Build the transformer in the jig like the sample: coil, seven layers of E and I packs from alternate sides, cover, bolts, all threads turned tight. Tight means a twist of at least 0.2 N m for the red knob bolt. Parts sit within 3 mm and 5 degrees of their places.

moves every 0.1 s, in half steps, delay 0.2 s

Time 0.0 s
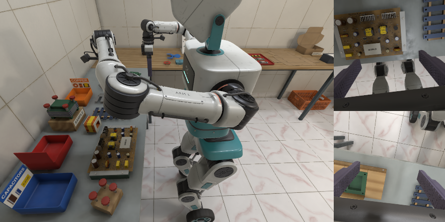C539 R476615495500600500509500400128e538560536 L450605390500600500491500600128e480547322

hold
R501500498
R499502491498498499500
R494506481494496500500
R490508469489492500500e480532503
R488508453485488499500
R484506441485486499500
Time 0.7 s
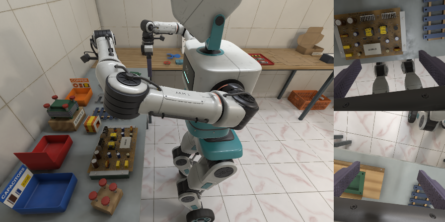C539 R475616493500600498510498401128e536561536 L450605390500600500491500600128e480547322

R483506430484482498500e445546492
R483500419485476501500e435540485
R484494411487470501500e422532475
R485486407491466501500e415524471
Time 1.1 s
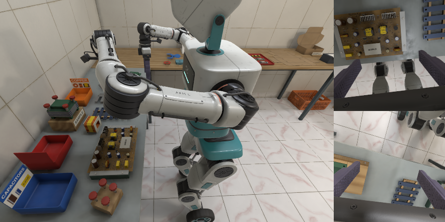C539 R472617480502599487521487403128e526571535 L450605390500600500491500600128e480547322

R487480408495464502500e408510460
R490476413499464504500e410498454
R495476421504464506500e416484450
R500474430508466507500e421472443
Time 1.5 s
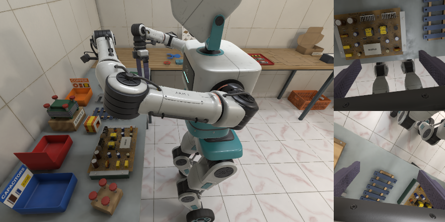C539 R468615460505598481545481413128e507577528 L450605390500600500491500600128e480547322

R503474439512470507500e430462446
R503478452514472507500e444460449
R501480464512476507500e458462457
R502484473511482506500e470468465
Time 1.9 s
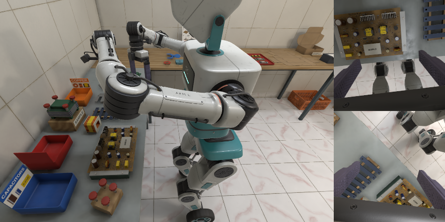C539 R468609444505599489567489426128e489571516 L450606390500600500491500600128e480547322

R503488482509488505500e479474471
R502492490507494505500e488482485
Re496488492
hold
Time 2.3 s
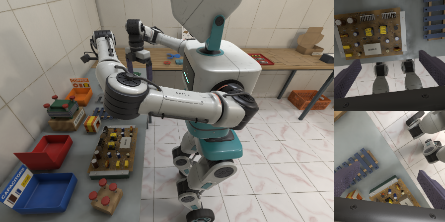C539 R468605438501600499577499436128e482564508 L450606390500600500491500600128e480547322

hold
hold
R492502499498512499460e504490501 L520500463
R481504499500526500460e507476505 L540500425
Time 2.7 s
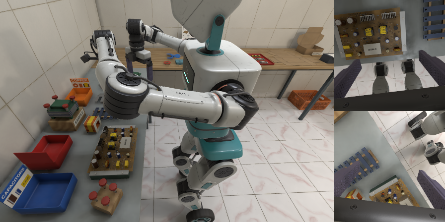C539 R468605437500600500578500437128e481562507 L450606390500600500491500600128e480547322

R466504500500548500460e509470505 L548500411
R452506502500566500500e504480501 L547500413
R445510503499576502475e498490495 L547500415
R444512501499582502500e493494489 L545498414
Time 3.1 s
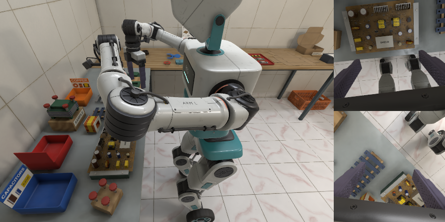C539 R463606437500600500557500418094e482558508 L458606375499600501491499600128e484548308

R442510500499584502500 L547498413
R442510502500582500500 L547500413
R441512504500582500500 L547500415
R442512502499582502500 L547500413
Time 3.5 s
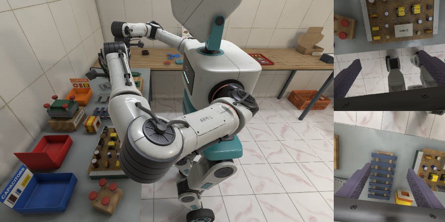C539 R450608438500600500498500400080e481556505 L468605356499600501491499600128e496550289

R442510502499582502500 L547500413
R442508502501584503500 L543500420
R444510503502584501500e488490476 L526500452
R444512503499582502500
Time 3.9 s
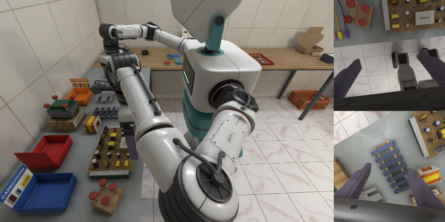C539 R437611439500600500439500421080e478557501 L478605337499600501491499600128e512554274

R441510504499582502500 L500500500
R442512502499582502500
R444510501499580502500
R451508501499572502500
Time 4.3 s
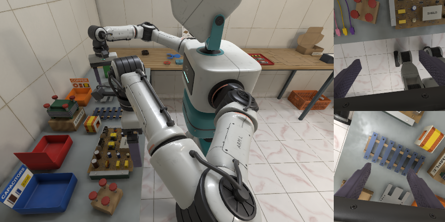C539 R424613440500600500404500473080e475556495 L480605333500600500491500600128e518556270

R461508501500554500500
R476506502502536501500
R489502502501518503500
R496500500499504502500
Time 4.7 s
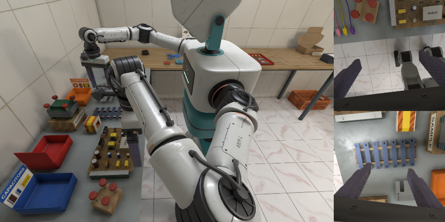C539 R414615440501600500402500521080e471557489 L480605333500600500491500600128e518556270

hold
hold
B500500501
B503500511
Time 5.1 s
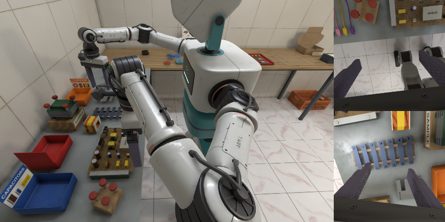C539 R413615440500600500403500526080e471557488 L480605333500600500491500600128e518556270

B507500528
R500500496 B511500544
B513501554
L501500498 B513501554
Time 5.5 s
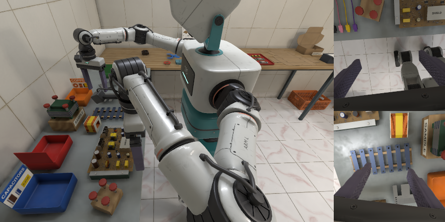C539 R410615431500600500402500520080e466557484 L482605328500600500485500599128e522556269

B511501546
B508500531
hold
R500500504 L499500504
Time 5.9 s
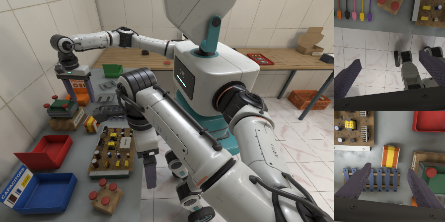C539 R401615407500600500400500505080e449557467 L489606316500600500471500596128e538556263

hold
L500500500
hold
hold
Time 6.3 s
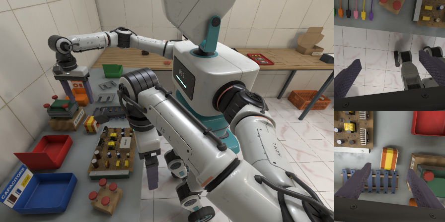C539 R401615406500600500400500504080e446557465 L489605316500600500470500595128e539556263

hold
R500516504
R501536509
R501560515
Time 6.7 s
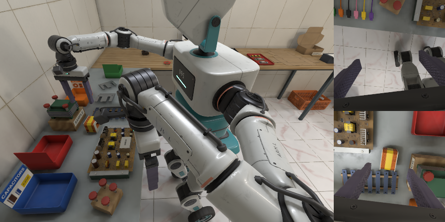C539 R401615406499600500400499504080e446557465 L489605316500600500470500595128e539556263

R500580517
R500592511
R500588504
R499568502
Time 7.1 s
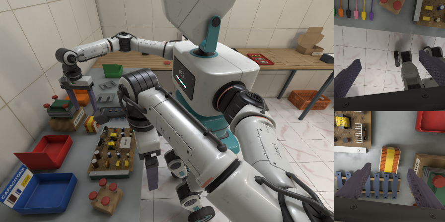C539 R401630409500600500400500504080e446562469 L489605316500600500470500595128e539556263

R499544502
R500522500
hold
hold
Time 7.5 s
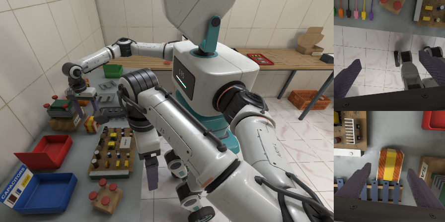C539 R401643410500600500400500504080e446569469 L489605316500600500470500595128e539556263

hold
R500510500
R500520500
R500528500
R500530500
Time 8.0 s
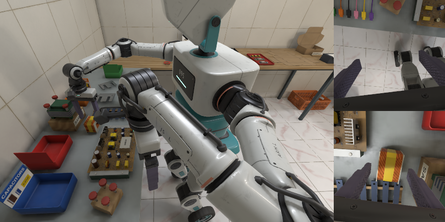C539 R401644409500600500400500504080e446570469 L489605316500600500470500595128e539556263

R500528500
R500524500
hold
R500504500498500499462
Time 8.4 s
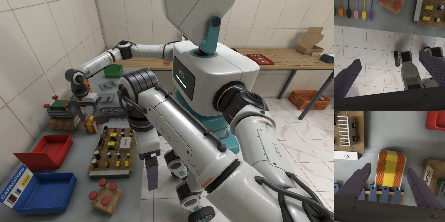C539 R401651409500600500400500504080e446573469 L489606316500600500470500595128e539556263

hold
hold
hold
hold
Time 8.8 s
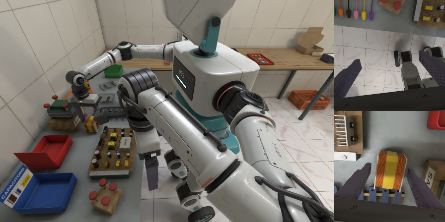C539 R401652409500600499400500504080e446574469 L489605316500600500470500595128e539556263

hold
R500496500
R500482500
R500460500
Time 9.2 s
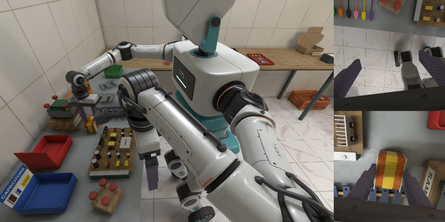C539 R401652409500600499400500504056e446574469 L489606316500600500470500595128e539556263

R499422497
R500390504500504500500
R510388531500512500500
R519406563499522502500
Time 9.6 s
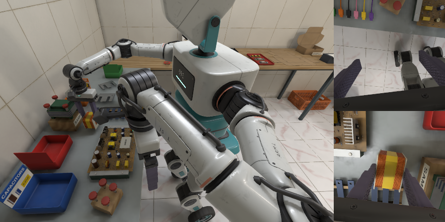C539 R401642410500600500400500504056e446571470 L489606316500600500470500595128e539556263

R527440593500534500500e532472587
R532470608500540500500e543484597
R536490616500542500500
R538494616501542498500
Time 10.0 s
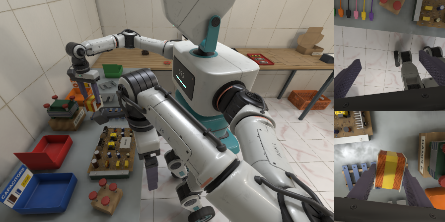C539 R406625425500600500403500525056e451562482 L489605316500600500470500595128e539556263

R535494618501542498500
R535496618501544498500
R536496616500544500500
R536494616500542500500
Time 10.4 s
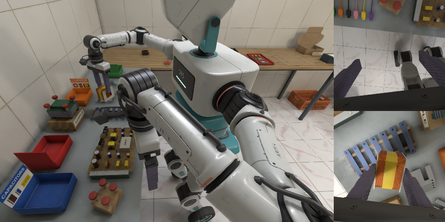C539 R414625451500600499416500554056e464563504 L489605316500600500470500595128e539556263

R536494616503542499500
R536494616503542499500
R536494616500542500500
R536494616500542500500
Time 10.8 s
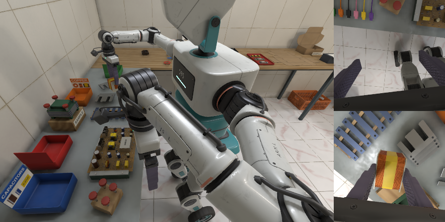C539 R422625477500600500439500579056e482567519 L489605316500600500470500595128e539556263

R536494616500542500500
R535496613501542498500
R535496611503542499500
R531494605502538501500e548514509
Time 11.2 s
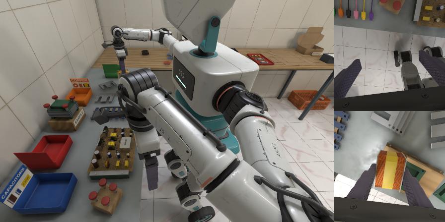C539 R431625503500600499467501595056e499570527 L489605316500600500470500595128e539556263

R526494580500530500500e537516505
R515494551500520500500
R506494524
hold
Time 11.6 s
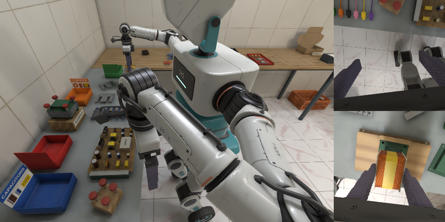C539 R437625523500600499493501600056e510573529 L489605316500600500470500595128e539556263

hold
hold
hold
hold
hold
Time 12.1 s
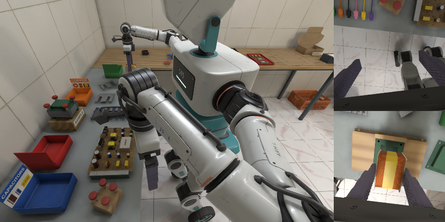C539 R438625525500600500495500600056e511573529 L489605316500600500470500595128e539556263

R500492496
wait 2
R502494501
hold
R500502500
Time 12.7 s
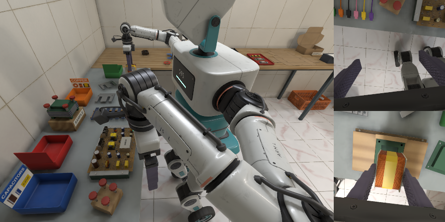C539 R437625525500600500495500600056e511573529 L489605316500600500470500595128e539556263

R501518498498500499500
R501540498494500500500
R501562498490500498500
R503564499490500498500
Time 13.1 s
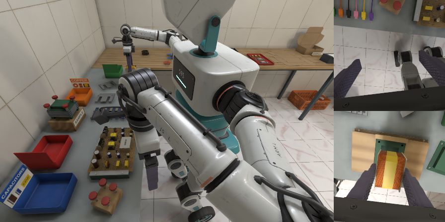C539 R437629525500600498495502600056e512573529 L489605316500600500470500595128e539556263

R501546498494500500500
R501524498497500501500
hold
hold
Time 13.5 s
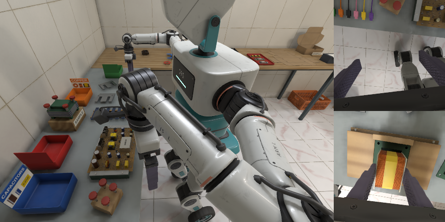C539 R437642525500600492495508600056e513573529 L489605316500600500470500595128e539556263

R500492500
hold
hold
R501500498498500499500
R501506498
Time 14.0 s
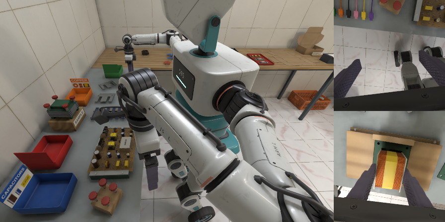C539 R438643525500600492495508600056e513573529 L489605316500600500470500595128e539556263

R500506500
R500502500
R501498503
R500496504
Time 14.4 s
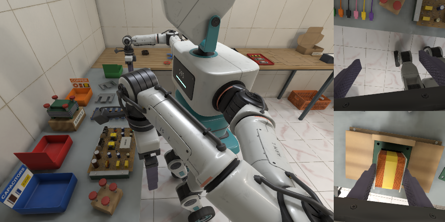C539 R437645524500600491495509599056e512573529 L489605316500600500470500595128e539556263

R500496500506500502500
R500500494512500502500
R501504492511500500500e498504499
R502508494507500498500e498506499
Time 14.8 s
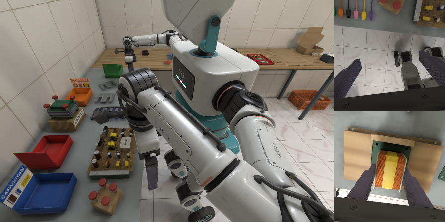C539 R437646525500600494495506600056e513573529 L489605316500600500470500595128e539556263

R501510496504500500500
R501508498502500501500
R501502498
R500498500
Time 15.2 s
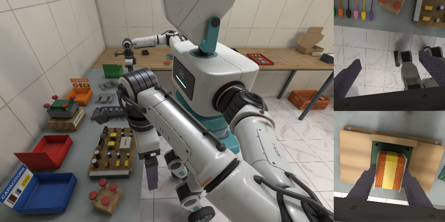C539 R438649524500600500495500600056e512573529 L489605316500600500470500595128e539556263

hold
hold
R501500498500500500524
hold
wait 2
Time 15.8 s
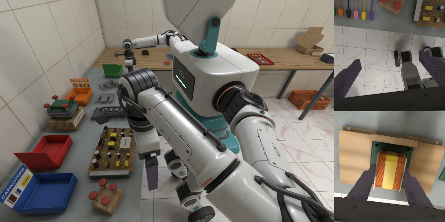C539 R438649524500600500495500600056e512573529 L489605316500600500470500595128e539556263

hold
hold
R500494500
R500480500
R500468500
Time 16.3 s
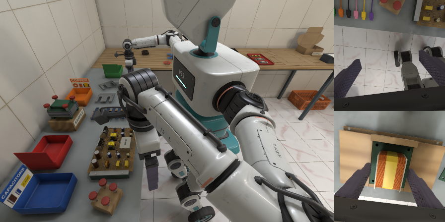C539 R438649523500600500495500600080e512573529 L489606316500600500470500595128e539556263

R502460501
R489458490500512500540
R468464471500534500540
R447476453500556500540
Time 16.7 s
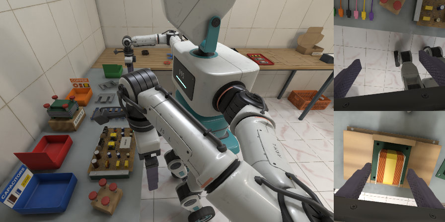C539 R438643524500600500495500600080e513573529 L489606316500600500470500595128e539556263

R431488440500574500540
R423498433500582500532
R421500430500584500500
R423500431500584500500
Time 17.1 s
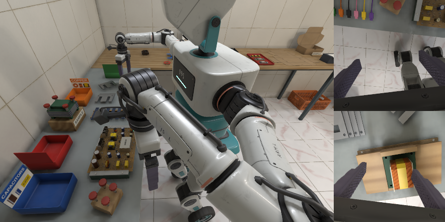C539 R427637514500600500534500594111e501571527 L489606316500600500470500595128e539556263

R423500431500584500500e417482454 Le500500500
R424500434500582500500
R426498436501578503500
R441502446501566503500
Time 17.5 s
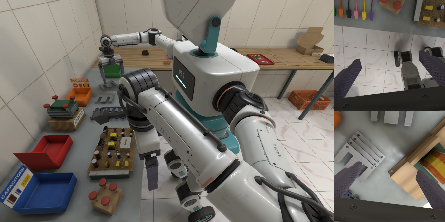C539 R409638499501600500584499555122e482568519 L489605316500600500470500595128e539556263

R459500461499546502500
R476498478499526502500
R490500492
hold
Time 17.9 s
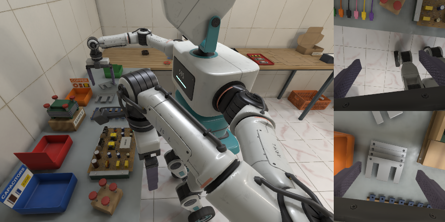C539 R396637487500600500600500509122e468566508 L489606316500600500470500595128e539556263

hold
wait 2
R501500503
R500500504
hold
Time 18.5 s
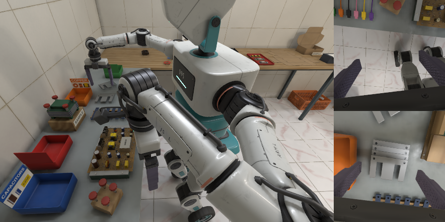C539 R395637486499600500600501505122e467566507 L489606316500600500470500595128e539556263

hold
hold
R500516500
R500534500
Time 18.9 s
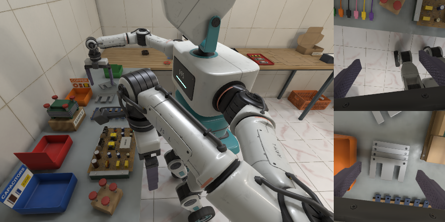C539 R395637487499600500600501505122e467566507 L489606316500600500470500595128e539556263

R500558500
R498574499
R498574499
R500562500
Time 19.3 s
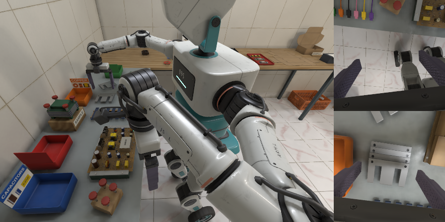C539 R395647487500600500600500505122e467568507 L489606316500600500470500595128e539556263

R500544500500500500500
R500528500
R500514500
hold
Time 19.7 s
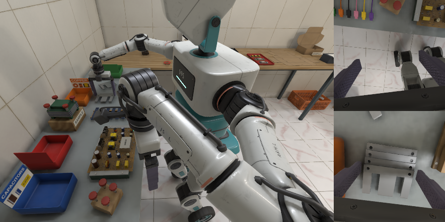C539 R395659487500600500600500505122e465573505 L489605316500600500470500595128e539556263

hold
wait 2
R500498500
hold
R500498500500500500478
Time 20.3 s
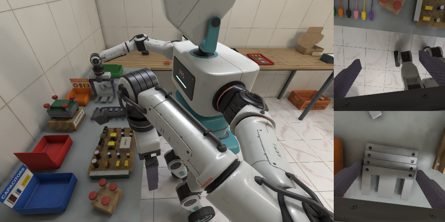C539 R395660487500600500600500505122e465574505 L489606316500600500470500595128e539556263

hold
hold
hold
hold
hold
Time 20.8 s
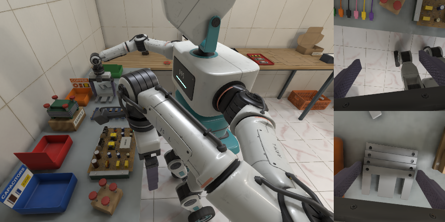C539 R395660487500600500600500505122e465573505 L489606316500600500470500595128e539556263

R500498500
R500484500
R500464500
R500432500
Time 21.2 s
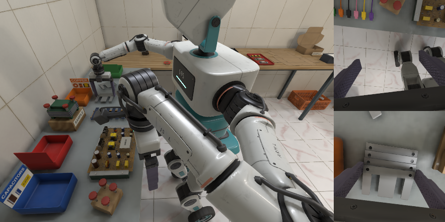C539 R395660487500600501600500505114e465573505 L489606316500600500470500595128e539556263

R503408499498492499500
R516410502498466499500
R530428505500438500500e525476524
R538460506500422500500e534486530
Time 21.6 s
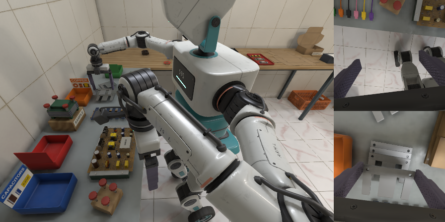C539 R395644487500600500599500511114e467569507 L489606316500600500470500595128e539556263

R543488505498414499500e532500529
R542500507499412497500e533502525
R542500507501412498500
R543498505500414500500
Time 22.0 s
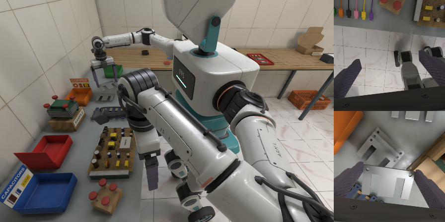C539 R404637488500600500575500566114e474567513 L489605316500600500470500595128e539556263

R544498508498414499500
R544498508498412499500
R542498507500412500500
R542498507501412498500
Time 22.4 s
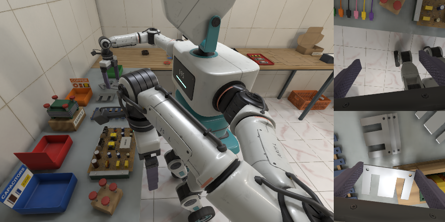C539 R414637490500600500517500598114e482568519 L489605316500600500470500595128e539556263

R542498507501412498500
R543500505501414498500
R543500505499414497500
R542498507499412497500
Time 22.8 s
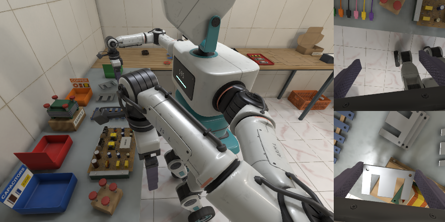C539 R423637491499600500452499587114e490569523 L489606316500600500470500595128e539556263

R542500507500412500500
R542508507500412500500
R540520506501416498500e534512511 Le500498500
R532552506501436498500
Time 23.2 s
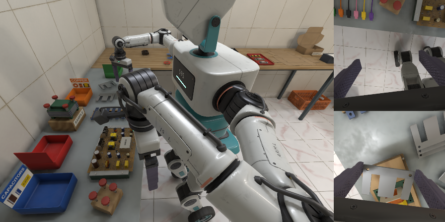C539 R432638493499600500408499538114e499570526 L489606316500600500470500595128e539556263

R520578503499460497500
R512572502501480498500
R502548501
R500522500
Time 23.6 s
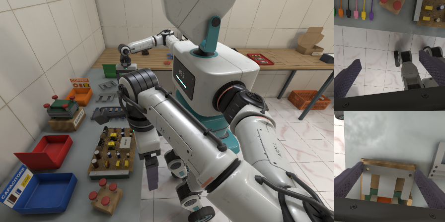C539 R439651494501600499400501496114e504572528 L489605316500600500470500595128e539556263

hold
hold
hold
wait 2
R499496497
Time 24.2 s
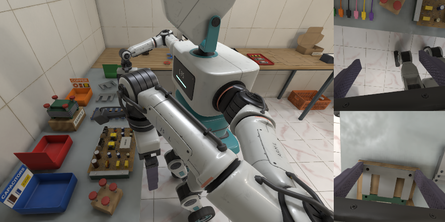C539 R439655494500600500400500496114e504572528 L489605316500600500470500595128e539556263

hold
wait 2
R500504511500498500500
R501508522
R500506534
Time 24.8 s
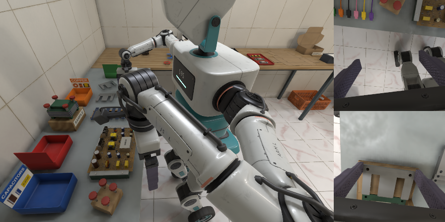C539 R439655493500600500400500496114e504572528 L489606316500600500470500595128e539556263

R499500544
R498498546
R498498546
R498500535
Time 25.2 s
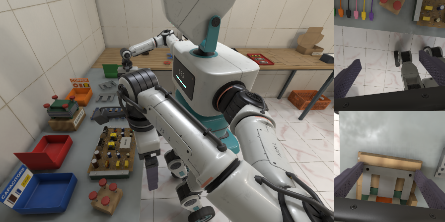C539 R439656500500600499400500495114e506572528 L489606316500600500470500595128e539556263

R499502525500500500510
R500502513500500500508
hold
hold
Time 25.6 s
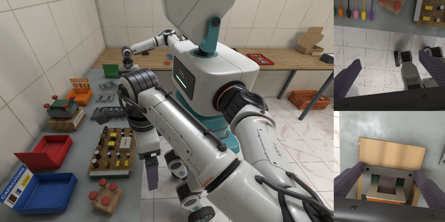C539 R438656508500600499400500495114e508572529 L489605316500600500470500595128e539556263

R500500500
hold
R501500498
R500500489
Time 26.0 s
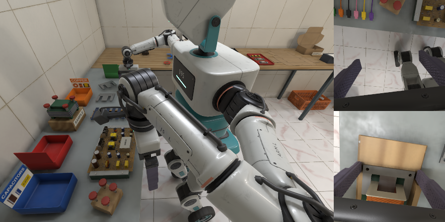C539 R438656509500600499400500495122e508572529 L489606316500600500470500595128e539556263

R501500479
R501500475502500501500
R503500475
R502502484
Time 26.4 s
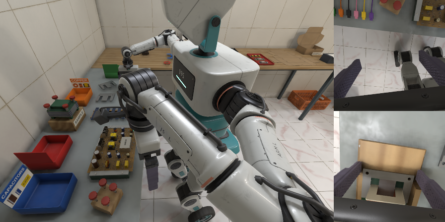C539 R438656506500600499400500495122e508571529 L489606316500600500470500595128e539556263

hold
R500500500
R500500500500500500462
hold
hold
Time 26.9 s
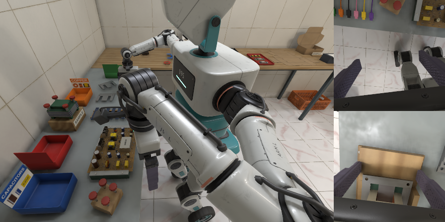C539 R438657503500600500400500495122e507571528 L489606316500600500470500595128e539556263

hold
hold
hold
R500498504
R498498516
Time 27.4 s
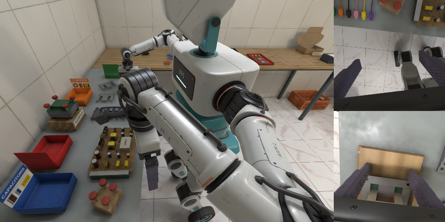C539 R438657503500600500400500495084e507571528 L489606316500600500470500595128e539556263

R498500527
R498502527
R500502523
R499500515e507510498
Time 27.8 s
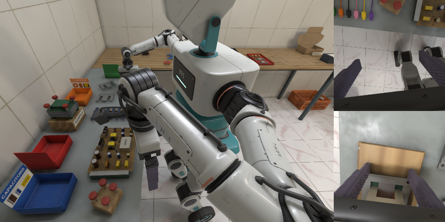C539 R438656506500600500400500495084e508571529 L489606316500600500470500595128e539556263

Re504508501
hold
hold
R500484496
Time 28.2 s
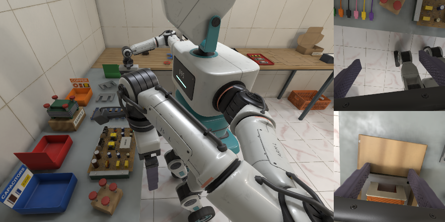C539 R438656509500600500400500495084e509572529 L489606316500600500470500595128e539556263

R502464490500498500500
R502434484500494500500
R503416475500486500538
R510430444500462500500
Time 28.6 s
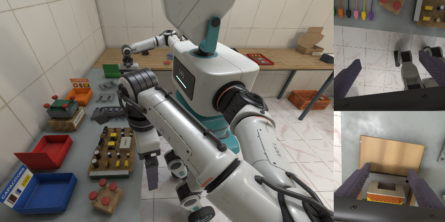C539 R438653508500600500400500494084e509572529 L489605316500600500470500595128e539556263

R518458411500438500500
R521482391499424497500
R521494386499422497500
R521500386500422500500
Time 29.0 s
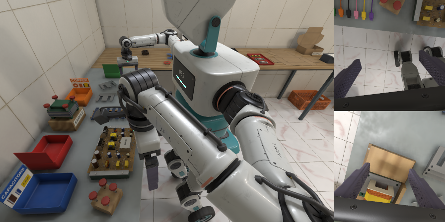C539 R440638496499600500406499467096e508572529 L489605316500600500470500595128e539556263

R523502387500420500500
R521502386498420499500
R520504388498422499500e420490464
R521518391499426497500e416486456 Le503496499
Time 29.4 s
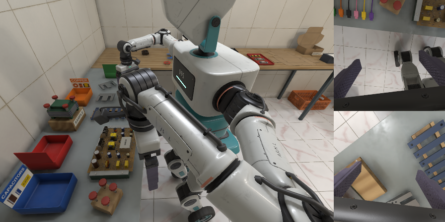C539 R445638471500600501442500419122e496570526 L489605316500600500470500595128e539556263

R520538401498432499500e421490449
R512564434498454499500
R506584466498478499500
R502574488498492499500
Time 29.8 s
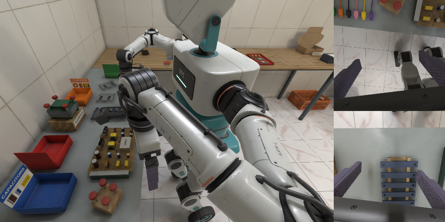C539 R449642447500600501496501400122e477568516 L489606316500600500470500595128e540556263

R501550498
R499524502
hold
hold
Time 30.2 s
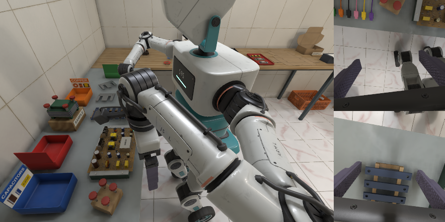C539 R450657442501600500507500400122e472572512 L489605316500600500470500595128e540556263

hold
R500506500
R501512498
R501516498
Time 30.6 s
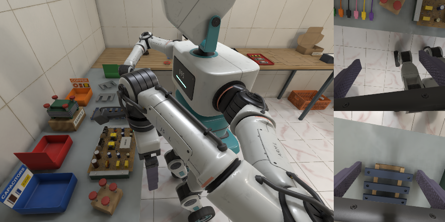C539 R450658443501600500506500400122e472572512 L489606316500600500470500595128e540556263

R500514500
R500508500
R500502500499500502478
hold
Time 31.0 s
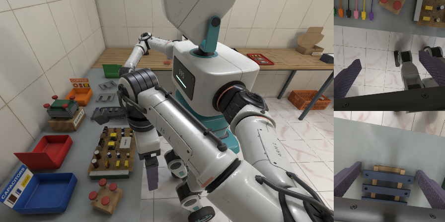C539 R450661442501600500506500400122e472573511 L489606316500600500470500595128e540556263

hold
hold
hold
hold
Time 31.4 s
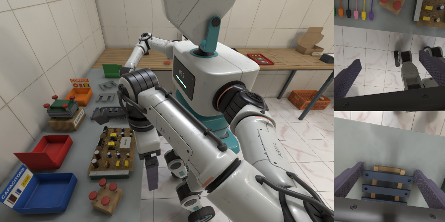C539 R450661442500600500506500400113e472573512 L489606316500600500470500595128e540556263

R500498500
R500484500
R500464500
R500436500500502500500
R499414504500508500500
R498410523501530498500
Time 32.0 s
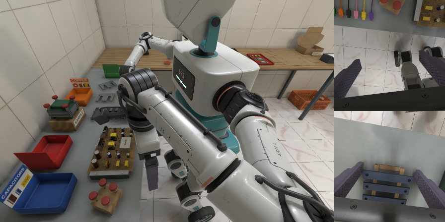C539 R450657442500600500506500400113e473572512 L489606316500600500470500595128e540556263

R495422543501556498500
R492454555500574500500
R490486560500582500500
R489498564501586498500
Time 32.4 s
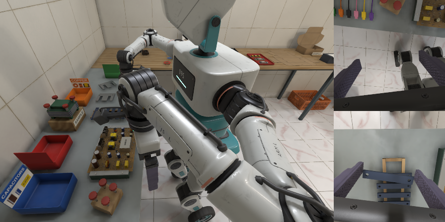C539 R450639447500600499483499401113e479568517 L489606316500600500470500595128e540556263

R489500564503586499500
R491502565502586501500
R491500565502586501500
R492498563500586500500
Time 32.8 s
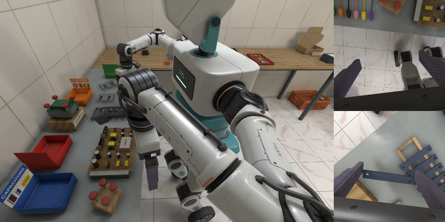C539 R447637461500600500427500432113e490569523 L489605316500600500470500595128e540556263

R490500562500586500500
R490500562500586500500e538512512 Le500498500
R491500565502586501500
R491500565502586501500
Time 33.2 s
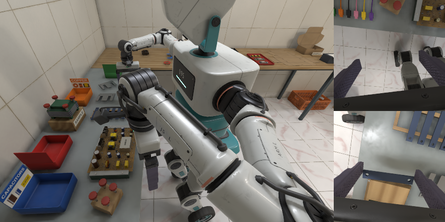C539 R446637475500600499400500492113e501570527 L489606316500600500470500595128e540556263

R491500565502586501500
R490498562502586501500
R492500563500586500500
R491500565500586500500e521510501
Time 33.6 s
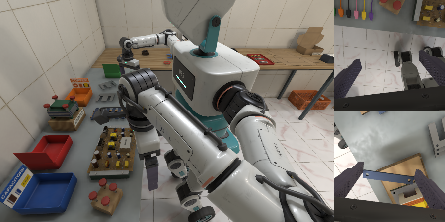C539 R444637490500600500417500556113e508572529 L489606316500600500470500595128e540556263

R489500564502584501500
R490500562502586501500
R492500563500586500500
R492498563500586500500
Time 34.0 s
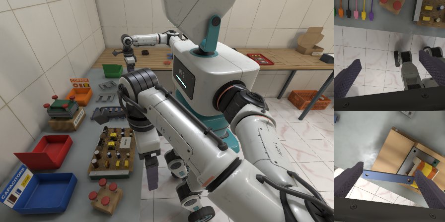C539 R442637504500600500469500595113e512573529 L489605316500600500470500595128e540555263

R492500563502586501500e500502500
R490500562502586501500e500504500
R489498564500586500500e498504499
R489498564500586500500e492500499
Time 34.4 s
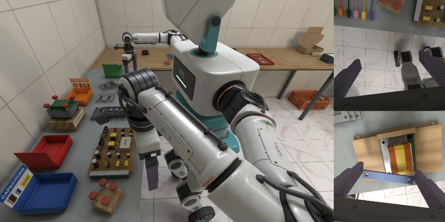C539 R440637518500600500535500594113e514573529 L489606316500600500470500595128e540556263

R492502563503586499500e492496499
R492510563503586499500e490498498
R490524560502580501500e488502498
R491554546502560501500
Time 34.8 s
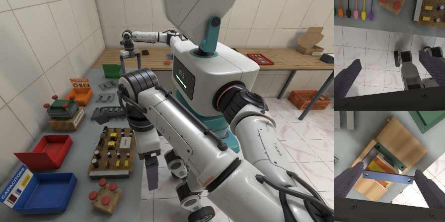C539 R438637532500600499586500552113e513573529 L489605316500600500470500595128e540556263

R496580528502538501500
R500572513500518500500
R501548503
R500522500
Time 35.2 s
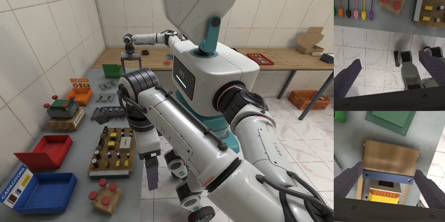C539 R436649543500600500600500507113e510573529 L489605316500600500470500595128e540556263

R500506500
hold
hold
R502504494
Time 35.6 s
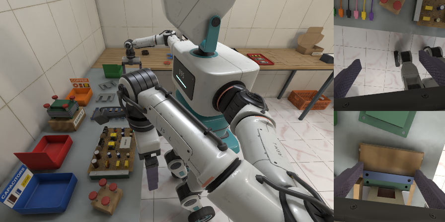C539 R436655543500600500600500505113e508573529 L489606316500600500470500595128e540556263

R503508491
R502506488
R501502485
R499500485
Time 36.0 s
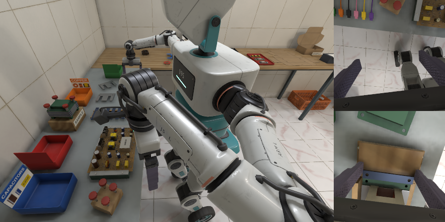C539 R437656542500600500600500505113e509573529 L489606316500600500470500595128e540556263

R499500487500500500510
R499500491500500500509
hold
hold
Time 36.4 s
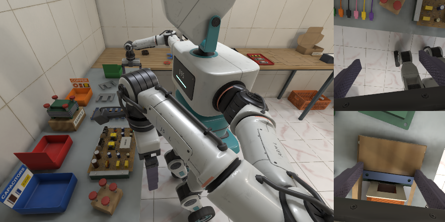C539 R437657539500600500600500505113e509572529 L489606316500600500470500595128e540556263

R500500500
R501500509
R499500519
R499500515
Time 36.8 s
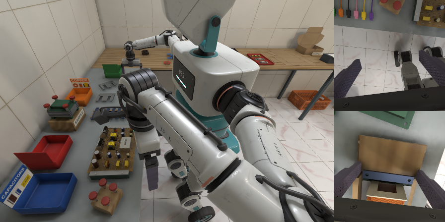C539 R437657539500600500600500505122e509572529 L489606316500600500470500595128e540556263

hold
hold
R500500500500500500462
R500500500
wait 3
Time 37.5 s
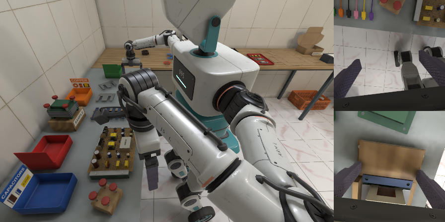C539 R437657541500600500600500505122e509572529 L489606316500600500470500595128e540556263

hold
hold
hold
hold
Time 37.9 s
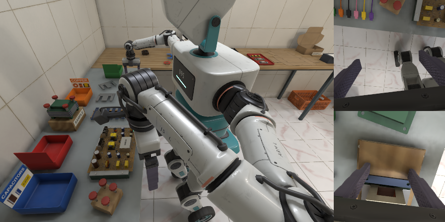C539 R437657541500600500600500505084e509572529 L489606316500600500470500595128e540556263

R500500494
R500500487
R500500487
R502500490
hold
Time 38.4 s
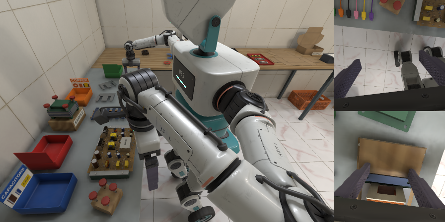C539 R437657540500600500600500505084e509572529 L489606316500600500470500595128e540556263

R501500498
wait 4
R501502498
hold
R501500498500500500500
hold
hold
R500482504
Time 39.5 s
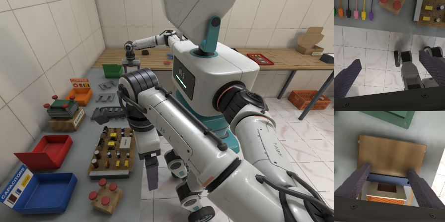C539 R437657539500600500600500505084e509572529 L489605316500600500470500595128e540556263

R500460506
R500426506e508508501
R499398502
R498384499500508500500
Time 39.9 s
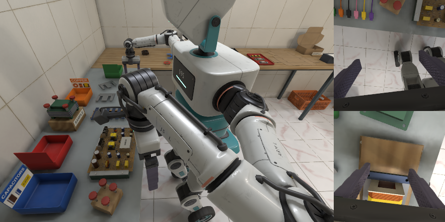C539 R437650539500600500600500505084e510572529 L489606316500600500470500595128e540556263

R496386499500522500538
R491406495501550498500
R488434491501576498500
R486466493500586500500
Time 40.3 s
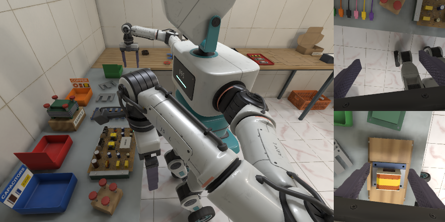C539 R436626539499600500600501492084e510572529 L489606316500600500470500595128e540556263

R486490493500582500500
R489498494500564500500
R493500495500542500500
R497500497500520500500
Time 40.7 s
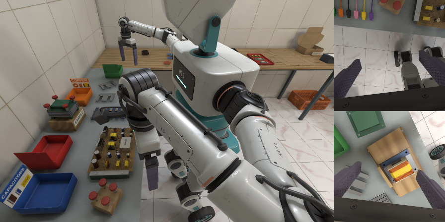C539 R433619538500600500577500436122e506571528 L489605316500600500470500595128e540556263

hold
hold
hold
B500500505
B501500513
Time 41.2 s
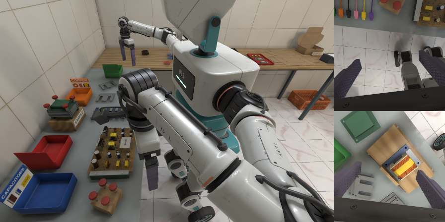C539 R433619537500600500568500426122e505570528 L489605316500600500470500595128e540556263

B502500522
R496500499 B502500531
B502500540
R501500498 L503500499 B503500548
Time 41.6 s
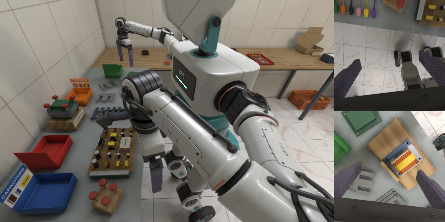C539 R427619533500600500570500429122e500570526 L492605313500600500466500594128e544556263

R501500498 B504500555
B504500561
B504501566
R500500500 B505501571
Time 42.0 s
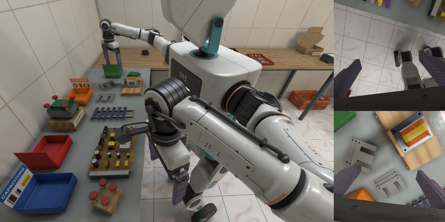C539 R408619512500600500580500440122e481570517 L503605305500600500453500588128e563556262

B505500575
B505500578
R500500500 B505500579
R500498500500500500500 B505501579
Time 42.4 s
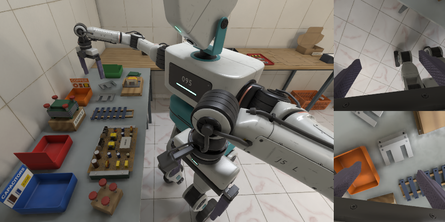C539 R385619477500600500591500459122e455570498 L523606296500600500435500576128e590556267

B505501578
R500500500 B505500577
B505500574
B504500570
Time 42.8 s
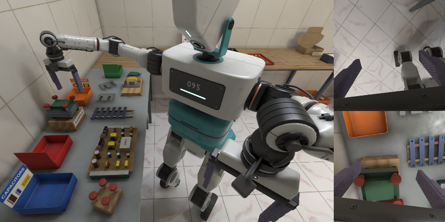C539 R368619433500600500598500482122e431570470 L547606291500600500419500558128e619556280

B504500565
B504500560
R499500502 B504501553
B503501545
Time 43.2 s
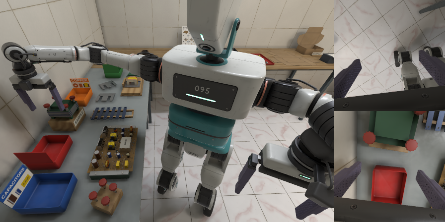C539 R363619392500600500600500504122e417570441 L568606292500600500408500539128e642556296

B502500537
R499500502 B502500529
B501500520
R499500502 L498500499 B501500511
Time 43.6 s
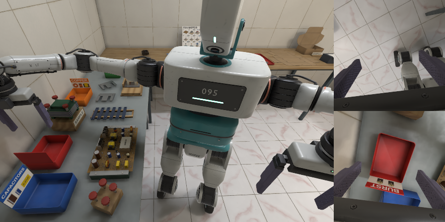C539 R365619364500600501598500518122e411570421 L583606295500600500403500525128e654556310

R500500504 L498500499 B498500503
B492500498
B483500496
B474500494
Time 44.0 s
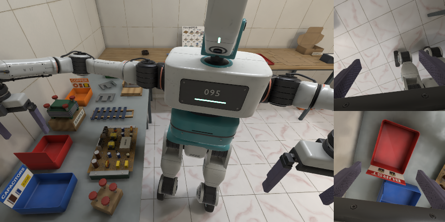C539 R366619357500600500597500522122e410570415 L586606296500600500402500521128e657556314

B465500492
B457500490
B450500489
B444501487
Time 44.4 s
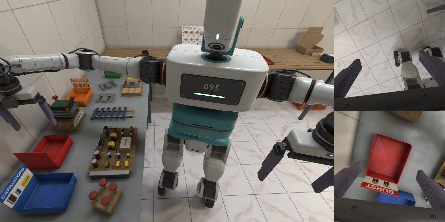C539 R368619371500600500598500521122e413570429 L587606305500600500403500523128e658556322

B439501486
B436501486
B434501485
B433501484
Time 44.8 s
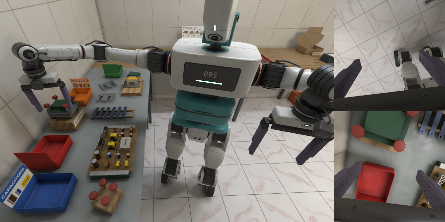C539 R373619402500600500599500517122e420570457 L589606328500600500404500527128e661556342

B433501485
B435501486
B438501486
B442501486
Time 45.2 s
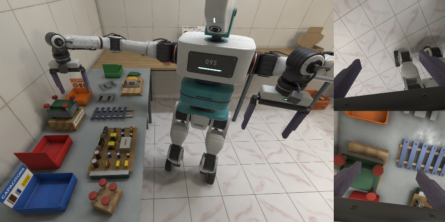C539 R381619439500600500599500512122e430570492 L593606355500600500405500531128e665556365

B448500488
B454500490
B462500491
B470500493
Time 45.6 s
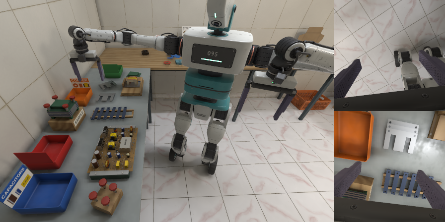C539 R389619471500600500600500508122e441570522 L598605379500600500406500535128e670556386

B479500495
B488500497
hold
hold
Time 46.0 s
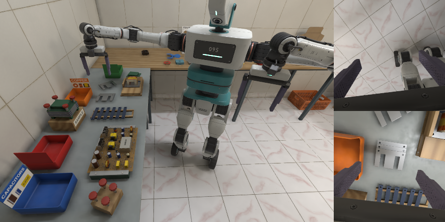C539 R394619489500600500600500506122e447570538 L601605391500600500407500537128e673556397

R500520500 B500500500
R499544502
R501572503
R500596500
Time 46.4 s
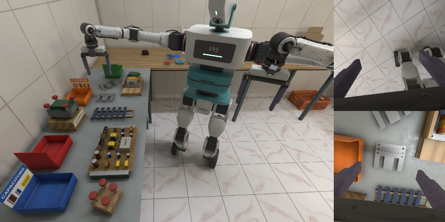C539 R394621489500600500600500506122e447570540 L601606392500600500407500537128e674556397

R500608500
R502606501
R502598501
R499586502
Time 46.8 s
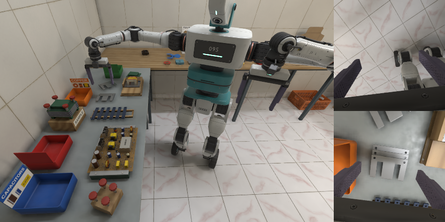C539 R394641490500600501600500506122e448570542 L601606392500600500407500537128e674556397

R500562500
R500538500
R500518500
hold
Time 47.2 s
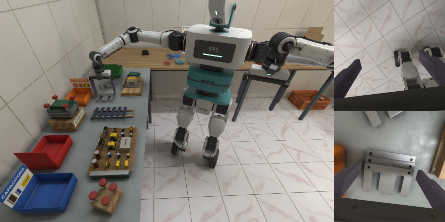C539 R395660490500600500600500505122e447570539 L601606392500600500407500537128e674556398

R500498500500502500500
R500498500
hold
hold
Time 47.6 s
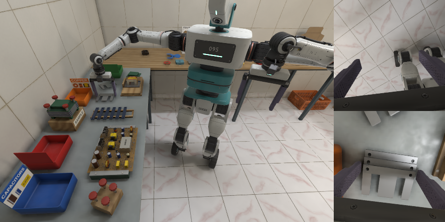C539 R395662490500600500600500505122e447570539 L601606392500600500407500537128e674556398

R499500502
hold
hold
R500500500500500500478
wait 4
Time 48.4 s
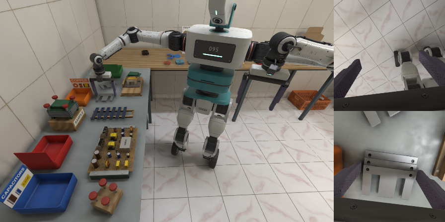C539 R394662490500600500600500505122e447570539 L601606392500600500407500537128e674556398

hold
R500498500
R500484500
R500464500e507504511
R500436500e509504516
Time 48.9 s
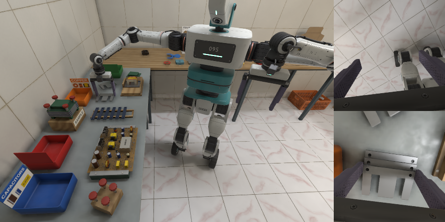C539 R394662490500600500600500505114e447570539 L601606392500600500407500537128e674556398

R502412501e511502517
R505394498500496500500e508502514
R515388495500492500500
R538398489500480500500
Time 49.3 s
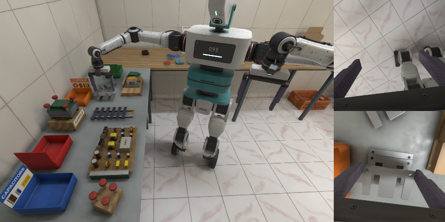C539 R395649490500600500600500505114e448571542 L601605392500600500407500537128e673556398

R564416483500466500500
R586446476501452498500
R602474472499444497500
R607492469499442497500e513506518
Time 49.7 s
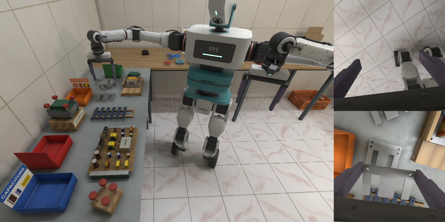C539 R403627488499600500598501520114e451571545 L601606392500600500407500537128e674556398

R600498471499446497500e508508512
R579500478499458497500e505508504
R552502485501472498500
R526502493499486497500
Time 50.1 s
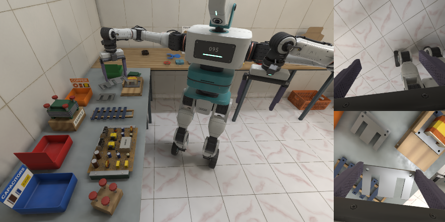C539 R424623482499600500581501558114e453572550 L601606392500600500407500537128e674556398

hold
hold
hold
hold
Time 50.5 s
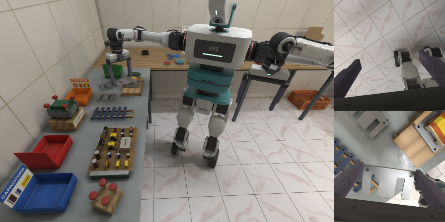C539 R431623480500600500573501568114e454573550 L601606392500600500407500537128e674555398

hold
B502500494
B506500483
B510500470
R500500500501500498500 B513499459
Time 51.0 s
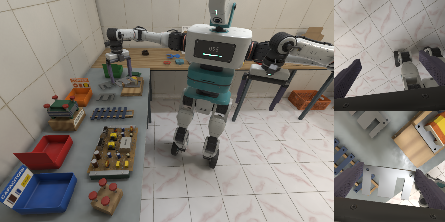C539 R431623481500600500573501568114e454573551 L600605392500600500408500538128e673555397

L498500499 B516499449
R499498502 B519499440
L498500499 B522499433
B524499429
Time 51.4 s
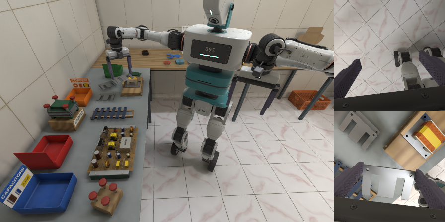C539 R428623494500600500581500559114e459573560 L585605385500600500413500549128e658555381

B524498426
R500500500 B524498425
B524498426
B523499430
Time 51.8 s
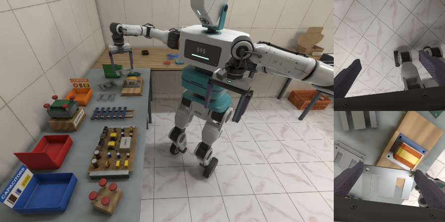C539 R427623517500600500592500540114e472573575 L556606376500600500425500567128e627555357

B521499435
B519499442
B516499451
B512499461
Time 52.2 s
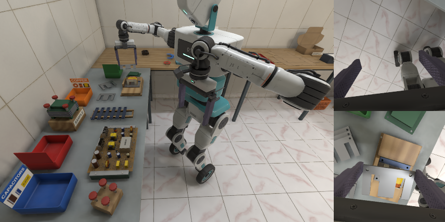C539 R431624540500600500598500519114e487573587 L526606375500600500442500581128e591555340

B509500472
R501496498 B505500484
R500498496 L503500499
R499498497
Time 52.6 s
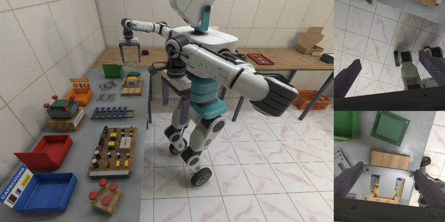C539 R435624553500600500600500506114e497573592 L509605377500600500452500588128e569555335

hold
hold
hold
R500516500
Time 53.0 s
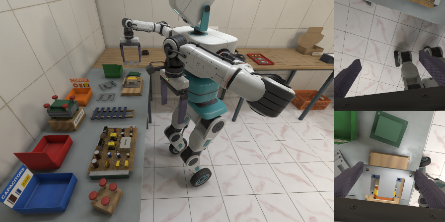C539 R435623553500600500600500505114e497573592 L509605377500600500453500588128e568555334

R502536501
R502562501
R500584500
R501594503e504500500
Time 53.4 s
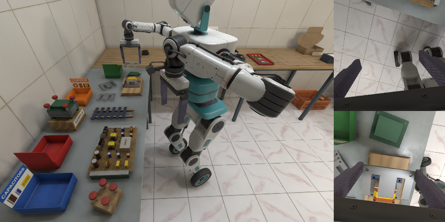C539 R435628553500600500600500505114e498572593 L508605377500600500453500588128e568555334

R501590503e502500501
R501570503e498498499
R502544501500502500500e494500498
R500520500
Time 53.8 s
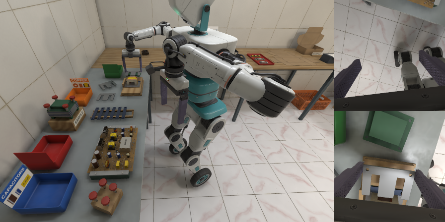C539 R436648554500600500600500505114e499572593 L508605377500600500453500588128e568555334

hold
hold
hold
hold
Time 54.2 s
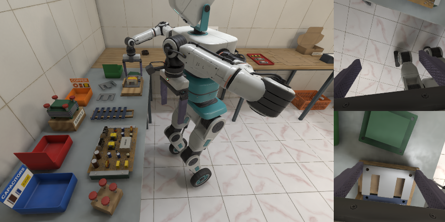C539 R436654554500600500600500504114e498572593 L508605377500600500453500588128e568555334

R502504490
R503508480
R504506467
R503500456
R503498452
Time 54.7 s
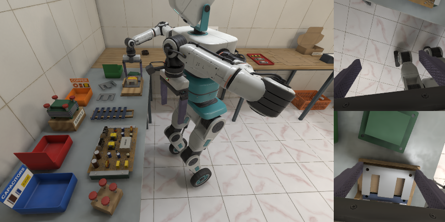C539 R436655552500600500600500504114e497572592 L508605377500600500453500588128e568555334

R502498454
R502500465
R501502475500500500510
R501502485500500500508
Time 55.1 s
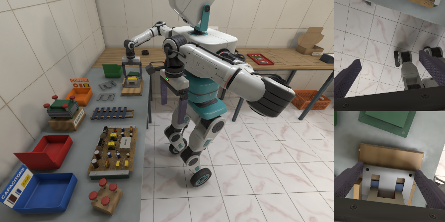C539 R436655542500600501600500504114e491571590 L508605377500600500453500588128e568555334

hold
hold
R500500500
hold
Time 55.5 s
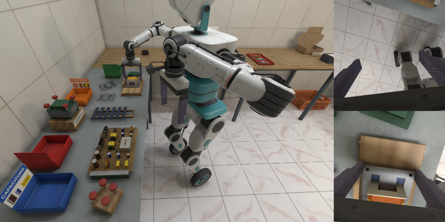C539 R437656539500600501600500504119e489571590 L508605377500600500453500588128e568555334

R499500502
R500500511
R499500521
R498500527
R499498525
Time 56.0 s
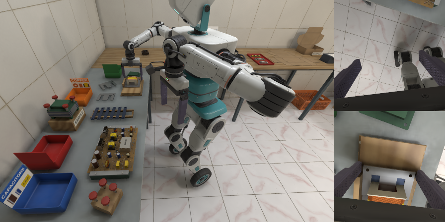C539 R437656539500600500600500504122e489571590 L508605377500600500453500588128e568555334

R499498515
hold
R499500502
R500500500500500500462
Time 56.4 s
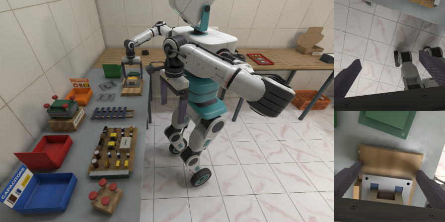C539 R436655544500600500600500505122e492571591 L508605377500600500453500588128e568555334

R500500500
hold
hold
hold
hold
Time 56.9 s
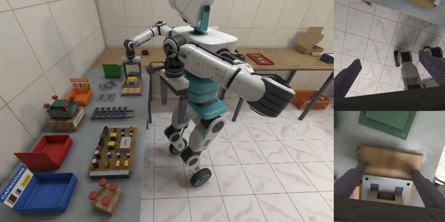C539 R436655544500600500600500505092e492571591 L508605377500600500453500588128e568555334

R501500498
R501500485
R502500473
R500500472
R500500477
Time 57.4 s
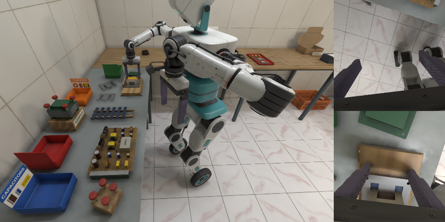C539 R436655543500600500600500504084e492571591 L508605377500600500453500588128e568555334

hold
R501500496
hold
hold
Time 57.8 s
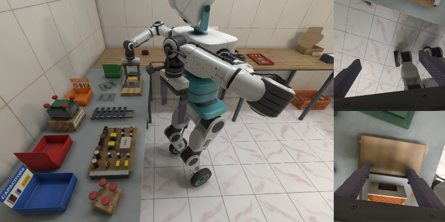C539 R437655539500600501600500505084e488571590 L508605377500600500453500588128e568555334

R500482504
R500460506498498499500e519506507
R501430498500488500500e511508504
R500414483500472500538e496506499
R502436460500444500500
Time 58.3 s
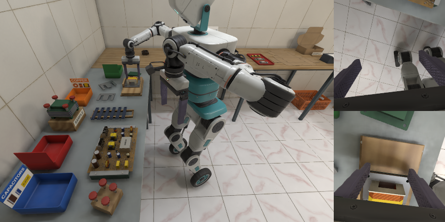C539 R437651539500600500600500505084e490571590 L508606377500600500453500588128e568555334

R504470444500420500500
R505492436500412500500
R503500435500410500500
R503500435500410500500
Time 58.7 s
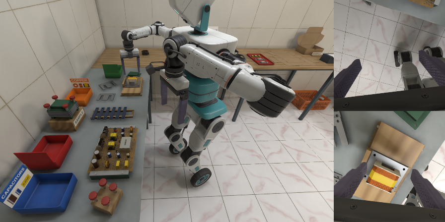C539 R437638531500600500590500544109e486571589 L508605377500600500453500588128e568555334

R503500435500410500500
R503500435500410500500
R503500435500410500500
R503500435498410499500
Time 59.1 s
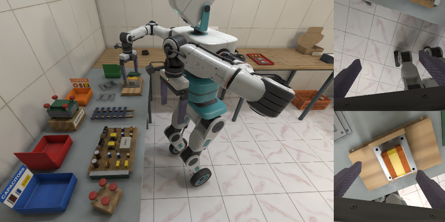C539 R437638517500600500541500591122e474569582 L508605377500600500453500588128e568555334

R505500436498412499500e454488457 Le500500500
R505500436500412500500e453488455
R503500435500410500500e455492454
R503502435498410499500e460492453
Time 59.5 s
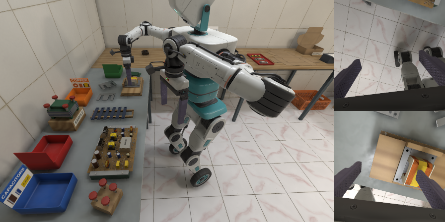C539 R438638503500600500473500596122e463568573 L508605377500600500453500588128e568555334

R502500437498410499500e462492447
R504498437500410500500e464494448
R503498435500410500500e465498444
R503500435498410499500e470496444
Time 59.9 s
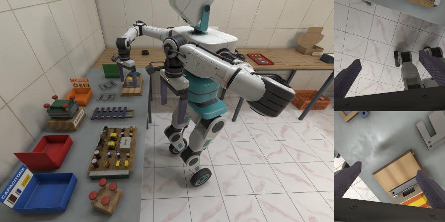C539 R439638488500600500418500557122e453566562 L508606377500600500453500588128e568555334

R505500436498410499500e473494445
R505500436499410502500
R503500435499410502500
R502500437498410499500
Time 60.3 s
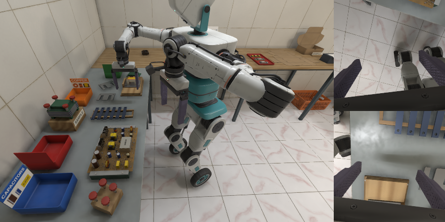C539 R439638474501600500400501491122e446565548 L508606377500600500453500588128e568556334

R502500437498410499500
R505500436500410500500
R505502436500410500500e489496436
R503514435500410500500e493500440
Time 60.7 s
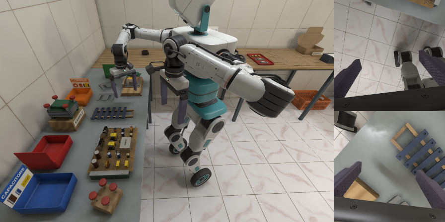C539 R440638460500600500430500429122e441565535 L508605377500600500453500588128e568556334

R501530439497416501500
R501564456497438501500
R503588475500464500500
R502580490500484500500
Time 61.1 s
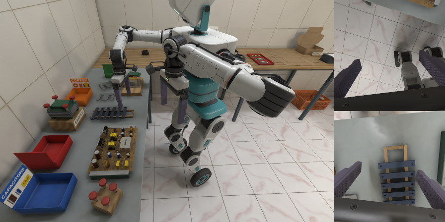C539 R441641445500600500489500401122e439566520 L508605377500600500453500588128e568555334

R499554497
R499526502
hold
hold
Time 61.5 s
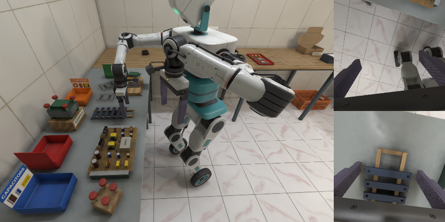C539 R441657442500600501507500400122e439575515 L508605377500600500453500588128e568555334

hold
hold
hold
R501512498
R501524498
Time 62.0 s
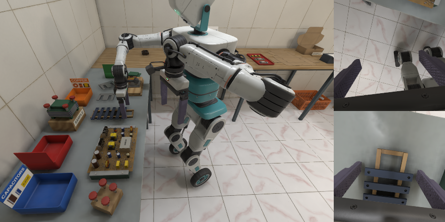C539 R441658442500600500506500400122e439575516 L508605377500600500453500588128e568555334

R501518498
R500506500500500500478
hold
hold
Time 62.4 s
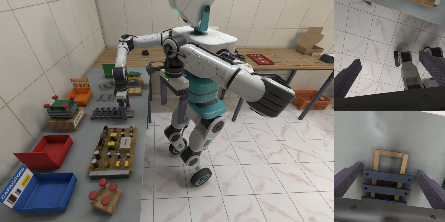C539 R441661442500600500506500400122e439577515 L508605377500600500453500588128e568555334

hold
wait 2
R500498500
R500484500
R500464500
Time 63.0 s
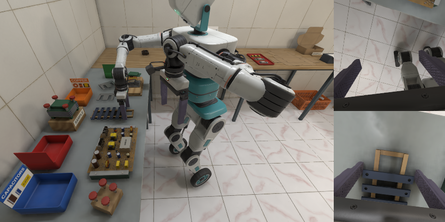C539 R441661442500600500506500400113e439577515 L508605377500600500453500588128e568555334

R500438500
R500416506500506500500
R501412532500524500500
R496422563500546500500e504456565
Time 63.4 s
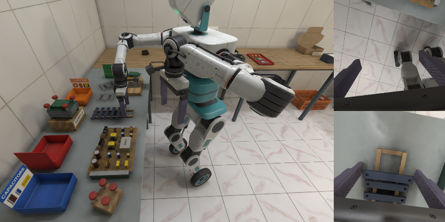C539 R441654442500600500506500400113e439573516 L508605377500600500453500588128e568555334

R494452590500564500500
R495480607501576498500
R494496613501582498500
R494500615501584498500
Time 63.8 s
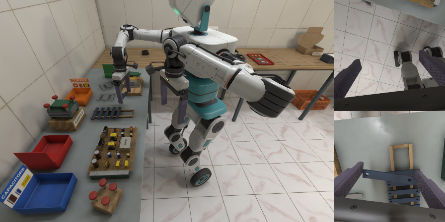C539 R440638455499600500474499403113e440565530 L508606377500600500453500588128e568555334

R494502615503582499500
R494502613503582499500
R493510611502582501500
R493522606502576501500
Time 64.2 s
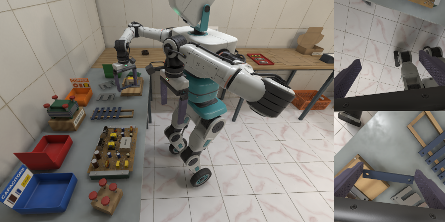C539 R439637480500600499422500438113e449566555 L508605377500600500453500588128e568555334

R496550580500556500500
R498572546500534500500
R499566521503516499500
R500546506
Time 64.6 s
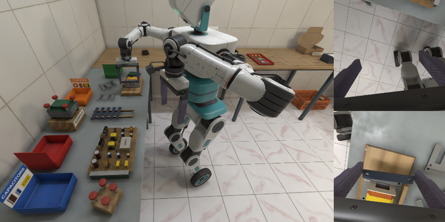C539 R438643502500600499401500488113e463569573 L508605377500600500453500588128e568555334

R500524500
R500506500499500502500
hold
R500498500
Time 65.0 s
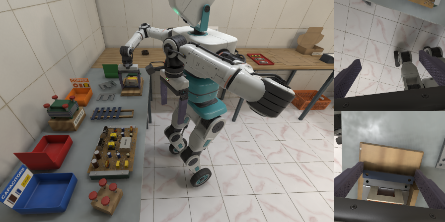C539 R438654504500600500400500495113e463572574 L508605377500600500453500588128e568555334

hold
hold
hold
R498498499e496492499
hold
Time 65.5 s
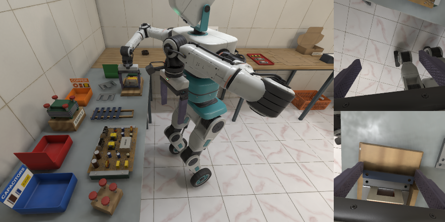C539 R438654505500600500400500495113e463571574 L508605377500600500453500588128e568555334

hold
hold
hold
R501506503
R502510507
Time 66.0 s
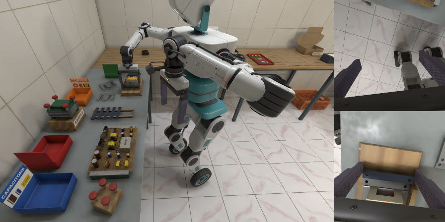C539 R438654504500600500400500495113e463570574 L508605377500600500453500588128e568555334

R501508513
R501502515
R499500515
R497502514500500500510
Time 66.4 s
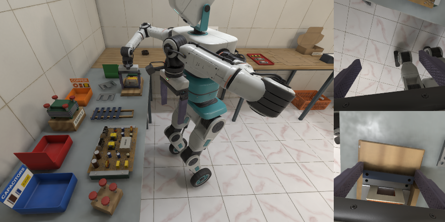C539 R438655506500600500400500495113e464571575 L508605377500600500453500588128e568555334

R499502508500500500509
hold
hold
hold
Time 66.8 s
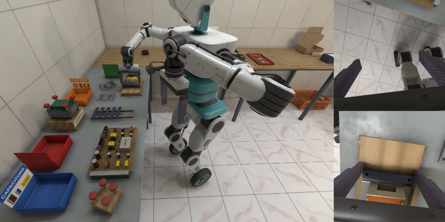C539 R438656509500600500400500495121e466571576 L508605377500600500453500588128e568555334

R502500490
R501498479
hold
R500500496
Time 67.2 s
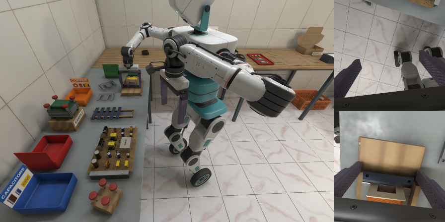C539 R438655507500600500400500495122e466571576 L508605377500600500453500588128e568555334

hold
R500500500500500500462
hold
hold
hold
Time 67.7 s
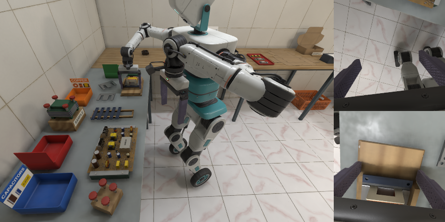C539 R438655506500600500400500495122e464571574 L508605377500600500453500588128e568555334

hold
hold
R500500504
R500500513
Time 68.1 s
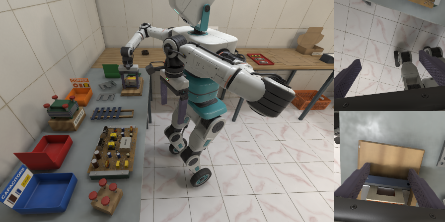C539 R438655506500600500400500495084e464571574 L508605377500600500453500588128e568555334

R499500515
R500500513
R499500508
hold
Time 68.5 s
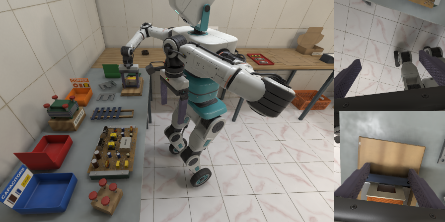C539 R438655508499600500400499495084e466571576 L508605377500600500453500588128e568555334

hold
hold
R501486496
R501466492
R500434494
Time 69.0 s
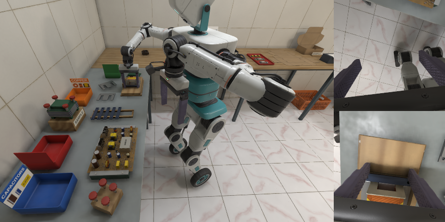C539 R438655509500600500400500495084e466571576 L508605377500600500453500588128e568555334

R496408499500502500500
R487396506501516498500
R474398512501534498538
R457424518500556500500
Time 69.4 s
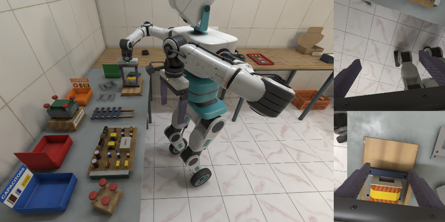C539 R438642508499600500400499496084e467569577 L508605377500600500453500588128e568555334

R442454525500576500500
R436478529500584500500
R434494529500584500500
R435500527500584500500e490492488
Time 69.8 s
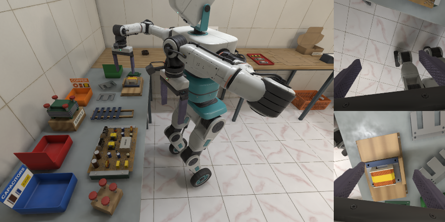C539 R429625512500600500407500536118e467567577 L508605377500600500453500588128e568555334

R434500529502586501500e486492486
R434500529502586501500e486494486
R436502529502584501500e485492484
R436500529501584503500e485492484
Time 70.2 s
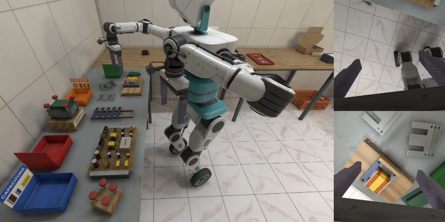C539 R414624518501600500448501585122e464566574 L508606377500600500453500588128e568555334

R435500527501584503500e482500480
R435500527501584503500e477498475
R436502528502584501500
R436500528499580502500
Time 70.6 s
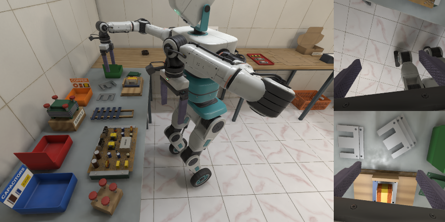C539 R400624525500600500511500599122e460564570 L508605377500600500453500588128e568555334

R442500525499574502500
R457500518502556501500
R472500511502536501500
R487500506501516503500
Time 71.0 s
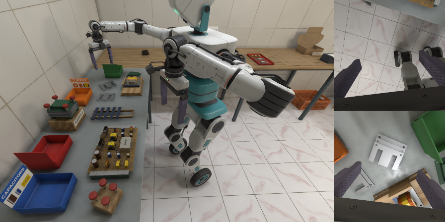C539 R386624531501600499567500575122e454564563 L508605377500600500453500588128e568556334

R497500503501504503500
hold
hold
R500516500
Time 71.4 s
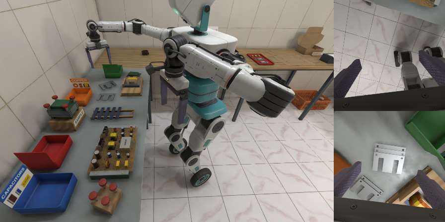C539 R383624533500600500578500562122e452563560 L508605377500600500453500588128e568556334

R500538500
R500566500
R500586500
R499598502
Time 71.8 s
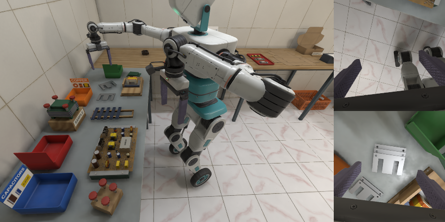C539 R383628533500600500578500562122e452565561 L508605377500600500453500588128e568556334

R499598502
R500588500
R498574499e493518489
R498554499
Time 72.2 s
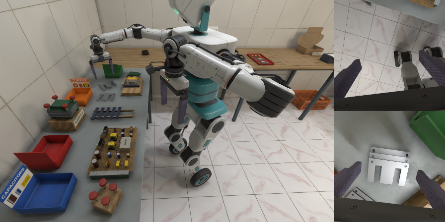C539 R383648533500600501578499562122e452571560 L508605377500600500453500588128e568556334

R500532500
R502516501
R500504500
hold
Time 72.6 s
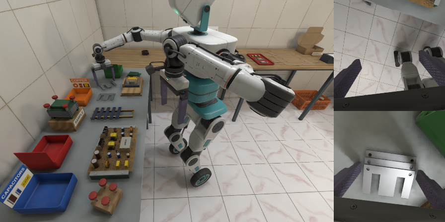C539 R383661533500600501578500562122e451575558 L508605377500600500453500588128e568555334

hold
R500498500500500500478
hold
R500500500
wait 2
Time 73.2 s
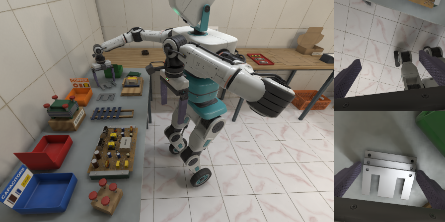C539 R383661533500600500578500563122e451575558 L508605377500600500453500588128e568555334

hold
R500498500
R500484500
R500464500
R498432499
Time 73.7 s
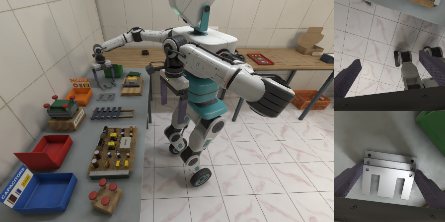C539 R383661533500600501578500563114e451575558 L508605377500600500453500588128e568555334

R501408498
R504392495498496499500
R512388492498486499500
R528398483500464500500
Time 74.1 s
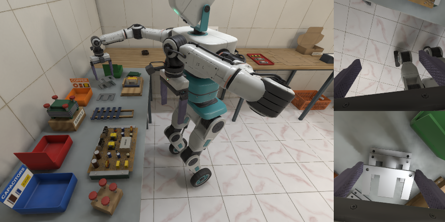C539 R383645533500600500578500563114e452571560 L508605377500600500453500588128e568555334

R546416468500442500500
R560448458501426498500
R566478454499416497500e518492521
R568494455499414497500e515496518
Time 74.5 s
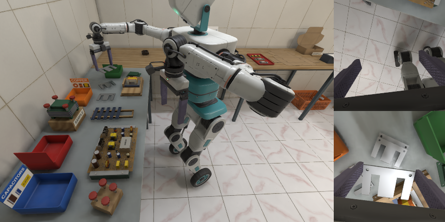C539 R390624528499600500553500585114e455565564 L508605377500600500453500588128e568555334

R569498453499414497500e513500516
R569500451501414498500e510504512
R567500452499414497500e509498510
R569500453499414497500e504502506
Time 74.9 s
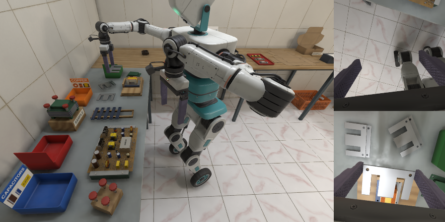C539 R405623517499600500489499599114e459564569 L508606377500600500453500588128e568555334

R569498453499414497500e500504500
R568500455501414498500e497500497
R567500452501414498500e494496493
R567506452499414497500e491498490
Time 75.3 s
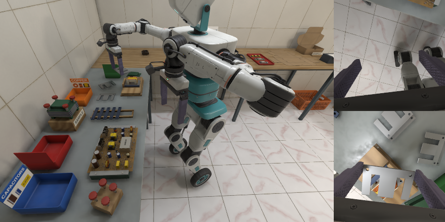C539 R420623507499600500430499571114e460565570 L508606377500600500453500588128e568555334

R566520454499418497500e490500488
R556552463500430500500
R543580471500446500500
R523598483499470497500
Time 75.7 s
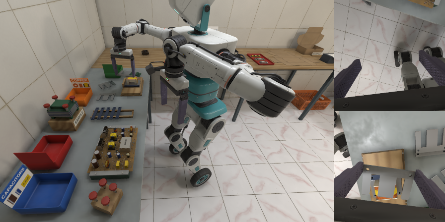C539 R434627496499600500401499515114e458564568 L508606377500600500453500588128e568555334

R508598495498490499500
R500576500
R499548502
R499522502
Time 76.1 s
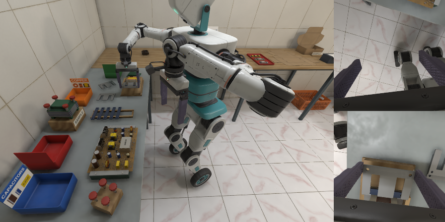C539 R439648493500600499400500494114e456570566 L508605377500600500453500588128e568555334

hold
hold
R501502509
R501506522502500501500
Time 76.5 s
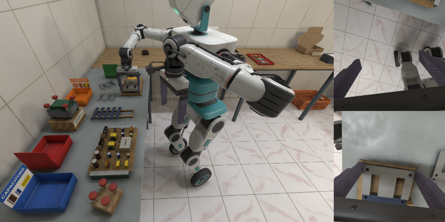C539 R439653494500600499400500495114e456572566 L508605377500600500453500588128e568555334

R500504534
R497500542
R496498545
R497498544
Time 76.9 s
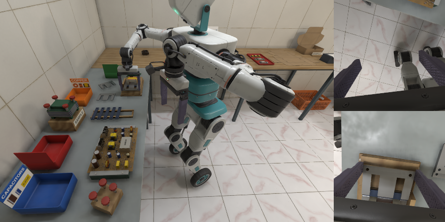C539 R439654499499600499400499495114e459572569 L508605377500600500453500588128e568555334

R498500535
R499502525501500498510
R499502515501500498508
hold
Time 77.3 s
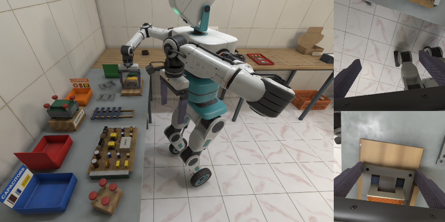C539 R438654508500600499400499495114e466571576 L508605377500600500453500588128e568555334

hold
hold
hold
R501500498
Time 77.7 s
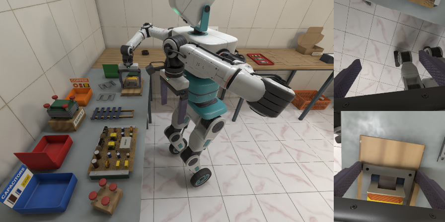C539 R438654509500600500400500495122e467571577 L508605377500600500453500588128e568555334

R502500488
R501500479
R501500475
R503500475
R501500485
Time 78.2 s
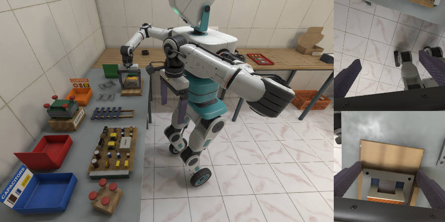C539 R438654506500600500400500495122e465572575 L508605377500600500453500588128e568555334

R500500496
hold
R500500500500500500462
hold
hold
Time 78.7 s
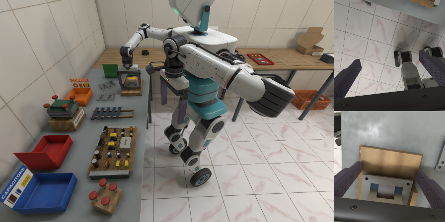C539 R438654503500600500400500495122e462572573 L508605377500600500453500588128e568555334

hold
hold
hold
R501500503
R499500515
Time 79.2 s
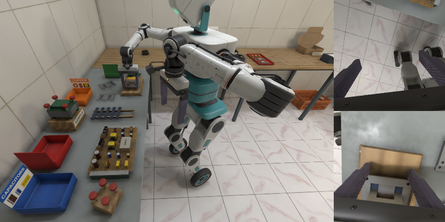C539 R438654503500600500400500495084e462572573 L508605377500600500453500588128e568555334

R498500527
R498500527
R499500521
R500500513
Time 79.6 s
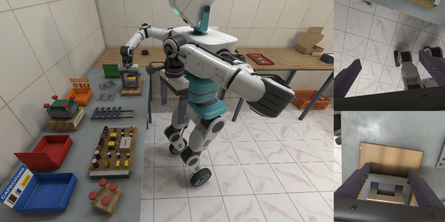C539 R438654506500600500400500495084e465572575 L508605377500600500453500588128e568555334

hold
hold
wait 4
R499502502
hold
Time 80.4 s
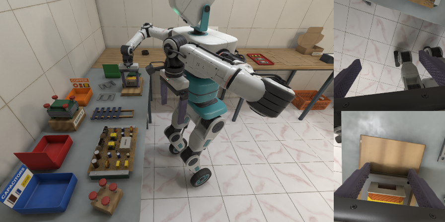C539 R438654509500600500400500495084e467572577 L508605377500600500453500588128e568555334

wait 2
R501484496
R502464490
R499438480500508500500
R499422468500520500538e477480481 Le500500500
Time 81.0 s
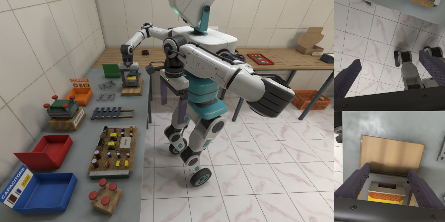C539 R438652509500600500400500495084e467571577 L508605377500600500453500588128e568555334

R496440437500542500500
R492470405500564500500
R490490388501574498500
R491496386500576500500
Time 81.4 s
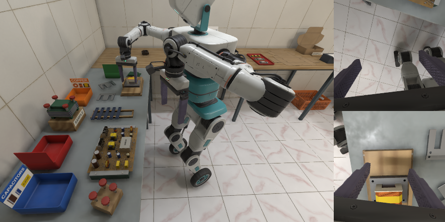C539 R437638498500600500402500519084e462568572 L508605377500600500453500588128e568555334

R493500386500578500500e444490398
R491502386500578500500
R491502386499576502500
R490504388497576501500
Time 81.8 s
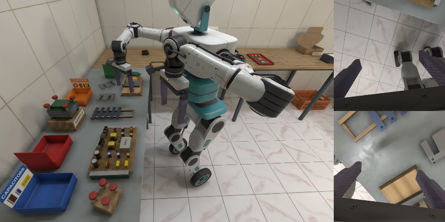C539 R435638473501600501429500570122e446566550 L508605377500600500453500588128e568556334

R491518392497574501500
R492538401499568502500
R495568434499546502500
R497586469497522501500
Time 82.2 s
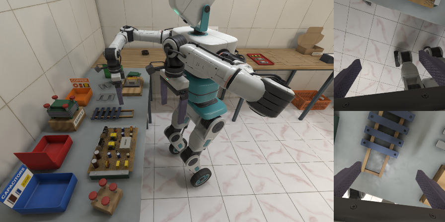C539 R433640448501600501478500598122e439566525 L508605377500600500453500588128e568556334

R496574492497508501500
R498550499
R500524500
hold
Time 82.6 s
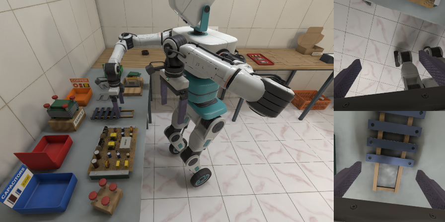C539 R433656441501600500494500600122e439574515 L508605377500600500453500588128e568556334

R499500502
hold
R500502500
R500514500
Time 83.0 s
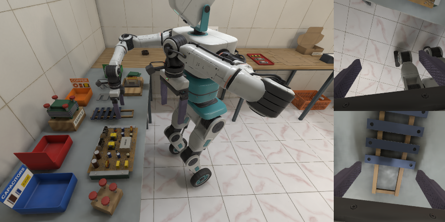C539 R432658441500600500494500600122e439576515 L508605377500600500453500588128e568556334

R498522499e501506492
R498516499e500498494
R500506500500500500478e500498500
hold
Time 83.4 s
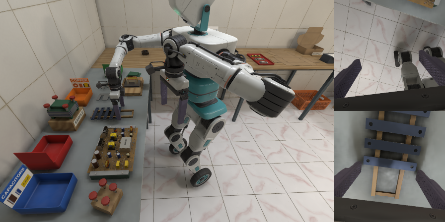C539 R432661441500600500494500600122e439577514 L508605377500600500453500588128e568555334

hold
hold
hold
hold
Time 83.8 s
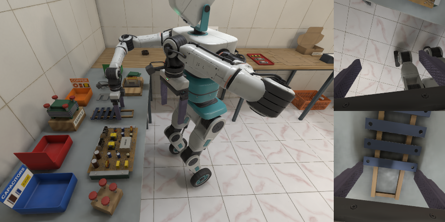C539 R432661441500600500494500600113e439576514 L508605377500600500453500588128e568555334

R500498500
R500484500
R500464500
R500436500
R500416506500496500500
R501412532500484500500
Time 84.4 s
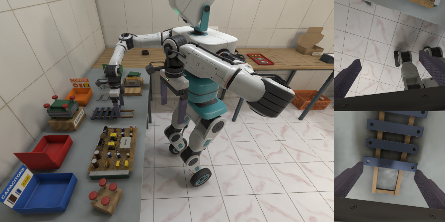C539 R432656441500600500494500600113e439575515 L508605377500600500453500588128e568555334

R502422563500472500500
R503452591500462500500
R503482608501454498500
R502496614503450499500
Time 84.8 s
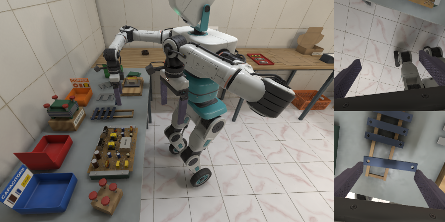C539 R433638451499600499479501598113e439566524 L508605377500600500453500588128e568555334

R504500615503450499500
R504500615501450498500
R504500615500450500500
R502502614502450501500
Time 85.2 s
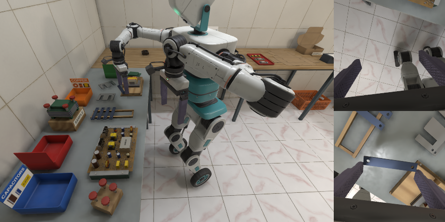C539 R434637476500600499444500583113e445566548 L508605377500600500453500588128e568556334

R502502614502450501500
R502500614503450499500
R504500615503450499500
R504500615500450500500
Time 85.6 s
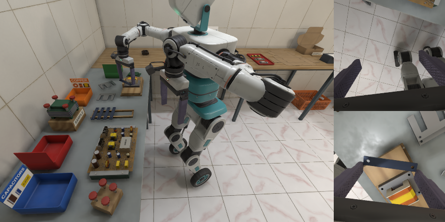C539 R435637502500600499417500556113e460568570 L508605377500600500453500588128e568556334

R503500612500448500500
R503506612502450501500
R503518608503452499500e580512536 Le500500500
R501546584503462499500e557512523
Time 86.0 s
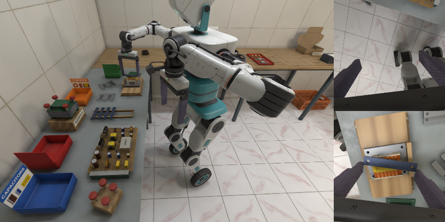C539 R436637527500600499402500520113e480570586 L508605377500600500453500588128e568556334

R499568553502476501500
R501562526502488501500
R501544509
R500522500
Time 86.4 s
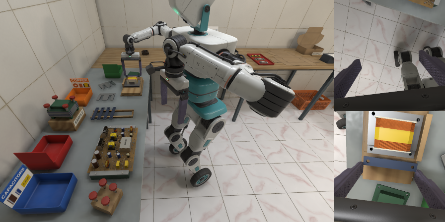C539 R437649543501600500400501496113e493571591 L508605377500600500453500588128e568556334

R501506498
R500500500
hold
R500500500
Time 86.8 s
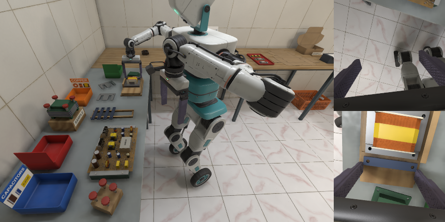C539 R436653543500600500400500495113e493571591 L508605377500600500453500588128e568556334

R501504496
R503508492
R502506488
R500502483
R500502483
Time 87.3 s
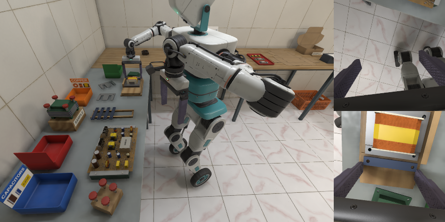C539 R437654543500600500400500495113e492571591 L508605377500600500453500588128e568556334

R499502485498500499510
R501502492498500499509
hold
R500500500
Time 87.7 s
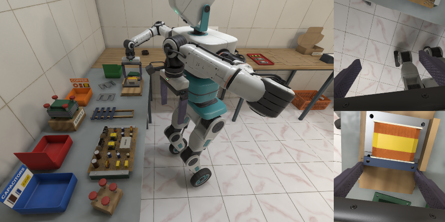C539 R437654539500600500400500495113e490571590 L508605377500600500453500588128e568556334

hold
R499498508
R500498517
R499498515
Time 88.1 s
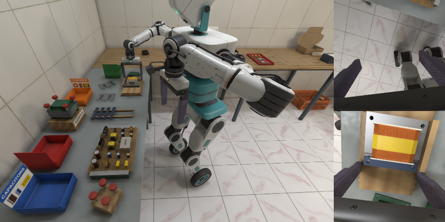C539 R437654539500600500400500495122e490571590 L508605377500600500453500588128e568556334

hold
R500500500
R500500500500500500462
hold
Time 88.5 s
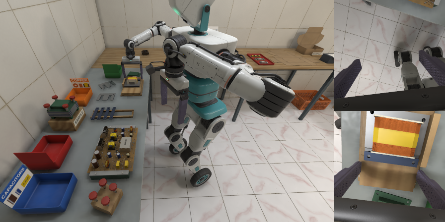C539 R437654542500600499400500495122e491571591 L508605377500600500453500588128e568556334

hold
hold
hold
hold
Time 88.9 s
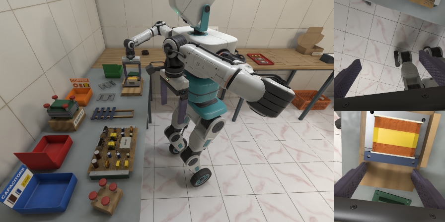C539 R437654542500600499400500495089e491571591 L508605377500600500453500588128e568556334

R501500498
R501500492
R501500485
R500500487
R501500492
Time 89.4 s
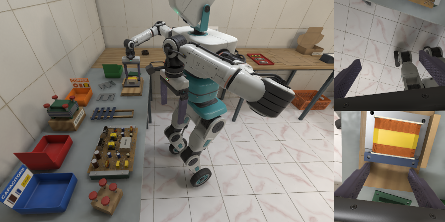C539 R437654541500600499400500495084e491570590 L508605377500600500453500588128e568556334

R500500496
hold
hold
hold
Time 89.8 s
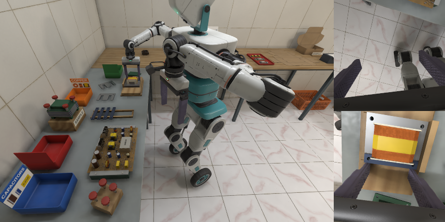C539 R437654539500600499400500495084e490570590 L508605377500600500453500588128e568556334

R500486504
R501466509
R500436506
R498414499e506506500
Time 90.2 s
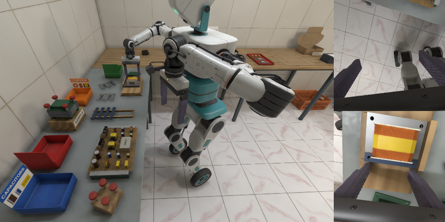C539 R437652539500600499400500495084e490570590 L508605377500600500453500588128e568556334

R490406488e483506494
R477410475502500501538e459498485
R459430455
R444452439501500498500
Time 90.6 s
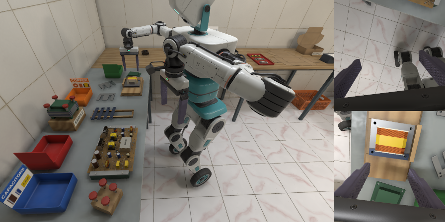C539 R435633538500600499400500495084e491571590 L508605377500600500453500588128e568555334

R435474429
R432490426
R432498426
R432500426e431484434
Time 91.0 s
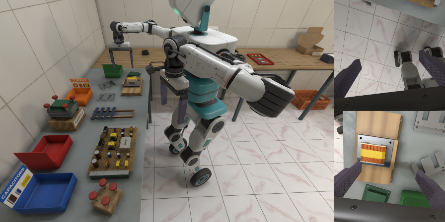C539 R422624525501600500400501495122e473568582 L508605377500600500453500588128e568555334

R432504424e435486429
R430506425e441488425
R435524429
R441542435
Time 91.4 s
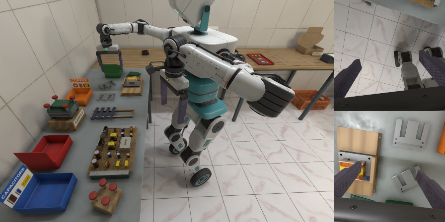C539 R407624508501600500400501495122e457565567 L508605377500600500453500588128e568555334

R455568454
R470588472
R485600488
R494600498
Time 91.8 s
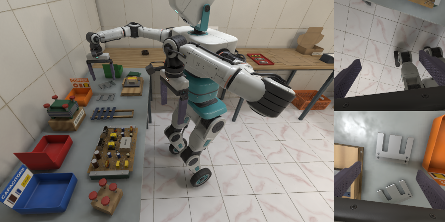C539 R396635495501600500400501495122e447566551 L508606377500600500453500588128e568555334

R499592502
R499578502
R499554502
R500534500
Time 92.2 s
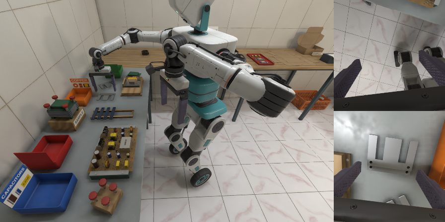C539 R394656494501600500400501495122e445574548 L508605377500600500453500588128e568555334

R500516500
hold
hold
hold
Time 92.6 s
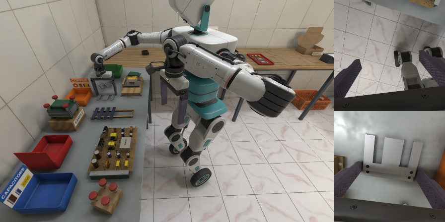C539 R394663495500600500400500495122e445578547 L508605377500600500453500588128e568555334

hold
R499500497
R500500496
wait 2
R500500500500500500478
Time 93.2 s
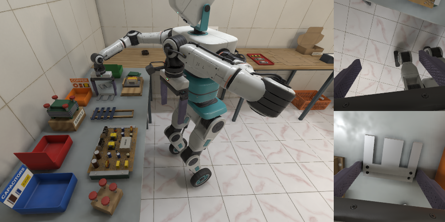C539 R394663494500600500400500495122e445578546 L508605377500600500453500588128e568555334

hold
hold
hold
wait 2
R500496500
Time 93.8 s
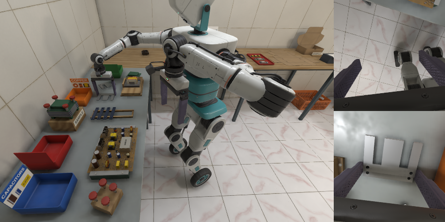C539 R394663494500600500400500495114e445578546 L508605377500600500453500588128e568555334

R500482500e500484504
R500462500
R500432500
R502408501
R503396503
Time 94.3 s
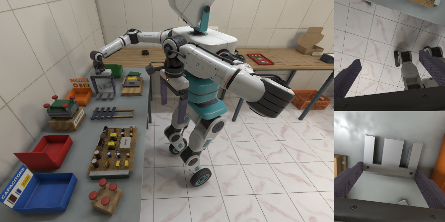C539 R394657494500600500400500495114e445575547 L508605377500600500453500588128e568556334

R505394508
R516402525
R531414543
R544440565
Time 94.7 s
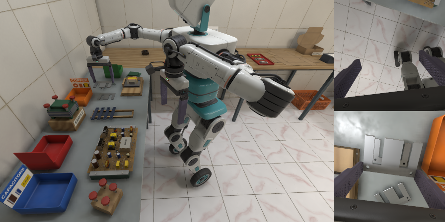C539 R395635496500600500400500495114e446568550 L508605377500600500453500588128e568556334

R554464580
R558484585
R560496586
R561500589
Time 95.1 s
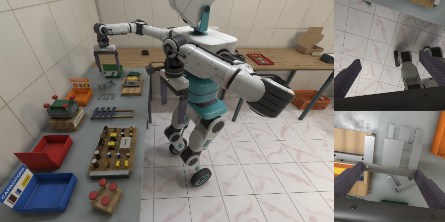C539 R406623511500600500400500495114e455565564 L508605377500600500453500588128e568556334

R561500589
R561500589
R561502589
R559508588
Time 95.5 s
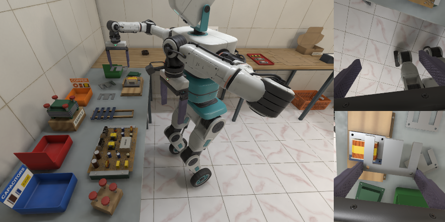C539 R419623530500600500400500495114e471568580 L508605377500600500453500588128e568556334

R557520583e590518538
R547546569e579520527
R534572551e565512520
R519590528e539502510
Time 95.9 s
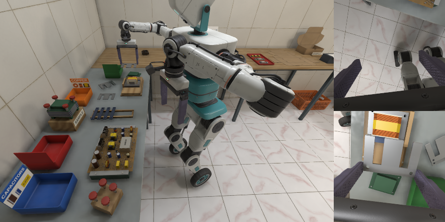C539 R432627549500600500400500495114e491571591 L508605377500600500453500588128e568556334

R507594511e512500502
R499574502e498498499
R500550500e494498498
R501522498
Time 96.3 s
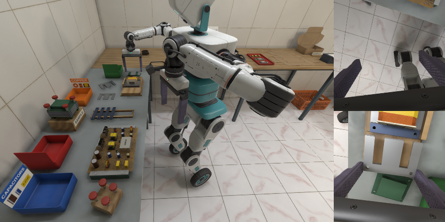C539 R436647554501600500400501495114e500573593 L508605377500600500453500588128e568556334

R501504498
hold
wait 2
R501504492
R503508480
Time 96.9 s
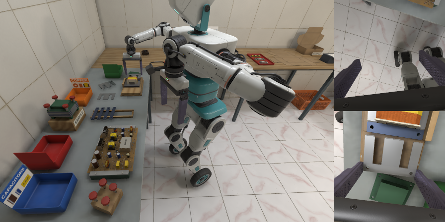C539 R436651554500600500400500495114e499573593 L508605377500600500453500588128e568555334

R502506467
R503500458
R502498454
R502498454498498499500
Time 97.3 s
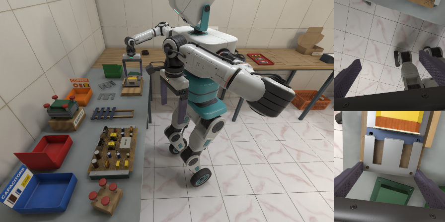C539 R436653550500600500400500495114e497572592 L508605377500600500453500588128e568555334

R503500463
R503502474500500500510
R501502485500500500508
hold
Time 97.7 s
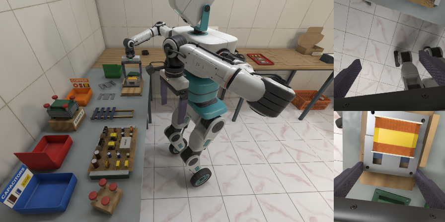C539 R437653541501600500400501495114e491571590 L508605377500600500453500588128e568555334

hold
hold
hold
R501500503
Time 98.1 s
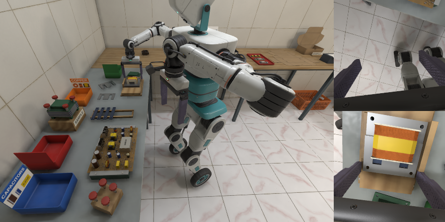C539 R437653539501600500400501495122e490571590 L508605377500600500453500588128e568555334

R500498513
R498498523
R498500527
R499500525499500502500
R499498515
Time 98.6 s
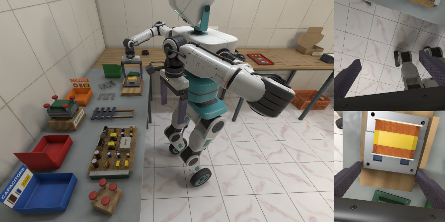C539 R437653542501600500400501495122e491571591 L508605377500600500453500588128e568555334

hold
hold
R500500500500500500462
hold
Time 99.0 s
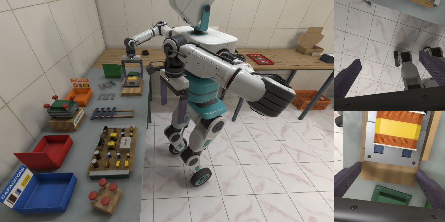C539 R437653545500600500400500495122e494571591 L508605377500600500453500588128e568555334

hold
hold
hold
hold
R499500497
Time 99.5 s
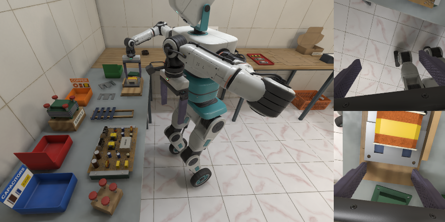C539 R437653545500600499400500495088e494571592 L508605377500600500453500588128e568555334

R499500485
R502500473
R502500471
R503500475
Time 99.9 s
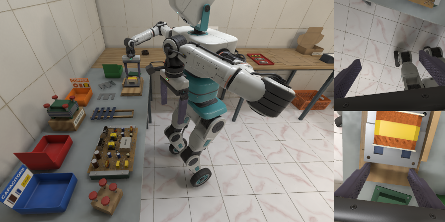C539 R436653544500600499400500495084e493571591 L508605377500600500453500588128e568555334

R501500485
hold
hold
R500484504e506508500
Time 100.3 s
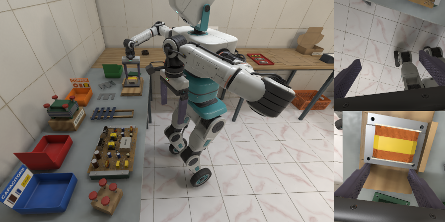C539 R437653539500600500400500495084e490571590 L508605377500600500453500588128e568555334

R498462506e509508503
R496438488500492500500e496504499
R495424462501480498538
R490446424500466500500
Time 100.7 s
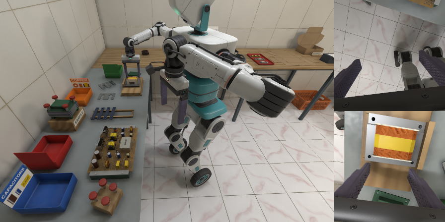C539 R437649539500600499400500495084e491572591 L508606377500600500453500588128e568555334

R488480395500452500500
R486496384501446498500
R484500381500446500500
R484500381500446500500
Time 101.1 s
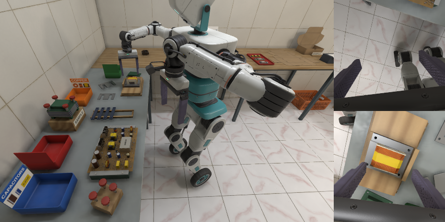C539 R435638524500600500405500470111e479570585 L508605377500600500453500588128e568555334

R484500381500446500500e415480413
R484500381497446501500
R484500381497446501500
R486500382498446499500
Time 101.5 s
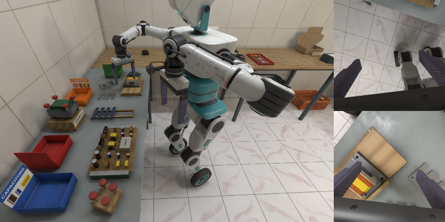C539 R431638498501600501425501433122e457566567 L508605377500600500453500588128e568555334

R486500382500446500500
R484500381499446502500e462494390
R484504381497446501500e473494390
R485516386497448501500
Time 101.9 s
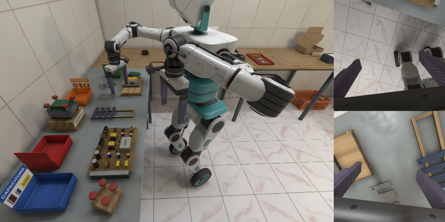C539 R427638471501600501459501409122e444565544 L508605377500600500453500588128e568555334

R486532394497452501500
R489564426497466501500
R493588461499482502500
R497578486
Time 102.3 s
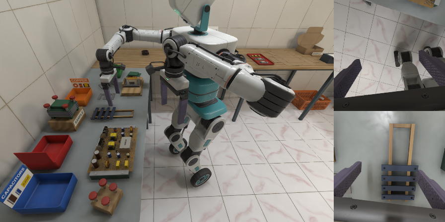C539 R424641446501600501498501400122e439566519 L508605377500600500453500588128e568555334

R498554499
R497526501497500501500
hold
R499500502
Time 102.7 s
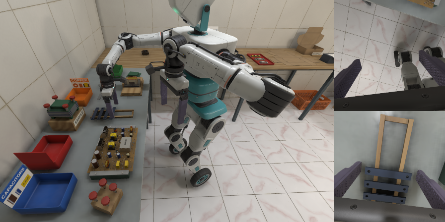C539 R423657441501600501506501400122e439574512 L508605377500600500453500588128e568555334

hold
hold
R500506500
R500514500
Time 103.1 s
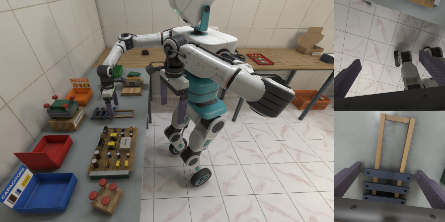C539 R423658441500600500507500400122e439574513 L508605377500600500453500588128e568555334

R500516500
R500514500
R500508500
R500502500500500500478
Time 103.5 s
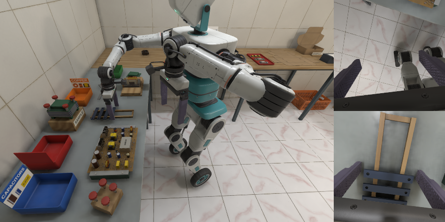C539 R423660441500600500506500400122e439575512 L508605377500600500453500588128e568555334

hold
hold
hold
R501498498
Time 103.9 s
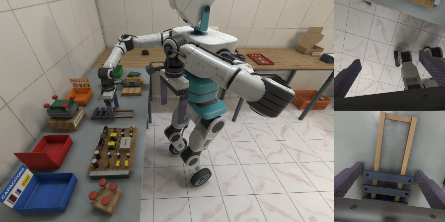C539 R423661441500600500507500400113e439576512 L508605377500600500453500588128e568555334

R500484500
R500464500
R499436502500502500500
R502416507500506500500
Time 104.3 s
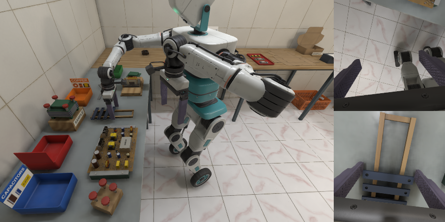C539 R423659441500600500506500400113e439575512 L508605377500600500453500588128e568555334

R507412533500524500500
R515424563500544500500
R520452589501562498500e507472590
R525480605501574498500e516480602
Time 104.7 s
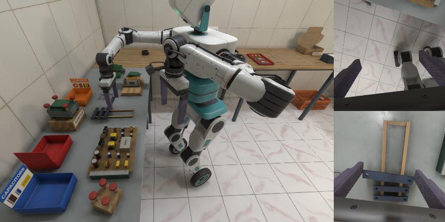C539 R424641446499600500493500400113e439567517 L508606377500600500453500588128e568555334

R527496612501578498500
R527500612501580498500
R526502614501582498500
R526504614503580499500
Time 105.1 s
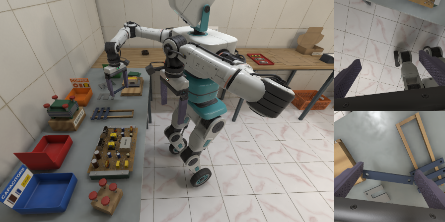C539 R430637469499600499441499419113e443563540 L508606377500600500453500588128e568556334

R525508612503580499500
R524516607501576498500
R521540587501560498500
R514562561501542498500
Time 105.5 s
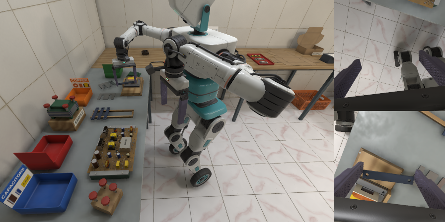C539 R436638493499600499405499468113e454566563 L508605377500600500453500588128e568556334

R506560530503522499500
R503544510502508501500
R500522500
hold
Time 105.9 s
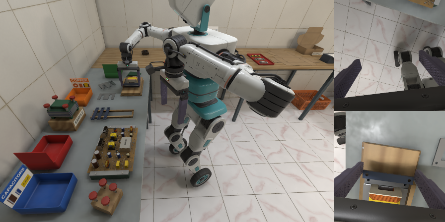C539 R438650505500600500400500495113e464570574 L508605377500600500453500588128e568556334

hold
R500500500
hold
R501504503
R502508507498498499500
R501508513
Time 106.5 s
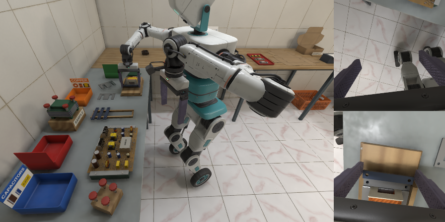C539 R438652504500600500400500495113e464570574 L508605377500600500453500588128e568556334

R499504515
R499500515
R499500515502500501510
R499502508502500501509
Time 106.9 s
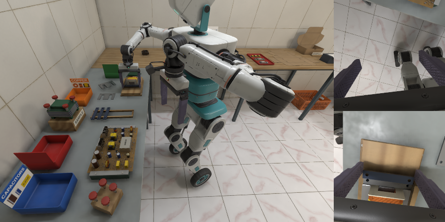C539 R439653507500600499400500494113e466571576 L508605377500600500453500588128e568556334

hold
hold
R501500498
R502498490
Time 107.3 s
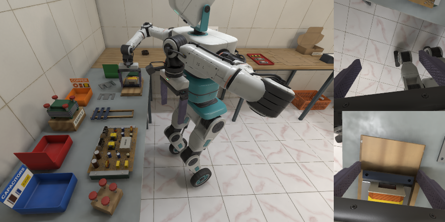C539 R438653509500600500400500495122e467571577 L508605377500600500453500588128e568556334

R502498484
R500498487
hold
hold
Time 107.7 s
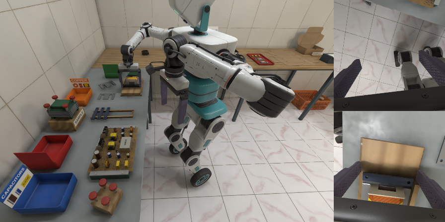C539 R439653507500600500400500495122e465571576 L508605377500600500453500588128e568556334

R500500500498500499462
hold
hold
hold
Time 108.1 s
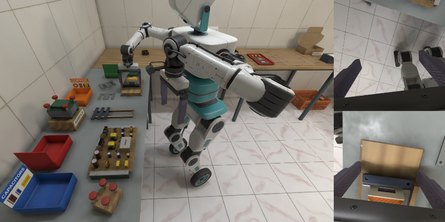C539 R438653506500600500400500494122e465571575 L508605377500600500453500588128e568556334

hold
hold
hold
R500500506
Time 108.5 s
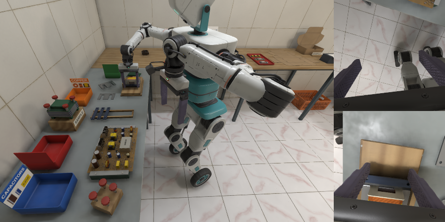C539 R438653506500600499400500495084e465571575 L508605377500600500453500588128e568556334

R500500513
R499500515
R500500511
hold
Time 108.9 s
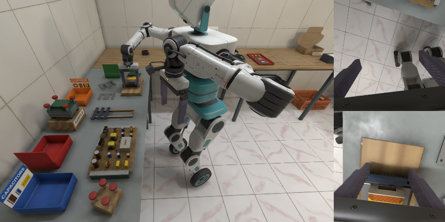C539 R438653508500600499400500495084e466571576 L508605377500600500453500588128e568556334

hold
hold
R500484496
R499462491
R498430493
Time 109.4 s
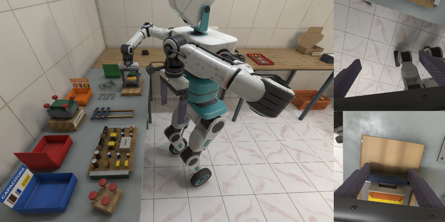C539 R438653509500600499400500495084e467571577 L508605377500600500453500588128e568556334

R496404500500506500500e503480499
R479396509500528500500
R459406519500550500538
R443440528501570498500
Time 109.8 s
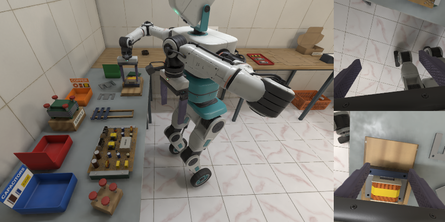C539 R438638508500600499400500496084e468568578 L508605377500600500453500588128e568555334

R432472533501584498500
R428492533503588499500
R428500533502588501500
R428502533501588503500e490492488
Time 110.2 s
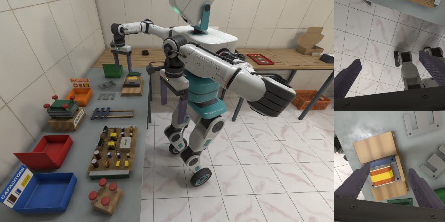C539 R426624514500600499411501545084e467566577 L508606377500600500453500588128e568555334

R427500535501590503500e488490487
R428498533501590503500e483494483
R428500533500588500500e482494480
R428502533500588500500
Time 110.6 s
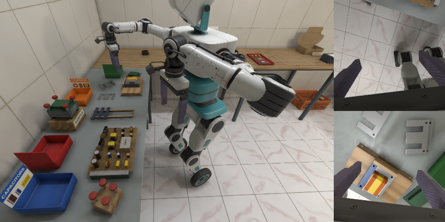C539 R411624521500600500460500592122e464565574 L508605377500600500453500588128e568555334

R428502533501588503500
R430508534501588503500
R431520532502586501500
R438554528502574501500
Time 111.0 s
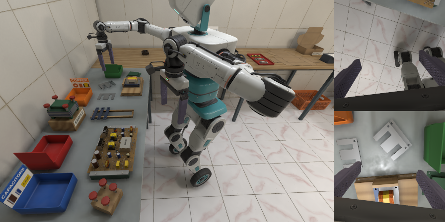C539 R395624529500600500527500596122e458563568 L508605377500600500453500588128e568555334

R452588521501558503500
R474610514501532503500
R490616505501510503500
R498606499
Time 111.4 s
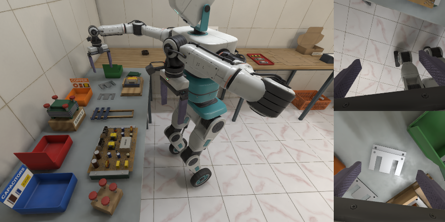C539 R382635535501600500575500566122e452566560 L508605377500600500453500588128e568555334

R500586500499500502500e496524492
R500560500e496514492
R500536500
R502518501
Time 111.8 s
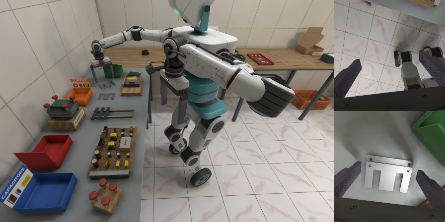C539 R380658536500600500578500562122e450573558 L508606377500600500453500588128e568556334

hold
hold
hold
hold
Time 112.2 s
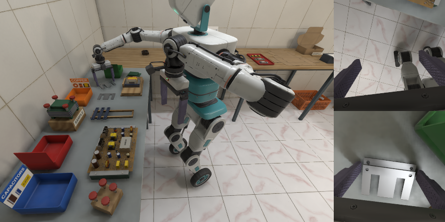C539 R380663536499600500578500563122e450575557 L508605377500600500453500588128e568556334

hold
R500498500
hold
R500500500500500500478
hold
R500500500
hold
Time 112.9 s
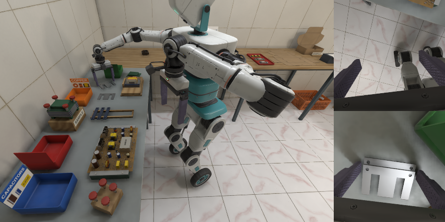C539 R380663536499600500578501563122e450575557 L508605377500600500453500588128e568556334

hold
hold
R500496500
R500484500
R500464500
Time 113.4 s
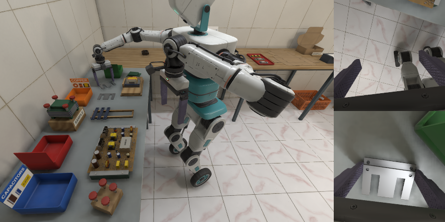C539 R380663536499600500578501563114e450575557 L508605377500600500453500588128e568556334

R501434498
R499408497
R503392497501496498500
R509388493501490498500
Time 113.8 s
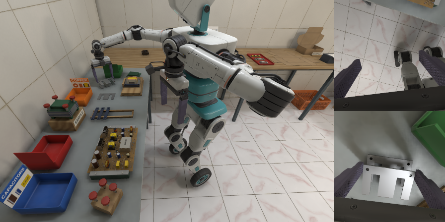C539 R380652536499600500578501563114e451572559 L508605377500600500453500588128e568556334

R526394482500470500500
R543410469498446499500
R558442460499430497500
R567472452501420498500
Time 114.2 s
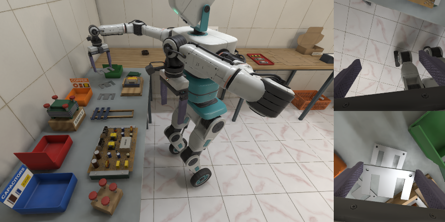C539 R384629533499600500566500575114e453565562 L508605377500600500453500588128e568556334

R570492449500414500500e519498524
R572498450499412497500e520496522
R572500450499414497500
R570500449499414497500
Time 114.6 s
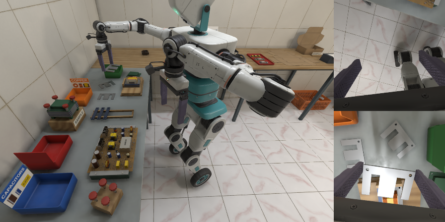C539 R399623523498600501510499600114e458563568 L508605377500600500453500588128e568555334

R570502449499414497500
R572502450499416497500
R572500450501416498500
R570498449501414498500
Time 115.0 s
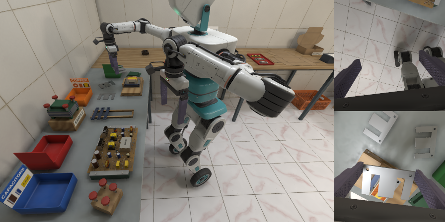C539 R414623511499600500446499584114e460564571 L508605377500600500453500588128e568555334

R570502449499414497500
R569512451499416497500e490496488
R563542457501424498500e488500487
R550570463501438498500e486510486
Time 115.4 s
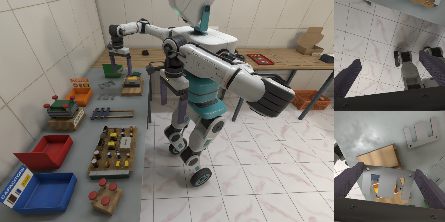C539 R430624500499600499406500533114e459564570 L508605377500600500453500588128e568555334

R529590479499464497500e490518488
R511594493498488499500
R502576501
R499548502500500500500
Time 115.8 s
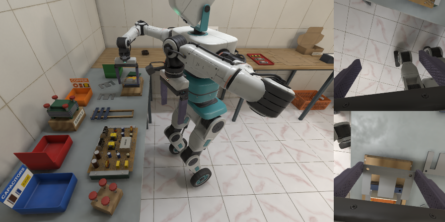C539 R439641493500600500400500495114e457566567 L508606377500600500453500588128e568555334

R500522500
hold
hold
hold
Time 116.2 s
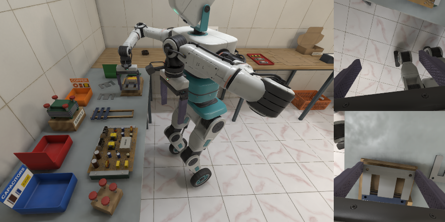C539 R439650494501600499400500494114e456569566 L508605377500600500453500588128e568556334

hold
R498502510
R501508522
R501506532
R499500542
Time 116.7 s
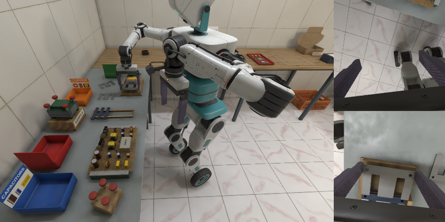C539 R439651495500600499400500495114e457569567 L508605377500600500453500588128e568556334

R498498546
R497500544
R498500535
R499502525502500501510
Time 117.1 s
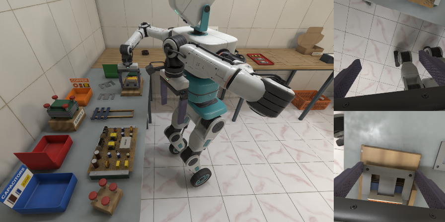C539 R438651504500600499400500495114e463570573 L508605377500600500453500588128e568556334

R499502515502500501508
hold
hold
hold
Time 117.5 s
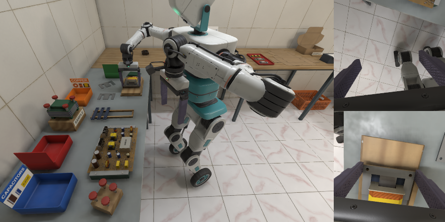C539 R438652509501600499400501495114e467570577 L508605377500600500453500588128e568556334

hold
R501500498
R502500488
R502500477
R502500473
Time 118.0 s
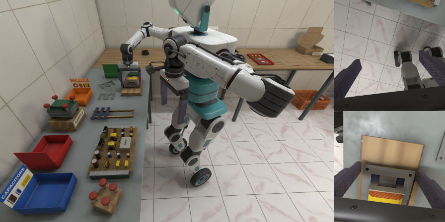C539 R438652509500600500400500495122e467570577 L508605377500600500453500588128e568556334

R500498477
R501498485
hold
hold
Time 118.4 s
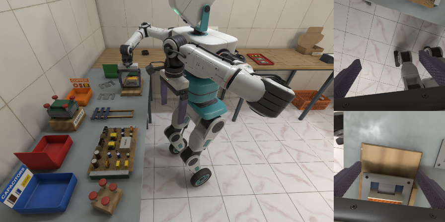C539 R438652504500600500400500495122e463570573 L508605377500600500453500588128e568556334

R500500500500500500462
hold
hold
hold
hold
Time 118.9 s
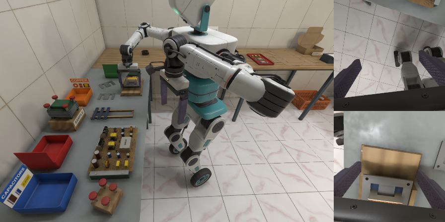C539 R439652503500600500400500495114e463570573 L508605377500600500453500588128e568556334

hold
R499500502
R499500515
R498500527
R498500529
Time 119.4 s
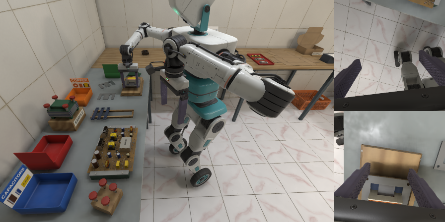C539 R439652503500600500400500495084e463570573 L508605377500600500453500588128e568556334

R498500523
hold
hold
hold
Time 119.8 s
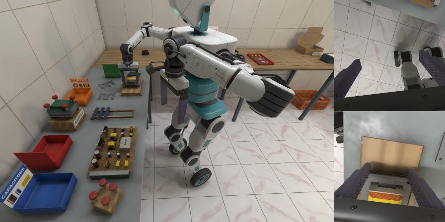C539 R438652509500600500400500495084e467570577 L508605377500600500453500588128e568556334

R501484496
R500466489500502500500
R495442475500512500500
R486430457500526500538
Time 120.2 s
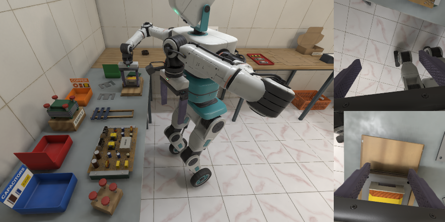C539 R438650509500600500400500495084e467570577 L508605377500600500453500588128e568556334

R474450426500548500500e442476438
R466482402500566500500e427476415
R462498390500572500500
R462500390500574500500
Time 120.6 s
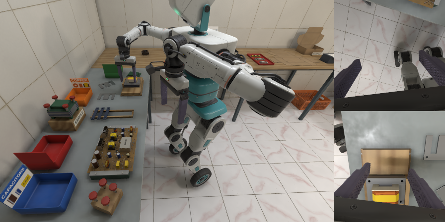C539 R435638499500600500401500516084e459567570 L508605377500600500453500588128e568555334

R464500391500574500500
R463502388499574502500
R463502388499574502500
R462504390499574502500e478498392
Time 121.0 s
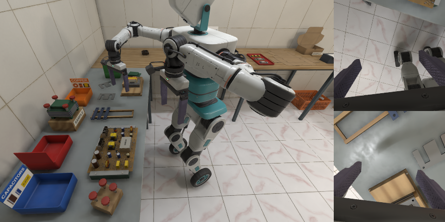C539 R426637474501600500425500566122e445564547 L508605377500600500453500588128e568555334

R462518394497572501500e486502388
R465536404497566501500
R476566433499544502500
R487588467499522502500
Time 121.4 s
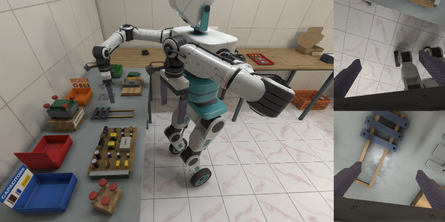C539 R418639450501600501472500596122e439564521 L508606377500600500453500588128e568555334

R493578491499508504500
R496554499
R497526501
R499508502
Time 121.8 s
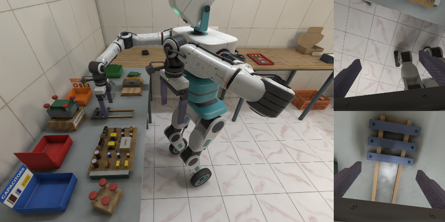C539 R415654440500600501494499600122e439572509 L508605377500600500453500588128e568555334

hold
hold
R500508500
R498514499
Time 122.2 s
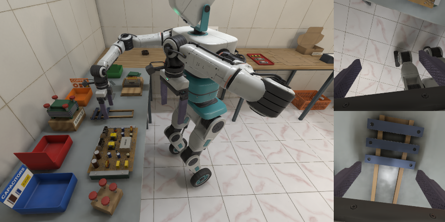C539 R415658440499600500494500600122e439574510 L508605377500600500453500588128e568555334

R500516500
R501514498
R501510498
R498502499498502499478
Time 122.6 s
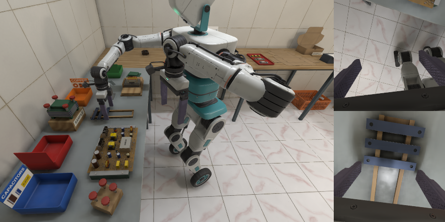C539 R414660440499600500494500600122e439575509 L508605377500600500453500588128e568555334

hold
R500500500500500500500
hold
hold
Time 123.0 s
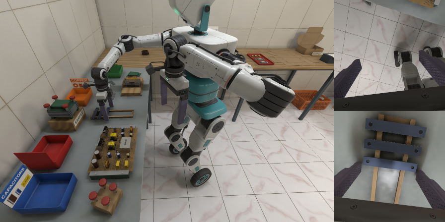C539 R414661440500600499494501600122e439576509 L508605377500600500453500588128e568555334

hold
R500498500
R500484500
R500464500
R500436500
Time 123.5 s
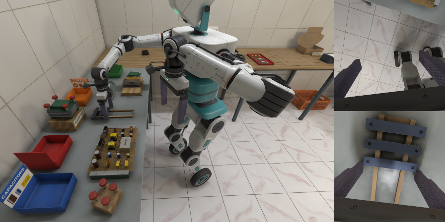C539 R414661440500600500494500600113e439576509 L508605377500600500453500588128e568555334

R501414509501496498500
R506410534501486498500
R514424565500472500500
R520454591500462500500
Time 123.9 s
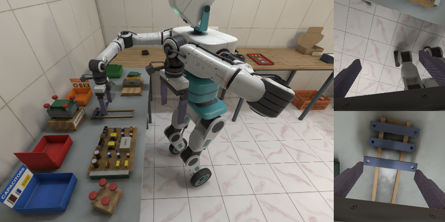C539 R414648441500600500493500600113e439570511 L508605377500600500453500588128e568555334

R522482606501454498500
R522496613501452498500
R522500613503450499500e530496609
R524502613503450499500
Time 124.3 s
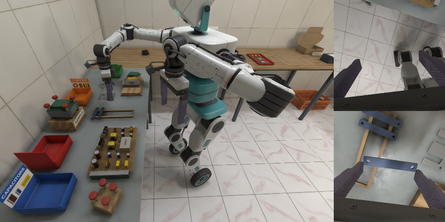C539 R418637459499600499466500594113e440564532 L508605377500600500453500588128e568555334

R524502613501452498500
R521502615501452498500
R521500615503450499500
R524500613503450499500
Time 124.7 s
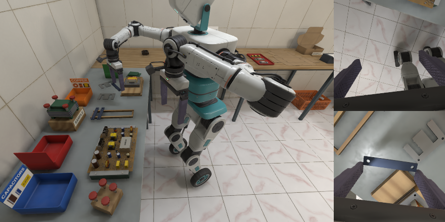C539 R424637484500600499434500575113e449565556 L508606377500600500453500588128e568555334

R523500611500452500500
R522500613500452500500
R524500613503450499500
R522504613503450499500
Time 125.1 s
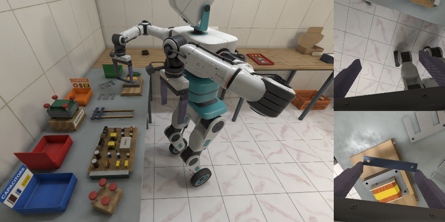C539 R429637509500600499411500545113e466568576 L508605377500600500453500588128e568555334

R522512608502452501500e592518545
R520534591500460500500e576522530
R514554567501470498500
R506554536503484499500
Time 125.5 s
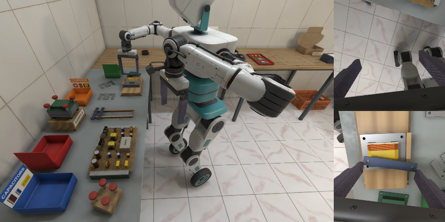C539 R434638534500600499400500509113e487571589 L508606377500600500453500588128e568555334

R502542511
R500522500
hold
hold
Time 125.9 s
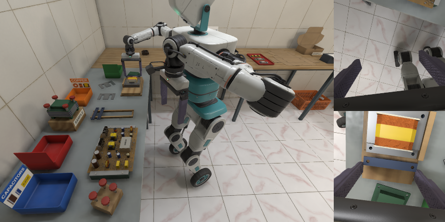C539 R436649544501600500400501495113e493572591 L508605377500600500453500588128e568555334

hold
hold
R500506496
R501510492499500502500
R502508488
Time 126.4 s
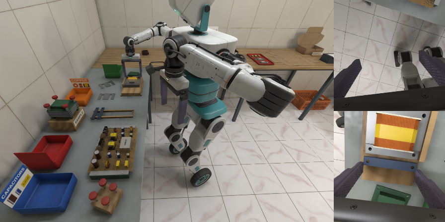C539 R436650543500600500400500495113e493572591 L508605377500600500453500588128e568555334

R501502485
R501500485
R501502485498500499510
R500502489498500499509
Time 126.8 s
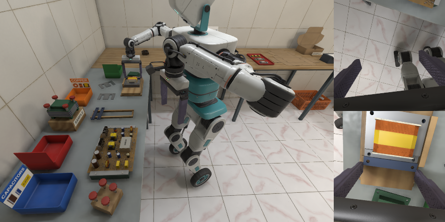C539 R437652541500600500400500495113e492572591 L508605377500600500453500588128e568555334

hold
hold
R501500503
R500498511
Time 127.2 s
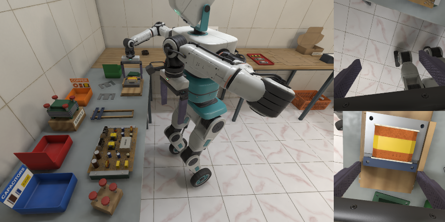C539 R437652539500600499400500495122e490572590 L508605377500600500453500588128e568555334

R499498519
hold
hold
hold
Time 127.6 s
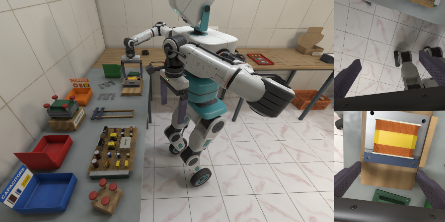C539 R437652541500600499400500495122e492572591 L508605377500600500453500588128e568555334

R499500502502500501462
hold
hold
hold
hold
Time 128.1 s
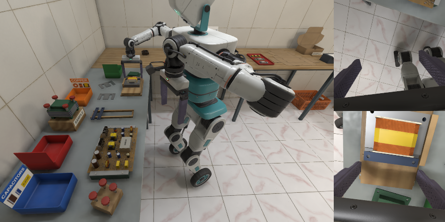C539 R437652542500600500400500495122e492572591 L508605377500600500453500588128e568555334

hold
R500500496
R500500487
R501500485
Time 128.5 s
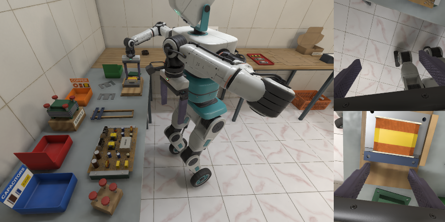C539 R437652542500600500400500495084e492572591 L508605377500600500453500588128e568555334

R500500487
R501500492
hold
hold
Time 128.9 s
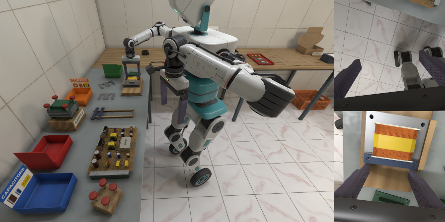C539 R437652539500600500400500495084e490572590 L508605377500600500453500588128e568555334

R499484504
R499462508
R500436506
R496414499
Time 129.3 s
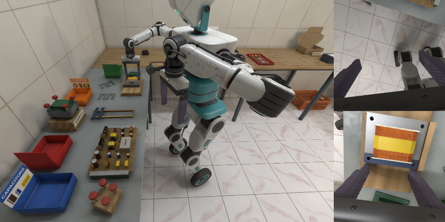C539 R437650539500600500400500495084e491572590 L508605377500600500453500588128e568555334

R482408485
R467416469501500498538
R450440450
R436464436
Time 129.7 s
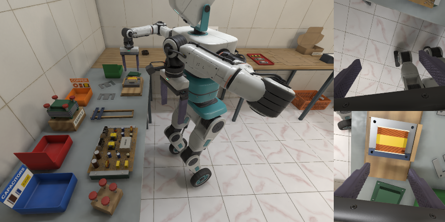C539 R435633538499600500400499495084e490571590 L508605377500600500453500588128e568555334

R430484429500500500500
R429496427e422480441
R427500426e427480437
R425502427e430480429
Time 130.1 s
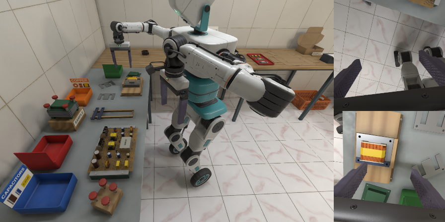C539 R422624526501600500400501495107e472568581 L508605377500600500453500588128e568555334

R426508428
R430520431
R438544438
R448566451
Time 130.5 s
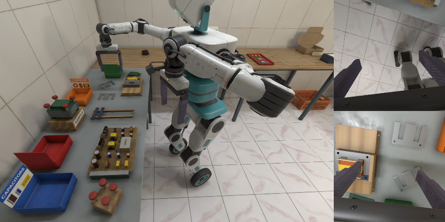C539 R406624509501600500400501495122e455564565 L508605377500600500453500588128e568555334

R466586470
R483598487
R494602498
R499598502
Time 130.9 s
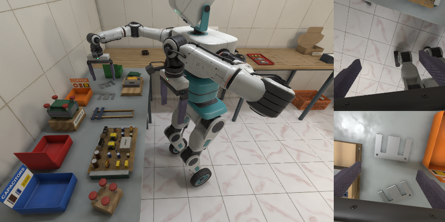C539 R395638498501600500400501495122e447567552 L508605377500600500453500588128e568555334

R499576502e496520492
R499548502
R500520500
hold
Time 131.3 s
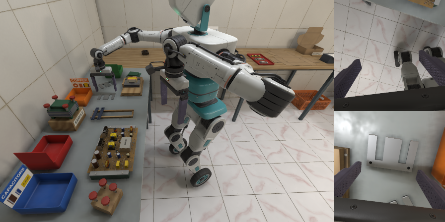C539 R394658498501600500400501495122e446574549 L508606377500600500453500588128e568556334

R500500500
hold
R500502500
R500508500
R500512500
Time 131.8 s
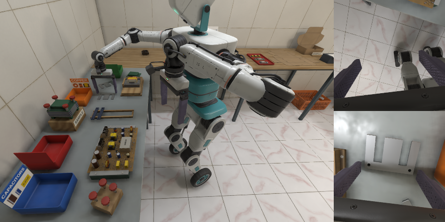C539 R394661498500600500400500495122e446574549 L508605377500600500453500588128e568556334

R500514500
R500514500
R500510500
hold
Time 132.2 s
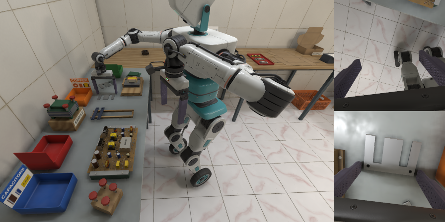C539 R394663498500600500400500495122e446575549 L508605377500600500453500588128e568556334

hold
R500500500500500500478
hold
hold
hold
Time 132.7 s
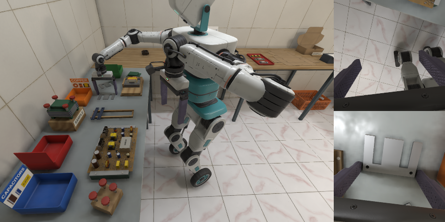C539 R394664498500600500400500495122e446576549 L508605377500600500453500588128e568556334

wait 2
R500496500
R500482500
R500462500
R498436499
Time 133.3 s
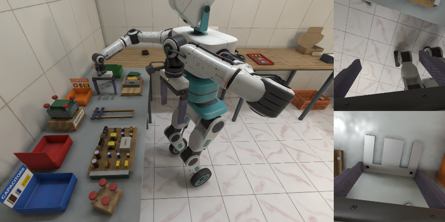C539 R394664498500600500400500495114e446576549 L508605377500600500453500588128e568556334

R500412500
R502398501
R505396504
R513400516
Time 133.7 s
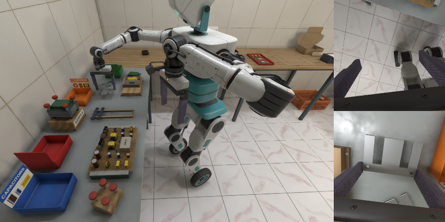C539 R394651498500600500400500495114e446571551 L508605377500600500453500588128e568556334

R524410532
R539432555
R551454570
R558476579
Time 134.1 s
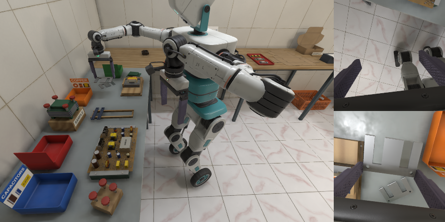C539 R397630502500600500400500495114e450565556 L508606377500600500453500588128e568556334

R561492582
R561498582
R562500585
R562500585
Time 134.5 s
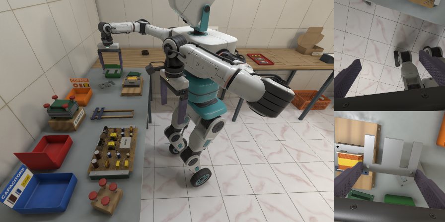C539 R409623519499600500400499495114e462566572 L508605377500600500453500588128e568556334

R560502584
R561508582
R560516580e588526539 Le500498500
R551538570
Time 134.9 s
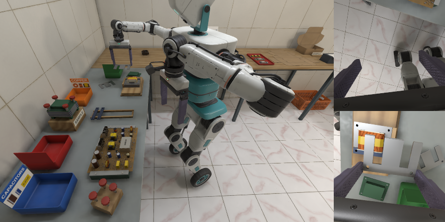C539 R423623537499600500400499495114e480569586 L508605377500600500453500588128e568556334

R539562555
R524582532
R508590512
R501572503e506500502
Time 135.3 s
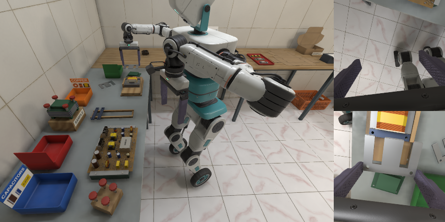C539 R435632553500600500400500495114e498574592 L508605377500600500453500588128e568555334

R500546500e502504501
R499520497
R499504497
hold
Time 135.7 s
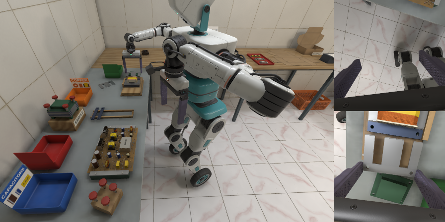C539 R436648554500600500400500495114e500574593 L508605377500600500453500588128e568556334

hold
R503504492
R503508482
R504506467
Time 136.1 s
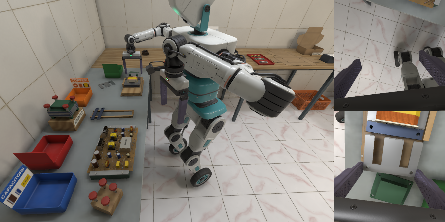C539 R436649554500600500400500495114e500574593 L508605377500600500453500588128e568555334

R503502456498500499500
R503500452
R501498456
R503498463
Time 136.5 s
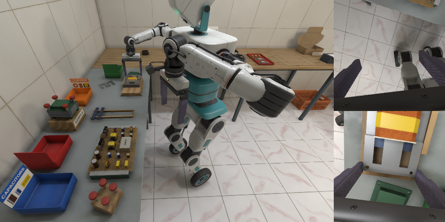C539 R436651546500600500400500495114e496573592 L508605377500600500453500588128e568555334

R503502474500500500510
R500502487500500500508
hold
hold
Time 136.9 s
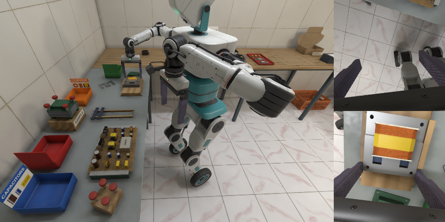C539 R437651539500600500400500495114e491572590 L508605377500600500453500588128e568555334

hold
hold
hold
R500498511
R501498522
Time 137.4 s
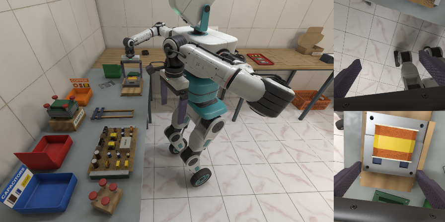C539 R437651539500600500400500495122e490572590 L508605377500600500453500588128e568555334

R499498525
R497498525
R499500515
R500500504
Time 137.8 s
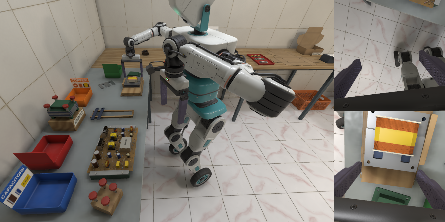C539 R437650543500600500400500495122e493572591 L508605377500600500453500588128e568555334

hold
R500500500500500500462
hold
hold
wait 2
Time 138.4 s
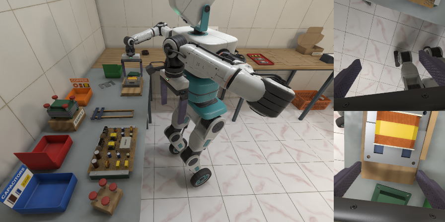C539 R436650545500600500400500495122e494572591 L508605377500600500453500588128e568555334

hold
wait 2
R501500498
R501500485
R502500473
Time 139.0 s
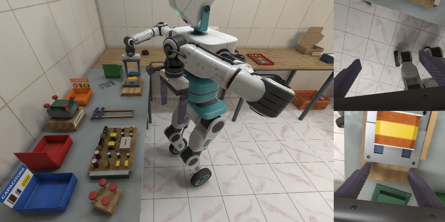C539 R436650545500600500400500495084e494572591 L508605377500600500453500588128e568555334

R500500470
R500500477
hold
R501500496
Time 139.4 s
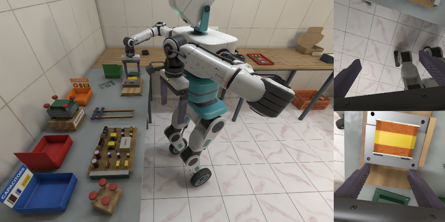C539 R437650540500600500400500495084e491572591 L508605377500600500453500588128e568555334

hold
hold
R499482504e509508503
R499460508
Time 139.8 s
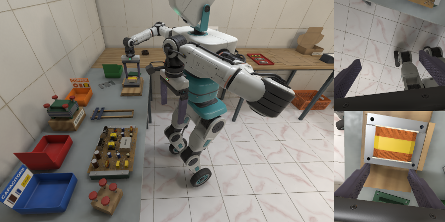C539 R437650539500600500400500495084e490572590 L508605377500600500453500588128e568555334

R500428506
R500402500500498500500
R495392485500492500500
R489394466500484500538
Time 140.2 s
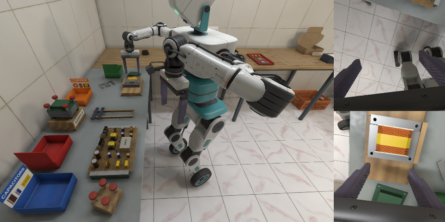C539 R437638540500600499400500495084e492573591 L508605377500600500453500588128e568556334

R479416435501472498500
R472442409501460498500
R468470392500452500500
R466490385500448500500e408462427
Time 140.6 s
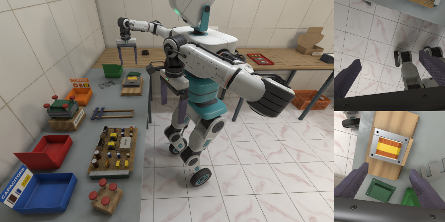C539 R433618529500600499402500479102e483570587 L508605377500600500453500588128e568556334

R466500385500448500500
R463500386499448502500
R464502384499448502500
R464500384497448501500
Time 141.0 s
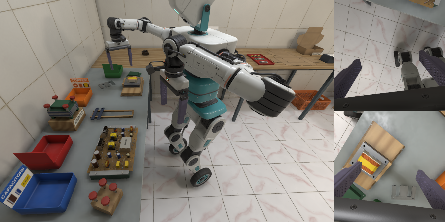C539 R426615504501600500418501443122e462562572 L508605377500600500453500588128e568555334

R466500385498448499500
R466500385500448500500e455482396
R464500384499448502500
R463500386497450503500
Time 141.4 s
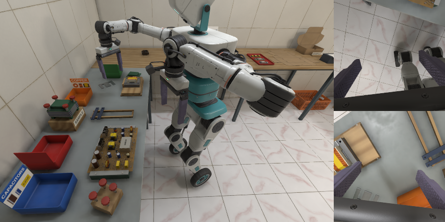C539 R418615479502600501447501415122e447559550 L508605377500600500453500588128e568555334

R463508386497450501500
R464522391497450501500
R469550405499456502500
R476580427499466502500
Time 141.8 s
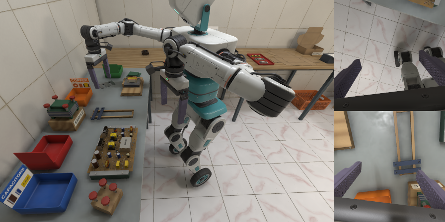C539 R410617454502600500484501401122e440557525 L508605377500600500453500588128e568555334

R484604458497480501500
R489616483
R494616498499498504500
R497608501
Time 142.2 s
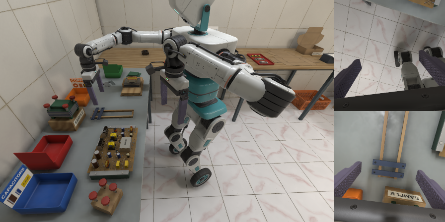C539 R406635440502600500506500400122e440564506 L508605377500600500453500588128e568555334

R497582501
R497554501
R500526500
R502508501
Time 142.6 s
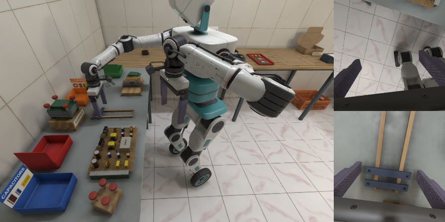C539 R405656440501600500506500400122e440575505 L508605377500600500453500588128e568555334

hold
hold
hold
hold
R498512499
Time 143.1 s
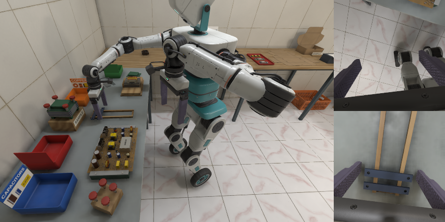C539 R405658440500600500506500400122e440577505 L508605377500600500453500588128e568555334

R499524497
R501518498
R500506500500500500478
hold
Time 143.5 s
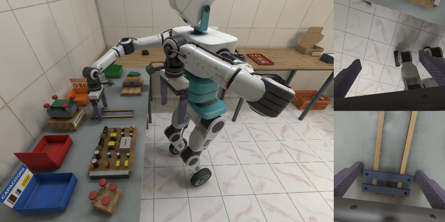C539 R405661439500600500506500400122e440578504 L508605377500600500453500588128e568555334

hold
hold
hold
hold
R500496500
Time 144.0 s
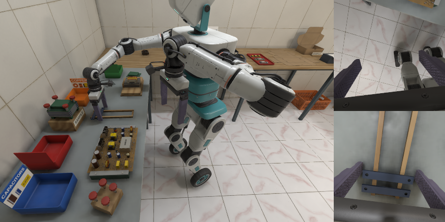C539 R405661440500600500506500400113e441579504 L508605377500600500453500588128e568555334

R500482500
R500462500
R500432500
R500406500
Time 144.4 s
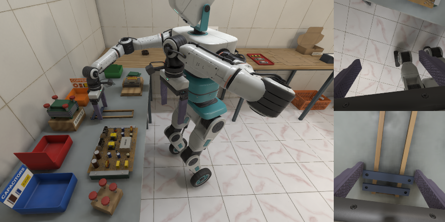C539 R405659440500600500506500400113e440578504 L508605377500600500453500588128e568555334

R500390500
R503384503501502498500e500438504
R509386516501512498500
R517394534500526500500
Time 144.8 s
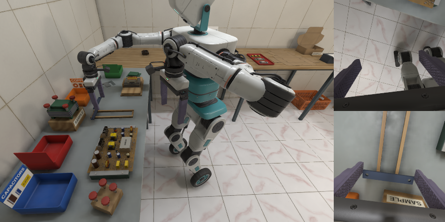C539 R405638440500600500506500400113e440569506 L508605377500600500453500588128e568555334

R530418562500544500500
R542446588501558498500
R550474602501568498500
R553492605501574498500
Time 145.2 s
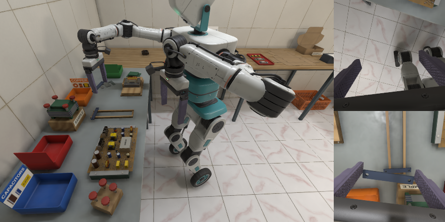C539 R410617450500600500480500402113e440557516 L508605377500600500453500588128e568555334

R555500606501576498500
R554502607501574498500
R554502607501574498500
R554506607501574496500e553508603
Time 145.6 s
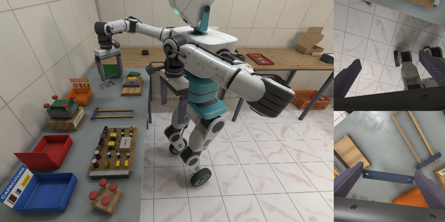C539 R422615473499600499431499427113e444557541 L508605377500600500453500588128e568555334

R553522605501572496500
R548542595501568498500
R536572571501552498500
R522598544501532498500
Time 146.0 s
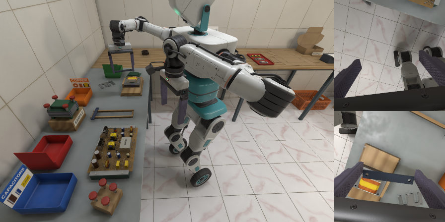C539 R434618496499600499403499474113e456560565 L508605377500600500453500588128e568556334

R511608521501514498500
R504604508500504500500
R499580502
R500552500
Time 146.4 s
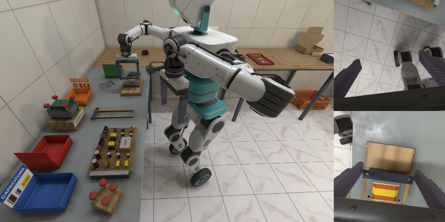C539 R438639504501600500400501495113e465567575 L508605377500600500453500588128e568555334

R501524498
hold
R500500500
hold
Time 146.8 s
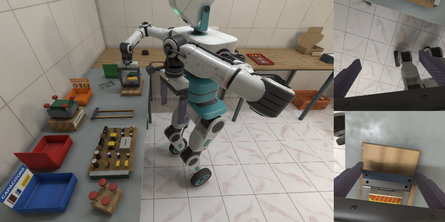C539 R438649504500600499400500495113e464570574 L508605377500600500453500588128e568555334

hold
R500504504
R502510507
R500508511
R499502515
R498500516
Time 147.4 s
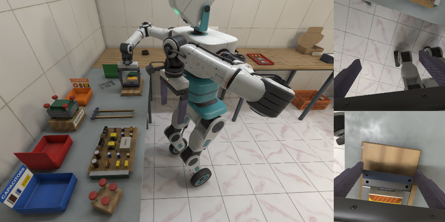C539 R438650505500600499400500495113e465570575 L508605377500600500453500588128e568555334

R499502515500500500510
R499502508500498500509
hold
hold
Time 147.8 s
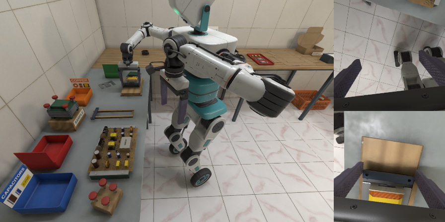C539 R438651508500600499400500495113e467570577 L508605377500600500453500588128e568555334

hold
hold
R501500498
R502498490
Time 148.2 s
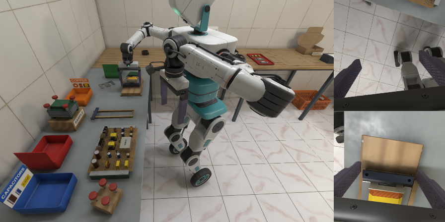C539 R438651509500600499400500494122e467570577 L508605377500600500453500588128e568555334

R503498482
R501498485
hold
hold
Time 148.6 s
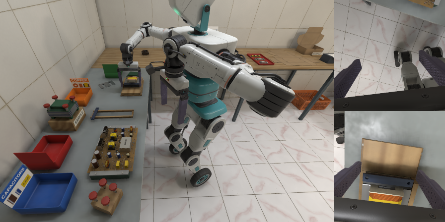C539 R439650506500600499400500494122e466570576 L508605377500600500453500588128e568555334

R500500500500502500462
hold
hold
hold
hold
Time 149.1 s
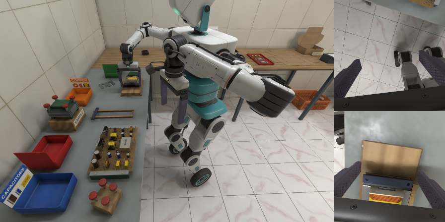C539 R438650506500600499400500495122e465570575 L508605377500600500453500588128e568555334

hold
R499500502
R499500508
R499500515
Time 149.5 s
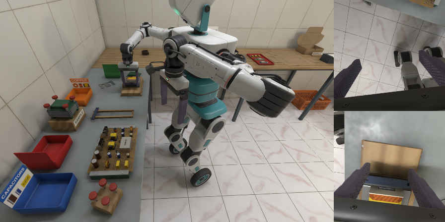C539 R439650506500600499400500495084e465570575 L508605377500600500453500588128e568555334

R499500515
R500500511
hold
hold
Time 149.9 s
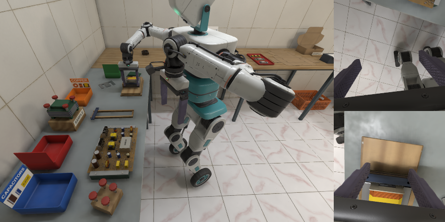C539 R438650508500600499400500495084e467570577 L508605377500600500453500588128e568555334

hold
R500482496
R499458491
R498426493500502500500
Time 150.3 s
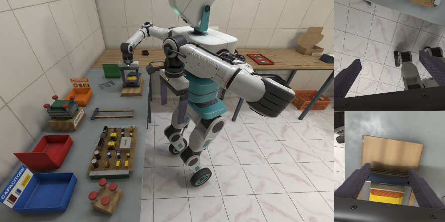C539 R438650509500600499400500495084e468570577 L508605377500600500453500588128e568555334

R491402501500510500538
R470404517500536500500
R447420527501562498500e500480496
R432454534501580498500
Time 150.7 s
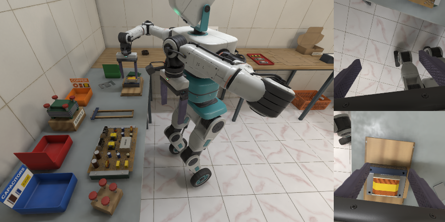C539 R437632508499600499400499502084e468568578 L508605377500600500453500588128e568555334

R425482536502588501500
R424498538502592501500
R422500537500592500500
R421502539502590501500
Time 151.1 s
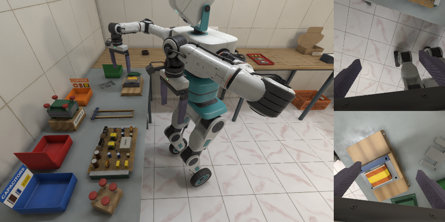C539 R422624516500600500420500560122e467565577 L508605377500600500453500588128e568555334

R423500540501590503500
R424500538501592503500
R422500537501592503500e477488475
R422502537502590501500
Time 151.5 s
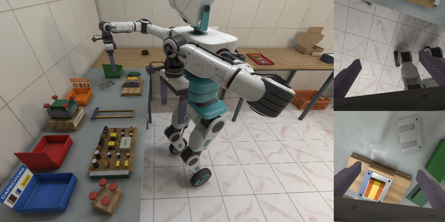C539 R405624525500600500478501598122e463565573 L508605377500600500453500588128e568555334

R422504537501590503500
R424524538501590503500
R429548536501584503500
R448580525501560503500
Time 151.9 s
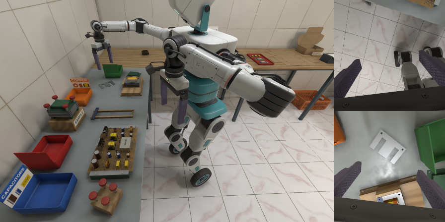C539 R388625534500600500547500588122e457563566 L508605377500600500453500588128e568555334

R469608514501536503500
R485618507
R495612502
R500586500500500500500
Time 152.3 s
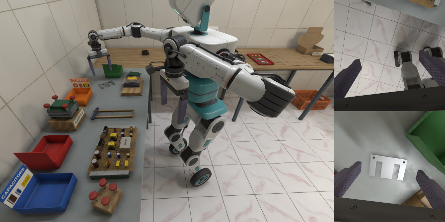C539 R378644539500600500578500562122e451568558 L508605377500600500453500588128e568555334

R500556500
R500526500
R500508500
R500500500
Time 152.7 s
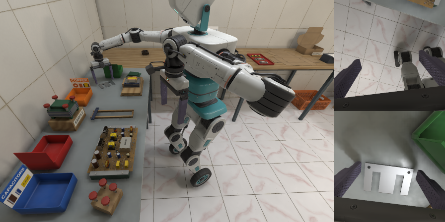C539 R378661539501600500578499562122e449575555 L508605377500600500453500588128e568555334

hold
hold
hold
R500512500
R500524500
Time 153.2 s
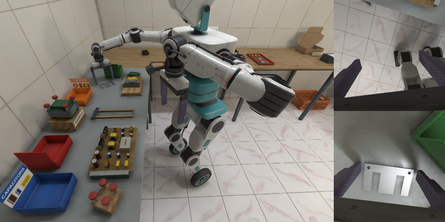C539 R378661539500600500578500562122e449576555 L508605377500600500453500588128e568555334

R500518500
R500506500499500502478
hold
hold
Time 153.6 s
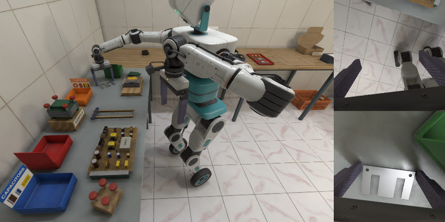C539 R378664539500600500578500562122e449577554 L508605377500600500453500588128e568555334

hold
hold
hold
R500498500
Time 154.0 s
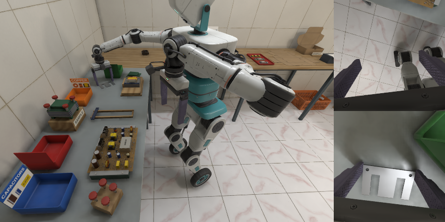C539 R378664539499600500578500562114e449577555 L508605377500600500453500588128e568555334

R500484500
R500464500e502478507
R500434500
R501408498
R501392496500498500500
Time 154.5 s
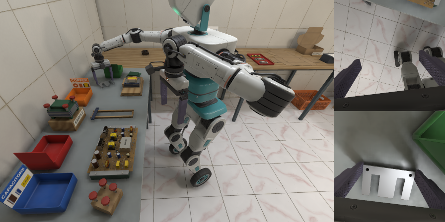C539 R378661539499600500578500562114e449575556 L508605377500600500453500588128e568555334

R507386494501492498500
R523392485501474498500
R540404472500454500500
R556434459498434499500
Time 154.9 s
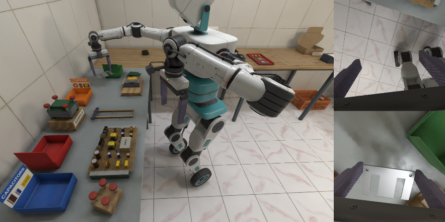C539 R378638538499600500576500565114e451567559 L508605377500600500453500588128e568555334

R568466449499420497500
R573488446499416497500
R573496446499414497500
R575500447499414497500e518496520
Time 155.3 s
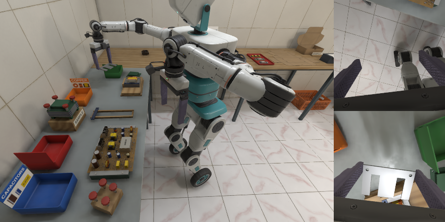C539 R390624530499600501538500592114e456563566 L508605377500600500453500588128e568555334

R576502445499414497500
R574500444499414497500
R573500446499414497500
R573500446499414497500
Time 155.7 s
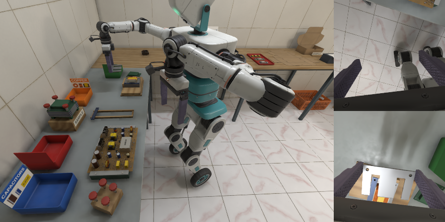C539 R406623518499600500473500596114e460563570 L508606377500600500453500588128e568555334

R573500446501414498500
R573502446501414498500
R573508448499416497500
R569532451499422497500e488500487
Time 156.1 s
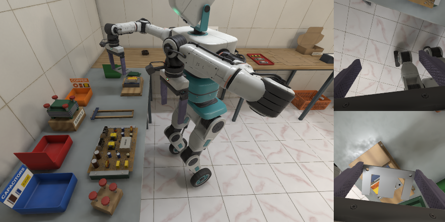C539 R422623506499600500419499559114e460564570 L508605377500600500453500588128e568555334

R561558456500430500500e485502482
R538580473500456500500
R514590490499484497500
R503576499
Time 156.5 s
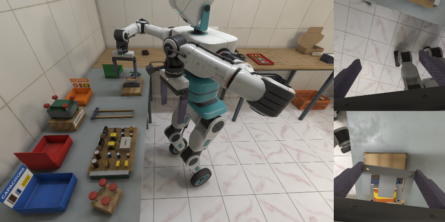C539 R437631495499600500400499502114e457564567 L508605377500600500453500588128e568555334

R500548500500500500500
R500520500
hold
R500500500
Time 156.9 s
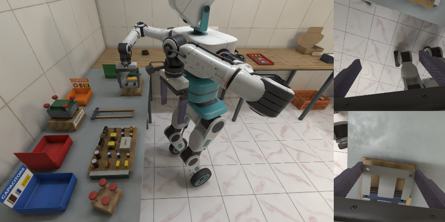C539 R439647494501600499400501495114e456568566 L508605377500600500453500588128e568556334

hold
R499498502
R500504511
R499508519
R499506532502502501500
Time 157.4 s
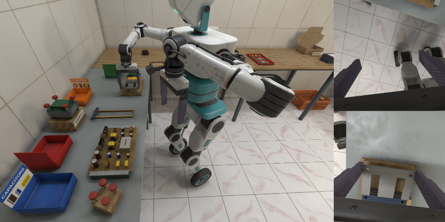C539 R439648494500600499400500495114e456569566 L508605377500600500453500588128e568556334

R497500542
R498498546
R496498545
R497500537
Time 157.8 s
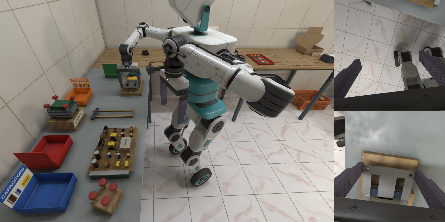C539 R439649500500600500400500495114e461569571 L508605377500600500453500588128e568556334

R499502525500500500510
R500502513500500500508
hold
hold
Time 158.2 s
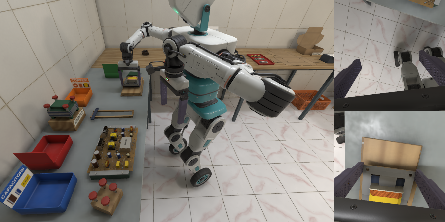C539 R438649508500600500400500496114e467570577 L508605377500600500453500588128e568556334

hold
hold
R501500498
R502498490
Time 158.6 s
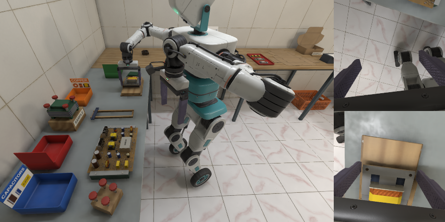C539 R438650509500600500400500495122e467570577 L508605377500600500453500588128e568556334

R501498479
R502498473
R501500475
R501500485
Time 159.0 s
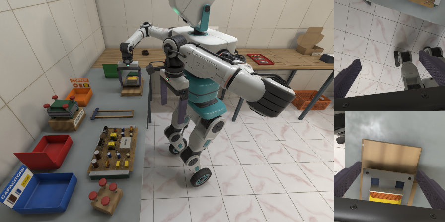C539 R438649506500600500400500495122e465570576 L508605377500600500453500588128e568556334

hold
hold
R500500500500500500462
hold
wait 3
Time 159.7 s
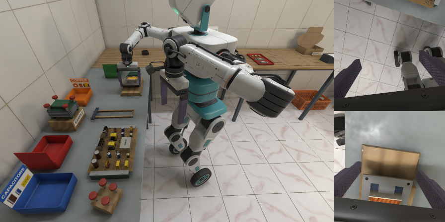C539 R438649503500600500400500496122e463570573 L508605377500600500453500588128e568556334

hold
hold
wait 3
R499500502
R499500515
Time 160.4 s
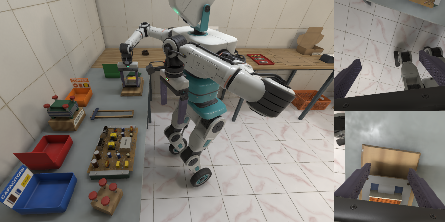C539 R438649503500600500400500496084e463570573 L508605377500600500453500588128e568556334

R498500527
R500500530
R500500523
hold
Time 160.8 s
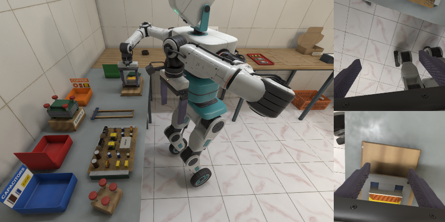C539 R438649506500600500400500496084e465570575 L508605377500600500453500588128e568556334

hold
R500500500
hold
R500496500
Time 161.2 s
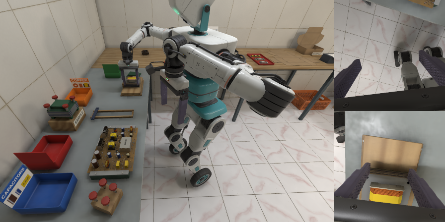C539 R438649509500600500400500495084e467570577 L508605377500600500453500588128e568556334

R500482496
R499462491
R500430494
R498402493500498500500
R489390483500488500500e484470481
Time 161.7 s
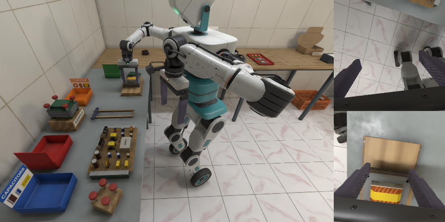C539 R438645508500600500400500496084e467569577 L508605377500600500453500588128e568556334

R477396464500476500538e463464463
R462420437501458498500
R448450415501442498500
R441476401500436500500
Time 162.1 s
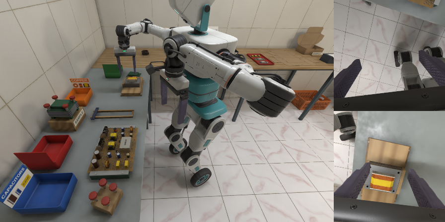C539 R436622504499600499401499486084e463564574 L508605377500600500453500588128e568555334

R440494397499434502500
R438502396499432502500
R436502395499430502500
R436502395499430502500e467490388
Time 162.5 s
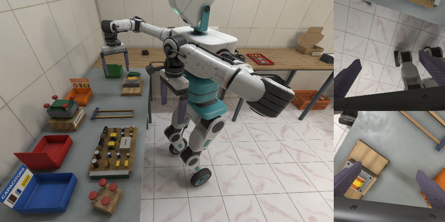C539 R423615483501600500418501443122e449558553 L508605377500600500453500588128e568555334

R436504395499432502500e477494385
R436510395499432502500e487502380
R439524400499434502500e497510377
R447552414499444504500
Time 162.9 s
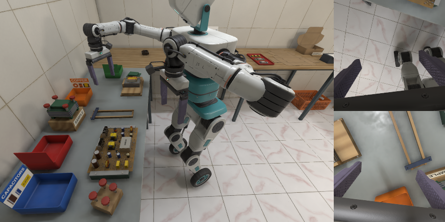C539 R409615461501600500458501409122e441557528 L508605377500600500453500588128e568555334

R455580432499456504500
R470604459499472502500
R485618484499488504500
R492622497499496504500
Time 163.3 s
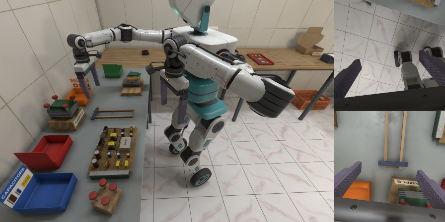C539 R398625441502600501500501400122e441562502 L508605377500600500453500588128e568556334

R497614501
R500586500
R497554501
R497524501
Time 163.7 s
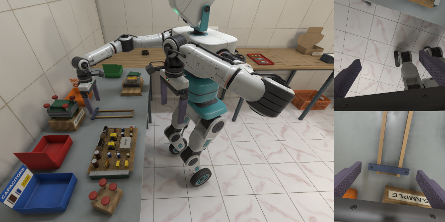C539 R396651439501600500506500400122e441574498 L508605377500600500453500588128e568556334

R500508500
hold
hold
R499506502
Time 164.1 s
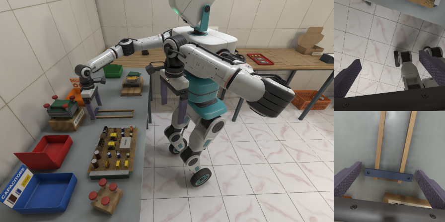C539 R396658439500600500506500400122e442578498 L508605377500600500453500588128e568556334

R500512500
R498516499
R499514497
R501510498
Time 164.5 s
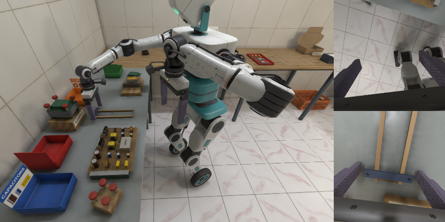C539 R396660439500600500506500400122e442579497 L508605377500600500453500588128e568556334

R500504500500500500478
hold
hold
hold
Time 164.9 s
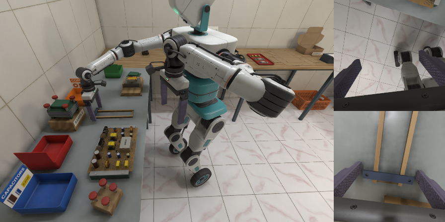C539 R396661439500600500506500400122e442580497 L508605377500600500453500588128e568556334

hold
hold
R500496500
R500482500
R500462500
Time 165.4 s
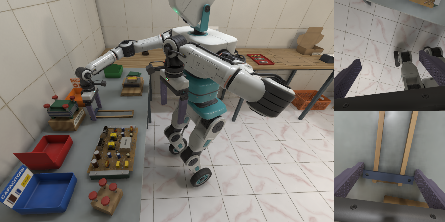C539 R396661439500600500506500400113e442580497 L508605377500600500453500588128e568556334

R500434500
R500406500
R502390501
R504384501501504498500
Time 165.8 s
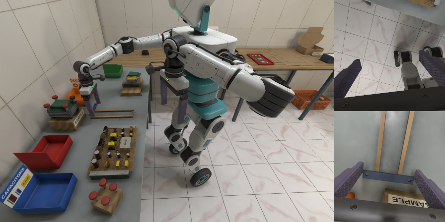C539 R396650439500600500506500400113e441576498 L508605377500600500453500588128e568556334

R504384512501516498500
R508390524500532500500
R516416544500556500500
R523448560500576500500
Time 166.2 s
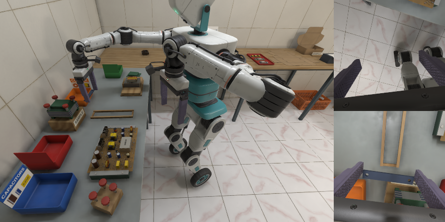C539 R397625441500600500497500400113e441563501 L508606377500600500453500588128e568556334

R526476567501586498500
R526494569499590497500e499490583
R526500569501590498500
R526502567501588498500
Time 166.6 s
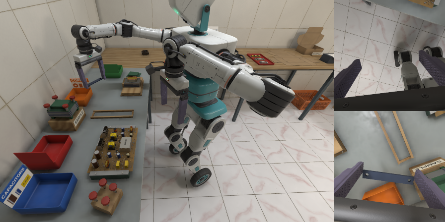C539 R402615454500600500443500418113e440557516 L508605377500600500453500588128e568556334

R526500567500588500500
R526500567500588500500
R526500567501590498500
R524500567501590498500
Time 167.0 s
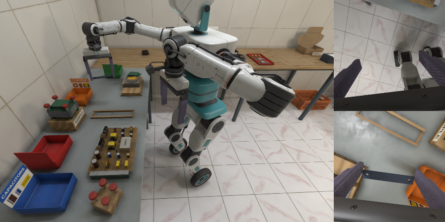C539 R408615469499600500404499473113e442556534 L508606377500600500453500588128e568555334

R524500567501588498500e526496563
R526500569501588498500
R526498567500588500500
R524500567500588500500
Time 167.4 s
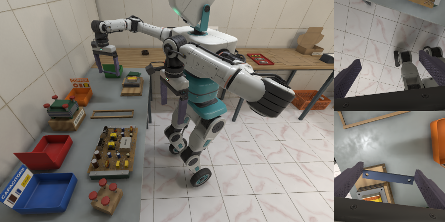C539 R414615484500600500408500540113e447557549 L508606377500600500453500588128e568555334

R524500567501590498500
R526500567501590498500
R526498567501588498500
R526498569501588498500
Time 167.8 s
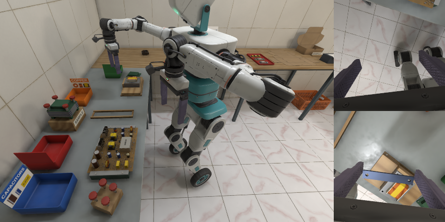C539 R419615499500600500454500589113e454559563 L508605377500600500453500588128e568556334

R526500569501588498500
R526500567502588501500
R524500567502588501500
R524500567501588498500
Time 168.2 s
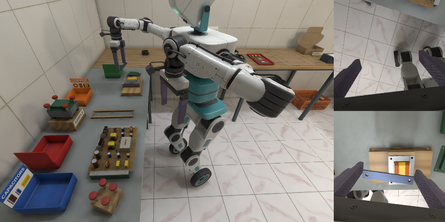C539 R425615514500600500520500598113e464563574 L508605377500600500453500588128e568556334

R526500567501588498500
R526502567501588498500
R526512567501588498500
R525528565501586498500e560530527
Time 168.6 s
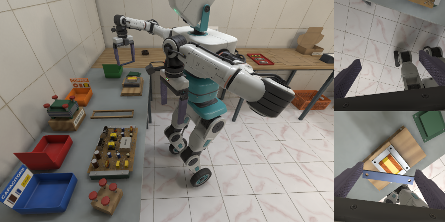C539 R431615529499600500577500563113e476568583 L508605377500600500453500588128e568556334

R519564552500568500500e559530524
R511596534500546500500e553522519
R506610517503524499500e534512513
R502604505
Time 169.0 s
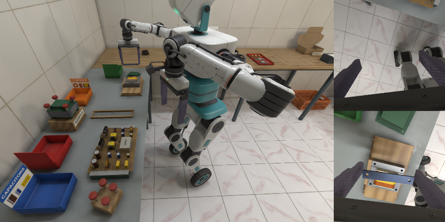C539 R436626542500600500599500511113e490574590 L508605377500600500453500588128e568555334

R500578500
R500550500
R500524500
hold
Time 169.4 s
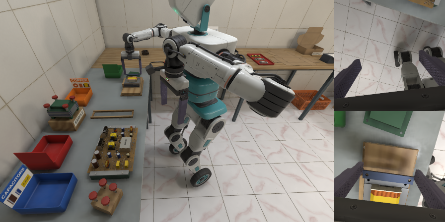C539 R436646543501600501600499505113e493575591 L508605377500600500453500588128e568556334

hold
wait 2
R501506496
R503510492497500501500
R502508488
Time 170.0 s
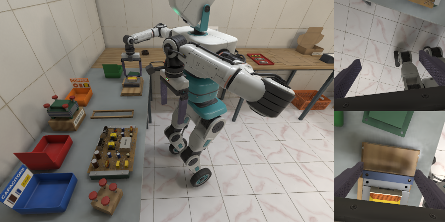C539 R437648543500600501600500505113e493575591 L508605377500600500453500588128e568555334

R501502485
R500500483
R501502485500500500510
R501502492500500500509
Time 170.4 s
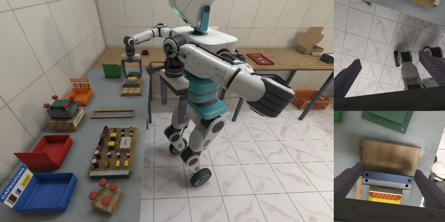C539 R437649541500600500600500505113e493574591 L508605377500600500453500588128e568555334

hold
hold
R499500502
R500498511
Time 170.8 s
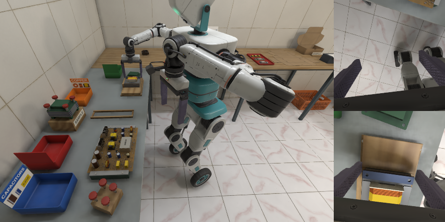C539 R437650539500600500600500505122e491574590 L508605377500600500453500588128e568555334

R499498519
R499498515
hold
hold
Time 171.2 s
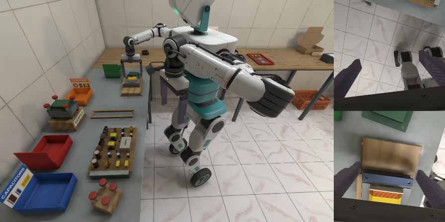C539 R437649541500600500600500505122e493574591 L508605377500600500453500588128e568555334

R500500500500500500462
hold
hold
hold
hold
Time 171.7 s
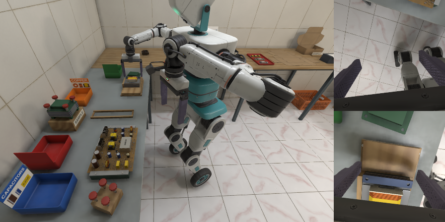C539 R437649541500600500600500505119e493574591 L508605377500600500453500588128e568555334

hold
R501500498
R501500492
R501500485
R500500487
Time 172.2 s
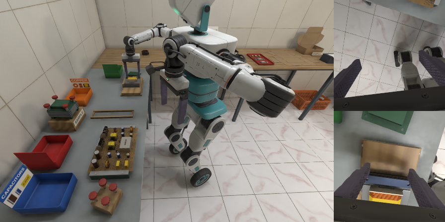C539 R437649541500600500600500505084e493574591 L508605377500600500453500588128e568555334

R502500490
hold
hold
R498500499
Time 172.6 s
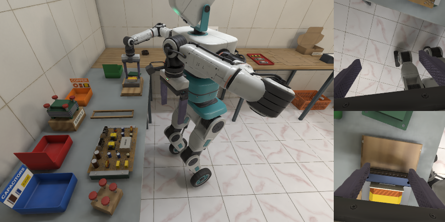C539 R437649539500600500600500505084e491574590 L508605377500600500453500588128e568555334

hold
R500498500
R500486504
R498472512
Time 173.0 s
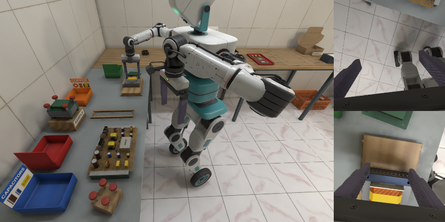C539 R437649539500600500600500505084e491574590 L508605377500600500453500588128e568555334

R495452524500502500500e514512503
R494442538500504500516
R488460562500510500500
R484486584501514498500
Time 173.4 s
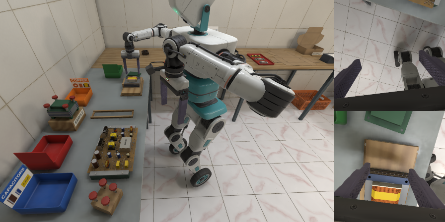C539 R436641542500600500600500504084e493575591 L508606377500600500453500588128e568556334

R482502594503514499500e531510507
R482508594502514501500e528514504
R483522587500512500500
R485538580502512501500
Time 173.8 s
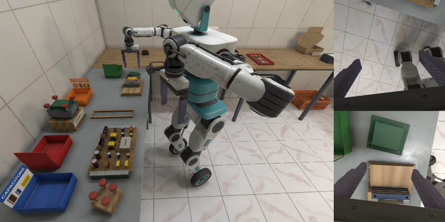C539 R433638561500600500600500494100e500577593 L508605377500600500453500588128e568556334

R491562552502508501500
R495574524e502504501
R497564508e500506500
R499542502
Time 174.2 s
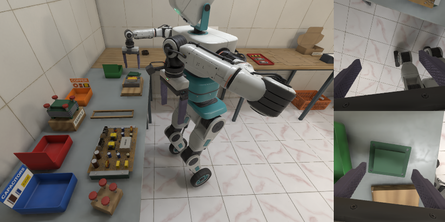C539 R431648575500600499599500487100e503578593 L508606377500600500453500588128e568555334

R500520500
hold
hold
hold
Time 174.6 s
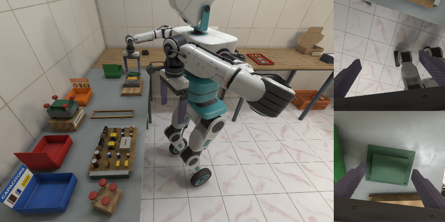C539 R430657576500600500599500487100e503578593 L508605377500600500453500588128e568555334

R500510500
R500522500500502500500
R498526499
R500524500
R500514500
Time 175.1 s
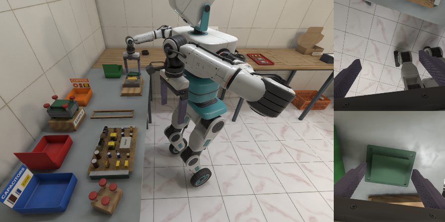C539 R430659576500600500599500486100e502578593 L508605377500600500453500588128e568555334

R500506500
hold
hold
R500498500500500500466
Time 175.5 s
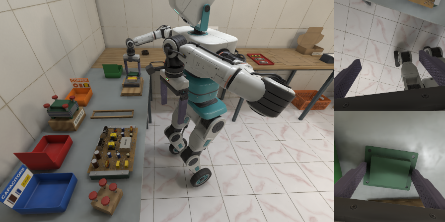C539 R430662576500600500599500486100e502578593 L508605377500600500453500588128e568555334

hold
R500500500
hold
hold
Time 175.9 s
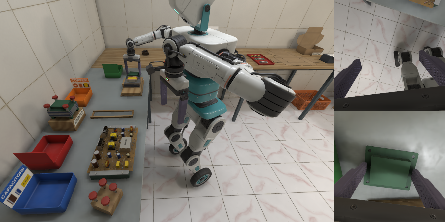C539 R430662576500600500599500486097e502578593 L508605377500600500453500588128e568555334

hold
R500498500
R500484500
R500464500
R499436497e510504502
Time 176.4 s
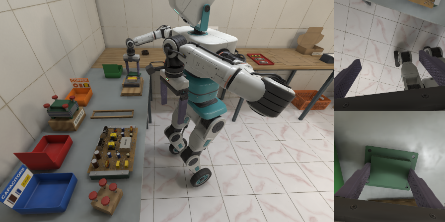C539 R430662576500600500599500486080e502578593 L508605377500600500453500588128e568555334

R500414494e506508500
R503406480500498500500
R505414457500494500500
R509440429501492498500
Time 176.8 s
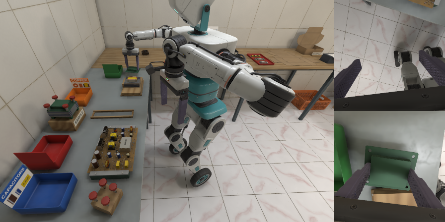C539 R430647575500600500599500486080e504579593 L508605377500600500453500588128e568555334

R514466409501490498500
R515486401500490500500e469498493
R517496397498490499500
R515498397498490499500
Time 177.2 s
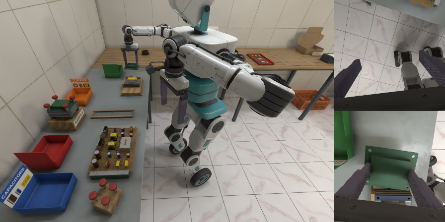C539 R433635558500600501600500493080e500577593 L508605377500600500453500588128e568555334

R515500397498488499500
R515504397496488500500
R516510406492490499500
R509516441487494500500
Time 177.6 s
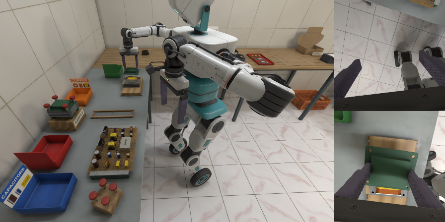C539 R436635535500600500600500501080e490574590 L508605377500600500453500588128e568555334

R502518477485498499500
R500510496
hold
hold
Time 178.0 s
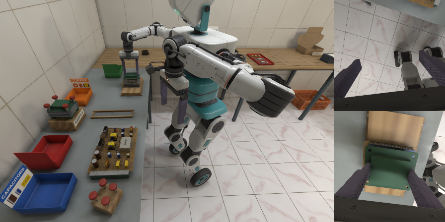C539 R437639524501600492600500505080e484572588 L508605377500600500453500588128e568555334

hold
R500504500
R500510500
R502508501498500499500
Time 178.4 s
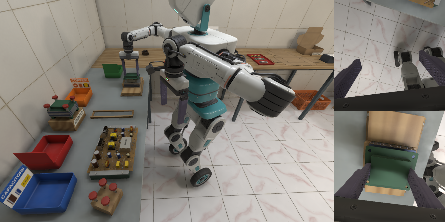C539 R437639524500600492600500505080e485572588 L508605377500600500453500588128e568555334

R502506501
R501502498
R500500496502500501500
R500500496506500502500
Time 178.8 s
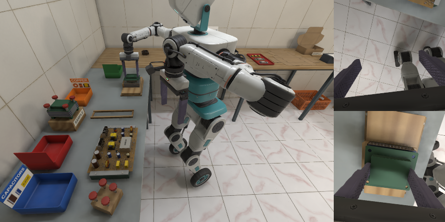C539 R438641524501600491600500505080e485572588 L508605377500600500453500588128e568555334

R501504498510500502500
R501510498511500500500
R500514500509500499500
R500516500
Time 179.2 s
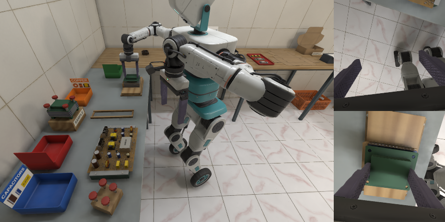C539 R437642524500600497600500505080e482571587 L508605377500600500453500588128e568555334

R500514500
R500510500
hold
hold
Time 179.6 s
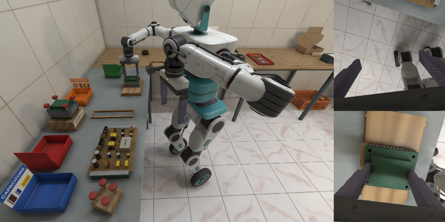C539 R437646524500600500600500505080e480571586 L508605377500600500453500588128e568555334

R502502501500500500520
hold
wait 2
R500500500
hold
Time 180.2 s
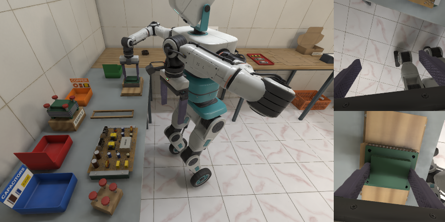C539 R438646524500600500600500505094e480571586 L508605377500600500453500588128e568555334

R500498500
R500486500
R500468500
R497448501500492500500
R494436504500478500460
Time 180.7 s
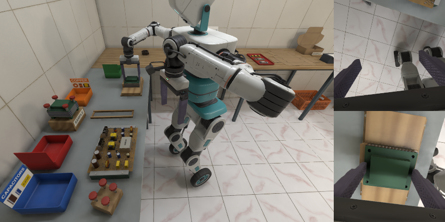C539 R438645524500600500600500505100e480571586 L508605377500600500453500588128e568555334

R486456510500452500460
R479484516500426500460
R476498519502414501500
R476500519502412501460
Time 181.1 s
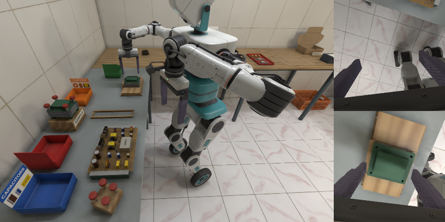C539 R436634525500600499597500524100e481570586 L508605377500600500453500588128e568555334

R477500517500414500472
R477500515500420500500
R482500513499438502500
R490500509500460500500
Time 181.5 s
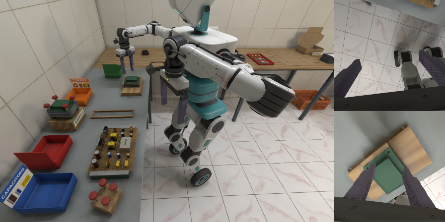C539 R431633529500600500562500578060e480570586 L508605377500600500453500588128e568555334

R496500505500480500500
hold
hold
B500500501
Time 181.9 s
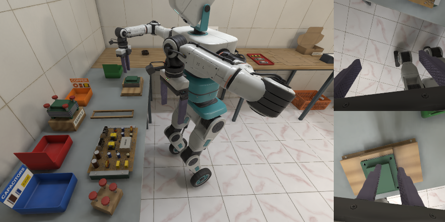C539 R428633531501600500532500595036e480570586 L508605377500600500453500588128e568555334

B497500508
B493500521
R501500498 B489500536
L504500500 B486499549
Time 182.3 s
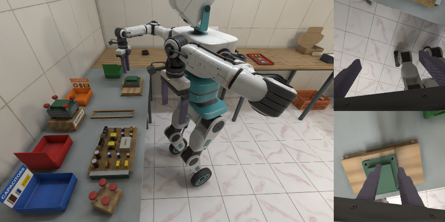C539 R428634529500600499531500595036e479570585 L510606377500600500452500588128e569555335

R499500497 L503500499 B483499560
B481499567
B479499570
B479499569
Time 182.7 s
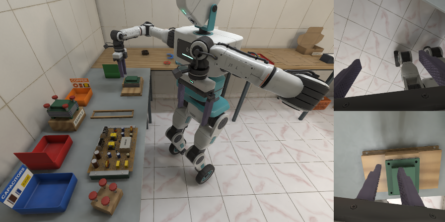C539 R425634511501600500515500599036e468570576 L532605374500600500438500579128e594555341

B481499566
L500500500 B483498559
B486499549
B489500537
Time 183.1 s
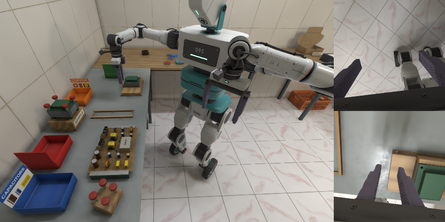C539 R427633488500600500494500600036e455570560 L560605376500600500423500564128e628555357

B493500523
R499500502 L498500499 B498500510
L496500500 B506500507
B516500516
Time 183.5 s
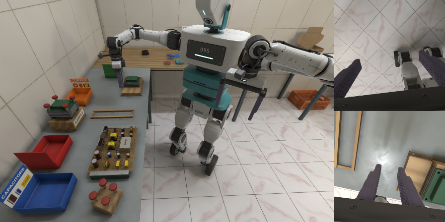C539 R430633477500600500484500599036e449570550 L573605379500600500417500556128e645555369

B525500530
L501502496 B534501542
R500500496 B542502551
B549503559
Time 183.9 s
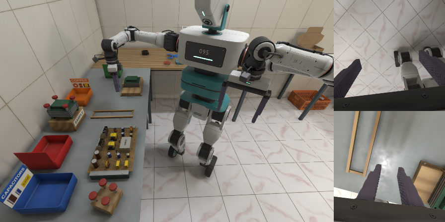C539 R426633462500600499478501597036e443570539 L575605373500600500414500550128e647555368

B555503566
B559504571
B561504574
B562505575
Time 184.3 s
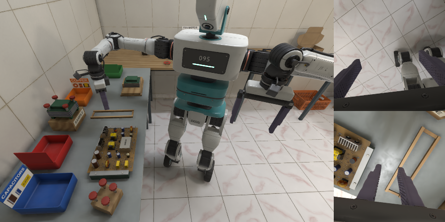C539 R421633414501600500460501592036e425570496 L585605356500600500406500533128e656555365

R502500501499498502500 B562505575
B559504572
R500498500500500500500 L502500501 B555503567
R499498502 B550503561
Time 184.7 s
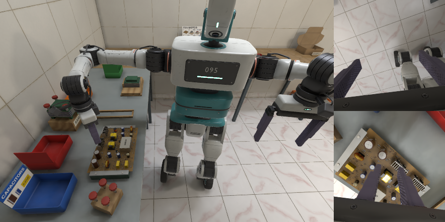C539 R429634357500600500439500579036e413570438 L601605338500600500401500511128e669555364

B544502553
B536502543
B527501532
R499500504 B517500521
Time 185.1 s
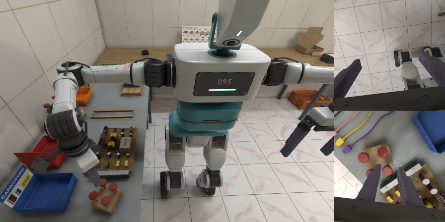C539 R443634315500600501426500567036e413570388 L617606327500600500400500493128e679555365

L497500501 B507500510
R497500503
hold
hold
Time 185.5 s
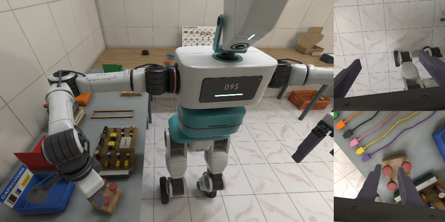C539 R449634303500600500422500563036e416570370 L621606324500600500401500487128e682555365

hold
hold
hold
R504506501500486500500
R508512503500468500500
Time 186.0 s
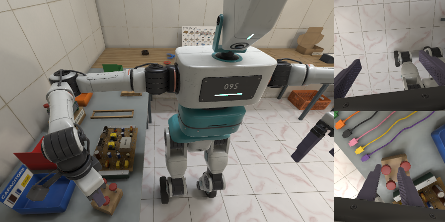C539 R449634304500600500422500563036e416570371 L621606325500600500401500487128e682555365

R511520506500446500500
R512524507500432500500
R512520507500440500500
R509514503500458500500
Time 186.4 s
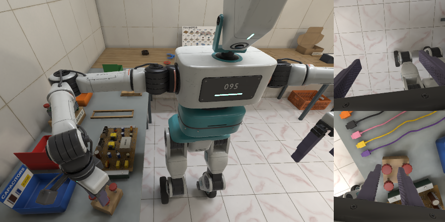C539 R450636304500600500410500543036e416570371 L621606325500600500401500487128e682555365

R504508501500480500500
hold
R500500500
hold
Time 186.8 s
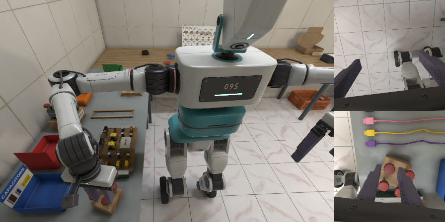C539 R452639305500600500401500511036e416570371 L621606325500600500401500487128e682555365

R500500500
R500508500
R500518500
R498522499
R498520499498500499500
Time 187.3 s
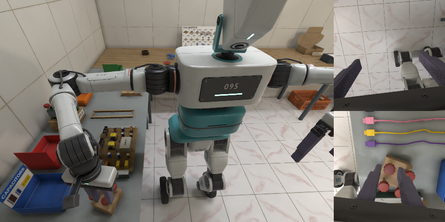C539 R452641305500600500401500511036e416570371 L621606325500600500401500487128e682555365

R500512500
R500504500500500500485
R500502500
hold
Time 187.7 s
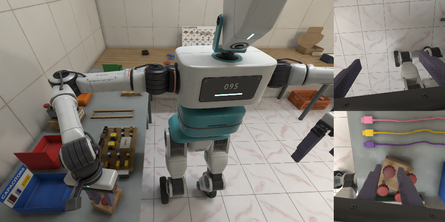C539 R452644305500600500401500511036e416570371 L621606325500600500401500487128e682555365

hold
hold
hold
R500496500
R500482500
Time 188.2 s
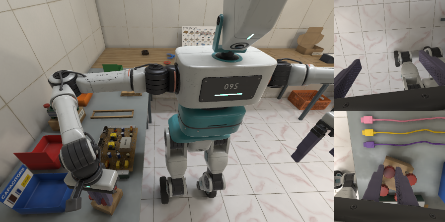C539 R452645305500600500401500511025e416570371 L621606325500600500401500487128e682555365

R500466500
R500458500
R502454501500498500500
R501454498500490500500
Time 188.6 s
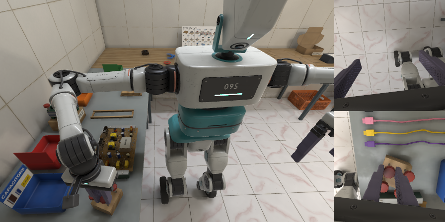C539 R452639305500600500401500511025e416570371 L621606325500600500401500487128e682555365

R500454500500478500500
R502436501500454500500
R503416503500432500500
R504428506502420501500
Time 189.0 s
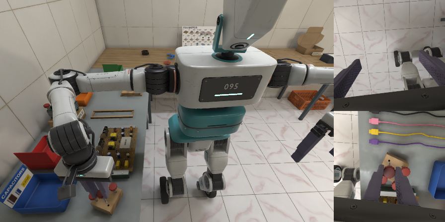C539 R452629305500600499400500498025e416569371 L621606325500600500401500487128e682555365

R505454508502414501500
R507478511500412500500
R508494514500416500500
R507500511500436500500
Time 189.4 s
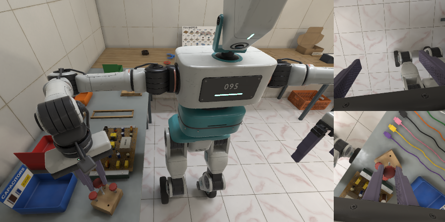C539 R453615306500600500420500440025e416568369 L621606325500600500401500487128e682555365

R506500507500458500500
R503500503500478500500
hold
hold
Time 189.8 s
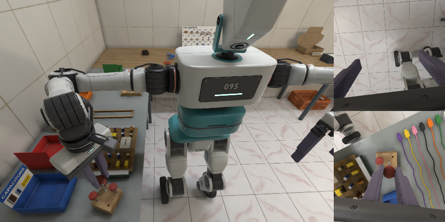C539 R455615309500600500452500412025e416568370 L621606325500600500401500487128e682555365

B499500499
B495500494
R500500500 B487500485
B478501475
B469501465
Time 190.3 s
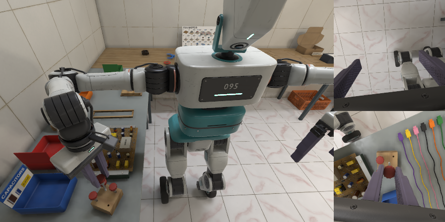C539 R454615310500600500453500412025e416568372 L621606325500600500401500488128e682555365

R499498504 B461501455
L497500501 B454502446
B447503439
R499500502 B442504434
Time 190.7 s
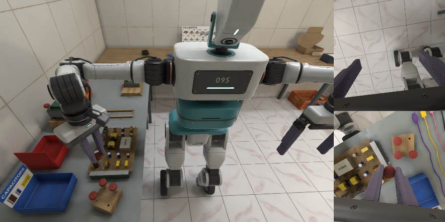C539 R444615333500600500444500417025e412568399 L611606331500600500400500498128e676555365

B438504429
L500498500 B436504425
B434505423
B433505422
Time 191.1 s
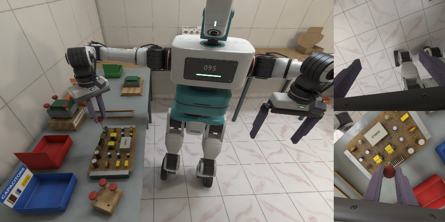C539 R431615382500600500428500431025e414568453 L595606346500600500402500518128e665555365

R502498501 B434505423
B437505426
L501502498 B440504430
B444503435
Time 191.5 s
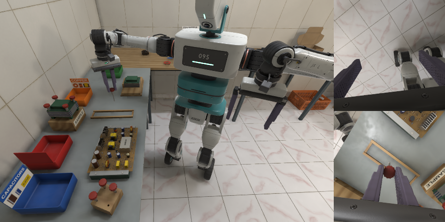C539 R430615441500600499414500450025e430568514 L580605367500600500409500541128e653555368

B449503441
B456502449
R501500496503500499500 B464501458
B472501467
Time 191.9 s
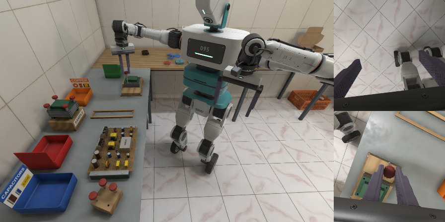C539 R440615490500600499405500468025e455568561 L572605387500600500419500559128e644555374

R499500497 L501500498 B481501477
B490500488
R500500496
L499502497
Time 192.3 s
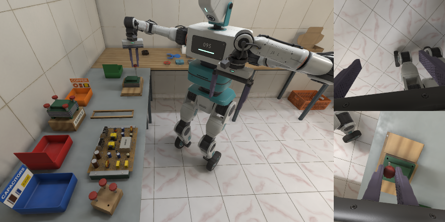C539 R449615515500600500402500479025e471568583 L569605398500600500426500567128e639555377

hold
hold
hold
hold
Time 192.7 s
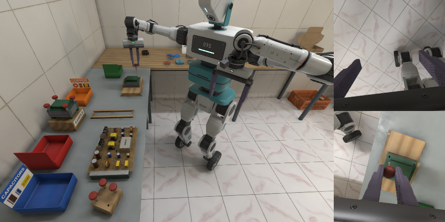C539 R450615515501600500402501479025e472568584 L569606398500600500426500568128e639555377

hold
R500506500500488500500
R500516500500472500500
R501528498498452499500
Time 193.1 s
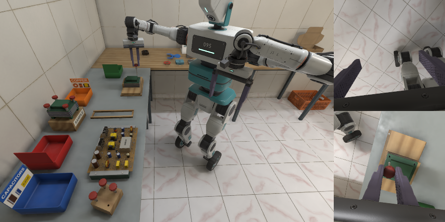C539 R450615515500600500402500478025e472568584 L569606398500600500426500568128e639555377

R499536497499436497500
R499540497499428497500
R501538498498430499500
R500528500498446499500
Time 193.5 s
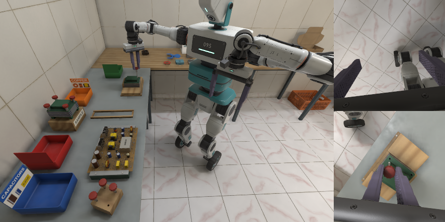C539 R450622515502600500419502441025e472569585 L569606398500600500426500568128e639555377

R500518500498464499500
R501510498498482499500
hold
hold
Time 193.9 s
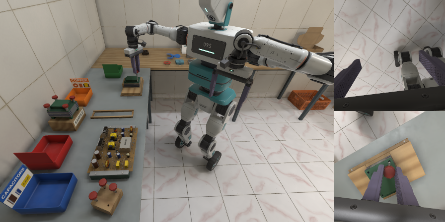C539 R450627515502600499445501416025e473569585 L569606398500600500426500568128e639555377

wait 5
R501502498502500501500
R501506498
R501510498
R500514500499492502500
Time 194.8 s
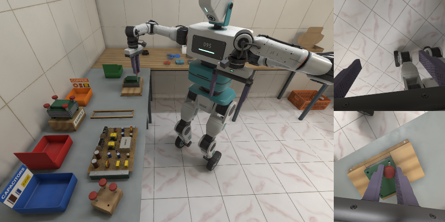C539 R450628514502600500446501416025e473569585 L569606398500600500426500568128e639555377

R500518500499456502500
R499522502500416500500
R500524500500398500500
R500524500500396500500
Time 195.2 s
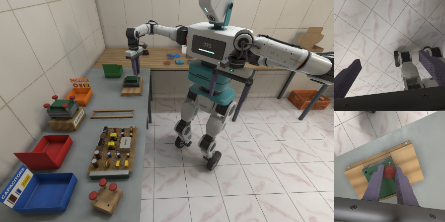C539 R450631514502600500459501409025e473569585 L569606398500600500426500568128e639555377

R500522500500396500500
R499524502500396500500
R497524501500394500500
R500522500500410500500
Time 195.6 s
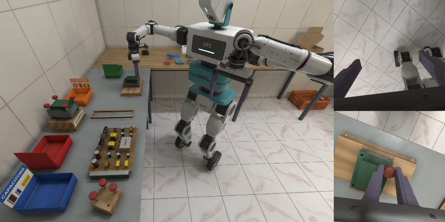C539 R450636515501600501535501406025e473569585 L569606398500600500426500568128e639555377

R500512500500490500500
R500504500500572500500
R501502498500610500500
R501502498500616500500
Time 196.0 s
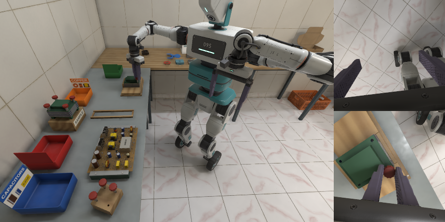C539 R450640515501600502576501435025e473569585 L569605398500600500426500568128e639555377

R501502498500616500500
R501502498500618500500
R499502497500618500500
R499502497500616500500e503508503 Le501500498
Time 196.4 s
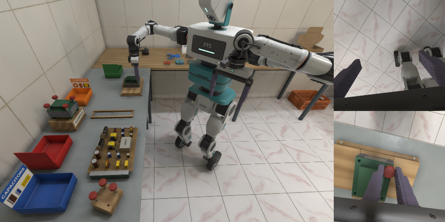C539 R450640515502600501501501400024e473569585 L569606398500600500426500568128e639555377

R499502497500616500500
R499502497500616500500
R499502497500616500500
R499502497499618502500
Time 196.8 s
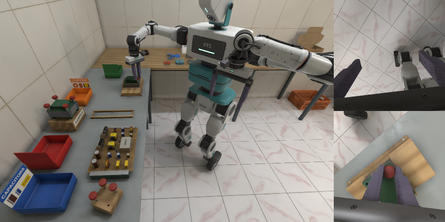C539 R450641514502600499423501437025e473570586 L569606398500600500426500568128e639556377

R499502497499618502500
R499502497498616499500
R499502497498616499500
R499502497499616502500
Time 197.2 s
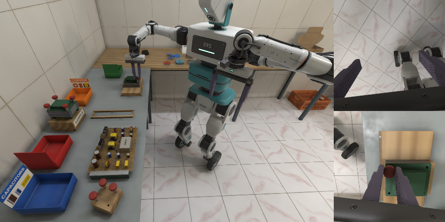C539 R450641514500600499402500521025e474569586 L569606398500600500426500568128e639556377

R498502499499616502500
R498502499498618499500
R500500500498618499500
R501500498499616502500
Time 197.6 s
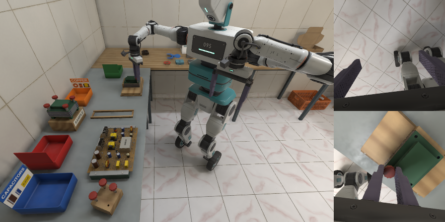C539 R449641515499600499454500589025e474569586 L569606398500600500426500568128e639556377

R501500498499616502500
R501500498498616499500
R501500498498616499500
R501500498500616500500
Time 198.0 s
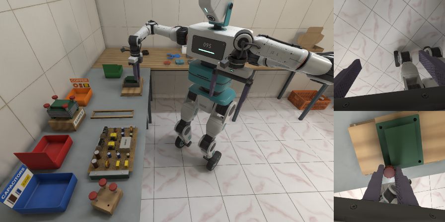C539 R449641515497600501540501592025e474569586 L569606398500600500426500568128e639556377

R501500498500616500500
R501500498497608501500
R501500498497568501500
R501500498500524500500
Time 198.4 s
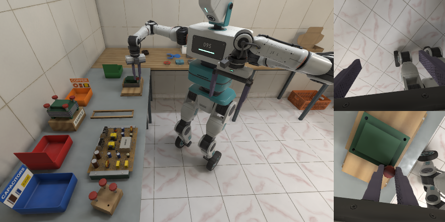C539 R450641515499600502596501527024e473569585 L569606398500600500426500568128e639556377

hold
hold
R499500497498498499511
hold
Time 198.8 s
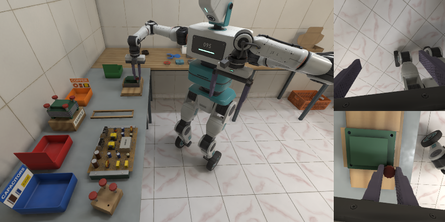C539 R450641515499600502600501496025e473569585 L569606398500600500426500568128e639556377

hold
hold
R500498500
R501484503500498500500
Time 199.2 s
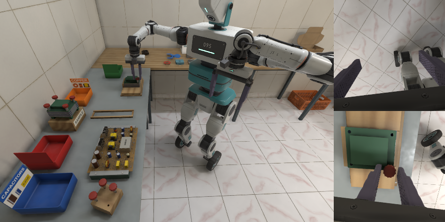C539 R450641515499600502600501497036e473569585 L569606398500600500426500568128e639556377

R499464502500492500500
R497434501500468500500
R489414502501442498500
R462422511501422498500
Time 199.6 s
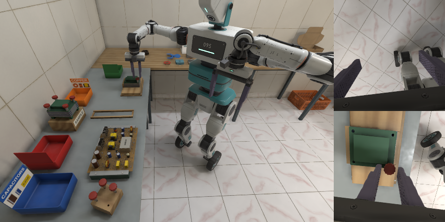C539 R449635515499600501600501503036e473568585 L569606398500600500426500568128e639556377

R431442519501412498500
R407470527498412499500
R398490528498416499500
R416500524500434500500
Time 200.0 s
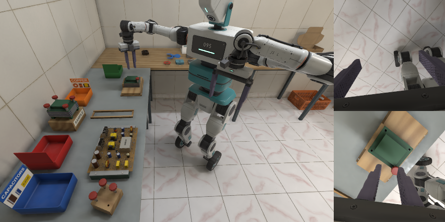C539 R439619518500600501581500559036e472568584 L569606398500600500426500568128e639556377

R445502516499458502500
R473502509499480502500
R492502504501494503500
R498500499501498503500
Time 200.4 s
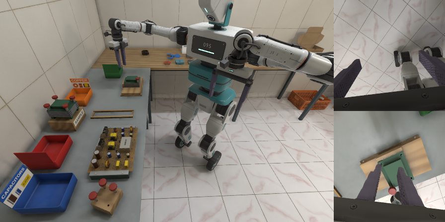C539 R423619523501600499549500587036e469569580 L569606398500600500426500568128e639556377

hold
R500500500
hold
B504500505
B511500515
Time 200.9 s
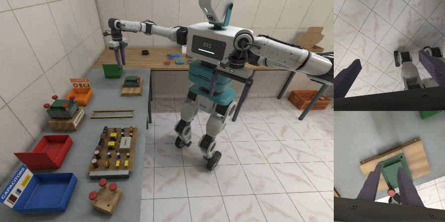C539 R423619523500600500548500588036e469569580 L569606398500600500426500568128e639556377

B519500526
R498502495 B526501536
L501500498 B532502545
B537502553
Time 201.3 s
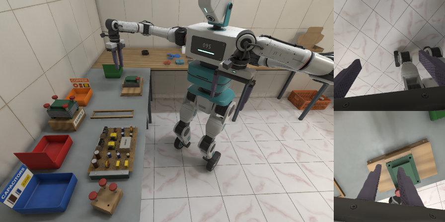C539 R419619513500600500544501590036e462569572 L571605394500600500424500565128e642555377

R501500496 B543502560
B547503566
L501502498 B551503571
R501498498 B553503575
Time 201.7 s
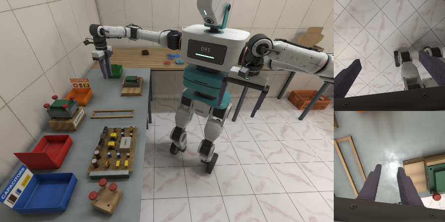C539 R409619473500600500529500596036e442569539 L578605381500600500414500552128e651556375

B554504577
B555504577
B555504576
B553504575
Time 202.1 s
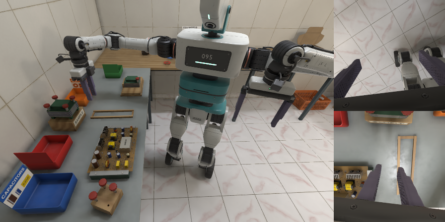C539 R406619415500600500507500600036e424569486 L592605364500600500405500531128e664556375

B550504571
B546503566
B542502560
R499500502 B537502552
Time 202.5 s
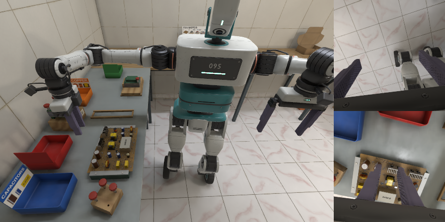C539 R417619358500600500483500599036e417569431 L609606350500600500400500508128e677556378

B531502543
B524501535
R499498504 B517500525
L497498501 B510500514
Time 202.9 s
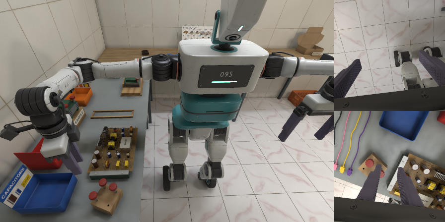C539 R432619319500600500468500595036e421569391 L623606343500600500400500491128e686556382

R497500503
hold
hold
hold
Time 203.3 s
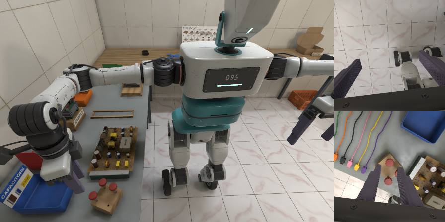C539 R438619308500600500463500593036e423569380 L628606342500600500401500486128e688556383

L499502497
hold
L500500500
hold
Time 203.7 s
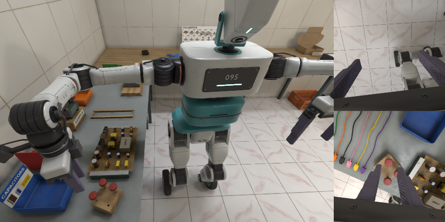C539 R438619309500600500463500593036e423569380 L627606342500600500401500487128e688556383

hold
R502510501500490500500
R504524501500478500500
R506544502500464500500
R506558502500450500500
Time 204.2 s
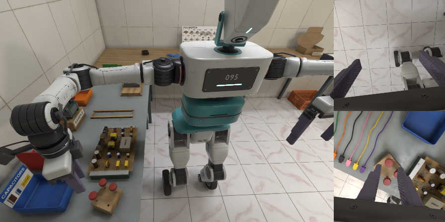C539 R438621309500600500458500591036e423569381 L627606342500600500401500486128e688556383

R508566503500442500500
R508564503500444500500
R506548500500456500500
R504530501498472499500
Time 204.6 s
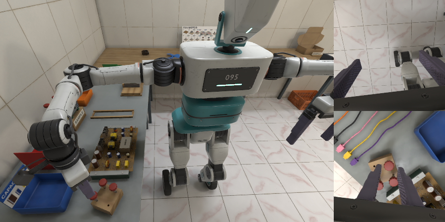C539 R440634309500600500427500568036e423569382 L627606342500600500401500486128e688556383

R504514501498488499500
hold
R501498498500500500500
hold
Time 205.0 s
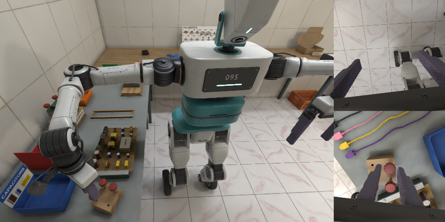C539 R440640309500600500416500554036e422570383 L627606342500600500401500486128e688556383

R500502500
R499510502
R497518501
R498522499
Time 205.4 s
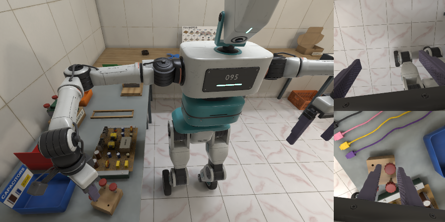C539 R441640309500600500416500554036e423570382 L627606342500600500401500486128e688556383

R498522499
hold
R500502500500500500485
hold
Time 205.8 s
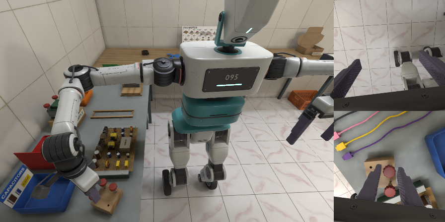C539 R440644309500600500416500554036e423570382 L627606342500600500401500486128e688556383

hold
hold
hold
hold
R500498500
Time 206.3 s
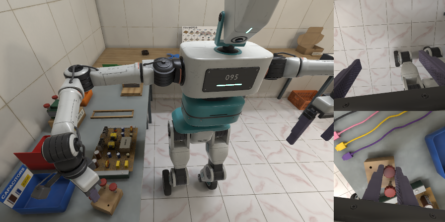C539 R440644309500600500416500554025e423570382 L627606342500600500401500486128e688556383

R500486500
R500470500
R500460500
R500456500
R500462500500496500500
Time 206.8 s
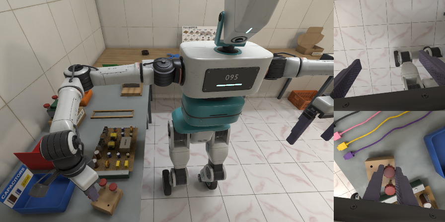C539 R440641309500600500416500554024e422570382 L627606342500600500401500486128e688556383

R500466500500488500500
R500450500502474501500
R500428500502460501500
R496416505500442500500
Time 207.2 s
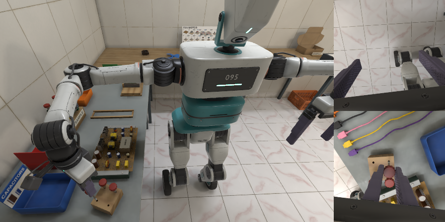C539 R440632309500600499414500550024e422569383 L627606342500600500401500486128e688556383

R491418512500426500500
R486442520500420500500
R482468525502418501500
R479486528502420501500
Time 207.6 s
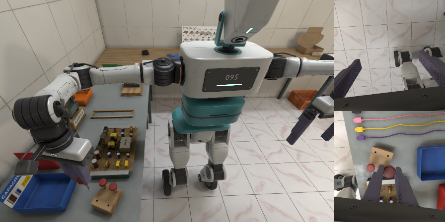C539 R439615310500600499400500510024e423568381 L627606342500600500401500486128e688556383

R479496527500426500500
R484502520500446500500
R491502514501466498500
R495500507503482499500
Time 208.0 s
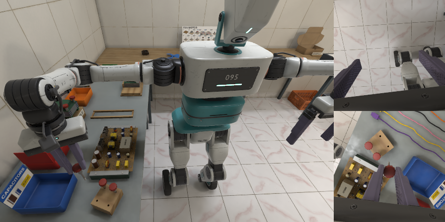C539 R435611316500600500412500452024e422567387 L627606342500600500401500487128e688556383

hold
R500500500499500502500
hold
hold
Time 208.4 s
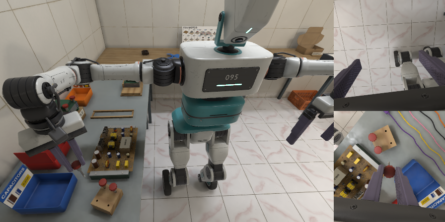C539 R434611318501600501422501438024e422567388 L627606342500600500401500486128e688556383

hold
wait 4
B498500498
B491500491
R499500502 B482500480
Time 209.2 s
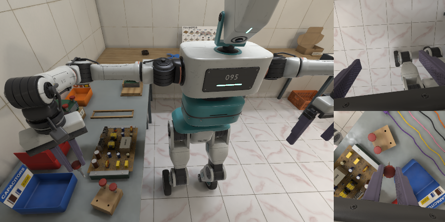C539 R434611318500600500421500438024e422567389 L627606342500600500401500486128e688556383

R498500506 B472501470
L497498503 B463501461
R499498504 B455502452
B449503445
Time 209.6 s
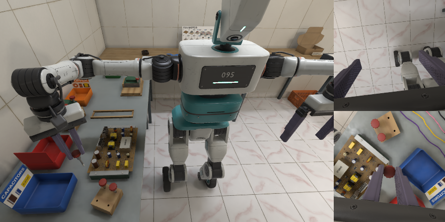C539 R427611332500600500418500443024e419567403 L622606345500600500400500492128e685556383

L500500500 B443503439
B439503434
R499500502 B436504430
B434505428
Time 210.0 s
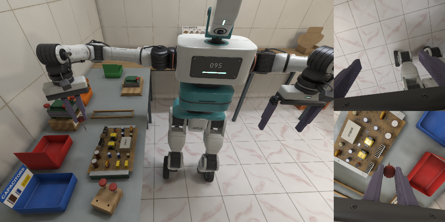C539 R414611377500600500410500457024e418567449 L608606357500600500400500509128e676555384

B433505428
R502498501 B434505429
L500500500 B436504431
B440504434
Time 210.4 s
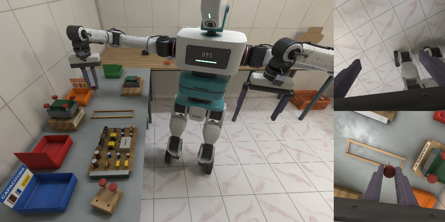C539 R407611439500600500402500478024e427567508 L592606377500600500405500530128e665555388

B445503440
B451502447
B457502454
L501500498 B465502462
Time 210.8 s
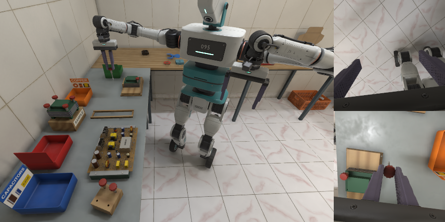C539 R414611497500600500400500498024e448566560 L583605398500600500413500549128e656555394

R500500496 B474501472
B484500482
L499502497 B493500492
R500500496 L501502498
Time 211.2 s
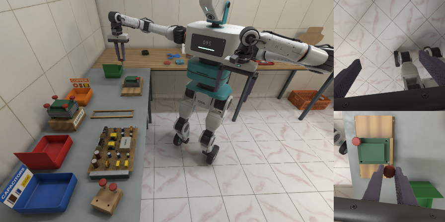C539 R424611529500600499401500510024e464567588 L579605411500600500419500559128e651555398

hold
R500500500
hold
hold
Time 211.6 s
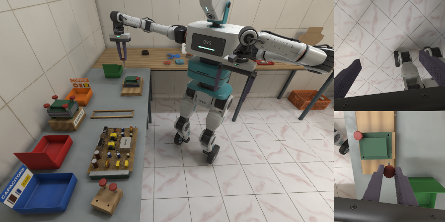C539 R425611532500600500401500512024e466567590 L579606412500600500420500560128e651556398

hold
R500508500500488500500
R500520500500472500500
R500536500497452501500
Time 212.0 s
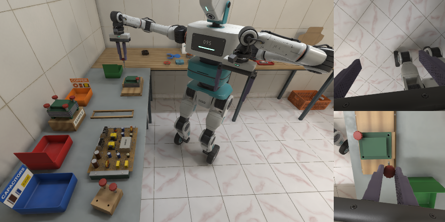C539 R425611532500600500401500512024e466567590 L579606412500600500420500560128e651556398

R502546501496436500500
R501552503496428500500
R499550502497430501500
R502538501497446501500
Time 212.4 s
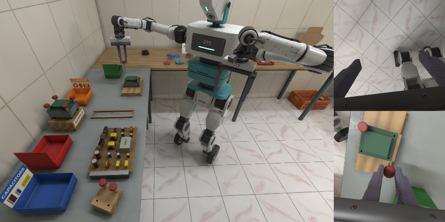C539 R425618532500600499403500477024e468566593 L579606412500600500420500560128e651556399

R502524501497464501500
R500512500499482502500
hold
hold
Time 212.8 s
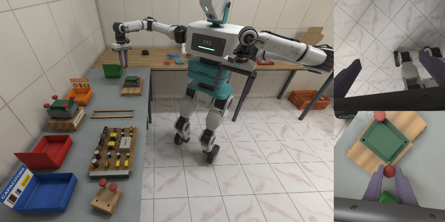C539 R425627533500600497420498440024e470565595 L579606412500600500420500560128e651556399

hold
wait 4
R501502498
R501506498
R500512500501500498500
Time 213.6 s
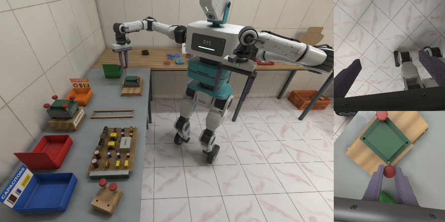C539 R425628532500600497422498438024e470565595 L579606412500600500420500560128e651556399

R500514500501492498500
R500518500500454500500
R500522500499414502500
R500524500500398500500
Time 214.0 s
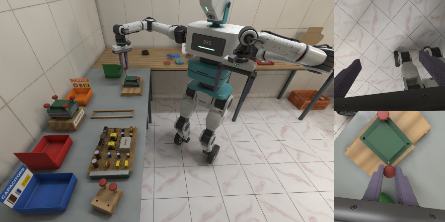C539 R425630532501600497426499432024e470565595 L579606412500600500420500560128e651556399

R500524500500394500500
R500524500500394500500
R500524500500394500500
R500524500500392500500
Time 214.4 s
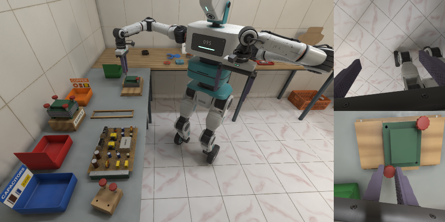C539 R425636532502600498495498400024e469565594 L579606412500600500420500560128e651556399

R498522499500408500500
R500514500500488500500e497508501
R501504498499572502500
R501502498500610500500
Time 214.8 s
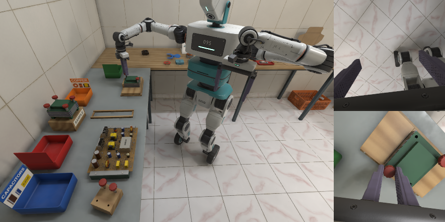C539 R425640533503600500558498419025e468566592 L579606412500600500420500560128e651556399

R501502498500618500500
R500502500500618500500
R500502500498618499500
R500502500498618499500
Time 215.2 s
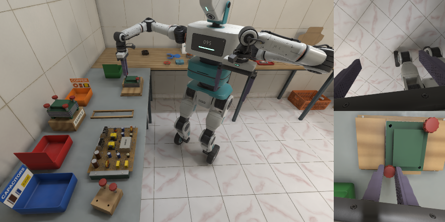C539 R425640532502600498482499402024e469566593 L579606412500600500420500560128e651556399

R500502500500618500500
R500502500500618500500e502504505
R500502500500618500500
R500502500500618500500
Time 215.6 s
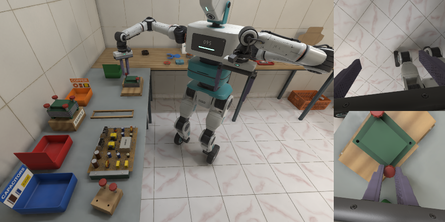C539 R425640532500600497412498452024e469565594 L579606412500600500420500560128e651556399

R500502500500618500500
R500502500500618500500
R500502500500616500500
R500502500499616502500
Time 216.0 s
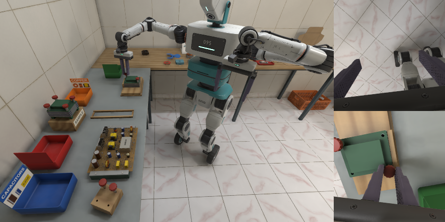C539 R425641532498600499408498538024e470565595 L579606412500600500420500560128e651556399

R500502500499616502500
R500502500500616500500
R500502500500616500500
R501502498500618500500e493508495
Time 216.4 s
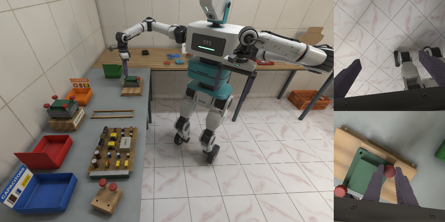C539 R425641532497600501471498596024e469565594 L579606412500600500420500560128e651556399

R501502498500618500500
R501502498498616499500
R501502498498616499500
R501502498500616500500
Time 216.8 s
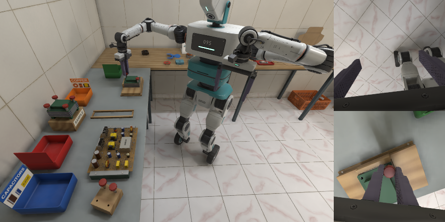C539 R425641533499600503557498582024e468566593 L579606412500600500420500560128e651556399

R501502498500616500500
R501502498498616499500
R501502498498608499500
R501502498500568500500
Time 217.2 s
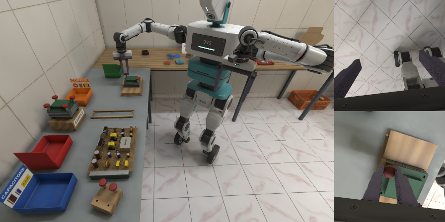C539 R425641533501600503600498508024e467566592 L579606412500600500420500560128e651556399

hold
hold
hold
R501502498498500499511
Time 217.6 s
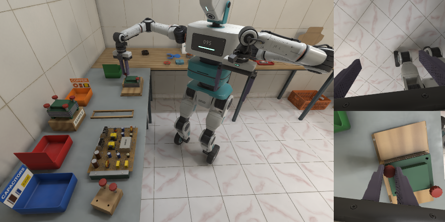C539 R425641533502600502595498467024e467566592 L579606412500600500420500560128e651556399

hold
R501502498500498500500
hold
R500490500
R499476502500498500500
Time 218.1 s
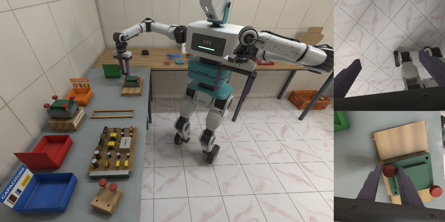C539 R425641532503600502595498468035e467566592 L579606412500600500420500560128e651556399

R500454500498480499500e499506504
R499428497498450499500
R494420493498428499500
R487430484498418499500
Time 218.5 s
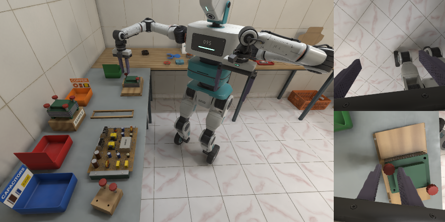C539 R425635532503600502597498474035e467566592 L579606412500600500420500560128e651556399

R475450469498412499500
R465476457497410501500
R461492451497412501500
R459498449499414502500
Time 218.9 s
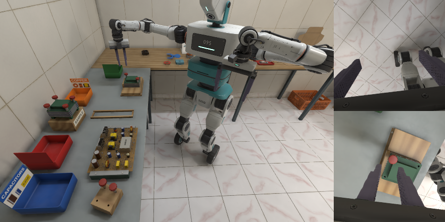C539 R422620529502600501594498534035e464568588 L579606412500600500420500560128e651556399

R465500457499426504500
R473500469499448504500
R485500484499472502500
R494500493499488502500
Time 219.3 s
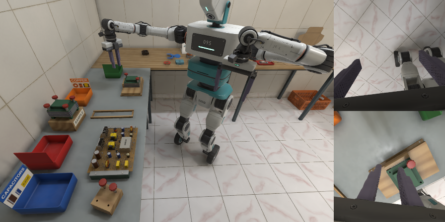C539 R414619518501600500556499583035e457571576 L579606412500600500420500560128e651556399

hold
hold
hold
hold
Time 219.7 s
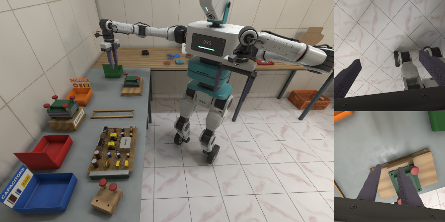C539 R411619516499600500544500590035e456572574 L579606412500600500420500560128e651556399

B501500501
B505500506
B511500516
B519500527
R500502496 B528501538
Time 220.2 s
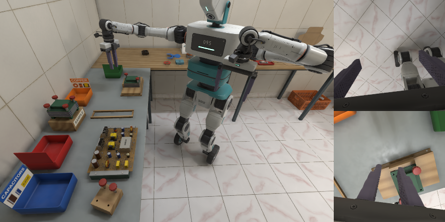C539 R411619513499600500543501590035e455572572 L580605411500600500419500559128e651556398

R500502496 L501502498 B535502548
B540502557
R501500496 L503500499 B545503564
B549503569
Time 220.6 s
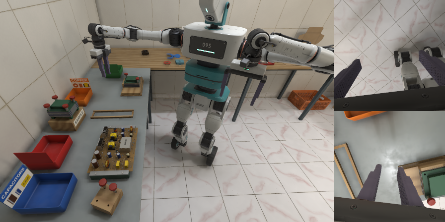C539 R405619480499600500531500595035e443572548 L586606401500600500412500548128e658556397

B552503573
B554504576
B554504576
B553504575
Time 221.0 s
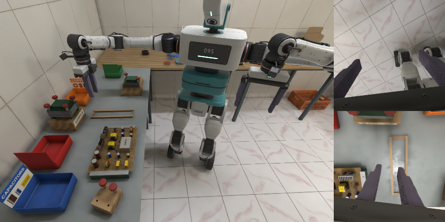C539 R406619423500600500510500599035e428572499 L599605385500600500404500528128e670556398

R500498500500500500500 B551504572
B548503568
B544502562
B539502554
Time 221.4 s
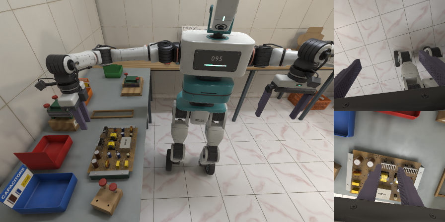C539 R420619365500600500487500599035e425572443 L617606372500600500400500506128e683556401

B532502545
R499500504 B525501535
L499500502 B517500525
B509500514
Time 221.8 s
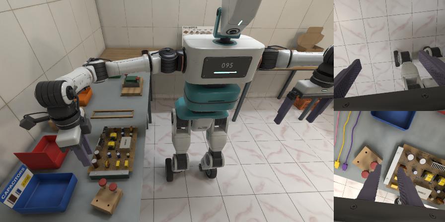C539 R438619327499600500472500596035e430572402 L631606365500600500401500490128e692556404

R499500504 L497498501
R499498504
hold
hold
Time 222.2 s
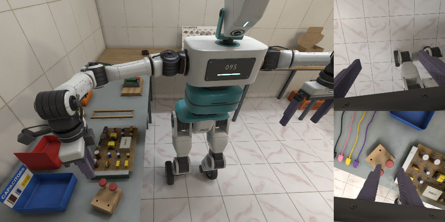C539 R442619320499600500468500595035e433572391 L634606365500600500401500486128e694556406

L501502498
hold
hold
R502508501500488500500
R506516502500472500500
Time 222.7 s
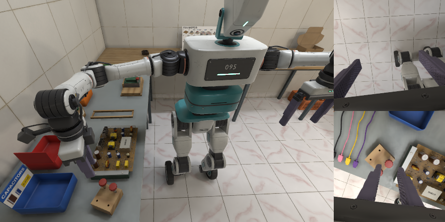C539 R442619320500600500468500595035e433572392 L634606365500600500401500486128e694556406

R509528503500452500500
R511542504500436500500
R511560506500434500500
R511572504500444500500
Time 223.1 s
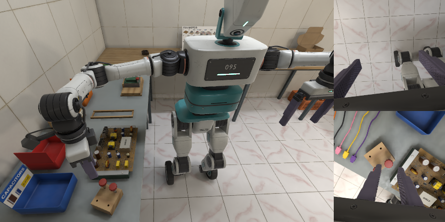C539 R443623320500600500449500586035e432572393 L634606365500600500401500486128e694556406

R506562502501468498500
R502544501
R500522500498498499500
R500506500
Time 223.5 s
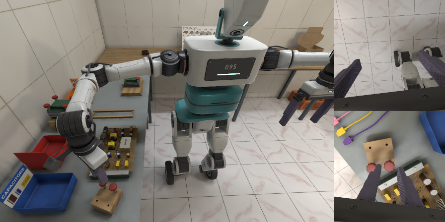C539 R445637321500600500420500559035e432574395 L634606365500600500401500486128e694556406

hold
hold
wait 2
R499500502
hold
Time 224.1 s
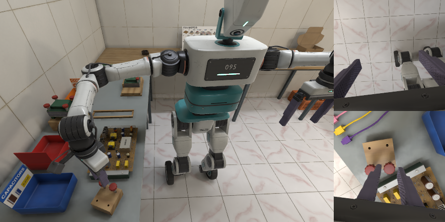C539 R445639321500600499419500559035e431574395 L634606365500600500401500486128e694556406

hold
hold
R501510498
R501518498
R501522498
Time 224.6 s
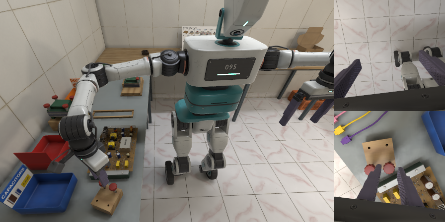C539 R445639321500600499419500559035e431574396 L634606365500600500401500486128e694556406

R501522498
hold
R500504500500500500485
hold
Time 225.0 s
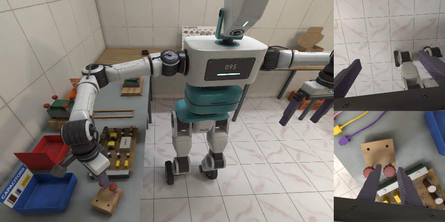C539 R445644321500600500419500559035e431575395 L634606365500600500401500486128e694556406

hold
hold
hold
hold
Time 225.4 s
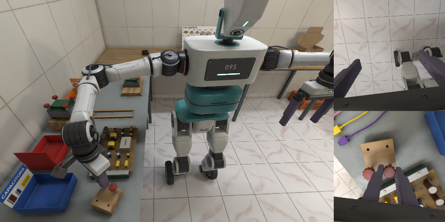C539 R445644321500600500419500559025e431575395 L634606365500600500401500486128e694556406

R500498500
R500484500
R500466500
R500456500
R500454500
R500458500502492501500
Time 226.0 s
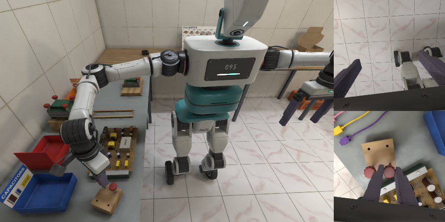C539 R445641321500600500419500559025e431574395 L634606365500600500401500486128e694556406

R501458498502482501500
R502438501500462500500
R504414501500440500500
R509414505500424500500
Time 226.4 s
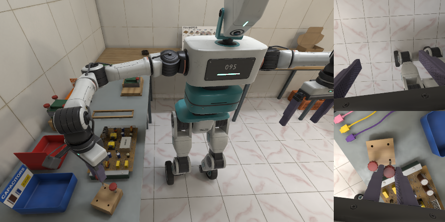C539 R445631321500600500415500553025e432573394 L634606365500600500401500486128e694556406

R514432509500416500500
R520456516500412500500
R525478520502412501500
R524492522502414501500
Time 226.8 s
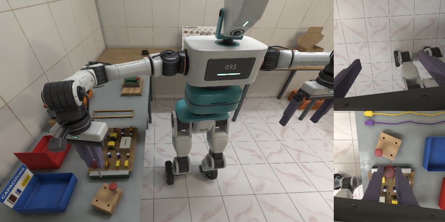C539 R447614322500600499400500502025e432571392 L634606365500600500401500486128e694556406

R524500522501420498500
R520502516501440498500
R514500509500460500500
R507500505500480500500
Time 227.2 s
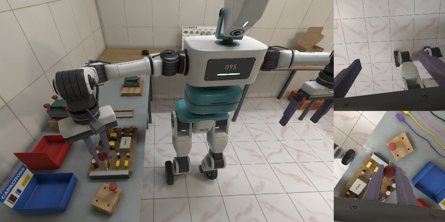C539 R452611327500600500420500441025e432571394 L634606365500600500401500486128e694556406

hold
R500500500
hold
B499500499
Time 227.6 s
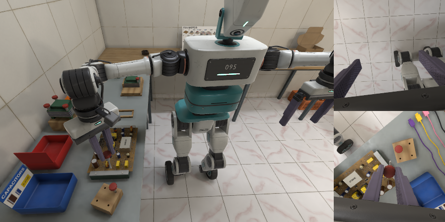C539 R454611328500600500432500427025e431571394 L634606365500600500401500486128e694556406

B496500494
B489500484
B481500473
R498498506 B473501462
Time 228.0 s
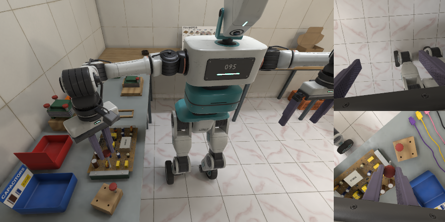C539 R453611330500600500431500428025e431571396 L633606365500600500401500488128e694556405

L497498501 B466502452
B460502443
R497500501 B455502437
B451503431
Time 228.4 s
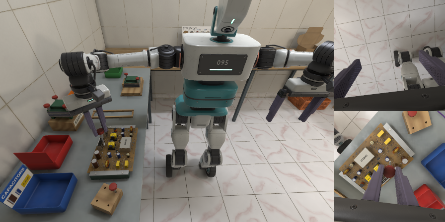C539 R438611358500600500422500437025e426571422 L621606369500600500400500500128e688556402

R499498502 B448504427
B447504424
L500500500 B447504423
R500500500 B447504424
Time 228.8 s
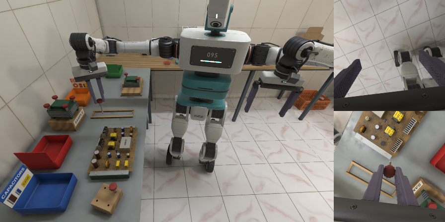C539 R422611410500600500410500456025e425571473 L604606381500600500402500522128e676556398

B449503427
B452503432
B456503438
B462502445
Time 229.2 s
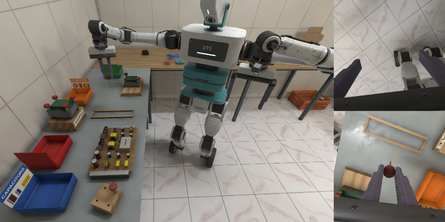C539 R419611467500600499403500477025e435571528 L588605396500600500410500544128e663556396

B468501454
R500500496 L501502498 B475501464
B482501474
R501500496 B490500485
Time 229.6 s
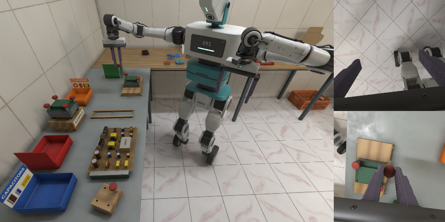C539 R424611505500600499400500493025e452571567 L580606409500600500418500558128e653555397

R500500496 L501500498
R499502497 L501500498
hold
hold
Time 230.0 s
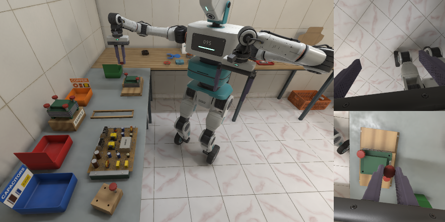C539 R426611514500600500400500497025e458571577 L578606412500600500421500561128e650556398

hold
hold
hold
R500508500500488500500
R500520500503472499500
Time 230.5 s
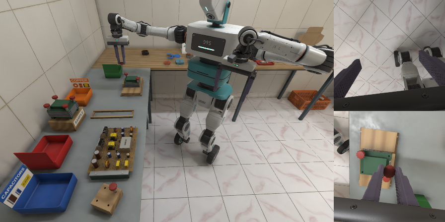C539 R426611514500600500400500497025e457571576 L578606412500600500421500561128e650556398

R500536500503452499500
R500548500503436499500
R502552501503428497500
R500550500501430496500
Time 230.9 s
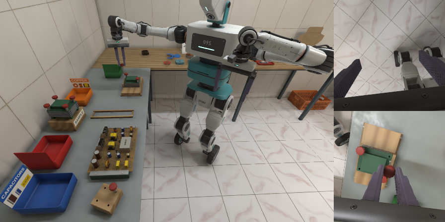C539 R426615514500600501403501476025e458571577 L578606412500600500421500561128e650556398

R500540500501446496500
R500524500501464498500
R500510500500482500500
hold
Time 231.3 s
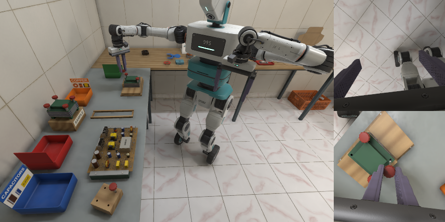C539 R426626514502600503426504433025e458573578 L578606412500600500421500561128e650556398

R500500500
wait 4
R501500498
hold
hold
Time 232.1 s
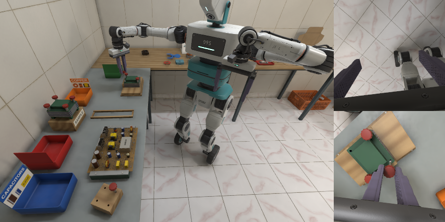C539 R426627514502600503432504427025e458573578 L578606412500600500421500561128e650556398

hold
R500502500
R498508499503500499500
R500512500
R500514500500492500500
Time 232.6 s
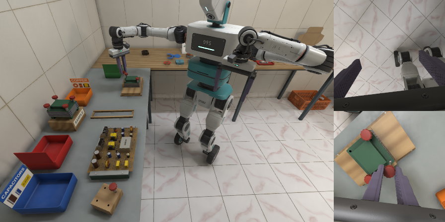C539 R426628513502600504431504427025e458573577 L578606412500600500421500561128e650556398

R500516500499454502500
R500522500500412500500
R500524500500394500500
R500524500500392500500
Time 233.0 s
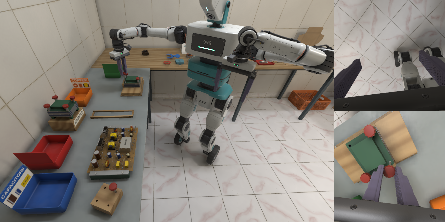C539 R426631513501600505451504413025e458573577 L578606412500600500421500561128e650556398

R500524500500392500500
R500524500500392500500
R500524500500390500500
R500522500500406500500
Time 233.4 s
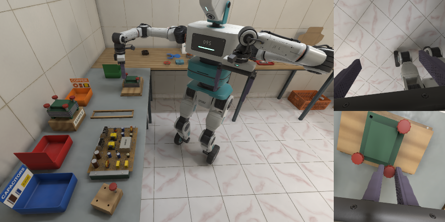C539 R426637513497600504531504405025e459573579 L578606412500600500421500561128e650556398

R501514498500486500500
R501504498500572500500
R499502497500610500500
R499502497500616500500
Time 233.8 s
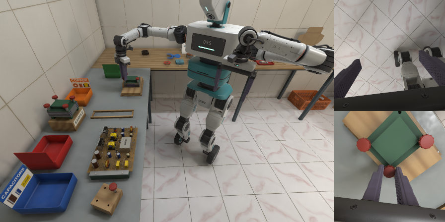C539 R426641514496600503561504421025e460573581 L578606412500600500421500561128e650556398

R499502497500618500500
R499502497500618500500e496500494
R501502498500618500500
R501502498500620500500
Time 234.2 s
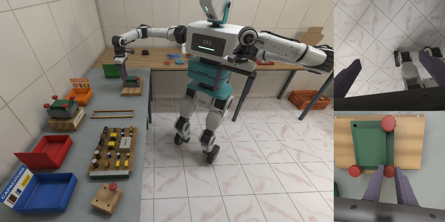C539 R426641514500600505478504402025e459575578 L579606412500600500421500561128e650556398

R501502498500618500500
R500502500500616500500
R500502500500618500500
R500502500500618500500
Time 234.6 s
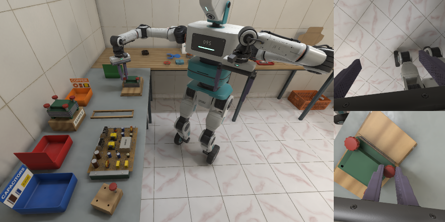C539 R426641513503600503411504456025e458575578 L578606412500600500421500561128e650556398

R501502498500616500500
R501502498500616500500
R501502498500616500500
R501500498500616500500
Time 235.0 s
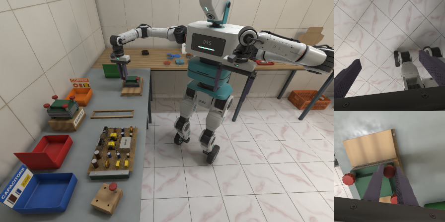C539 R426641513505600500409504542025e459574579 L578606412500600500421500561128e650556398

R501500498500616500500
R503500499500616500500
R503500499500616500500
R501500498500616500500
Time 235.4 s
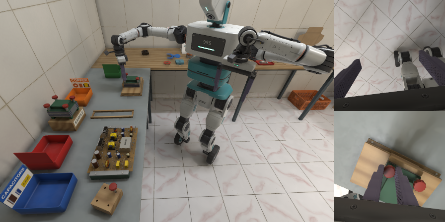C539 R426641513502600496476504597025e460573582 L578606412500600500421500561128e650556398

R501500498500616500500
R501500498500616500500
R501500498498616499500
R501500496498616499500
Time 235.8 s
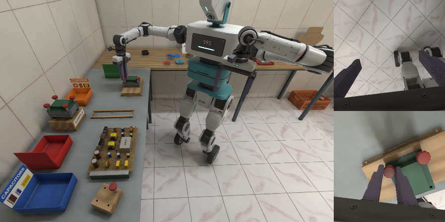C539 R426641514498600496560504580025e461572583 L578606412500600500421500561128e650556398

R501500496500616500500
R501500496500608500500
R501500496498568499500
hold
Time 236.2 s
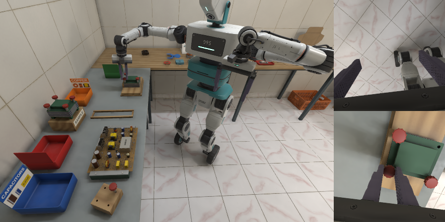C539 R426641514496600499600505505025e461572583 L578606412500600500421500561128e650556398

hold
hold
R501500496498498499511
hold
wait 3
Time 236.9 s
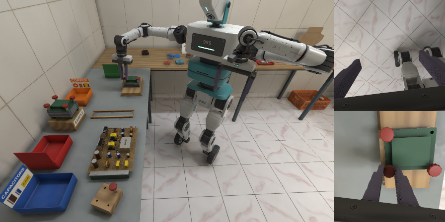C539 R426641514496600500599504485025e460573582 L578606412500600500421500561128e650556398

R499500502500500500500
R499494502
R500480500500498500500
R498470499500484500500
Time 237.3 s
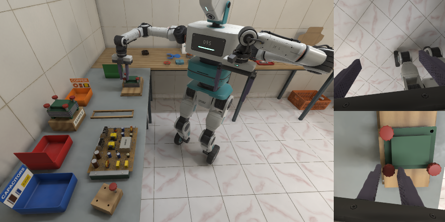C539 R426641513496600499599504485036e460573582 L578606412500600500421500561128e650556398

R498468499502460501500
R501468498504440501500
R501466496504426501500
R502472484504420500500
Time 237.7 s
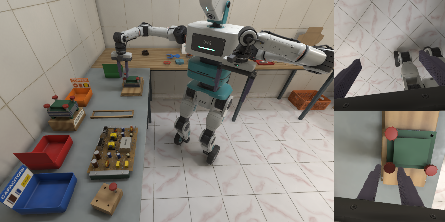C539 R426635513496600499600504500036e460572582 L578606412500600500421500561128e650556398

R504486465505418498500
R506496449503418497500
R506500445503420497500
R506500445503422497500
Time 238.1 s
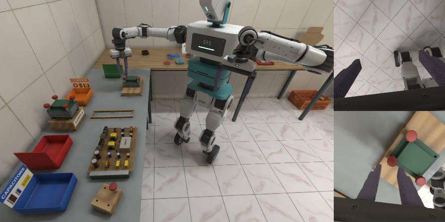C539 R427630509496600499583503556036e458575578 L578606412500600500421500561128e650556398

R505502446501424498500
R505502457501436498500
R504500472501456498500
R500500483500476500500
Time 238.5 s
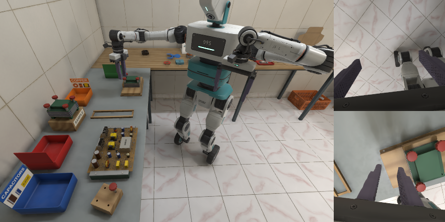C539 R428630497499600500536500593036e454580565 L578606412500600500421500561128e650556398

R500500494
R501500498500498500500
hold
hold
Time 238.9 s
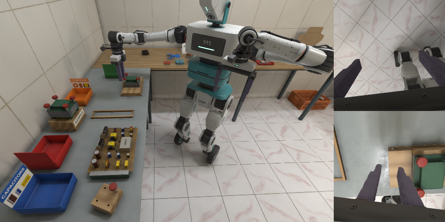C539 R428630493500600501515499599036e453582561 L578606412500600500421500561128e650556398

B503500503
B510500511
B520500522
R500502496500500500500 B531501534
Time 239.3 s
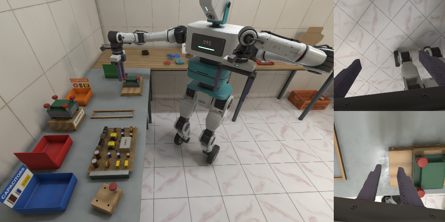C539 R428630492500600500514500599036e452582560 L579605412500600500420500560128e650556398

B541502545
L501502496 B548503554
B555503562
R501500498 L502500501 B560503567
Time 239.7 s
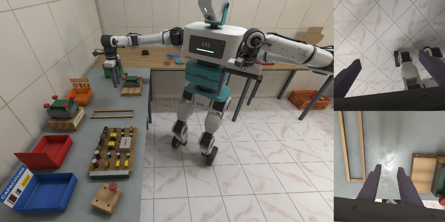C539 R424630466500600500504500600036e441582537 L582605401500600500415500552128e654556394

B564504571
R501500498 B565505573
B565505574
B563504572
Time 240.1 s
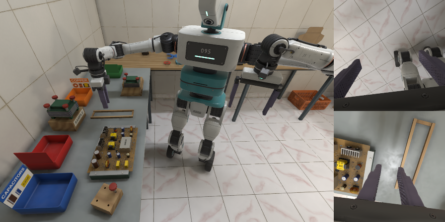C539 R423630412500600500484500599036e426582485 L591605381500600500406500534128e664556390

B560504568
B555503562
B549503554
B541502546
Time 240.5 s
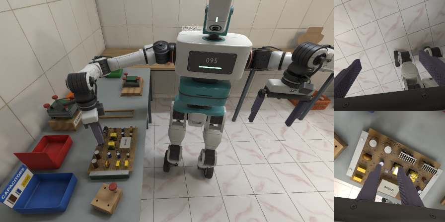C539 R436630355500600500463500593036e422582427 L606606362500600500401500512128e675556386

B532501536
R499498504 L499500502 B521500525
B511500512
R496498505 L497498501
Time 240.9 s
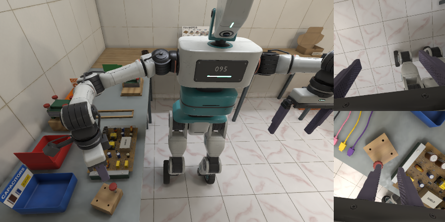C539 R451630320500600501449499586036e427582388 L618606351500600500400500498128e683556386

hold
hold
hold
hold
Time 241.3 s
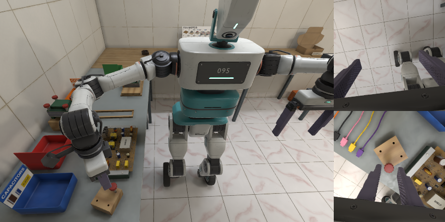C539 R452630315500600500448500585036e428581383 L620606350500600500400500496128e684556385

R502506501500490500500
R503512503500478500500
R505520504500462500500
R508528503500448500500
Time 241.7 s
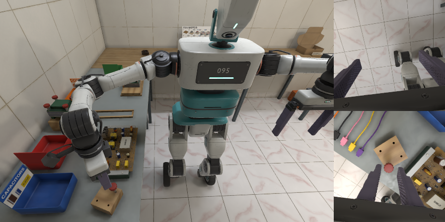C539 R453630315500600500445500584036e428582384 L620606350500600500400500496128e684556385

R509532503500442500500
R511532506500444500500
R507522505500458500500
R504514501500474500500
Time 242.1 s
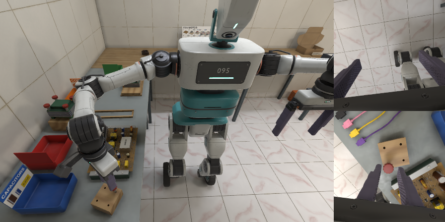C539 R454636316500600500419500559036e427583385 L620606350500600500400500496128e684556385

R502508501500486500500
hold
hold
hold
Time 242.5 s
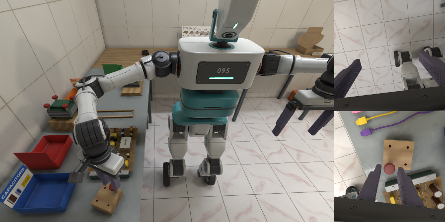C539 R455639317499600500408500538036e427583385 L620606350500600500400500496128e684556385

hold
hold
R499498502
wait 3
R500510500
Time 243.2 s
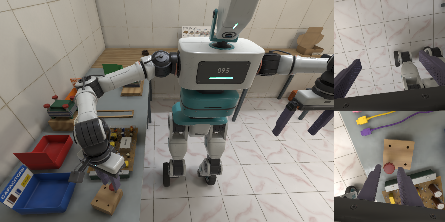C539 R455639317500600500408500538036e427583386 L620606350500600500400500496128e684556385

R500520500
R497524501
R499522502
R500514500
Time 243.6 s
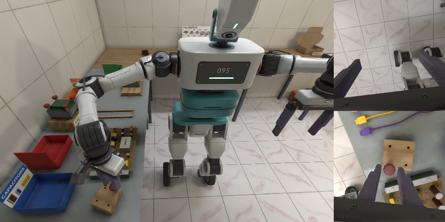C539 R455642317500600500408500538036e427584386 L620606350500600500400500496128e684556385

R500504500498500499485
hold
hold
hold
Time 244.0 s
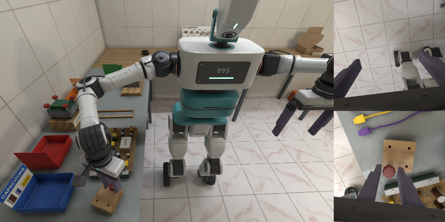C539 R455644317500600499408500538036e427584387 L620606350500600500400500496128e684556385

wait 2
R500498500
R501484498
R501466498
R500456500
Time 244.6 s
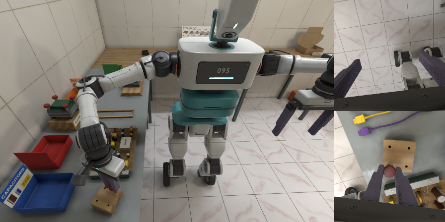C539 R455644317500600499408500538025e426584387 L620606350500600500400500496128e684556385

R500454500
R500454500501492498500
R501452503503480499500
R498428506502460501500
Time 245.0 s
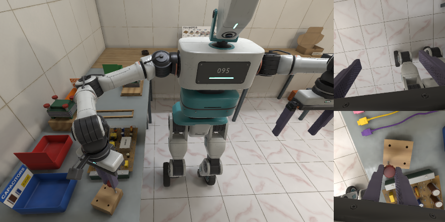C539 R455636317500600499408500538025e427582386 L620606350500600500400500496128e684556385

R494406515499442502500e497466497
R486412550500428500500e479454533
R472434586500420500500
R465466606501424498500
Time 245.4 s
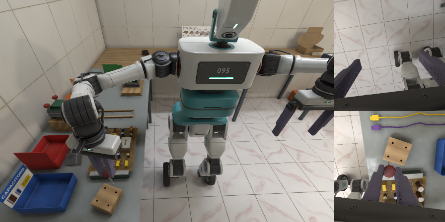C539 R455620319500600499401500510025e427578384 L620606350500600500400500496128e684556385

R464490615503432499500
R463500616503436499500
R466500609502442501500e496448633
R475500585502456501500e506456605
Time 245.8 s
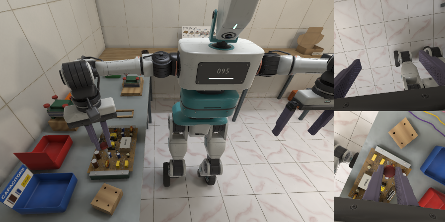C539 R448611340500600499411500455025e420569406 L620606350500600500400500496128e684556385

R482502555503470499500e509472567
R490502526503484499500
hold
hold
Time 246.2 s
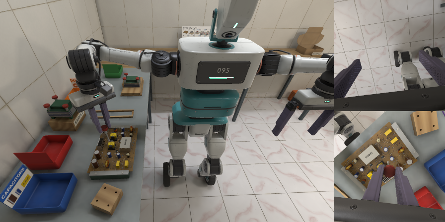C539 R442611359500600499432500427025e420560429 L620606350500600500400500496128e684556385

hold
B497500497
B490500489
B480500478
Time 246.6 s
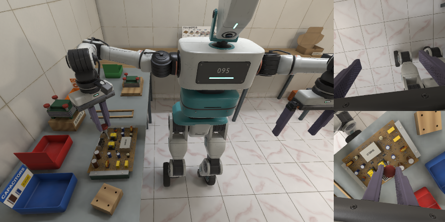C539 R442611360501600500434500425025e421560430 L620606350500600500400500496128e684556385

B469501467
R498498506 B460502457
L499498502 B452502447
B446503440
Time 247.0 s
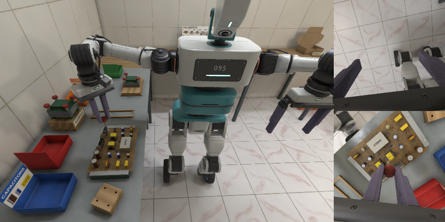C539 R438611375500600500429501430025e420560447 L614606354500600500400500502128e680556385

R499500502 L497500501 B440504434
R501500503 B437504430
B435504428
B434504428
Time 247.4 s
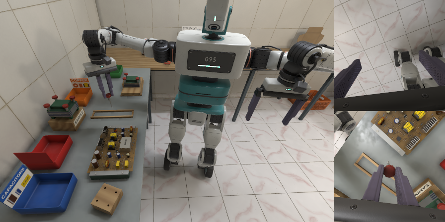C539 R430611421501600500417501444025e427560495 L600606368500600500402500520128e671556387

B436505429
B439505432
B444504437
B450502444
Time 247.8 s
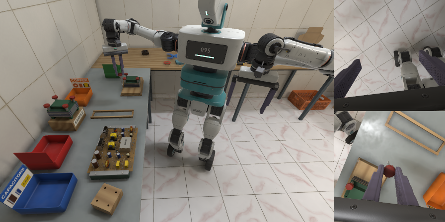C539 R433611479501600499407500463025e446560551 L587606390500600500409500541128e660556392

B457502453
R499500497 B466501462
B476501473
B486500484
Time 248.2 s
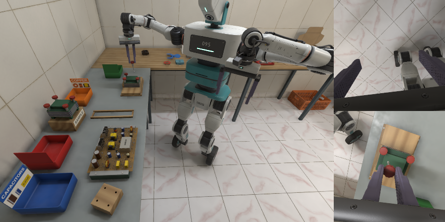C539 R444611523500600499402500480025e470560592 L580605408500600500417500556128e652556397

R498500495 L501500496
hold
hold
hold
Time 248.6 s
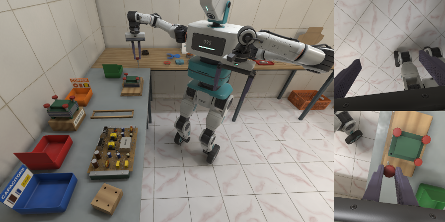C539 R450611536500600499401500486025e479560603 L579605414500600500421500561128e650556399

hold
R500508500500488500500
R499520497498472499500
R499536497497452501500
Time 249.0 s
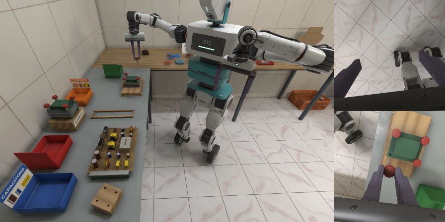C539 R449611535500600500401500486025e478560603 L579605413500600500421500561128e650556399

R499548497495434502500
R500552496494426504500
R500550496496430505500
R499538497497446503500
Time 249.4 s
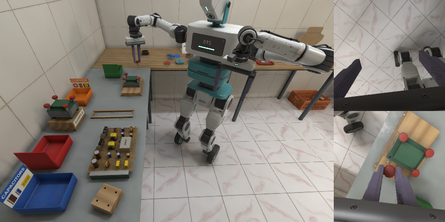C539 R449618535500600498412499453025e480559604 L579605413500600500421500561128e650556399

R499524497497464501500
R498512499499482502500
hold
hold
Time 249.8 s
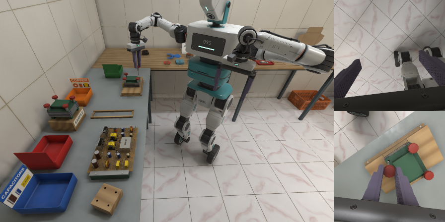C539 R449627534499600495439496421025e481559605 L579605413500600500421500561128e650556399

hold
hold
hold
R499500497
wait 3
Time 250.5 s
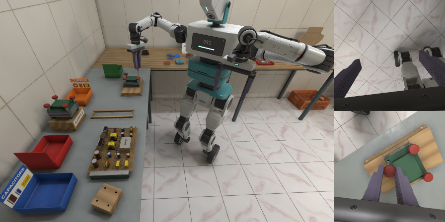C539 R449627534499600495441495420025e481559605 L579605413500600500421500561128e650556399

hold
R503502499499500497500
R502504501
R500506500500500500500
R500510500
R500514500500492500500
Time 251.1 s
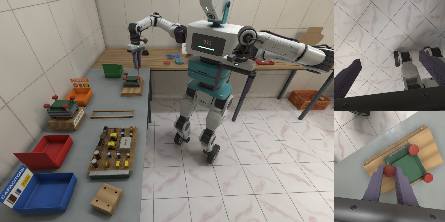C539 R449628534500600495441496420025e481559605 L579605413500600500421500561128e650556399

R500518500500456500500e496508499
R500520500500418500500e491514495
R500522500500402500500
R498524499500398500500
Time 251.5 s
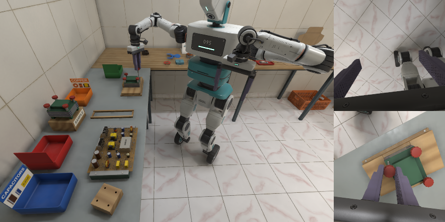C539 R449631534501600495453496412025e481559605 L579605413500600500421500561128e650556399

R500526500500398500500
R501524498500398500500
R501522498499398502500
R500522500499412502500
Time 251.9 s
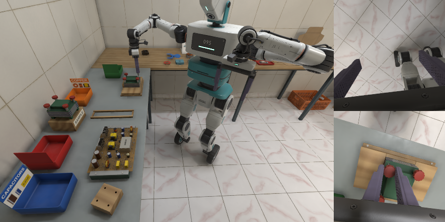C539 R449636534505600497527495404025e478561603 L579605413500600500421500561128e650556399

R500514500500490500500
R500504500500574500500e505502504
R498502499500610500500
R498502499500616500500
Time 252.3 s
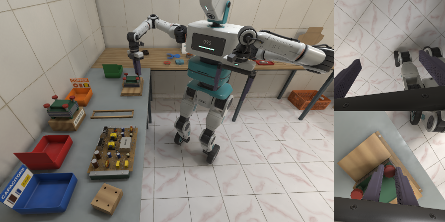C539 R449640534505600499569496428025e476561602 L579605413500600500421500561128e650556399

R500502500500618500500
R500502500500618500500e513496511
R500502500500616500500
R500502500500616500500
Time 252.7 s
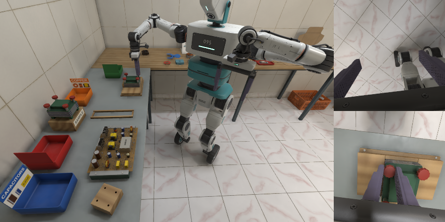C539 R449641534503600496490496401025e479560603 L579605413500600500421500561128e650555399

R500502500500616500500
R500502500500616500500e502502505
R500502500500616500500
R500502500500616500500
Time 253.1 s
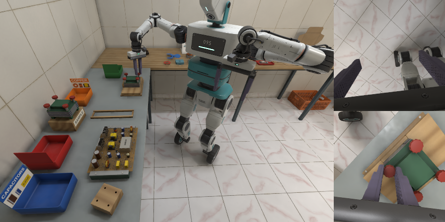C539 R449641534498600495417496445025e480559604 L579605413500600500421500561128e650556399

R500502500500616500500
R502502501500618500500
R502502501499618502500e491510495
R502502501500616500500
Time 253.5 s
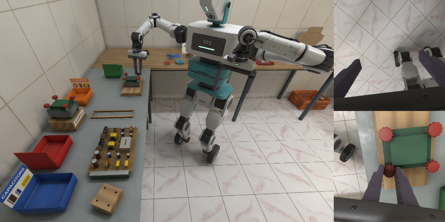C539 R449641534495600499405496530025e479559603 L579605413500600500421500561128e650556399

R502502501500616500500
R502502501500616500500
R503502499500616500500
R503502499500616500500
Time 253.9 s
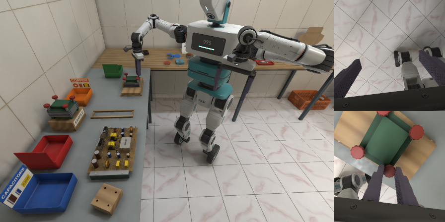C539 R449641534495600503464496593025e476561602 L579605413500600500421500561128e650556399

R501502498498616499500
R501502498498616499500e495510496
R501502498500616500500
R501502498500616500500
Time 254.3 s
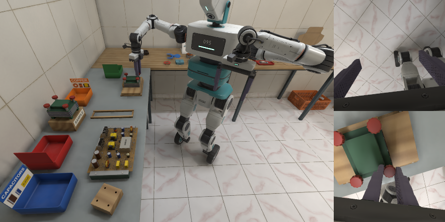C539 R449641534499600505549496587025e474561600 L579605413500600500421500561128e650556399

R501502498498618499500
R501502498498610499500
R501500498500566500500
R501500498500522500500
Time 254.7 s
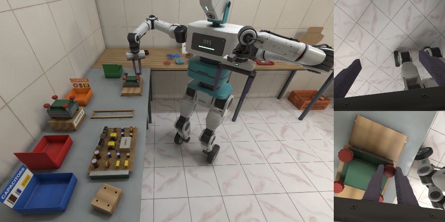C539 R449641534503600504599496517025e474562600 L579605413500600500421500561128e650555399

hold
hold
R501502498498500499510
R501502498498500499508
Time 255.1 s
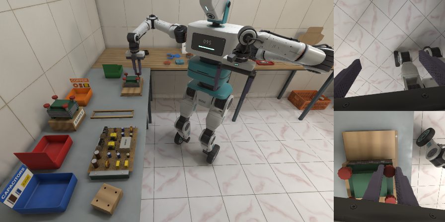C539 R449641534504600503599496487025e475562600 L579605413500600500421500561128e650556399

hold
hold
hold
hold
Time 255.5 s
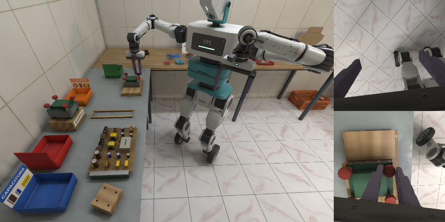C539 R449641533505600502599496487033e475561600 L579605413500600500421500561128e650555399

R499498502500492500500
R499498502498454499500
R500500500496412499500
R500500500496394500500e503504503
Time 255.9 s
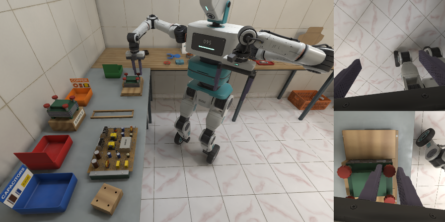C539 R449641533505600502600496494033e475561600 L579605413500600500421500561128e650555399

R500500500496390500500
R500500500496390500500
R498500499496390500500
R500500500496390500500
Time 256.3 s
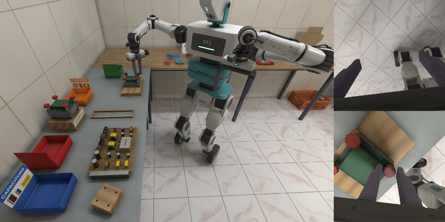C539 R449641533503600502574496568033e475562601 L579605413500600500421500561128e650556399

R500500500496392500500e506502507
R499498502497392503500
R499498502497390503500
R500500500497390501500
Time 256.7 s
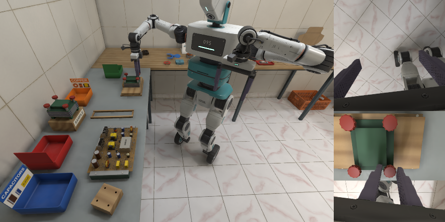C539 R449641533501600501499499600033e476561601 L579605413500600500421500561128e650556399

R501500498500390500500
R500500500500390500500e501502503
R500500500500390500500
R500500500500392500500
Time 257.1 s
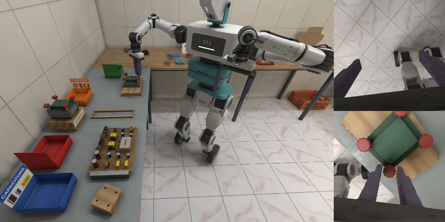C539 R449641533500600500425500566033e477560602 L579605413500600500421500561128e650556399

R500500500500392500500
R500500500498390499500e500504500
R500500500500390500500
R500500500500390500500
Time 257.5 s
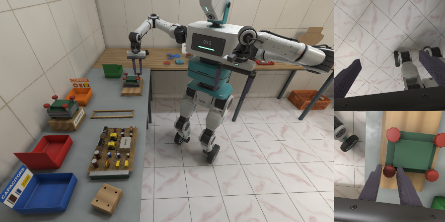C539 R449641534500600500401500489033e477560602 L579605413500600500421500561128e650556399

R502502501500390500500
R500500500500392500500e500506500
R500500500500392500500
R500500500500390500500
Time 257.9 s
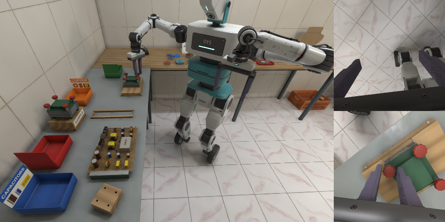C539 R449641534500600500442500419033e477561602 L579606413500600500421500561128e650555399

R500500500500390500500
R500500500500390500500
R500500500500398500479
R500500500502438501500
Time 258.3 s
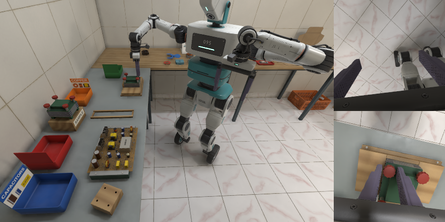C539 R449641534500600500522500402033e477561602 L579605413500600500421500561128e650556399

R500500500502478501500
R500500500500496500500
hold
hold
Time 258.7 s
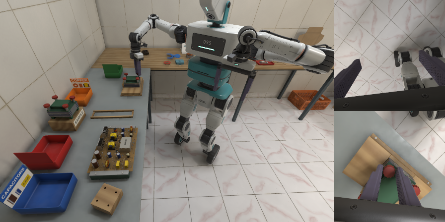C539 R449641534500600501557500418025e477561602 L579605413500600500421500561128e650556399

R500500500500508500500
R500500500500550500500e502506505
R500500500500594500500
R500500500500614500500
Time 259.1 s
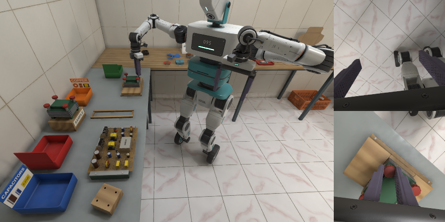C539 R449641534500600501551500414024e477561602 L579605413500600500421500561128e650556399

R500500500500618500500
R500500500500618500500
R500500500500618500500e501504503
R500500500500618500500
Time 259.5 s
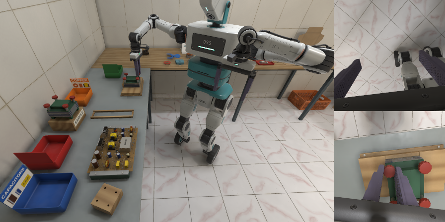C539 R449641534500600500468500405024e477561602 L579605413500600500421500561128e650556399

R500500500500616500500
R500500500500616500500
R500500500500618500500
R500500500500618500500e500506500
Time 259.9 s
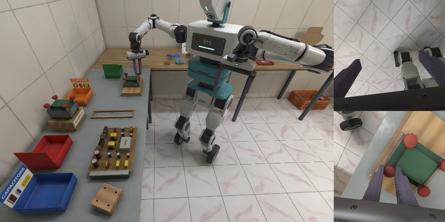C539 R449641534501600500406500466024e477561602 L579605413500600500421500561128e650556399

R500500500500618500500
R500500500500618500500
R500500500500618500500
R500500500500616500500
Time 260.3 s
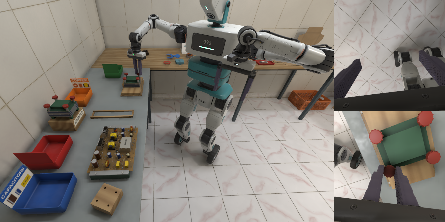C539 R449641534500600500415500552024e477561602 L579605413500600500421500561128e650556399

R500500500500616500500
R500500500500618500500e500504500
R500500500500618500500
R500500500500618500500
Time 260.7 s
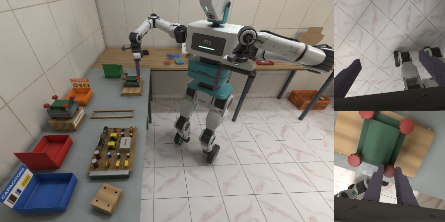C539 R449641534500600500487500599024e477560602 L579605413500600500421500561128e650556399

R500500500500618500500
R500500500500618500500e497504497
R500500500500618500500
R500500500500616500500
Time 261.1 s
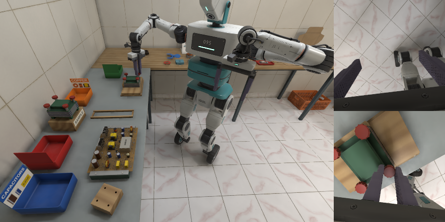C539 R449641534500600500570500572024e477560602 L579605413500600500421500561128e650556399

R500500500500608500500
R500500500500568500500
R500500500500524500500
hold
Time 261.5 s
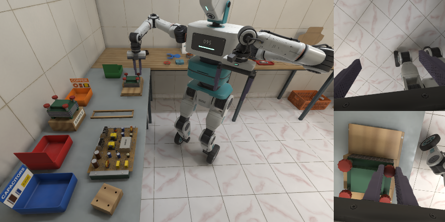C539 R449641534500600500600500498024e477560602 L579605413500600500421500561128e650555399

hold
R500500500500500500510
R500500500500500500509
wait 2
R500500500500492500500
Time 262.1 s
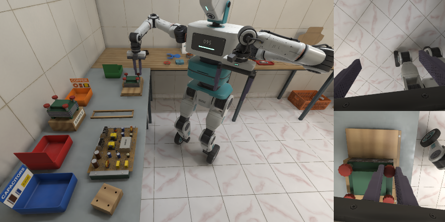C539 R449641534500600500600500493027e477560602 L579605413500600500421500561128e650555399

R500500500500454500500
R500500500500414500500e500506500
R500500500500394500500
R500500500500390500500
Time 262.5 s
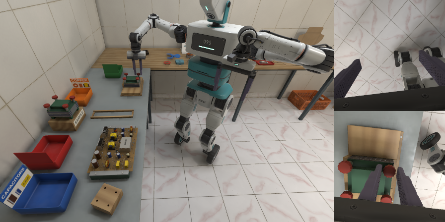C539 R449641534500600500600500509033e477560602 L579605413500600500421500561128e650555399

R500500500500392500500
R500500500500392500500
R500500500500392500500e500506500
R500500500500392500500
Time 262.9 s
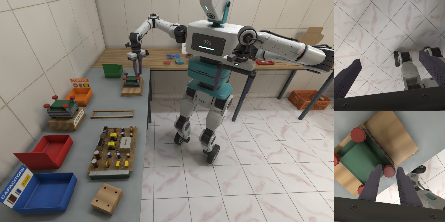C539 R449641534500600500562500578033e477560602 L579605413500600500421500561128e650555399

R500500500500392500500
R500500500500392500500
R500500500500390500500
R500500500500390500500e501504503
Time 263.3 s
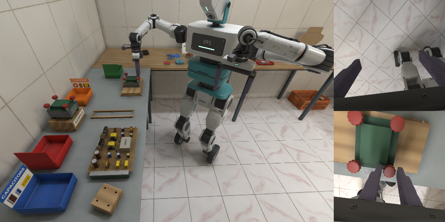C539 R449641534500600500484500599033e477561602 L579605413500600500421500561128e650556399

R500500500500392500500
R501500498500392500500
R500500500500392500500
R500500500500392500500
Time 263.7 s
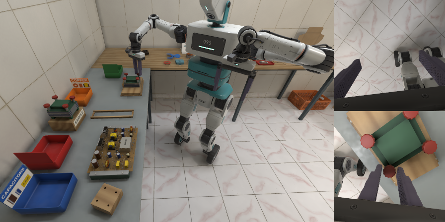C539 R449641534500600500416500555033e477561602 L579605413500600500421500561128e650556399

R500500500500392500500e501506503
R500500500500392500500
R500500500500390500500
R500500500501390498500
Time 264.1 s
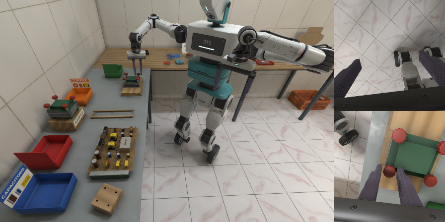C539 R449641534500600500403500475033e477561602 L579606413500600500421500561128e650556399

R500500500501392498500
R500500500500392500500
R500500500500392500500e498508499
R500500500500392500500
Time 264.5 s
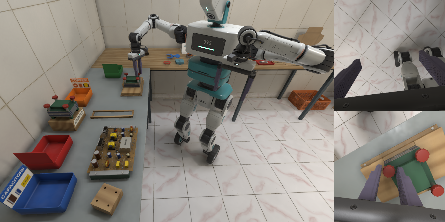C539 R449641534501600500453500412033e477561602 L579605413500600500421500561128e650556399

R500500500500392500500
R500500500500398500479
R500500500500438500500
R500500500500478500500
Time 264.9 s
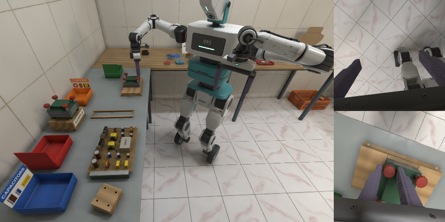C539 R449641534500600500533500406033e477561602 L579605413500600500421500561128e650556399

hold
hold
hold
R500500500500510500500
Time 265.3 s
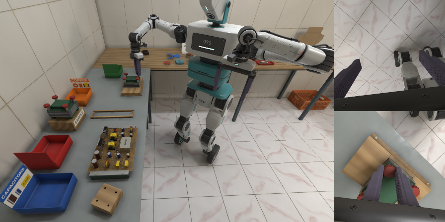C539 R449641534500600500559500419024e477561602 L579605413500600500421500561128e650556399

R500500500500550500500
R500500500500594500500
R502500501500614500500e503504503
R502500501500618500500
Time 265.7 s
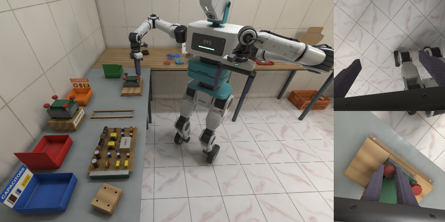C539 R449641534500600500544500410024e477561602 L579605413500600500421500561128e650556399

R500500500500618500500
R501500498500616500500
R501500498500616500500
R501500498500618500500e501502503
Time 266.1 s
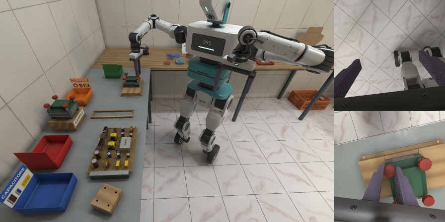C539 R449641534500600500459500409024e477561602 L579605413500600500421500561128e650556399

R501500498500618500500
R501500498500618500500
R501500498500618500500
R501500498500616500500e499506502
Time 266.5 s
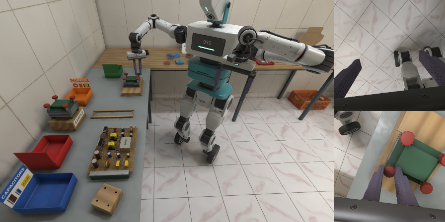C539 R449641534500600500403500475024e477561602 L579605413500600500421500561128e650556399

R501500498500616500500
R501500498500618500500
R500500500500618500500
R500500500500618500500
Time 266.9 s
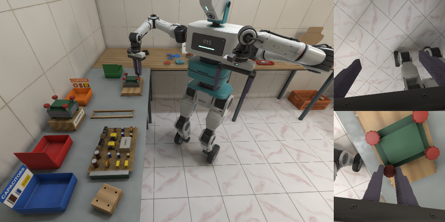C539 R449641534500600500420500560024e477561602 L578605413500600500421500561128e650555399

R498500499500618500500
R498500499500618500500e501504503
R500500500500618500500
R500500500500616500500
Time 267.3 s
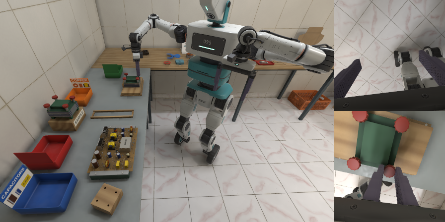C539 R449641534500600500497500600024e477560602 L579605413500600500421500561128e650555399

R500500500500616500500
R500500500500618500500
R500500500500618500500e497504497
R500500500500610500500
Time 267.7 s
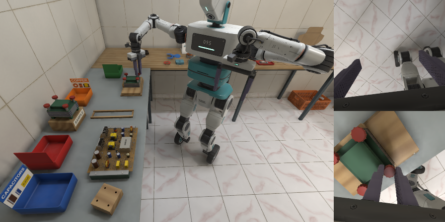C539 R449641534500600500576500565024e477560602 L579605413500600500421500561128e650556399

R500500500500568500500
hold
R500500500500504500500
hold
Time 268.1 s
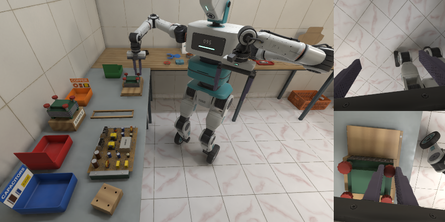C539 R449641534500600500600500497024e477561602 L579605413500600500421500561128e650555399

hold
R500500500500500500510
R500500500500500500509
hold
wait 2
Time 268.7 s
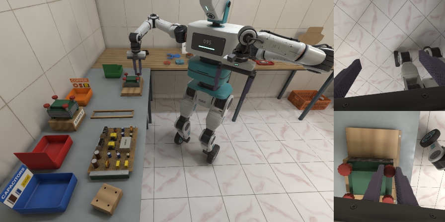C539 R449641534500600500600500495024e477561602 L579605413500600500421500561128e650555399

hold
R500500500500492500500
R500500500500450500500
R500500500500406500500
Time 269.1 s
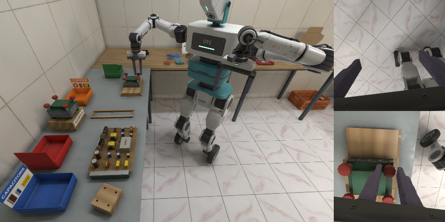C539 R449641534500600500600500496033e477561602 L579605413500600500421500561128e650555399

R500500500500386500500e500506500
R500500500500382500500
R500498500500382500500
R500500500500384500500
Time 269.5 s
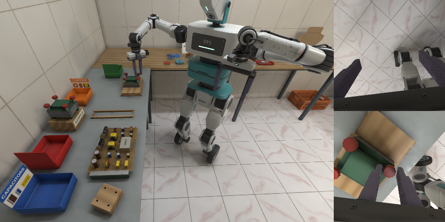C539 R449641534500600500579500561033e477561602 L579606413500600500421500561128e650556399

R500500500499384502500
R500500500499382502500e503504503
R500500500500382500500
R498500499500382500500
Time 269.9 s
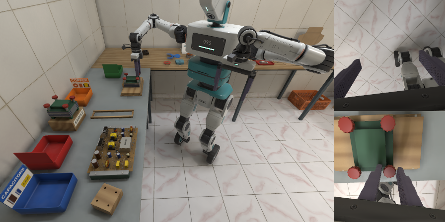C539 R449641534499600500502500600033e477560602 L579605413500600500421500561128e650556399

R500500500500384500500
R500500500500384500500
R500500500500382500500e500504500
R500500500500382500500
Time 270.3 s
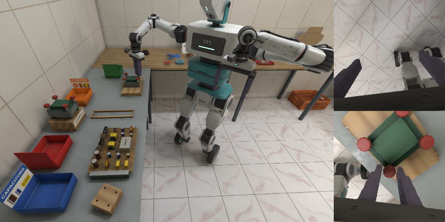C539 R449641534500600500423500564033e477561602 L579605413500600500421500561128e650555399

R500500500500382500500
R500500500500384500500
R500500500500384500500
R500500500500382500500e498508499
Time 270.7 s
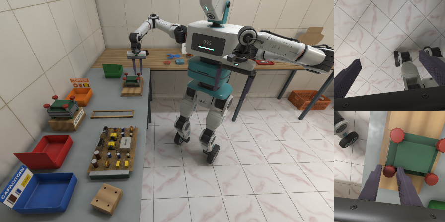C539 R449641534500600500402500479033e477561602 L579605413500600500421500561128e650556399

R502500501500382500500
R500500500500382500500
R500500500502382501500
R500500500500392500479
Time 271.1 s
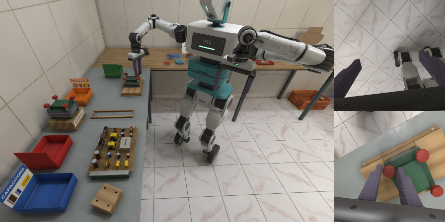C539 R449641534500600499455500411033e477561602 L579605413500600500421500561128e650555399

R500500500500434500500
R500500500500476500500
hold
hold
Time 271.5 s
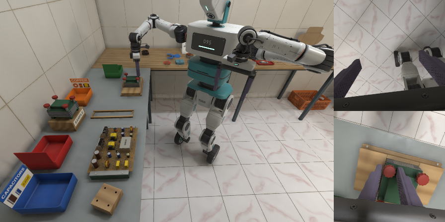C539 R449641534500600500517500401033e477561602 L579605413500600500421500561128e650555399

hold
R500500500500510500500
R500500500500550500500
R500500500500594500500e499506497
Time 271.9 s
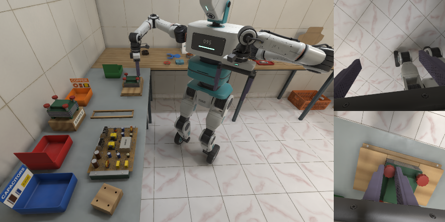C539 R449641534500600500517500401024e477561602 L579605413500600500421500561128e650555399

R500500500500614500500
R500500500500618500500
R500500500500618500500
R500500500500616500500e500504500
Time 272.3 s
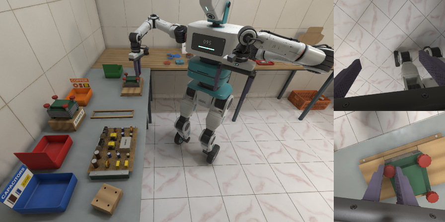C539 R449641534500600500449500414024e477561602 L579605413500600500421500561128e650556399

R500500500500616500500
R500500500500618500500
R500500500500618500500
R500500500500618500500
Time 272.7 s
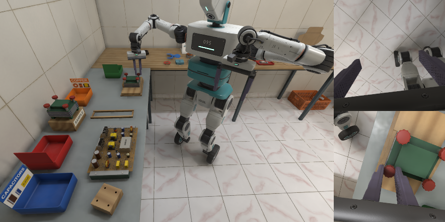C539 R449641534500600500401500486024e477561602 L579605413500600500421500561128e650556399

R500500500500618500500e501504503
R500500500500618500500
R500500500500618500500
R500500500500616500500
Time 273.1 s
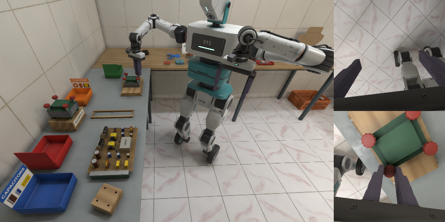C539 R449641534500600500428500569024e477561602 L579606413500600500421500561128e650556399

R500500500500616500500
R500500500500618500500e498506499
R500500500500618500500
R500500500500618500500
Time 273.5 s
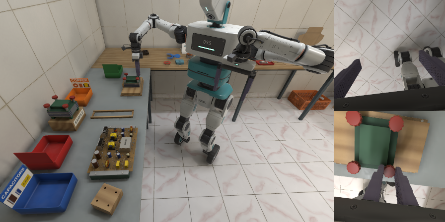C539 R449641534500600500508500600024e477560602 L579605413500600500421500561128e650556399

R500500500500618500500
R500500500500618500500
R500500500500618500500
R500500500500608500500e500506500
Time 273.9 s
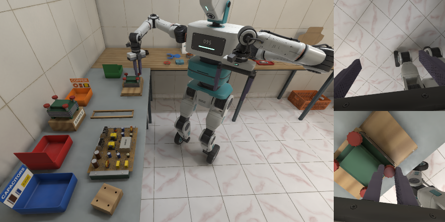C539 R449641534500600500583500555024e477561602 L579605413500600500421500561128e650555399

R500500500500568500500
hold
hold
hold
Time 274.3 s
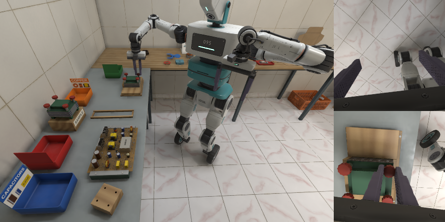C539 R449641534500600500600500495024e477561602 L579605413500600500421500561128e650556399

R500500500500500500510
R500500500500500500509
hold
hold
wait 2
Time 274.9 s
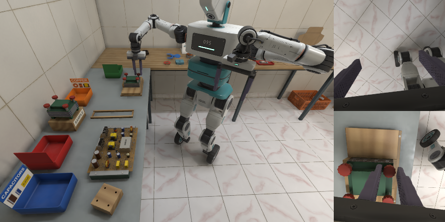C539 R449641534500600500600500495034e477561602 L579605413500600500421500561128e650556399

R500500500500474500500
R500500500500430500500
R500500500500400500500
R500500500500392500500
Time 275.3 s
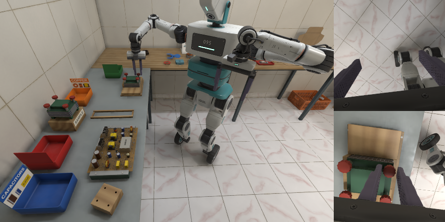C539 R449641534500600500599500511033e477561602 L579605413500600500421500561128e650556399

R500500500500390500500
R500500500500390500500e501504503
R500500500500390500500
R500500500500388500500
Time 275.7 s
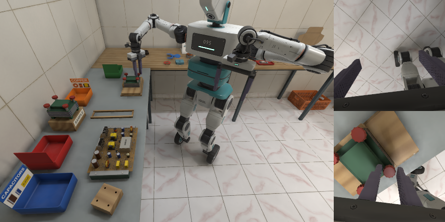C539 R449641534500600500560500580033e477560602 L579605413500600500421500561128e650556399

R500500500500388500500
R501500498500390500500
R500500500498390499500e503502503
R500500500498390499500
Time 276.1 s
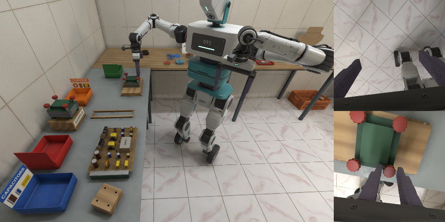C539 R449641534500600500479500598033e477560602 L579605413500600500421500561128e650556399

R500500500500390500500
R500500500500390500500
R500500500500390500500e501504503
R500500500500390500500
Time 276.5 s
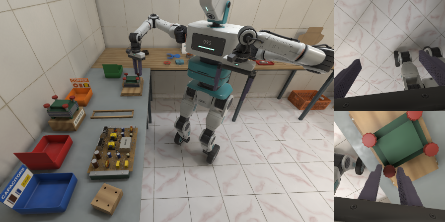C539 R449641534500600500413500550033e477561602 L579605413500600500421500561128e650556399

R500500500500390500500
R500500500500390500500
R500500500500390500500
R500500500500390500500e498508499
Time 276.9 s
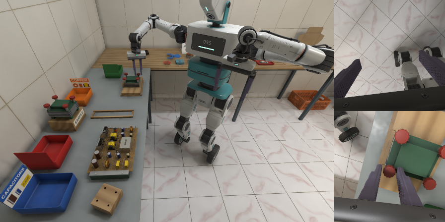C539 R449641534500600500405500468033e477561602 L579605413500600500421500561128e650556399

R500500500500390500500
R500500500500390500500
R500500500500388500500
R500500500500388500500
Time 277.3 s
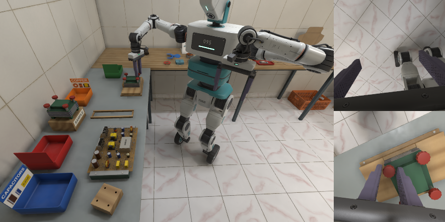C539 R449641534500600500460500408033e477561602 L579605413500600500421500561128e650555399

R500500500500416500479
R500500500500460500500
hold
hold
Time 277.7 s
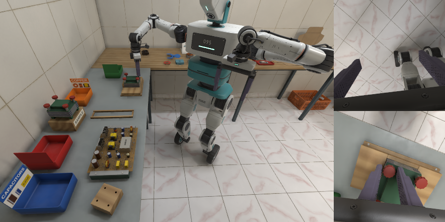C539 R449641534500600500529500404033e477561602 L579605413500600500421500561128e650555399

hold
hold
R500500500500526500500
R500500500500570500500e500506500
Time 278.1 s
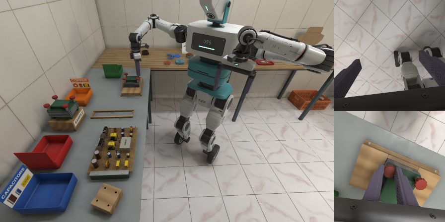C539 R449641534500600500530500405024e477561602 L579605413500600500421500561128e650555399

R500500500500598500500
R500500500500608500500
R500500500500610500500
R500500500500610500500
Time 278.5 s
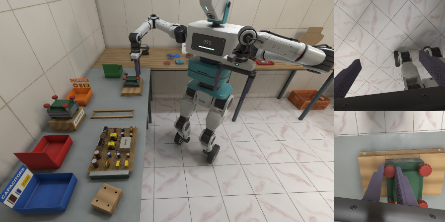C539 R449641534500600500475500403024e477561602 L579605413500600500421500561128e650556399

R500500500500608500500e500504500
R500500500500608500500
R500500500500610500500
R500500500500610500500
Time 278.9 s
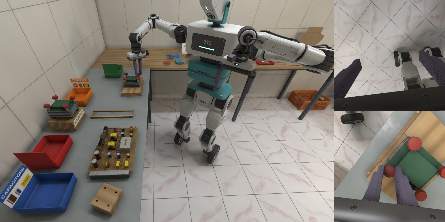C539 R449641534500600500412500453024e477561602 L579606413500600500421500561128e650556399

R500500500500610500500
R500500500500610500500e501504503
R500500500500610500500
R500500500500608500500
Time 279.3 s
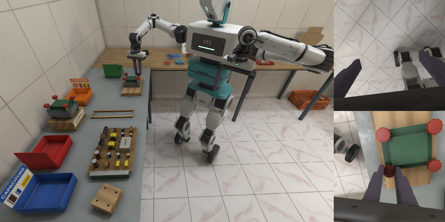C539 R449641534500600500406500535024e477560602 L579605413500600500421500561128e650556399

R500500500500608500500
R500500500500610500500
R500500500500610500500e501502503
R500500500500610500500
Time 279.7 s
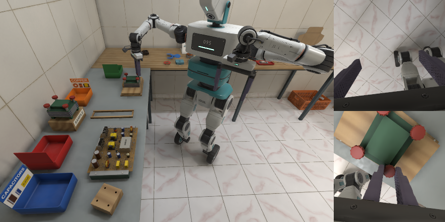C539 R449641534500600500462500593024e477560602 L579605413500600500421500561128e650556399

R500500500500610500500
R500500500500610500500
R500500500500586500500e501504503
R500500500500542500500
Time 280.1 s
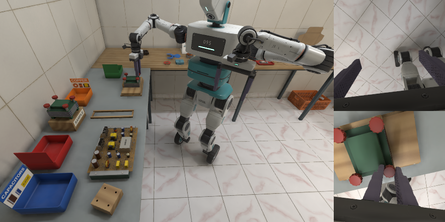C539 R449641534500600500543500590024e477560602 L579605413500600500421500561128e650556399

hold
hold
R500500500500550500500
R500500500500598500500
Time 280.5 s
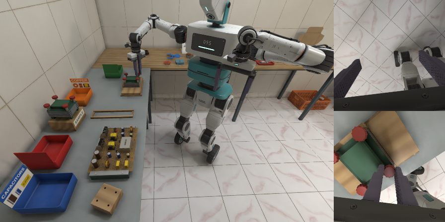C539 R449641534500600500567500575024e477561602 L579605413500600500421500561128e650556399

R500500500500614500500
R500500500500608500500
R500500500500570500500
hold
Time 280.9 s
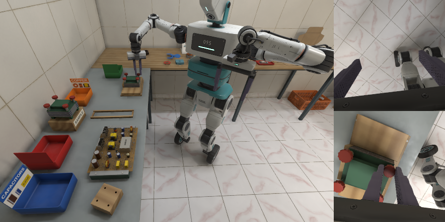C539 R449641534500600500598500517025e477560602 L579605413500600500421500561128e650556399

hold
hold
R500502500500502500510
R500502500500502500509
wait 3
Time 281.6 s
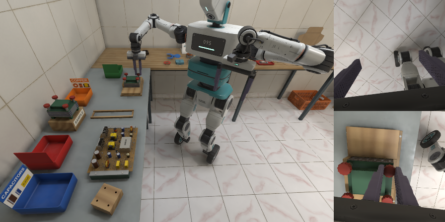C539 R449641534500600500600500497024e477560602 L579605413500600500421500561128e650556399

R500500500
R500492500500474500500e501506503
R500480500500426500500e503506503
R500476500500396500500e503504503
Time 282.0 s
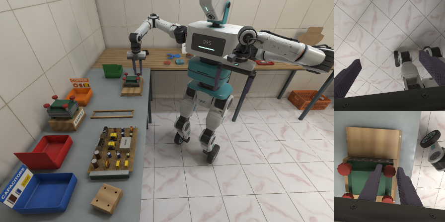C539 R449642534500600500600500496033e477560602 L579605413500600500421500561128e650556399

R500476500502386501500
R497482497500384500500
R492492493500384500500
R483498487500384500500
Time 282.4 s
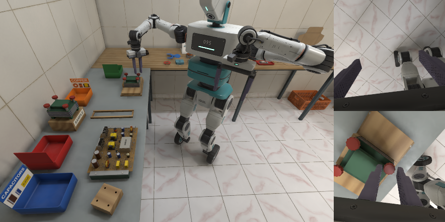C539 R449637534499600500579500561033e477561603 L579605413500600500421500561128e650556399

R476500478500384500500
R470502472500384500500
R465500468500384500500
R461500466500384500500
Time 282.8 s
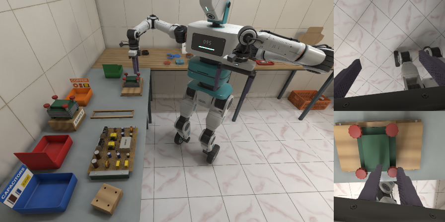C539 R446636531500600500502500600033e474562600 L579605413500600500421500561128e650556399

R458500463499384502500
R458500463499384502500
R460500464500384500500
R463500467500386500500
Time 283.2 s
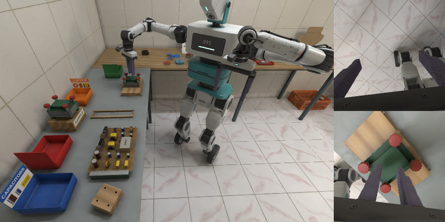C539 R437636523500600500424500565033e467567592 L579605413500600500421500561128e650556399

R469500469499386502500
R475500476499384502500
R480500484500384500500e487504482
R488500491500384500500e493498491
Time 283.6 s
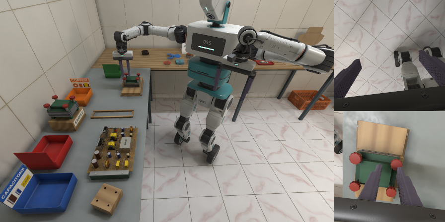C539 R429636516500600500401500483033e461572584 L579605413500600500421500561128e650556399

R496500494500384500500
R500506500500384500500
R500514500500384500500
R500520500500384500500
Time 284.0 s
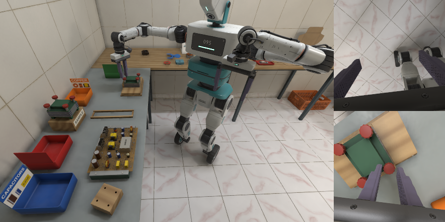C539 R426636513501600500451500413033e459572580 L579606413500600500421500561128e650556399

R500522500500384500500
R500516500500410500479
R500508500500458500500
hold
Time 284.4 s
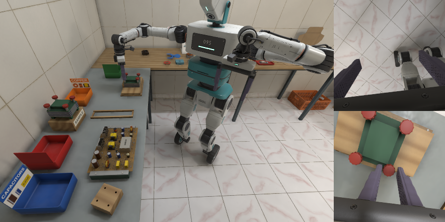C539 R426640513500600501537500407033e459573580 L579605413500600500421500561128e650556399

hold
R500500500500500500500
hold
R500500500500526500500
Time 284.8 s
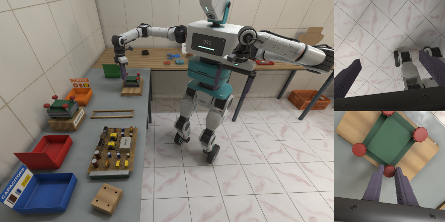C539 R426641514500600501553500415024e459573580 L579605413500600500421500561128e650556399

R501500498500574500500
R501500498500606500500
R501500498500616500500
R501500498499618502500
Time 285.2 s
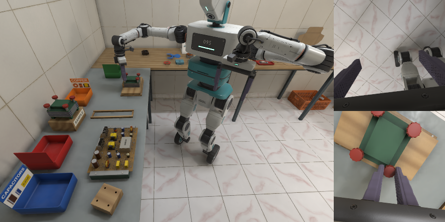C539 R426641514500600501529501404024e459573580 L579605413500600500421500561128e650556399

R501500498499618502500
R501500498498618499500
R501500498498618499500
R501500498500616500500
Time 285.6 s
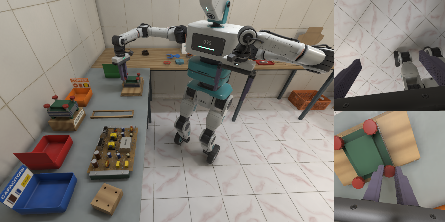C539 R426641514500600500444500417024e459573581 L579605413500600500421500561128e650556399

R501500498500616500500
R501500498499618502500
R501500498499618502500e499492504
R501500498499618502500
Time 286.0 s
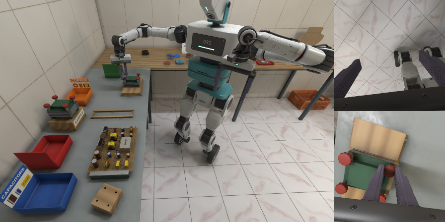C539 R426641514501600500400501492024e459574581 L579605413500600500421500561128e650556399

R501500498499618502500
R501500498499616502500
R501500498500616500500
R501500498500618500500
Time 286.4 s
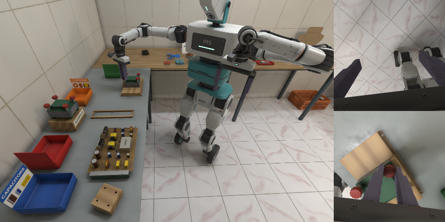C539 R426641514500600500432500573024e460573581 L579605413500600500421500561128e650555399

R501500498500618500500
R500500500500618500500
R500500500500618500500
R500500500500616500500
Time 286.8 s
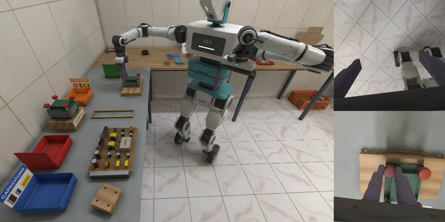C539 R426641514500600500514500599024e460573581 L579605413500600500421500561128e650556399

R500500500500616500500
R500500500500618500500
R500500500500618500500
R500500500500592500500
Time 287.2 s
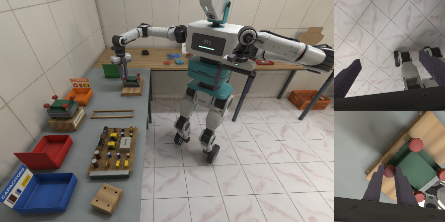C539 R426641513500600500586500551024e460573581 L579605413500600500421500561128e650555399

R500500500500544500500
hold
hold
R500500500500500500510
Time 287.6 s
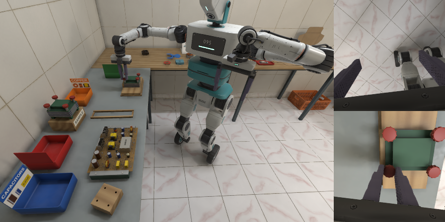C539 R426641513500600500599500489024e459574581 L579605413500600500421500561128e650555399

R500500500500500500509
hold
hold
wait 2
R500498500500492500500
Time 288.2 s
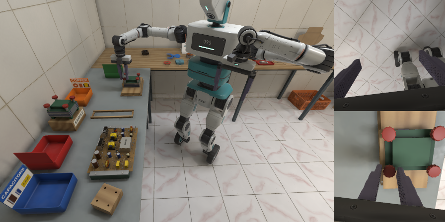C539 R426641513500600500599500489034e459574581 L579605413500600500421500561128e650555399

R500498500500450500500
R500500500500406500500
R500502500500386500500
R500500500500384500500
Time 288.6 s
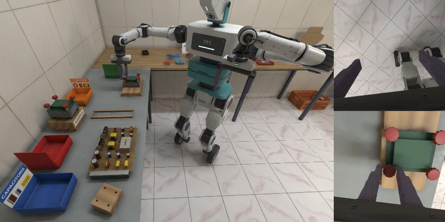C539 R426641513500600500600500505033e459574581 L579605413500600500421500561128e650555399

R500500500500384500500
R500500500500382500500
R500500500500382500500
R500500500500384500500
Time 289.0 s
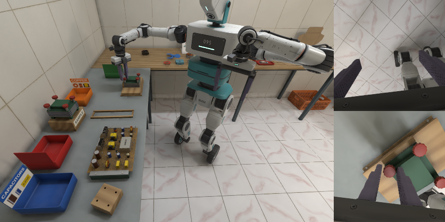C539 R426641513500600500560500580033e460574581 L579605413500600500421500561128e650555399

R501500498500384500500
R501500498500384500500
R500500500500384500500
R500500500500382500500
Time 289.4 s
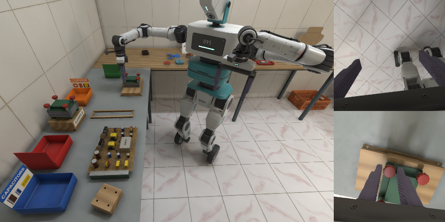C539 R426641513500600500475500597033e459574581 L579605413500600500421500561128e650555399

R500500500500382500500
R500500500500384500500
R500500500498384499500
R500500500498384499500
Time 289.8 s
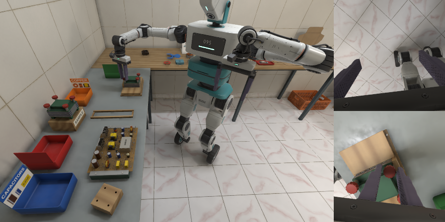C539 R426641513500600500409500541033e459574581 L579605413500600500421500561128e650555399

R500500500500384500500
R500500500502382501500
R500500500500382500500
R500500500500384500500e497492501
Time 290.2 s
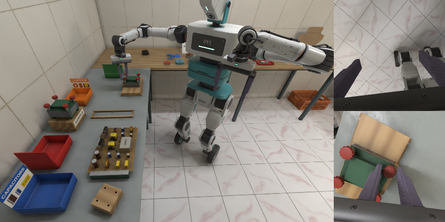C539 R426641513500600499411500455033e460574581 L579605413500600500421500561128e650555399

R499500502500384500500
R500500500500384500500
R499502502500384500500
R500500500500390500479
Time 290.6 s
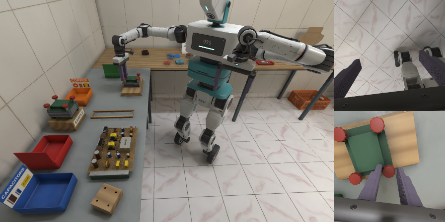C539 R426641513500600500479500402033e459573581 L579605413500600500421500561128e650555399

R500500500500432500500
hold
R500500500500496500500
R501500498500508500500
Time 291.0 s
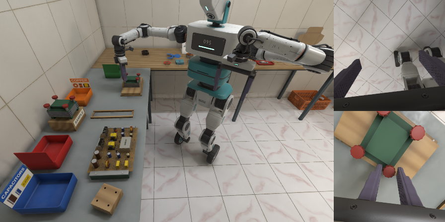C539 R426641513501600500550500413026e459574581 L579605413500600500421500561128e650555399

R501500498500550500500
R501500498500594500500
R501500498500614500500
R501500498500618500500
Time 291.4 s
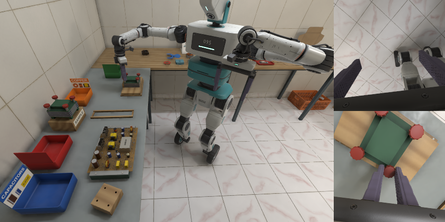C539 R426641514500600500537500407024e459574581 L579605413500600500421500561128e650555399

R500500500500618500500
R500500500500616500500
R500500500500616500500
R501500498500618500500
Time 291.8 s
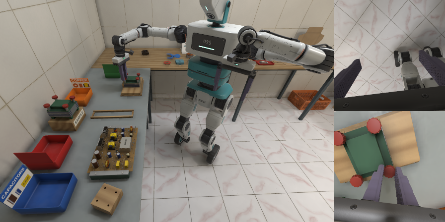C539 R426641513500600500451500413024e460574581 L579605413500600500421500561128e650555399

R501500498500618500500
R500500500500618500500
R500500500500618500500
R500500500500618500500
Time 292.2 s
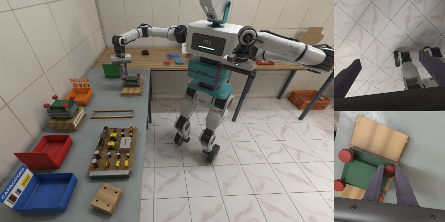C539 R426641513500600500401500483024e460574581 L579605413500600500421500561128e650555399

R501500498500618500500
R501500498500616500500
R501500498500616500500
R500500500500618500500e497492501
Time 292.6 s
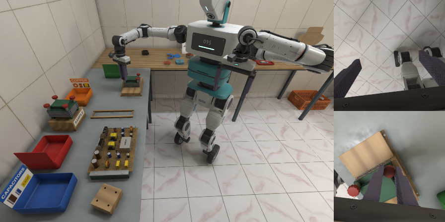C539 R426641513500600500426500567024e460574581 L579605413500600500421500561128e650555399

R500500500500618500500
R501500498500618500500
R501500498500618500500
R501500498500618500500
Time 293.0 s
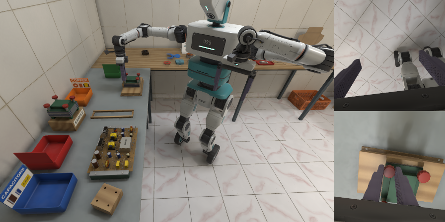C539 R426641514500600500505500600024e459573581 L579605413500600500421500561128e650555399

R501500498500616500500
R501500498500616500500
R501500498500618500500
R501500498500610500500
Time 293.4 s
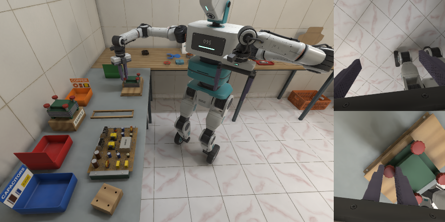C539 R426641514500600500581500558024e459574581 L579605413500600500421500561128e650555399

R501500498500568500500
hold
R501500498500504500500
hold
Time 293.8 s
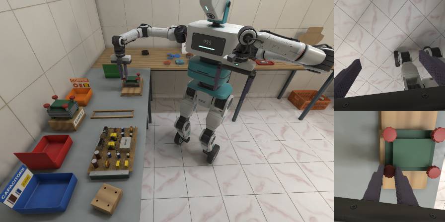C539 R426641514500600500599500488024e459574581 L579605413500600500421500561128e650555399

hold
R501500498500498500510
R501500498500498500509
hold
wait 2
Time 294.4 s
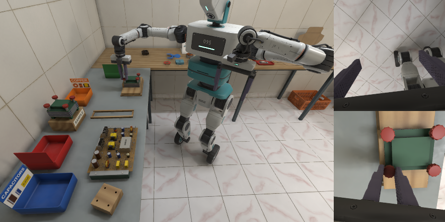C539 R426641514500600500599500486024e459574580 L579605413500600500421500561128e650555399

hold
R499500502500492500500
R499500502500454500500
R500500500500414500500
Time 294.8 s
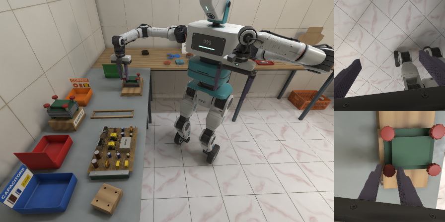C539 R426641513500600500599500487033e459574580 L579605413500600500421500561128e650555399

R500500500500396500500
R500500500500392500500
R500500500500392500500
R500500500499392502500
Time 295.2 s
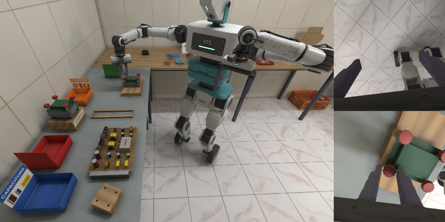C539 R426641513500600500592500540033e459574580 L579605413500600500421500561128e650555399

R500500500499392502500
R500498500500394500500
R498500499500394500500
R500502500500392500500
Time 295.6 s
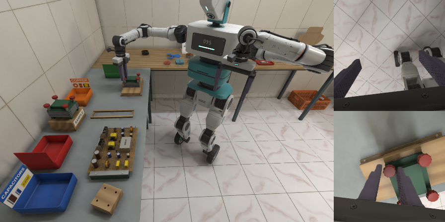C539 R426641513499600500533500595033e460574581 L579605413500600500421500561128e650555399

R500500500500392500500
R500500500500392500500
R500500500500394500500
R500500500500394500500
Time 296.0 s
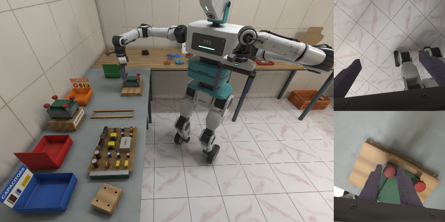C539 R426641513500600500453500588033e460574581 L579605413500600500421500561128e650555399

R500498500500392500500
R500500500500392500500e497492501
R500500500500392500500
R500498500500392500500
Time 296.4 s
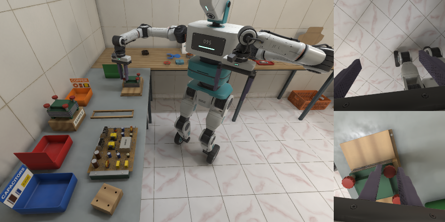C539 R426641513500600500403500526033e460574581 L579605413500600500421500561128e650555399

R501500503500392500500
R500500500500394500500
R500500500500394500500
R500502500502392501500
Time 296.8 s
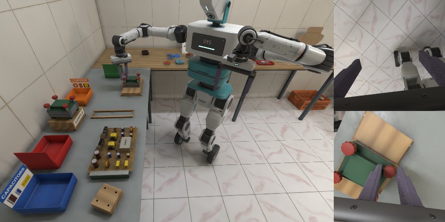C539 R426641513500600499416500446033e460573581 L579605413500600500421500561128e650555399

R500502500502392501500
R500500500501400498479
R500500500500438500500
R500500500500478500500
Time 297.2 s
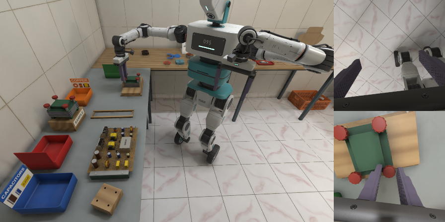C539 R426641513500600500481500402033e459574581 L579605413500600500421500561128e650555399

hold
hold
hold
R500498500500510500500
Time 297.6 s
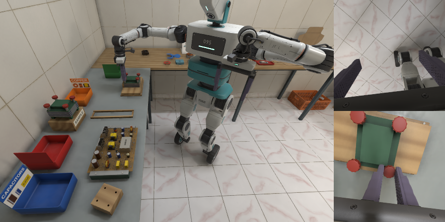C539 R426641514501600500509500400024e459574581 L579605413500600500421500561128e650555399

R501498498500550500500
R501500498500594500500
R500498500500614500500
R500498500500616500500
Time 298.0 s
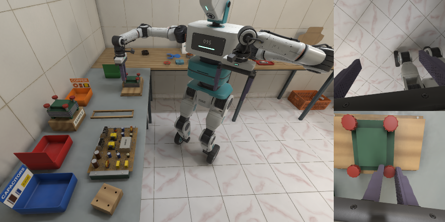C539 R426641514501600500483500402024e459574581 L579605413500600500421500561128e650555399

R500498500500618500500
R500498500500618500500
R500500500500618500500
R500500500500618500500
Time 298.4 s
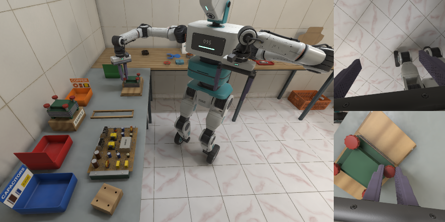C539 R426641513501600500412500452024e460574581 L579605413500600500421500561128e650555399

R500500500500616500500
R500500500500616500500
R500500500500618500500
R500498500500618500500
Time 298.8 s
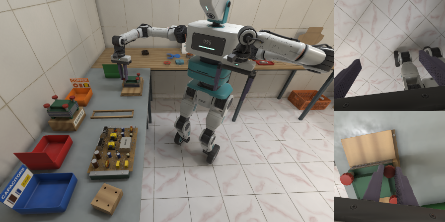C539 R426641513500600499407500538024e460574581 L579605413500600500421500561128e650555399

R500498500500618500500
R500500500500618500500e496494499
R501500498500618500500
R501498498500618500500
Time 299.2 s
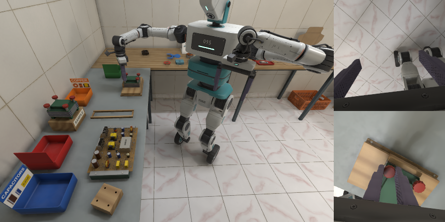C539 R426641513500600499472500596024e460574581 L579605413500600500421500561128e650555399

R501498498500616500500
R501498498500616500500
R501498498500618500500
R501498498500618500500
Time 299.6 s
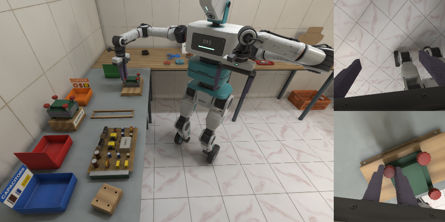C539 R426641514499600500558500582024e460574581 L579605413500600500421500561128e650555399

R501498498500618500500
R501500498500608500500
R501498498500568500500
hold
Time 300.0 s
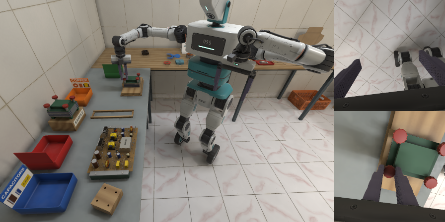C539 R426641514500600501600500506024e460574581 L579605413500600500421500561128e650555399

hold
hold
R501498498500500500510
R501498498500500500509
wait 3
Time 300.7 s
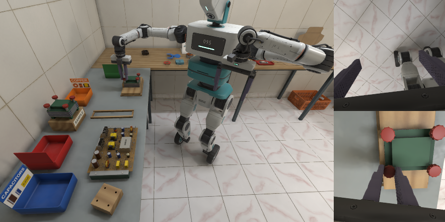C539 R426641514500600501599500486024e459574580 L579605413500600500421500561128e650555399

hold
R499502502500474500500
R500502500500430500500
R500500500500400500500
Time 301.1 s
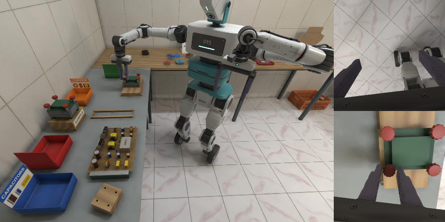C539 R426641513500600501599500487033e459574580 L579605413500600500421500561128e650555399

R500500500500390500500
R500500500500390500500
R500500500500390500500
R499500502500390500500
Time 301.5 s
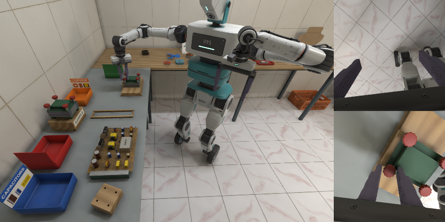C539 R426641513499600500586500551033e459574581 L579605413500600500421500561128e650555399

R499500502500390500500
R500500500500390500500
R500500500500390500500
R500500500500390500500
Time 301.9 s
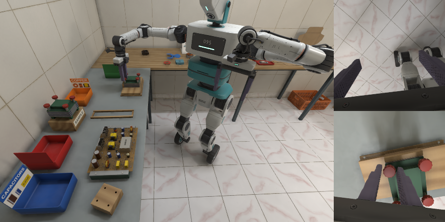C539 R426641513500600500519500598033e460574581 L579605413500600500421500561128e650555399

R500500500500390500500e497492501
R500500500500390500500
R500498500500390500500
R500500500500388500500
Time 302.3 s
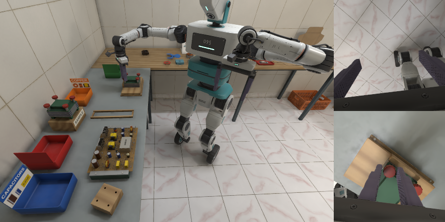C539 R426641513500600500440500580033e460574581 L579605413500600500421500561128e650555399

R500500500500388500500
R500500500500390500500
R500500500500390500500
R500500500500390500500
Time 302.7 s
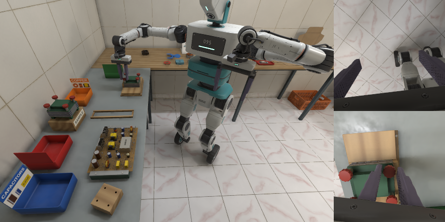C539 R426641513500600499400500507033e460573581 L579605413500600500421500561128e650555399

R500500500500390500500
R500500500500390500500
R500500500500390500500
R500500500502390501500
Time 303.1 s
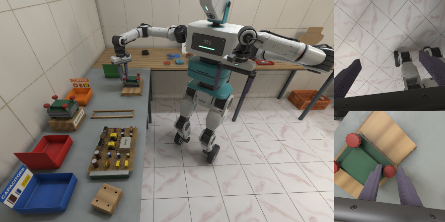C539 R426641513500600499428500430033e460574581 L579605413500600500421500561128e650555399

R500500500502390501500
R500502500500414500479
R500502500500458500500
hold
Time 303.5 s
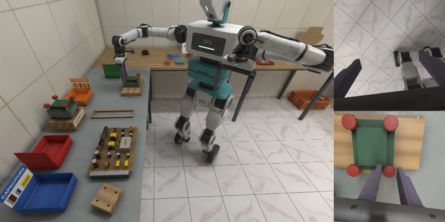C539 R426641513500600500504500400033e459574581 L579605413500600500421500561128e650555399

hold
hold
hold
R501498498500526500500
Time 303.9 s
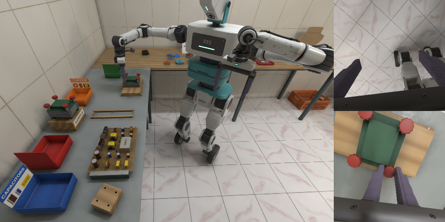C539 R426641514500600500522500403024e459574581 L579605413500600500421500561128e650555399

R501498498500570500500
R501498498500600500500
R501498498500608500500
R501498498500608500500
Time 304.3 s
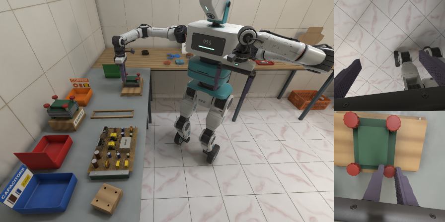C539 R426641514500600500487500401024e459574581 L579605413500600500421500561128e650555399

R501498498500608500500
R501498498500610500500
R501498498500610500500
R501498498500610500500
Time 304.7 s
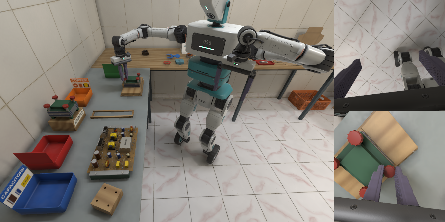C539 R426642514500600500418500442024e459574581 L579605413500600500421500561128e650555399

R501498498499610502500e499492504
R501498498499608502500
R501498498499608502500
R501498498500610500500
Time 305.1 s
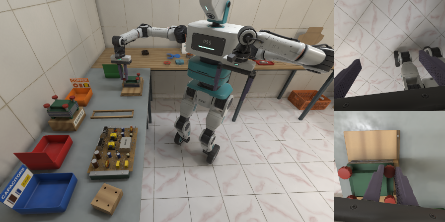C539 R426642514500600500403500522024e459574581 L579605413500600500421500561128e650555399

R501498498500610500500
R501498498499610502500
R501498498499610502500
R500498500500610500500
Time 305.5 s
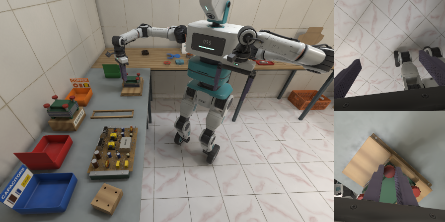C539 R426642514500600500451500587024e459574581 L579605413500600500421500561128e650556399

R500498500500610500500
R501498498500610500500
R501500498500610500500
R501500498500586500500
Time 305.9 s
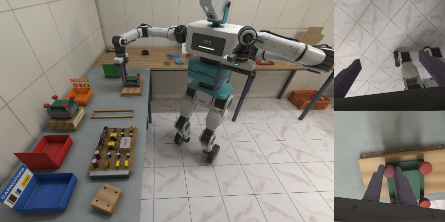C539 R426642514500600500531500595024e460574581 L579605413500600500421500561128e650556399

R500498500500542500500
hold
hold
R501498498500550500500
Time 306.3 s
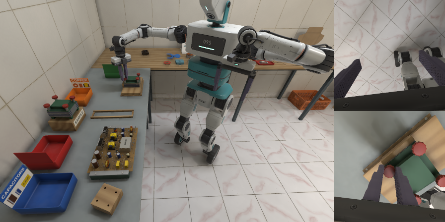C539 R426642514500600500572500569024e459574581 L579605413500600500421500561128e650556399

R501498498500598500500
R500498500500614500500
R500498500500608500500
R500500500500570500500
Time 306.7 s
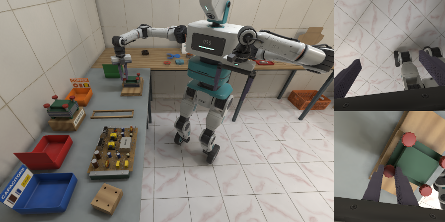C539 R426642513500600500595500530025e459575580 L579605413500600500421500561128e650556399

hold
hold
R501500503500504500500
hold
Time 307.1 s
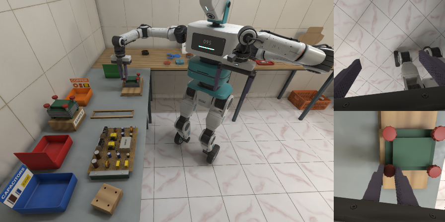C539 R426642513500600500599500490024e459575580 L579605413500600500421500561128e650556399

hold
R500500500500502500510
R500500500500502500509
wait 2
R500498500500492500500
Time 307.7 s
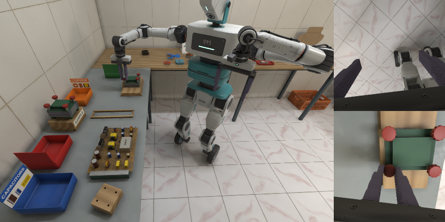C539 R426642513500600500599500489024e459575581 L579605413500600500421500561128e650556399

R500488500500452500500
R500476500500408500500
R500474500500390500500e497490501
R500478500500386500500
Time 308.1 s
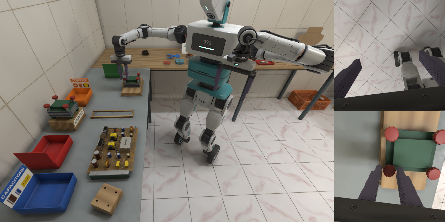C539 R426640513500600500600500504033e459574581 L579605413500600500421500561128e650556399

R500486506500386500500
R500496511502386501500
R498500516500386500500
R498500523500384500500
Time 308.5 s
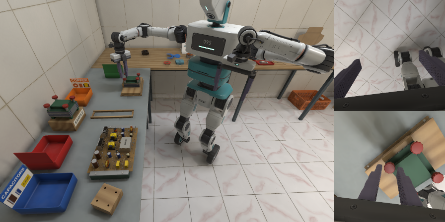C539 R426636514500600500562500578033e460573581 L579605413500600500421500561128e650556399

R498500527500384500500
R499500532500386500500
R498500533500386500500
R498500535500386500500
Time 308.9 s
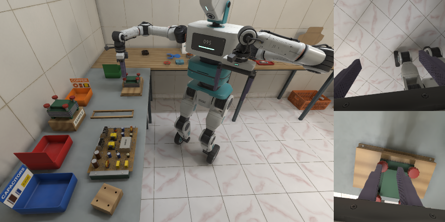C539 R426636519500600500479500598033e462571585 L579605413500600500421500561128e650556399

R498500533498386499500
R498500533500386500500
R498500529500384500500
R499500525500384500500
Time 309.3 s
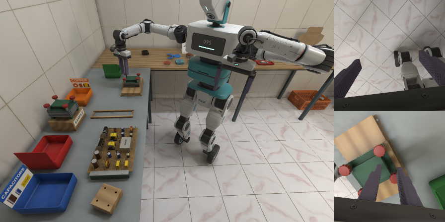C539 R426636526500600499412500547033e465567590 L579605413500600500421500561128e650556399

R499500519500386500500
R500500513502386501500e502502505
R500500506502386501500e498508499
R499502502500386500500
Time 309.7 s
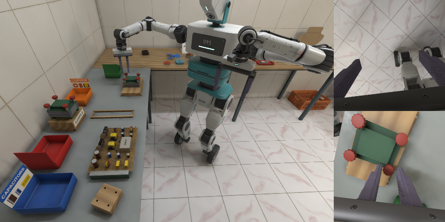C539 R425636532500600499407500462033e468564594 L579605413500600500421500561128e650556399

R500510500501384498500
R500518500501384498500
R498522499500386500500
R499520502500394500479
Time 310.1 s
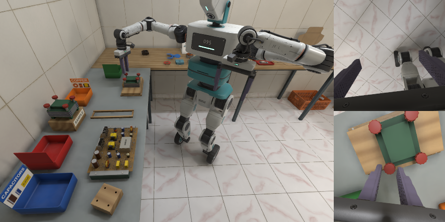C539 R425637533501600500470500405033e468565594 L579605413500600500421500561128e650555399

R500512500500434500500
hold
hold
R500500500500508500500
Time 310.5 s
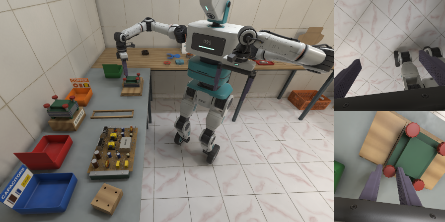C539 R425641533501600500540500408025e468565593 L579605413500600500421500561128e650555399

R500500500500550500500
R500500500500594500500
R500502500500614500500
R500502500500616500500
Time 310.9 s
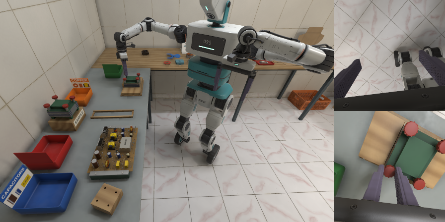C539 R425641533501600500526500403024e468565593 L579605413500600500421500561128e650555399

R500500500502616501500
R500500500502618501500
R500500500500618500500
R500500500500618500500
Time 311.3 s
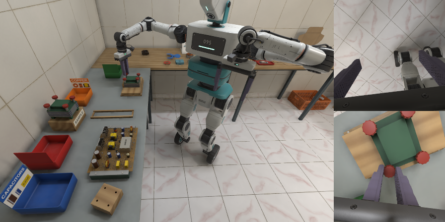C539 R425641532501600500442500418024e468564593 L579605413500600500421500561128e650555399

R500502500500618500500e498504499
R500502500500618500500
R500500500500616500500
R500500500500616500500
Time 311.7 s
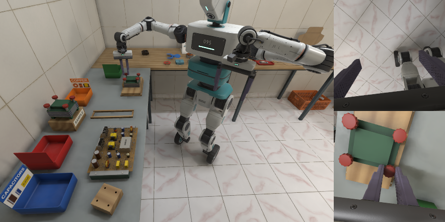C539 R425641533500600500400500495024e468564594 L579605413500600500421500561128e650555399

R500500500500618500500
R500500500500618500500
R500500500500618500500
R500502500500618500500
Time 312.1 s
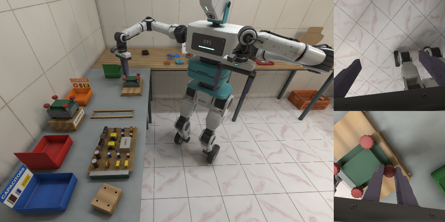C539 R425641533500600500433500575024e468564594 L579605413500600500421500561128e650555399

R500502500500618500500e499506502
R500502500500618500500
R500500500500616500500
R500500500500616500500
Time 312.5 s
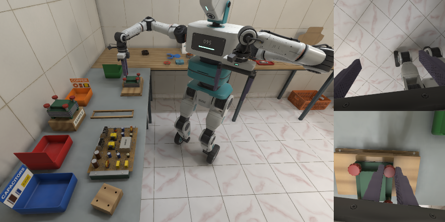C539 R425641533500600500517500599024e468564594 L579605413500600500421500561128e650556399

R500500500500618500500
R500500500500618500500
R500502500500618500500
R500502500500610500500
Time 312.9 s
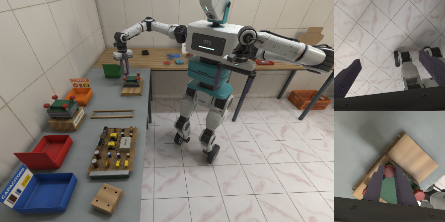C539 R425641533500600500587500548024e468565594 L579605413500600500421500561128e650556399

R500500500500568500500
hold
hold
R500500500500500500500
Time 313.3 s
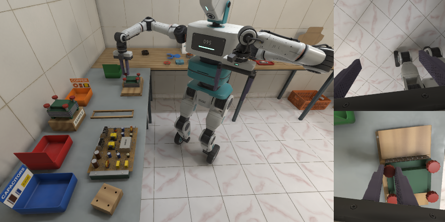C539 R425641533500600500597500477024e468564593 L579605413500600500421500561128e650556399

R500500500500500500510
R500500500500500500509
hold
hold
R500500500500492500500
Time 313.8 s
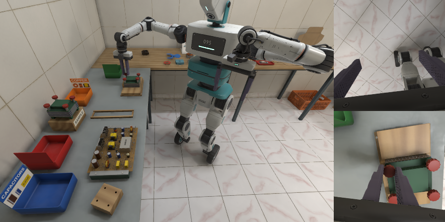C539 R425641533500600500597500476034e468564593 L579605413500600500421500561128e650556399

R500500500500450500500
R500500500500406500500
R500500500500388500500
R500500500500384500500
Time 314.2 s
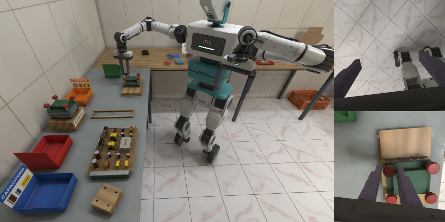C539 R425641533500600500600500492033e468564593 L579605413500600500421500561128e650556399

R500500500500384500500e500506504
R500500500500384500500
R498500499500384500500
R500502500500384500500
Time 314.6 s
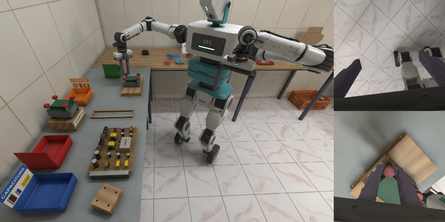C539 R425641533500600500570500571033e468565594 L579605413500600500421500561128e650555399

R500500500500384500500
R500500500500384500500
R500500500500384500500
R500500500498384499500
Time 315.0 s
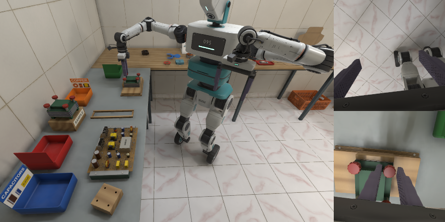C539 R425641532500600500489500599033e468565593 L579605413500600500421500561128e650555399

R500500500498384499500
R500500500500384500500
R500500500500384500500
R500500500500382500500
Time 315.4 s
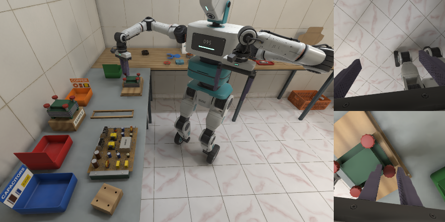C539 R425641532500600499416500554033e468564594 L579605413500600500421500561128e650555399

R500500500500382500500
R500500500500384500500e499506502
R500500500500384500500
R500500500500384500500
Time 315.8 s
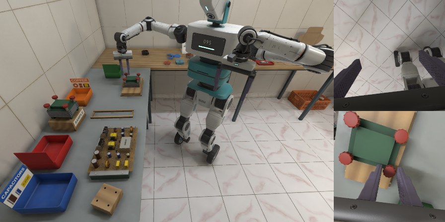C539 R425641532500600500405500469033e468564593 L579605413500600500421500561128e650555399

R502500501500384500500
R500500500500384500500
R500500500500384500500
R500500500500392500479
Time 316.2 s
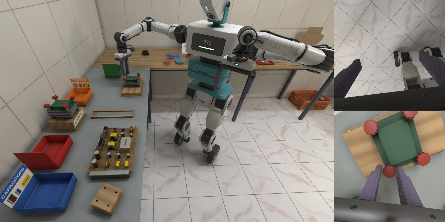C539 R425641533500600500464500407033e468565594 L579605413500600500421500561128e650556399

R500500500500432500500
hold
hold
R500500500500508500500
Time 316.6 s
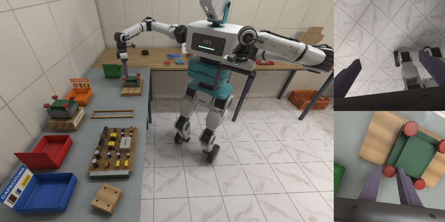C539 R425641533500600500536500407025e468564594 L579605413500600500421500561128e650556399

R500500500500550500500
R500500500500594500500
R500500500500614500500
R500500500500618500500
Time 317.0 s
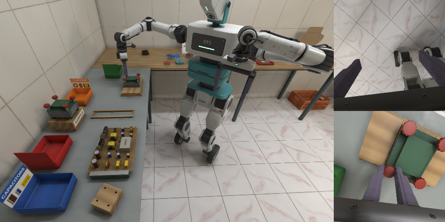C539 R425641533500600500522500402024e468564594 L579605413500600500421500561128e650556399

R500500500500618500500e497508501
R500500500500618500500
R500500500500616500500
R500500500500616500500
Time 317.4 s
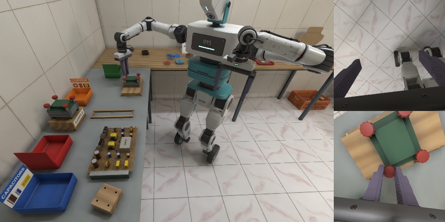C539 R425641532500600500438500421024e468565594 L579605413500600500421500561128e650555399

R500500500500618500500
R500500500500618500500
R500500500500618500500
R500500500500618500500
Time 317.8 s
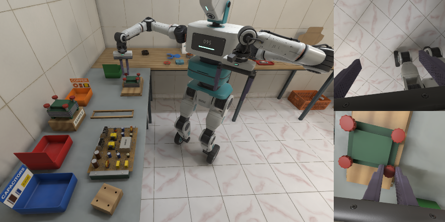C539 R425641532500600500400500499024e468565594 L579605413500600500421500561128e650555399

R500500500500618500500
R500500500500618500500
R500500500500616500500
R500500500500616500500
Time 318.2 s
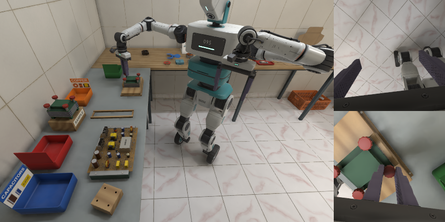C539 R425641532500600500437500578024e468564594 L579605413500600500421500561128e650555399

R500500500500618500500
R500500500500618500500
R500500500500618500500e498504499
R500500500500618500500
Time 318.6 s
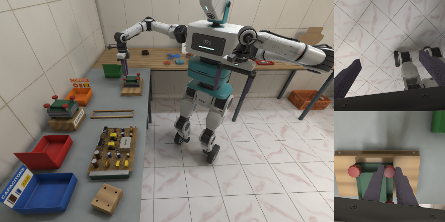C539 R425641533500600500521500598024e468564594 L579605413500600500421500561128e650555399

R500500500500618500500
R500500500500618500500
R500500500500616500500
R500500500500608500500
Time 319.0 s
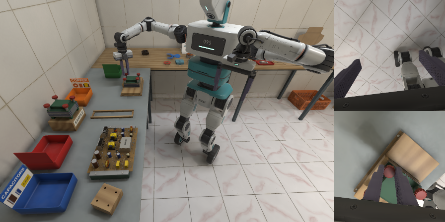C539 R425641533500600500590500544024e468564594 L579605413500600500421500561128e650556399

R500500500500568500500
R500500500500524500500
hold
hold
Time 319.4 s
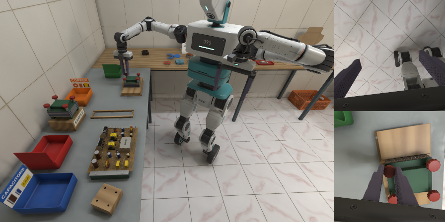C539 R425641533500600500596500473024e468564593 L579605413500600500421500561128e650555399

R500500500500500500510
R500500500500500500509
hold
hold
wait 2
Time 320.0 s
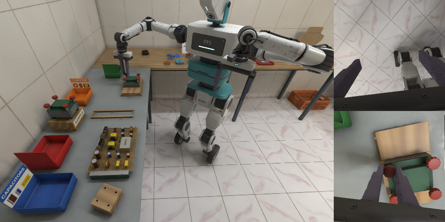C539 R425641533500600500596500471033e468564593 L579605413500600500421500561128e650555399

R500500500500492500500
R500500500500454500500
R500500500500414500500
R500500500500396500500e499506502
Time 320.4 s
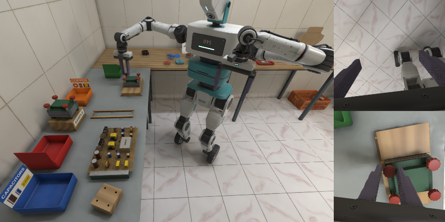C539 R425641533500600500598500478033e468564593 L579605413500600500421500561128e650556399

R500500500500392500500
R499500497500392500500
R500500500500394500500
R500500500499394502500
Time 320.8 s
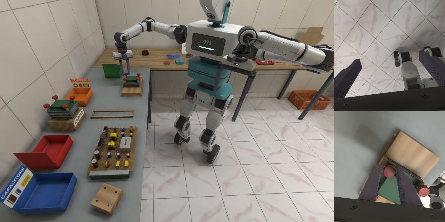C539 R425641533500600500584500554033e468565594 L579605413500600500421500561128e650556399

R500500500499392502500
R500500500500392500500
R500500500500392500500
R500500500500392500500
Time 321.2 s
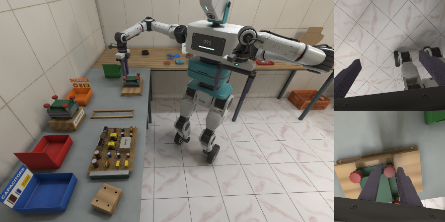C539 R425641532499600500518500598033e468564594 L579605413500600500421500561128e650556399

R500500500500392500500
R500500500500394500500
R500500500500394500500
R500500500500392500500
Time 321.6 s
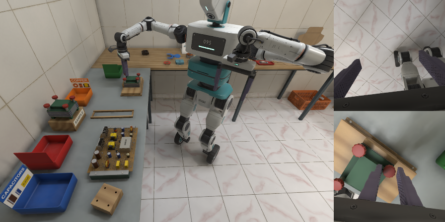C539 R425641532500600500440500580033e468564594 L579605413500600500421500561128e650556399

R500500500500392500500e499506502
R500500500500392500500
R500500500500392500500
R502502501500394500500
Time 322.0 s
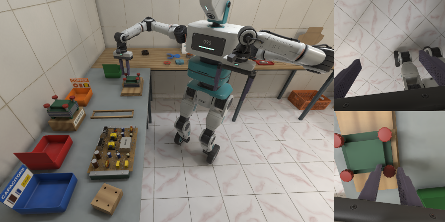C539 R425641532500600499401500511033e468565594 L579605413500600500421500561128e650556399

R500500500500394500500
R500500500500392500500
R500500500500392500500
R500500500500392500500
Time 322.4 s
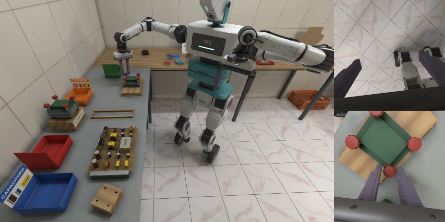C539 R425641533500600500424500435033e468565594 L579605413500600500421500561128e650556399

R500500500500400500479
R500500500500438500500
hold
hold
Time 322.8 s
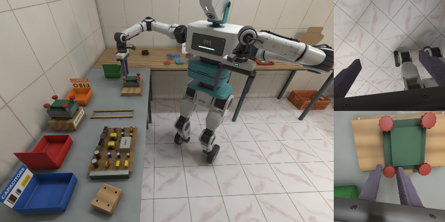C539 R425641532500600500489500401033e468564594 L579605413500600500421500561128e650556399

R500500500502508501500
R500500500500550500500
R500500500500594500500
R500500500500614500500
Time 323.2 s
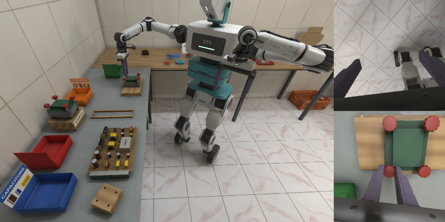C539 R425641532500600500486500401024e468564593 L579605413500600500421500561128e650556399

R500500500500618500500e497508501
R500500500501618498500
R500500500500616500500
R500500500500616500500
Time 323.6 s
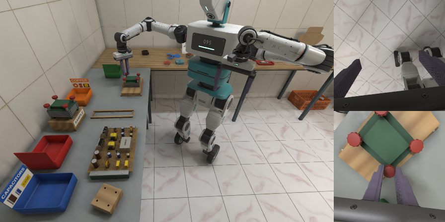C539 R425641532500600500416500446024e468565594 L579605413500600500421500561128e650555399

R500500500500618500500
R500500500500618500500
R500500500500618500500
R500500500500618500500
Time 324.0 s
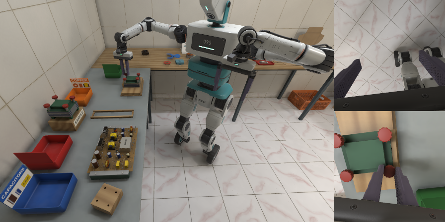C539 R425641532500600500405500532024e468565594 L579605413500600500421500561128e650555399

R500500500500618500500
R500500500500616500500
R500500500500616500500
R500500500500618500500
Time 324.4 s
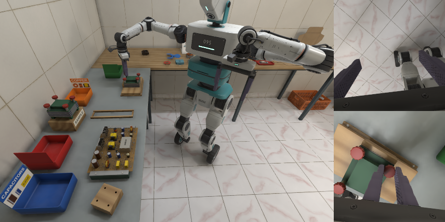C539 R425641532500600500466500594024e468564594 L579605413500600500421500561128e650555399

R500500500500618500500
R500500500500618500500
R500500500500618500500e498504499
R500500500500618500500
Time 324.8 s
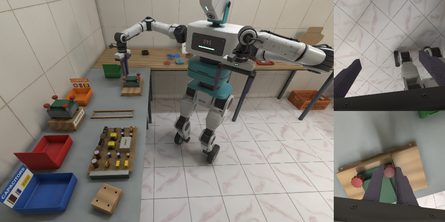C539 R425641533500600500552500585024e468564593 L579605413500600500421500561128e650555399

R500500500500618500500
R500500500500616500500
R500500500500608500500
R500500500500568500500
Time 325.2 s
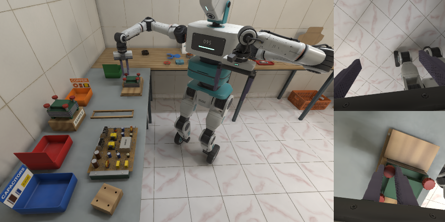C539 R425641533500600500599500512024e468565593 L579605413500600500421500561128e650556399

R500500500500524500500
hold
hold
R500500500500500500510
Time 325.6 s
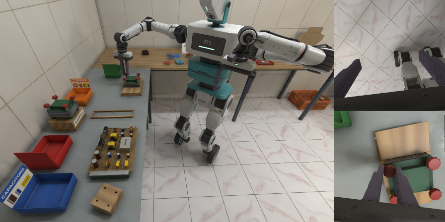C539 R425641533500600500596500471024e468564593 L579605413500600500421500561128e650556399

R500500500500500500509
hold
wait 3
R500500500500492500500
R500500500500454500500
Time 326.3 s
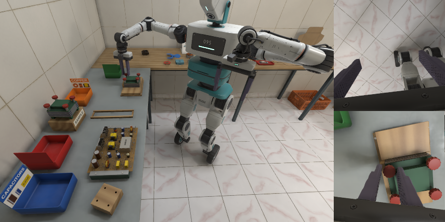C539 R425641533500600500596500471033e468564593 L579605413500600500421500561128e650556399

R500500500500412500500
R500500500500392500500
R500500500500390500500e500506504
R500500500500390500500
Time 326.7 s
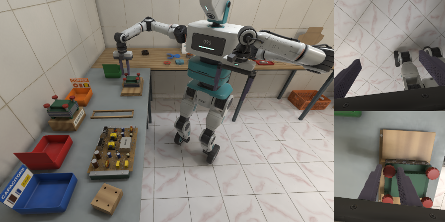C539 R425641533500600500600500506033e468564593 L579605413500600500421500561128e650556399

R499500497499390502500
R500500500500390500500
R500500500500390500500
R500500500500388500500
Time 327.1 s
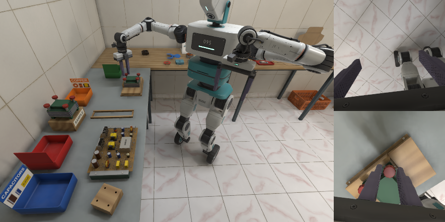C539 R425641532500600500562500578033e468565593 L579605413500600500421500561128e650555399

R500500500500388500500
R500500500500390500500
R500500500500390500500
R500500500500390500500
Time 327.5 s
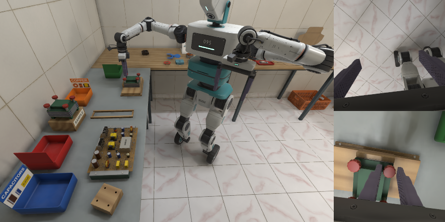C539 R425641532500600500482500598033e468565593 L579605413500600500421500561128e650555399

R500500500500390500500
R500500500500390500500
R502500501500390500500
R500500500500390500500
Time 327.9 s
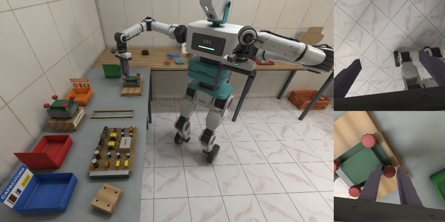C539 R425641532500600500415500552033e468564594 L579605413500600500421500561128e650555399

R500500500500390500500e499506502
R500500500501390498500
R500500500501388498500
R500500500500388500500
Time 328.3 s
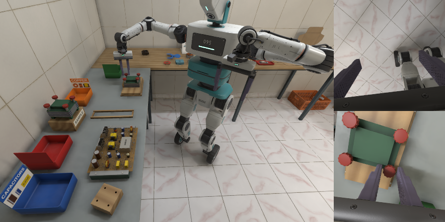C539 R425641533500600500404500471033e468564594 L579605413500600500421500561128e650556399

R500500500500390500500
R500500500500390500500
R500500500500398500479
R500500500500436500500
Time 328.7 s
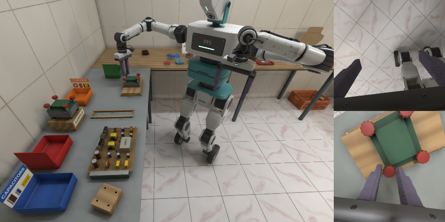C539 R425641533500600500458500409033e468565593 L579605413500600500421500561128e650556399

hold
hold
hold
hold
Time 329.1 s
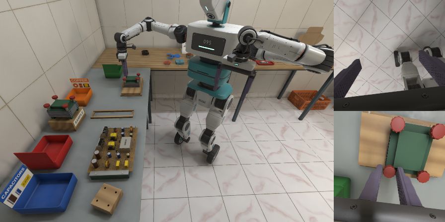C539 R425641533500600500507500400025e468565593 L579605413500600500421500561128e650556399

R500500500500508500500
R500500500500546500500
R500500500500588500500
R500500500500606500500
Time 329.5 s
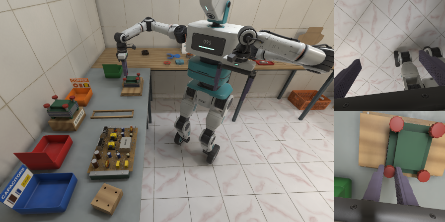C539 R425641533500600500499500400024e468565593 L579605413500600500421500561128e650556399

R500500500500608500500
R500500500500608500500
R500500500500610500500e500506504
R500500500500610500500
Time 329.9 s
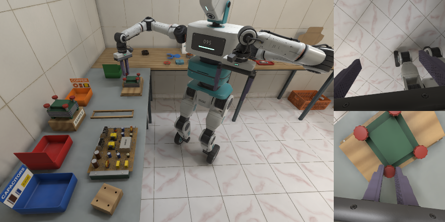C539 R425641532500600500428500430024e468564593 L579605413500600500421500561128e650556399

R500500500500610500500
R500500500500610500500
R500500500500610500500
R500500500500608500500
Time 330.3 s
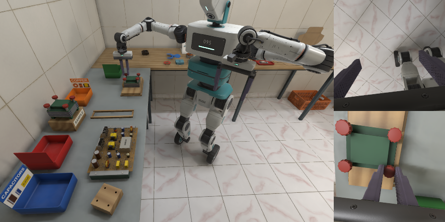C539 R425641532500600500400500507024e468565594 L579605413500600500421500561128e650556399

R500500500500608500500
R500500500500610500500
R500500500500610500500
R500500500500610500500
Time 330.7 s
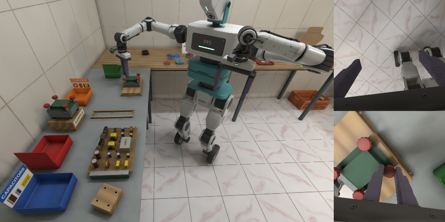C539 R425641532500600499438500578024e468565594 L579605413500600500421500561128e650556399

R500500500500610500500
R500500500500608500500
R500500500500608500500
R500500500500610500500
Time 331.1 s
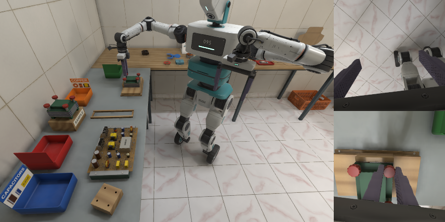C539 R425641533500600500517500599024e468564594 L579605413500600500421500561128e650556399

R500500500500602500500e496508499
R500500500500562500500
R500500500500522500500
hold
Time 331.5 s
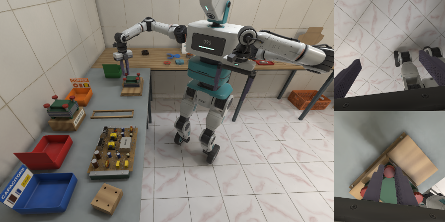C539 R425642533500600500580500560024e468565594 L579605413500600500421500561128e650555399

hold
R500500500500548500500
R500500500500598500500
R500500500500614500500
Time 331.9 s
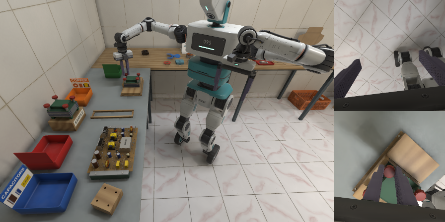C539 R425642533500600500585500552024e468565594 L579605413500600500421500561128e650555399

R500500500500606500500
R500500500500568500500
hold
R500500500
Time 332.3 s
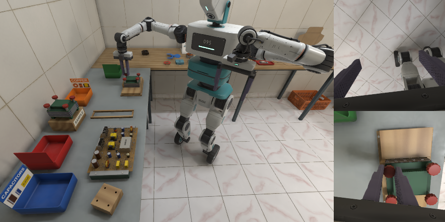C539 R425642533500600500598500479024e468565594 L579605413500600500421500561128e650556399

hold
R500500500500502500510
R500500500500502500509
hold
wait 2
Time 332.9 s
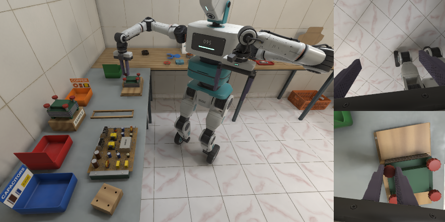C539 R425642533500600500597500474024e468565593 L579605413500600500421500561128e650556399

hold
R500500500500494500500
R500500500500454500500
R500500500500412500500
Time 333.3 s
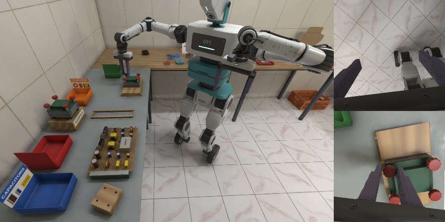C539 R425642533500600500596500474033e468565593 L579605413500600500421500561128e650555399

R500500500500394500500
R500500500500398500479
R500500500500436500500
R500500500500478500500
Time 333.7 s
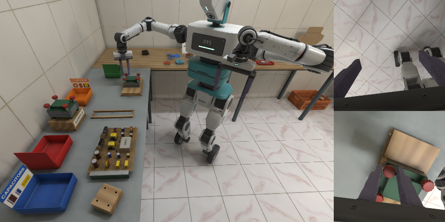C539 R425642533500600500593500537033e468564593 L579605413500600500421500561128e650556399

R500500500500496500500
R500500500500506500500
R500500500500548500500
R500500500500592500500
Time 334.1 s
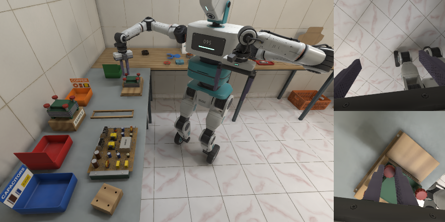C539 R425642533500600500585500553024e468564593 L579605413500600500421500561128e650556399

R500500500500612500500
R500500500500608500500
R500500500500570500500
hold
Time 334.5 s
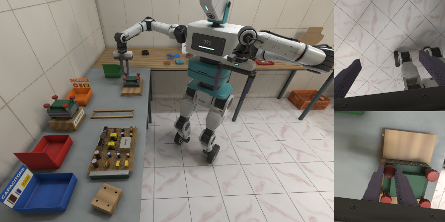C539 R425641532500600500600500491025e468564593 L579605413500600500421500561128e650555399

hold
hold
R500502500500502500510
R500502500500502500509
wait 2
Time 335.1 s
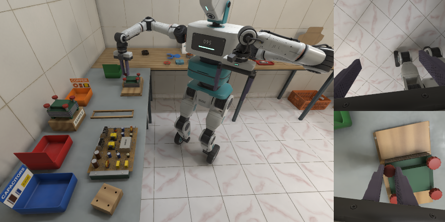C539 R425641532500600500596500471024e468564593 L579605413500600500421500561128e650555399

hold
hold
R500494500500476500500
R500484500500432500500e500506504
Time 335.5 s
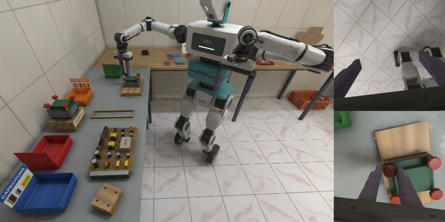C539 R425642532500600500596500471033e468564593 L579605413500600500421500561128e650556399

R500476500500400500500
R500474500500390500500
R502480501500390500500
R503490497500392500500
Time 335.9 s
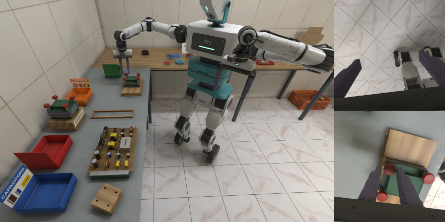C539 R425638532500600500597500525033e468565594 L579605413500600500421500561128e650555399

R507498494500390500500
R515500488500390500500
R521500482500390500500
R527500480500390500500
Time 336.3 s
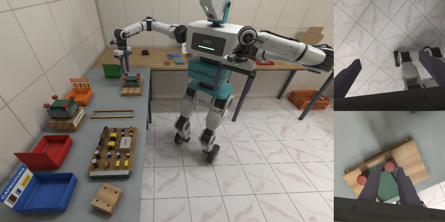C539 R426636532500600500546500589033e468564594 L579605413500600500421500561128e650555399

R532500478500390500500
R535500475500392500500
R538500473500392500500
R538500472498390499500
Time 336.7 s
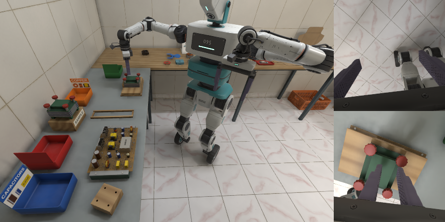C539 R433636527500600500464500593033e468564593 L579605413500600500421500561128e650555399

R538500472498390499500
R538500473500392500500
R537500475500392500500
R534500478501390498500
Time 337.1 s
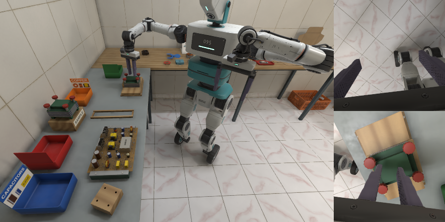C539 R441636521499600499407500536033e467565592 L579605413500600500421500561128e650555399

R528500481501390498500
R521500482500392500500
R515500488500392500500
R508500495500390500500
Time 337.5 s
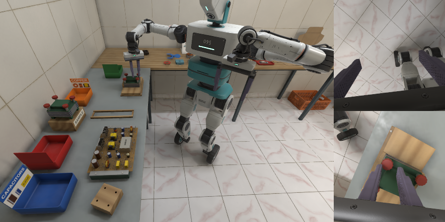C539 R448636516500600500411500454033e465567590 L579605413500600500421500561128e650555399

R505502498500390500500
R502506501500390500500
R500510500501390498500
R498514499500392500500
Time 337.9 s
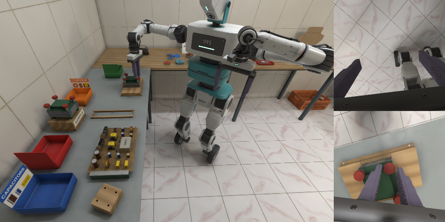C539 R450636515500600500475500403033e464568589 L579605413500600500421500561128e650555399

R498518499500390500500
R499518502500390500500
R500514500500416500479
R500506500500460500500
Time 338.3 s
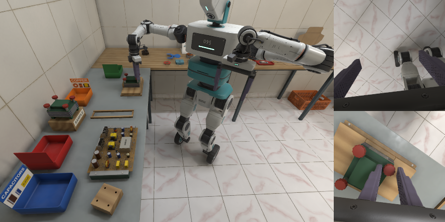C539 R450640514501600500555500417033e464569588 L579605413500600500421500561128e650555399

hold
hold
hold
hold
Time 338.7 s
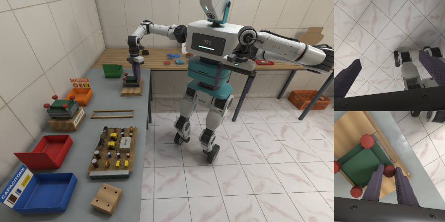C539 R450641515501600500576500435025e464569588 L579605413500600500421500561128e650555399

R500500500500526500500
R500500500500574500500
R500500500500608500500
R500500500502616501500
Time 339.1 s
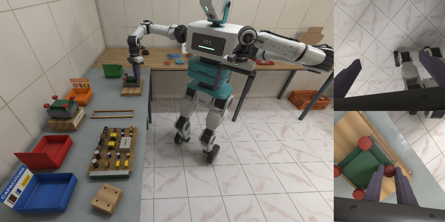C539 R450641515501600500565500424024e464569588 L579605413500600500421500561128e650555399

R500500500502616501500
R500500500500618500500
R500500500500618500500
R501500498500618500500
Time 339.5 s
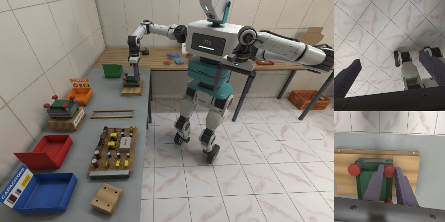C539 R450641515501600500482500402024e464569588 L579605413500600500421500561128e650555399

R501500498500618500500
R501500498500616500500
R501500498500616500500
R501500498500618500500
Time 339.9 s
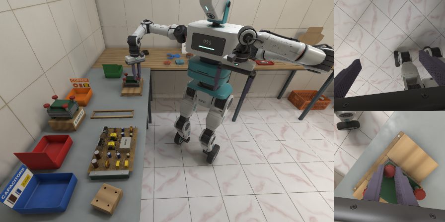C539 R450641515500600500412500453024e464568589 L579605413500600500421500561128e650555399

R499500497500618500500
R499500497500618500500
R499500497500618500500
R499500497500618500500
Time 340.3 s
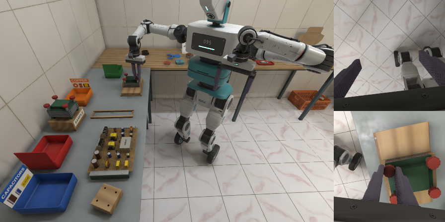C539 R450641515500600500408500539024e464568588 L579605413500600500421500561128e650555399

R498500499500616500500
R498500499499616502500
R498500499499618502500
R498500499500618500500
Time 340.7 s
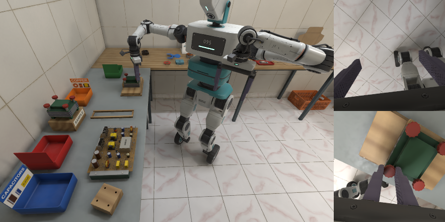C539 R450641515500600500473500596024e464568588 L579605413500600500421500561128e650555399

R498500499500618500500
R498500499500618500500
R498500499500618500500
R498500499500618500500
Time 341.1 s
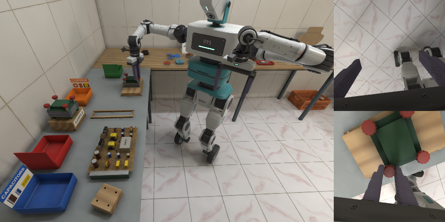C539 R450641515500600500559500581024e464568588 L579605413500600500421500561128e650555399

R498500499500590500500
R500500500500542500500
R499500502500512500500
hold
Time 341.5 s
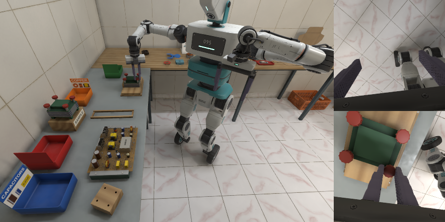C539 R450641515500600500598500521024e464569588 L579605413500600500421500561128e650555399

hold
R500500500500500500510
R500500500500500500509
hold
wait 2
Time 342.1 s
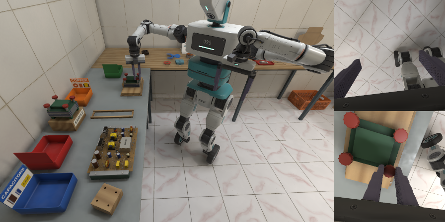C539 R450641515500600500598500519024e464569588 L579605413500600500421500561128e650555399

hold
R500500500500472500500
R500500500500426500500
R500500500500394500500
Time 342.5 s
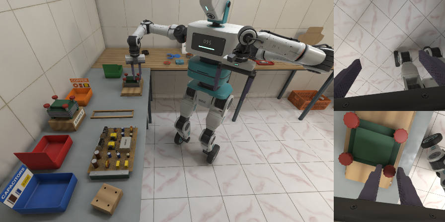C539 R450641515500600500598500522033e464569588 L579605413500600500421500561128e650555399

R500500500500384500500
R500500500500384500500
R500500500500384500500
R500500500500384500500
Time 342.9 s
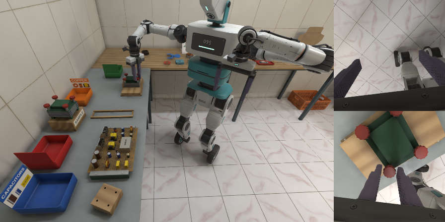C539 R450641515500600500554500584033e464569588 L579605413500600500421500561128e650555399

R500500500500384500500
R500500500500384500500
R500500500500384500500
R500500500498384499500
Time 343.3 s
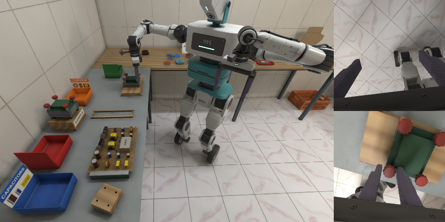C539 R450641515500600500468500595033e464569588 L579605413500600500421500561128e650555399

R500500500498384499500
R500498500500384500500
R500500500500382500500
R500500500500382500500
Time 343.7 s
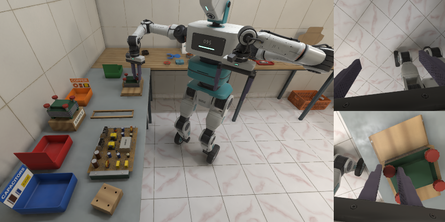C539 R450641515500600500406500535033e464568588 L579605413500600500421500561128e650555399

R500500500500384500500
R500500500500384500500
R500500500500384500500
R500500500500384500500
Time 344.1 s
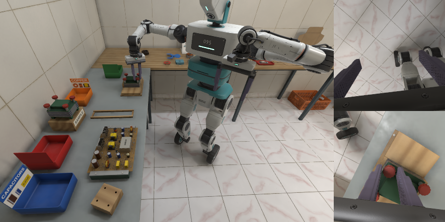C539 R450641515500600500414500449033e464568588 L579605413500600500421500561128e650555399

R500500500500384500500
R500500500500384500500
R500500500500384500500
R500500500500384500500
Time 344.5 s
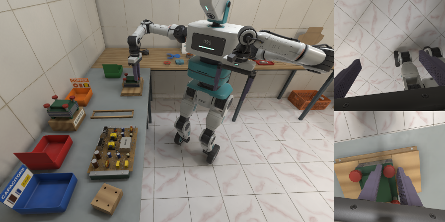C539 R450641515500600500485500401033e464568588 L579605413500600500421500561128e650555399

R500500500500384500500
R500500500500410500479
R500500500500458500500
R500500500502490501500
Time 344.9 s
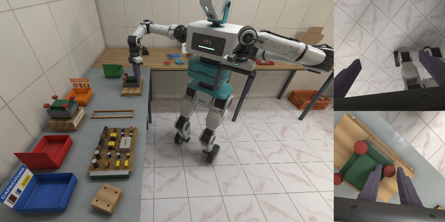C539 R450641515500600500565500424033e464568588 L579605413500600500421500561128e650555399

hold
hold
R500500500
R500500500500526500500
R500500500500574500500
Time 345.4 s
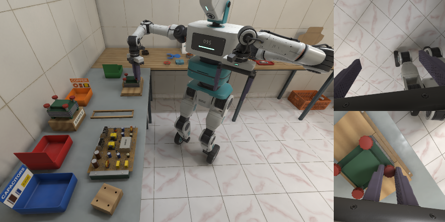C539 R450641515500600501573500431024e464569588 L579605413500600500421500561128e650555399

R500500500500608500500
R500500500500616500500
R500500500500616500500
R500500500500618500500
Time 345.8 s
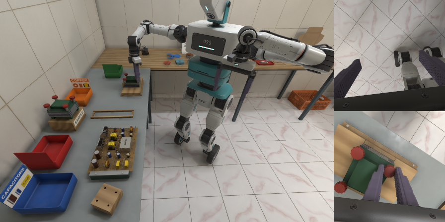C539 R450641515500600501532500405024e464569588 L579605413500600500421500561128e650555399

R500500500500618500500
R500500500500618500500
R500500500500618500500
R500500500500616500500
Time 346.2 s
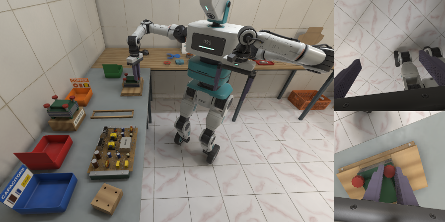C539 R450641515501600500447500415024e464568588 L579605413500600500421500561128e650555399

R500500500500616500500
R501500498500618500500
R498500499502618501500
R498500499502618501500
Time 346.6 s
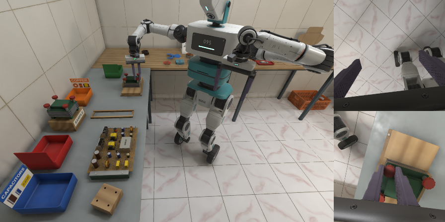C539 R450641515501600499401501489024e464568589 L579605413500600500421500561128e650555399

R498500499500618500500
R498500499499618502500
R498500499499616502500
R498500499502616501500
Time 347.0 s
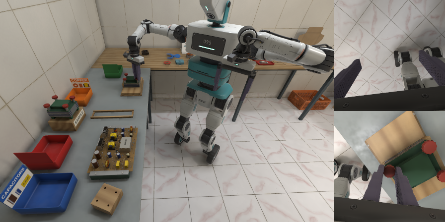C539 R450641515500600500430501571024e464568588 L579605413500600500421500561128e650555399

R498500499502618501500
R498500499501618503500
R500500500501618503500
R500500500500618500500
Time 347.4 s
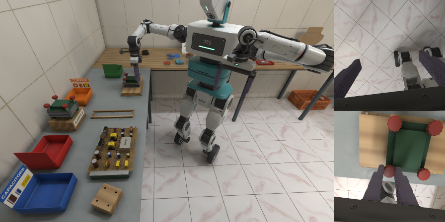C539 R450641515500600500511500599024e464568588 L579605413500600500421500561128e650555399

R500500500500618500500
R498500499500618500500
R498500499500590500500
R500500500500542500500
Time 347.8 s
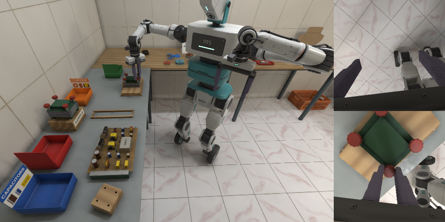C539 R450641515500600500585500553024e464568588 L579605413500600500421500561128e650555399

hold
hold
R500500500500500500510
R500500500500500500509
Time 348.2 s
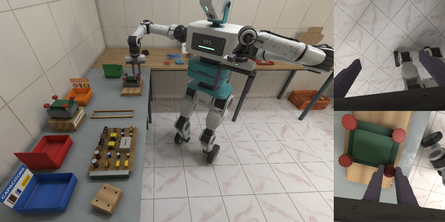C539 R450641515500600500599500515024e464568588 L579605413500600500421500561128e650555399

hold
hold
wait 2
R500500500500492500500
R500500500500450500500
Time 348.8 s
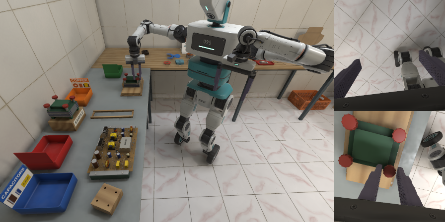C539 R450641515500600500599500515033e464568588 L579605413500600500421500561128e650555399

R500500500500406500500
R500500500500388500500
R500500500500384500500
R500500500500382500500
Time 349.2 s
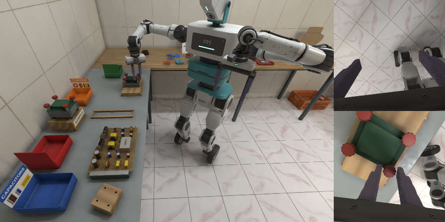C539 R450641515500600500587500550033e464568588 L579605413500600500421500561128e650555399

R500500500500382500500
R500500500500382500500
R500500500500382500500
R500500500500384500500
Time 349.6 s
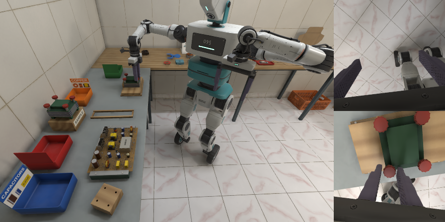C539 R450641515500600500516500599033e464568588 L579605413500600500421500561128e650555399

R500500500500384500500
R500500500500382500500
R500500500500382500500
R500500500500382500500
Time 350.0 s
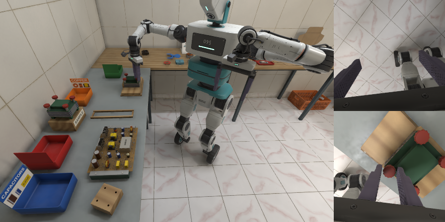C539 R450641515500600500433500574033e464568588 L579605413500600500421500561128e650555399

R501500498500384500500
R501500498500384500500
R500500500501382498500
R499500502501382498500
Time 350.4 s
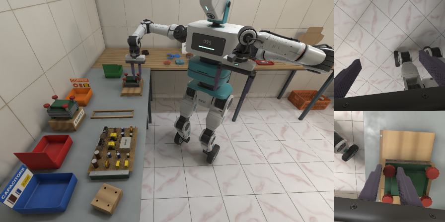C539 R450641515500600500400500494033e464568588 L579605413500600500421500561128e650555399

R500502500500382500500
R500500500500384500500
R500500500500384500500
R500500500500382500500
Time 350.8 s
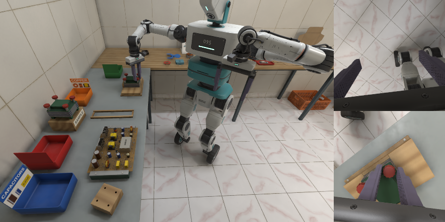C539 R450641515500600500443500418033e464568588 L579605413500600500421500561128e650555399

R500500500500390500479
R500500500500432500500
hold
hold
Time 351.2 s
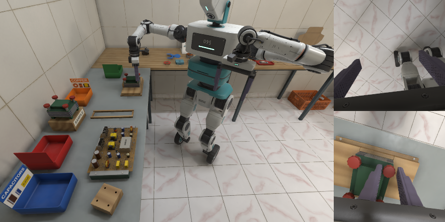C539 R450641514500600500526500403033e464568588 L579605413500600500421500561128e650555399

R500500500500508500500
R500500500500550500500
R500500500500594500500
R500500500500614500500
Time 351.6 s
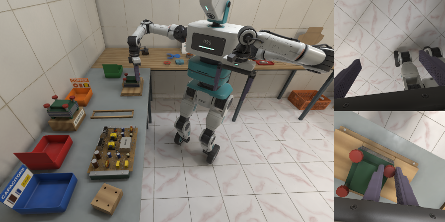C539 R450641515500600500534500406024e464568588 L579605413500600500421500561128e650555399

R500500500500618500500
R500500500500618500500
R500500500500616500500
R500500500500616500500
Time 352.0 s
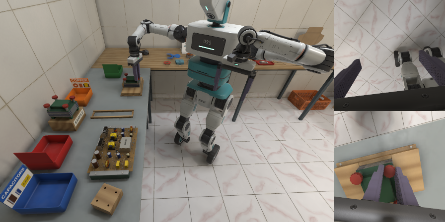C539 R450641515500600500456500410024e464568588 L579605413500600500421500561128e650555399

R500500500500618500500
R500500500500618500500
R500500500500618500500
R498500499500618500500
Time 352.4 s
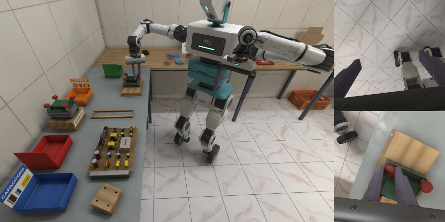C539 R450641515500600500402500478024e464567588 L579605413500600500421500561128e650555399

R498500499500618500500
R498500499500618500500
R498500499500616500500
R498500499500616500500
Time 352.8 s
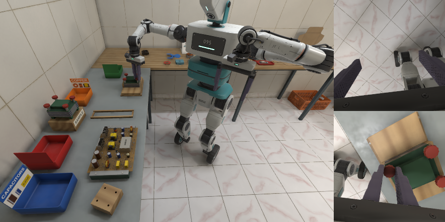C539 R450641515500600499422500563024e464567588 L579605413500600500421500561128e650555399

R498500499500618500500
R498500499500618500500
R498500499500618500500
R498500499500618500500
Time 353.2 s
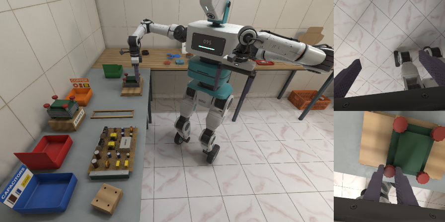C539 R450641515500600500500500600024e464567588 L579605413500600500421500561128e650555399

R500500500500618500500
R500500500500618500500
R500500500500608500500
R500500500500568500500
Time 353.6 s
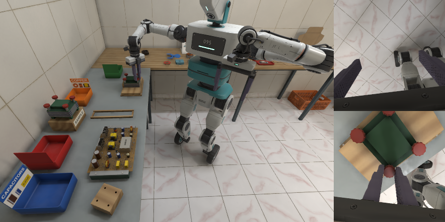C539 R450641515500600500578500562024e464567588 L579605413500600500421500561128e650555399

hold
hold
hold
R500500500500500500510
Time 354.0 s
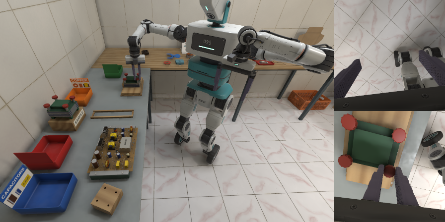C539 R450641515500600500599500514024e464568588 L579605413500600500421500561128e650555399

R500500500500500500509
hold
hold
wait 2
R500500500500474500500
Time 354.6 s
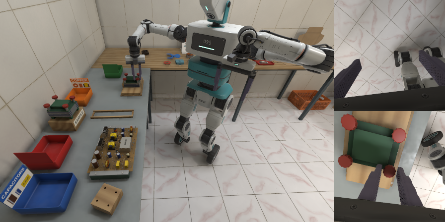C539 R450641515500600500599500514033e464568588 L579605413500600500421500561128e650555399

R500500500500430500500
R500500500500400500500
R500500500500392500500
R498500499500390500500
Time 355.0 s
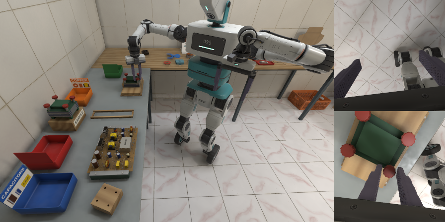C539 R450641515500600500588500548033e464568588 L579605413500600500421500561128e650555399

R498500499500390500500
R500500500500390500500
R500500500500388500500
R500500500499388502500
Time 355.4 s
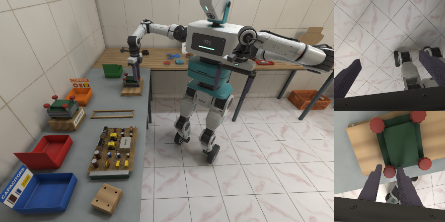C539 R449641515500600500523500597033e464568588 L579605413500600500421500561128e650555399

R500500500499390502500
R502500501500390500500
R500500500500390500500
R500500500500390500500
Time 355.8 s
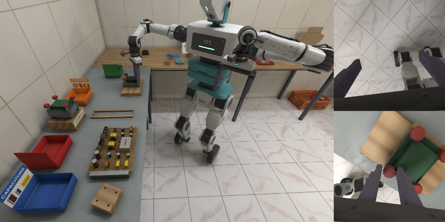C539 R450641515499600500442500582033e464567588 L579605413500600500421500561128e650555399

R500500500500390500500
R500500500500390500500
R500500500500390500500
R500500500500390500500
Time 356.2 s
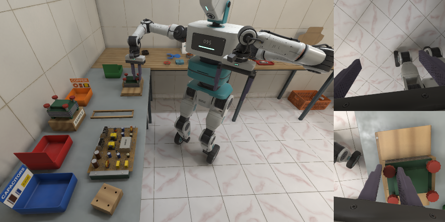C539 R450641515500600499401500511033e464567588 L579605413500600500421500561128e650555399

R500500500500390500500
R500500500500390500500
R500500500500388500500
R500500500500388500500
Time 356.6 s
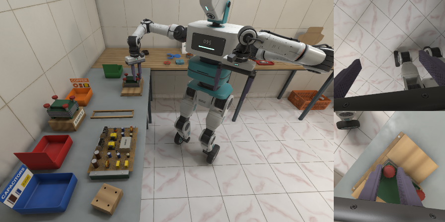C539 R450641515500600499425500434033e464567588 L579605413500600500421500561128e650555399

R500500500500390500500
R500500500502390501500
R500500500500390500500
R500500500500414500479
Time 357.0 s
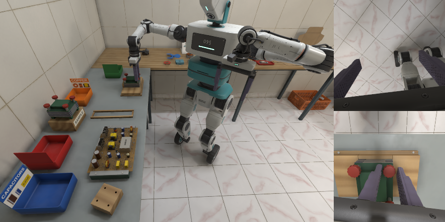C539 R450641515501600500500500400033e464567588 L579605413500600500421500561128e650555399

R499500502500460500500
hold
hold
hold
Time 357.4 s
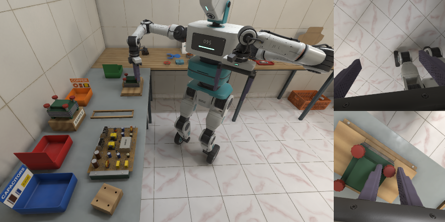C539 R450641515501600500548500412028e464568588 L579605413500600500421500561128e650555399

hold
R500500500500524500500
R500500500500568500500
R500500500502600501500
R500500500502608501500
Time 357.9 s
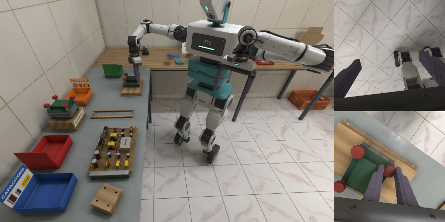C539 R450641515501600500541500409024e464568588 L579605413500600500421500561128e650555399

R500500500500610500500
R500500500500610500500
R501500498500608500500
R501500498500608500500
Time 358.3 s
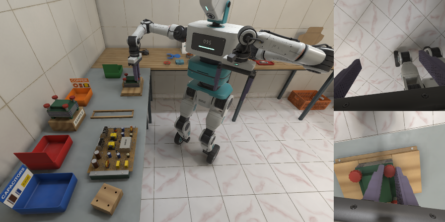C539 R450641515500600500464500407024e464567588 L579605413500600500421500561128e650555399

R501500498500610500500
R501500498500610500500
R501500498500610500500
R499500497500610500500
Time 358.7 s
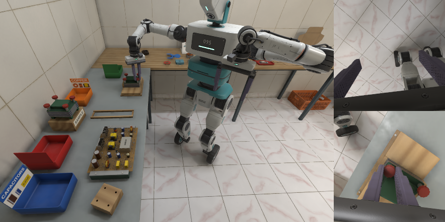C539 R450641515500600500407500464024e464567588 L579605413500600500421500561128e650555399

R499500497500608500500
R499500497500608500500
R499500497499610502500
R499500497499610502500
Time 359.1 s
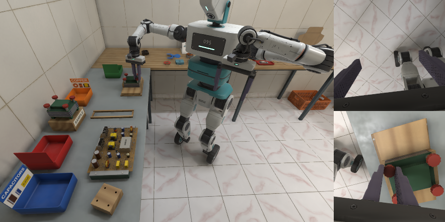C539 R450641515500600500411500545024e464567588 L579605413500600500421500561128e650555399

R498500499499610502500
R498500499499610502500
R498500499500610500500
R498500499500610500500
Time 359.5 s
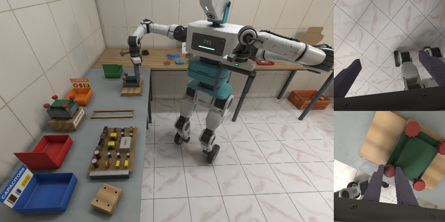C539 R450642515500600500474500596024e464567588 L579605413500600500421500561128e650555399

R498500499500584500500
R498500499500540500500
hold
hold
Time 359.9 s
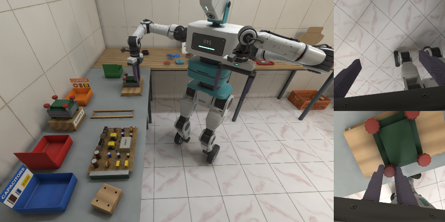C539 R450642515500600500547500588024e464568588 L579605413500600500421500561128e650555399

R498500499500550500500
R498500499500598500500
R498500499500614500500
R498500499502608501500
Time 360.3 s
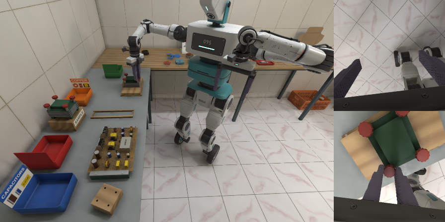C539 R450642515500600500563500578024e464568588 L579605413500600500421500561128e650555399

R500500500500568500500
R500500500500526500500
hold
hold
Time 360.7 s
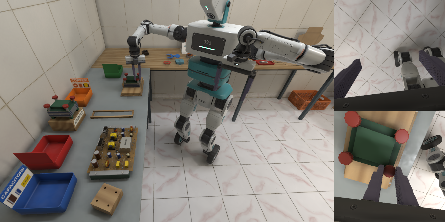C539 R450642515500600500598500519024e464568588 L579605413500600500421500561128e650555399

R500500500500502500510
R500500500500502500509
hold
hold
hold
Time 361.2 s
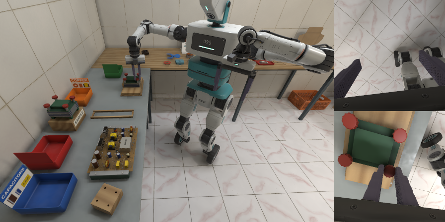C539 R450642515500600501599500517024e464568588 L579605413500600500421500561128e650555399

hold
R500500500500492500500
R500500500500452500500
R500500500500412500500
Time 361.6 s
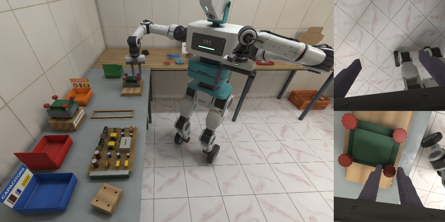C539 R450641515500600501599500517033e464568588 L579605413500600500421500561128e650555399

R500500500500394500500
R500500500500398500479
R500500500500436500500
R500500500500478500500
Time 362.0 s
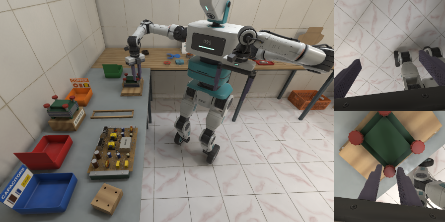C539 R450641515500600501568500573033e464568588 L579605413500600500421500561128e650555399

hold
hold
hold
R498500499500508500500
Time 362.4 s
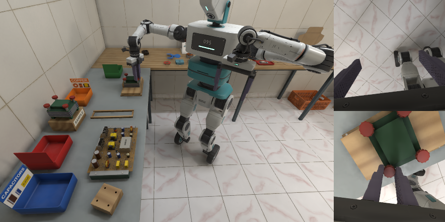C539 R450641515500600501553500585024e464568588 L579605413500600500421500561128e650555399

R500500500500548500500
R500500500500594500500
R500500500500614500500
R500502500500608500500
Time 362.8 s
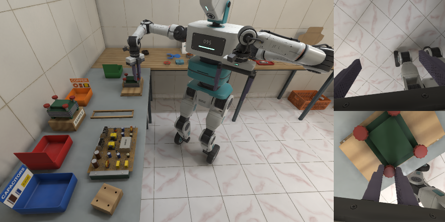C539 R450641515500600501572500569025e464568588 L579605413500600500421500561128e650555399

R500502500500568500500
R500502500500526500500
hold
hold
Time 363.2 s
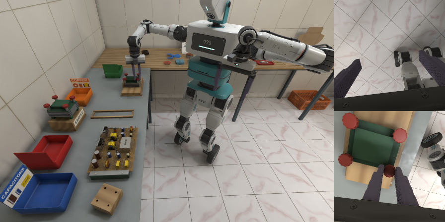C539 R450641515500600500599500515024e464568588 L579605413500600500421500561128e650555399

R500502500500502500526
hold
hold
hold
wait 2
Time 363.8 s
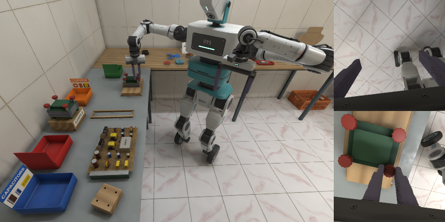C539 R450641515500600500599500514029e464568588 L579605413500600500421500561128e650555399

R500498500
R500486500
R500470500
R500448500
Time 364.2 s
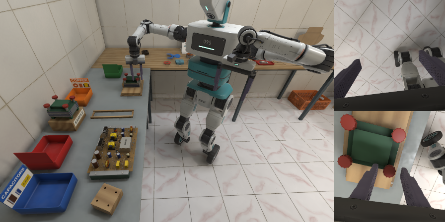C539 R450641515500600501599500514050e464568588 L579605413500600500421500561128e650555399

R500430500
R498418499
R500418500
R500436500
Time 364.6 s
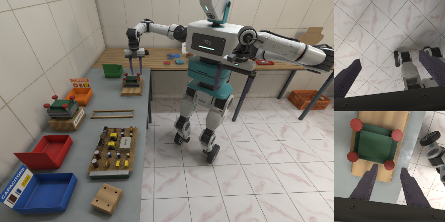C539 R450628515500600500599500514050e464567588 L579605413500600500421500561128e650555399

R499458502
R499480502
hold
hold
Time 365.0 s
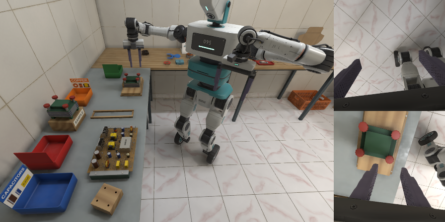C539 R450616515500600500599500514050e462572585 L579605413500600500421500561128e650555399

hold
hold
hold
hold
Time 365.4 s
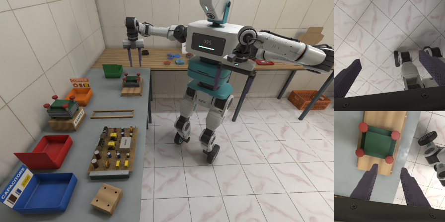C539 R450616515500600500599500514050e462573584 L579605413500600500421500561128e650555399

hold
hold
hold
hold
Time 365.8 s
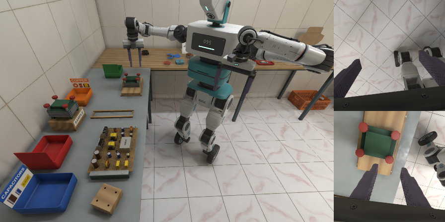C539 R450616515500600500599500514050e462573584 L579605413500600500421500561128e650555399

done
